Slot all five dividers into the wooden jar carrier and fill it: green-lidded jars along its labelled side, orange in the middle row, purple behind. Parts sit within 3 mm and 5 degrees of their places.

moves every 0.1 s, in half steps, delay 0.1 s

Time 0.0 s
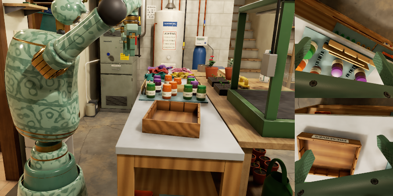C514 R481521527499600500482500598110e471480457 L467530629500600500482500598110e408492666

hold
R497492499 L497492499
R497478499e493480499 L497476499e494476497
R496460500e488462500 L497460499e490456494
R495450499501500497500e485452502 L495450499501500497500e491446492
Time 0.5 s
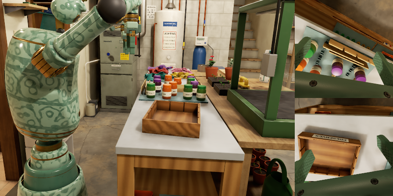C514 R481518527499600500482500598110e470478457 L467526629500600500482500598110e407490665

R497448499e485452502 L497450499e491446492
R500454500500500500500e488454502 L500454500500500500500e495448491
R503466501e492460502 L503466501e496454493
R504484500e497474502 L503482501e500470496
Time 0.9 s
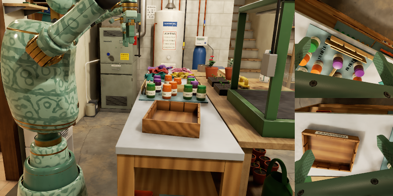C514 R481507527500600500482500598110e466467458 L467516629500600500482500598110e405478663

hold
L500500500
L500500500500500500500
R497496499500500500500
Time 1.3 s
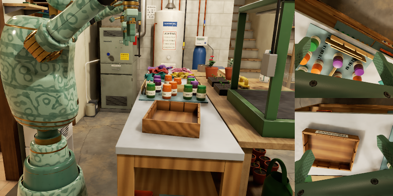C514 R481507527499600500482500598110e466464458 L467515629500600500482500598110e405475663

hold
R502498492
R507498480501500497500
R515498457501500490500
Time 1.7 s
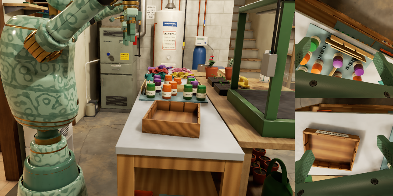C514 R482506526500600500482500598110e466464458 L467515629500600500482500598110e405475663

R524498433503500485500 L499498498
R531498413504500482500
R535498404504500479500
R538498400503500477500
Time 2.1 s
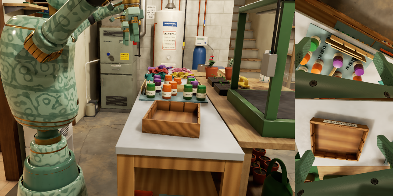C514 R487506511511599502482500598110e462466445 L467515629500600500482500598110e405475663

R538496400503500477500
R536496401503500477500
R536496401502500478500
R537496403502502478500
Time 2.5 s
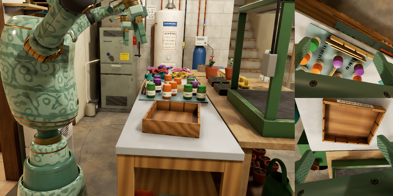C514 R495506489528596506482499598110e452473426 L467515629500600500482500598110e405475663

R534496410503502480500
R526496428503500485500
R517498453500500488500
R509498476
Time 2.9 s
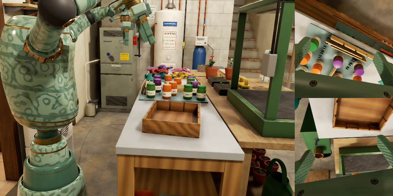C514 R501506472540591508482499598110e442482414 L467515629500600500482500598110e405475663

R504498491
hold
hold
hold
hold
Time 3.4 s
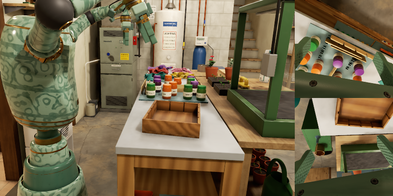C514 R502506470541591507482500598110e441484412 L467515629500600500482500598110e405475663

hold
R498498501
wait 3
L498500501
L497506506497504499500
L494514513493512499500
L491522521490522499500
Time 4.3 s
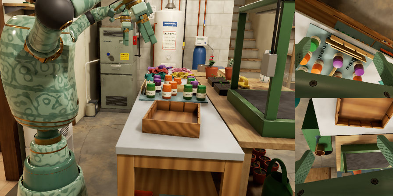C514 R502505470541591507482500598110e441484412 L467516629500600500483500599110e405476663

L486532531487528498500
L479542540485534495500
L472550548484538493500
L461556557485542490500
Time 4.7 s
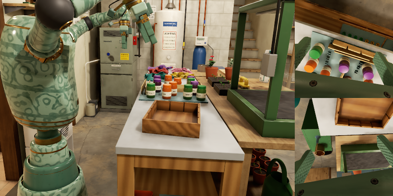C514 R502506470541591507482500598110e441484412 L464523636501600490504510599110e399486669

L450562565485542486500
L437564571488542484500
L425564575495542482500
Re501500502 L410564576500542484500e388564490
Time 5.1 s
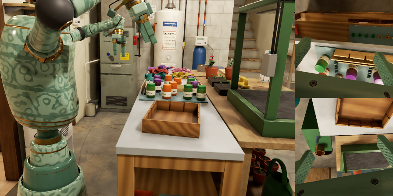C514 R502505470541591507482500598110e441484412 L453536650506597478536518592110e382502674

L397558577505540485500e382548479
Re500500500 L384550575512538489500e379530465
Re500500500 L377540567516536491500e382516454
L372528562519534496500e389502446
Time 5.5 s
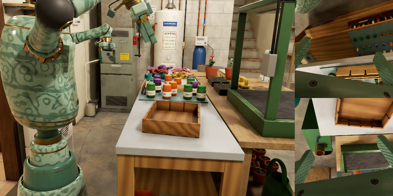C514 R502505470541591507482500598110e441484412 L432549666510597478563510577110e357514670

Re495496499 L374516553521530500500e401490443
L382506544521528504500e417480444
L391498535518526508500e430474446
L406492526517522509500e447470452
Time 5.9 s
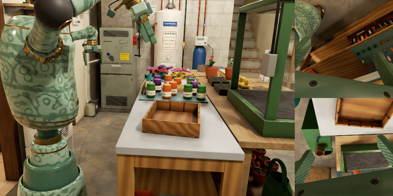C514 R502505470541591507482500598110e440483412 L404553678508599490579500561110e334513657

L426490519513518511500e459474461
L449490511509512508500e476484474
L471494505506508506500e487488485
L488498502
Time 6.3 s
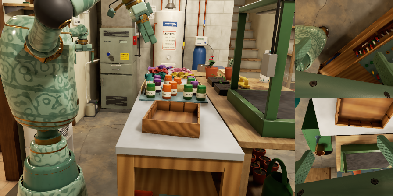C514 R502505470541591507482500598110e440483412 L388551682501600499587500549110e325508648

hold
hold
hold
hold
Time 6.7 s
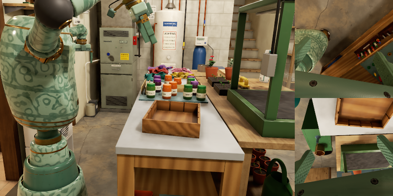C514 R502505470541591507482500598110e441483412 L386550683500600500588500548110e324507648

B502501494
B505501482
B509502469
B513503456
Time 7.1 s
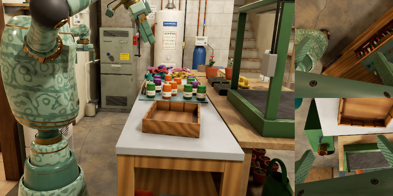C514 R501505466541591506486500599110e439483411 L393551683500600500589500545110e328507649

B517504446
B520504437
B521505431
B522505426
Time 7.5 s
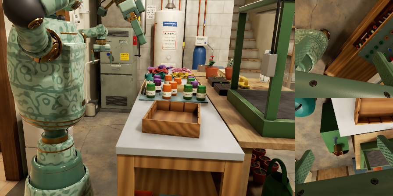C514 R495505449542591499503500600110e425483406 L425551681500600500596500529110e353507658

B523505424
B523505426
B521504431
B519504437
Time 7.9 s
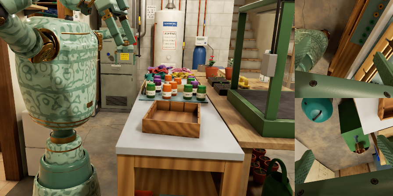C514 R483505428540591489525500597110e405483402 L467551670499600500600501507110e391507664

B516504447
B513503457
B509502470
B505501484
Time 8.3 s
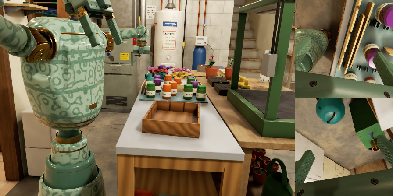C514 R472505416538591484539500592110e390483402 L492551658499600500600501492110e419507663

hold
hold
hold
hold
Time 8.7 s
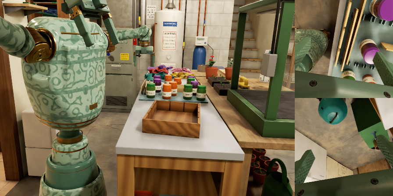C514 R471505415538591483541500591110e387483402 L495550656500600500600500490110e424507662

hold
hold
hold
L502508499500500500460
L502520496500500500460
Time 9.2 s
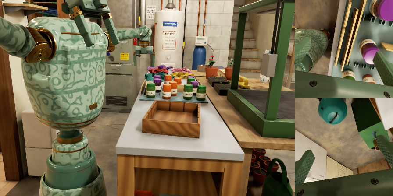C514 R471505415538591483541500591110e387483402 L495551656500600500600500490110e424507662

L503536494500502500460
L505546493499502498460
L505540493499502498460e504530500
L502526496500502500482
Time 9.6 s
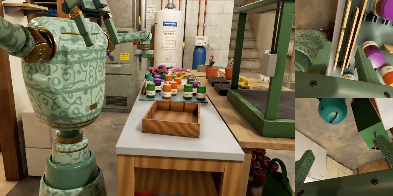C514 R471505415538591483541500591110e387483402 L495558655500600500599500489030e424511662

L501512497
hold
hold
hold
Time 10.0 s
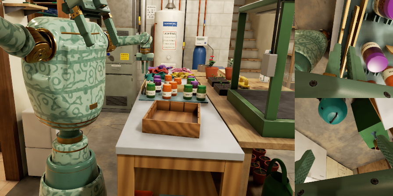C514 R471505415538591483541500591110e387483402 L496561654500600500599500489012e424514662

L497512506500498500500
L495528512503496501500
L494548510e495530496
L497560506e494542494
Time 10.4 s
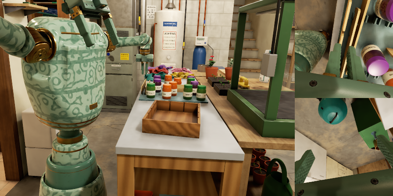C514 R471505415538591483541500591110e387483402 L495564656499600500599501490012e424515662

L499560503
L498550501
L498542501
Re502500499 L500536500e499524494
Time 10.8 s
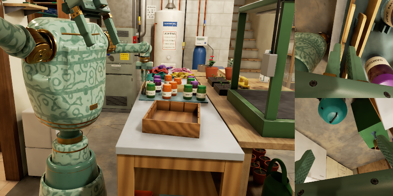C514 R471505415538591483540500591110e388484402 L495577656499600501600501490012e423522661

L500530500e497524495
L500524500
L500514500
hold
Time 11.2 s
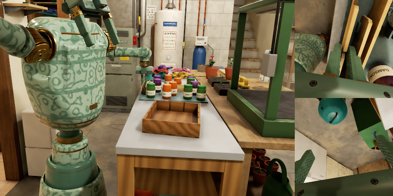C514 R471506415538591483541500591110e388484402 L495584656499600501600501490012e423527660

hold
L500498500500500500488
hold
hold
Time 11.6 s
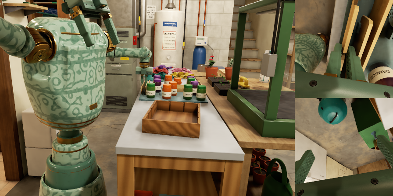C514 R471505415538591483541500591110e388484402 L495584656499600501600501490004e423527660

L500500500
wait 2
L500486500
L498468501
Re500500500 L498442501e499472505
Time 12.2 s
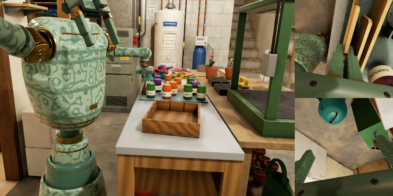C514 R471505415538591483541500591110e388484402 L495582657499600501600501490004e423526660

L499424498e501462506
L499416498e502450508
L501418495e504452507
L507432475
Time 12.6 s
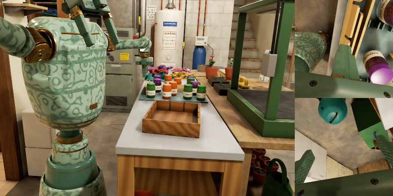C514 R471505415538591483541500591110e388484402 L495566656500600501600500490000e423518662

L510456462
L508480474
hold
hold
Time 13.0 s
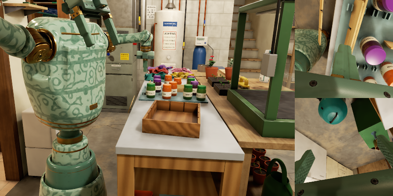C514 R471506415538591483541500591110e388484402 L497558651499600501600501490000e426510663

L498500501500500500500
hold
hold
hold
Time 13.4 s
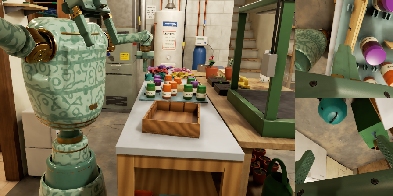C514 R471505415538591483541500591110e388484402 L496558651499600501600501490000e426510663

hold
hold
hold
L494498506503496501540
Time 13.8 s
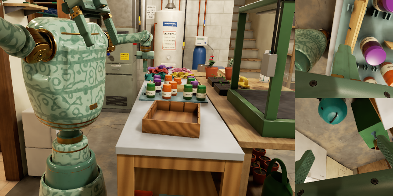C514 R471505415538591483541500591110e388484402 L496558651499600501600501490000e426510663

L486500512507492501540
L475500521514488501540
L465500531520482503540
L457500538524476505540e467482491
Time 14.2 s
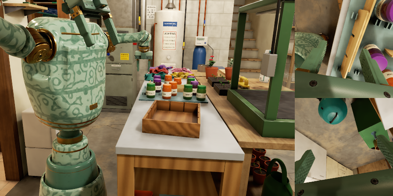C514 R471505415538591483541500591110e388484402 L493558654498600509600502498073e423509662

L453500543524474505530e471484489
L453500543524474505500e468482488
L452498541525474504500e472478488
L452498541525476504500e474478487
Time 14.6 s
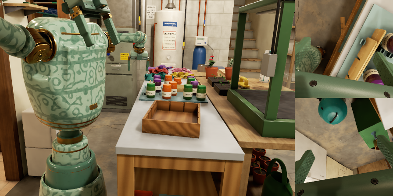C514 R471505415538591483541500591110e388484402 L483558664492596526598504518110e416505660

L452498541525476504500e477478488
L454498540524476505500e482480489
L458498535522478506500e486482492
L471498526516484504500
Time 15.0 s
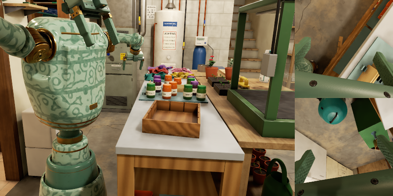C514 R471505415538591483541500591110e388484402 L473558672483590541593501536110e411501657

L481498515510490501500
hold
L497500502
L500500500501500502500
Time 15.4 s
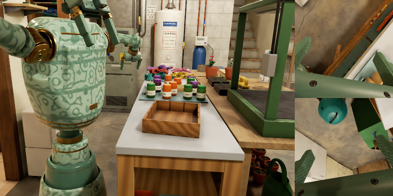C514 R471505415538591483541500591110e388484402 L469557675480587545591500541110e409499656

hold
L500500500500500500500
L500500500499498498460
L505500497499494498460
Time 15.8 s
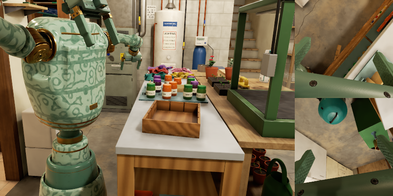C514 R471505415538591483541500591110e388484402 L469558675479587545591500542110e410499656

L517500493498490497460
L531502485496482493460
L543502478495474491460e554484518
L550502474494468490482e561484518
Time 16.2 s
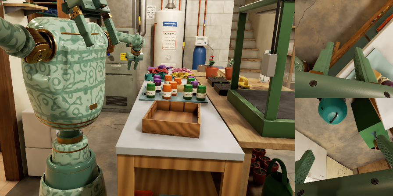C514 R471505415538591483541500591110e388484402 L474558673478588541586498551025e414496658

L553504472494466490500e562484516
L554504474493464488500e562488513
L554504474493466488500e559496510
L555504471493466488500e555496508
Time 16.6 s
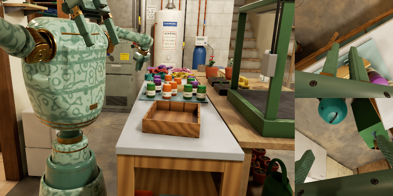C514 R471505415538591483541500591110e388484402 L486559667476592531569494572018e428493661

L555502471493466488500e551496505
L556502473493466488500e549502505
L554502474493466488500e546506504
L554504474493466488500e545508502
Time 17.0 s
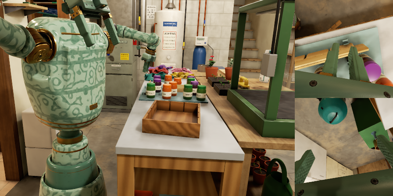C514 R471505415538591483541500591110e388484402 L498560661477595520548493588018e439492663

L556504473493464488500e542508501
L559502474494466490500e544510500
L558502472494466490500e541512500
L557502475495466487500
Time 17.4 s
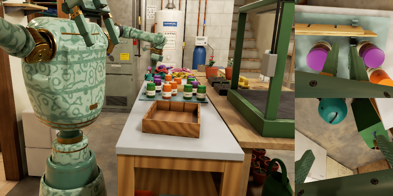C514 R471505415538591483541500591110e388484402 L510560655481598510522494597018e450494663

L557502475495466487500
L556502473493466488500
L558502472493464488500
L557502475498464488500
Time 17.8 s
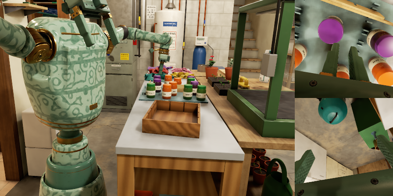C514 R471505415538591483541500591110e388484402 L523561649488599502496498600018e458497662

L558502476502466487500
L559502478505466488500
L556502477507466489500
L557502479510466490500
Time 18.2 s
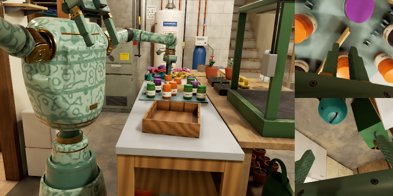C514 R471505415538591483541500591110e388484402 L536562644496600502469497595018e466500661

L557502479511466491500
L557502479509466492500
L557502479510466490500
L554502478510466490500
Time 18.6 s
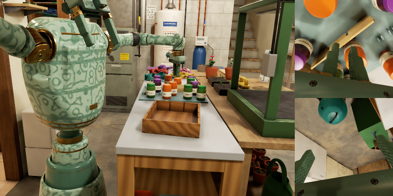C514 R471505415538591483541500591110e388484402 L548563639501600509445493583018e477506657

L554500478510466490500
L555500480510466490500
L557502479510464490500e552528461
L555502480511466491500e551522457
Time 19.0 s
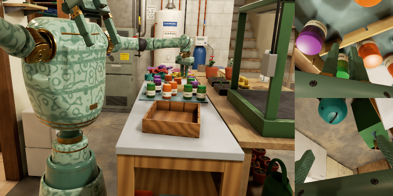C514 R471505415538591483541500591110e388484402 L560563635505598517425492566018e488514650

L554500478511466491500e551520452
L554500478511466491500e551516448
L555500480510466490500
L555500480510466490500
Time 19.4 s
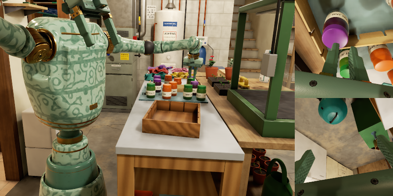C514 R471505415538591483541500591110e388484402 L572564630505597526410493543018e500519640

L555500480512466489500
L554500481513466490500
L547500482509470492500
L536500486508478493500
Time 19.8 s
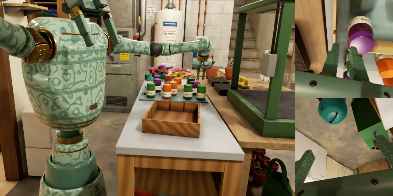C514 R471505415538591483541500591110e388484402 L584564625503594534402497518018e511520625

L521498493506488494500
L510496497502494496500
hold
hold
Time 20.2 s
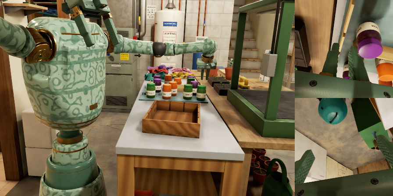C514 R471505415538591483541500591110e388484402 L588564624503593537400499509018e516519615

L499500503
L499502503
L499508507502500499500
L501520511
L500540509
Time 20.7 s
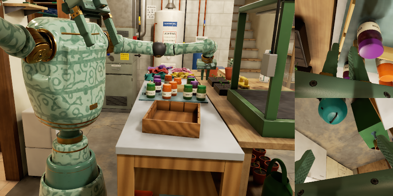C514 R471505415538591483541500591110e388484402 L588565624503593538400500509018e515519616

L501554506
L500552504
L499544503
L500536500
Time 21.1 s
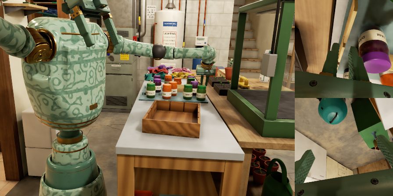C514 R471506415538591483541500591110e388484402 L588575626503593538400499509018e515523615

L499530498
L500526500
L500522500
hold
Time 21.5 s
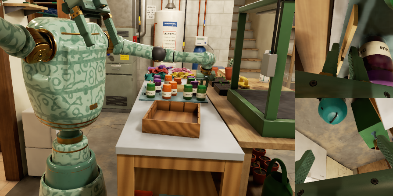C514 R471505415538591483541500591110e388484402 L588583626503592538400500509018e515526613

L498502501502500499500
hold
hold
hold
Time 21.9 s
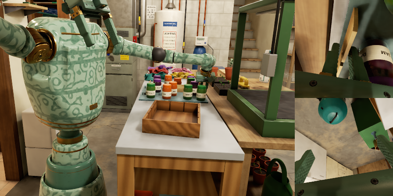C514 R471505415538591483541500591110e388484402 L588584626503592539400500509018e515527613

L500500500500500500482
hold
hold
hold
hold
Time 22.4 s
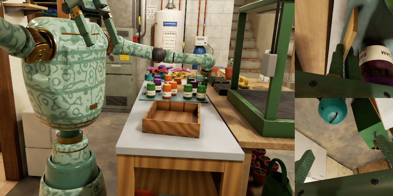C514 R471505415538591483541500591110e388484402 L588584626503592539400500509004e515527613

hold
L498482501
L498464501
L498440501
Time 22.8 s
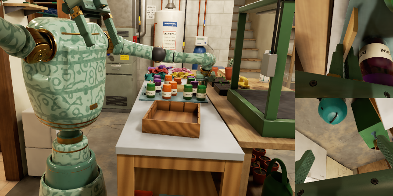C514 R471506415538591483541500591110e388484402 L588582626503592539400500509004e515527613

L499420498
L497412499
L496416498
L492438486501502502500
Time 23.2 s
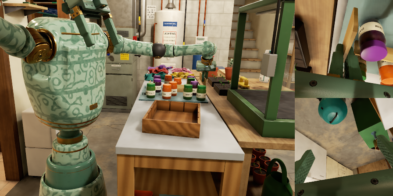C514 R471505415538591483541500591110e388484402 L588565626504592538400500509004e515521616

L487458473501504502500e498484508
L487478473498514501500
L489488476498524501500
L489494476499532503500
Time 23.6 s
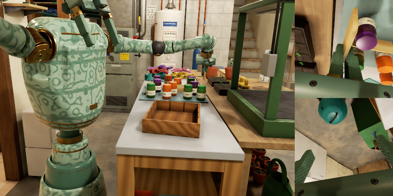C514 R471506415538591483541500591110e388484402 L586557621506592538401500517004e514518618

L489494472501536502500
L487496466498538501500
L485496465498538501500
L485496465498538501500
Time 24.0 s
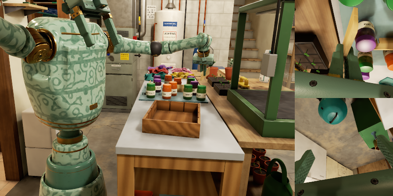C514 R471506415538591483541500591110e388484402 L584556614516593534410499543004e511519624

L485498462498538501500
L484498461498538501500
L483498459500538500500
L481498458500538500500
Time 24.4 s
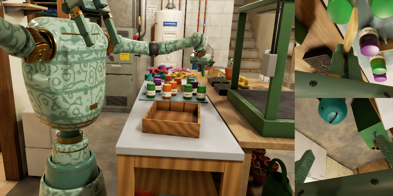C514 R471506415538591483541500591110e388484402 L581556606525593528426499567004e509520628

L481500458499538503500
L482500457498538501500
L482500457498538501500
L482498457498538501500
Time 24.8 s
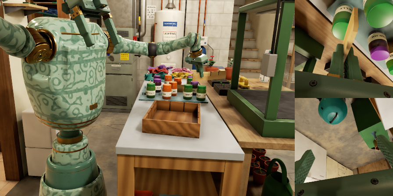C514 R471506415538591483541500591110e388484402 L577556596531593519448499586004e507521631

L481498458500538500500
L481500458500538500500
L482498457498538501500
L481498451498542501500
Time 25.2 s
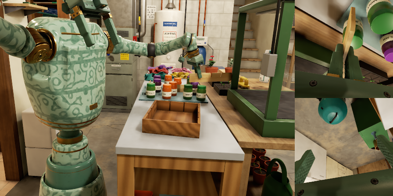C514 R471505415538591483540500591110e388484402 L573556587534593510473499596005e506522632

L482498453498542501500
L480500456498538501500
L479498459498538501500
L478498457500538500500
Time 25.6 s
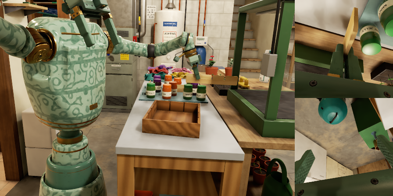C514 R471506415538591483541500591110e388484402 L569556577535594499504500600004e506524632

L480500456500538500500
L480500456500538500500
L478498457500538500500
L478498457500538500500
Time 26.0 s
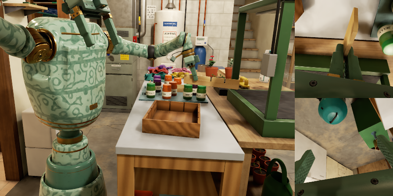C514 R471506415538591483541500591110e388484402 L564556568533594489533500595004e506525630

L479498459500536500500
L479498459500538500500
L478500457500538500500
L478500457500536500500
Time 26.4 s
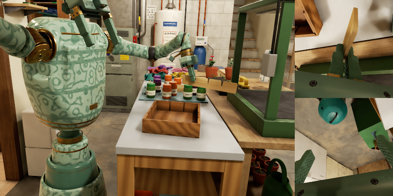C514 R471505415538591483541500591110e388484402 L560556559528594480558500581004e508527628

L478498457500538500500
L477498460501538502500
L477498460503538501500
L476498458502538499500
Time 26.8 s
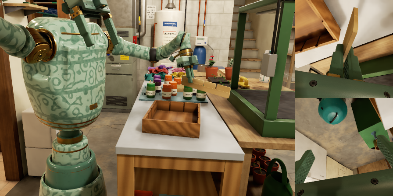C514 R471505415538591483541500591110e388484402 L555556550520594474579500561004e510529623

L476498458500538500500
L478500462500538500500
L480500465500538500500
L481500467500538500500
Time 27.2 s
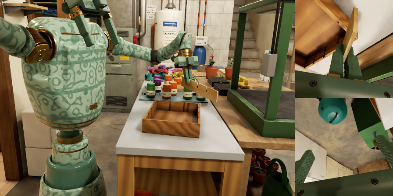C514 R471505415538591483541500591110e388484402 L550556541512595470593500536004e512530617

L481500471500536500500
L483502475500536500500e507512471
L484502477500538500500
L485502478500538500500
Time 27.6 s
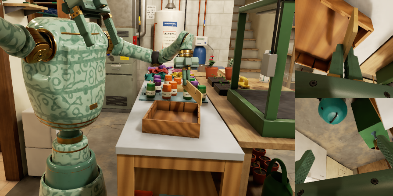C514 R471505415538591483541500591110e388484402 L547556534503595468600500508004e514532611

L487502482500536500500
L488504484500530500500
L487506482500524500500
L482518469500514500500
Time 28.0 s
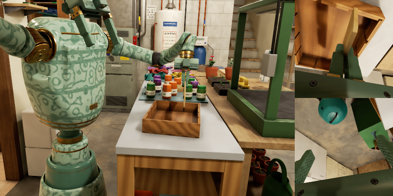C514 R471506415538591483541500591110e388484402 L544557530494595469599500483004e515533606

L478532457
L482538464
L492532482
L498518497
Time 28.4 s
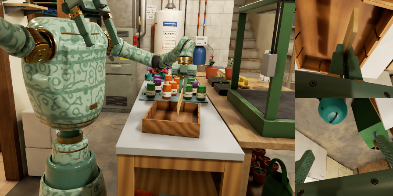C514 R471506415538591483541500591110e388484402 L541564523493595469598501479004e515537601

L498504501500500500500
hold
hold
hold
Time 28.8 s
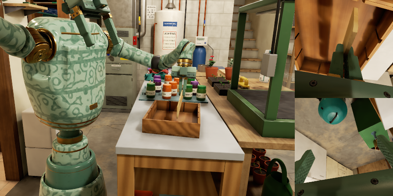C514 R471505415538591483541500591110e388484402 L540566523493595469598501479004e515538600

hold
L504500500
L509502500
L512502500e499510494
L512502500497498499500
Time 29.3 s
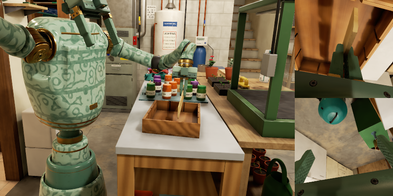C514 R471506415538591483541500591110e388484402 L542566523493595469598501479004e515538600

L507506501
L501508502
L498512501
L500516500
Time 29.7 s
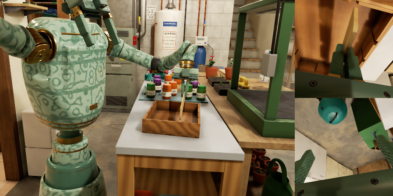C514 R471505415538591483541500591110e388484402 L543568523493595468598500479004e514541599

L500518500
L500516500
L499512498
L498508497
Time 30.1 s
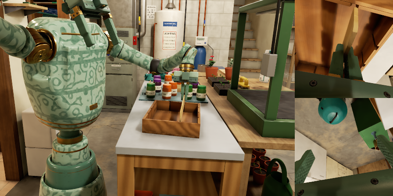C514 R471505415538591483541500591110e388484402 L543572523493595468598500479004e513543599

L499510498498500501500
L499512503496500500500
L499518503494500501500
L499522503494500501500
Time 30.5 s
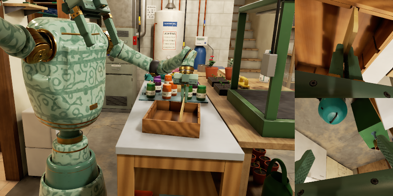C514 R471505415538591483541500591110e388484402 L543574523493594466598500479004e512545600

L501526502494500501500
L500528500
L500530500497500499500
L500528500
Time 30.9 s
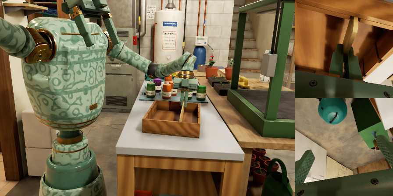C514 R471505415538591483541500591110e388484402 L543580523492593463598501479004e510549601

L500520500
L500514500
hold
hold
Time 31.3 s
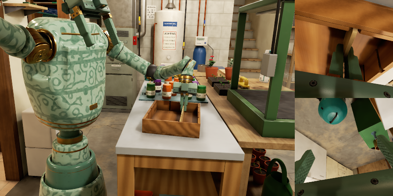C514 R471505415538591483541500591110e388484402 L543585523492592463598500479004e508551601

hold
L501500502500500500514
hold
hold
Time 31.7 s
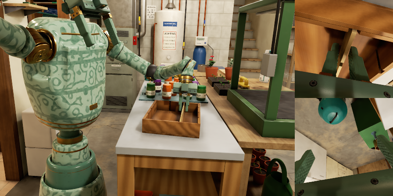C514 R471505415538591483541500591110e388484402 L543585523492593463598500479018e508551601

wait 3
L498484501
L498464501
L499438507
L500422516500500500497
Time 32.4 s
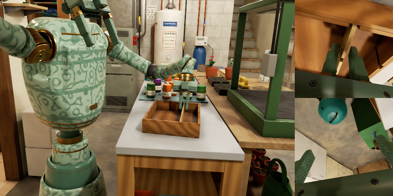C514 R471506415538591483541500591110e388484402 L543581523492592463598500479018e509550601

L504434532e512464521
L506458543501496502500e502476529
L507476544504486502500e498482533
L506486543505476501500
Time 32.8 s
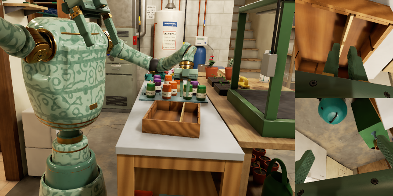C514 R471505415538591483541500591110e388484402 L544568529493593463598500481015e512542606

L506490552508470502500
L509492564508466502500
L511496576508464502500
L513500584509464504500
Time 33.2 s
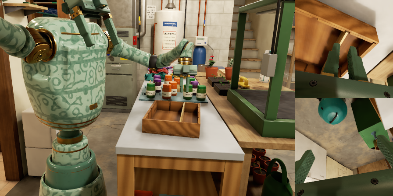C514 R471506415538591483541500591110e388484402 L546565540500594467600501503015e510538616

L515500591509464504500
L513500592508464502500
L513500592510464501500
L513500592510464501500e469478550
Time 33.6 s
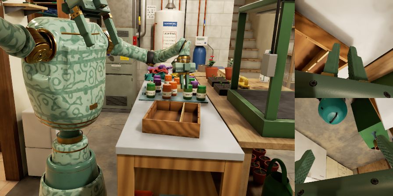C514 R471506415538591483540500591110e388484402 L549565559506596474595502530015e504533630

L514500593508464502500
L512502594509464504500
L511500593509464504500
L510500591507464505500
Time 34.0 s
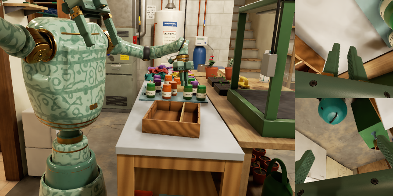C514 R471505415538591483540500591110e388484402 L552565580511598483584501555015e497527640

L510500591507462508500
L511500593505462509500
L510500591504464507500
L509500592504464507500
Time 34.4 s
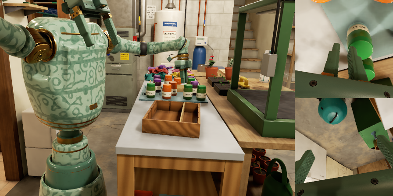C514 R471505415538591483541500591110e388484402 L554566600510599490565501576015e491520647

L509500594505464509500
L511500593505464509500
L510500591507464508500
L510500591507464508500
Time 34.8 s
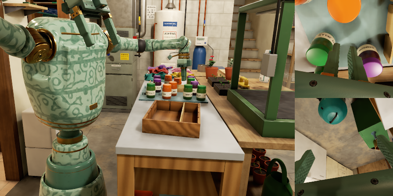C514 R471505415538591483541500591110e388484402 L557566620506600495542502591015e487516651

L508500587506464506500
L508500578506468506500
L506500559503476505500
L504500535502486503500
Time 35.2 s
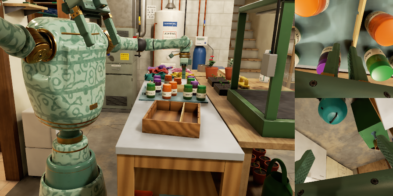C514 R471505415538591483540500591110e388484402 L559566639501600500516500599015e487515651

L503498517503494501500
L500498504
hold
hold
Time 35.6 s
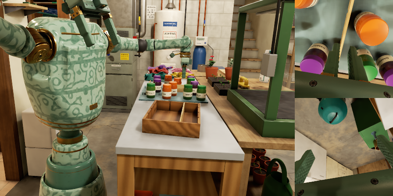C514 R471505415538591483541500591110e388484402 L559566643499600501510499600015e488516651

hold
R502500503
R508504509502496499500
R517510518505494497500
R526514529507492496500
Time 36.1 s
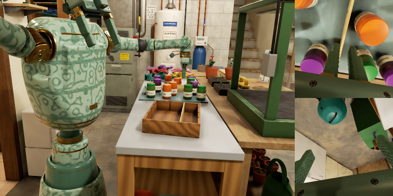C514 R472506416538591484540500592110e388484402 L559566643499600501510499599015e488516651

R534520543511488496500e521498500
R542524557515484494500e523496501
R547528570521484493500e527500499
R548532585527484491500e533506497
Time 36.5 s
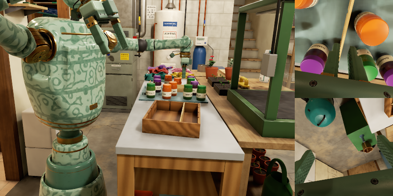C514 R479510425542591494532491594110e393483402 L559566643499600501510499599015e488516651

R548532601535482489500e536510498
R546532614543484491500e541512500
R543528628552486494500e546516499
R538522639559488494500e548520500
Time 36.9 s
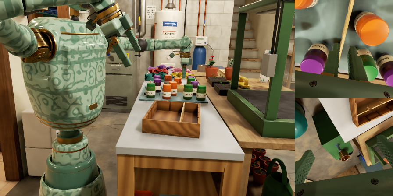C514 R490517446547586521520467592110e401484402 L559566643499600501510499599015e488516651

R528514643566494499500e548526500
R523504641574500504500e551536501
R521492638580504507500e552542503
R520482624583510513500e551546505
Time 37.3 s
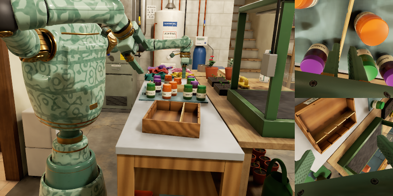C514 R497521476546566560516428567110e413489402 L559566643499600501510499599015e488516651

R518472609585514521500e550550506
R521470589584518526500e549558509
R528472569582524531500e545560511
R533478550580528535500
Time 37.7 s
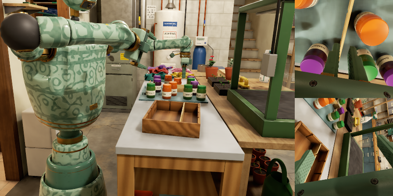C514 R502516500547528584533406512110e425499404 L559566643499600501510499599015e488516651

R535488533577530539500
R538500518572530542500e532570516
R538512506565530541500
R536524498558532541500
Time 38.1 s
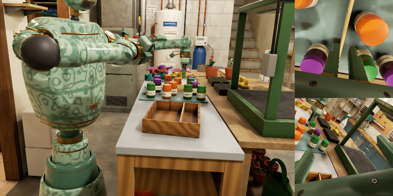C514 R510514508562497578554429455110e433511408 L559566643499600501510499599015e488516651

R530534492551530540500
R525540491543528540500
R517542490536526535500
R513542490530522529500
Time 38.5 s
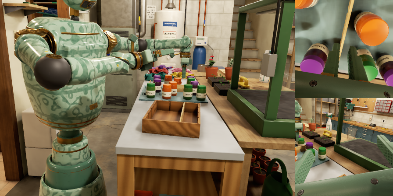C514 R517521507580492560556470422110e438523412 L559566643499600501510499599015e488516651

R508538491523518524500
R505532493516516521500
R501524495511512515500
R499514498507506508500
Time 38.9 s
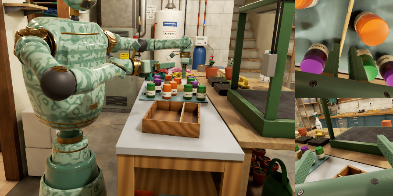C514 R519529505588498547547495412110e439531415 L559566643499600501510499599015e488516651

hold
R500502500501502502500
R500500500
R498498501500500500500
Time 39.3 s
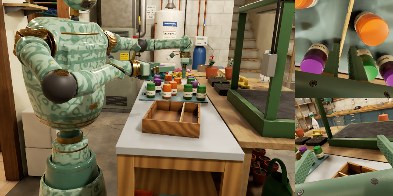C514 R519531505590500544544500410110e439533416 L559566643499600501510499599015e488516651

R497498499
L497506499
L496518500500498500500
L496534500
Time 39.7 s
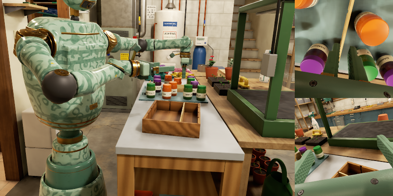C514 R519531505590500544544500410110e439533416 L559566643499600501510499599015e488516651

L497550499
L499550498
L500540500
L498534501
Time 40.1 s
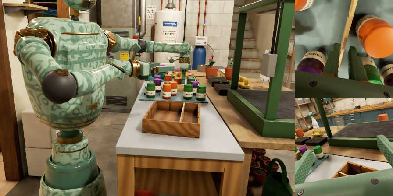C514 R519531505590500544544500410110e439533416 L559576643499600501509499600015e487517651

L498530501
L499526498
L499522498
L500514500
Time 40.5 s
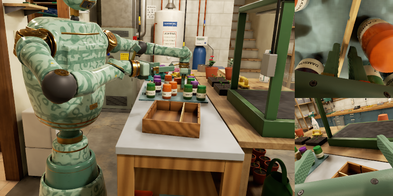C514 R519531505590500544544500410110e439533416 L559583643499600501509499600015e487519650

hold
hold
L498498501500500500485
hold
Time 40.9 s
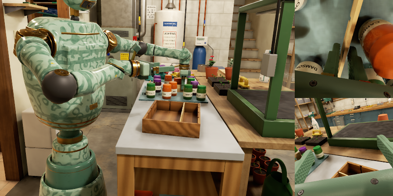C514 R519531505590500544544500410110e439533416 L559585643499600501509499600015e488520650

hold
hold
hold
hold
L499486498
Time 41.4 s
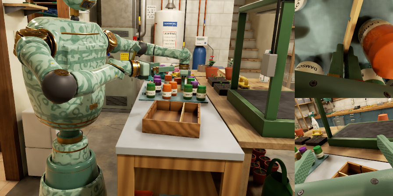C514 R519531505590500544544500410110e439533416 L559585643499600501509499600004e488520650

L499468498
L500444500
L498424501
L498414501
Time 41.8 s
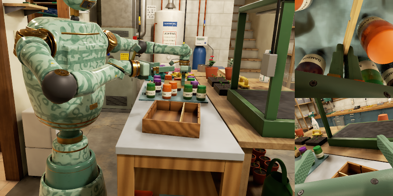C514 R519531505590500544544500410110e439533416 L559576643500600501509499600004e487518651

L497412499
L498414497
L498414492
L499416482
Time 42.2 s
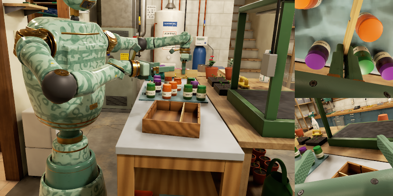C514 R519531505590500544544500410110e439533416 L558557643500600501509499600004e487514651

L499420470
L497428454499496503500
L495436434499490503500
L495454415500486500500e521478484
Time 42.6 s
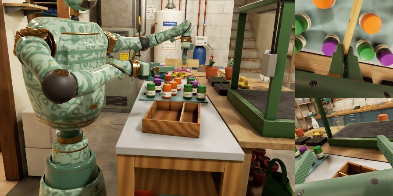C514 R519531505590500544544500410110e439533416 L558541635499600500507500600004e492513648

L494474400500484500500e521474484
L493488394498484501500e525478479
L493496391498486501500e527482475
Re503492498 L493498391498486501500e532488468
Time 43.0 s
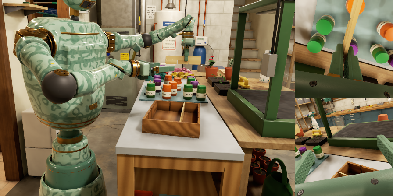C514 R519531505590500544544500410110e439533416 L557535614500600501495499600004e497508644

L492498389498486501500
L493498391500486500500
L494500393500486500500
L493500391498486501500
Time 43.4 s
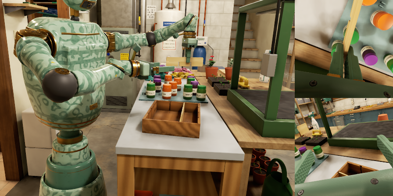C514 R519531505590500544544500410110e440532416 L556535590499600501485498599004e504506636

L493498391498486501500
L493498391499486498500
L493498394499486498500e535494432
L494498396499486498500
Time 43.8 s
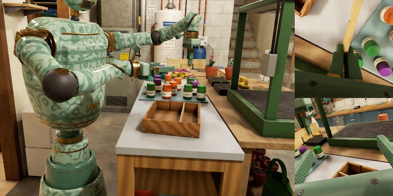C514 R519531505590500544544500410110e440532416 L555535567499600501474499597004e512503623

L493500394498486501500
L494498393498486501500
L493498394499486498500
L493498398499486498500e514492416
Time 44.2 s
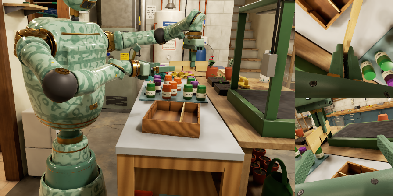C514 R519531505590500544544500410110e440532416 L553535543499600501464498593004e519500605

L496498408499488498500e508498422
L495500431499490498500e506500437
L497500458e502498462
L499498482497498499500
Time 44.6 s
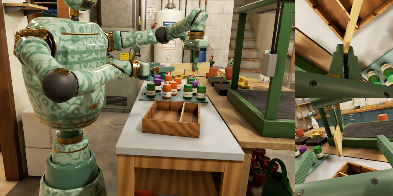C514 R519531505590500544544500410110e440532416 L552535526499600502456498590004e521498588

hold
hold
hold
R509502508498500504460
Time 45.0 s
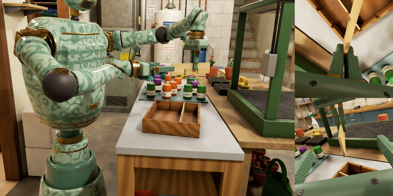C514 R519531505590500544544500410110e440532416 L552535525500600500455500589004e521498587

R521506520496498509460
R533506530494498510460
R542506529496498509460
R545502527497500506460
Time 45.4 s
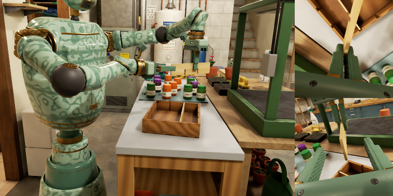C514 R525532509589506545545500411054e445529419 L552535525500600500455499589004e521498587

R543500524499500503487
R531500519500500500500
R520498511
R510498506
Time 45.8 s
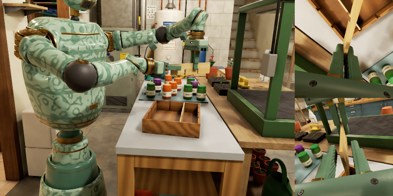C514 R534533514589508545545500411026e451527425 L553535525500600500455499589004e521498587

hold
hold
R498498501500500500474
hold
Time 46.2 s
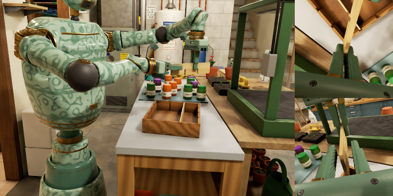C514 R534533514589508545545500411025e452527426 L552535525500600500455499589004e521498587

hold
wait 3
L498500501500500500518
hold
hold
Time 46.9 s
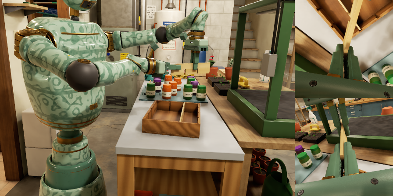C514 R534533515589508545545500411004e453527426 L552535525499600500455500589009e521498587

L500498500
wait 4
L497498499
hold
hold
L498498501
hold
hold
L498486501
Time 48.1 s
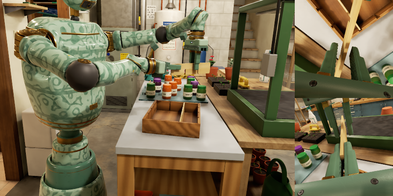C514 R534533514589508545545500411004e453527426 L552535525499600500455499589022e521498587

L498468501
L498446501
L498434504500500500538
L496444516500502500500
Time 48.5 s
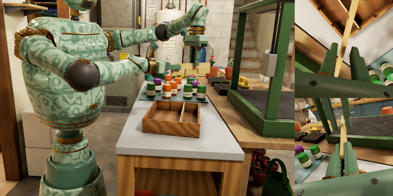C514 R535533514589508545545500411004e453527426 L552529525499600500455500590022e520494586

L495466528502506499500e491470521
L494484538500516500500
L492492546500526500500
L490498559500532500500
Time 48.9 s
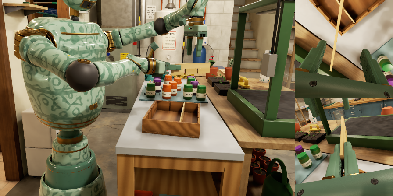C514 R534533514589508545545500411004e453527426 L551520530500600500461500592060e518487590

L488502571500536500500
L486504577500536500500e487506574
L487502579500536500500e482498573
L486502577501536502500e478502570
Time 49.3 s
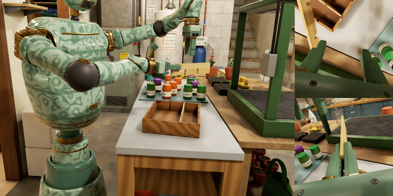C514 R535533514589508545545500411004e453527426 L549521544501600500486500599060e517490604

L485504575501536502500e476504567
L489504573501534502500e472502564
L489502566500530500500
L491502549500522500500
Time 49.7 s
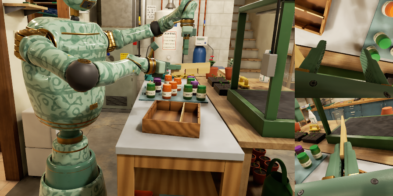C514 R535533514589508545545500411004e453527426 L547522561500600500512500599060e512490619

L494502531501514502500
L496500514
hold
hold
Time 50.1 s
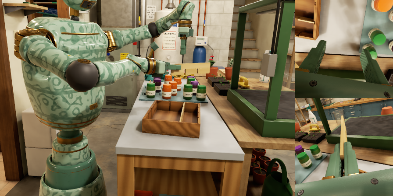C514 R535533514589508545545500411004e453527426 L546522568500600499524501597060e509492625

hold
B500501501
B499504503
B498509507
B497513511
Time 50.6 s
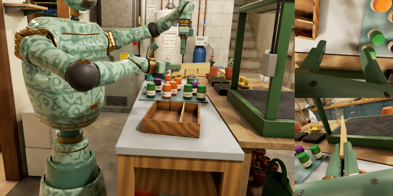C514 R535533515589508545545500411004e453527427 L546522569500600500523500597060e509492626

B496518515
B495522518
B493526521
B492530525
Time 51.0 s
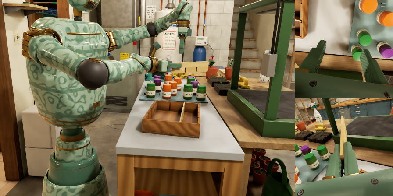C514 R537533529587508549549500413004e459527437 L545522583500600500519500598060e506492638

B492534528
B491538531
B490541533
B489543536
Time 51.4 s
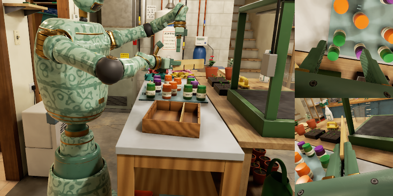C514 R540533555582508556556500417004e470527456 L544522609500600500511500599060e500492661

B488545538
R497498499 B487548539
B487550540
B487550542
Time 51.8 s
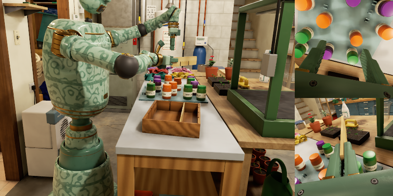C514 R540533590576508565565500424004e481527484 L537522644500600500500500600060e488492691

B487550542
B486551542
B486552542
B487551542
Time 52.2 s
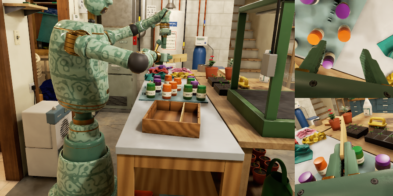C514 R535533629567508574574500433004e490527517 L526522683500600500487500599060e471492724

B487550541
B488547539
B488546538
B488545537
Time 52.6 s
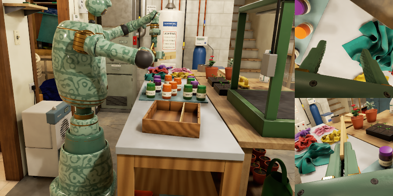C514 R525533667557508582582500443004e495527550 L510522720500600499475501597060e450492752

B489542534
B490538532
B491535530
B492532527
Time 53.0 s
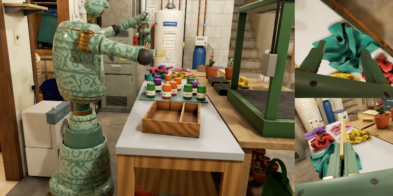C514 R514533698548509587587500452004e496527578 L492522749500600499465501594060e430492775

B493529523
B495524519
B496520516
B496515513
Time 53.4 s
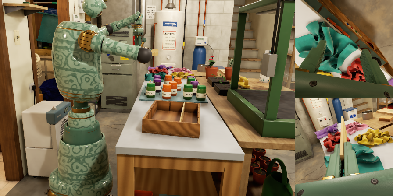C514 R504533719542509590591500458004e495527598 L479522768500600499458501591060e415492789

B497511509
B499506505
hold
B500501501
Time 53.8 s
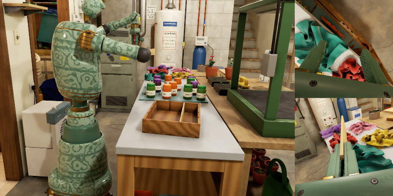C514 R499533726539508592592500461004e494527606 L473522775500600499455501590060e409492794

B499502501
B499502502
B499503503
B499504503
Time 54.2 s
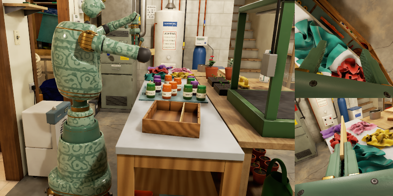C514 R499533727539508592592500461004e494527607 L472522775500600499455500589060e408492795

B499505504
B499506505
B499507505
B498507506
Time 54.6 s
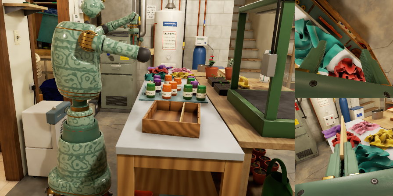C514 R497533730538508592593500462004e494527610 L470522778500600500454500589060e405492797

B498508506
B498508507
B498509508
B498510508
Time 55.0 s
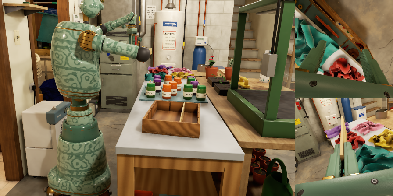C514 R494533736536508593593500464004e493527615 L466522783500600500452500588060e401492800

B498510508
B498510508
B497510508
B497510508
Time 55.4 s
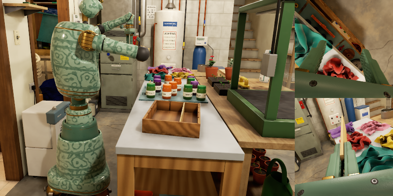C514 R490533742534508594594500466004e492527622 L461522789500600500450500587060e395492805

B498510509
B498511509
B498511508
B497510508
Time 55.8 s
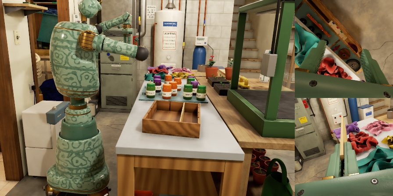C514 R485533749531508595595500469004e490527628 L455522795500600500448500585060e389492809

B497510508
B498510508
B498509508
B498508507
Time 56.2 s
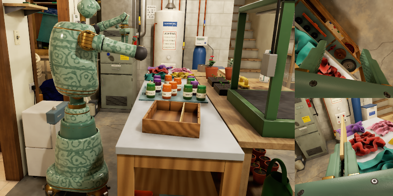C514 R481532755529508595596500471004e489527635 L449522800500600500446500584060e383492813

B498508506
B498508506
B499507506
B499506505
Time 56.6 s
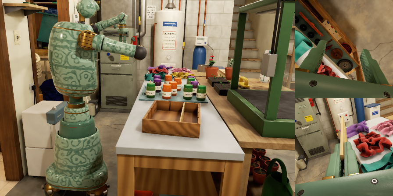C514 R477533760527508596596500473004e487527640 L445522804500600500444500583060e378492816

B499505504
B499504504
B499503503
B499503502
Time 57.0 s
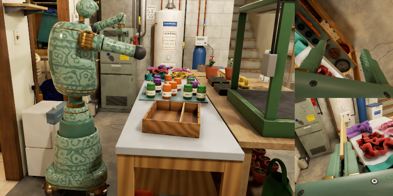C514 R475533764526508596597500474004e487527644 L442522807500600499443500582060e375492818

hold
hold
hold
hold
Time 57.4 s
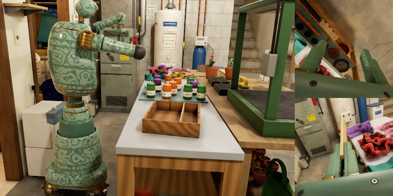C514 R474533765525508596597500475004e486527645 L441522808500600499443500582060e374492819

hold
hold
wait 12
R497500495498496497500 L495512496500504500510
R496500489494492494500 L492530491502510499500
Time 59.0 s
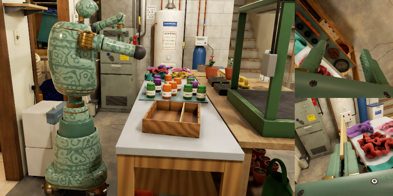C514 R474533765525508596597500475004e486527645 L441522808500600500443500582060e374492819

R492502482490486490500 L487558482501518497500
R489504476486482483500 L481582474500524496500
R488506470484478479500 L477596472500530496500
R487506468482474480500 L476600470501532497500
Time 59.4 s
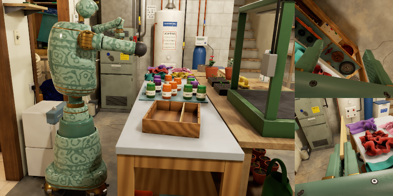C514 R472533761517513598598491484004e488520640 L438534805502600500453501588070e370499821

R487506466481474479500 L475602468501532497500
R487506466481476479500 L477602467500532496500
R488506467481476479500 L475602468500532496500
R488508467481474479500 L475604468501532495500
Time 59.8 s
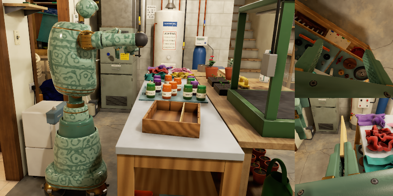C514 R470535754502525597597475505004e489504633 L433556798504600500476501597070e364511822

R489508465481474479500 L479602468501532495500
R489508465481474479500 L482602464500532496500
R489508465481476479500 L484600463500530496500
R489508465481476479500 L487602461500530496500
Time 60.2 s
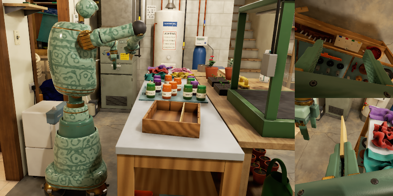C514 R468536746488539592589462527004e486488630 L429579791507600499500501600070e359520821

R489508465481474479500 L492600458498530492500
R489508465481474479500 L497602454496530489500
R490508466481476479500 L499598454495528487500
R489508465481476479500 L503600452493528488500
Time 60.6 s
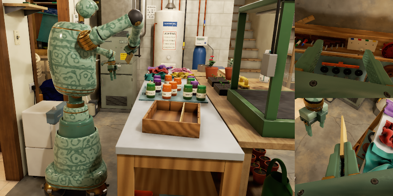C514 R465538739479553582575454548004e480473631 L427601782511599496523501597070e360530819

R491508464481474479500 L506600450493528488500
R493508463481474479500 L509598447493528488500
R493508463481474479500 L509596447495528487500
R491508464481474479500 L510596448495528487500
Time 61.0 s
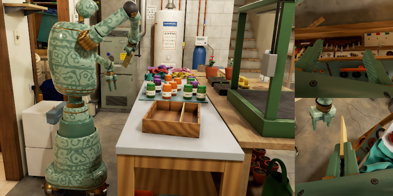C514 R464540731474567570557452567004e473462633 L428623771518598487544504590070e362543815

R491508464481476479500 L512596447493526488500
R493506463481476479500 L512598447493526488500
R493506463481474479500e472472511 L510596448493526488500
R493506463481474479500e481482506 L510594448493526488500
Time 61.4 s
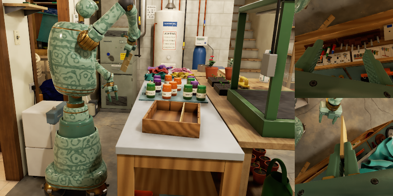C514 R462541723474580555535455582004e466454635 L430645759522595478562503578070e367556807

R495508464481474479500e485486502 L511594450495526487500
R495508464481476479500e488490500 L509584456496524489500
R495506464481476479500e490492499 L507562468498518492500
R496506465481474479500e491492500 L506538483499510494500
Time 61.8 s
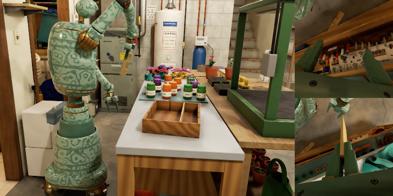C514 R461543714479590538512464592004e462451636 L431665748525592468577501564070e374566796

R496508468481474479500e494494506 L504518491
R497508470483476478500e497498506
R498510471484476479500e499500507
R499510473482476480500e500500512
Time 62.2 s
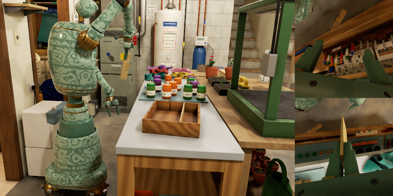C514 R460544707488597522489477597004e461449636 L432670745526591466580500560070e376569792

R500512475481476479500e497498515
R501512477482476480500e495498519
R500512479486480483500e497500515
R498514480488484486500e506506510
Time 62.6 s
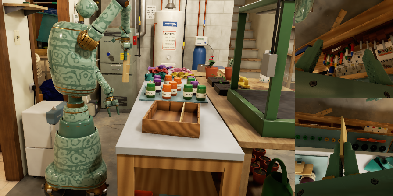C514 R460547702500600508469493595004e460449639 L432670746526591467580500560070e376569792

R495532475e523520501
R494556469499498498500e543538494
R496582472e559560503
R497598483e561572523
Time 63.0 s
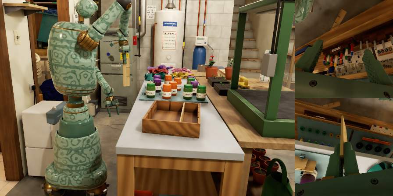C514 R460555696506600503462500592004e465454640 L432670746526591467580500560070e376569792

R498606492e560586533
R497606495e562604524
R500602496e558614513
R500592496e543604510
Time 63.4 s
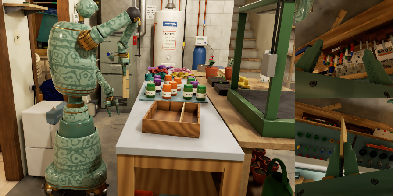C514 R459577694506600502462500592004e479473645 L432670746526591467580500560070e376568792

R501568497e528576505
R499542498e514550501
R501518497
hold
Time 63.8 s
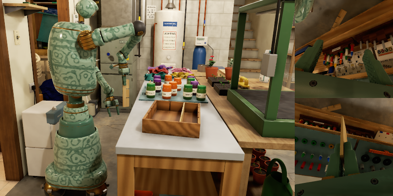C514 R459593693506600503462500592004e485490646 L432670746526591467580500560070e376569793

R500500500
hold
hold
R497496502499506503500
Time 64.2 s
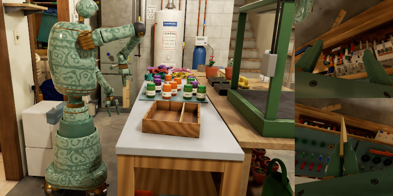C514 R459593693507600503462500592004e486491646 L432670746526591467580500560070e376569793

R496490505501512506500
R494488506500516509500
R495486507500520509500
R492480509501526513500
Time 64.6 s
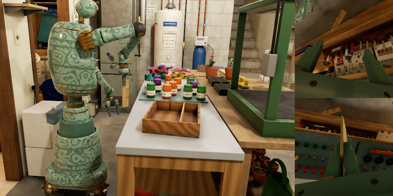C514 R459592694503600502469499595004e486491645 L432670746526591467580500560070e376569793

R489476513500530516500
R489474513499532519500
R488472516500532521500
R488468519502532520500
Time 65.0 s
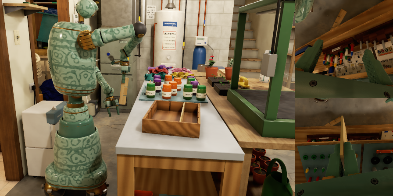C514 R457587696492600503490497599004e487492641 L432670746526591467580500560070e376569793

R488466519500532521500
R488464519501530522500
R486462520502530524500
R486458520502528524500
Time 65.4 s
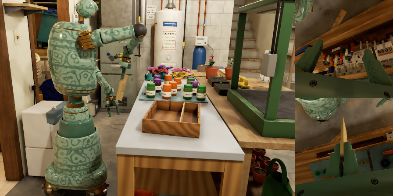C514 R454580701478597507515496599004e487493636 L432670746526591467580500560070e376569793

R489456520502528524500
R488452523503528526500
R488450523501528527500
R488446523501526527500
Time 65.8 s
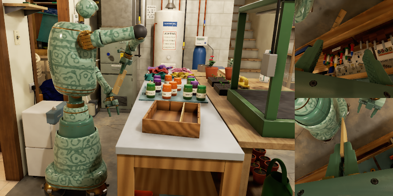C514 R452571705463592515536500593004e488495631 L432670746526591467580500560070e376569793

R491442524504526528500
R493438525504524528500e499502482
R493436525502524529500
R493434525505524529500
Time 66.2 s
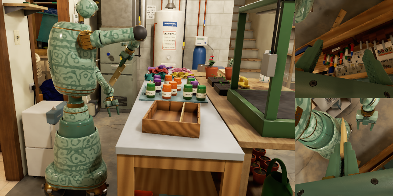C514 R450558711449582525553507584004e488497627 L432670746526591467580500560070e376568792

R495430524506522531500 L498500501
R498426522506520531500
R498422522506520531500
R500420521506520531500
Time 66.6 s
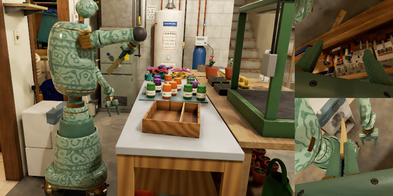C514 R449543716437568538564518575004e487498624 L432670746526591467580500560070e376568792

R500418521507520533500e498502485
R500418521507520533500
R501420522506520531500
R499424526508520530500
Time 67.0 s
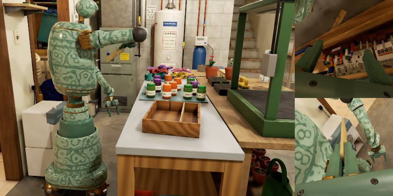C514 R450525721430550551569531565004e487499621 L432670746526591467580500560070e376569793

R497432527508522530500
R497436527505524529500
R497440527503524530500
R496444525503524530500
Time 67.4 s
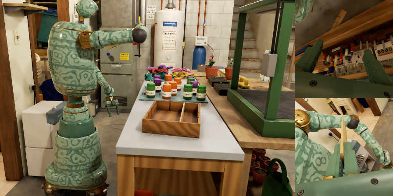C514 R450510727430532564571544555004e487500620 L432670746526591467580500560070e376568793

R498446524503524530500
R501448522503522530500e499496494
R505448520502522531500
R505450518502520531500
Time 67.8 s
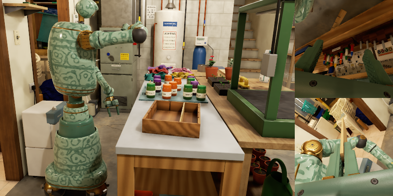C514 R450498732437516576568558544004e487500619 L432670746526591467580500560070e376569793

R506450515502520531500
R510454513500520532500
R511456512501518534500
R513458511501516534500
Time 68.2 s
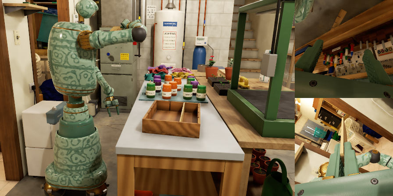C514 R452488736448502585558574534004e487498618 L432670746526591467580500560070e376569793

R517460509501518534500
R518464508500518532500
R520466507498516533500
R522470506498516533500
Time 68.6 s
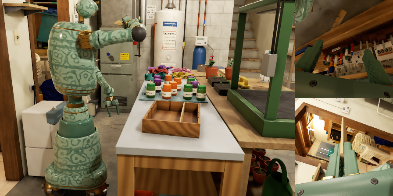C514 R455479738461490591542586527004e486498618 L432670746526591467580500560070e376569793

R525474504498518533500
R527478503498518533500
R529480502498518533500
R531484501498518533500
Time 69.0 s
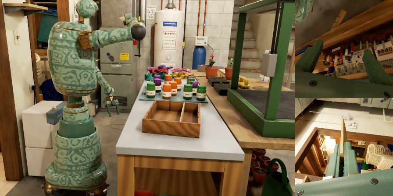C514 R461474739476484596522595522004e486495617 L432670746526591467580500560070e376569793

R534488499497520531500
R536492498497520531500
R535496496497518531500
R536500495497518531500
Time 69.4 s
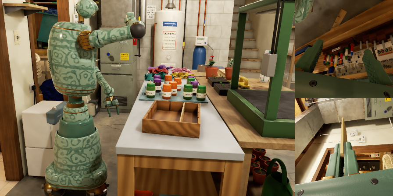C514 R469471739495482598501598518004e485493616 L432670746526591467580500560070e376569793

R535502494495518532500
R535502494495518532500
R533502493497516531500
R530504492498514533500
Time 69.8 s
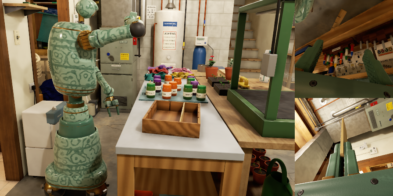C514 R477472738512485598479596517004e484491615 L432670746526591467580500560070e376569793

R530504492499514535500
R527506491497512536500
R526508492499512535500
R526510490499514535500
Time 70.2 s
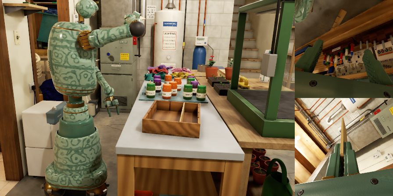C514 R483473736525492596456588519004e484490614 L432670746526591467580500560070e376569793

R525514488497514536500
R523516487496512534500
R519518489496512534500
R518522487495512535500
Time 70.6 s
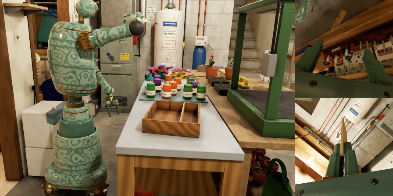C514 R489476734535501594437574523004e483489613 L432670746526591467580500560070e376569793

R515524487495512535500
R513526486495514535500
R508528486494512533500
R505526488493510529500
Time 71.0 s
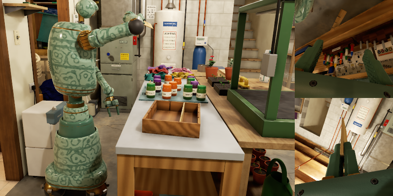C514 R493482731542514589422555528004e483488613 L432670746526591467580500560070e376569793

R500522488494508522500
R500518491494506517500
R499514494496504514500
R498506497
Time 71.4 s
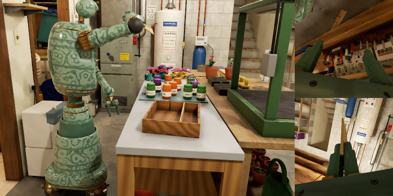C514 R493487729544526586415542531004e482486612 L432670746526591467580500560070e376569793

hold
R499498498500500500500
hold
R499500498500502500500
R498508497499504505500e496490498
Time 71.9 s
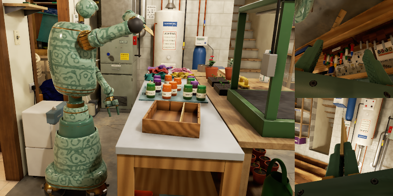C514 R493488728544528585413539532004e482486612 L432670746526591467580500560070e376569793

R496516493495506512500
R494520490495506515500
R493522488493506516500
R489532481490510519500
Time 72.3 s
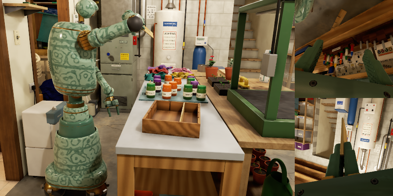C514 R492491727545534583412533534004e481484612 L432670746526591467580500560070e376569793

R483544475490514522500
R480552472487518526500
R478556469484520525500
R476558465483522523500
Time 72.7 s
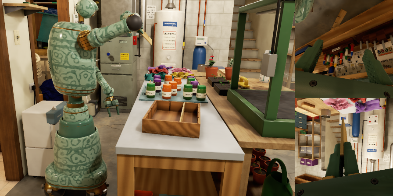C514 R489500722546547575411521541004e480482611 L432670746526591467580500560070e376569793

R473560465484522525500
R472562463484522525500
R472562463484522525500
R472562463483522526500
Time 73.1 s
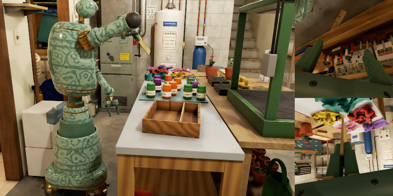C514 R484513714547564561416511553004e479479612 L432670746526591467580500560070e376569793

R469562462483522526500
R469562462482522524500
R469562462482522524500
R470560464484524525500
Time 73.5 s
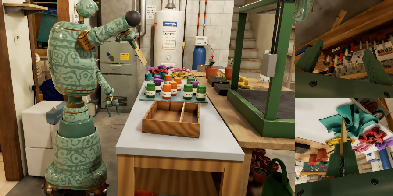C514 R477527706542579544425503566004e479476614 L432670746526591467580500560070e376569793

R469560462484524525500
R469560462483522526500
R468560463483522526500
R469560465484522525500
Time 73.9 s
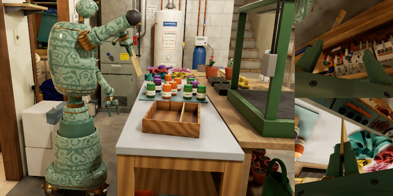C514 R471540698532591527437499578004e479476617 L432670746526591467580500560070e376569793

R469562465484522525500
R472564467485520522500
R473568469486518520500
R478574473489514518500
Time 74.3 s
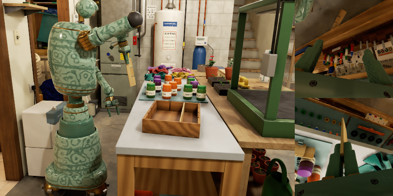C514 R464554690518598512452498587004e481479621 L432670746526591467580500560070e376569793

R481582479492512514500
R486590483494510510500
R489596485497506506500
R494602490
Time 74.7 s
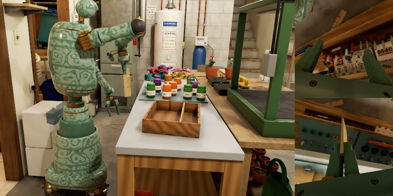C514 R460572686508600504460500592004e486489624 L432670746526591467580500560070e376569793

R496604493501500502500
R497606495
R500608496
R500608496
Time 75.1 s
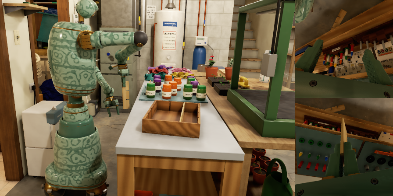C514 R459595684506600502461500592004e489507627 L432670746526591467580500560070e376569793

R500608496
R501608497
R502608496e480588497
R503602498e474588492
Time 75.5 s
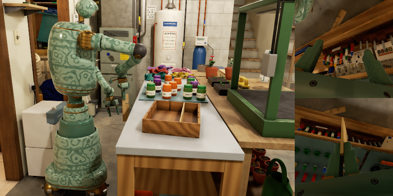C514 R458620682506600502461500592004e487526630 L432670746526591467580500560070e376569793

R502600496502502499500
R502596496
R502586499
R502550499
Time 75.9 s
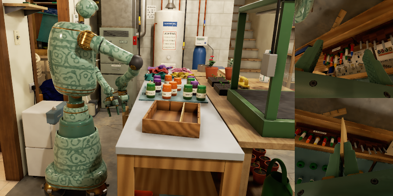C514 R458642681506600502462500592004e482543630 L432670746526591467580500560070e376569793

hold
hold
R501498502
hold
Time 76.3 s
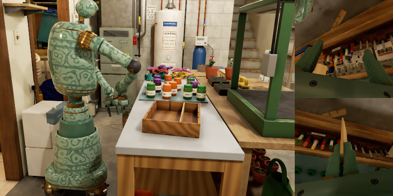C514 R458649681506600503462500592004e479547630 L432670746526591467580500560070e376569793

Re487518482
Re475536459
Re466546453
Re460546454
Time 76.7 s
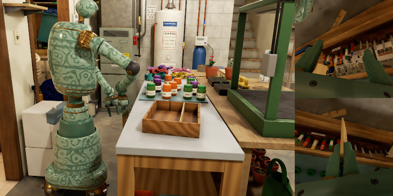C514 R458648681506600503461500592004e477550626 L432670746526591467580500560070e376568792

Re457546460
Re454546464
Re452544468
Re449542471
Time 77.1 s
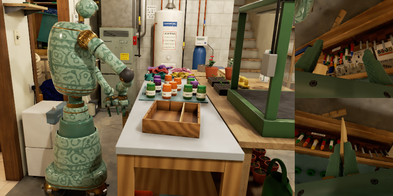C514 R458649681506600503461500592004e468560617 L432670746526591467580500560070e376569793

Re445542476
Re443542482
Re439540486
R501500497e446534489
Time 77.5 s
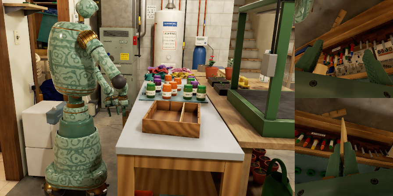C514 R458648681506600503461500592004e456569612 L432670746526591467580500560070e376569793

Re470518496
hold
hold
hold
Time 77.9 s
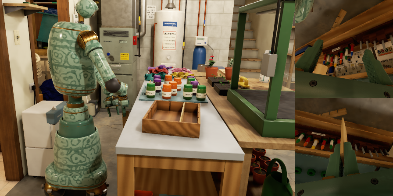C514 R459649681507600503461500592004e449574611 L432670746526591467580500560070e376569793

R498500501 L499502498
R498506501e494512501 L499508498e505506501
R499516498e491524500 L497516499498500501500e504516502
R499524498e492532498 L500524500e498528504
R500530500e493540499 L500530500e498536504
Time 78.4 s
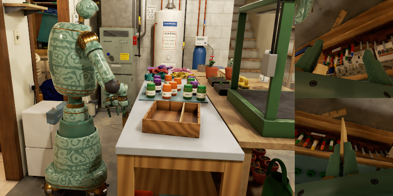C514 R458650681506600503461500592004e448576611 L432672745526591466580500560070e377570793

R500538500e494546501 L497538499e498542504
R498546501e494548501 L498544501e498548501
R497552499498502501500e492550502 L499552498e502550499
R499548498e494550501 L499548498e502548499
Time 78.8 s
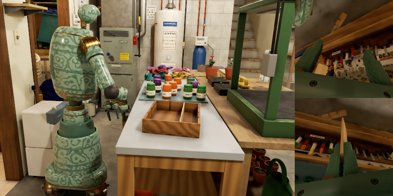C514 R458659681506600503461500592004e447586611 L432681745525591466580500560070e376579793

R500542500500500500500e496546498 L499542498e499546503
R500538500e498544497 L498538501501500502500e499544505
R499540498e496546498 L500538500e499546505
R499540498e497546499 L500540500e499546505
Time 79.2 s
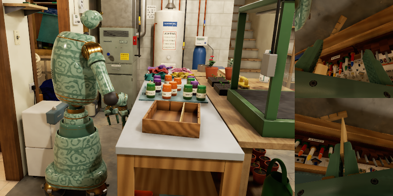C514 R458669681506600502462500592004e446596611 L431691745525591466580501560070e377589794

R500542500e497546499 L500542500e500546504
R500540500e499544498 L500540500e499544505
R500538500e499544498 L499538498e497544506
R500540500e497546499 L500540500e499544505
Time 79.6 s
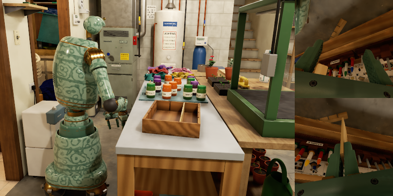C514 R458678681506600502462500592004e445606611 L431700745525591466580501560070e376599795

R497540499e497546499 L497542499e499546505
R499542498e497546499 L497542499e499546505
R499542498e497546499 L500540500e499546505
R500540500e497546502 L502542499e500546504
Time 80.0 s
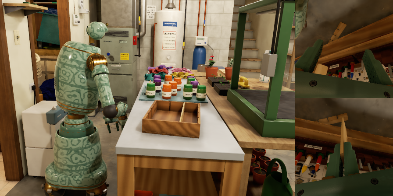C514 R458687681506600502462500592004e445616610 L431709745525591466580501560070e376609796

R500540500e496546500 L499542498e500546504
R500542500e496546500 L500542500e499546505
R500540500e497544499 L501538502e497544506
R500540500e496544500 L500540500e499544505
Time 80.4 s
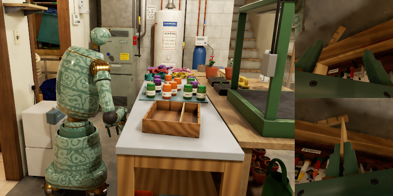C514 R458696681506600502462500592004e444626610 L431718745525591466580501560070e376619797

R500538500500500500500e496544500 L500538500e499544505
R497542499e494544501 L499542498e500546504
R500542500e494544501 L500542500e499544503
R500540500e494542501 L500540500e499544503
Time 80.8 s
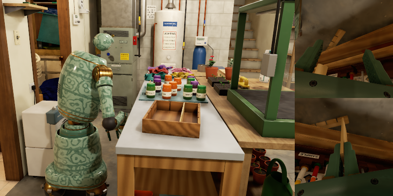C514 R458705681506600502461500592004e443635610 L431727745525591466580501560070e376629798

R500536500e494542501 L500536500e499542505
R500540500e492542502 L500540500e498544504
R500540500e489542501 L500540500e498544504
R500540500e488542502 L500540500e499544503
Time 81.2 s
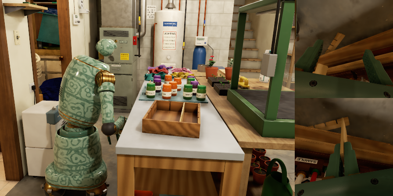C514 R458714681506600502461500592004e441645611 L431736745525591466580501560070e376639799

R502540499e486542503 L501540502e499544503
R500536500e483540503 L503538501e498542504
R500530500e483538503 L503530501499500498500e496540505
R500524500e480534502 L501522502e494534506
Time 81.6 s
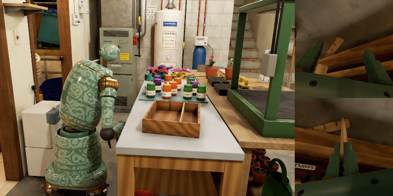C514 R458723681505600502461500592004e438654611 L432744745525591466580501560070e376648800

R502514499501500497500e477522504 L500514500e495522503
R502506499e478510506 L502506499502500499500
Re487502505
L500502500
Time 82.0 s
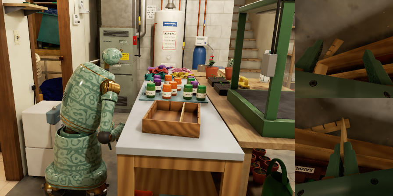C514 R459726681507600503461500592004e434659612 L432748745525591466580500560070e375653800

hold
hold
R501512497
R504526491498500501500
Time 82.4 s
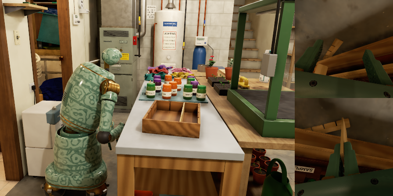C514 R459726681507600503461500592004e433659612 L432748746525591467580500560070e375653800

R508548482
R511566475499500503500
R511578471498498504500
R513578470
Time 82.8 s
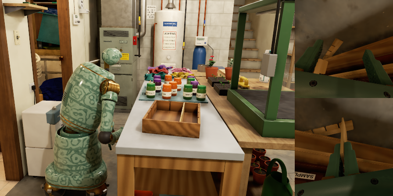C514 R460736678505600502461501592004e436659612 L432748746525591467580500560070e375653800

R512576472497500502500
R511572475497500502500
R506560483e521508516
R504546491
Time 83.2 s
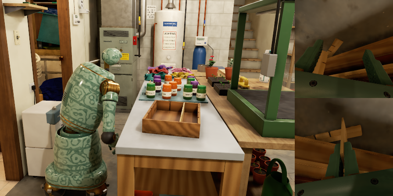C514 R463753672503600499461502592004e440660615 L432748746525591467580500560070e375653800

R502542496
R499540498
R500536500
R499526498
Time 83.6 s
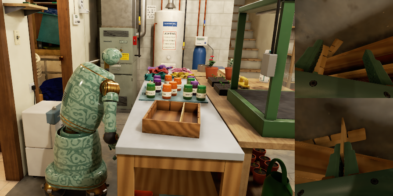C514 R463764670503600499461502592004e443662619 L432748745525591466580500560070e375653800

R498514501
hold
hold
hold
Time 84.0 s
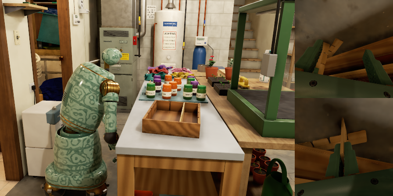C514 R463767670503600499461502592004e443663622 L432748746525591466580500560070e375653800

R504502500
R507506501
R505506501
R503506501
R503504501
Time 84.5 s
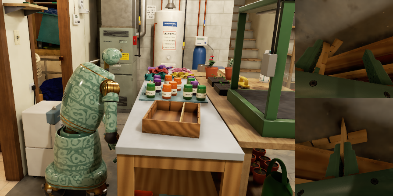C514 R464769670503600499461502592004e444663623 L432748746525591466580500560070e375653800

R501504502
hold
hold
hold
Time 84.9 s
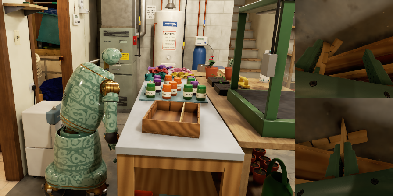C514 R464769671503600499461503592004e444664623 L432748745525591466580500560070e375653800

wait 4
R502502499
R502498499
R505498501
R506498503
R509498504
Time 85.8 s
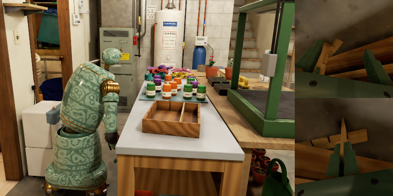C514 R465769671504600499461502592004e445664623 L432748745525591466580500560070e375653800

R512500505
R513500506501498502500
R510498506
R512498505500500500500
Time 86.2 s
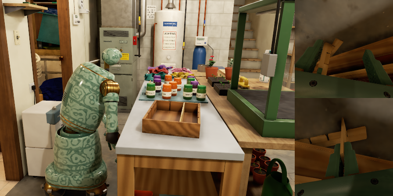C514 R468769672503600499460502592004e446664624 L432748746525591466580500560070e375653800

R513500506
R513500506
R510498506
R509500504
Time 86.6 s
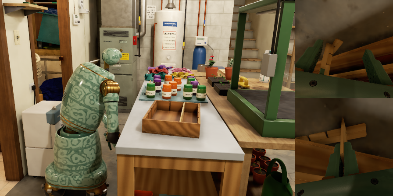C514 R470769673503600499460502592004e448664626 L432748746525591466580500560070e375653800

R506500503 L500498500
hold
R502498499
hold
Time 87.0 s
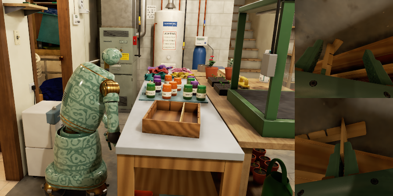C514 R471769674503600499460502592004e448664627 L432748745525591466580500560070e375653800

hold
hold
R498500504499500498500
R497500506496500498500
R494500510493500495500
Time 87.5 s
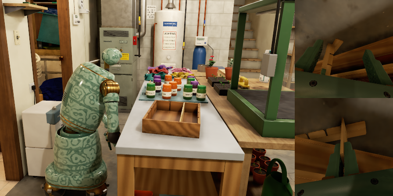C514 R471769674504600498460503592004e448664627 L432748746525591466580500560070e375653800

R494500513491500496500
R490500515490500494500
R491502517490500494500
R490502515490500494500
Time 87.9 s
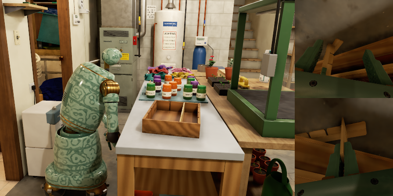C514 R470769677507599491461511591004e446666631 L432748746525591466580500560070e375653800

R494502513491500496500
R494502510494500497500
R496502509496500498500
R497502506496500498500
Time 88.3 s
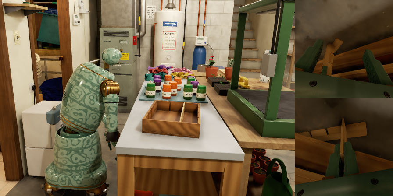C514 R468770680511598485461518590004e444667638 L432748746525591466580500560070e375653800

R498502504
hold
hold
R500500500
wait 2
R498500504499500498500
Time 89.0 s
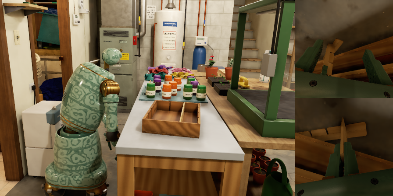C514 R468770680512598483461520590004e444667640 L432748746525591466580500560070e375653800

R497502506496500498500
R497502506495500499500
R497502506497500499500
R497502506496500498500
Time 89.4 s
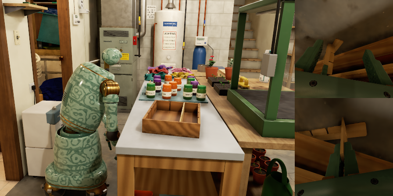C514 R468770682513597480462523589004e443667642 L432748746525591466580500560070e375653800

R497500506
R499500503
R498500501500500500500
hold
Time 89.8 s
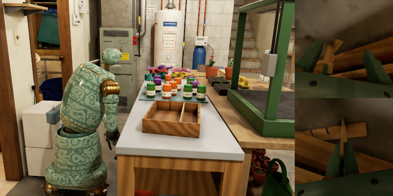C514 R467770682514597479462525589004e443668644 L432748746525591466580500560070e375653800

hold
hold
R499500503498500501500
R499502505497500499500
R497502506496500498500
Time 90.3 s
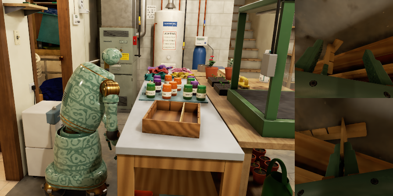C514 R467770683514596478462526589004e443668645 L432748746525591466580500560070e375653800

R496502505
R498502504497500499500
R498502504
hold
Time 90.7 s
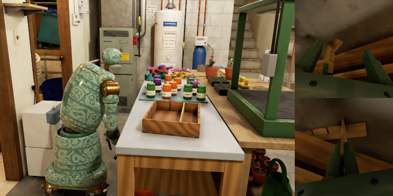C514 R467771684516596475462529588004e443668649 L432748746525591466580500560070e375653800

hold
hold
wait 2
R499502503498500501500
R498502504497500499500
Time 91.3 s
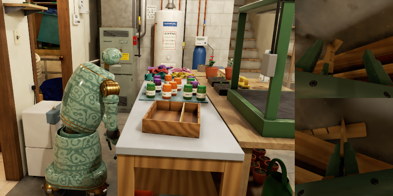C514 R466771684516595475462530588004e442668649 L432748746525591466580500560070e375653800

R496502505497500499500
R497502506497500499500
R497504506495500499500
R497504506
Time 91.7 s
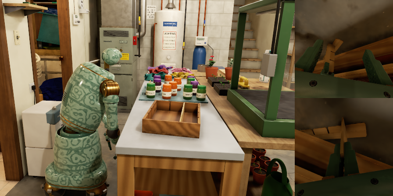C514 R466771685517594471463533587004e443667652 L432748746525591466580500560070e375653800

R498502504497500499500
R498502504
hold
hold
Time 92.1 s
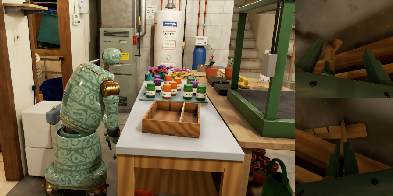C514 R465772686518593469463536586004e443667656 L432748746525591466580500560070e375653800

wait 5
R500498500
hold
R500498500
R500498500
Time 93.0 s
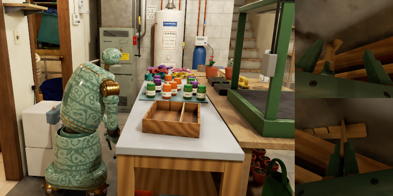C514 R465771686518594469463535586004e443667656 L432748746525591466580500560070e375653800

hold
R500498500
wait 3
R500498500499502498500
R500498500499504498500
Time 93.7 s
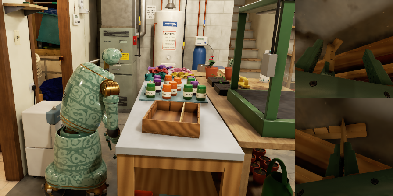C514 R465771686518594470463535586004e442667656 L432748746525591466580500560070e375653800

R499498503500506500500
R500498504500508500500
R499498507500510500500
R499498507500510500500
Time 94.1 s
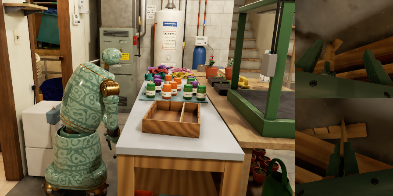C514 R465771687517594469467535587004e442667657 L432748746525591466580500560070e375653800

R499498505500510500500
R499498505500510500500
R500500504500510500500
R500500504500508500500
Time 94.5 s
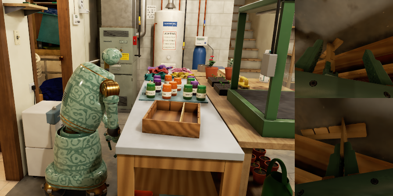C514 R465771688514594468473535590004e443667659 L432748746525591466580500560070e375653800

R500498504500506500500
R501498502499504498500
R500498500
R500498500500502500500
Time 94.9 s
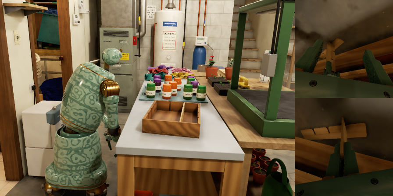C514 R465771689513593467478535591004e443666661 L432748746525591466580500560070e375653800

hold
hold
hold
hold
R498500501500504500500
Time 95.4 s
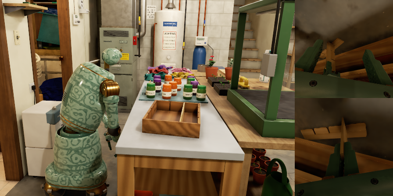C514 R465771689512594467479535591004e443666661 L432748746525591466580500560070e375653800

R498500504500506500500
R499498505500510500500
R497498506500512500500
R495498507500514500500
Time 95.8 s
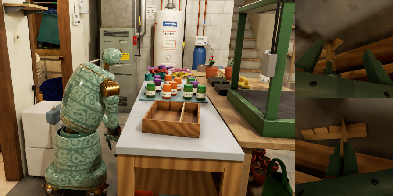C514 R465771690510594466484535592004e443666662 L432748746525591466580500560070e375653800

R495498507500516500500
R497498506500516500500
R498498508500516500500
R498498508500516500500
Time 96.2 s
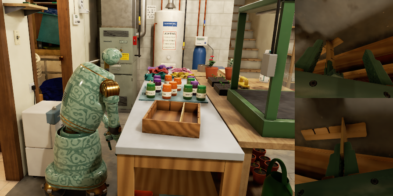C514 R464771691506594465495535593004e444666665 L432748746525591466580500560070e375653800

R497498506500516500500
R498500504500516500500
R499500505500514500500
R499498505500510500500
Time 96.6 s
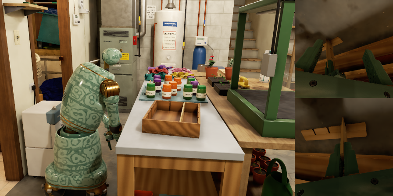C514 R464771693502594465506535593004e445665668 L432748746525591466580500560070e375653800

R499498503500508500500
hold
R500498500500502500500
R500494500
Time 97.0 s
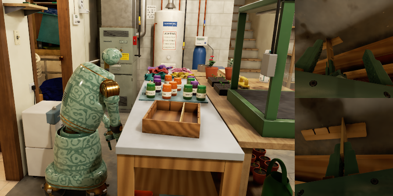C514 R464771693500594465510535593004e446664670 L432748746525591466580500560070e375653800

R500490500
R499488498e499502487
R500488500e499502487
R500486500
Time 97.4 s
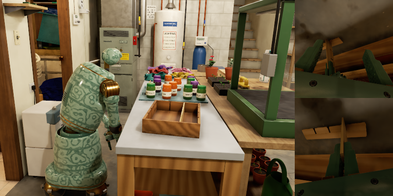C514 R464769693500594465511535593004e445665667 L432748746525591467580500560070e375653800

R499488498
R499488498
R500490500
R500494500
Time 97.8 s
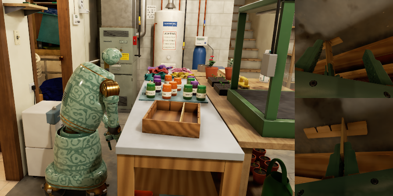C514 R464767693500594465511535593004e443666665 L432748746525591466580500560070e375653800

hold
hold
hold
R494498490506500499500 L503502498498494504482
R486498480515500498500 L509506495493488508500
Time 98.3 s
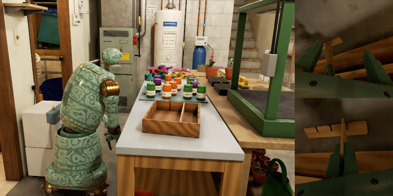C514 R464766693500594465511535593004e443666664 L432748746525591466580500561070e375653800

R479498468521500497500 L515510494489482513500
R477498463526500497500 L517514493487476517500
R476498461529500498500 L518514492485472518500
R475498464526500497500 L520514491485472518500
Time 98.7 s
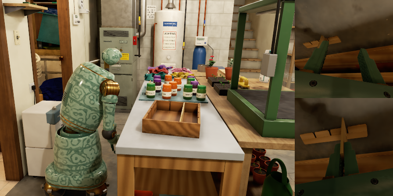C514 R459766686502598482511518598004e435667648 L435751744521590462568514572052e379655799

R481504474520500498500 L520516491485472518500
R488510484511498499500 L520514491486472520500
R495516491 L520514491486472520500
R498516497 L520514491485472518500
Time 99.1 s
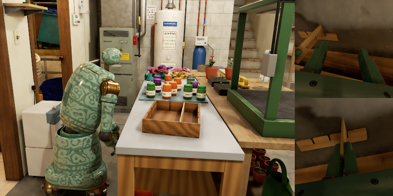C514 R455767681503600494510506599004e432666634 L440754742517588456548531582052e384657796

R500508500 L520514491485472518500
R500502500 L523514492486472520500
L523514492486472520500
L520514491485472518500
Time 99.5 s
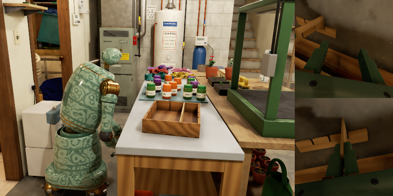C514 R455769681503600494510506599004e432666635 L445758740515585450524546585052e390660792

L520514491485472518500
L520514491486472520500
L520514491486474520500
L521514493487474517500
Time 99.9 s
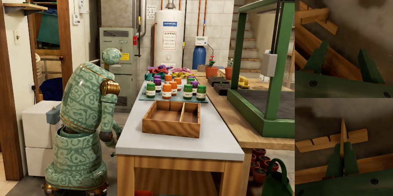C514 R455769681503600494510506599004e432666635 L449761738514581443499557582052e396662786

L517512493489478513500
L511508496493484508500
L505504497496492505500
L502500499
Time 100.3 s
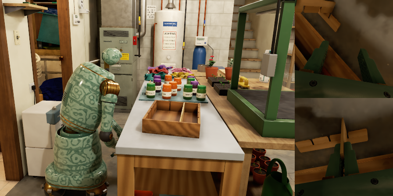C514 R455769681503600494510506599004e432666636 L452763736515578440482562576052e400663780

hold
hold
R504498502
R509498504
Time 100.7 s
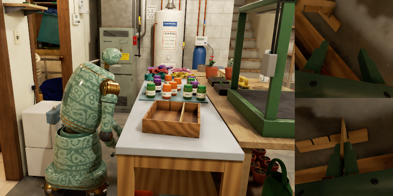C514 R455769681503600494510506599004e432666636 L452763736515578439481563576052e401663780

R515498503
R518498499
R520498498
R520500498
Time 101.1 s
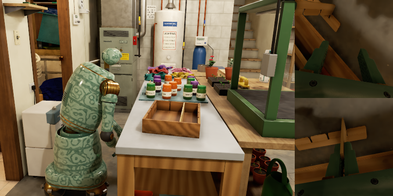C514 R459769682503600494511506599004e434666636 L452763736515578439481563576052e401663780

R519500496
R515498498
R509498500
hold
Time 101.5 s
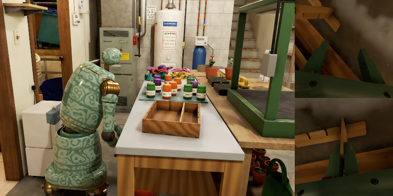C514 R462769681503600494511506599004e436667636 L452763736515578439481563576052e401663780

hold
R500502500
R500504500
R500502504498500501500
R501504511494500501500e511504519
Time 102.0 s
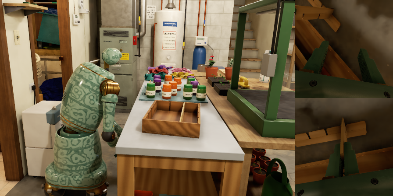C514 R463769681503600493510506599004e437667637 L452763736515578439481563576052e401663780

R500504521488500502500e514506540
R500506525485500502500
R501508530482500501500
R501510530481500504500
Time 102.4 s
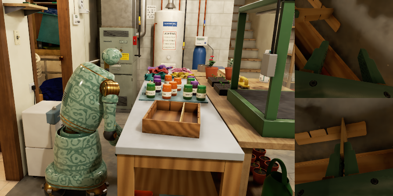C514 R463769685502599484510516598004e439668645 L452763736515578439481563576052e400663780

R501510527483500503500
R498508522488500502500
R499506514492500502500
R499504510495500503500
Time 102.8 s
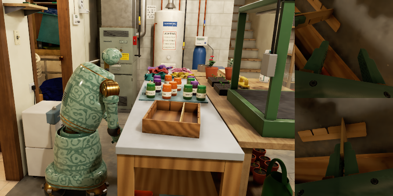C514 R464771691501596470510529595004e443666661 L452763736515578439481563576052e401663780

hold
hold
hold
hold
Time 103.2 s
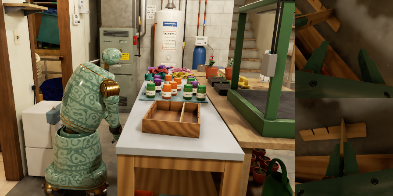C514 R464771692501595468510532594004e445666665 L452763736515578439481563576052e401664780

hold
R495492507504500500500
R491480517509498500500
R490464522513494499500
R485452527518492499500
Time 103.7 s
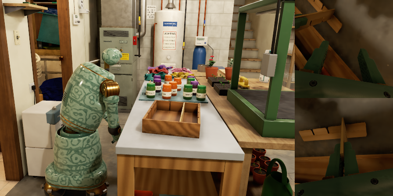C514 R463769694501596471509529595004e443666662 L452763736515578439481563576052e400664780

R481444531522490499500
R478436533527488499500e460500438
R476436530530488499500e468498435
R475440526530488499500e473496437
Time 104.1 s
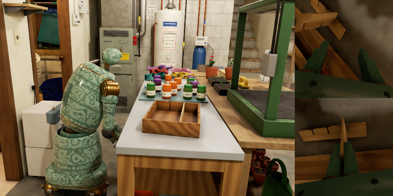C514 R459757701503599488502512599004e433667650 L452763736515578439481563576052e401663780

R476444523531488501500e483494441
R479448519531486501500
R481452515531486501500
R483456514531488503500
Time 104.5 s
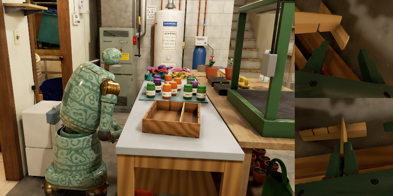C514 R454745706502599511492489599004e429666637 L452763736515578439481563576052e401663780

R485462511531488506500
R486466508530486504500
R489472504527488503500
R490478503524490505500
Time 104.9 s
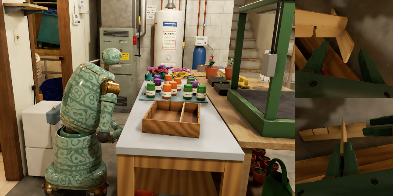C514 R451736708497594534484466593004e431663625 L452763736515578439481563576052e401663780

R495484503518492504500
R498490504513494502500
hold
R500498500
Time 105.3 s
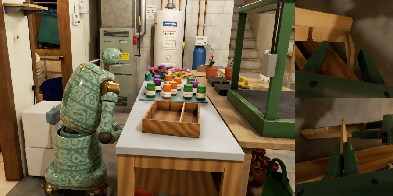C514 R449733709492588546479453586004e435662618 L452763736515578439481563576052e401663780

hold
L500500500500500500460
L500500500500500500460
L500498500500500500460
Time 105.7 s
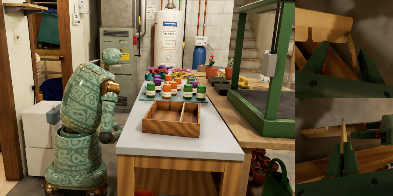C514 R449733709492588547479453586004e435661618 L452763736515578439481563576044e401663780

R500498500501500502500 L500498500500500500486
R498500501
hold
hold
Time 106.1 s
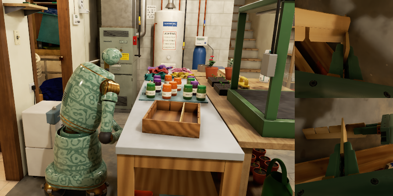C514 R449732709492588547479453586004e435661618 L452764737515578440481562576004e401663780

hold
hold
hold
R500500496505500501500
R502500487511500503500
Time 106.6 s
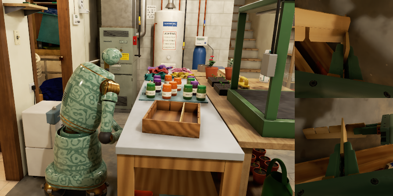C514 R449732709492588547479452586004e435661618 L452764737515579440481562576004e401663780

R504500482512498505500
R504498479512498505500
R504494479512500505500 L500500500502500499500
R504488484509504504500 L498498501
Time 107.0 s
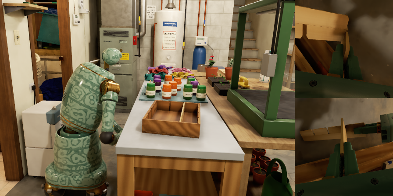C514 R450733705489583554481445581004e438659612 L452763736515578439481563576004e401663780

R506470490505512509500 L491490505504502502500
R508448498502520515500 L483480510507506505500
R507432501497526520500 L467464519511512507500
R508424502497528523500 L450450526516516512500
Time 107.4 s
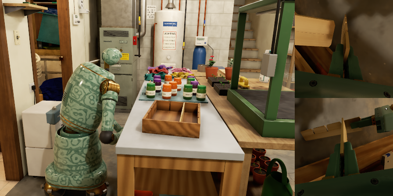C514 R452724703489581558494441581004e439656607 L450760738511581443482558579004e399662784

R508424502497528523500e494492490 L439442530521518513500
R508430502498526522500 L435444532522520515500
R506446503500520516500 L438450537523520517500
R504466502499512510500 L438458540523520517500
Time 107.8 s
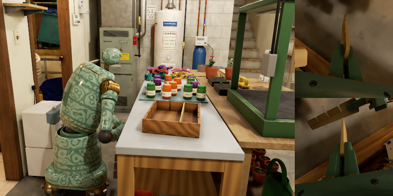C514 R454709704487580559520444580004e437654605 L437749745496590456489543590004e392655799

R501482502500506504500 L438466540523520517500
L441472543525520516500
L443480546525520516500
L443488546523520517500
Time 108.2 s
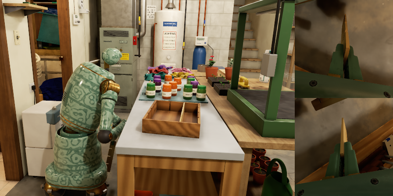C514 R454705704487580559525445580004e436654604 L424741754481595475499525597004e389650806

L447494544523520517500
L454496540522518515500
L465498531515514510500
L479500519508508507500
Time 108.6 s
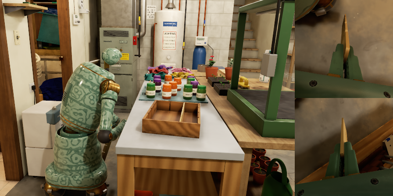C514 R454706704487580559525445580004e436654604 L414740763469595494510509599004e388648809

L489500509505504504500
hold
hold
hold
R500498500 L500496500
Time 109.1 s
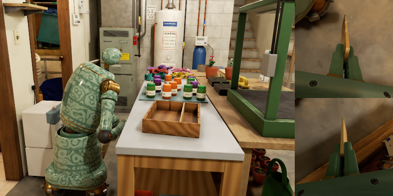C514 R454706704487580559525445580004e436654604 L412740765467594498513507599004e388648809

R500492500e498496501 L501492502e501492502
R501482502e498488501 L501484502502500499500e496484498
R500474500e498480501 L500474500e492476493
R500466500499500498500e500472500 L502468499e490470490
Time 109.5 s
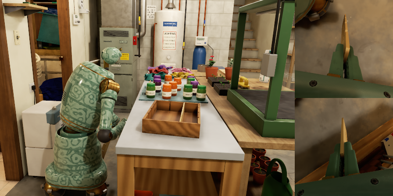C514 R454703704487580559525445579004e436653605 L412738765467594498513506599004e388646809

R500460500e500466500 L503462501e490462490
R500454500e501462497 L501452502e488456491
R500448500e501460497 L500446500e487454494
R500446500502500499500e502460496 L500446500e488454495
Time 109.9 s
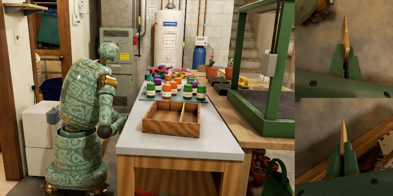C514 R454694704488580559525445580004e436646605 L413728765467594498513506599004e386638807

R500452500e501462497 L499454498e492458493
R500458500e502462499 L499460498500500500500e492460491
R498458501e500462500 L500460500e492458491
R497458499e500460500 L500456500e493456492
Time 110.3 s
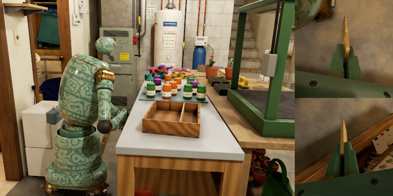C514 R455684704489580559525444579004e436638604 L413718765467595498513506599004e384629805

R499456498e500460500 L500454500e493456492
R499458498e502460499 L500458500e492458491
R500460500e500460500 L500462500e492460491
R500458500e501460502 L500458500e492458491
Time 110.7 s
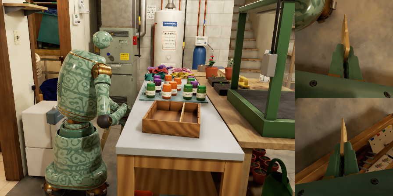C514 R454675704488580559525444579004e436629604 L413709765467594498513506599004e382620803

R500456500e501460502 L500456500e493456492
R500458500e500460500 L499460498e495458491
R498460501e500460500 L499462498e494460490
R498458501e502458499 L500458500e492458491
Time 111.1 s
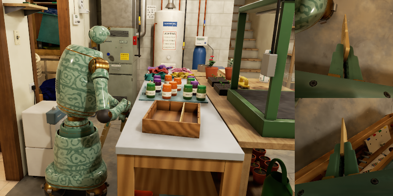C514 R454666704489580559525444579004e436620604 L413701765467595498513506599004e381611801

R499458498e502458499 L500456500e493456492
R499460498e500458500 L500460500e495458491
R500458500e500458500 L499458498e493458492
R500458500e501458502 L499458498e492458491
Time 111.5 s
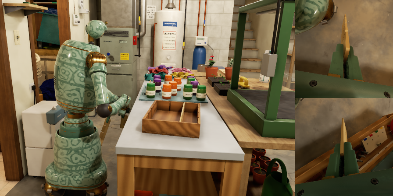C514 R454657704489580559525444579004e436611604 L413692765467594498513506599004e380602799

R499460498e500458500 L498460501e492458491
R497458499e500458500 L500458500e495458491
R498458501e503458501 L499458498e495458491
R500458500e503456501 L500458500e495458491
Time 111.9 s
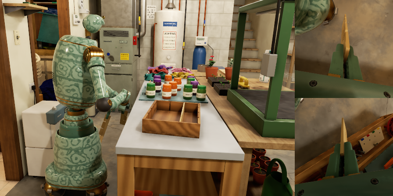C514 R454648704489580559525444579004e436602604 L413683765467595498513506599004e378593797

R500458500e501456502 L500458500e495458491
R499458498e500458500 L499458498e495458491
R499460498499500503500e500458500 L497460499e495460491
R499462498e501458502 L498462501e494460490
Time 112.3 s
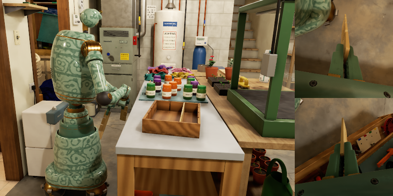C514 R454639704488580559525445579004e437593604 L412674765467594498513506599004e377583795

R498460501e503456501 L500460500e494460490
R498460501e502454499 L499460498e494460490
R500466500e500456500 L499466498e497462486
R499474498e498460501 L498474501e498468485
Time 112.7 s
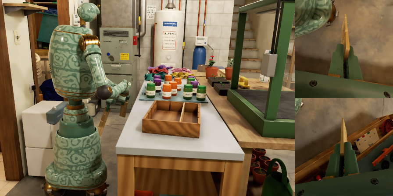C514 R454631704488580559525445580004e437583604 L412665765467594498513506599004e376575793

R499482498e500474500 L497482499e497480490
R500490500e504488500 L499490498e497492495
R500496500
hold
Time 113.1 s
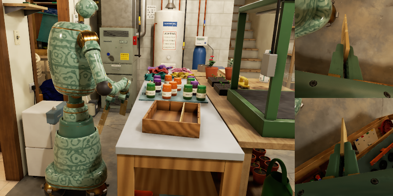C514 R454628704488580559525445580004e437577604 L412663765467594498513506599004e376570791

hold
hold
B500499499
B499496497
B498492494
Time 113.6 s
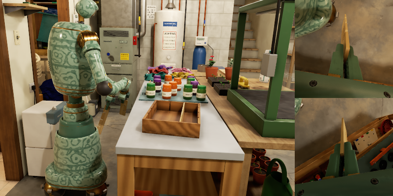C514 R454628704488580559525445580004e437577604 L412663765467594498513506599004e376570791

B496488490
B495483486
B494479483
B493475480
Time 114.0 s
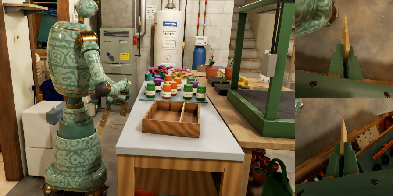C514 R455628696489580559528445579004e436577597 L415663758467594499516506599004e380570785

B492471477
B490467473
B489464470
B488461468
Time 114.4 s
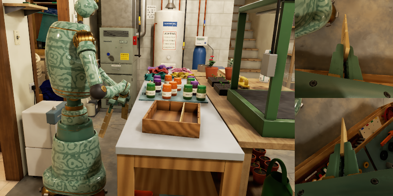C514 R458628677494580560533445577004e431577580 L422663742467594501522506597004e389570771

B487458466
B486455464
B486453462
B485451460
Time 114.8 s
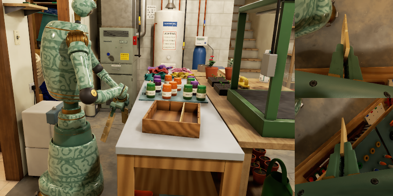C514 R459628650500580560541445573004e423577555 L430663718468594505532506594004e400570750

B484449459
B484448457
B484447457
B483446456
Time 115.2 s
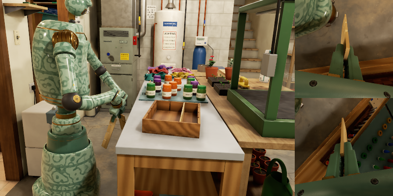C514 R457628616507580560550445567004e409577527 L437662687468594509544506590004e411570723

B483446456
B483446456
B483446456
B483447457
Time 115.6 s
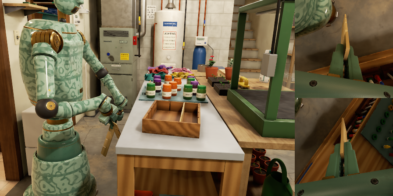C514 R450628580515580558558445560004e390577498 L440662653470594513555506583004e418570693

B484448458
B484449458
B485452460
B486454462
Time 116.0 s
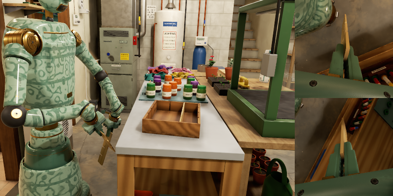C514 R439628547523580556565445552004e369577473 L438662621472594517566506575004e422570663

B486456464
B487458466
B489461469
B490465472
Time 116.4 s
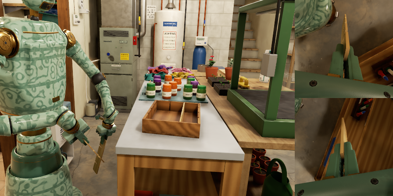C514 R426628520529580553571445544004e348577455 L433662594474594520574506567004e422570637

B491469475
B491472477
B492475480
B494479483
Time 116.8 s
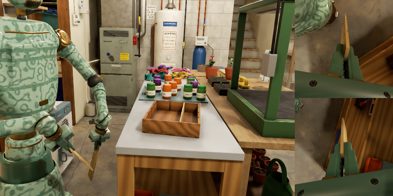C514 R415628502533580551574445539004e332577443 L428662575476594522579506561004e420570619

B496484487
B497489491
B498493495
hold
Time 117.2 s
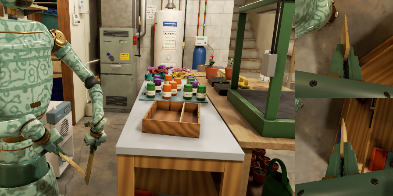C514 R408628492535580549576445536004e324577437 L424662565477594523581506558004e418570609

hold
hold
L498500501501500502500
hold
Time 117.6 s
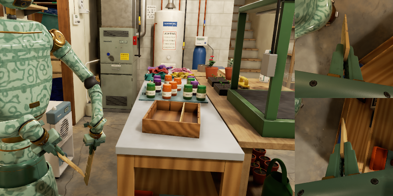C514 R408628492535580549576445535004e323577436 L424662564477594523581506558004e418570608

L500498500500500500500
hold
hold
hold
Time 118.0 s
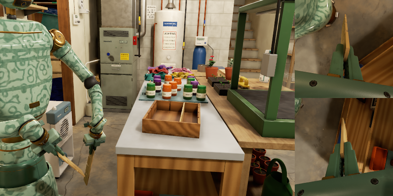C514 R408628492535580549576445535004e323577436 L424662564476594523581506558004e418570608

R500488496504502500500 L502490512503502498500
R501476493510506501500 L505478529508504498500
R499456487519512501500 L511462556513508495500
R499440482526518501500 L516448576519512494500
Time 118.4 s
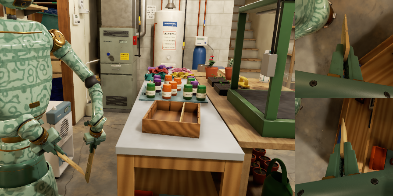C514 R408625491536578551577444532004e322576435 L425660567478594526582504557004e419569610

R500430475531520501500 L517440587523514492500
R500426472532520500500 L517436591525514491500
R500426472533520502500 L520434592526514492500
R502424471533520502500 L521432594526512492500
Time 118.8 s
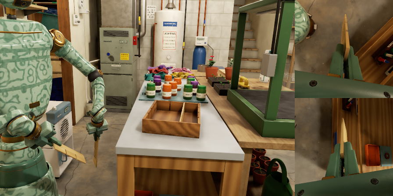C514 R408611486543567561580441508004e316571428 L429648584487590541587490548004e421561622

R501424469533522502500 L520430592526512492500
R502424467532522500500e468472479 L519430590526514492500
R503424464532520500500e470472483 L522428591526514490500
R503424464533520502500e471470482 L523426588526514490500
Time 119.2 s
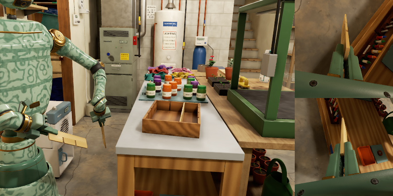C514 R408595479553552567580443481004e310564422 L433633604498582557590477536004e422550633

R502422460533522502500e471468482 L523424588526514492500
R503422457531522501500e471470485 L522424587526514492500
R505422451532520500500 L522422584526514490500
R504424450533520502500 L523420581526514490500
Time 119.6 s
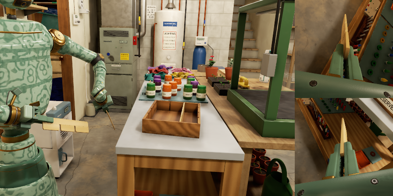C514 R409578470563537568576452456004e304557418 L438616623510570570591465521004e420539643

R503426445533522502500 L522418579525514491500
R501426442532522500500 L524416578525514491500
R501424442532522500500e473490506 L523414577526514490500
R502424439533522502500 L524412574526514490500
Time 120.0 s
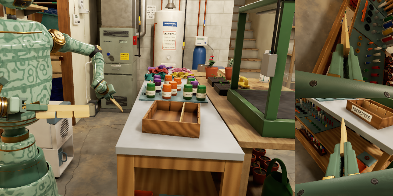C514 R410562459573522565568466435004e298551416 L444599639523556580590456504004e414527652

R501426437533522502500 L523412572526514490500
R503428436532522500500 L522408570526514490500
R502432439531520501500 L521408566526514490500
R501436442531518501500 L522408563526514490500
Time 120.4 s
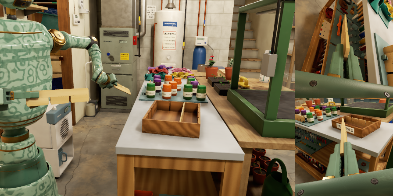C514 R410546446583508556556485419004e293548417 L449579655536538585586450486004e406513659

R500452456522514499500 L525406560528516489500
R499470470513510499500 L527406551528518489500
R499484487 L528418537526516490500
R500494496502502499500 L530430520525516491500
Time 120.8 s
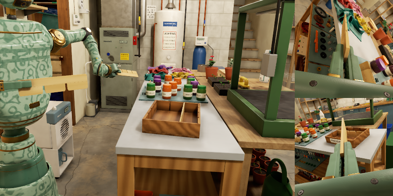C514 R410536436588500547547499412004e291546417 L454559667548517586579449466004e396500662

L539440496522522494500
L549444472521526500500
L558458444520530503500
L563470420520532503500
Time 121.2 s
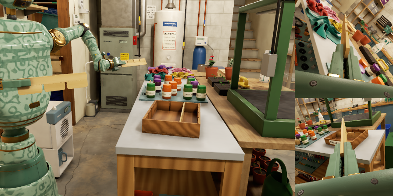C514 R410535435589500546546500411004e291546417 L463545667562501579570454446004e394494662

L565478408520532503500
L562480403521532504500
L560482399523534503500
L557484398522534502500
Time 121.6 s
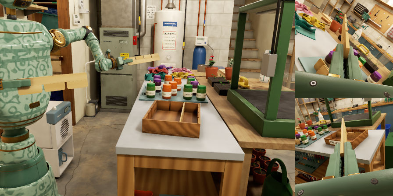C514 R411535435589500546546500411004e291546417 L476540648578492562556465425004e400500661

L554486396520532503500
L552488392520532503500
L549490392520534503500
L546492391521534504500
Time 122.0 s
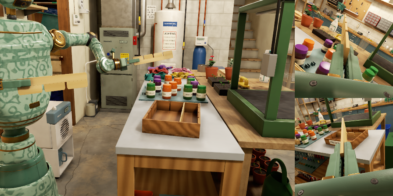C514 R411535435589500546546500411004e291546417 L488537626590486540537480410004e407510659

L540494397521532504500
L536496406517530502500
L526502428513524502500
L510516448509518504500
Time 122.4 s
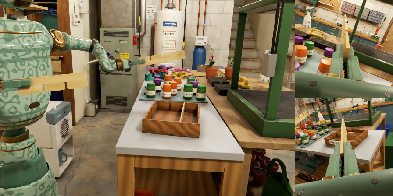C514 R411535435589500546546500411004e291546417 L498535604597484517516494401004e412520655

L494542457504520507500
L483564459501526511500
L476578458500528512500e499506498
L475582459500526512500
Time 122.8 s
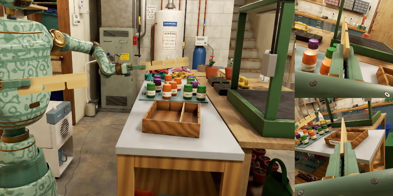C514 R411535435589500546546500411004e291546417 L497544594599489500500499400004e413523654

L475582459501526513500
L477580463502526512500
L479566471501524511500
L485552481500518509500
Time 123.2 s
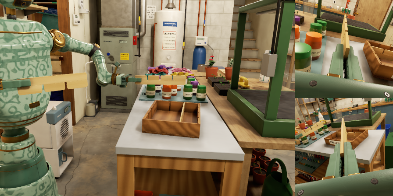C514 R411535435589500546546500411004e291546417 L492561585598497481481499402004e413527653

L490550487
L495550491
L498544497500500500500
L497534499
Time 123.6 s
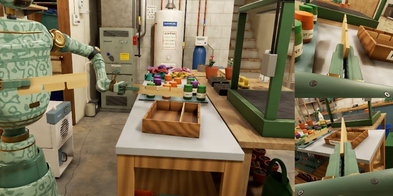C514 R410535435589500546546500411004e291546417 L490573582596501473473498404004e413532651

L498518501
hold
hold
hold
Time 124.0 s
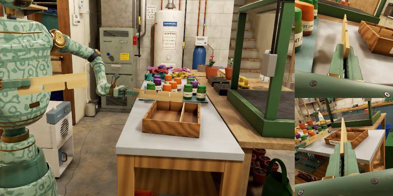C514 R411535435589500546546500411004e291546417 L490578582596502473473498404004e413534650

L500508500502500499500
L500516500
L499522498502500499500
L497524499502500499500
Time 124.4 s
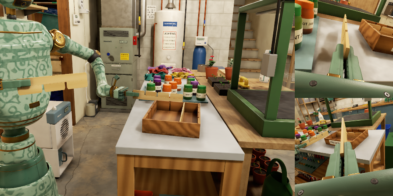C514 R411535435589500546546500411004e291546417 L490580582596501473473499404004e413536650

L498522501502500499500
L500514500
L500510500
L500508500
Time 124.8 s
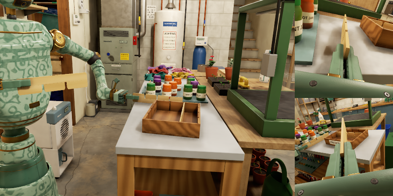C514 R411535435589500546546500411004e291546417 L490584582596501473473501404004e413539648

hold
hold
hold
L498500501500500500539
hold
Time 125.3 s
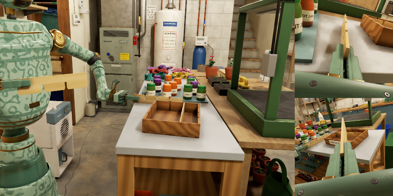C514 R410535435589500546546500411004e291546417 L490585582596501473473501404004e413539648

hold
hold
L490500503
L473498509
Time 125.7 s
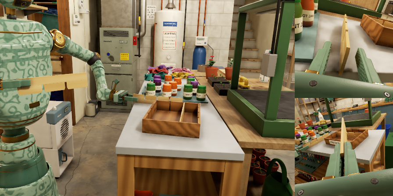C514 R411535435589500546546500411004e291546417 L489585582596501473473501404043e413539648

L454498512
L441496517
L447486516497496499500
L470466512492492502500
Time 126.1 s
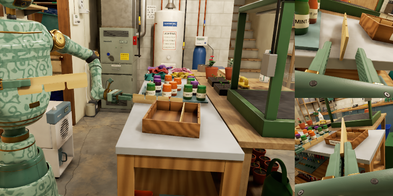C514 R410535435589500546546500411004e291546417 L479585585596502473473501404043e410537651

L492444514486486503500
L502420524481478506500
L510416534479476507500
L517426538481478506500
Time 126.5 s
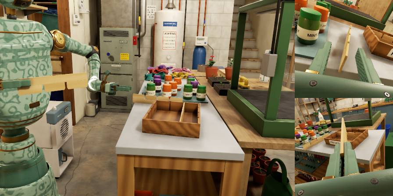C514 R411535435589500546546500411004e291546417 L477571589599503485485488402043e409530655

L520448535481480504475
L517470525481482504500
L515482522481480506500
L514484524479476507500
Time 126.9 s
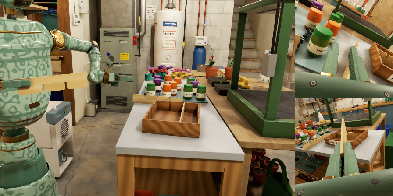C514 R411535435589500546546500411004e291546417 L481562596600506499500474403018e409522657

L514484529476472507500
L516484532474472508500
L517484534475472509500
L517486538475472509500
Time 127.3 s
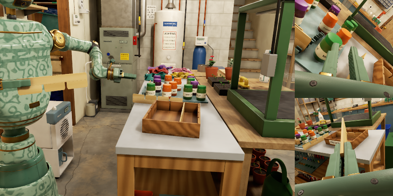C514 R411535435589500546546500411004e291546417 L485558602598514517521458412018e410522656

L518488540474472508500
L520490544474472508500
L519492542477474508500
L514492536477474508500
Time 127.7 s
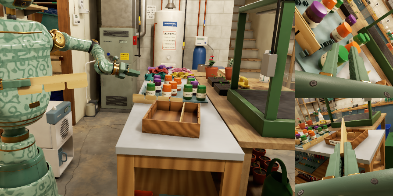C514 R410535435589500546546500411004e291546417 L489556611591524533541444428018e411520656

L507494528474474508500
L502496520474472508500e514500492
L496498514475472509500e516502491
L490498506475474509500e513510490
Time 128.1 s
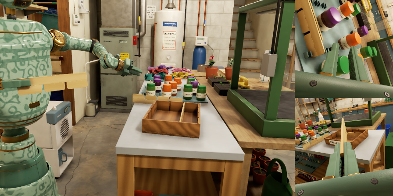C514 R410535435589500546546500411004e291546417 L490555617581537545557436449018e412519655

L485500502475474509500
L480502497475472509500
L478502494474472508500
L478502490476472507500
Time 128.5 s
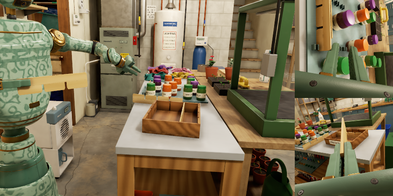C514 R410535435589500546546500411004e291546417 L487555617569551551569433475018e415522653

L477504488476472507500
L476504486476472507500
L472504484474472508500
L471504482474472508500
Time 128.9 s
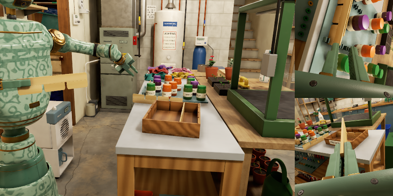C514 R411535435589500546546500411004e291546417 L482556614555564554575434502018e419525649

L469506478476472507500
L468506477476472507500e519476489
L467506475475472509500e518464492
L465504474475470509500e514464497
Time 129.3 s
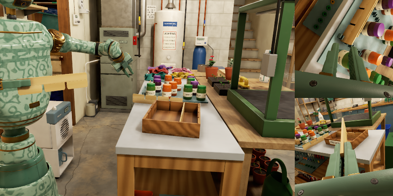C514 R411535435589500546546500411004e291546417 L475557609541576550575440529018e423523647

L464504472474470508500e510474497
L463506471474472508500
L462506469474472508500
L461504464474472508500
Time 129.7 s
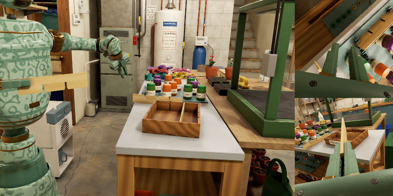C514 R410535435589500546546500411004e291546417 L467559603526587542568452555018e425518646

L460506463474472508500
L460506463474472508500
L460504463474474508500
L459504461474474508500
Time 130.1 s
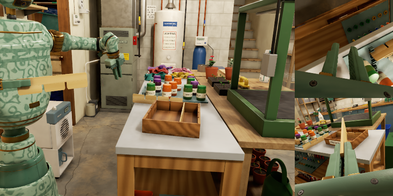C514 R411535435589500546546500411004e291546417 L459560595514595529556468576018e426516646

L458504459474472508500
L457504457474472508500
L457504457474474508500
L458504459476474507500
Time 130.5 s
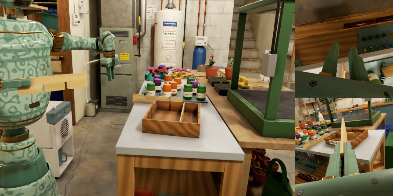C514 R411535435589500546546500411004e291546417 L450561586505599513540486590018e425516646

L466504464480478505500
L477502476486486503500
L488502486492492502500
hold
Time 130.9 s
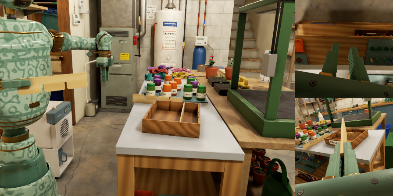C514 R410535435589500546546500411004e291546417 L444562579501600501527499596018e423516647

L497500499
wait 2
B501500500
B503501500
B507503500
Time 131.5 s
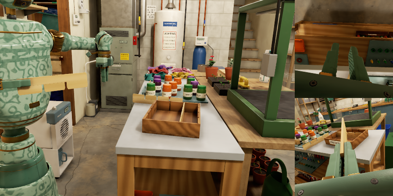C514 R411535435589500546546500411004e291546417 L443562579500600500527500596018e423516648

B510504500
B514505499
B517506499
B520507500
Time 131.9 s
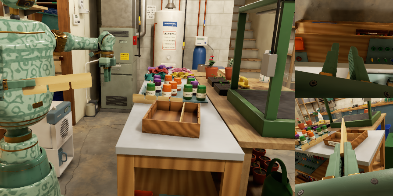C514 R415535435589500546546500411004e295546417 L448562579500600500527500596018e428516647

B523508500
B526510499
B528511499
B529511499
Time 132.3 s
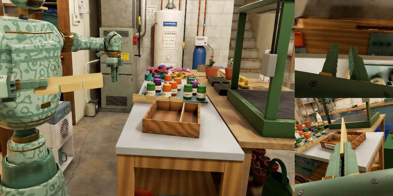C514 R425535434589500546546500411004e305546417 L458562578500600500527500596018e439516647

B531511499
B532512499
B533512500
B533512500
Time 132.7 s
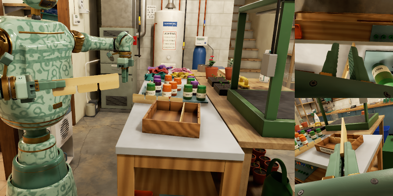C514 R439535434589500546546500411004e319546416 L473562577500600500527500596018e453516646

B533512499
B533512499
B532512499
B530511499
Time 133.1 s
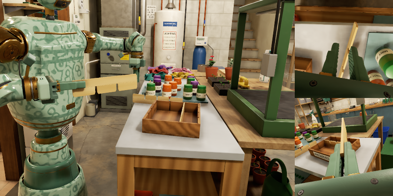C514 R454535433589500546546500411004e334546416 L488562576500600500527500596018e469516645

B529510499
B527510499
B524509500
B522508500
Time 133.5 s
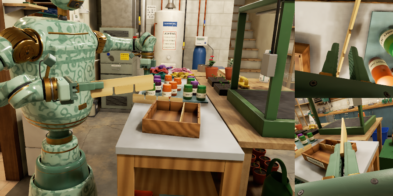C514 R468535432589500546546500411004e347546415 L502562575500600500528500596018e482516644

B519507499
B516506499
B512505500
B509503500
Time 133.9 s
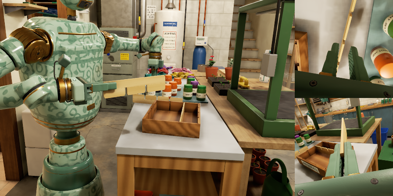C514 R477535431589500545545500411004e356546415 L511562575500600500528500596018e492516644

B505502500
hold
hold
L501514502
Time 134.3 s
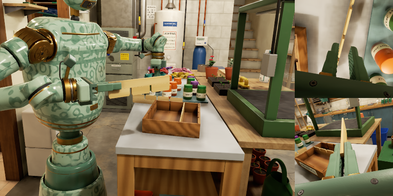C514 R479535431589500545545500411004e359546415 L514562575500600500528500596018e494516644

L504532500500502500500
L504552500
L502564499
L500562500
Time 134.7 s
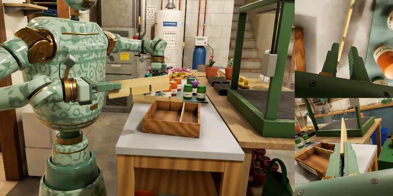C514 R479535431589500545545500411004e359546415 L514569575500600500529500596018e494518644

L500556500
L500546500
L500538500
L500530500
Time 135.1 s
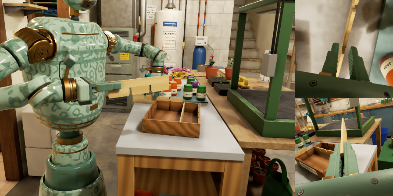C514 R479535431589500545545500411004e359546415 L514581575500600500529500596018e493523643

L500526500
L498514501
hold
hold
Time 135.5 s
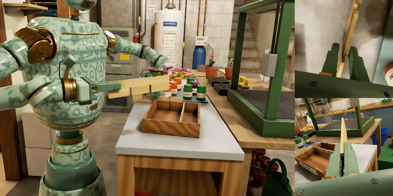C514 R479535431589500545545500411004e359546415 L514587575500600500529500596018e493525643

hold
L500500500500500500481
hold
hold
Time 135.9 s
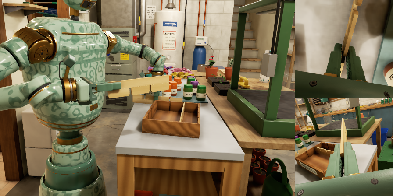C514 R479535431589500545545500411004e359546415 L514587575500600500529500596004e493525643

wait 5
L502500499
hold
hold
hold
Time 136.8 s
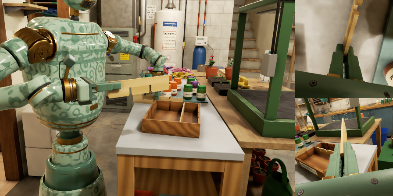C514 R479535431589500545545500411004e359546415 L514587574500600500529500596004e493525643

L498484501
L498466501
L500440500
L500422500
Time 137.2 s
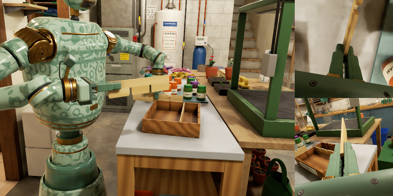C514 R479535432589500545545500411004e359546415 L514582575500600500529500596004e493523643

L498412501
L500412500
L501428490
L502450478501504502500
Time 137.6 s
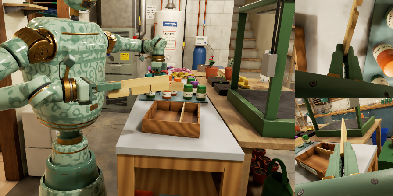C514 R479535432589500545545500411004e359546415 L514563574501600500529500596004e494517644

L502470471503514501500
L502482467501522502500
L503488461501530502500
L504490454500536500500
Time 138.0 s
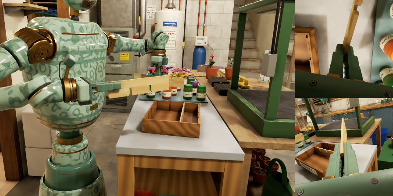C514 R479535431589500545545500411004e359546415 L515557568499600501540500592004e500517638

L503494448500538500500
L503496445501538502500
L505496444500538500500
L506498441500538500500
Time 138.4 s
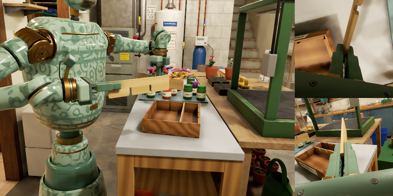C514 R479535431589500545545500411004e359546415 L516556556499600502564499576004e509519626

L506498441500538500500
L504498442500536500500
L504500442500536500500
L504500442500538500500e521500440
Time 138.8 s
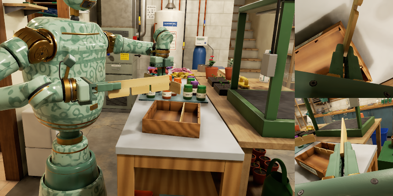C514 R479535431589500545545500411004e359546415 L517556543499600503583500555004e515520613

L506498441502538499500e519490441
L506498441502538499500e515490441
L504498442500538500500
L503500445500536500500
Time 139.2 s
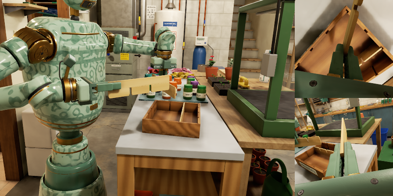C514 R479535431589500545545500411004e359546415 L519556530499600505596499529004e519519599

L505502449500536500500e507498448
L506504453500538500500
L504504459500538500500
L504506466502536499500e500502463
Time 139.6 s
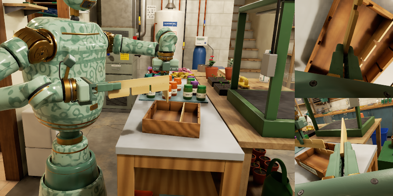C514 R479535431589500545545500411004e359546415 L520557519500600506600500501004e521519588

L502506471502532499500e500500472
L501508474499526498500
L503524469499514498500
L503540461
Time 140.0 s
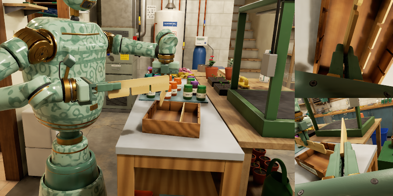C514 R479535431589500545545500411004e359546415 L520559513502600506598500479004e521521580

L501542469
L501534486
L501520497
hold
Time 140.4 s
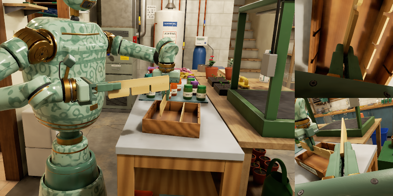C514 R479535431589500545545500411004e359546415 L521567508502600506598500478004e519527575

hold
hold
L504500502
L509502504499498503500
L509506504
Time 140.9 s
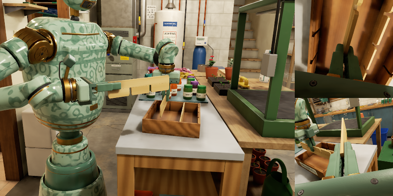C514 R479535431589500545545500411004e359546415 L521568508502600506598499479004e519528575

L504510502
L500514500
L498516501
L498516501
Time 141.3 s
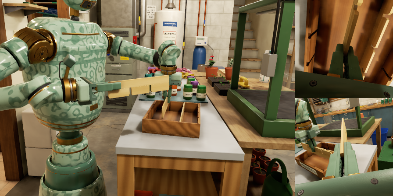C514 R479535431589500545545500411004e359546415 L522570508501600506598501479004e518530575

L500516500e494518497
L499512498e493516495
L498508497
L498506497497500499500
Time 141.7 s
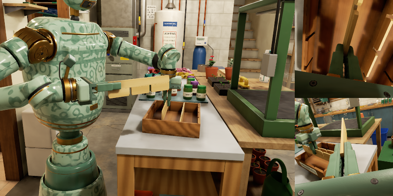C514 R479535431589500545545500411004e359546415 L522574508500600506598501479004e517533575

L497510499496500500500
L498516501494500501500
L500518500494500501500
L500522500496500500500
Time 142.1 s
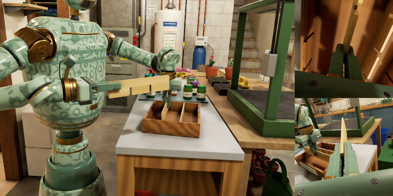C514 R479535432589500545545500411004e359546415 L522576508500600503598500480004e516537576

L498526501496500500500
L500528500
L500526500500500500500
L498522501
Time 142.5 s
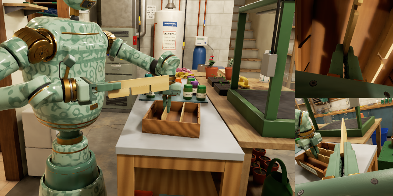C514 R479535431589500545545500411004e359546415 L522582508500600500598500479004e514542578

L500516500
L500506500
hold
hold
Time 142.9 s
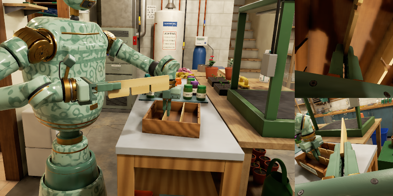C514 R479535431589500545545500411004e359546415 L522585508500600500598500479004e513544578

L500500500500500500513
hold
hold
hold
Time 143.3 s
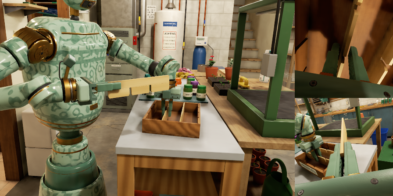C514 R479535431589500545545500411004e359546415 L522585508500600500598500479017e513544578

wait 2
R508506509500498500500 L498486501
R515514519500494500500 L498468501e508484498
R525522527498492501500 L500446500
R530528533498490501500 L499426498500502500508
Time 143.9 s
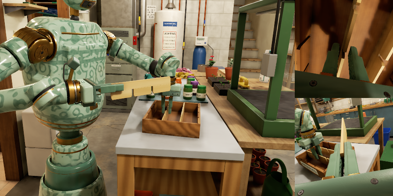C514 R482538434588500548548500412004e361547414 L522581508500600500598500479017e514543578

R532530537498488501500 L500414496500508500500
R532530540498488501500 L500408491501514502500
R533526539499488503500 L498406485501520502500e515432478
R534524540499488503500 L500404479500526500500e511424475
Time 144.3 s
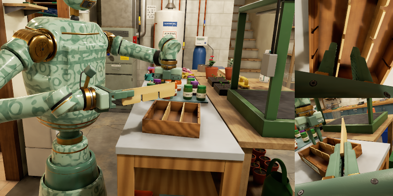C514 R489544442583501555555499417004e370550412 L522562506500600500596500472025e519528576

R535520542498488501500 L500412468500528500500e505420465
R535516542498486501500 L500428456500528500500e498430455
R537514541499486503500 L502450443500528500500e490450441
R538510543499486503500 L504472434500526500500e482472432
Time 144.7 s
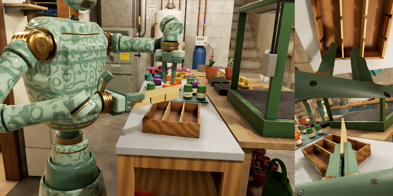C514 R497549451577502563563499423004e381554411 L523544498500600500588500453025e520512568

R537504545498486501500 L503488429500524500500e476492426
R536502544498486501500 L503496432499522498500e472504426
R536500544498486501500 L503500445499516498500
R536498544498486501500 L501502461499510498500
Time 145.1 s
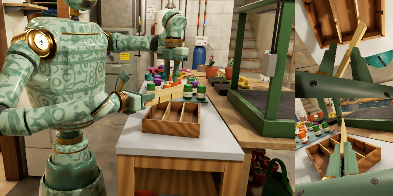C514 R505550460570504571571500430004e394557411 L523542483499600501578501438025e515509553

R530498536499490503500 L501502481499506498500
R522498527498492501500
R511498515
hold
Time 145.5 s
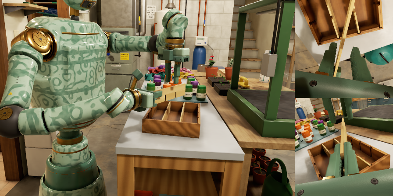C514 R511550467564505576577499436004e405558413 L524542480500600501576501435025e512509547

L498500501
hold
R500500500 L499500503498500501492
L498508504
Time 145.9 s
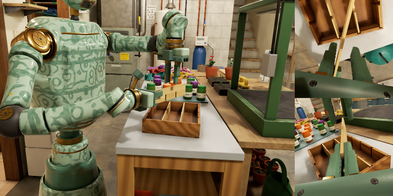C514 R511550467564505576576499435004e406558413 L524542480500600501576501435025e512509547

L496516505497500499500
L497522502
L497528502
L498530501
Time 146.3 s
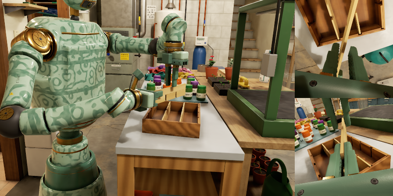C514 R511550467564505576576499435004e406559413 L523546480500600499576500435017e513512549

L500530500
L500524500
L498518501
L499510503
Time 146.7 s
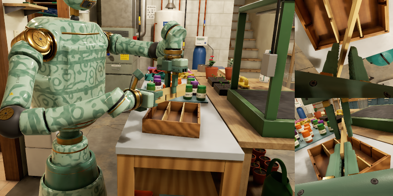C514 R511550467564505576576499435004e406559413 L523552480500600499576500435017e513517549

hold
hold
L500498500500500500482
hold
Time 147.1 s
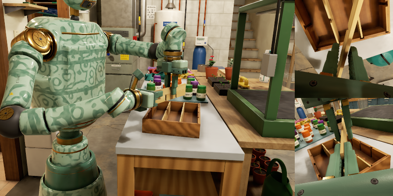C514 R511550467564505576576499435004e406559413 L523553481500600499576500435017e513518549

hold
L498500501
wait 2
R500498500500500500536
hold
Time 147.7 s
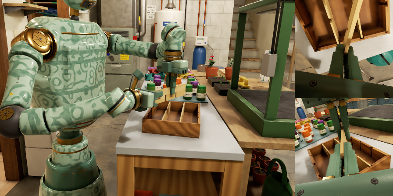C514 R511550467564505576576499435004e406559413 L523553480500600499576500435004e513518549

hold
hold
R497498499
R491498492
R481498479
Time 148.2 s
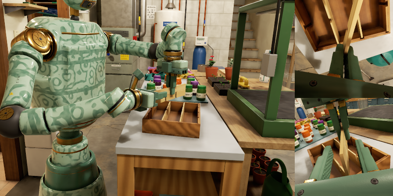C514 R511550467564505576576500435040e406558413 L523553480500600499576500435004e513518549

R467498461
R452496449
R447492443 L499500503500506500500
R445490439500504500500 L500500504501514497500
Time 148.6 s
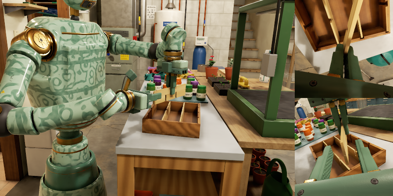C514 R505549459565505576576500435040e398556411 L523553480500600499576500435004e513518549

R441486437502514499500e417478492 L502504508501522497500
R436480435502524499500e404488506 L502506508501530497500
R433476435500528500500e402496519 L503506510501534497500
R433476435500526500500e406490526 L503506510502536496500e502508508
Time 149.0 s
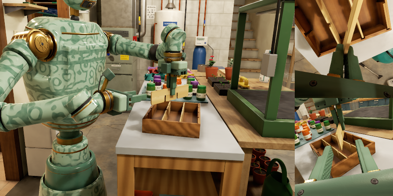C514 R492546445572505569569500428040e381552409 L524554482501600500565499424004e513520550

R435476438500526500500e412484527 L503508510502538496500e502506508
R440478442500524500500 L503510510501538497500
R455484457502518499500 L503510510501536497500
R474488474502510499500 L506510510501536497500e504506511
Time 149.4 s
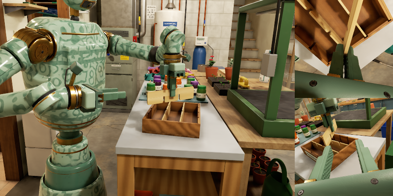C514 R478541432584506554554499416040e362549415 L524556484503600500541499409004e513523552

R489494488 L506516510501536497500e503508514
R495498496500502500500 L504518511501536497500e500520512
L504522511502536496500
L504526511502536496500e500526512
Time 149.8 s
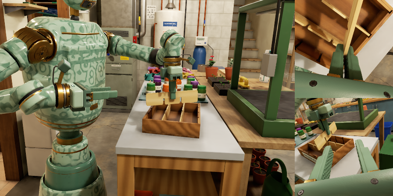C514 R475540428587505550550500413040e357549417 L526560486505600500514499401004e513526554

L504530511501536497500e502522515
L503530510501534497500
L504522507501526497500
L502514503501518497500
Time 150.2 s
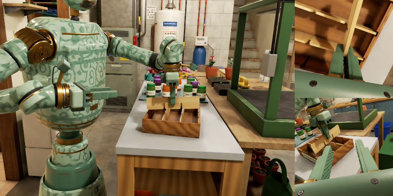C514 R475540428587505550550500413040e357549417 L527566488507600499487500401004e513532557

L499506503
hold
hold
hold
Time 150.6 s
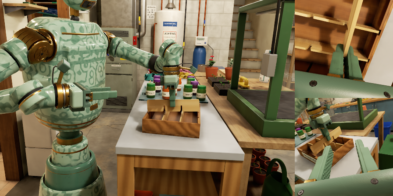C514 R475540428587505550550500413040e357549417 L527568489508600499479501402004e513534558

L503504501
L505510504499500503500
L502516503
L499518503
L498518501
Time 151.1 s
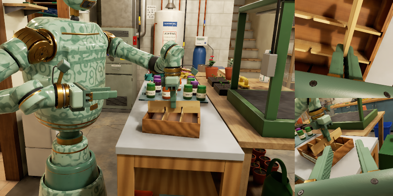C514 R475540428587505550550500413040e357549417 L528570489507600499479500402004e512535558

L500514500
L497512499
L494508501
L497508502501500502500
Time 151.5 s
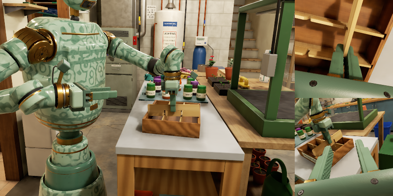C514 R475540428587505550550500413040e357549417 L527574489507600499479500402004e511538558

L500510500501498506500
L500514500500500509500
L502516499500500509500
L502522499501500506500
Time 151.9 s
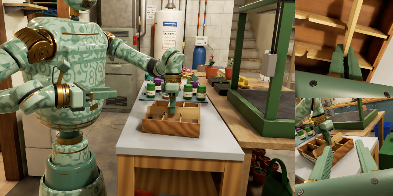C514 R475540428587505550550500413040e357549417 L527576489503600500479500402004e511539558

L500528500502500503500
L500528500
L500524500
L500520500
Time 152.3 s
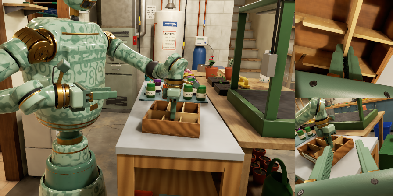C514 R475540428587505550550500413040e357549417 L527582489500600501479501402004e509542557

L500516500
hold
hold
L500502500500500500514
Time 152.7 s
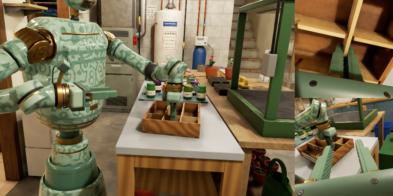C514 R474540428587505550550500413040e357549417 L527585489500600501479501402004e508544557

hold
hold
hold
hold
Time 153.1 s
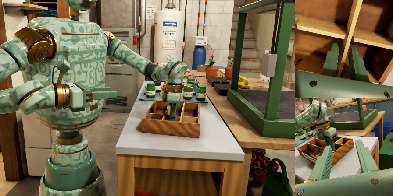C514 R475540428587505550550500413040e357549417 L527585489500600501479501402018e508544557

hold
L500484500
L499464503
L498438508
L496420518
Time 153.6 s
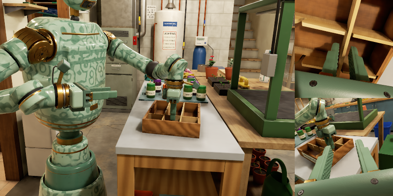C514 R475540428587505550550500413040e357549417 L527580489500600501479501402018e509542557

L494428533
L492450546501496502500
L493470548502486503500
L493482545504478502500
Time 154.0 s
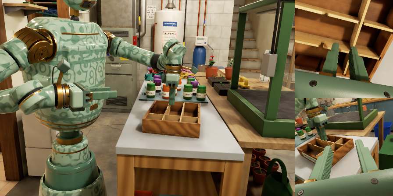C514 R475540428587505550550500413040e357549417 L526567497500600500482500402018e515532564

L490488556506470503500e514480549
L488492571506464503500
L486496589506462503500
L486498600506462503500
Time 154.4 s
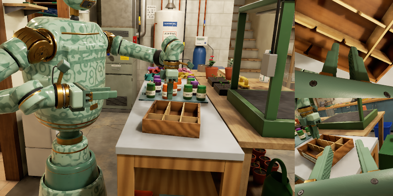C514 R475540428587505550550500413040e357549418 L524565510499600504505504400018e519528575

L484500606506462503500
L483500604508462502500
L483500604508462502500e487482595
L484500606506462503500e479486597
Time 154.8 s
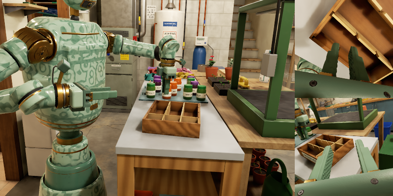C514 R475540428587505550550500413040e357549418 L521565532497600507533508406018e519523596

L484500606506462503500e472484596
L481500605506462503500
L483498604506462503500
L483500604506462506500
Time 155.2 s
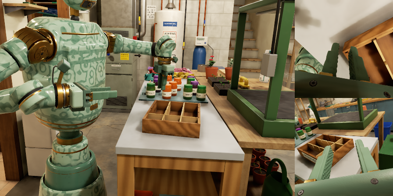C514 R475540428587505550550500413040e357549418 L518565555493599509557512419018e513520618

L482500602504462507500
L482500602506462506500
L483500604506462506500
L481500605504462507500
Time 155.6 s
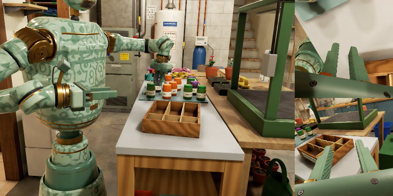C514 R475540428587505550550500413040e357549418 L515565577487599510577516439018e501516637

L483500604504462507500
L482500602504462507500
L484500601503462505500
L484500601503464505500
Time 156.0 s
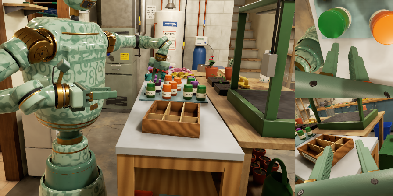C514 R475540428587505550550500413040e357549418 L511565599480598507590521463018e482510652

L485500596505464504500
L487498586505468504500
L489500566503476505500
L493500541502486503500
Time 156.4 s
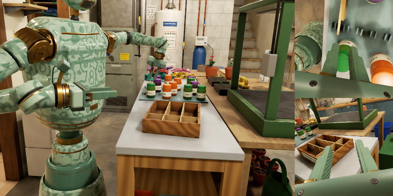C514 R474540428587505550550500413040e357549418 L508565619475597503596525488018e465504660

L496500518503494501500
L499498505502498499500
hold
hold
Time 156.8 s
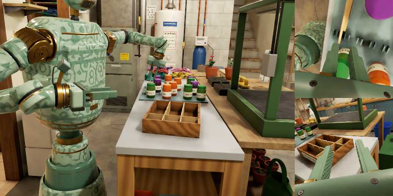C514 R475540428587505550550500413040e357549417 L507565623474597503596526492018e461503660

L493508499
L486518499
L482536501501500502500e492506502
L480550502e495512503
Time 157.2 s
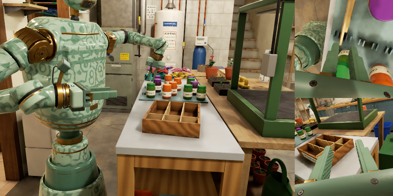C514 R475540428587505550550500413040e357549417 L505567622474597503596526492018e460502661

L485548502
L487540501
L489532501
L493524499
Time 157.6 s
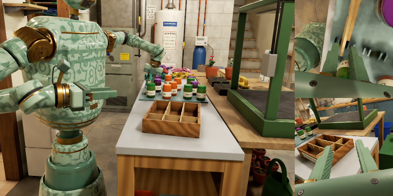C514 R474540428587505550550500413040e357548418 L502578623473596503596527492018e460504661

L494520501
L494520501
L494518501
L496516500
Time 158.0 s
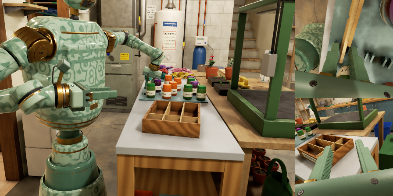C514 R474540428587505550550500413040e357548418 L500582623473596503596527492018e460504661

L497508499
hold
L498500501
L498500501500500500482
hold
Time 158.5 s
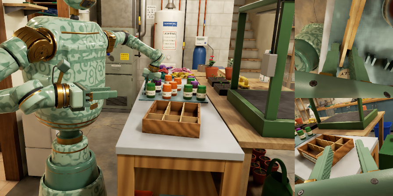C514 R475540428587505550550500413040e357548418 L500584623474596503596527492018e460505661

hold
hold
hold
hold
L500486500
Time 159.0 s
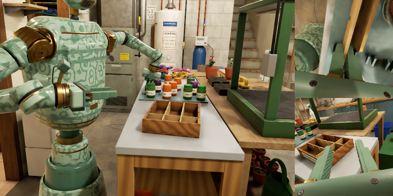C514 R475540428587505550550500413040e357548418 L500584623473596503596527493004e460505661

L500468500
L500444500
L500424500
L498416501e480490502
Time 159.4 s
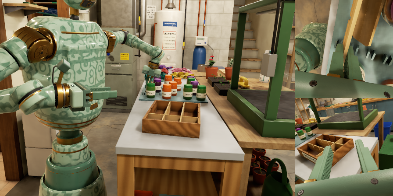C514 R475540428587505550550500413040e357548418 L500577623474596503596526492004e458503661

L499418498
L500434484
L501454469499502503500
L502472462498510501500
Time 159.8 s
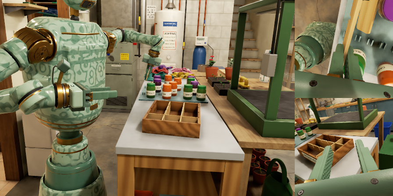C514 R475540428587505550550500413040e357549417 L500560622474597503596526492004e455500661

L503484461496520498500
L505490451496530498500
L506492437495534496500
R500500500 L507496427495536496500
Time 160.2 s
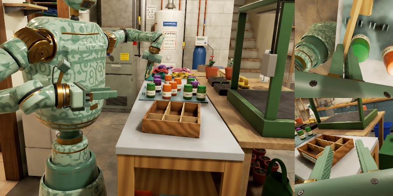C514 R474540428587505550550500413040e357549417 L501556613476597505594525478004e462501660

L507498420495536496500
L506498418495536496500
L506498418495536496500
L506498418495536496500
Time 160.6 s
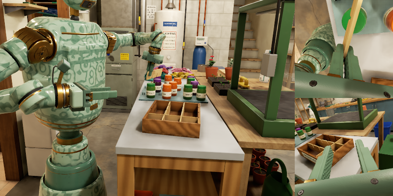C514 R475540428587505550550500413040e357549418 L502556595481598508586521453004e479508654

L508500417495536496500
L508500417495536496500e578524435
L507498415494536497500
L507498415494536497500
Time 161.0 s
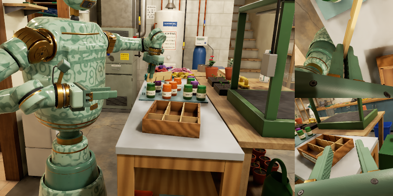C514 R475540428587505550550500413040e357549417 L504556577486599510570517430004e497515641

L505500416494536497500e559508425
L506500418493536499500e551500423
L507498415493536499500e546498423
L507498415493536499500e541504422
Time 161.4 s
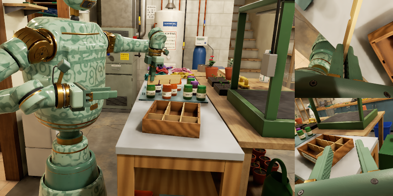C514 R475540428587505550550500413040e357549417 L506556559489599509548513413004e510517624

L507498415491536500500e533510421
L505500416491536500500e527504422
L506500418493536499500e522502425
L507500423493536499500
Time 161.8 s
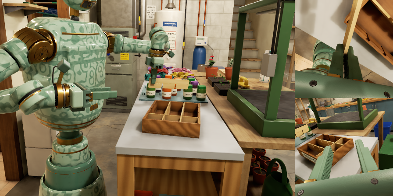C514 R475540428587505550550500413040e357549417 L507556540491599507522509403004e518518606

L506502430493536499500
L506504441493534499500
L506506453493532499500e502510460
L504508463494528501500e501508469
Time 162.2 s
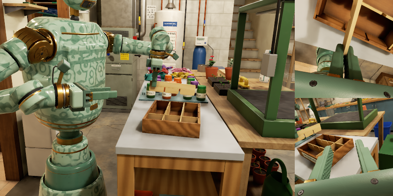C514 R475540428587505550550500413040e357549417 L508556525492600505495504400004e521520591

L505510468496522500500
L504522459
L504534450497502499500
L503538464
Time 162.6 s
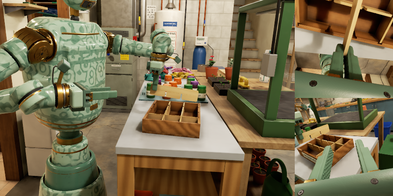C514 R475540428587505550550500413040e357549417 L509559516492600503479502402004e520523583

L502532483
L501518497
hold
hold
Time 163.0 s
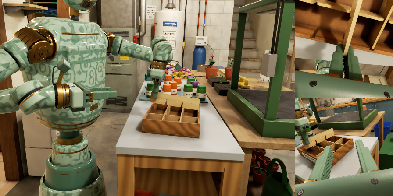C514 R475540428587505550550500413040e357549417 L510566511492600502479501402004e519528579

hold
L499506498
L498512497
L499516498499500498500
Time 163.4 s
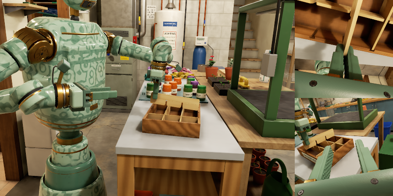C514 R475540428587505550550500413040e357549417 L509567510492600502479501402004e519529579

L500516500
L498516501
L498516501
L500514500
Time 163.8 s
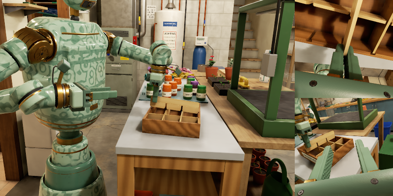C514 R475540428587505550550500413040e357549417 L509570510493600502479500402004e518532579

L504508500
L502510499500500496500e495516499
L498514501499500494500
L497520502498500492500
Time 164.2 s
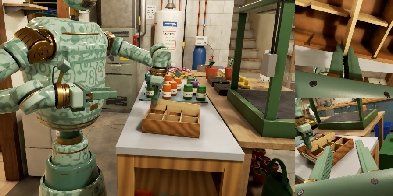C514 R475540428587505550550500413040e357549417 L510573510495600502479501402004e517535579

L497524502498502492500
L494530501499500494500
L496532500498500497500
L496530500
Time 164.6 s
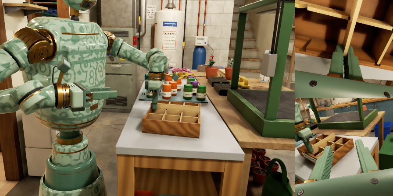C514 R475540428587505550550500413040e357549417 L510579510501600500479501402004e515540580

L496528500
L496522500
L496516500
hold
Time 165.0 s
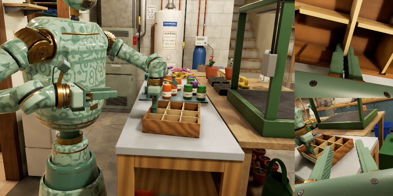C514 R475540428587505550550500413040e357549417 L510584510501600500479500402004e513544580

hold
hold
L500498500500500500500
hold
hold
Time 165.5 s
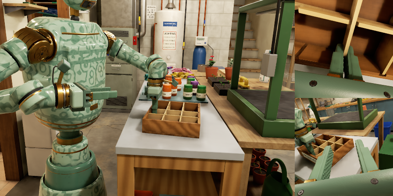C514 R475540428587505550550500413040e357549417 L510584510501600500479500402004e513545580

L498500501
L498500501500500500514
hold
hold
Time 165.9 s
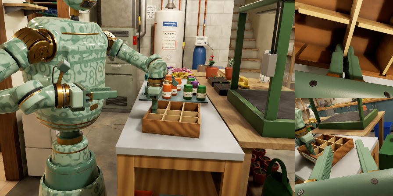C514 R475540428587505550550500413040e357549417 L510585510501600500479500402018e513545581

hold
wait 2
L498486501
L497470502
L499444507
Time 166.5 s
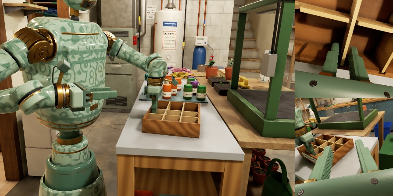C514 R475540428587505550550500413040e357549417 L509583510501600500479500402018e513544580

L500426516501500502522
L503432533
L506452547501498502500
L506470547500490500500
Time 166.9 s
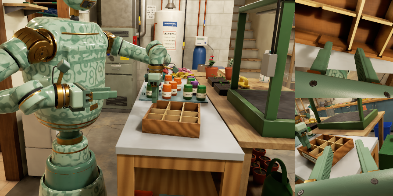C514 R475540428587505550550500413040e357549418 L510569515501600500479500402040e518532583

L504484544500480500500e501484538
L505490553501470502500e497488552
L508492567501466502500e493486568
L509494585500464500500
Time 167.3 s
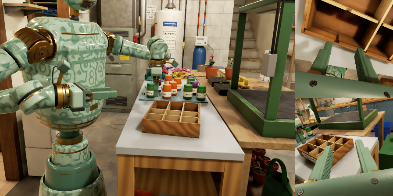C514 R475540428587505550550500413040e357549418 L511566526501600500497500400040e519528594

L510498598500464500500
L510500602501464502500
L508500603501464502500
L506500604501464502500
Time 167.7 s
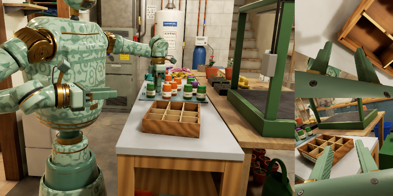C514 R475540428587505550550500413040e357549418 L514565547501600500524500403040e514525615

L504500604501464502500
L502500605503462501500
L502500605502464499500
L499502604500464500500
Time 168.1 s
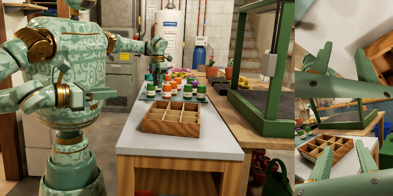C514 R475540428587505550550500413040e357549418 L514565570500600500550500413040e500520637

L498500605501464502500
L497500603501464502500
L497500603500464500500
L495500604500464500500
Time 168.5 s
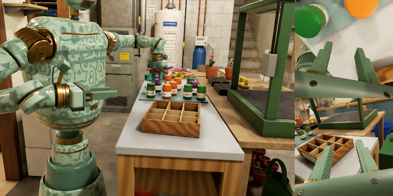C514 R475540428587505550550500413040e357549418 L514566592500600500571500430040e481510653

L495498604502464499500
L492500603502464499500
L490500604500464500500e419466512
L489500603500464500500e428476507
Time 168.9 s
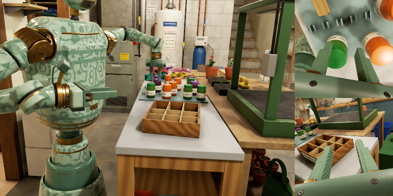C514 R475540428587505550550500413040e357549418 L512566615500600500588500452040e460498660

L489500603501464502500e435476503
L490500604501464502500e444482499
L488500604500464500500e451486498
L487500599502464499500e460490498
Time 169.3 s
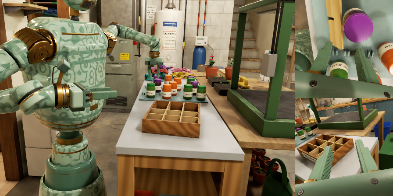C514 R475540428587505550550500413040e357549417 L510566638499600500597501477040e446493661

L487500590502468499500e471494498
L491500565501478502500
L495498540501486502500
L496500518
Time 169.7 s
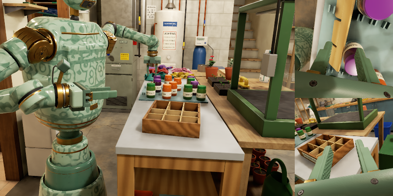C514 R474540428587505550550500413040e357549418 L508566655499600500600501498040e439491661

L499500505502498499500
hold
hold
L495512499
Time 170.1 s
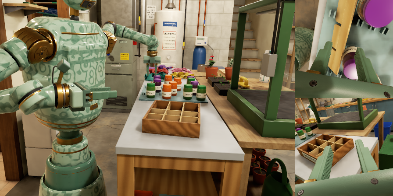C514 R474540428587505550550500413040e357549418 L507566656500600500600500500040e438491661

L492528498501500502500
L492548498
L496562500
L500556500e510524506
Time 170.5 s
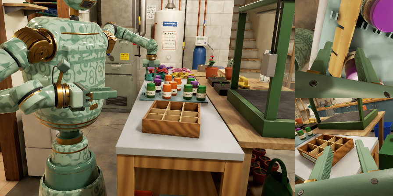C514 R474540428587505550550500413040e357549418 L506573656499600501600501500040e439492661

L500544500
L499534498
L500530500
L500526500
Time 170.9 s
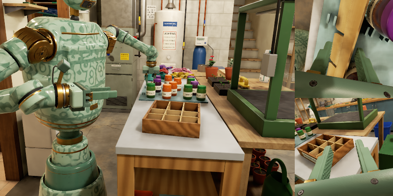C514 R475540428587505550550500413040e357549418 L506583656499600501600501500040e442496662

L498522501
L496512500
L493502499
L490496499
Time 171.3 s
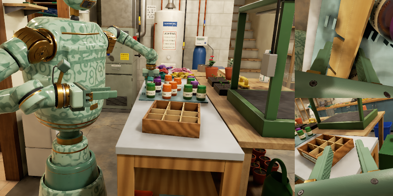C514 R475540428587505550550500413040e357549418 L506587656499600501600501500040e443497662

L490494499
L491494500
L491492500
L491492500
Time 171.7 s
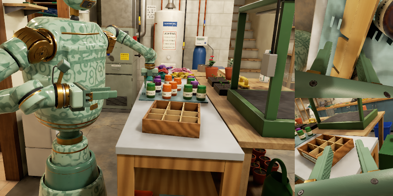C514 R475540428587505550550500413040e357549418 L504586656499600501600501500040e442496662

L491494500500500500460
L496494500
L498494501
L500494500
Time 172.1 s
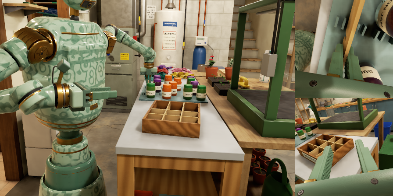C514 R474540428587505550550500413040e357549418 L502585656499600501600501500004e440495662

hold
L500496500
hold
hold
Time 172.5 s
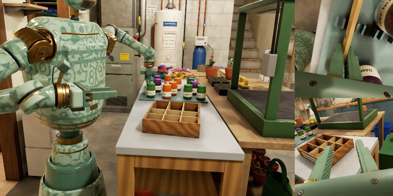C514 R475540428587505550550500413040e357549418 L502584656499600501600501500004e439495662

hold
L500484500
L498466501
L497440499e476484495
L499422498e475480493
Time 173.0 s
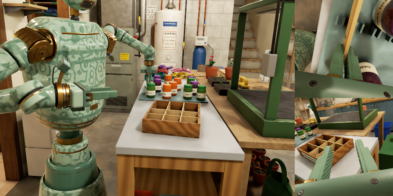C514 R475540428587505550550500413040e357549418 L502580656499600501600501500004e438494661

L500414500e476470491
L501418497e485470490
L505436481
L509458463500504500500
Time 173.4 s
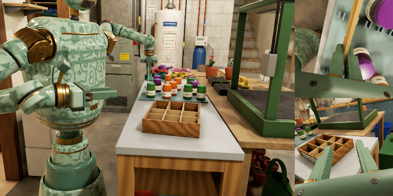C514 R475540428587505550550500413040e357549418 L502563656499600501600501500004e433488659

L512476452500514500500
L513484446500526500500
L517490433500532500500
L521494419500536500500
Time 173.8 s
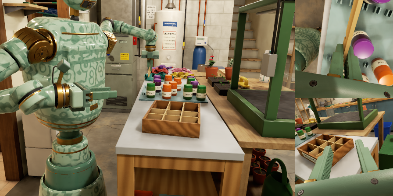C514 R475540428587505550550500413040e357549417 L505556646499600502599501489004e436485659

L524496408501538497500e552518507
L527498402501538497500e564526507
L526498400500538500500
L526500400500540500500
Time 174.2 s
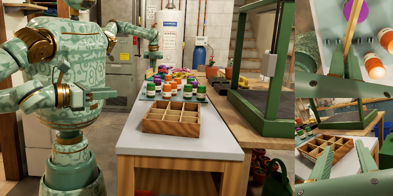C514 R474540428587505550550500413040e357549418 L510555627501600503593500463004e447488660

L526500400499538498500
L526498400499538498500
L525498398502538499500
L526500400502538499500
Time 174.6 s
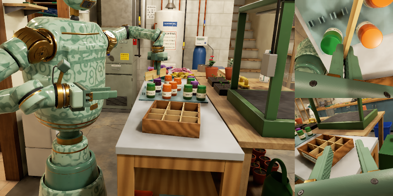C514 R475540428587505550550500413040e357549418 L516555605502600503578500437004e467498658

L526500400502538499500
L526498400499538498500e604586425
L527498397501540497500e594560419
L525498398501540497500e584534413
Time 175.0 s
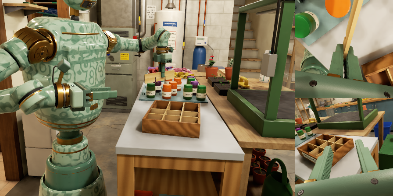C514 R475540428587505550550500413040e357549417 L522555583503600503557500418004e492518646

L526498400499538498500e572518416
L526500400498538497500e561508417
L526500400498538497500e554498414
L526498400499538498500e548498411
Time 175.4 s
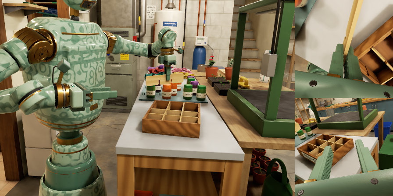C514 R475540428587505550550500413040e357549417 L527555561505600502530500405004e508523626

L524500406499538498500e538506414
L523502411498538497500e529504421
L520504426498538497500
L516506443498536497500
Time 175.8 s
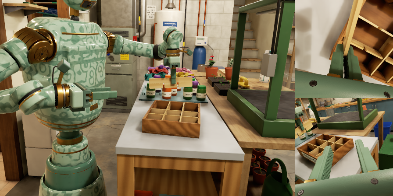C514 R475540428587505550550500413040e357549417 L533555540507600501502501400004e517523607

L511510459499528498500
L510514465499518498500
L511530459
L513546451
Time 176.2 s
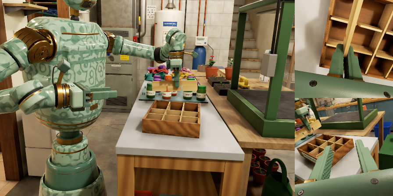C514 R475540428587505550550500413040e357549417 L536557529508600499480501402004e519526597

L509548463
L504538484
L502522499497500499500
hold
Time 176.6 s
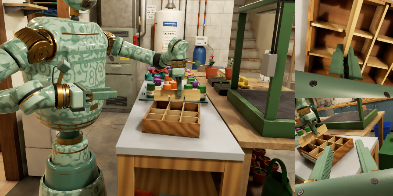C514 R475540428587505550550500413040e357549417 L538567521508600499480501402004e518534589

L498500501
hold
hold
hold
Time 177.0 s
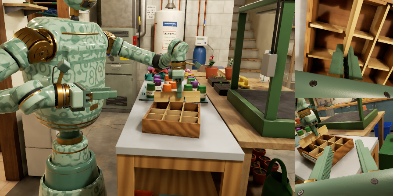C514 R475540428587505550550500413040e357549417 L538568522508600498480500402004e517535589

L499506505501500502500
L497512506
L499516505503500501500
L499518503
L500518500
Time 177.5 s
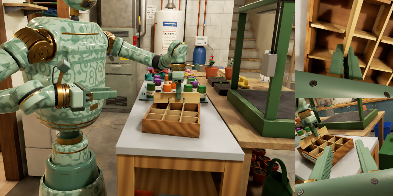C514 R475540428587505550550500413040e357549417 L537570523507600499480501402004e517536590

L500516500
L497512502
L494508501
L497508499499500503500
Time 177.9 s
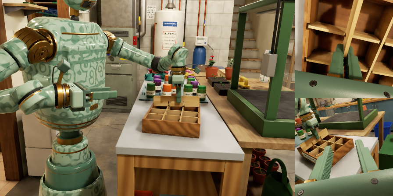C514 R475540428587505550550500413040e357549417 L537574523507600500480501402004e516539590

L500510500501500506500
L500514500502500508500e495512491
L502518499500502509500
L502524499501500506500
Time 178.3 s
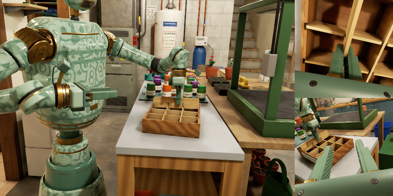C514 R475540428587505550550500413040e357549417 L537576523504600500480501402004e515540589

L501526502500500504500
L501528502501500502500
L500528500
L500522500
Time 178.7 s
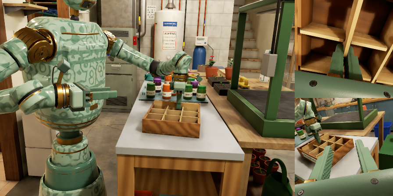C514 R475540428587505550550500413040e357549417 L537582523499600501479501402004e513544588

L500514500
L500506500
hold
hold
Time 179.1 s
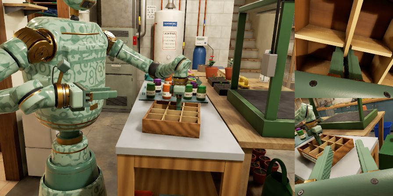C514 R474540428587505550550500413040e357549417 L537585522500600501479501402004e512546587

hold
L501500502500500500514
hold
hold
hold
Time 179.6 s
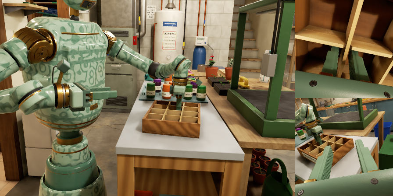C514 R475540428587505550550500413040e357549417 L538585523500600501479501402018e512546587

hold
hold
L498484501
L498466501
L501438506
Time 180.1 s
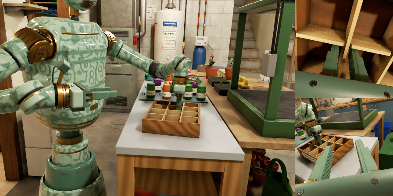C514 R475540428587505550550500413040e357549417 L537583523500600501479501402018e513546588

L505420518500500500540
L516424548499498498540
L527442576498498497528e504464564
L536466595499498494500e491486577
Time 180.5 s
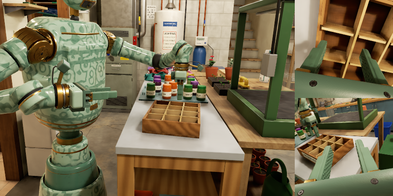C514 R475540428587505550550500413040e357549418 L540568530502600500480501402064e517535593

L538484603501496493500e481498580
L537494606501496493500
L539498605498496492500
L539500605498496492500
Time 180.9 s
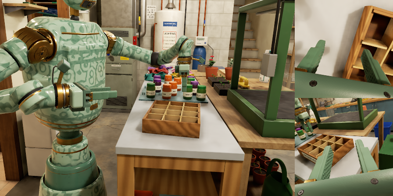C514 R475540428587505550550500413040e357549418 L548565552507600499482501402064e513533610

L539500605500496491500
L539500605500496491500e464508557
L539500605500496491500e464508550
L538500603501496493500e467502547
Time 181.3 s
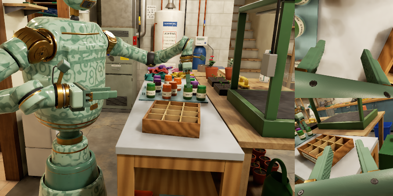C514 R475540428587505550550500413040e357549418 L557565574513599498485500401064e506535625

L538498603500496491500e468500541
L539498605500496491500
L539500605500496491500
L539500605500496491500
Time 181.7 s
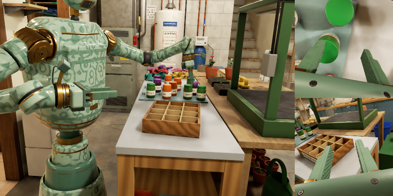C514 R475540428587505550550500413040e357549417 L565565597519598498488500401064e498535634

L538498603501496490500
L536498599501496490500
L534500591501496493500
L525500569499498494500
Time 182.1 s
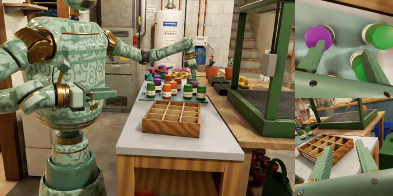C514 R475540428587505550550500413040e357549417 L573565619525597498491501400064e494534639

L517500541500498496500
L508500518
hold
hold
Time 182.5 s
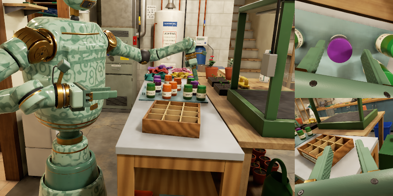C514 R475540428587505550550500413040e357549417 L576565627527596498492500400064e494533640

hold
L491504505502500499500e493506504
L486512508503498501500
L489522509
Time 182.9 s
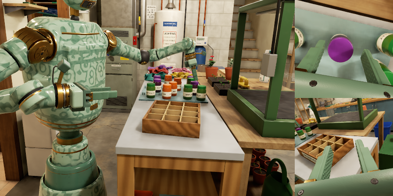C514 R475540428587505550550500413040e357549417 L575566627527596499492501400064e493534640

L496528505
L498526501
L499522498
hold
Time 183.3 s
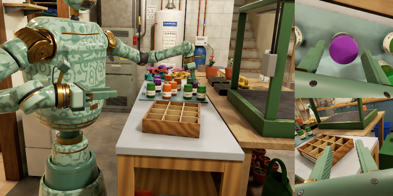C514 R475540428587505550550500413040e357549418 L574571628527596500493502400064e491536641

L498504501
L498500501
L500500500500500500460
L500498500500500500460
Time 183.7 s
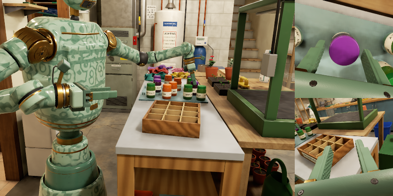C514 R475540428587505550550500413040e357549418 L574572628527596500493502400064e491536641

L500498500500500500460
L500498500500500500490
L498498501500500500490
L498498501499500498490
hold
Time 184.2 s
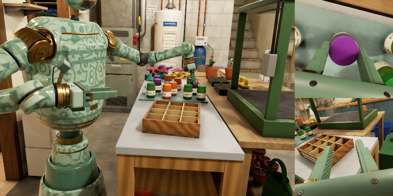C514 R475540428587505550550500413040e357549418 L574572628527596499493501400047e491536641

hold
hold
hold
hold
L500484500
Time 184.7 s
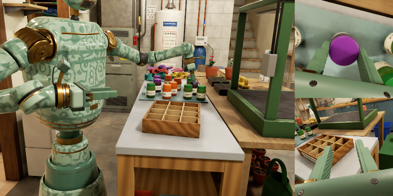C514 R475540428587505550550500413040e357549418 L574572628527596499493501400047e490536641

L500468500
L499442498
L497420499
L498412501
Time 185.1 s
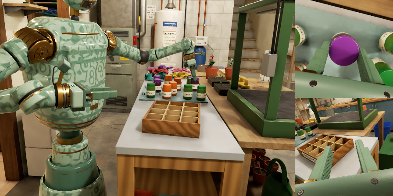C514 R475540428587505550550500413040e357549418 L574563628527596499493501400047e491533641

L498416497
L494430478
L489446453500502500500
L484464427500504500500
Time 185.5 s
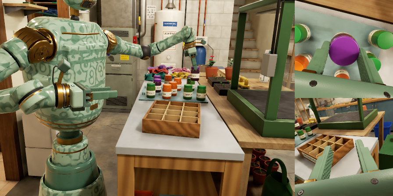C514 R475540428587505550550500413040e357549418 L574547625527596499493501400047e495526641

L479480406500506500500
L476490394500506500500
L475496392498506501500
L475498392498506501500
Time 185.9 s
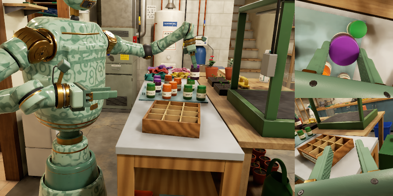C514 R475540428587505550550500413040e357549418 L569543605527596499489502401047e499525638

L476498394498506501500
L475498392500506500500e534508455
L475498392500506500500
L475498392498506501500
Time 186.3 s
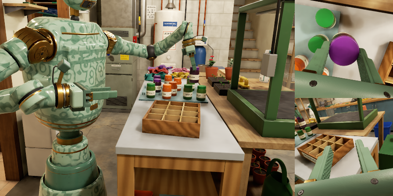C514 R475540428587505550550500413040e357549417 L564544581527596498485502401047e505525630

L477496396498506501500
L476498397500506500500
L476498397499506498500
L476496394497506499500
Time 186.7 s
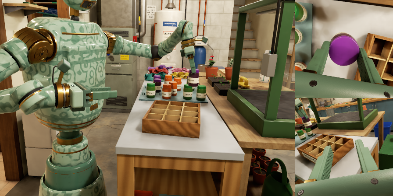C514 R475540428587505550550500413040e357549417 L559544559527596497480502402047e513524618

L475496392498506501500
L476498394500506500500
L476498394499506498500
L476496397499506498500
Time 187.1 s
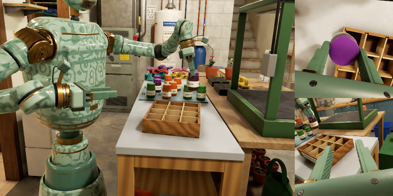C514 R475540428587505550550500413040e357549417 L555544535527596496476502403047e519522601

L476496397500506500500
L476496397
L477498396497504499500
L476498394497506499500
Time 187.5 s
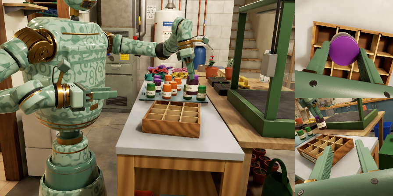C514 R475540428587505550550500413040e357549417 L549543512526596495473502404047e521519582

L476498394499508498500
L477506396499508498500e474508402
L478518400497508499500
L481538414
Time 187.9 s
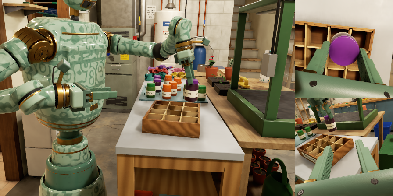C514 R475540428587505550550500413040e357549417 L544545489526596493468502405047e517518561

L486552434
L491552464
L498536488
L500518500
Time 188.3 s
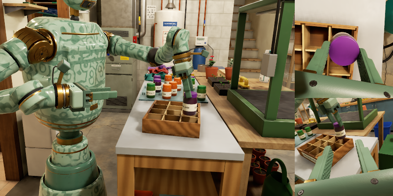C514 R475540428587505550550500413040e357549417 L542555477526596492467501406047e511524548

hold
hold
hold
L504510502502500499500
L504522502
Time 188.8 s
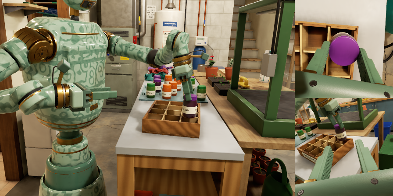C514 R475540428587505550550500413040e357549417 L542557477526596492467501406047e511525548

L503538501
L501548502
L499546503
L498534501500500500500
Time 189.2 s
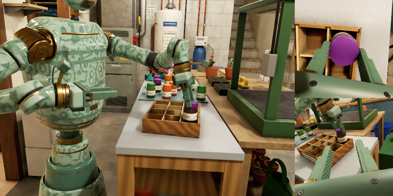C514 R475540428587505550550500413040e357549417 L543565477526596493467502406047e510530549

L500522500
L500516500
L498508501
hold
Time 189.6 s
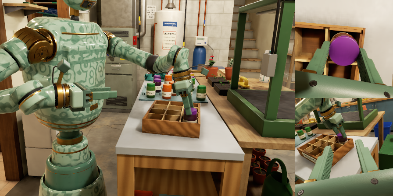C514 R475540428587505550550500413040e357549417 L543571477526596493467502406047e509533549

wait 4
L498496501
hold
hold
hold
L498500501
L498504501
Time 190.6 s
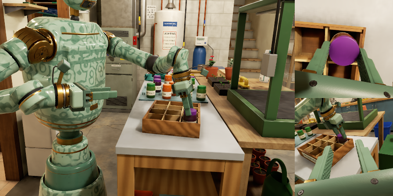C514 R475540428587505550550500413040e357549417 L542571477526596493467502406047e509533549

L498506501
L498504501
hold
hold
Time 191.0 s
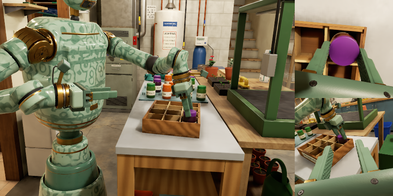C514 R475540428587505550550500413040e357549417 L542573477526596493467502406047e509534549

L500500500501500502514
hold
L498500501500500500500
hold
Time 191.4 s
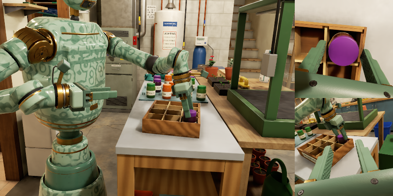C514 R475540428587505550550500413040e357549417 L542573477526596493467502406061e509534549

hold
hold
L500484500
L500468504
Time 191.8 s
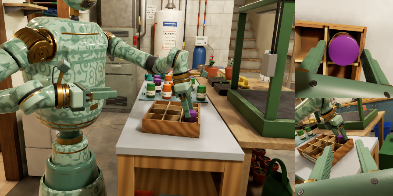C514 R475540428587505550550500413040e357549417 L542573477526596493467502406061e509534549

L495454524
L493452548500498500503
L489466578502496503500
L484482601502492508500
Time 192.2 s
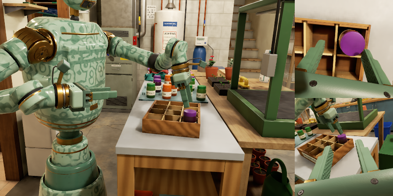C514 R475540428587505550550500413040e357549417 L541563484526596493468502405064e512531554

L483494611502490508500
L482500614504492507500
L483504616504492507500
L483506616502492508500
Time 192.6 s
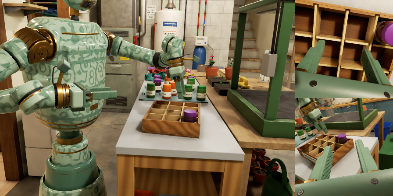C514 R475540428587505550550500413040e357549418 L538562508523597495473501404064e518531575

L481506617503492510500e495498609
L480504615503492510500e487496606
L482502614504492507500e480492606
L482504614504492507500
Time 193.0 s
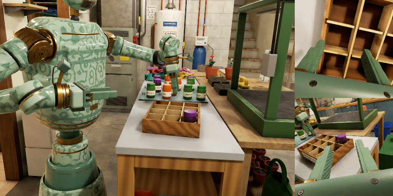C514 R475540428587505550550500413040e357549417 L534562532518598497479501402064e517531599

L482504614502492508500
L482504614502492508500
L482504614501492506500
L482504614501492506500
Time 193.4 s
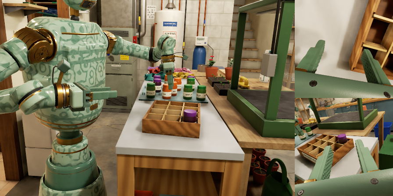C514 R475540428587505550550500413040e357549417 L531563557514599499484501401064e509528622

L482502614501492506500
L484502613501492506500
L484502613501492506500
L483502611501492506500
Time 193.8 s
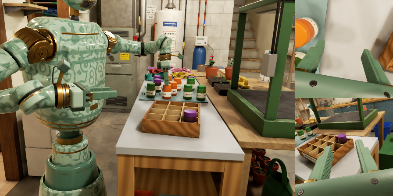C514 R475540428587505550550500413040e357549417 L527564581511599500490501400064e493521644

L483502611501492506500
L483502611501492506500
L484502613501492506500
L484502613500492504500
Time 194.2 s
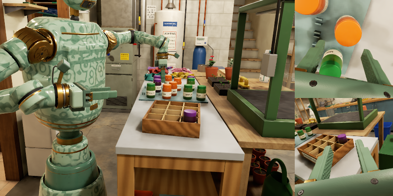C514 R474540428587505550550500413040e357549418 L523564605506600501496501400064e474502656

L484502613500492504500
L483502608501492506500
L484502606501494506500e447476505
L485502598500494504500e458488503
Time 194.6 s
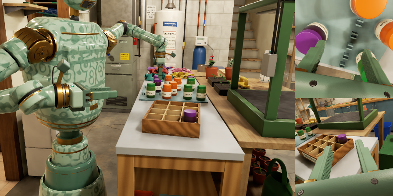C514 R474540428587505550550500413040e357549417 L520565629502600501502501400064e458489659

L489500573
L492500546501496502500
L496500521
hold
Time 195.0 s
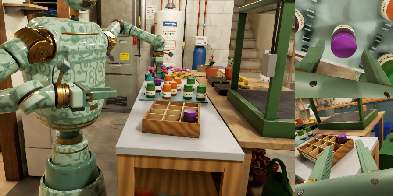C514 R474540428587505550550500413040e357549417 L517565643500600501505501400064e451487659

hold
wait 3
L502500499
hold
L500500500
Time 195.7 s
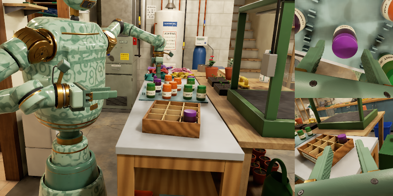C514 R475540428587505550550500413040e357549417 L518565643500600501505501400064e451487659

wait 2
L495506499
L493514495
L495520496501502502500
L496526498
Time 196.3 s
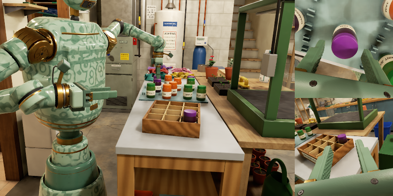C514 R475540428587505550550500413040e357549417 L517567643500600501505501400064e451487659

L498524501500500500500
L500518500
L500510500
hold
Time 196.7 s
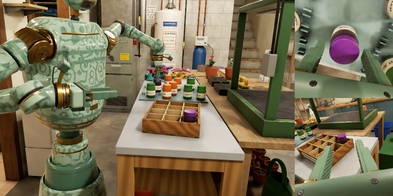C514 R475540428587505550550500413040e357549417 L517572643499600501505501400064e453489660

hold
L498498501500500500460
L500498500500500500460
L500500500500500500460
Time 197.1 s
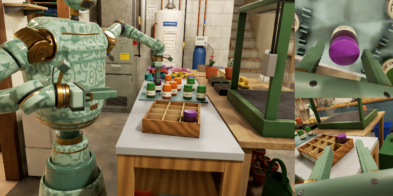C514 R475540428587505550550500413040e357549417 L517572643499600501505501400050e453489660

L500500500500500500490
L500500500500500500490
L500500500500500500490
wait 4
Le498512504
Le491526508
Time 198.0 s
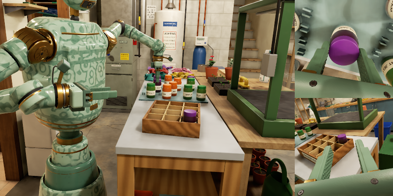C514 R475540428587505550550500413040e357549417 L517572643499600502505502400048e453489659

Le489534509
Le489534509
Le491536508
Le492536507
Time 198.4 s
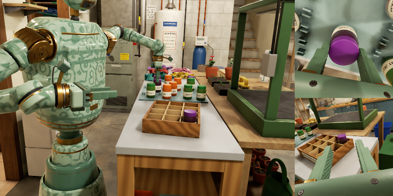C514 R475540428587505550550500413040e357549417 L517572643499600502505502400048e451495661

L500496500e491532505
L500484500e492514502
L499464498e491498500
L499440498e493490499
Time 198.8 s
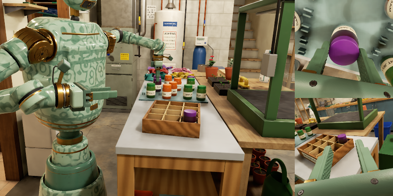C514 R475540428587505550550500413040e357549417 L517570643499600502505502400048e449501662

L498420501
L498412501
L501418495
L507432471
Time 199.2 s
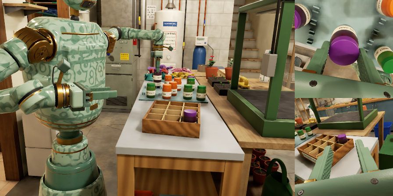C514 R475540428587505550550500413040e357549417 L517553642499600502505502400048e448498662

L511450443498498501500
L515468418498494501500
L519482400500490500500
L519492392500490500500e578522488
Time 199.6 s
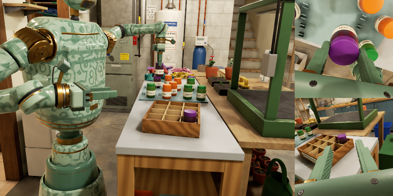C514 R475540428587505550550500413040e357549417 L519544629499600502508502400048e454495661

L521496391498492501500
L521498391497492499500
L519500392499492498500
L519498392500492500500e613578445
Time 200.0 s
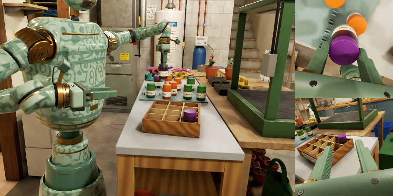C514 R475540428587505550550500413040e357549417 L524544605499600502514502401048e473502657

L521498391498490501500e609564429
L523496390500490500500e597530424
L520498390500492500500e581502428
L521496391499492498500e572482424
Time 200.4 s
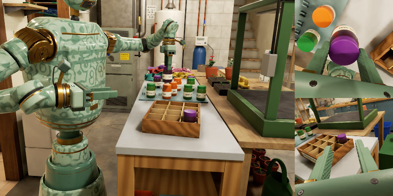C514 R475540428587505550550500413040e357549417 L529544582499600502520502402048e496515643

L519496392499490498500e564474422
L520498394499490498500e557478419
L520498394499490498500
L520498394499490498500
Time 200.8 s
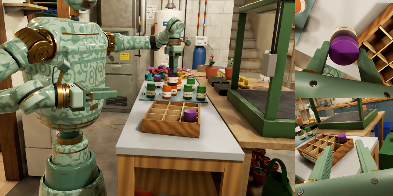C514 R475540428587505550550500413040e357549417 L533544558500600502527502404048e510510625

L521498391497492499500
L521498391497492499500
L520498394499490498500
L522498393499490498500
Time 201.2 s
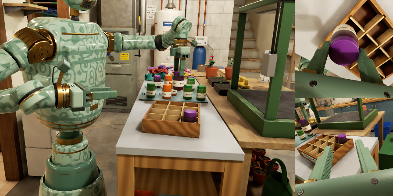C514 R475540428587505550550500413040e357549417 L538544534500600502532502405048e519509603

L522498393497490499500
L522500393497490499500
L521502396497490499500
L521508399499490498500e482510388
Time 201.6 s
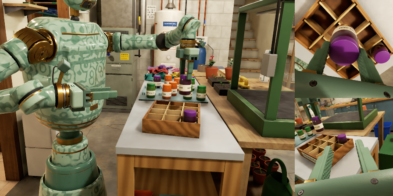C514 R475540428587505550550500413040e357549417 L542544511499600502539502408048e521507579

L520514410499492498500e476514397
L512522440
L508522470
L505512493
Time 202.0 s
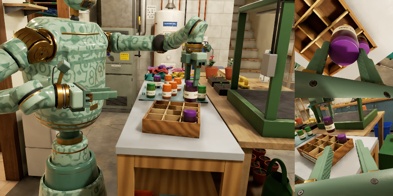C514 R475540428587505550550500413040e357548417 L545547494500600503543503410048e517508558

L503504501
hold
hold
hold
hold
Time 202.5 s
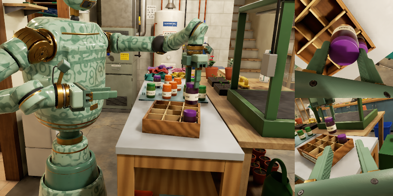C514 R475540428587505550550500413040e357549417 L546548494500600502543502410048e516510557

L499498503
L499498503
L499498503
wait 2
L498498501
L497510502498500501500
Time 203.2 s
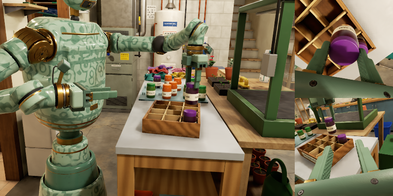C514 R475540428587505550550500413040e357549417 L546549494500600502543502410048e517510557

L497524502
L498542501498500501500
L498558501
L498566501
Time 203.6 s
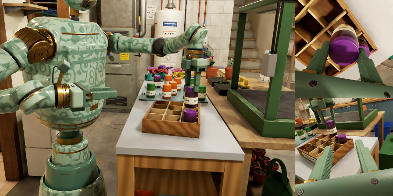C514 R475540428587505550550500413040e357549417 L546554494499600501543501410048e517514558

L500564500
L500552500
L498538501
L498526501
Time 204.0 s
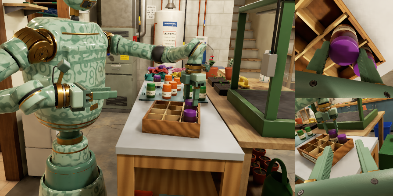C514 R475540428587505550550500413040e357549417 L546568494499600501543501410048e516522559

L498518501
hold
L500500500
hold
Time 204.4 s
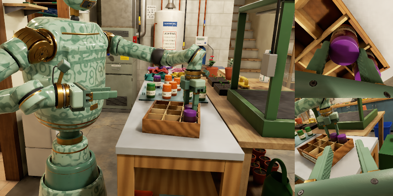C514 R475540428587505550550500413040e357549417 L545573494499600501543501410048e516525559

L498498501
L498498501500500500514
hold
hold
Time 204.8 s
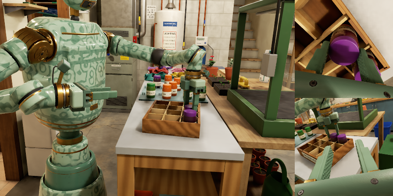C514 R475540428587505550550500413040e357549417 L545573494499600501543501410061e516525559

hold
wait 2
L498484501
L499468505500500500503
L497456527
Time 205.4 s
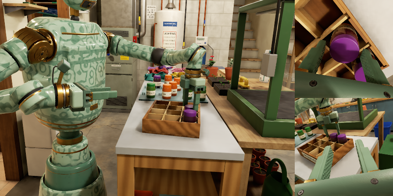C514 R475540428587505550550500413040e357549417 L545570494499600501543501410062e516525559

L491456553
L487468583
L484484606
L481498617
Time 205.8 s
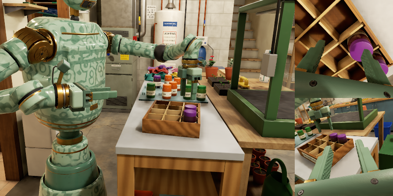C514 R475540428587505550550500413040e357549417 L544563507500600500543500410065e519521571

L480502615
L480504615
L482504614
L482506614
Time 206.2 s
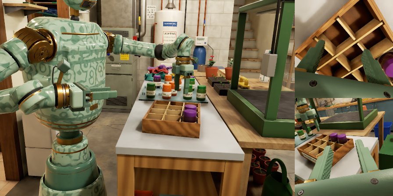C514 R475540428587505550550500413040e357549417 L540563532500600500543500410065e520522597

L483504616
L482504614
L482504614
L482506614
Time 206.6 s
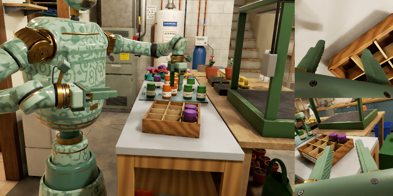C514 R475540428587505550550500413040e357549417 L536564556500600500543500410065e512521620

L481504617
L482504614
L482504614500500500500
L483504611
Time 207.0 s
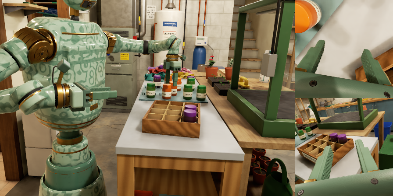C514 R475540428587505550550500413040e357549417 L533565581500600500543500410065e498518640

L484502601
L489502573
L493502548
L497500523
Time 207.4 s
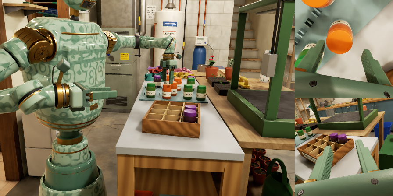C514 R474540428587505550550500413040e357549417 L530565600500600500543500410065e482511653

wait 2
L500500500
hold
L500508500
L501516497502500499500
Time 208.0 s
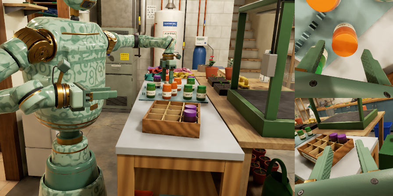C514 R475540428587505550550500413040e357549417 L529565602499600501543501410065e480509654

L501524497
L501526497
L500524500
L498518501
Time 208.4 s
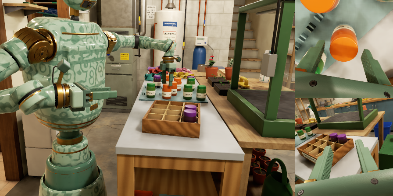C514 R475540428587505550550500413040e357549417 L530570601500600501543501410065e481510653

L498510501
hold
hold
L500498500500500500460
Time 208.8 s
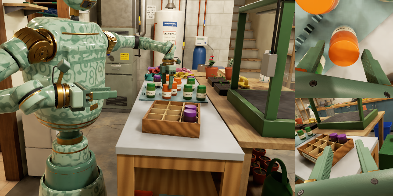C514 R475540428587505550550500413040e357549417 L530573601500600501543501410065e481511653

L500498500500500500460
L500500500500500500460
L500500500500500500490
L500500500500500500490
L500500500500500500490
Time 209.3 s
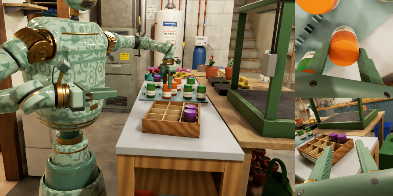C514 R475540428587505550550500413040e357549417 L530573601500600502543502410048e481511653

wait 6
L499500498
hold
hold
L499486498
L499466498
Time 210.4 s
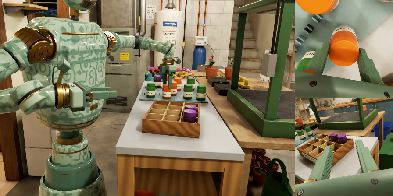C514 R475540428587505550550500413040e357549417 L530573601500600502543502410048e481511653

L500438500
L498420501
L500412500
L500416496
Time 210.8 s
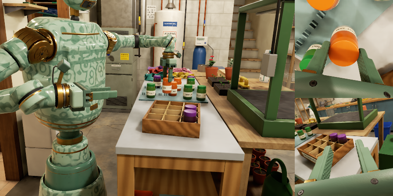C514 R475540428587505550550500413040e357549417 L529561601500600501543501410048e481509653

L499430470
L499452441
L498472411
L495486395
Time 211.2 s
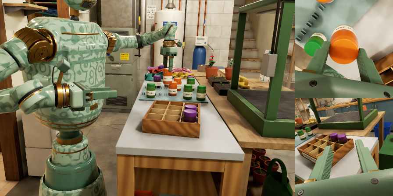C514 R474540428587505550550500413040e357549417 L529547595500600501543501410047e487511649

L496494387e577508429
L496498387e570496425
L493500387
L494502388
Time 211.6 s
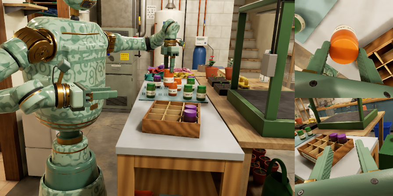C514 R475540428587505550550500413040e357548417 L529545571500600502543502410047e504513634

L497502389e553490410
L496502387e546486407
L496500387
L494502388
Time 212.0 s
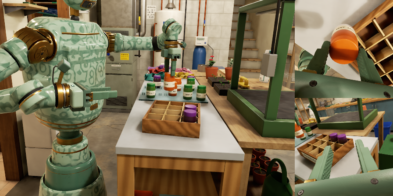C514 R475540428587505550550500413040e357548417 L528546547500600502543502410047e516511614

L493502387
L496502387
L496502387
L496502387e499508390
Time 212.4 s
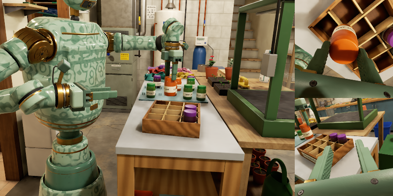C514 R475540428587505550550500413040e357548417 L527547522500600502543502410047e521509591

L496502387
L496502387
L497502394
L497502403
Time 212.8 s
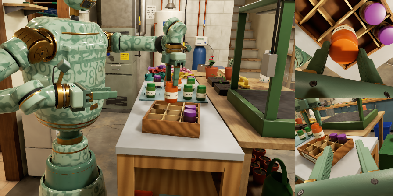C514 R475540428587505550550500413040e357548417 L526548498499600502543502410047e519510566

L498500428
L498500455
L500500479
hold
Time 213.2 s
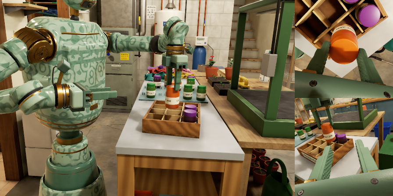C514 R475540428587505550550500413040e357548417 L525548481500600502543502410047e513509550

hold
hold
L501510502
L502524503498500501500
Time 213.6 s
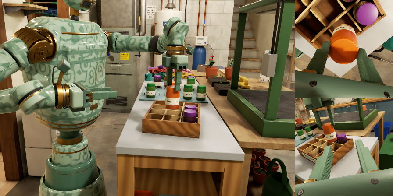C514 R475540428587505550550500413040e357548417 L525549481500600501543501410047e513509549

L502542503
L501556502
L500562500e496552500
L498560501
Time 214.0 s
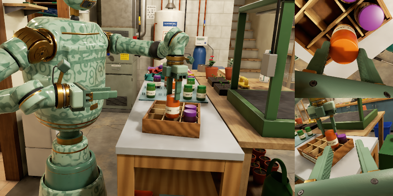C514 R475540428587505550550500413040e357548417 L526559481499600501543501410047e513516551

L498550501
L500536500
L498526501
L498518501
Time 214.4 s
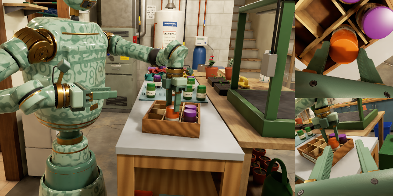C514 R475540428587505550550500413040e357548417 L526570481499600501543501410047e512525551

hold
hold
hold
L498500501500500500515
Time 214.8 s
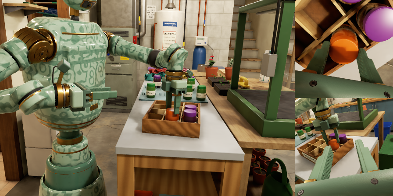C514 R475540428587505550550500413040e357548417 L526572481499600501543501410047e512526551

hold
hold
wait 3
L500484500
L501470506
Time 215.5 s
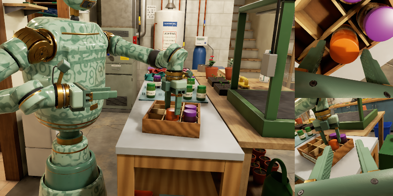C514 R475540428587505550550500413040e357549417 L525572481499600501543501410062e512527551

L497460531
L496460562
L497472592501500502500
L497484608
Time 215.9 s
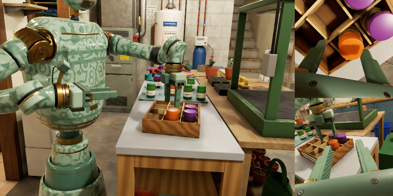C514 R474540428587505550550500413040e357549417 L525564487500600500543500410062e516522558

L495496613
L494500614
L494502614e502506612
L495502613e492508608
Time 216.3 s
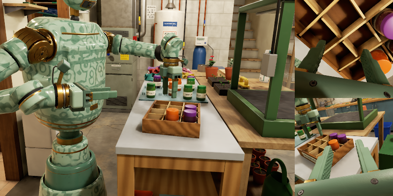C514 R475540428587505550550500413040e357549417 L525562511500600500543500410062e521521582

L495502613
L494502614
L494502614
L495504613
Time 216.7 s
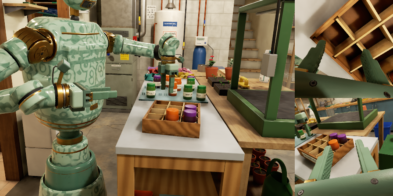C514 R475540428587505550550500413040e357548417 L524563535500600500543500410062e518522606

L495502613
L495502613
L494502614
L494502614
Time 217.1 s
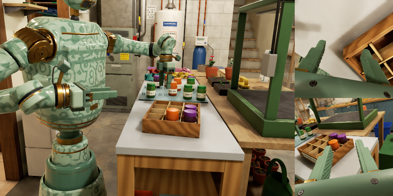C514 R475540428587505550550500413040e357548417 L523563559499600500543500410062e507521628

L495502613
L495502613
L495502613
L495502613
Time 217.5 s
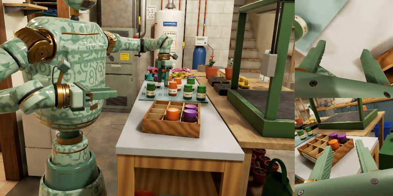C514 R475540428587505550550500413040e357548417 L522564584499600501543501410062e489515648

L497500612
L496500610
L495502613
L495502613501500497500
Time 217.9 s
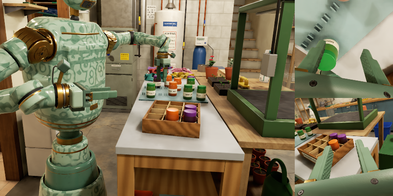C514 R475540428587505550550500413040e357548417 L521564608499600501543501410062e470503658

L496500610
L496500610e447484507
L497502612e453494506
L496502610e465500504
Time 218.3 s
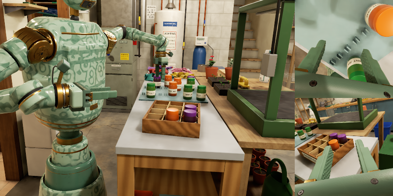C514 R474540428587505550550500413040e357548417 L520564633499600501543501410062e455496661

L496502610
L496500610
L496500606
L498500598
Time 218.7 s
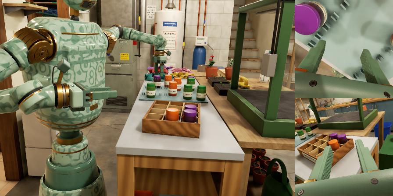C514 R474540428587505550550500413040e357549417 L519565657499600500543501410062e449496661

L498502573
L500502544
L500500521
hold
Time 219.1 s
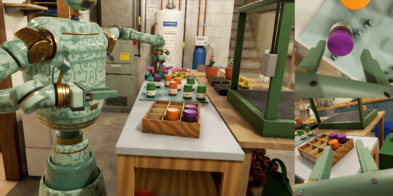C514 R475540428587505550550500413040e357548417 L518565673499600500543501410062e449497662

hold
hold
L497506499
L493516499
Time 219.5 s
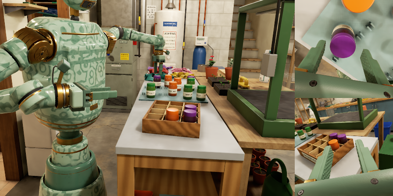C514 R475540428587505550550500413040e357548417 L519565674499600501543501410062e449497662

L495522499
L497526499
L499524498
L500520500502500499500
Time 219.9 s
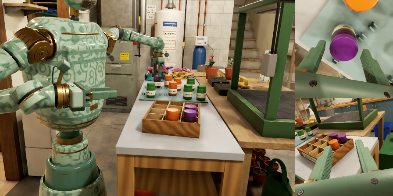C514 R474540428587505550550500413040e357548417 L518570674499600501543501410062e449498662

hold
hold
hold
L500500500500500500460
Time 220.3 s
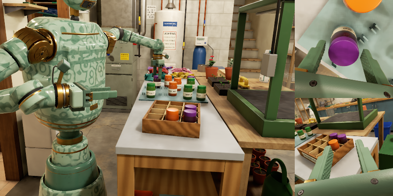C514 R475540428587505550550500413040e357548417 L518572674500600502543502410062e449498662

L500500500500500500460
L499500498500500500460
L499500498500500500490
L499500498500500500490
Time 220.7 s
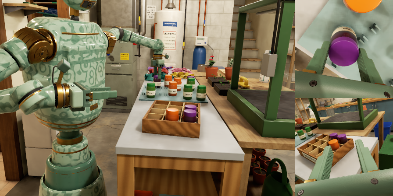C514 R475540428587505550550500413040e357548417 L518572674500600502543502410048e449498662

L500500500498500501490
hold
hold
hold
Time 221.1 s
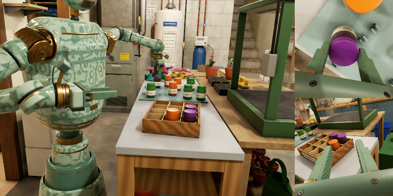C514 R475540428587505550550500413040e357548417 L518572674499600501543501410048e449498662

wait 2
L499484498
L499466498e491498500
L498442501
L498420501
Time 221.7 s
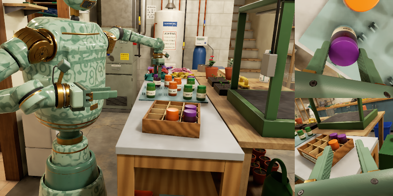C514 R475540428587505550550500413040e357548417 L518569673499600501543501410048e448498662

L498412501
L501416495
L505432472
L511448446
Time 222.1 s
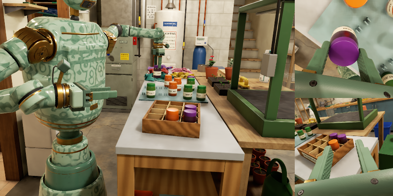C514 R475540428587505550550500413040e357548417 L518552673499600501543501410048e447493661

L515466418
L519482400
L521492391e529500498
L522496389
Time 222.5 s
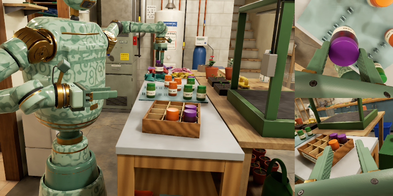C514 R475540428587505550550500413040e357548417 L521544657499600502543502410048e449489660

L520498390
L520500390
L520498390
L521498391
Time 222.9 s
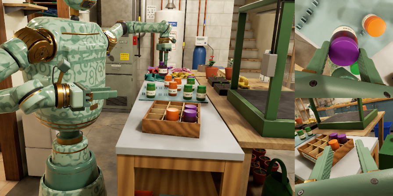C514 R475540428587505550550500413040e357548417 L525544633500600502543502410048e459490659

L521498391
L518500391498500501500
L518500393e612636455
L522500398e605612438
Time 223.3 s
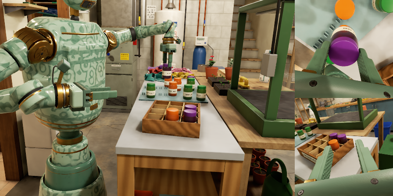C514 R474540428587505550550500413040e357548417 L530544609499600502543502410048e477502655

L527494390e600552425
L522494389e585510426
L520494390e572492432
L519496392e565482428
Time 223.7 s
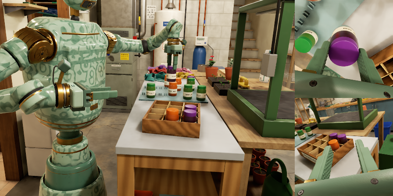C514 R475540428587505550550500413040e357548417 L535544586499600502543502410048e498517640

L521498391e559476425
L520498390e554470421
L521496391e548468418
L522496393e542478412
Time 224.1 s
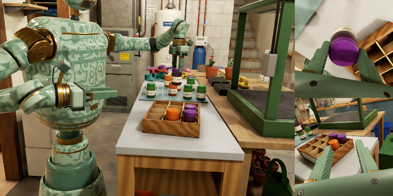C514 R475540428587505550550500413040e357548417 L539544562499600502543502410048e511512623

L521496391
L521500391
L522498393
L521500391
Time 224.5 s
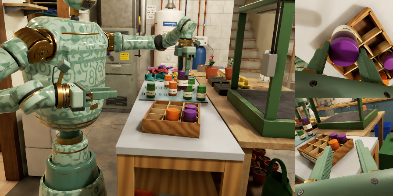C514 R475540428587505550550500413040e357548417 L544544539499600502543502410048e519509602

L521506396
L519512404
L514516432
L510520465
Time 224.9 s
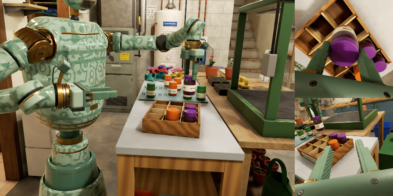C514 R475540428587505550550500413040e357548417 L548545516499600502543502410048e521509579

L505514488
L502504499499500498500
L501498502
hold
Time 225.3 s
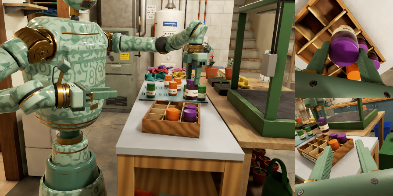C514 R475540428587505550550500413040e357548417 L549548511500600501543501410048e521511574

hold
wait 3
L499496503
hold
hold
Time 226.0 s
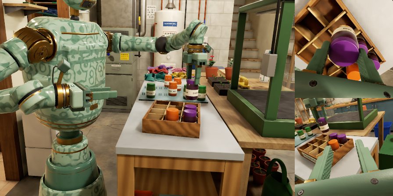C514 R475540428587505550550500413040e357548417 L549548511500600501543501410048e521511574

hold
L498512501500498500500
L498528501
L498546501
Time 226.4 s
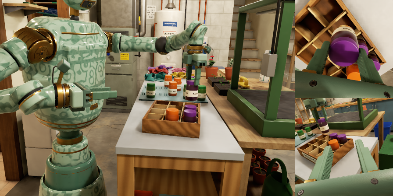C514 R475540428587505550550500413040e357548417 L549550511500600501543501410048e521511575

L498558501
L498566501e495556503
L500564500e492554502
L499554498
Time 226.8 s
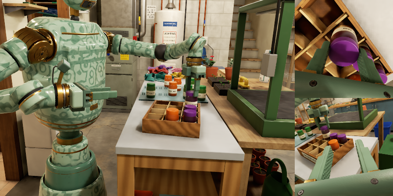C514 R475540428587505550550500413040e357548417 L549564511500600501544501410048e520521575

L498540501
L498528501
L498518501
L498508501
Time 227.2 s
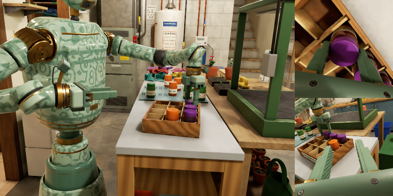C514 R475540428587505550550500413040e357548417 L549572511500600501544501410048e519528575

hold
hold
L500500500500500500514
hold
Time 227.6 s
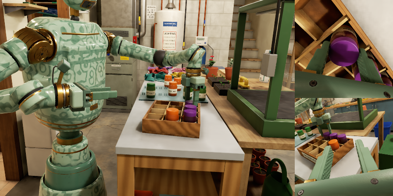C514 R475540428587505550550500413040e357548417 L549573511500600501544501410053e519528575

hold
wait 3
L498484501
L499468503
L503458521
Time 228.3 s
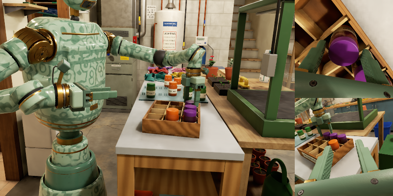C514 R475540428587505550550500413040e357548417 L549572511500600501543501410062e519528575

L506456538500500500503
L506466543498494501500
L505482541497488502500
L504492539495478503500
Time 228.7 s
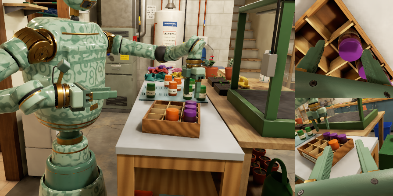C514 R475540428587505550550500413040e357548417 L550564518500600500545500411065e520523581

L505496541495470503500
L507498549493464504500
L508498558493462504500
L512498569493464504500
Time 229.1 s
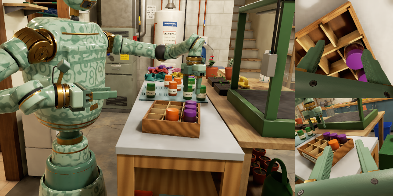C514 R475540428587505550550500413040e357548417 L552562527499600496563498422065e520522592

L513500575493464504500
L512500578493464504500
L512500581493464504500
L512500581491462505500
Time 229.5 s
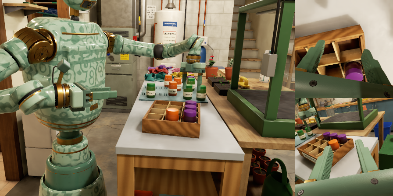C514 R475540428587505550550500413040e357548417 L554562543498599490582496443065e517522608

L513500580491462505500
L513502580493464504500
L515500579493464504500
L513500580493464504500
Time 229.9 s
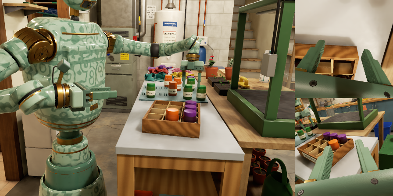C514 R475540428587505550550500413040e357548417 L557563560499599484595495468065e511521622

L513500580493464504500
L513502580493464504500
L513502580493462504500
L513500580493464504500
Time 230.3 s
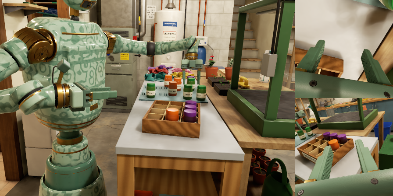C514 R475540428587505550550500413040e357548417 L560563577502598478600497495065e503520634

L516500581494464501500
L516500581495464499500
L516500581494462497500
L516500581494462494500
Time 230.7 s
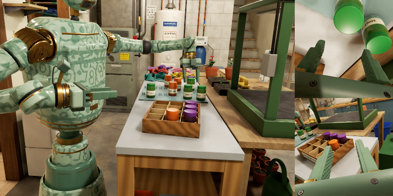C514 R475540428587505550550500413040e357548417 L564563595507596475597499523065e496517642

L517500582496464493500
L517500582496464493500
L517500582494464494500
L515500583494462494500
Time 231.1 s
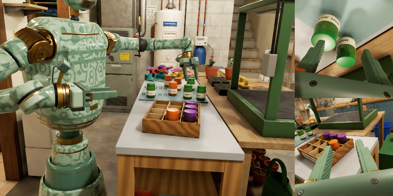C514 R475540428587505550550500413040e357548417 L567563613519595474587496549065e488514649

L514500582494462494500
L516500581496464493500
L517500582496464493500
L515500583494464494500
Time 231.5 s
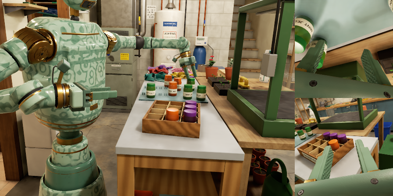C514 R475540428587505550550500413040e357548417 L571564630530593477570495572065e483511652

L515500583494462494500
L515500583496462493500
L516500585496462493500
L516500585496464493500
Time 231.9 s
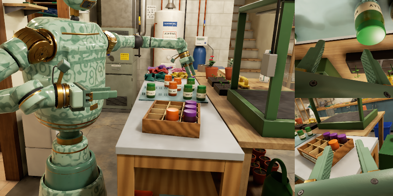C514 R475540428587505550550500413040e357548417 L574564649540590483547496588065e481510653

L515500583496464493500
L513500580496464493500
L513500575497466495500
L511500556498476497500
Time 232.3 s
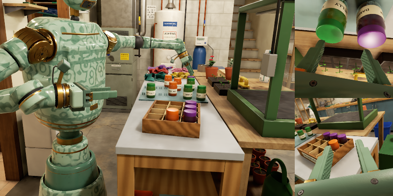C514 R475540428587505550550500413040e357548417 L578564667547588492521498598065e482511653

L507498533498486497500
L503498514499492498500
L500498504
hold
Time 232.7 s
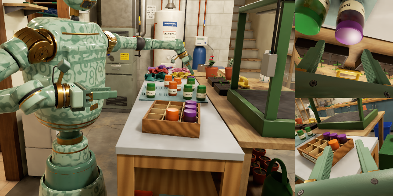C514 R475540428587505550550500413040e357548417 L579564675550587497508499600065e485513651

hold
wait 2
L499500498
hold
hold
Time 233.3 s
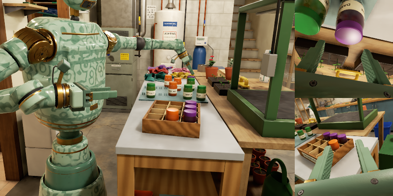C514 R475540428587505550550500413040e357548417 L579564675550587497508499600065e484513651

hold
L490506503
L483514507501502502500
L487524505
L493530504
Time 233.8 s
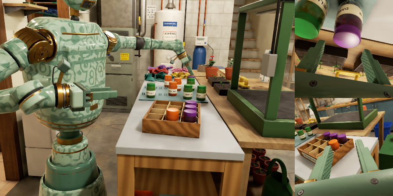C514 R475540428587505550550500413040e357548417 L578565676549587497508499600065e483512652

L497528502
L498522501
L500512500
hold
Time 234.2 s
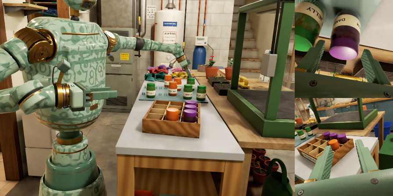C514 R475540428587505550550500413040e357548417 L577571676549587497509499600065e483513652

hold
L500500500500500500460
L500500500500500500460
L499498498500500500460
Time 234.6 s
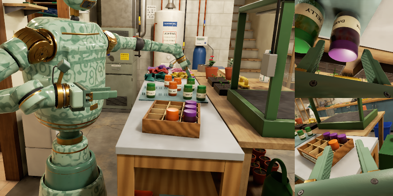C514 R475540428587505550550500413040e357548417 L577572676549587497508499600060e483514652

L497498499500500500490
L498498501500500500490
L498498501498500501490
hold
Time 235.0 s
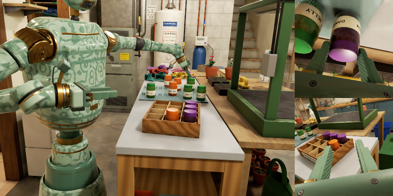C514 R475540428587505550550500413040e357548417 L577572676549587497508499600048e483514652

hold
hold
hold
hold
L499484498
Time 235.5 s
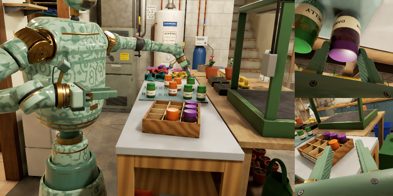C514 R475540428587505550550500413040e357548417 L577572676549587497508499600048e483514652

L499468498
L500442500
L498422501
L498412501
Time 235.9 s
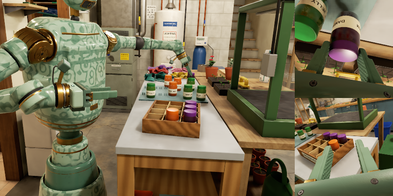C514 R475540428587505550550500413040e357548417 L577563676549587497508499600048e483512652

L498416497
L498430476
L493446451499504498500
L487466425500512500500
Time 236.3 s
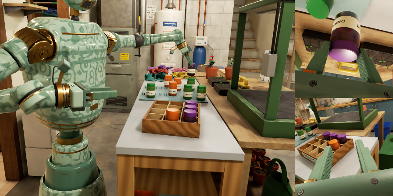C514 R475540428587505550550500413040e357548417 L576547673549587497508499600048e482509653

L484482403500518500500
L483494393499520498500
L481500389497518499500
L481502389498518501500
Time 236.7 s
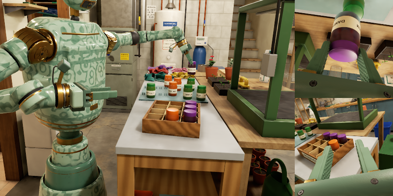C514 R475540428587505550550500413040e357548417 L573544653549587492520498598048e475505656

L480502387498518501500e499504503
L481502389498518501500
L481502389498518501500
L481504389500518500500
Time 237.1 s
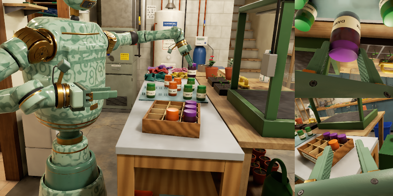C514 R475540428587505550550500413040e357548417 L569544629547587485532499595048e474505657

L481502389500518500500
L481502389498516501500
L481500389498516501500
L482500391498518501500
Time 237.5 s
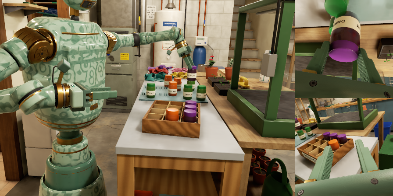C514 R475540428587505550550500413040e357548417 L565545605545587480543499590048e479507654

L482500391499518498500
L482500391499516498500
L480500392498516501500
L480502392498518501500e553522456
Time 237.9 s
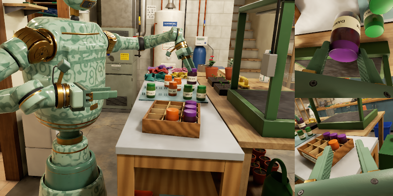C514 R475540428587505550550500413040e357548417 L561546581542587474554499584048e489513648

L480502392499518498500
L481500394499516498500
L481500394498516501500
L481500394498516501500
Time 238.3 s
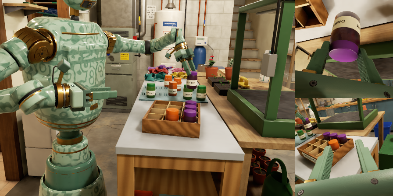C514 R475540428587505550550500413040e357548417 L557547558538587469564499577048e501518637

L480500392500518500500
L479500399500516500500
L483498409499514498500
L487498433499510498500
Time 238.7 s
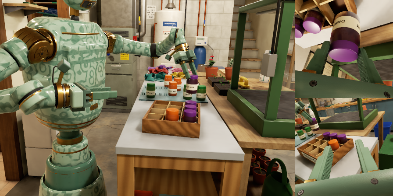C514 R475540428587505550550500413040e357548417 L553547535534587465573499568048e511522621

L492498461497506499500
L495498482498504501500
hold
hold
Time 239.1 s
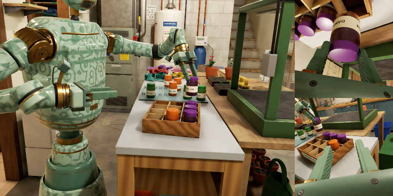C514 R475540428587505550550500413040e357548417 L552547527532587463576500565048e515523613

hold
L500512504501500497500
L503528505
L503546505
L501558502
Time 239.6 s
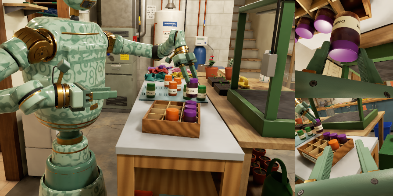C514 R475540428587505550550500413040e357548417 L553551528533587463576499565048e514524614

L498568501
L498566501
L498554501
L498540501
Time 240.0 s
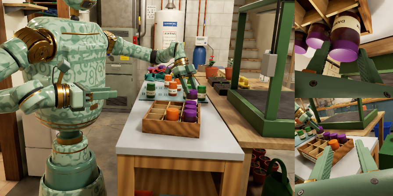C514 R475540428587505550550500413040e357548417 L553565528533587463576499565048e512532615

L500528500
L500520500
L498510501
hold
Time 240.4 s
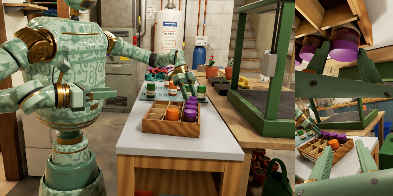C514 R475540428587505550550500413040e357548417 L553572528533587463576499565048e510535615

hold
hold
L500498500500500500500
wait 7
L500500500500500500514
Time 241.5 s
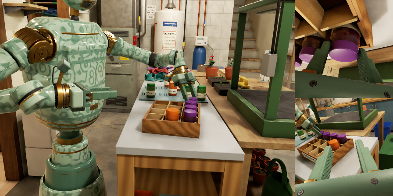C514 R475540428587505550550500413040e357548417 L553572528533587463576498565048e510535615

hold
hold
L498498501
hold
hold
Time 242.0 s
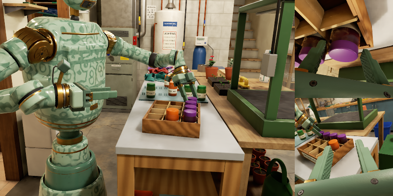C514 R475540428587505550550500413040e357548417 L553572528533587463576498565062e510535615

L500498500
L498486501
L498472504
L496458518
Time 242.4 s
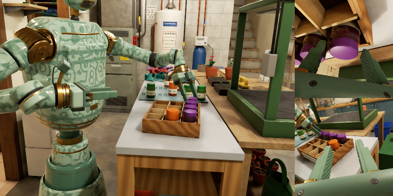C514 R475540428587505550550500413040e357548417 L553570528533587463576498565062e511535615

L495452540503498501503
L490464572508498507500
L486482597515500514500
L484496610516500516500
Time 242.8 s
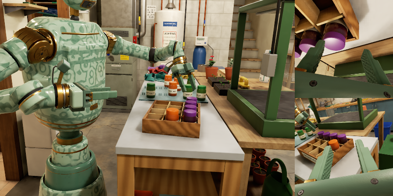C514 R475540428587505550550500413040e357548417 L551562539531589467576498565065e509529622

L484504613515500514500
L484506613515500514500
L483506616515500514500
L483508616515500514500
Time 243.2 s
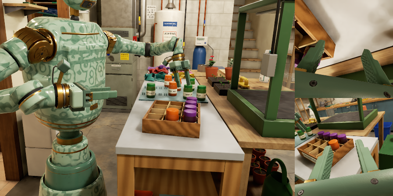C514 R475540428587505550550500413040e357548417 L548562563521595477576499565065e501522636

L486508616514500513500
L485506615514500513500
L483506616515500514500
L485506615515500514500
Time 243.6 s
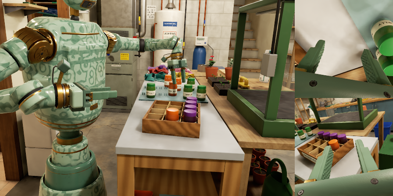C514 R475540428587505550550500413040e357548417 L545564588512598487576499565065e490515647

L485506612514500513500
L484506610516500512500
L486504600513498511500
L489502573509498508500
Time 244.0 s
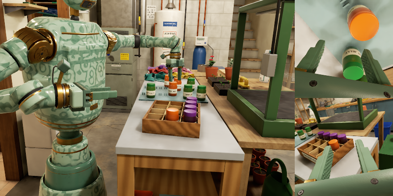C514 R475540428587505550550500413040e357548417 L541565612503600497576500565065e481510653

L493502548507500505500
L497500523
hold
hold
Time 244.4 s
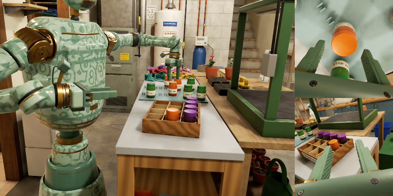C514 R475540428587505550550500413040e357548417 L540565621500600501576500565065e477507655

hold
L500508500
L500518500501500502500
L500524500
L500526500
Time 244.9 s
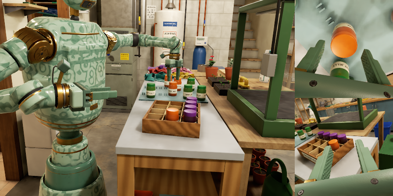C514 R474540428587505550550500413040e357548417 L540567621499600501576500565065e477508655

L500522500
L500516500
L500510500
hold
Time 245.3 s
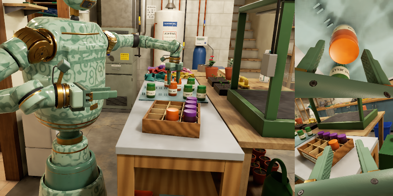C514 R475540428587505550550500413040e357548417 L540572621499600501576500565065e478508655

hold
L498498501500500500460
L498500501500500500460
L500500500500500500460
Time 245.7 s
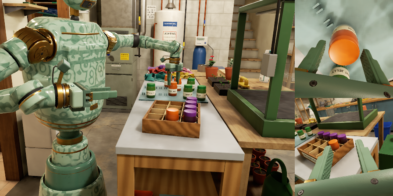C514 R475540428587505550550500413040e357548417 L540572621499600501576500565048e478508655

L500500500500500500490
L500500500500500500490
L500500500500500500490
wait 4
L500486500
L500468500
L498444501
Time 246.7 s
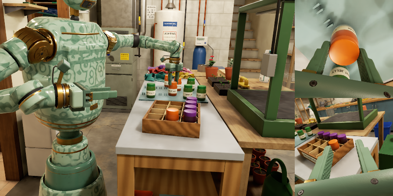C514 R475540428587505550550500413040e357548417 L540572621499600501576500565048e478508655

L497424499
L498414501
L501416497
L497430479
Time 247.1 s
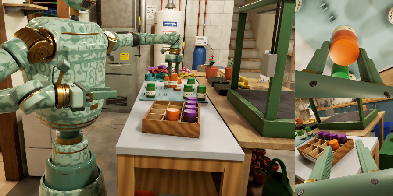C514 R475540428587505550550500413040e357548417 L540557621499600501576500565048e477507655

L495446455
L492466426
L491482404
L490492393
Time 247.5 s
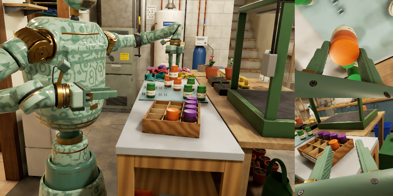C514 R475540428587505550550500413040e357548417 L539546612499600501576500565048e483509652

L490498393e559518455
L488500394e557510451
L488500394e557506447
L488502394e558498440
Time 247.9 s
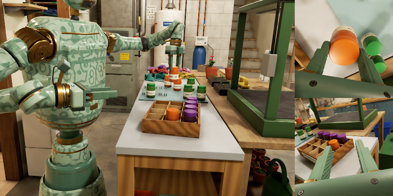C514 R475540428587505550550500413040e357548417 L537545588500600502576499565048e496514642

L488502394e556496433
L489500396
L488500394
L490502393
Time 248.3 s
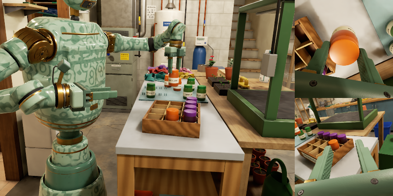C514 R475540428587505550550500413040e357548417 L535546565499600502576499565048e509513628

L490502393
L488502394
L488500394e530502407
L490500393e524506404
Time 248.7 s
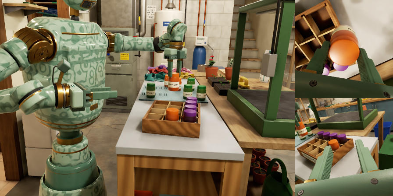C514 R475540428587505550550500413040e357548417 L533547542499600502576499565048e518512609

L490502393e516504403
L491502395e509500403
L489502396499500498500e503500400
L488502399e495502402
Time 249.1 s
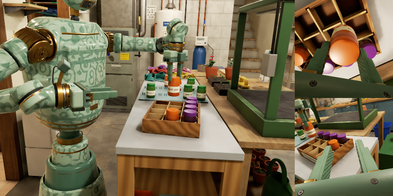C514 R475540428587505550550500413040e357548417 L531548519499600502576499565048e521512587

L492502410
L495500434
L495500459
L499498482
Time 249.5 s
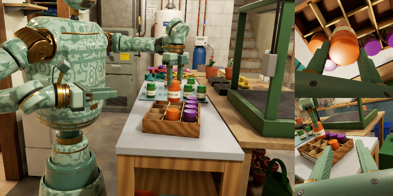C514 R475540428587505550550500413040e357548417 L529548500500600502576499565048e520512568

hold
hold
hold
L501512502
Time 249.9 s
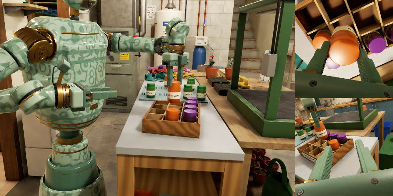C514 R475540428587505550550500413040e357548417 L528548498500600501576499565048e519512566

L503528501501502502500
L503546501
L500558500
L498564501e493558504
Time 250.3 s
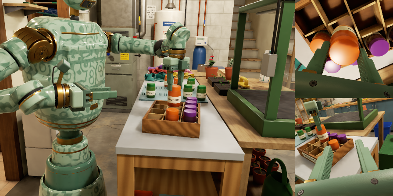C514 R475540428587505550550500413040e357548417 L529554498499600502576500564048e519516566

L498564501
L500554500
L500540500
L498526501
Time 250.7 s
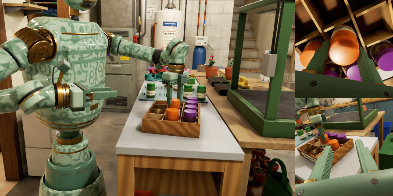C514 R475540428587505550550500413040e357548417 L529568498499600502576500564048e517527566

L498518501
L501508502
hold
hold
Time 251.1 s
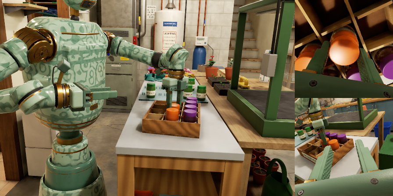C514 R475540428587505550550500413040e357548417 L529573498499600502576500564048e516531566

L498500501500500500514
hold
hold
hold
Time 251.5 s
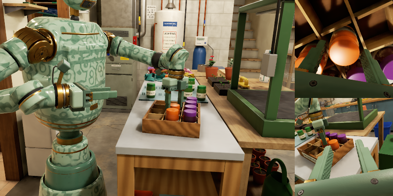C514 R475540428587505550550500413040e357548417 L529573498499600502576500564062e516531567

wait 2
L500486500
L500472504
L504460519
L510454538500500500503
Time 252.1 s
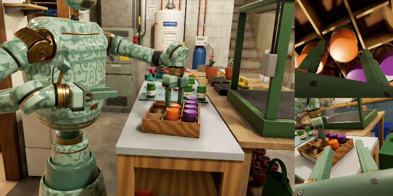C514 R475540428587505550550500413040e357548417 L529569498499600502576500564062e517529567

L519466565e513482559
L527480588e511496579
L531492600e505502589
L531500602e498504593
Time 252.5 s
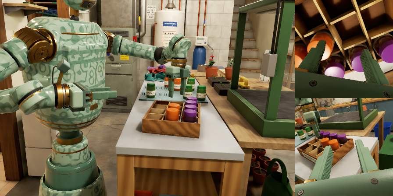C514 R475540428587505550550500413040e357548417 L534563513499600501576500565062e520525579

L529502603e491506590
L529504603
L531504602
L532504601500498500500
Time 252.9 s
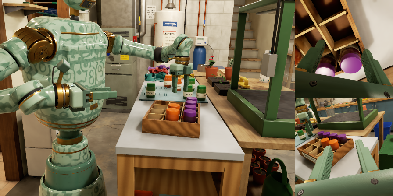C514 R474540428587505550550500413040e357548417 L540563535499600501576500564065e518526599

L531504602
L530504601e472508569
L530502601
L531504602
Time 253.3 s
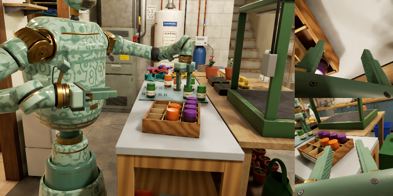C514 R474540428587505550550500413040e357548417 L547564557499600501576500565065e513527615

L530504601
L530504601
L531502600
L530502598501500497500e472502536
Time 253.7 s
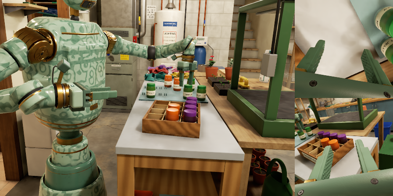C514 R475540428587505550550500413040e357548417 L554565579499600501576500565065e506526628

L528502594
L525502585
L518502564
L511502540
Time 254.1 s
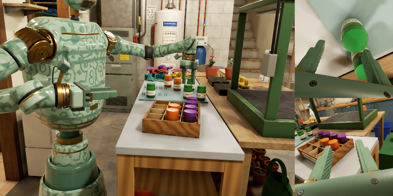C514 R475540428587505550550500413040e357548417 L560565599500600501576500565065e501526635

L505500518
hold
L500498500500500500500
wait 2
L497508499
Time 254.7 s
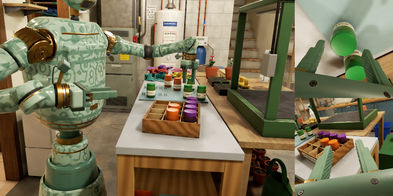C514 R475540428587505550550500413040e357548417 L561565602500600501576500565065e500525637

L497516499
L498524501
L498526501
L500524500
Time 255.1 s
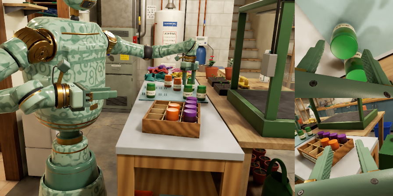C514 R475540428587505550550500413040e357548417 L561569602500600501576500565065e499526637

L500518500
hold
hold
hold
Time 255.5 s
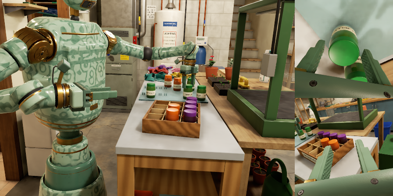C514 R475540428587505550550500413040e357548417 L561573602500600501576500565065e499528637

L500500500500500500460
L500500500500500500460
L500500500500500500460
L500500500500500500490
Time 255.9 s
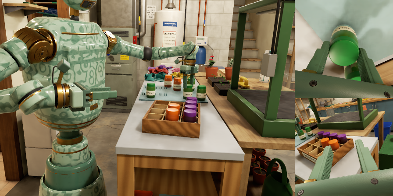C514 R475540428587505550550500413040e357548417 L561573602500600501576500565048e499528637

L500500500500500500490
L500500500500500500490
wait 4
L500486500
L498468501
L498440501
L497420499
L498410501
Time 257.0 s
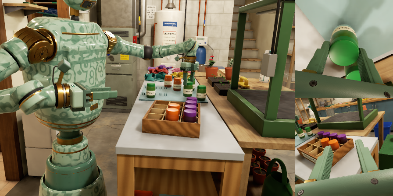C514 R475540428587505550550500413040e357548417 L561566602500600501576500565048e499525637

L498414497
L489430476
L477448451
L466468425
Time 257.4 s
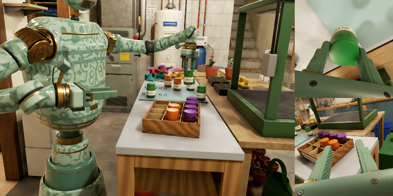C514 R475540428587505550550500413040e357548417 L560549600500600501576500565048e502518636

L458482406
L454494399
L452498399
L454500399
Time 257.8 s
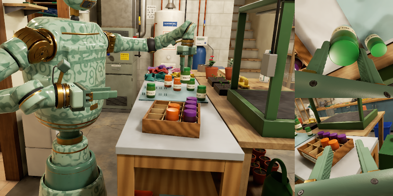C514 R475540428587505550550500413040e357548417 L551545581500600501576499565048e506514631

L453500398
L453502398
L454502399
L454500399
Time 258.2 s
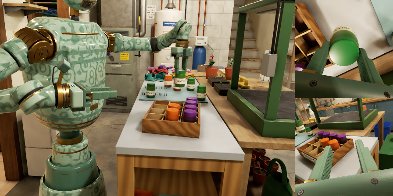C514 R475540428587505550550500413040e357548417 L542546560500600501576499565048e512513621

L454500399e529498426
L454502399e527500418
L454502399e523498415
L454502399e518494414
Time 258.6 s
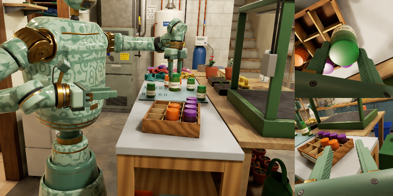C514 R475540428587505550550500413040e357548417 L532547538500600501576499565048e519512605

L454500399e512494408
L454500399e507496406
L454500399e500496403
L454502399
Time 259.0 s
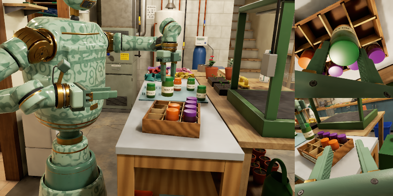C514 R475540428587505550550500413040e357548417 L522547516500600501576499565048e521510585

L454500399
L456500403
L462500413e477504414
L471500436
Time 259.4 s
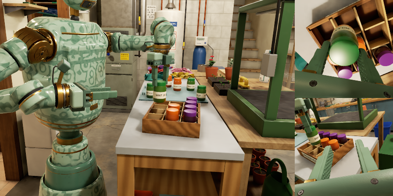C514 R475540428587505550550500413040e357548417 L512548494500600501576499565048e519508564

L482500460
L492498482
hold
hold
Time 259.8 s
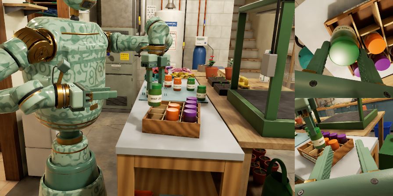C514 R475540428587505550550500413040e357548417 L508548484500600501576499565048e515509554

hold
L503512501
L503526501
L503546501
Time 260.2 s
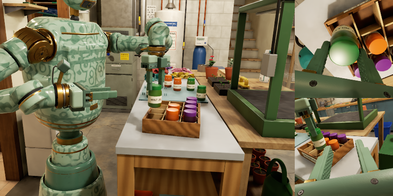C514 R474540428587505550550500413040e357548417 L508550484500600500576500565048e515510554

L500558500
L500564500
L500564500e493558504
L499554503
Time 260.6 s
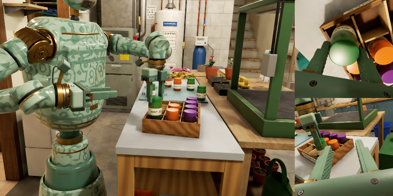C514 R475540428587505550550500413040e357548417 L509563484500600501576500565048e515519555

L498540501
L498528501
L498518501
L500508500
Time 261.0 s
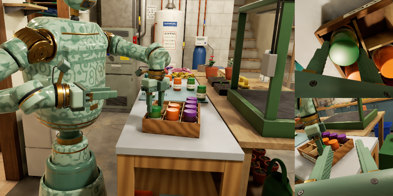C514 R475540428587505550550500413040e357548417 L509572484500600501576500565048e514527555

hold
hold
L498498501
L498500501500500500514
hold
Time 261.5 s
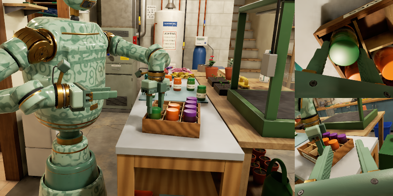C514 R475540428587505550550500413040e357548417 L509573484500600501576500565048e513528555

hold
hold
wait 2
L500484500
L500468504
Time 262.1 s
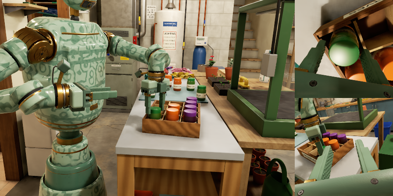C514 R475540428587505550550500413040e357548417 L509573484500600501576500565062e513528555

L504456523
L511454547500500500503
L517466575e524482571
L523482597e524496595
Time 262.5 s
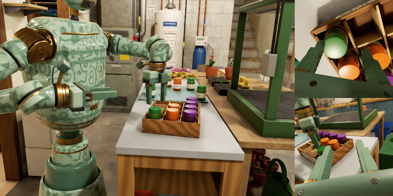C514 R474540428587505550550500413040e357548417 L510564491501600500576499565065e516522560

L527494609e519500606
L527500609e511502609
L526502610e503504606
L525502608e494504607
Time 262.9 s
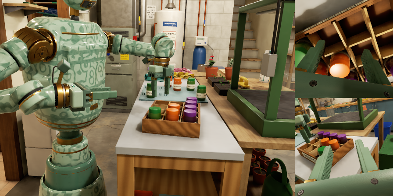C514 R475540428587505550550500413040e357548417 L516562514500600500576500565065e520522581

L526502610e486502605
L526502610e478502607
L526504610e471502602
L527504609e464502599
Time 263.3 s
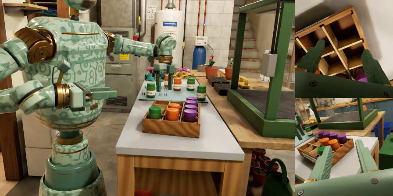C514 R475540428587505550550500413040e357548417 L522563537500600500576500565065e518523605

L527502609e457496598
L527502609e451496592
L526502610
L526504610
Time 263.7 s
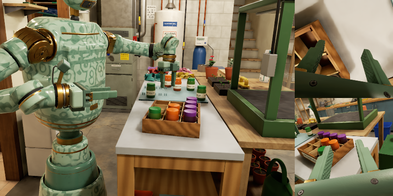C514 R475540428587505550550500413040e357548417 L528563560500600500576500565065e509522626

L527502609
L526502607
L526502607
L526502607
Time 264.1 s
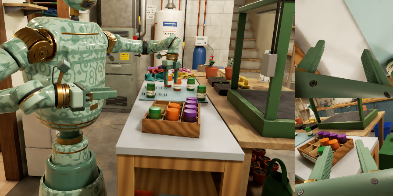C514 R475540428587505550550500413040e357548417 L534564584500600501576500565065e496519642

L526502607500500500500
L527502609
L527500609
L526502607
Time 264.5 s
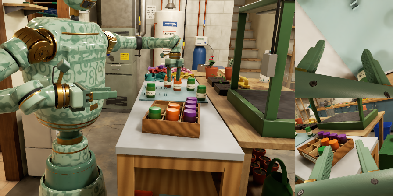C514 R475540428587505550550500413040e357548417 L540564607499600500576500565065e484512651

L526502607
L526502607
L526502607
L525502605
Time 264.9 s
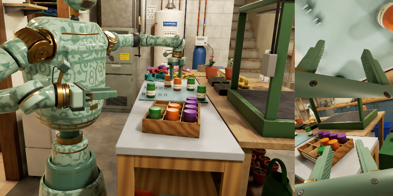C514 R475540428587505550550500413040e357548417 L545565631499600500576501565065e478508655

L525500601
L523500593
L516502569
L512502541
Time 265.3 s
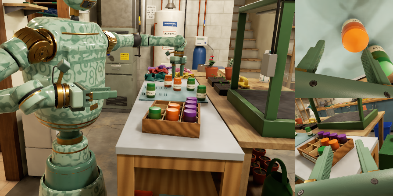C514 R475540428587505550550500413040e357548417 L550565652499600500576501565065e478508654

L506500519
hold
hold
hold
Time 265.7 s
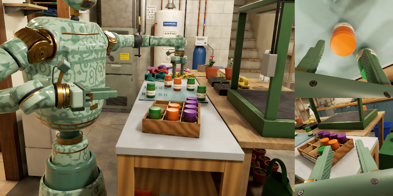C514 R475540428587505550550500413040e357548417 L551565656499600500576501565065e480509654

L499508498502500499500
L498518497
L499524498
L500526500
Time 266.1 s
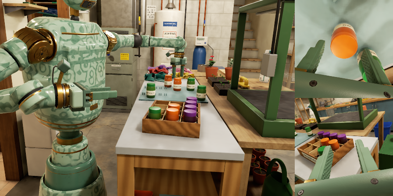C514 R475540428587505550550500413040e357548417 L551568655499600501576500565065e479509654

L500524500
L500518500
L500510500
hold
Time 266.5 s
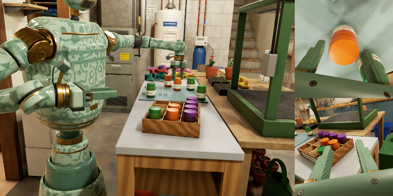C514 R475540428587505550550500413040e357548417 L551572655499600501576500565065e480510654

hold
L498498501500500500460
L498498501500500500460
L500498500500500500460
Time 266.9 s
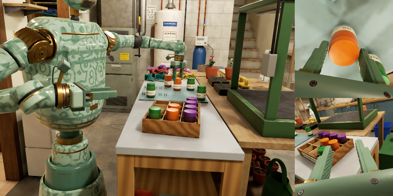C514 R475540428587505550550500413040e357548417 L551573655499600501576500565048e480510654

L500498500500500500490
L500500500500500500490
L499500498500500500490
hold
hold
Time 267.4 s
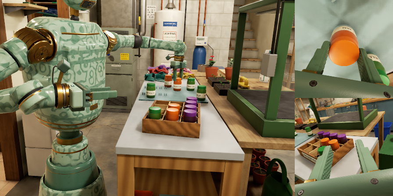C514 R475540428587505550550500413040e357548417 L551573655500600502576499565048e480510654

hold
hold
L500484500
L500466500
L498440501
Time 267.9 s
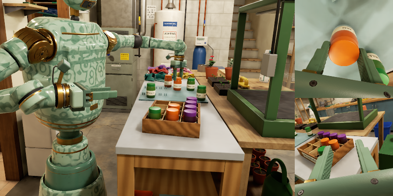C514 R475540428587505550550500413040e357548417 L551571655499600501576500565048e480510654

L497420499
L498410501
L500414496
L496432472
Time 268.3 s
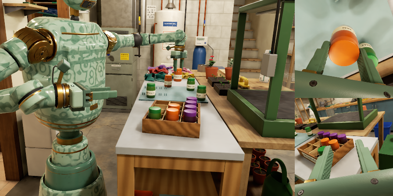C514 R475540428587505550550500413040e357548417 L551554655499600501576500565048e480508654

L492452445
L488468417
L486484398
L485494389
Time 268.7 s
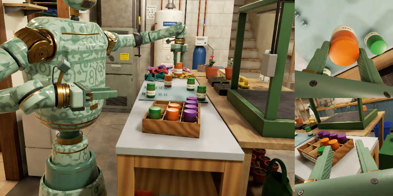C514 R475540428587505550550500413040e357548417 L549545642500600502576499565048e481508653

L485500389
L485502389
L484502387
L483502385498500501500e540514473
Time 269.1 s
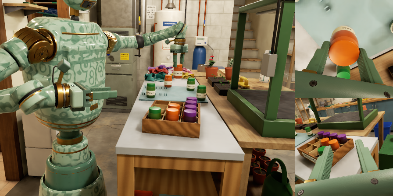C514 R475540428587505550550500413040e357548417 L547545618500600502576499565048e485511651

L483500390
L483500390
L484502387
L484502387
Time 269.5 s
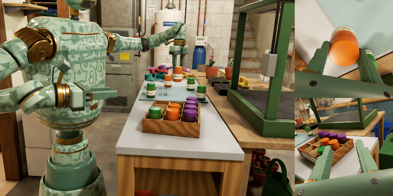C514 R475540428587505550550500413040e357548417 L543546594500600502576499565048e494514644

L485500389
L484500392e550494439
L483500390
L484500392
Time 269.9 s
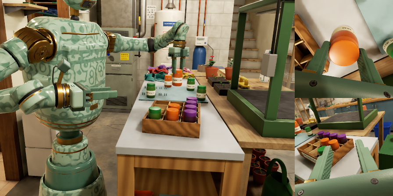C514 R475540428587505550550500413040e357548417 L540547570500600502576499565048e506515631

L484502392
L484502392
L486500391e535504409
L486500391
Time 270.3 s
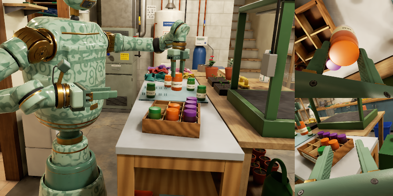C514 R475540428587505550550500413040e357548417 L537547546500600502576499565048e516513614

L484502392
L485502396
L488500406
L490500430e504506434
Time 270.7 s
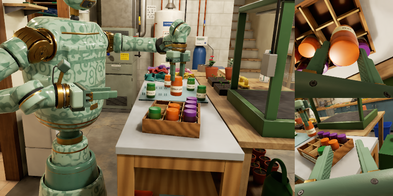C514 R475540428587505550550500413040e357548417 L534548523500600502576499565048e521513593

L493500456e501508458
L498500480
hold
hold
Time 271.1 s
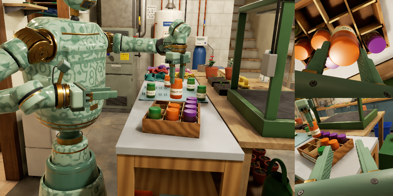C514 R475540428587505550550500413040e357548417 L533549514500600501576499565048e521513582

hold
L497510502
L495526503
L497546502
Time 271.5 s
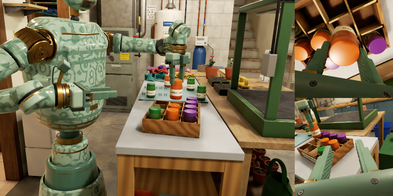C514 R475540428587505550550500413040e357548417 L533550515500600501576500565048e521514583

L498558501
L500566500
L500564500e489556501
L498554501
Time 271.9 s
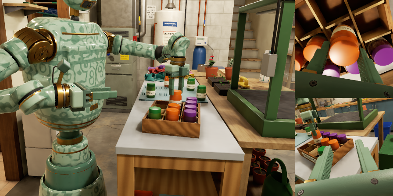C514 R475540428587505550550500413040e357548417 L532564515500600501576500565048e520523583

L498540501
L500526500
L500518500
L498508501
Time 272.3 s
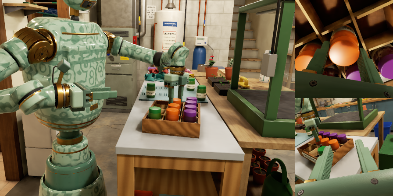C514 R475540428587505550550500413040e357548417 L532572515500600501576499565048e519531583

hold
hold
L500500500500500500514
hold
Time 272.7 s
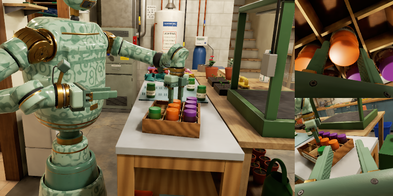C514 R475540428587505550550500413040e357548417 L532573515500600501576499565053e518532584

hold
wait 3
L498484501
L500466504
L510456522
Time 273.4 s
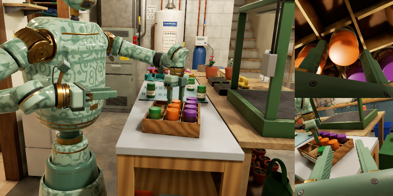C514 R475540428587505550550500413040e357548417 L532572515500600501576500565062e518531583

L524454542500500500503
L539468568e500484553
L550484589e493498568
L555496597e488504571
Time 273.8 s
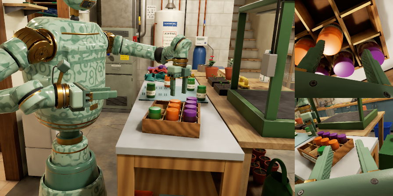C514 R475540428587505550550500413040e357548417 L537563523500600501576499565065e520525591

L556500599e486506568
L556502599e484506562
L555504597e483506556
L555504597e481506548
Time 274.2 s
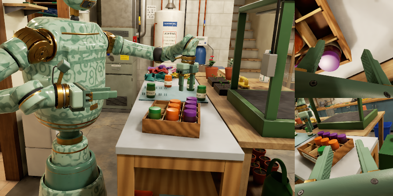C514 R475540428587505550550500413040e357548417 L550563545500600501576500565065e517527606

L555504597
L556504599
L557506596
L557504596
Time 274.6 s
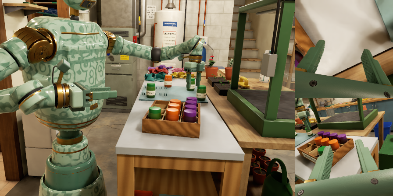C514 R474540428587505550550500413040e357548417 L562564566499600501576500565065e513527615

L557502596
L553504594
L549504587e503504494
L538502563e504502491
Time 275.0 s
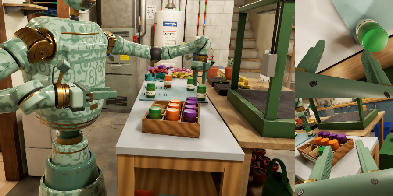C514 R475540428587505550550500413040e357548417 L574565587499600501576501565065e512527618

L523502537
L512498516
L502498503
hold
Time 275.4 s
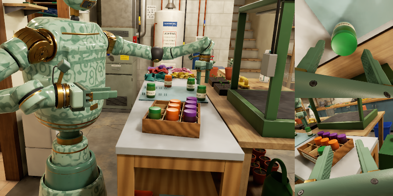C514 R475540428587505550550500413040e357548417 L580566597499600501576500565065e513527616

L500500500
hold
L498508501
L497516502
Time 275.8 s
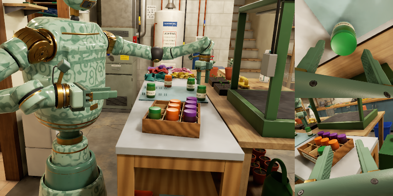C514 R475540428587505550550500413040e357548417 L580566597499600501576500565065e513527616

L498522501
L500526500
L500524500
L498518501
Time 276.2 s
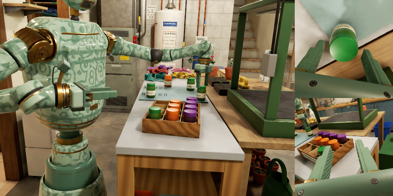C514 R475540428587505550550500413040e357548417 L580571597499600501576500565065e512529617

L498510501
hold
hold
L500498500499500498460
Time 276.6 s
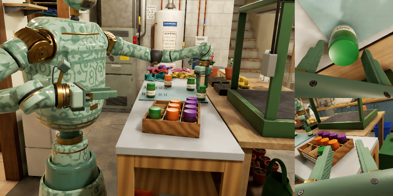C514 R475540428587505550550500413040e357548417 L579573597499600501576500565065e512530617

L500498500499500498460
L498500501500500500460
L498500501500500500490
L498500501500500500490
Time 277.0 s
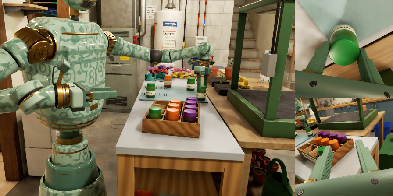C514 R475540428587505550550500413040e357548417 L580573597500600501576499565048e511530617

L500500500501500502490
hold
L498500501500500500500
L498500501
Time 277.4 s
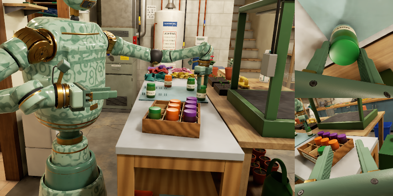C514 R475540428587505550550500413040e357548417 L580573597500600502576499565048e512530617

hold
hold
L500484500
L497466499
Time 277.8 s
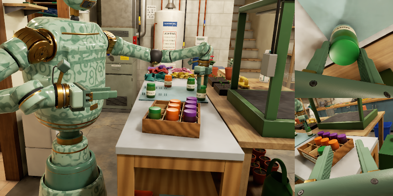C514 R475540428587505550550500413040e357548417 L579573597500600501576499565048e511530617

L494440494
L490424487
L481418474
L471424461
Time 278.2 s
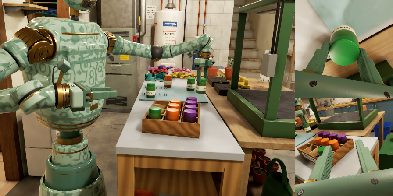C514 R475540428587505550550500413040e357548417 L578560595500600501576499565048e512525618

L458440443
L448456424
L440476415
L435490410499500503500
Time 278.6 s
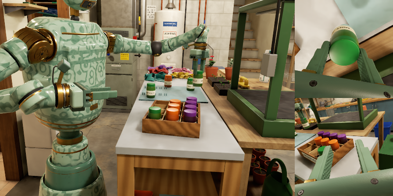C514 R475540428587505550550500413040e357548417 L569549581501600502576498565048e513518620

L434496409
L433496407
L433498407
L433498407
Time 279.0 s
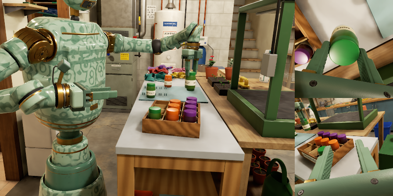C514 R475540428587505550550500413040e357548417 L555548562500600502576499565048e514515617

L433498407
L433498407
L433498407
L434498409e517496437
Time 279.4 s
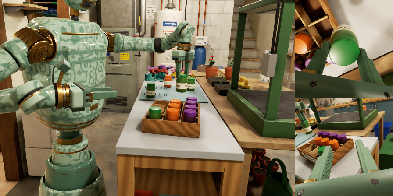C514 R475540428587505550550500413040e357548417 L541548542500600501576499565048e518513609

L434498409498500501500e515498429
L436498408e513494421
L436496408
L434498409
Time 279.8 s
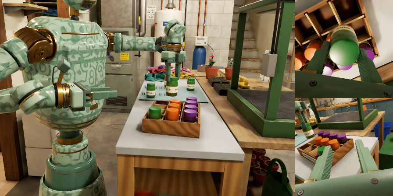C514 R475540428587505550550500413040e357548417 L527548522500600501576499565048e521511593

L437498414
L444498422e495496422
L457496441
L472498463
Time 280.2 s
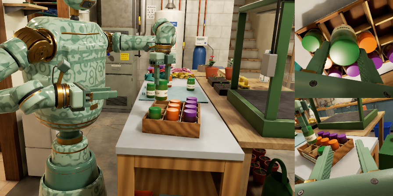C514 R475540428587505550550500413040e357548417 L515548504500600501576499565048e521509576

L488498484
hold
hold
L498510501
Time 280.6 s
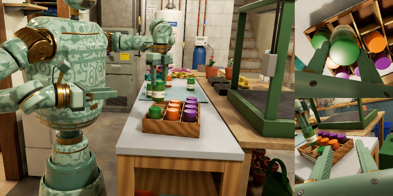C514 R475540428587505550550500413040e357548417 L512548501500600501576500565048e520509571

L498526501501500497500
L498546501
L498560501
L500566500e496558500
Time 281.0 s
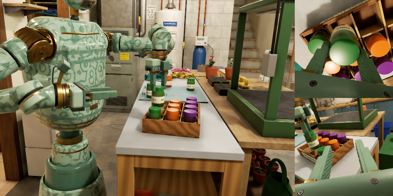C514 R475540428587505550550500413040e357548417 L512556501501600501576499565048e520512571

L500564500e494558501
L498552501e494544501
L498538501
L498526501
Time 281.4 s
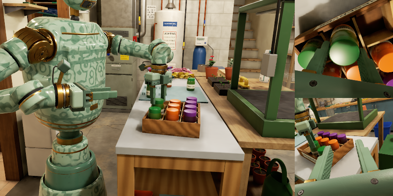C514 R475540428587505550550500413040e357548417 L512569501501600501576499565048e519524571

L498518501
L500510500
hold
hold
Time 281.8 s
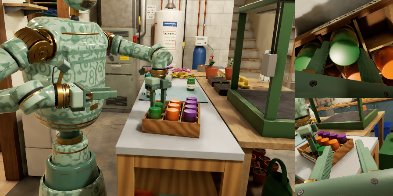C514 R475540428587505550550500413040e357548417 L512573501501600501576499565048e518528572

L498500501500500500514
hold
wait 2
L501498502
hold
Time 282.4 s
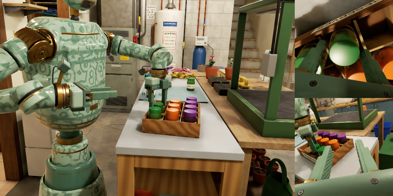C514 R475540428587505550550500413040e357548417 L512573501501600501576498565062e518528571

hold
hold
L500486500
L499470503
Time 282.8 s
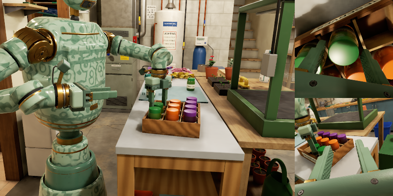C514 R475540428587505550550500413040e357548417 L512573501501600501576499565062e518527572

L500458521
L505454541500500500503
L510464570e510478566
L513478596e504494592
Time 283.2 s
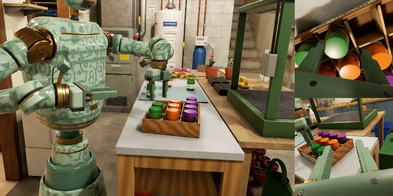C514 R474540428587505550550500413040e357548417 L513564507501600501576499565065e520521576

L515492607
L514498609
L514502609
L516502608
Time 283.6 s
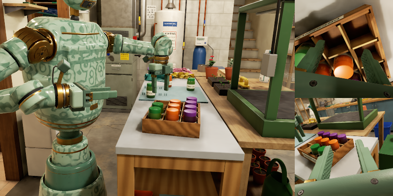C514 R475540428587505550550500413040e357548417 L516562530502600500576499565065e520520597

L516502608e463506601
L515504611
L515504611501500502500
L514502609
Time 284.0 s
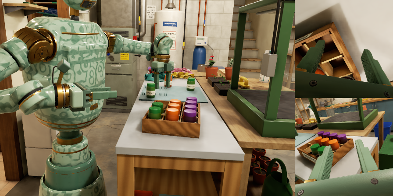C514 R475540428587505550550500413040e357548417 L520563553501600500576499565065e512521620

L516502608
L516502608
L516502608
L515502607
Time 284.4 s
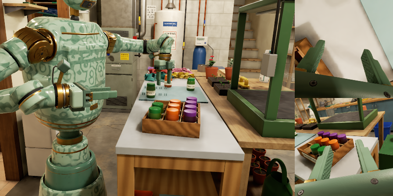C514 R475540428587505550550500413040e357548417 L523563576500600500576499565065e498517640

L516502608
L515502607
L516502608
L515502607
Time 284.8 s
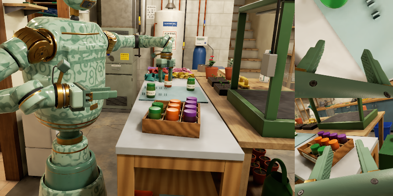C514 R474540428587505550550500413040e357548417 L527564599500600501576499565065e481510653

L515500607
L516500608
L516502608
L516502606
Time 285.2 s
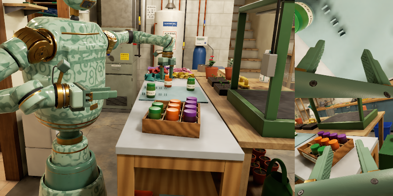C514 R474540428587505550550500413040e357548417 L530564623500600501576500565065e469502658

L516502606e476496507
L515502607e484502504
L515502607e492502502
L515502604e498506501
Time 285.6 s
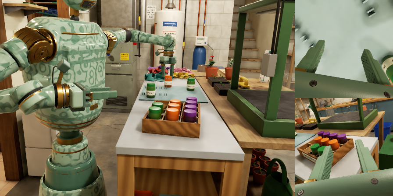C514 R474540428587505550550500413040e357548417 L533565646499600501576500565065e463501660

L516500606
L516502606
L515502600
L513502592
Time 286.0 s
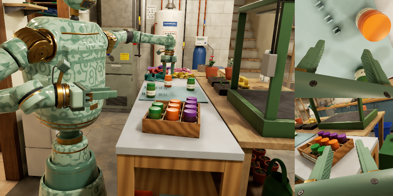C514 R474540428587505550550500413040e357548417 L537565669499600500576500565065e465502660

L511502567
L508502542
L504500516
hold
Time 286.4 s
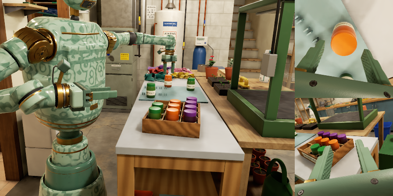C514 R475540428587505550550500413040e357548417 L538565682499600500576500565065e470505658

L502498499
hold
hold
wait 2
L497508499
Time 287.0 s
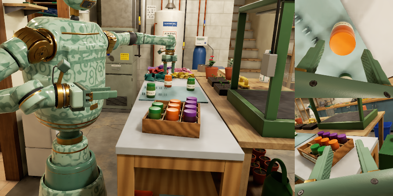C514 R475540428587505550550500413040e357548417 L539565682500600501576500565065e471505658

L495518499499502503500
L495524499
L497526499500500500500
L500522500
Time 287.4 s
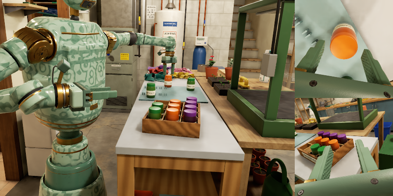C514 R475540428587505550550500413040e357548417 L538568682498600501577501564065e471506658

L500518500
L500510500
hold
hold
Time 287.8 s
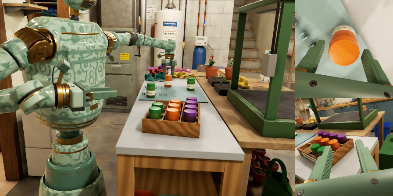C514 R475540428587505550550500413040e357548417 L538572682499600501576501565065e471506658

L498498501500500500460
L500500500500500500460
L500500500500500500460
L500500500500500500490
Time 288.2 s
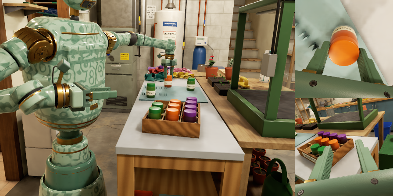C514 R475540428587505550550500413040e357548417 L538572682499600501576501565048e471506658

L500500500500500500490
L500500500500500500490
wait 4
L500486500
L499468498
L499442494
L498424485
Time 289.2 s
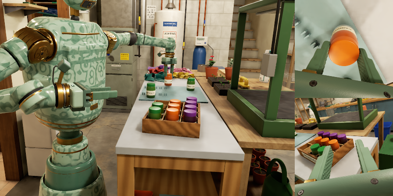C514 R475540428587505550550500413040e357548417 L538568682498600501576501564048e471505658

L498420469
L500428452
L499442429
L498458411e490496503
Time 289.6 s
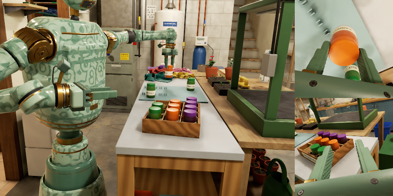C514 R475540428587505550550500413040e357548417 L538552674499600501576500565048e468503659

L497476398
L499490393
L497496389
L497498386
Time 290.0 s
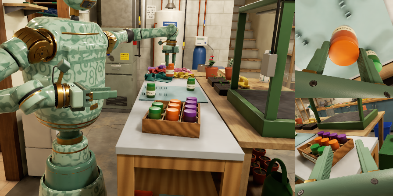C514 R475540428587505550550500413040e357548417 L538548652499600502576499565048e466501659

L497498386
L497500389
L497500386
L498498388
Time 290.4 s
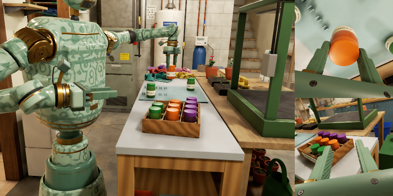C514 R475540428587505550550500413040e357548417 L537548629499600502576499565048e471503657

L498498388
L497500389
L497498389
L497498389e569530452
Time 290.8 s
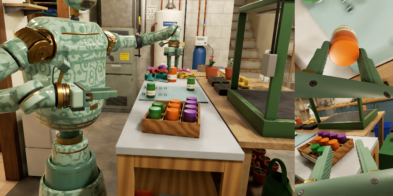C514 R475540428587505550550500413040e357548417 L537548604499600501576500565048e483510652

L498498391
L498496391
L498498391
L498498391
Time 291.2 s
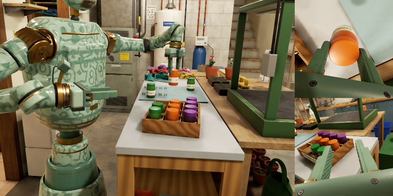C514 R475540428587505550550500413040e357548417 L537548580499600501576500565048e499516640

L496498392e555494427
L497498394
L499498393
L498498391
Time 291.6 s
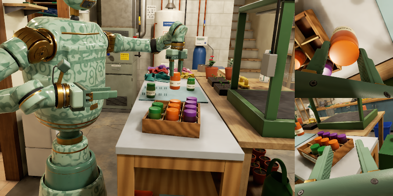C514 R475540428587505550550500413040e357548417 L536548557499600501576500565048e511515623

L498498395
L498498407
L499498429e516506436
L499498457
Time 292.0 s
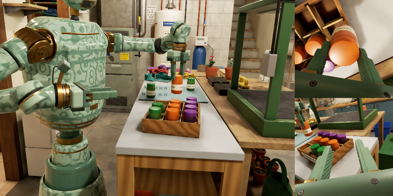C514 R475540428587505550550500413040e357548417 L536548535499600501576499565048e519513604

L499498482
L500498496
hold
hold
L499512503
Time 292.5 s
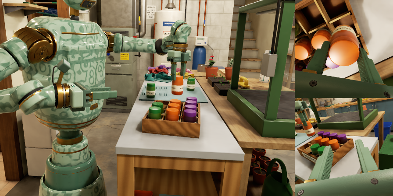C514 R475540428587505550550500413040e357548417 L536548531500600501576500565048e520514598

L499528503500498500500
L499546503
L498560501
L498564501
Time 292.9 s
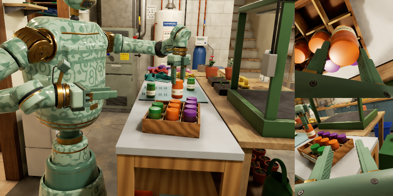C514 R475540428587505550550500413040e357548417 L536555532499600501576500565048e520519599

L500564500e489556501
L500552500
L498540501
L498526501
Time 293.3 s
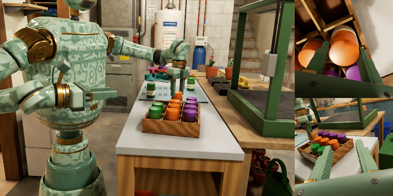C514 R475540428587505550550500413040e357548417 L536568532499600501576500565048e518530599

L498518501
L500508500
hold
hold
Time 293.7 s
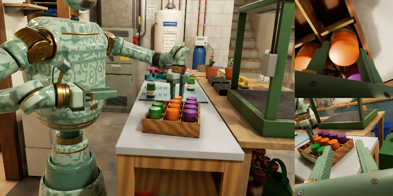C514 R475540428587505550550500413040e357548417 L536573532499600501576500565048e517533599

L500500500499500498514
hold
hold
L498500501
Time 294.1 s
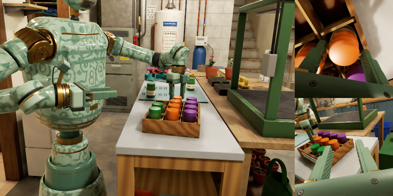C514 R475540428587505550550500413040e357548417 L536573532500600500576500565062e516533599

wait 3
L500486500
L499472503
L494460517
L488454532500502500503
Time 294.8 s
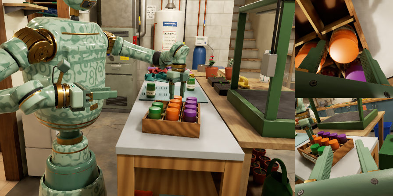C514 R475540428587505550550500413040e357548417 L536570532500600500576500565062e517531599

L484464548498510501500
L478480563497518499500
L474492579496524498500e468508581
L469498591496528498500
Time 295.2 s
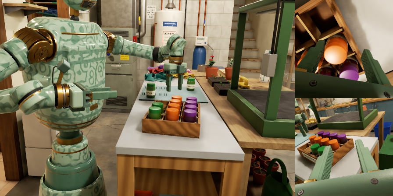C514 R475540428587505550550500413040e357548417 L533563541501600499580500560065e515526610

L466502598495528499500
L462504600496526500500
L460506599497524499500
L461506598497524499500
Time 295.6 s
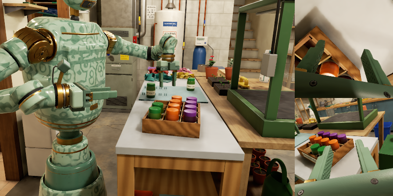C514 R475540428587505550550500413040e357548417 L526563562502600494590500543065e504527631

L460504596496524500500
L457504598496524500500
L458502595496524498500
L459502594496524498500
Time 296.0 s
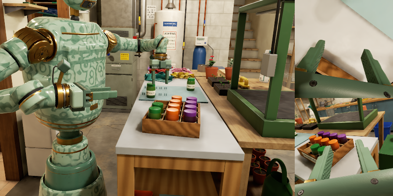C514 R475540428587505550550500413040e357548417 L517564583502600491597501526065e483513652

L461502589496522500500
L465500580496520500500
L474500559497514499500
L484502537497510499500
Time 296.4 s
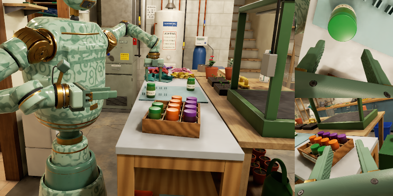C514 R474540428587505550550500413040e357548417 L509565602501599488600501510065e460488658

L492500518
hold
hold
hold
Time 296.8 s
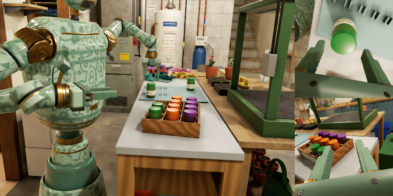C514 R475540428587505550550500413040e357548417 L506565607500599486600500505065e454485658

L499510498
L498518497503500501500
L498524497
L499526498e511518503
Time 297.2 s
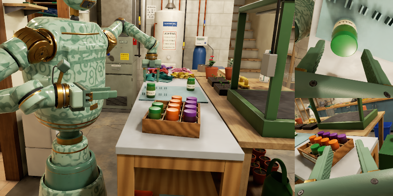C514 R475540428587505550550500413040e357548417 L506567606500599488600501505065e456486658

L500524500
L501518502
L500510500
hold
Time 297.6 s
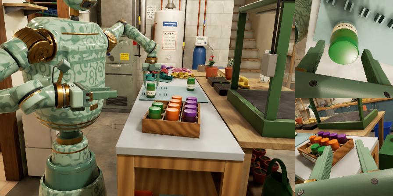C514 R475540428587505550550500413040e357548417 L506572606500599488600501505065e458489659

hold
L498500501500500500460
L498500501500500500460
L500500500500500500460
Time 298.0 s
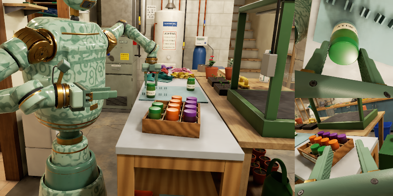C514 R475540428587505550550500413040e357548417 L506572606500599488600501505048e458489659

L500500500500500500490
L500500500500500500490
L500500500500500500490
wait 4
L500486500
L500468500
L501444495
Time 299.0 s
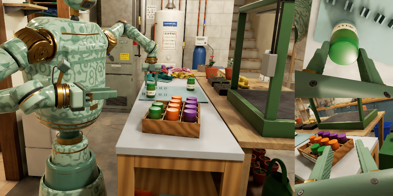C514 R475540428587505550550500413040e357548417 L506572606500599488600501505048e458488659

L502426487
L507422471
L511428455
L517442433500494500500e557520495
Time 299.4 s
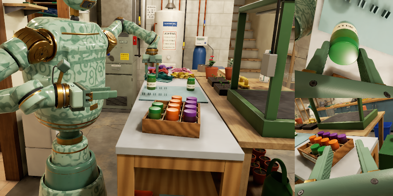C514 R474540428587505550550500413040e357548417 L507557603500599488600500505048e456484658

L521458419498486501500e585546491
L519478425498488501500e594576488
L513492438498490501500e592620484
L511496446497490499500e592662468
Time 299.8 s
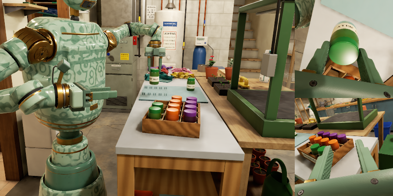C514 R475540428587505550550500413040e357548417 L511548588500599489599501512048e472494656

L514498439497492499500e598650437
L520498417500492500500e604596416
L517496396502488499500e604546404
L511496390501486497500e591512405
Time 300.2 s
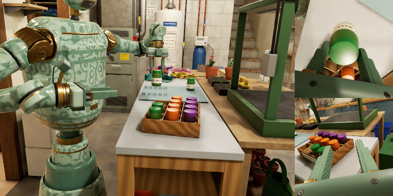C514 R475540428587505550550500413040e357548417 L514548574501599487598501519048e493522644

L509496394499486498500
L505496396497486499500e563490404
L502498395497486499500e554486405
L501498393497486499500
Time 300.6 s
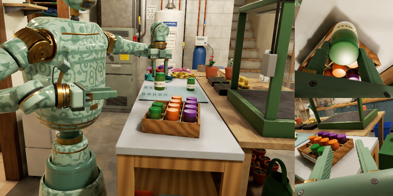C514 R475540428587505550550500413040e357548417 L516548550504599488596500529048e511523622

L500498394500486500500
L496498401500486500500
L496498412497488499500e518496414
L497496437497490499500e509502439
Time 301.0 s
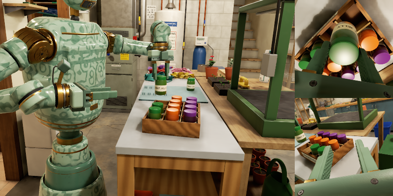C514 R475540428587505550550500413040e357548417 L516548527505599489592500539048e519520600

L498498464
L498500485
hold
hold
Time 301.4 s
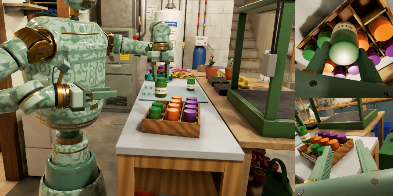C514 R475540428587505550550500413040e357548417 L516548518506599488590500543048e520520591

hold
hold
L499510503502498499500
L499524503
L498544501
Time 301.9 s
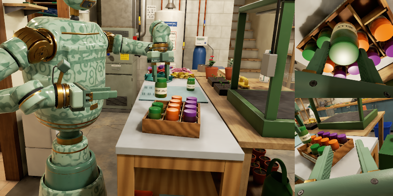C514 R475540428587505550550500413040e357548417 L516549518506599489590500543048e520521591

L498560501
L498566501e486560503
L498562501e483560503
L498552501
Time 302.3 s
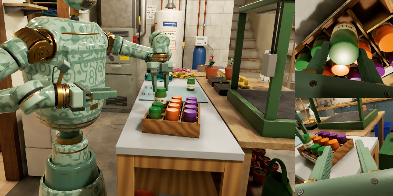C514 R475540428587505550550500413040e357548417 L516561518506599489590499543048e518531592

L498540501
L500528500
L500518500
L498508501
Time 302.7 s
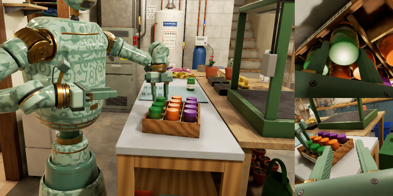C514 R475540428587505550550500413040e357548417 L516571518506599489590499543048e515539592

hold
hold
hold
L500500500501500502514
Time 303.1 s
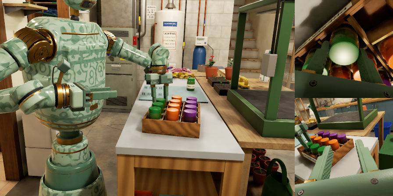C514 R475540428587505550550500413040e357548417 L516573518506599489590499543048e515540593

hold
L498500501500500500500
hold
hold
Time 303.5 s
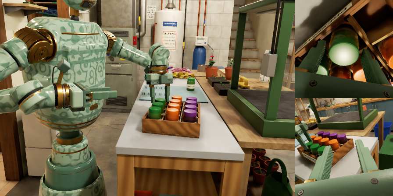C514 R475540428587505550550500413040e357548417 L516573518506599489590500543062e515540592

L500498500
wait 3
L500484500
L500468504
L507456521
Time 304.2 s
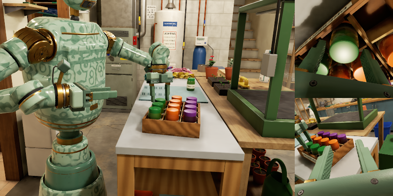C514 R475540428587505550550500413040e357548417 L516570518506599489590500543062e515539592

L515454538500498500503e507468533
L520466551500492500500e499478547
L526482561499486498500e491486558
L533492578499480498500e482492577
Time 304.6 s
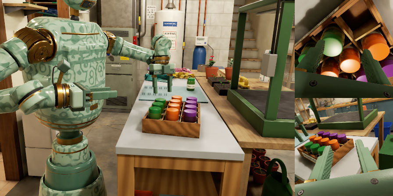C514 R475540428587505550550500413040e357548417 L519562527507599489588499547065e517532599

L540496595496476498500e470494593
L543500604496474498500e460494599
L544502606499476498500e456492592
L544502606499478498500e450488586
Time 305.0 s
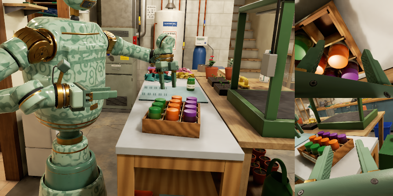C514 R475540428587505550550500413040e357548417 L528562547510599488578499562065e511531618

L543502604498478497500e447484581
L543502604498476497500e446478575
L544502606499476498500
L545502603499478498500
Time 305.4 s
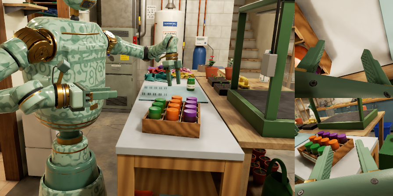C514 R475540428587505550550500413040e357548417 L538563570514598489567499575065e499528636

L545502603498478497500
L544502606498478497500
L544502606498478497500
L544502606500476496500
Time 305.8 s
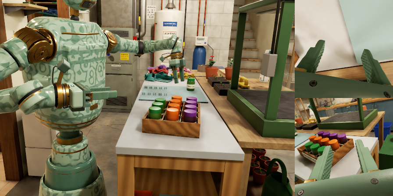C514 R474540428587505550550500413040e357548417 L547563593517598490554500584065e488519648

L544500606500476496500
L544500606500476496500
L543502604500478496500
L542504607501478497500
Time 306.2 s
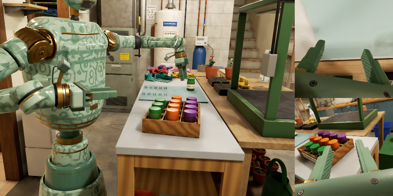C514 R474540428587505550550500413040e357548417 L557563616521597492538499593065e481511653

L542502607501478497500
L543502604500478496500
L544502602500476496500
L543502600500478496500
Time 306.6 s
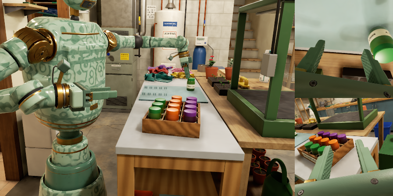C514 R475540428587505550550500413040e357548417 L567564639525597495522499597065e481511653

L539502593501480497500
L528504569502484499500
L518502540501490497500
L510500517
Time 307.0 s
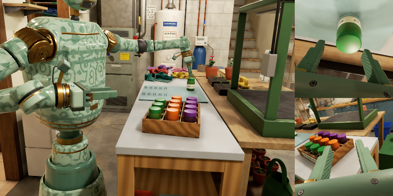C514 R475540428587505550550500413040e357548417 L574564657526596498509500600065e487518649

L504500502502498499500
L501500497
hold
L500500500
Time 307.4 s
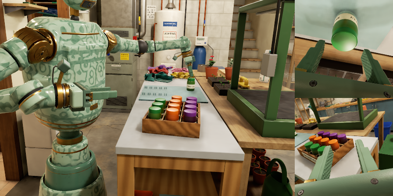C514 R475540428587505550550500413040e357548417 L575564658527596499508499600065e489518648

L499508498
L501518497498500501500
L499526498
L499528498
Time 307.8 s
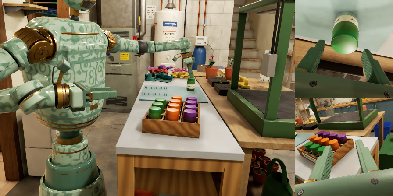C514 R475540428587505550550500413040e357548417 L575567658527596498508500600065e489519648

L500524500
L500518500
L498510501
L498504501
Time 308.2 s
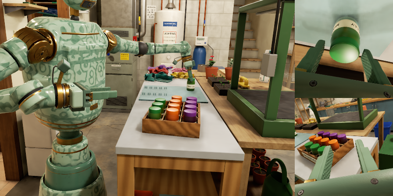C514 R475540428587505550550500413040e357548417 L575572658526596498508500600065e489521647

hold
hold
L500498500500500500460
L500498500500500500460
L500498500500500500460
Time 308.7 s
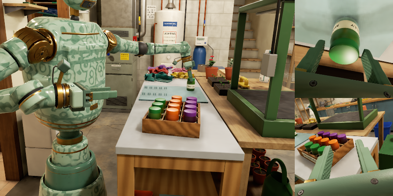C514 R475540428587505550550500413040e357548417 L575572658527596498508500600053e489521647

L500500500500500500490
L500500500500500500490
L500500500500500500490
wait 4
L499484498
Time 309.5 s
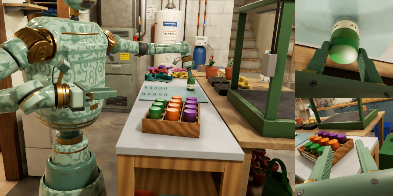C514 R475540428587505550550500413040e357548417 L575572658526596498508500600048e489521647

L499464498
L496438493
L491418484
L483416470
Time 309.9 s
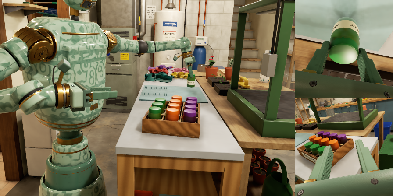C514 R475540428587505550550500413040e357548417 L574563657526596499508499600048e489519648

L478424453500502500500
L469444430500514500500
L459460413500524500500
L454478402498524501500
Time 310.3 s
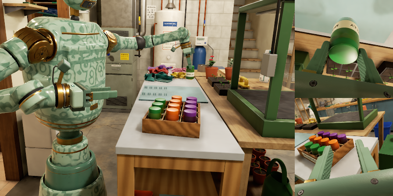C514 R475540428587505550550500413040e357548417 L569549645527596498514498599048e485513651

L452490396498522501500
L452498392498522501500
L449500391498520501500
L448500392498520501500
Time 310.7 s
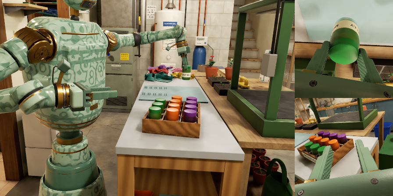C514 R475540428587505550550500413040e357548417 L559548623526596493530498595048e479507654

L450498392498520501500
L450498392498520501500
L452498392498520501500
L450498392498520501500
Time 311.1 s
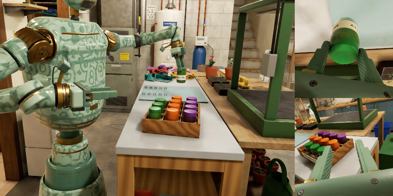C514 R475540428587505550550500413040e357548417 L549548600525596490543499590048e482510653

L450500392498520501500
L450500392498520501500
L452498392498520501500
L453498393500520500500
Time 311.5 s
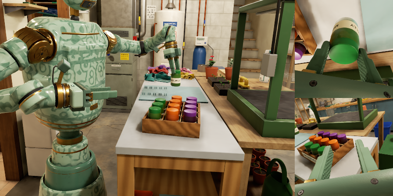C514 R475540428587505550550500413040e357548417 L538548577523596486556499583048e492520645

L451498394500520500500
L450498395498520501500
L451498397498520501500
L453498400497520499500
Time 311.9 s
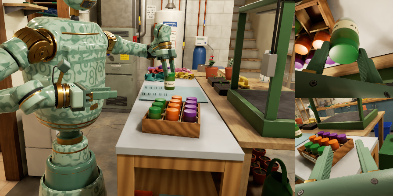C514 R475540428587505550550500413040e357548417 L528548554520596483567499574048e505524630

L457498407497518499500
L469498433500512500500e531504437
L481498458500508500500
L489498481
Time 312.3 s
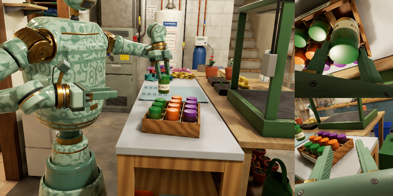C514 R475540428587505550550500413040e357548417 L520548536518596480575499566048e514525614

hold
hold
hold
L500510500499500503500
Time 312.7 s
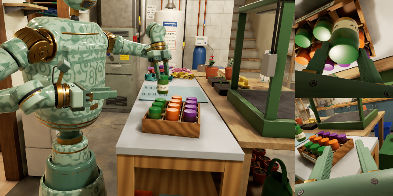C514 R475540428587505550550500413040e357548417 L519548535518596480576499565048e515525611

L497526499
L498544501
L500558500e481554504
L500566500
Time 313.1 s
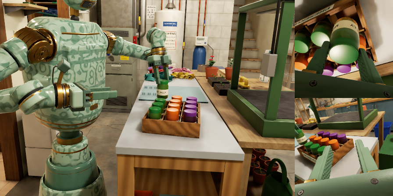C514 R475540428587505550550500413040e357548417 L519556535517596480576500565048e514530612

L498564501
L498552501
L498538501
L500528500
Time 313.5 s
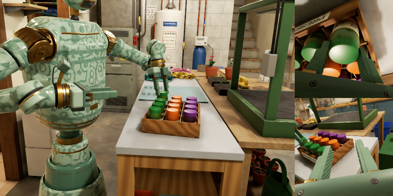C514 R475540428587505550550500413040e357548417 L519569535517596480576500565048e509541613

L500520500
L498508501
hold
hold
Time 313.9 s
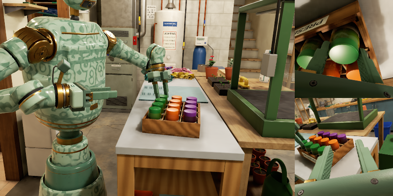C514 R475540428587505550550500413040e357548417 L519573535517596480576500565048e507544613

hold
L500500500500500500514
hold
hold
hold
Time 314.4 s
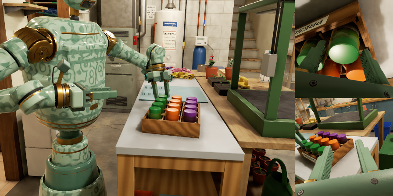C514 R475540428587505550550500413040e357548417 L519573535517596480576500565062e507544613

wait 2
L498484501e503496498
L498466501e511482496
L498440501e525456495
L498418501500500500528e532434496
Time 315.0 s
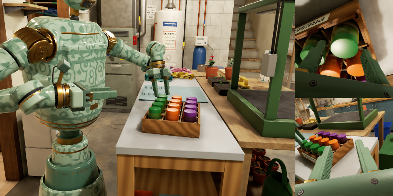C514 R475540428587505550550500413040e357548417 L519568535517596480576500565062e508543613

L493406504e531424498
L487410510e523424501
L485434511
L488458507
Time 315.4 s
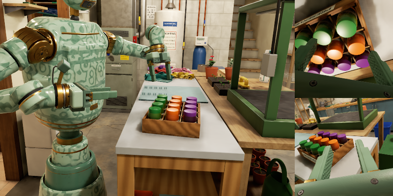C514 R475540428587505550550500413040e357548417 L517549536518596479576500565090e514528612

L493480504
hold
hold
hold
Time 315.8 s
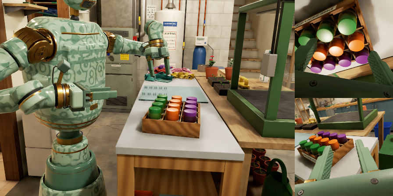C514 R475540428587505550550500413040e357548417 L516545537517596479576500565090e515522613

hold
hold
hold
hold
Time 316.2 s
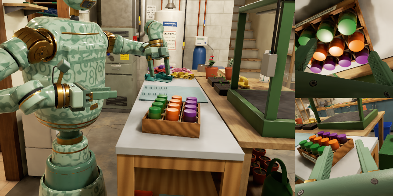C514 R475540428587505550550500413040e357548417 L516545537517596479576501565090e515522613

hold
hold
hold
hold
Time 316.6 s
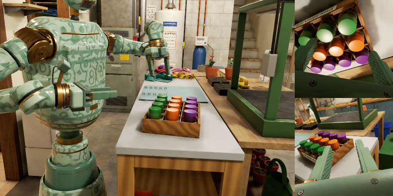C514 R475540428587505550550500413040e357548417 L516545537517596479576501565090e515522613

done
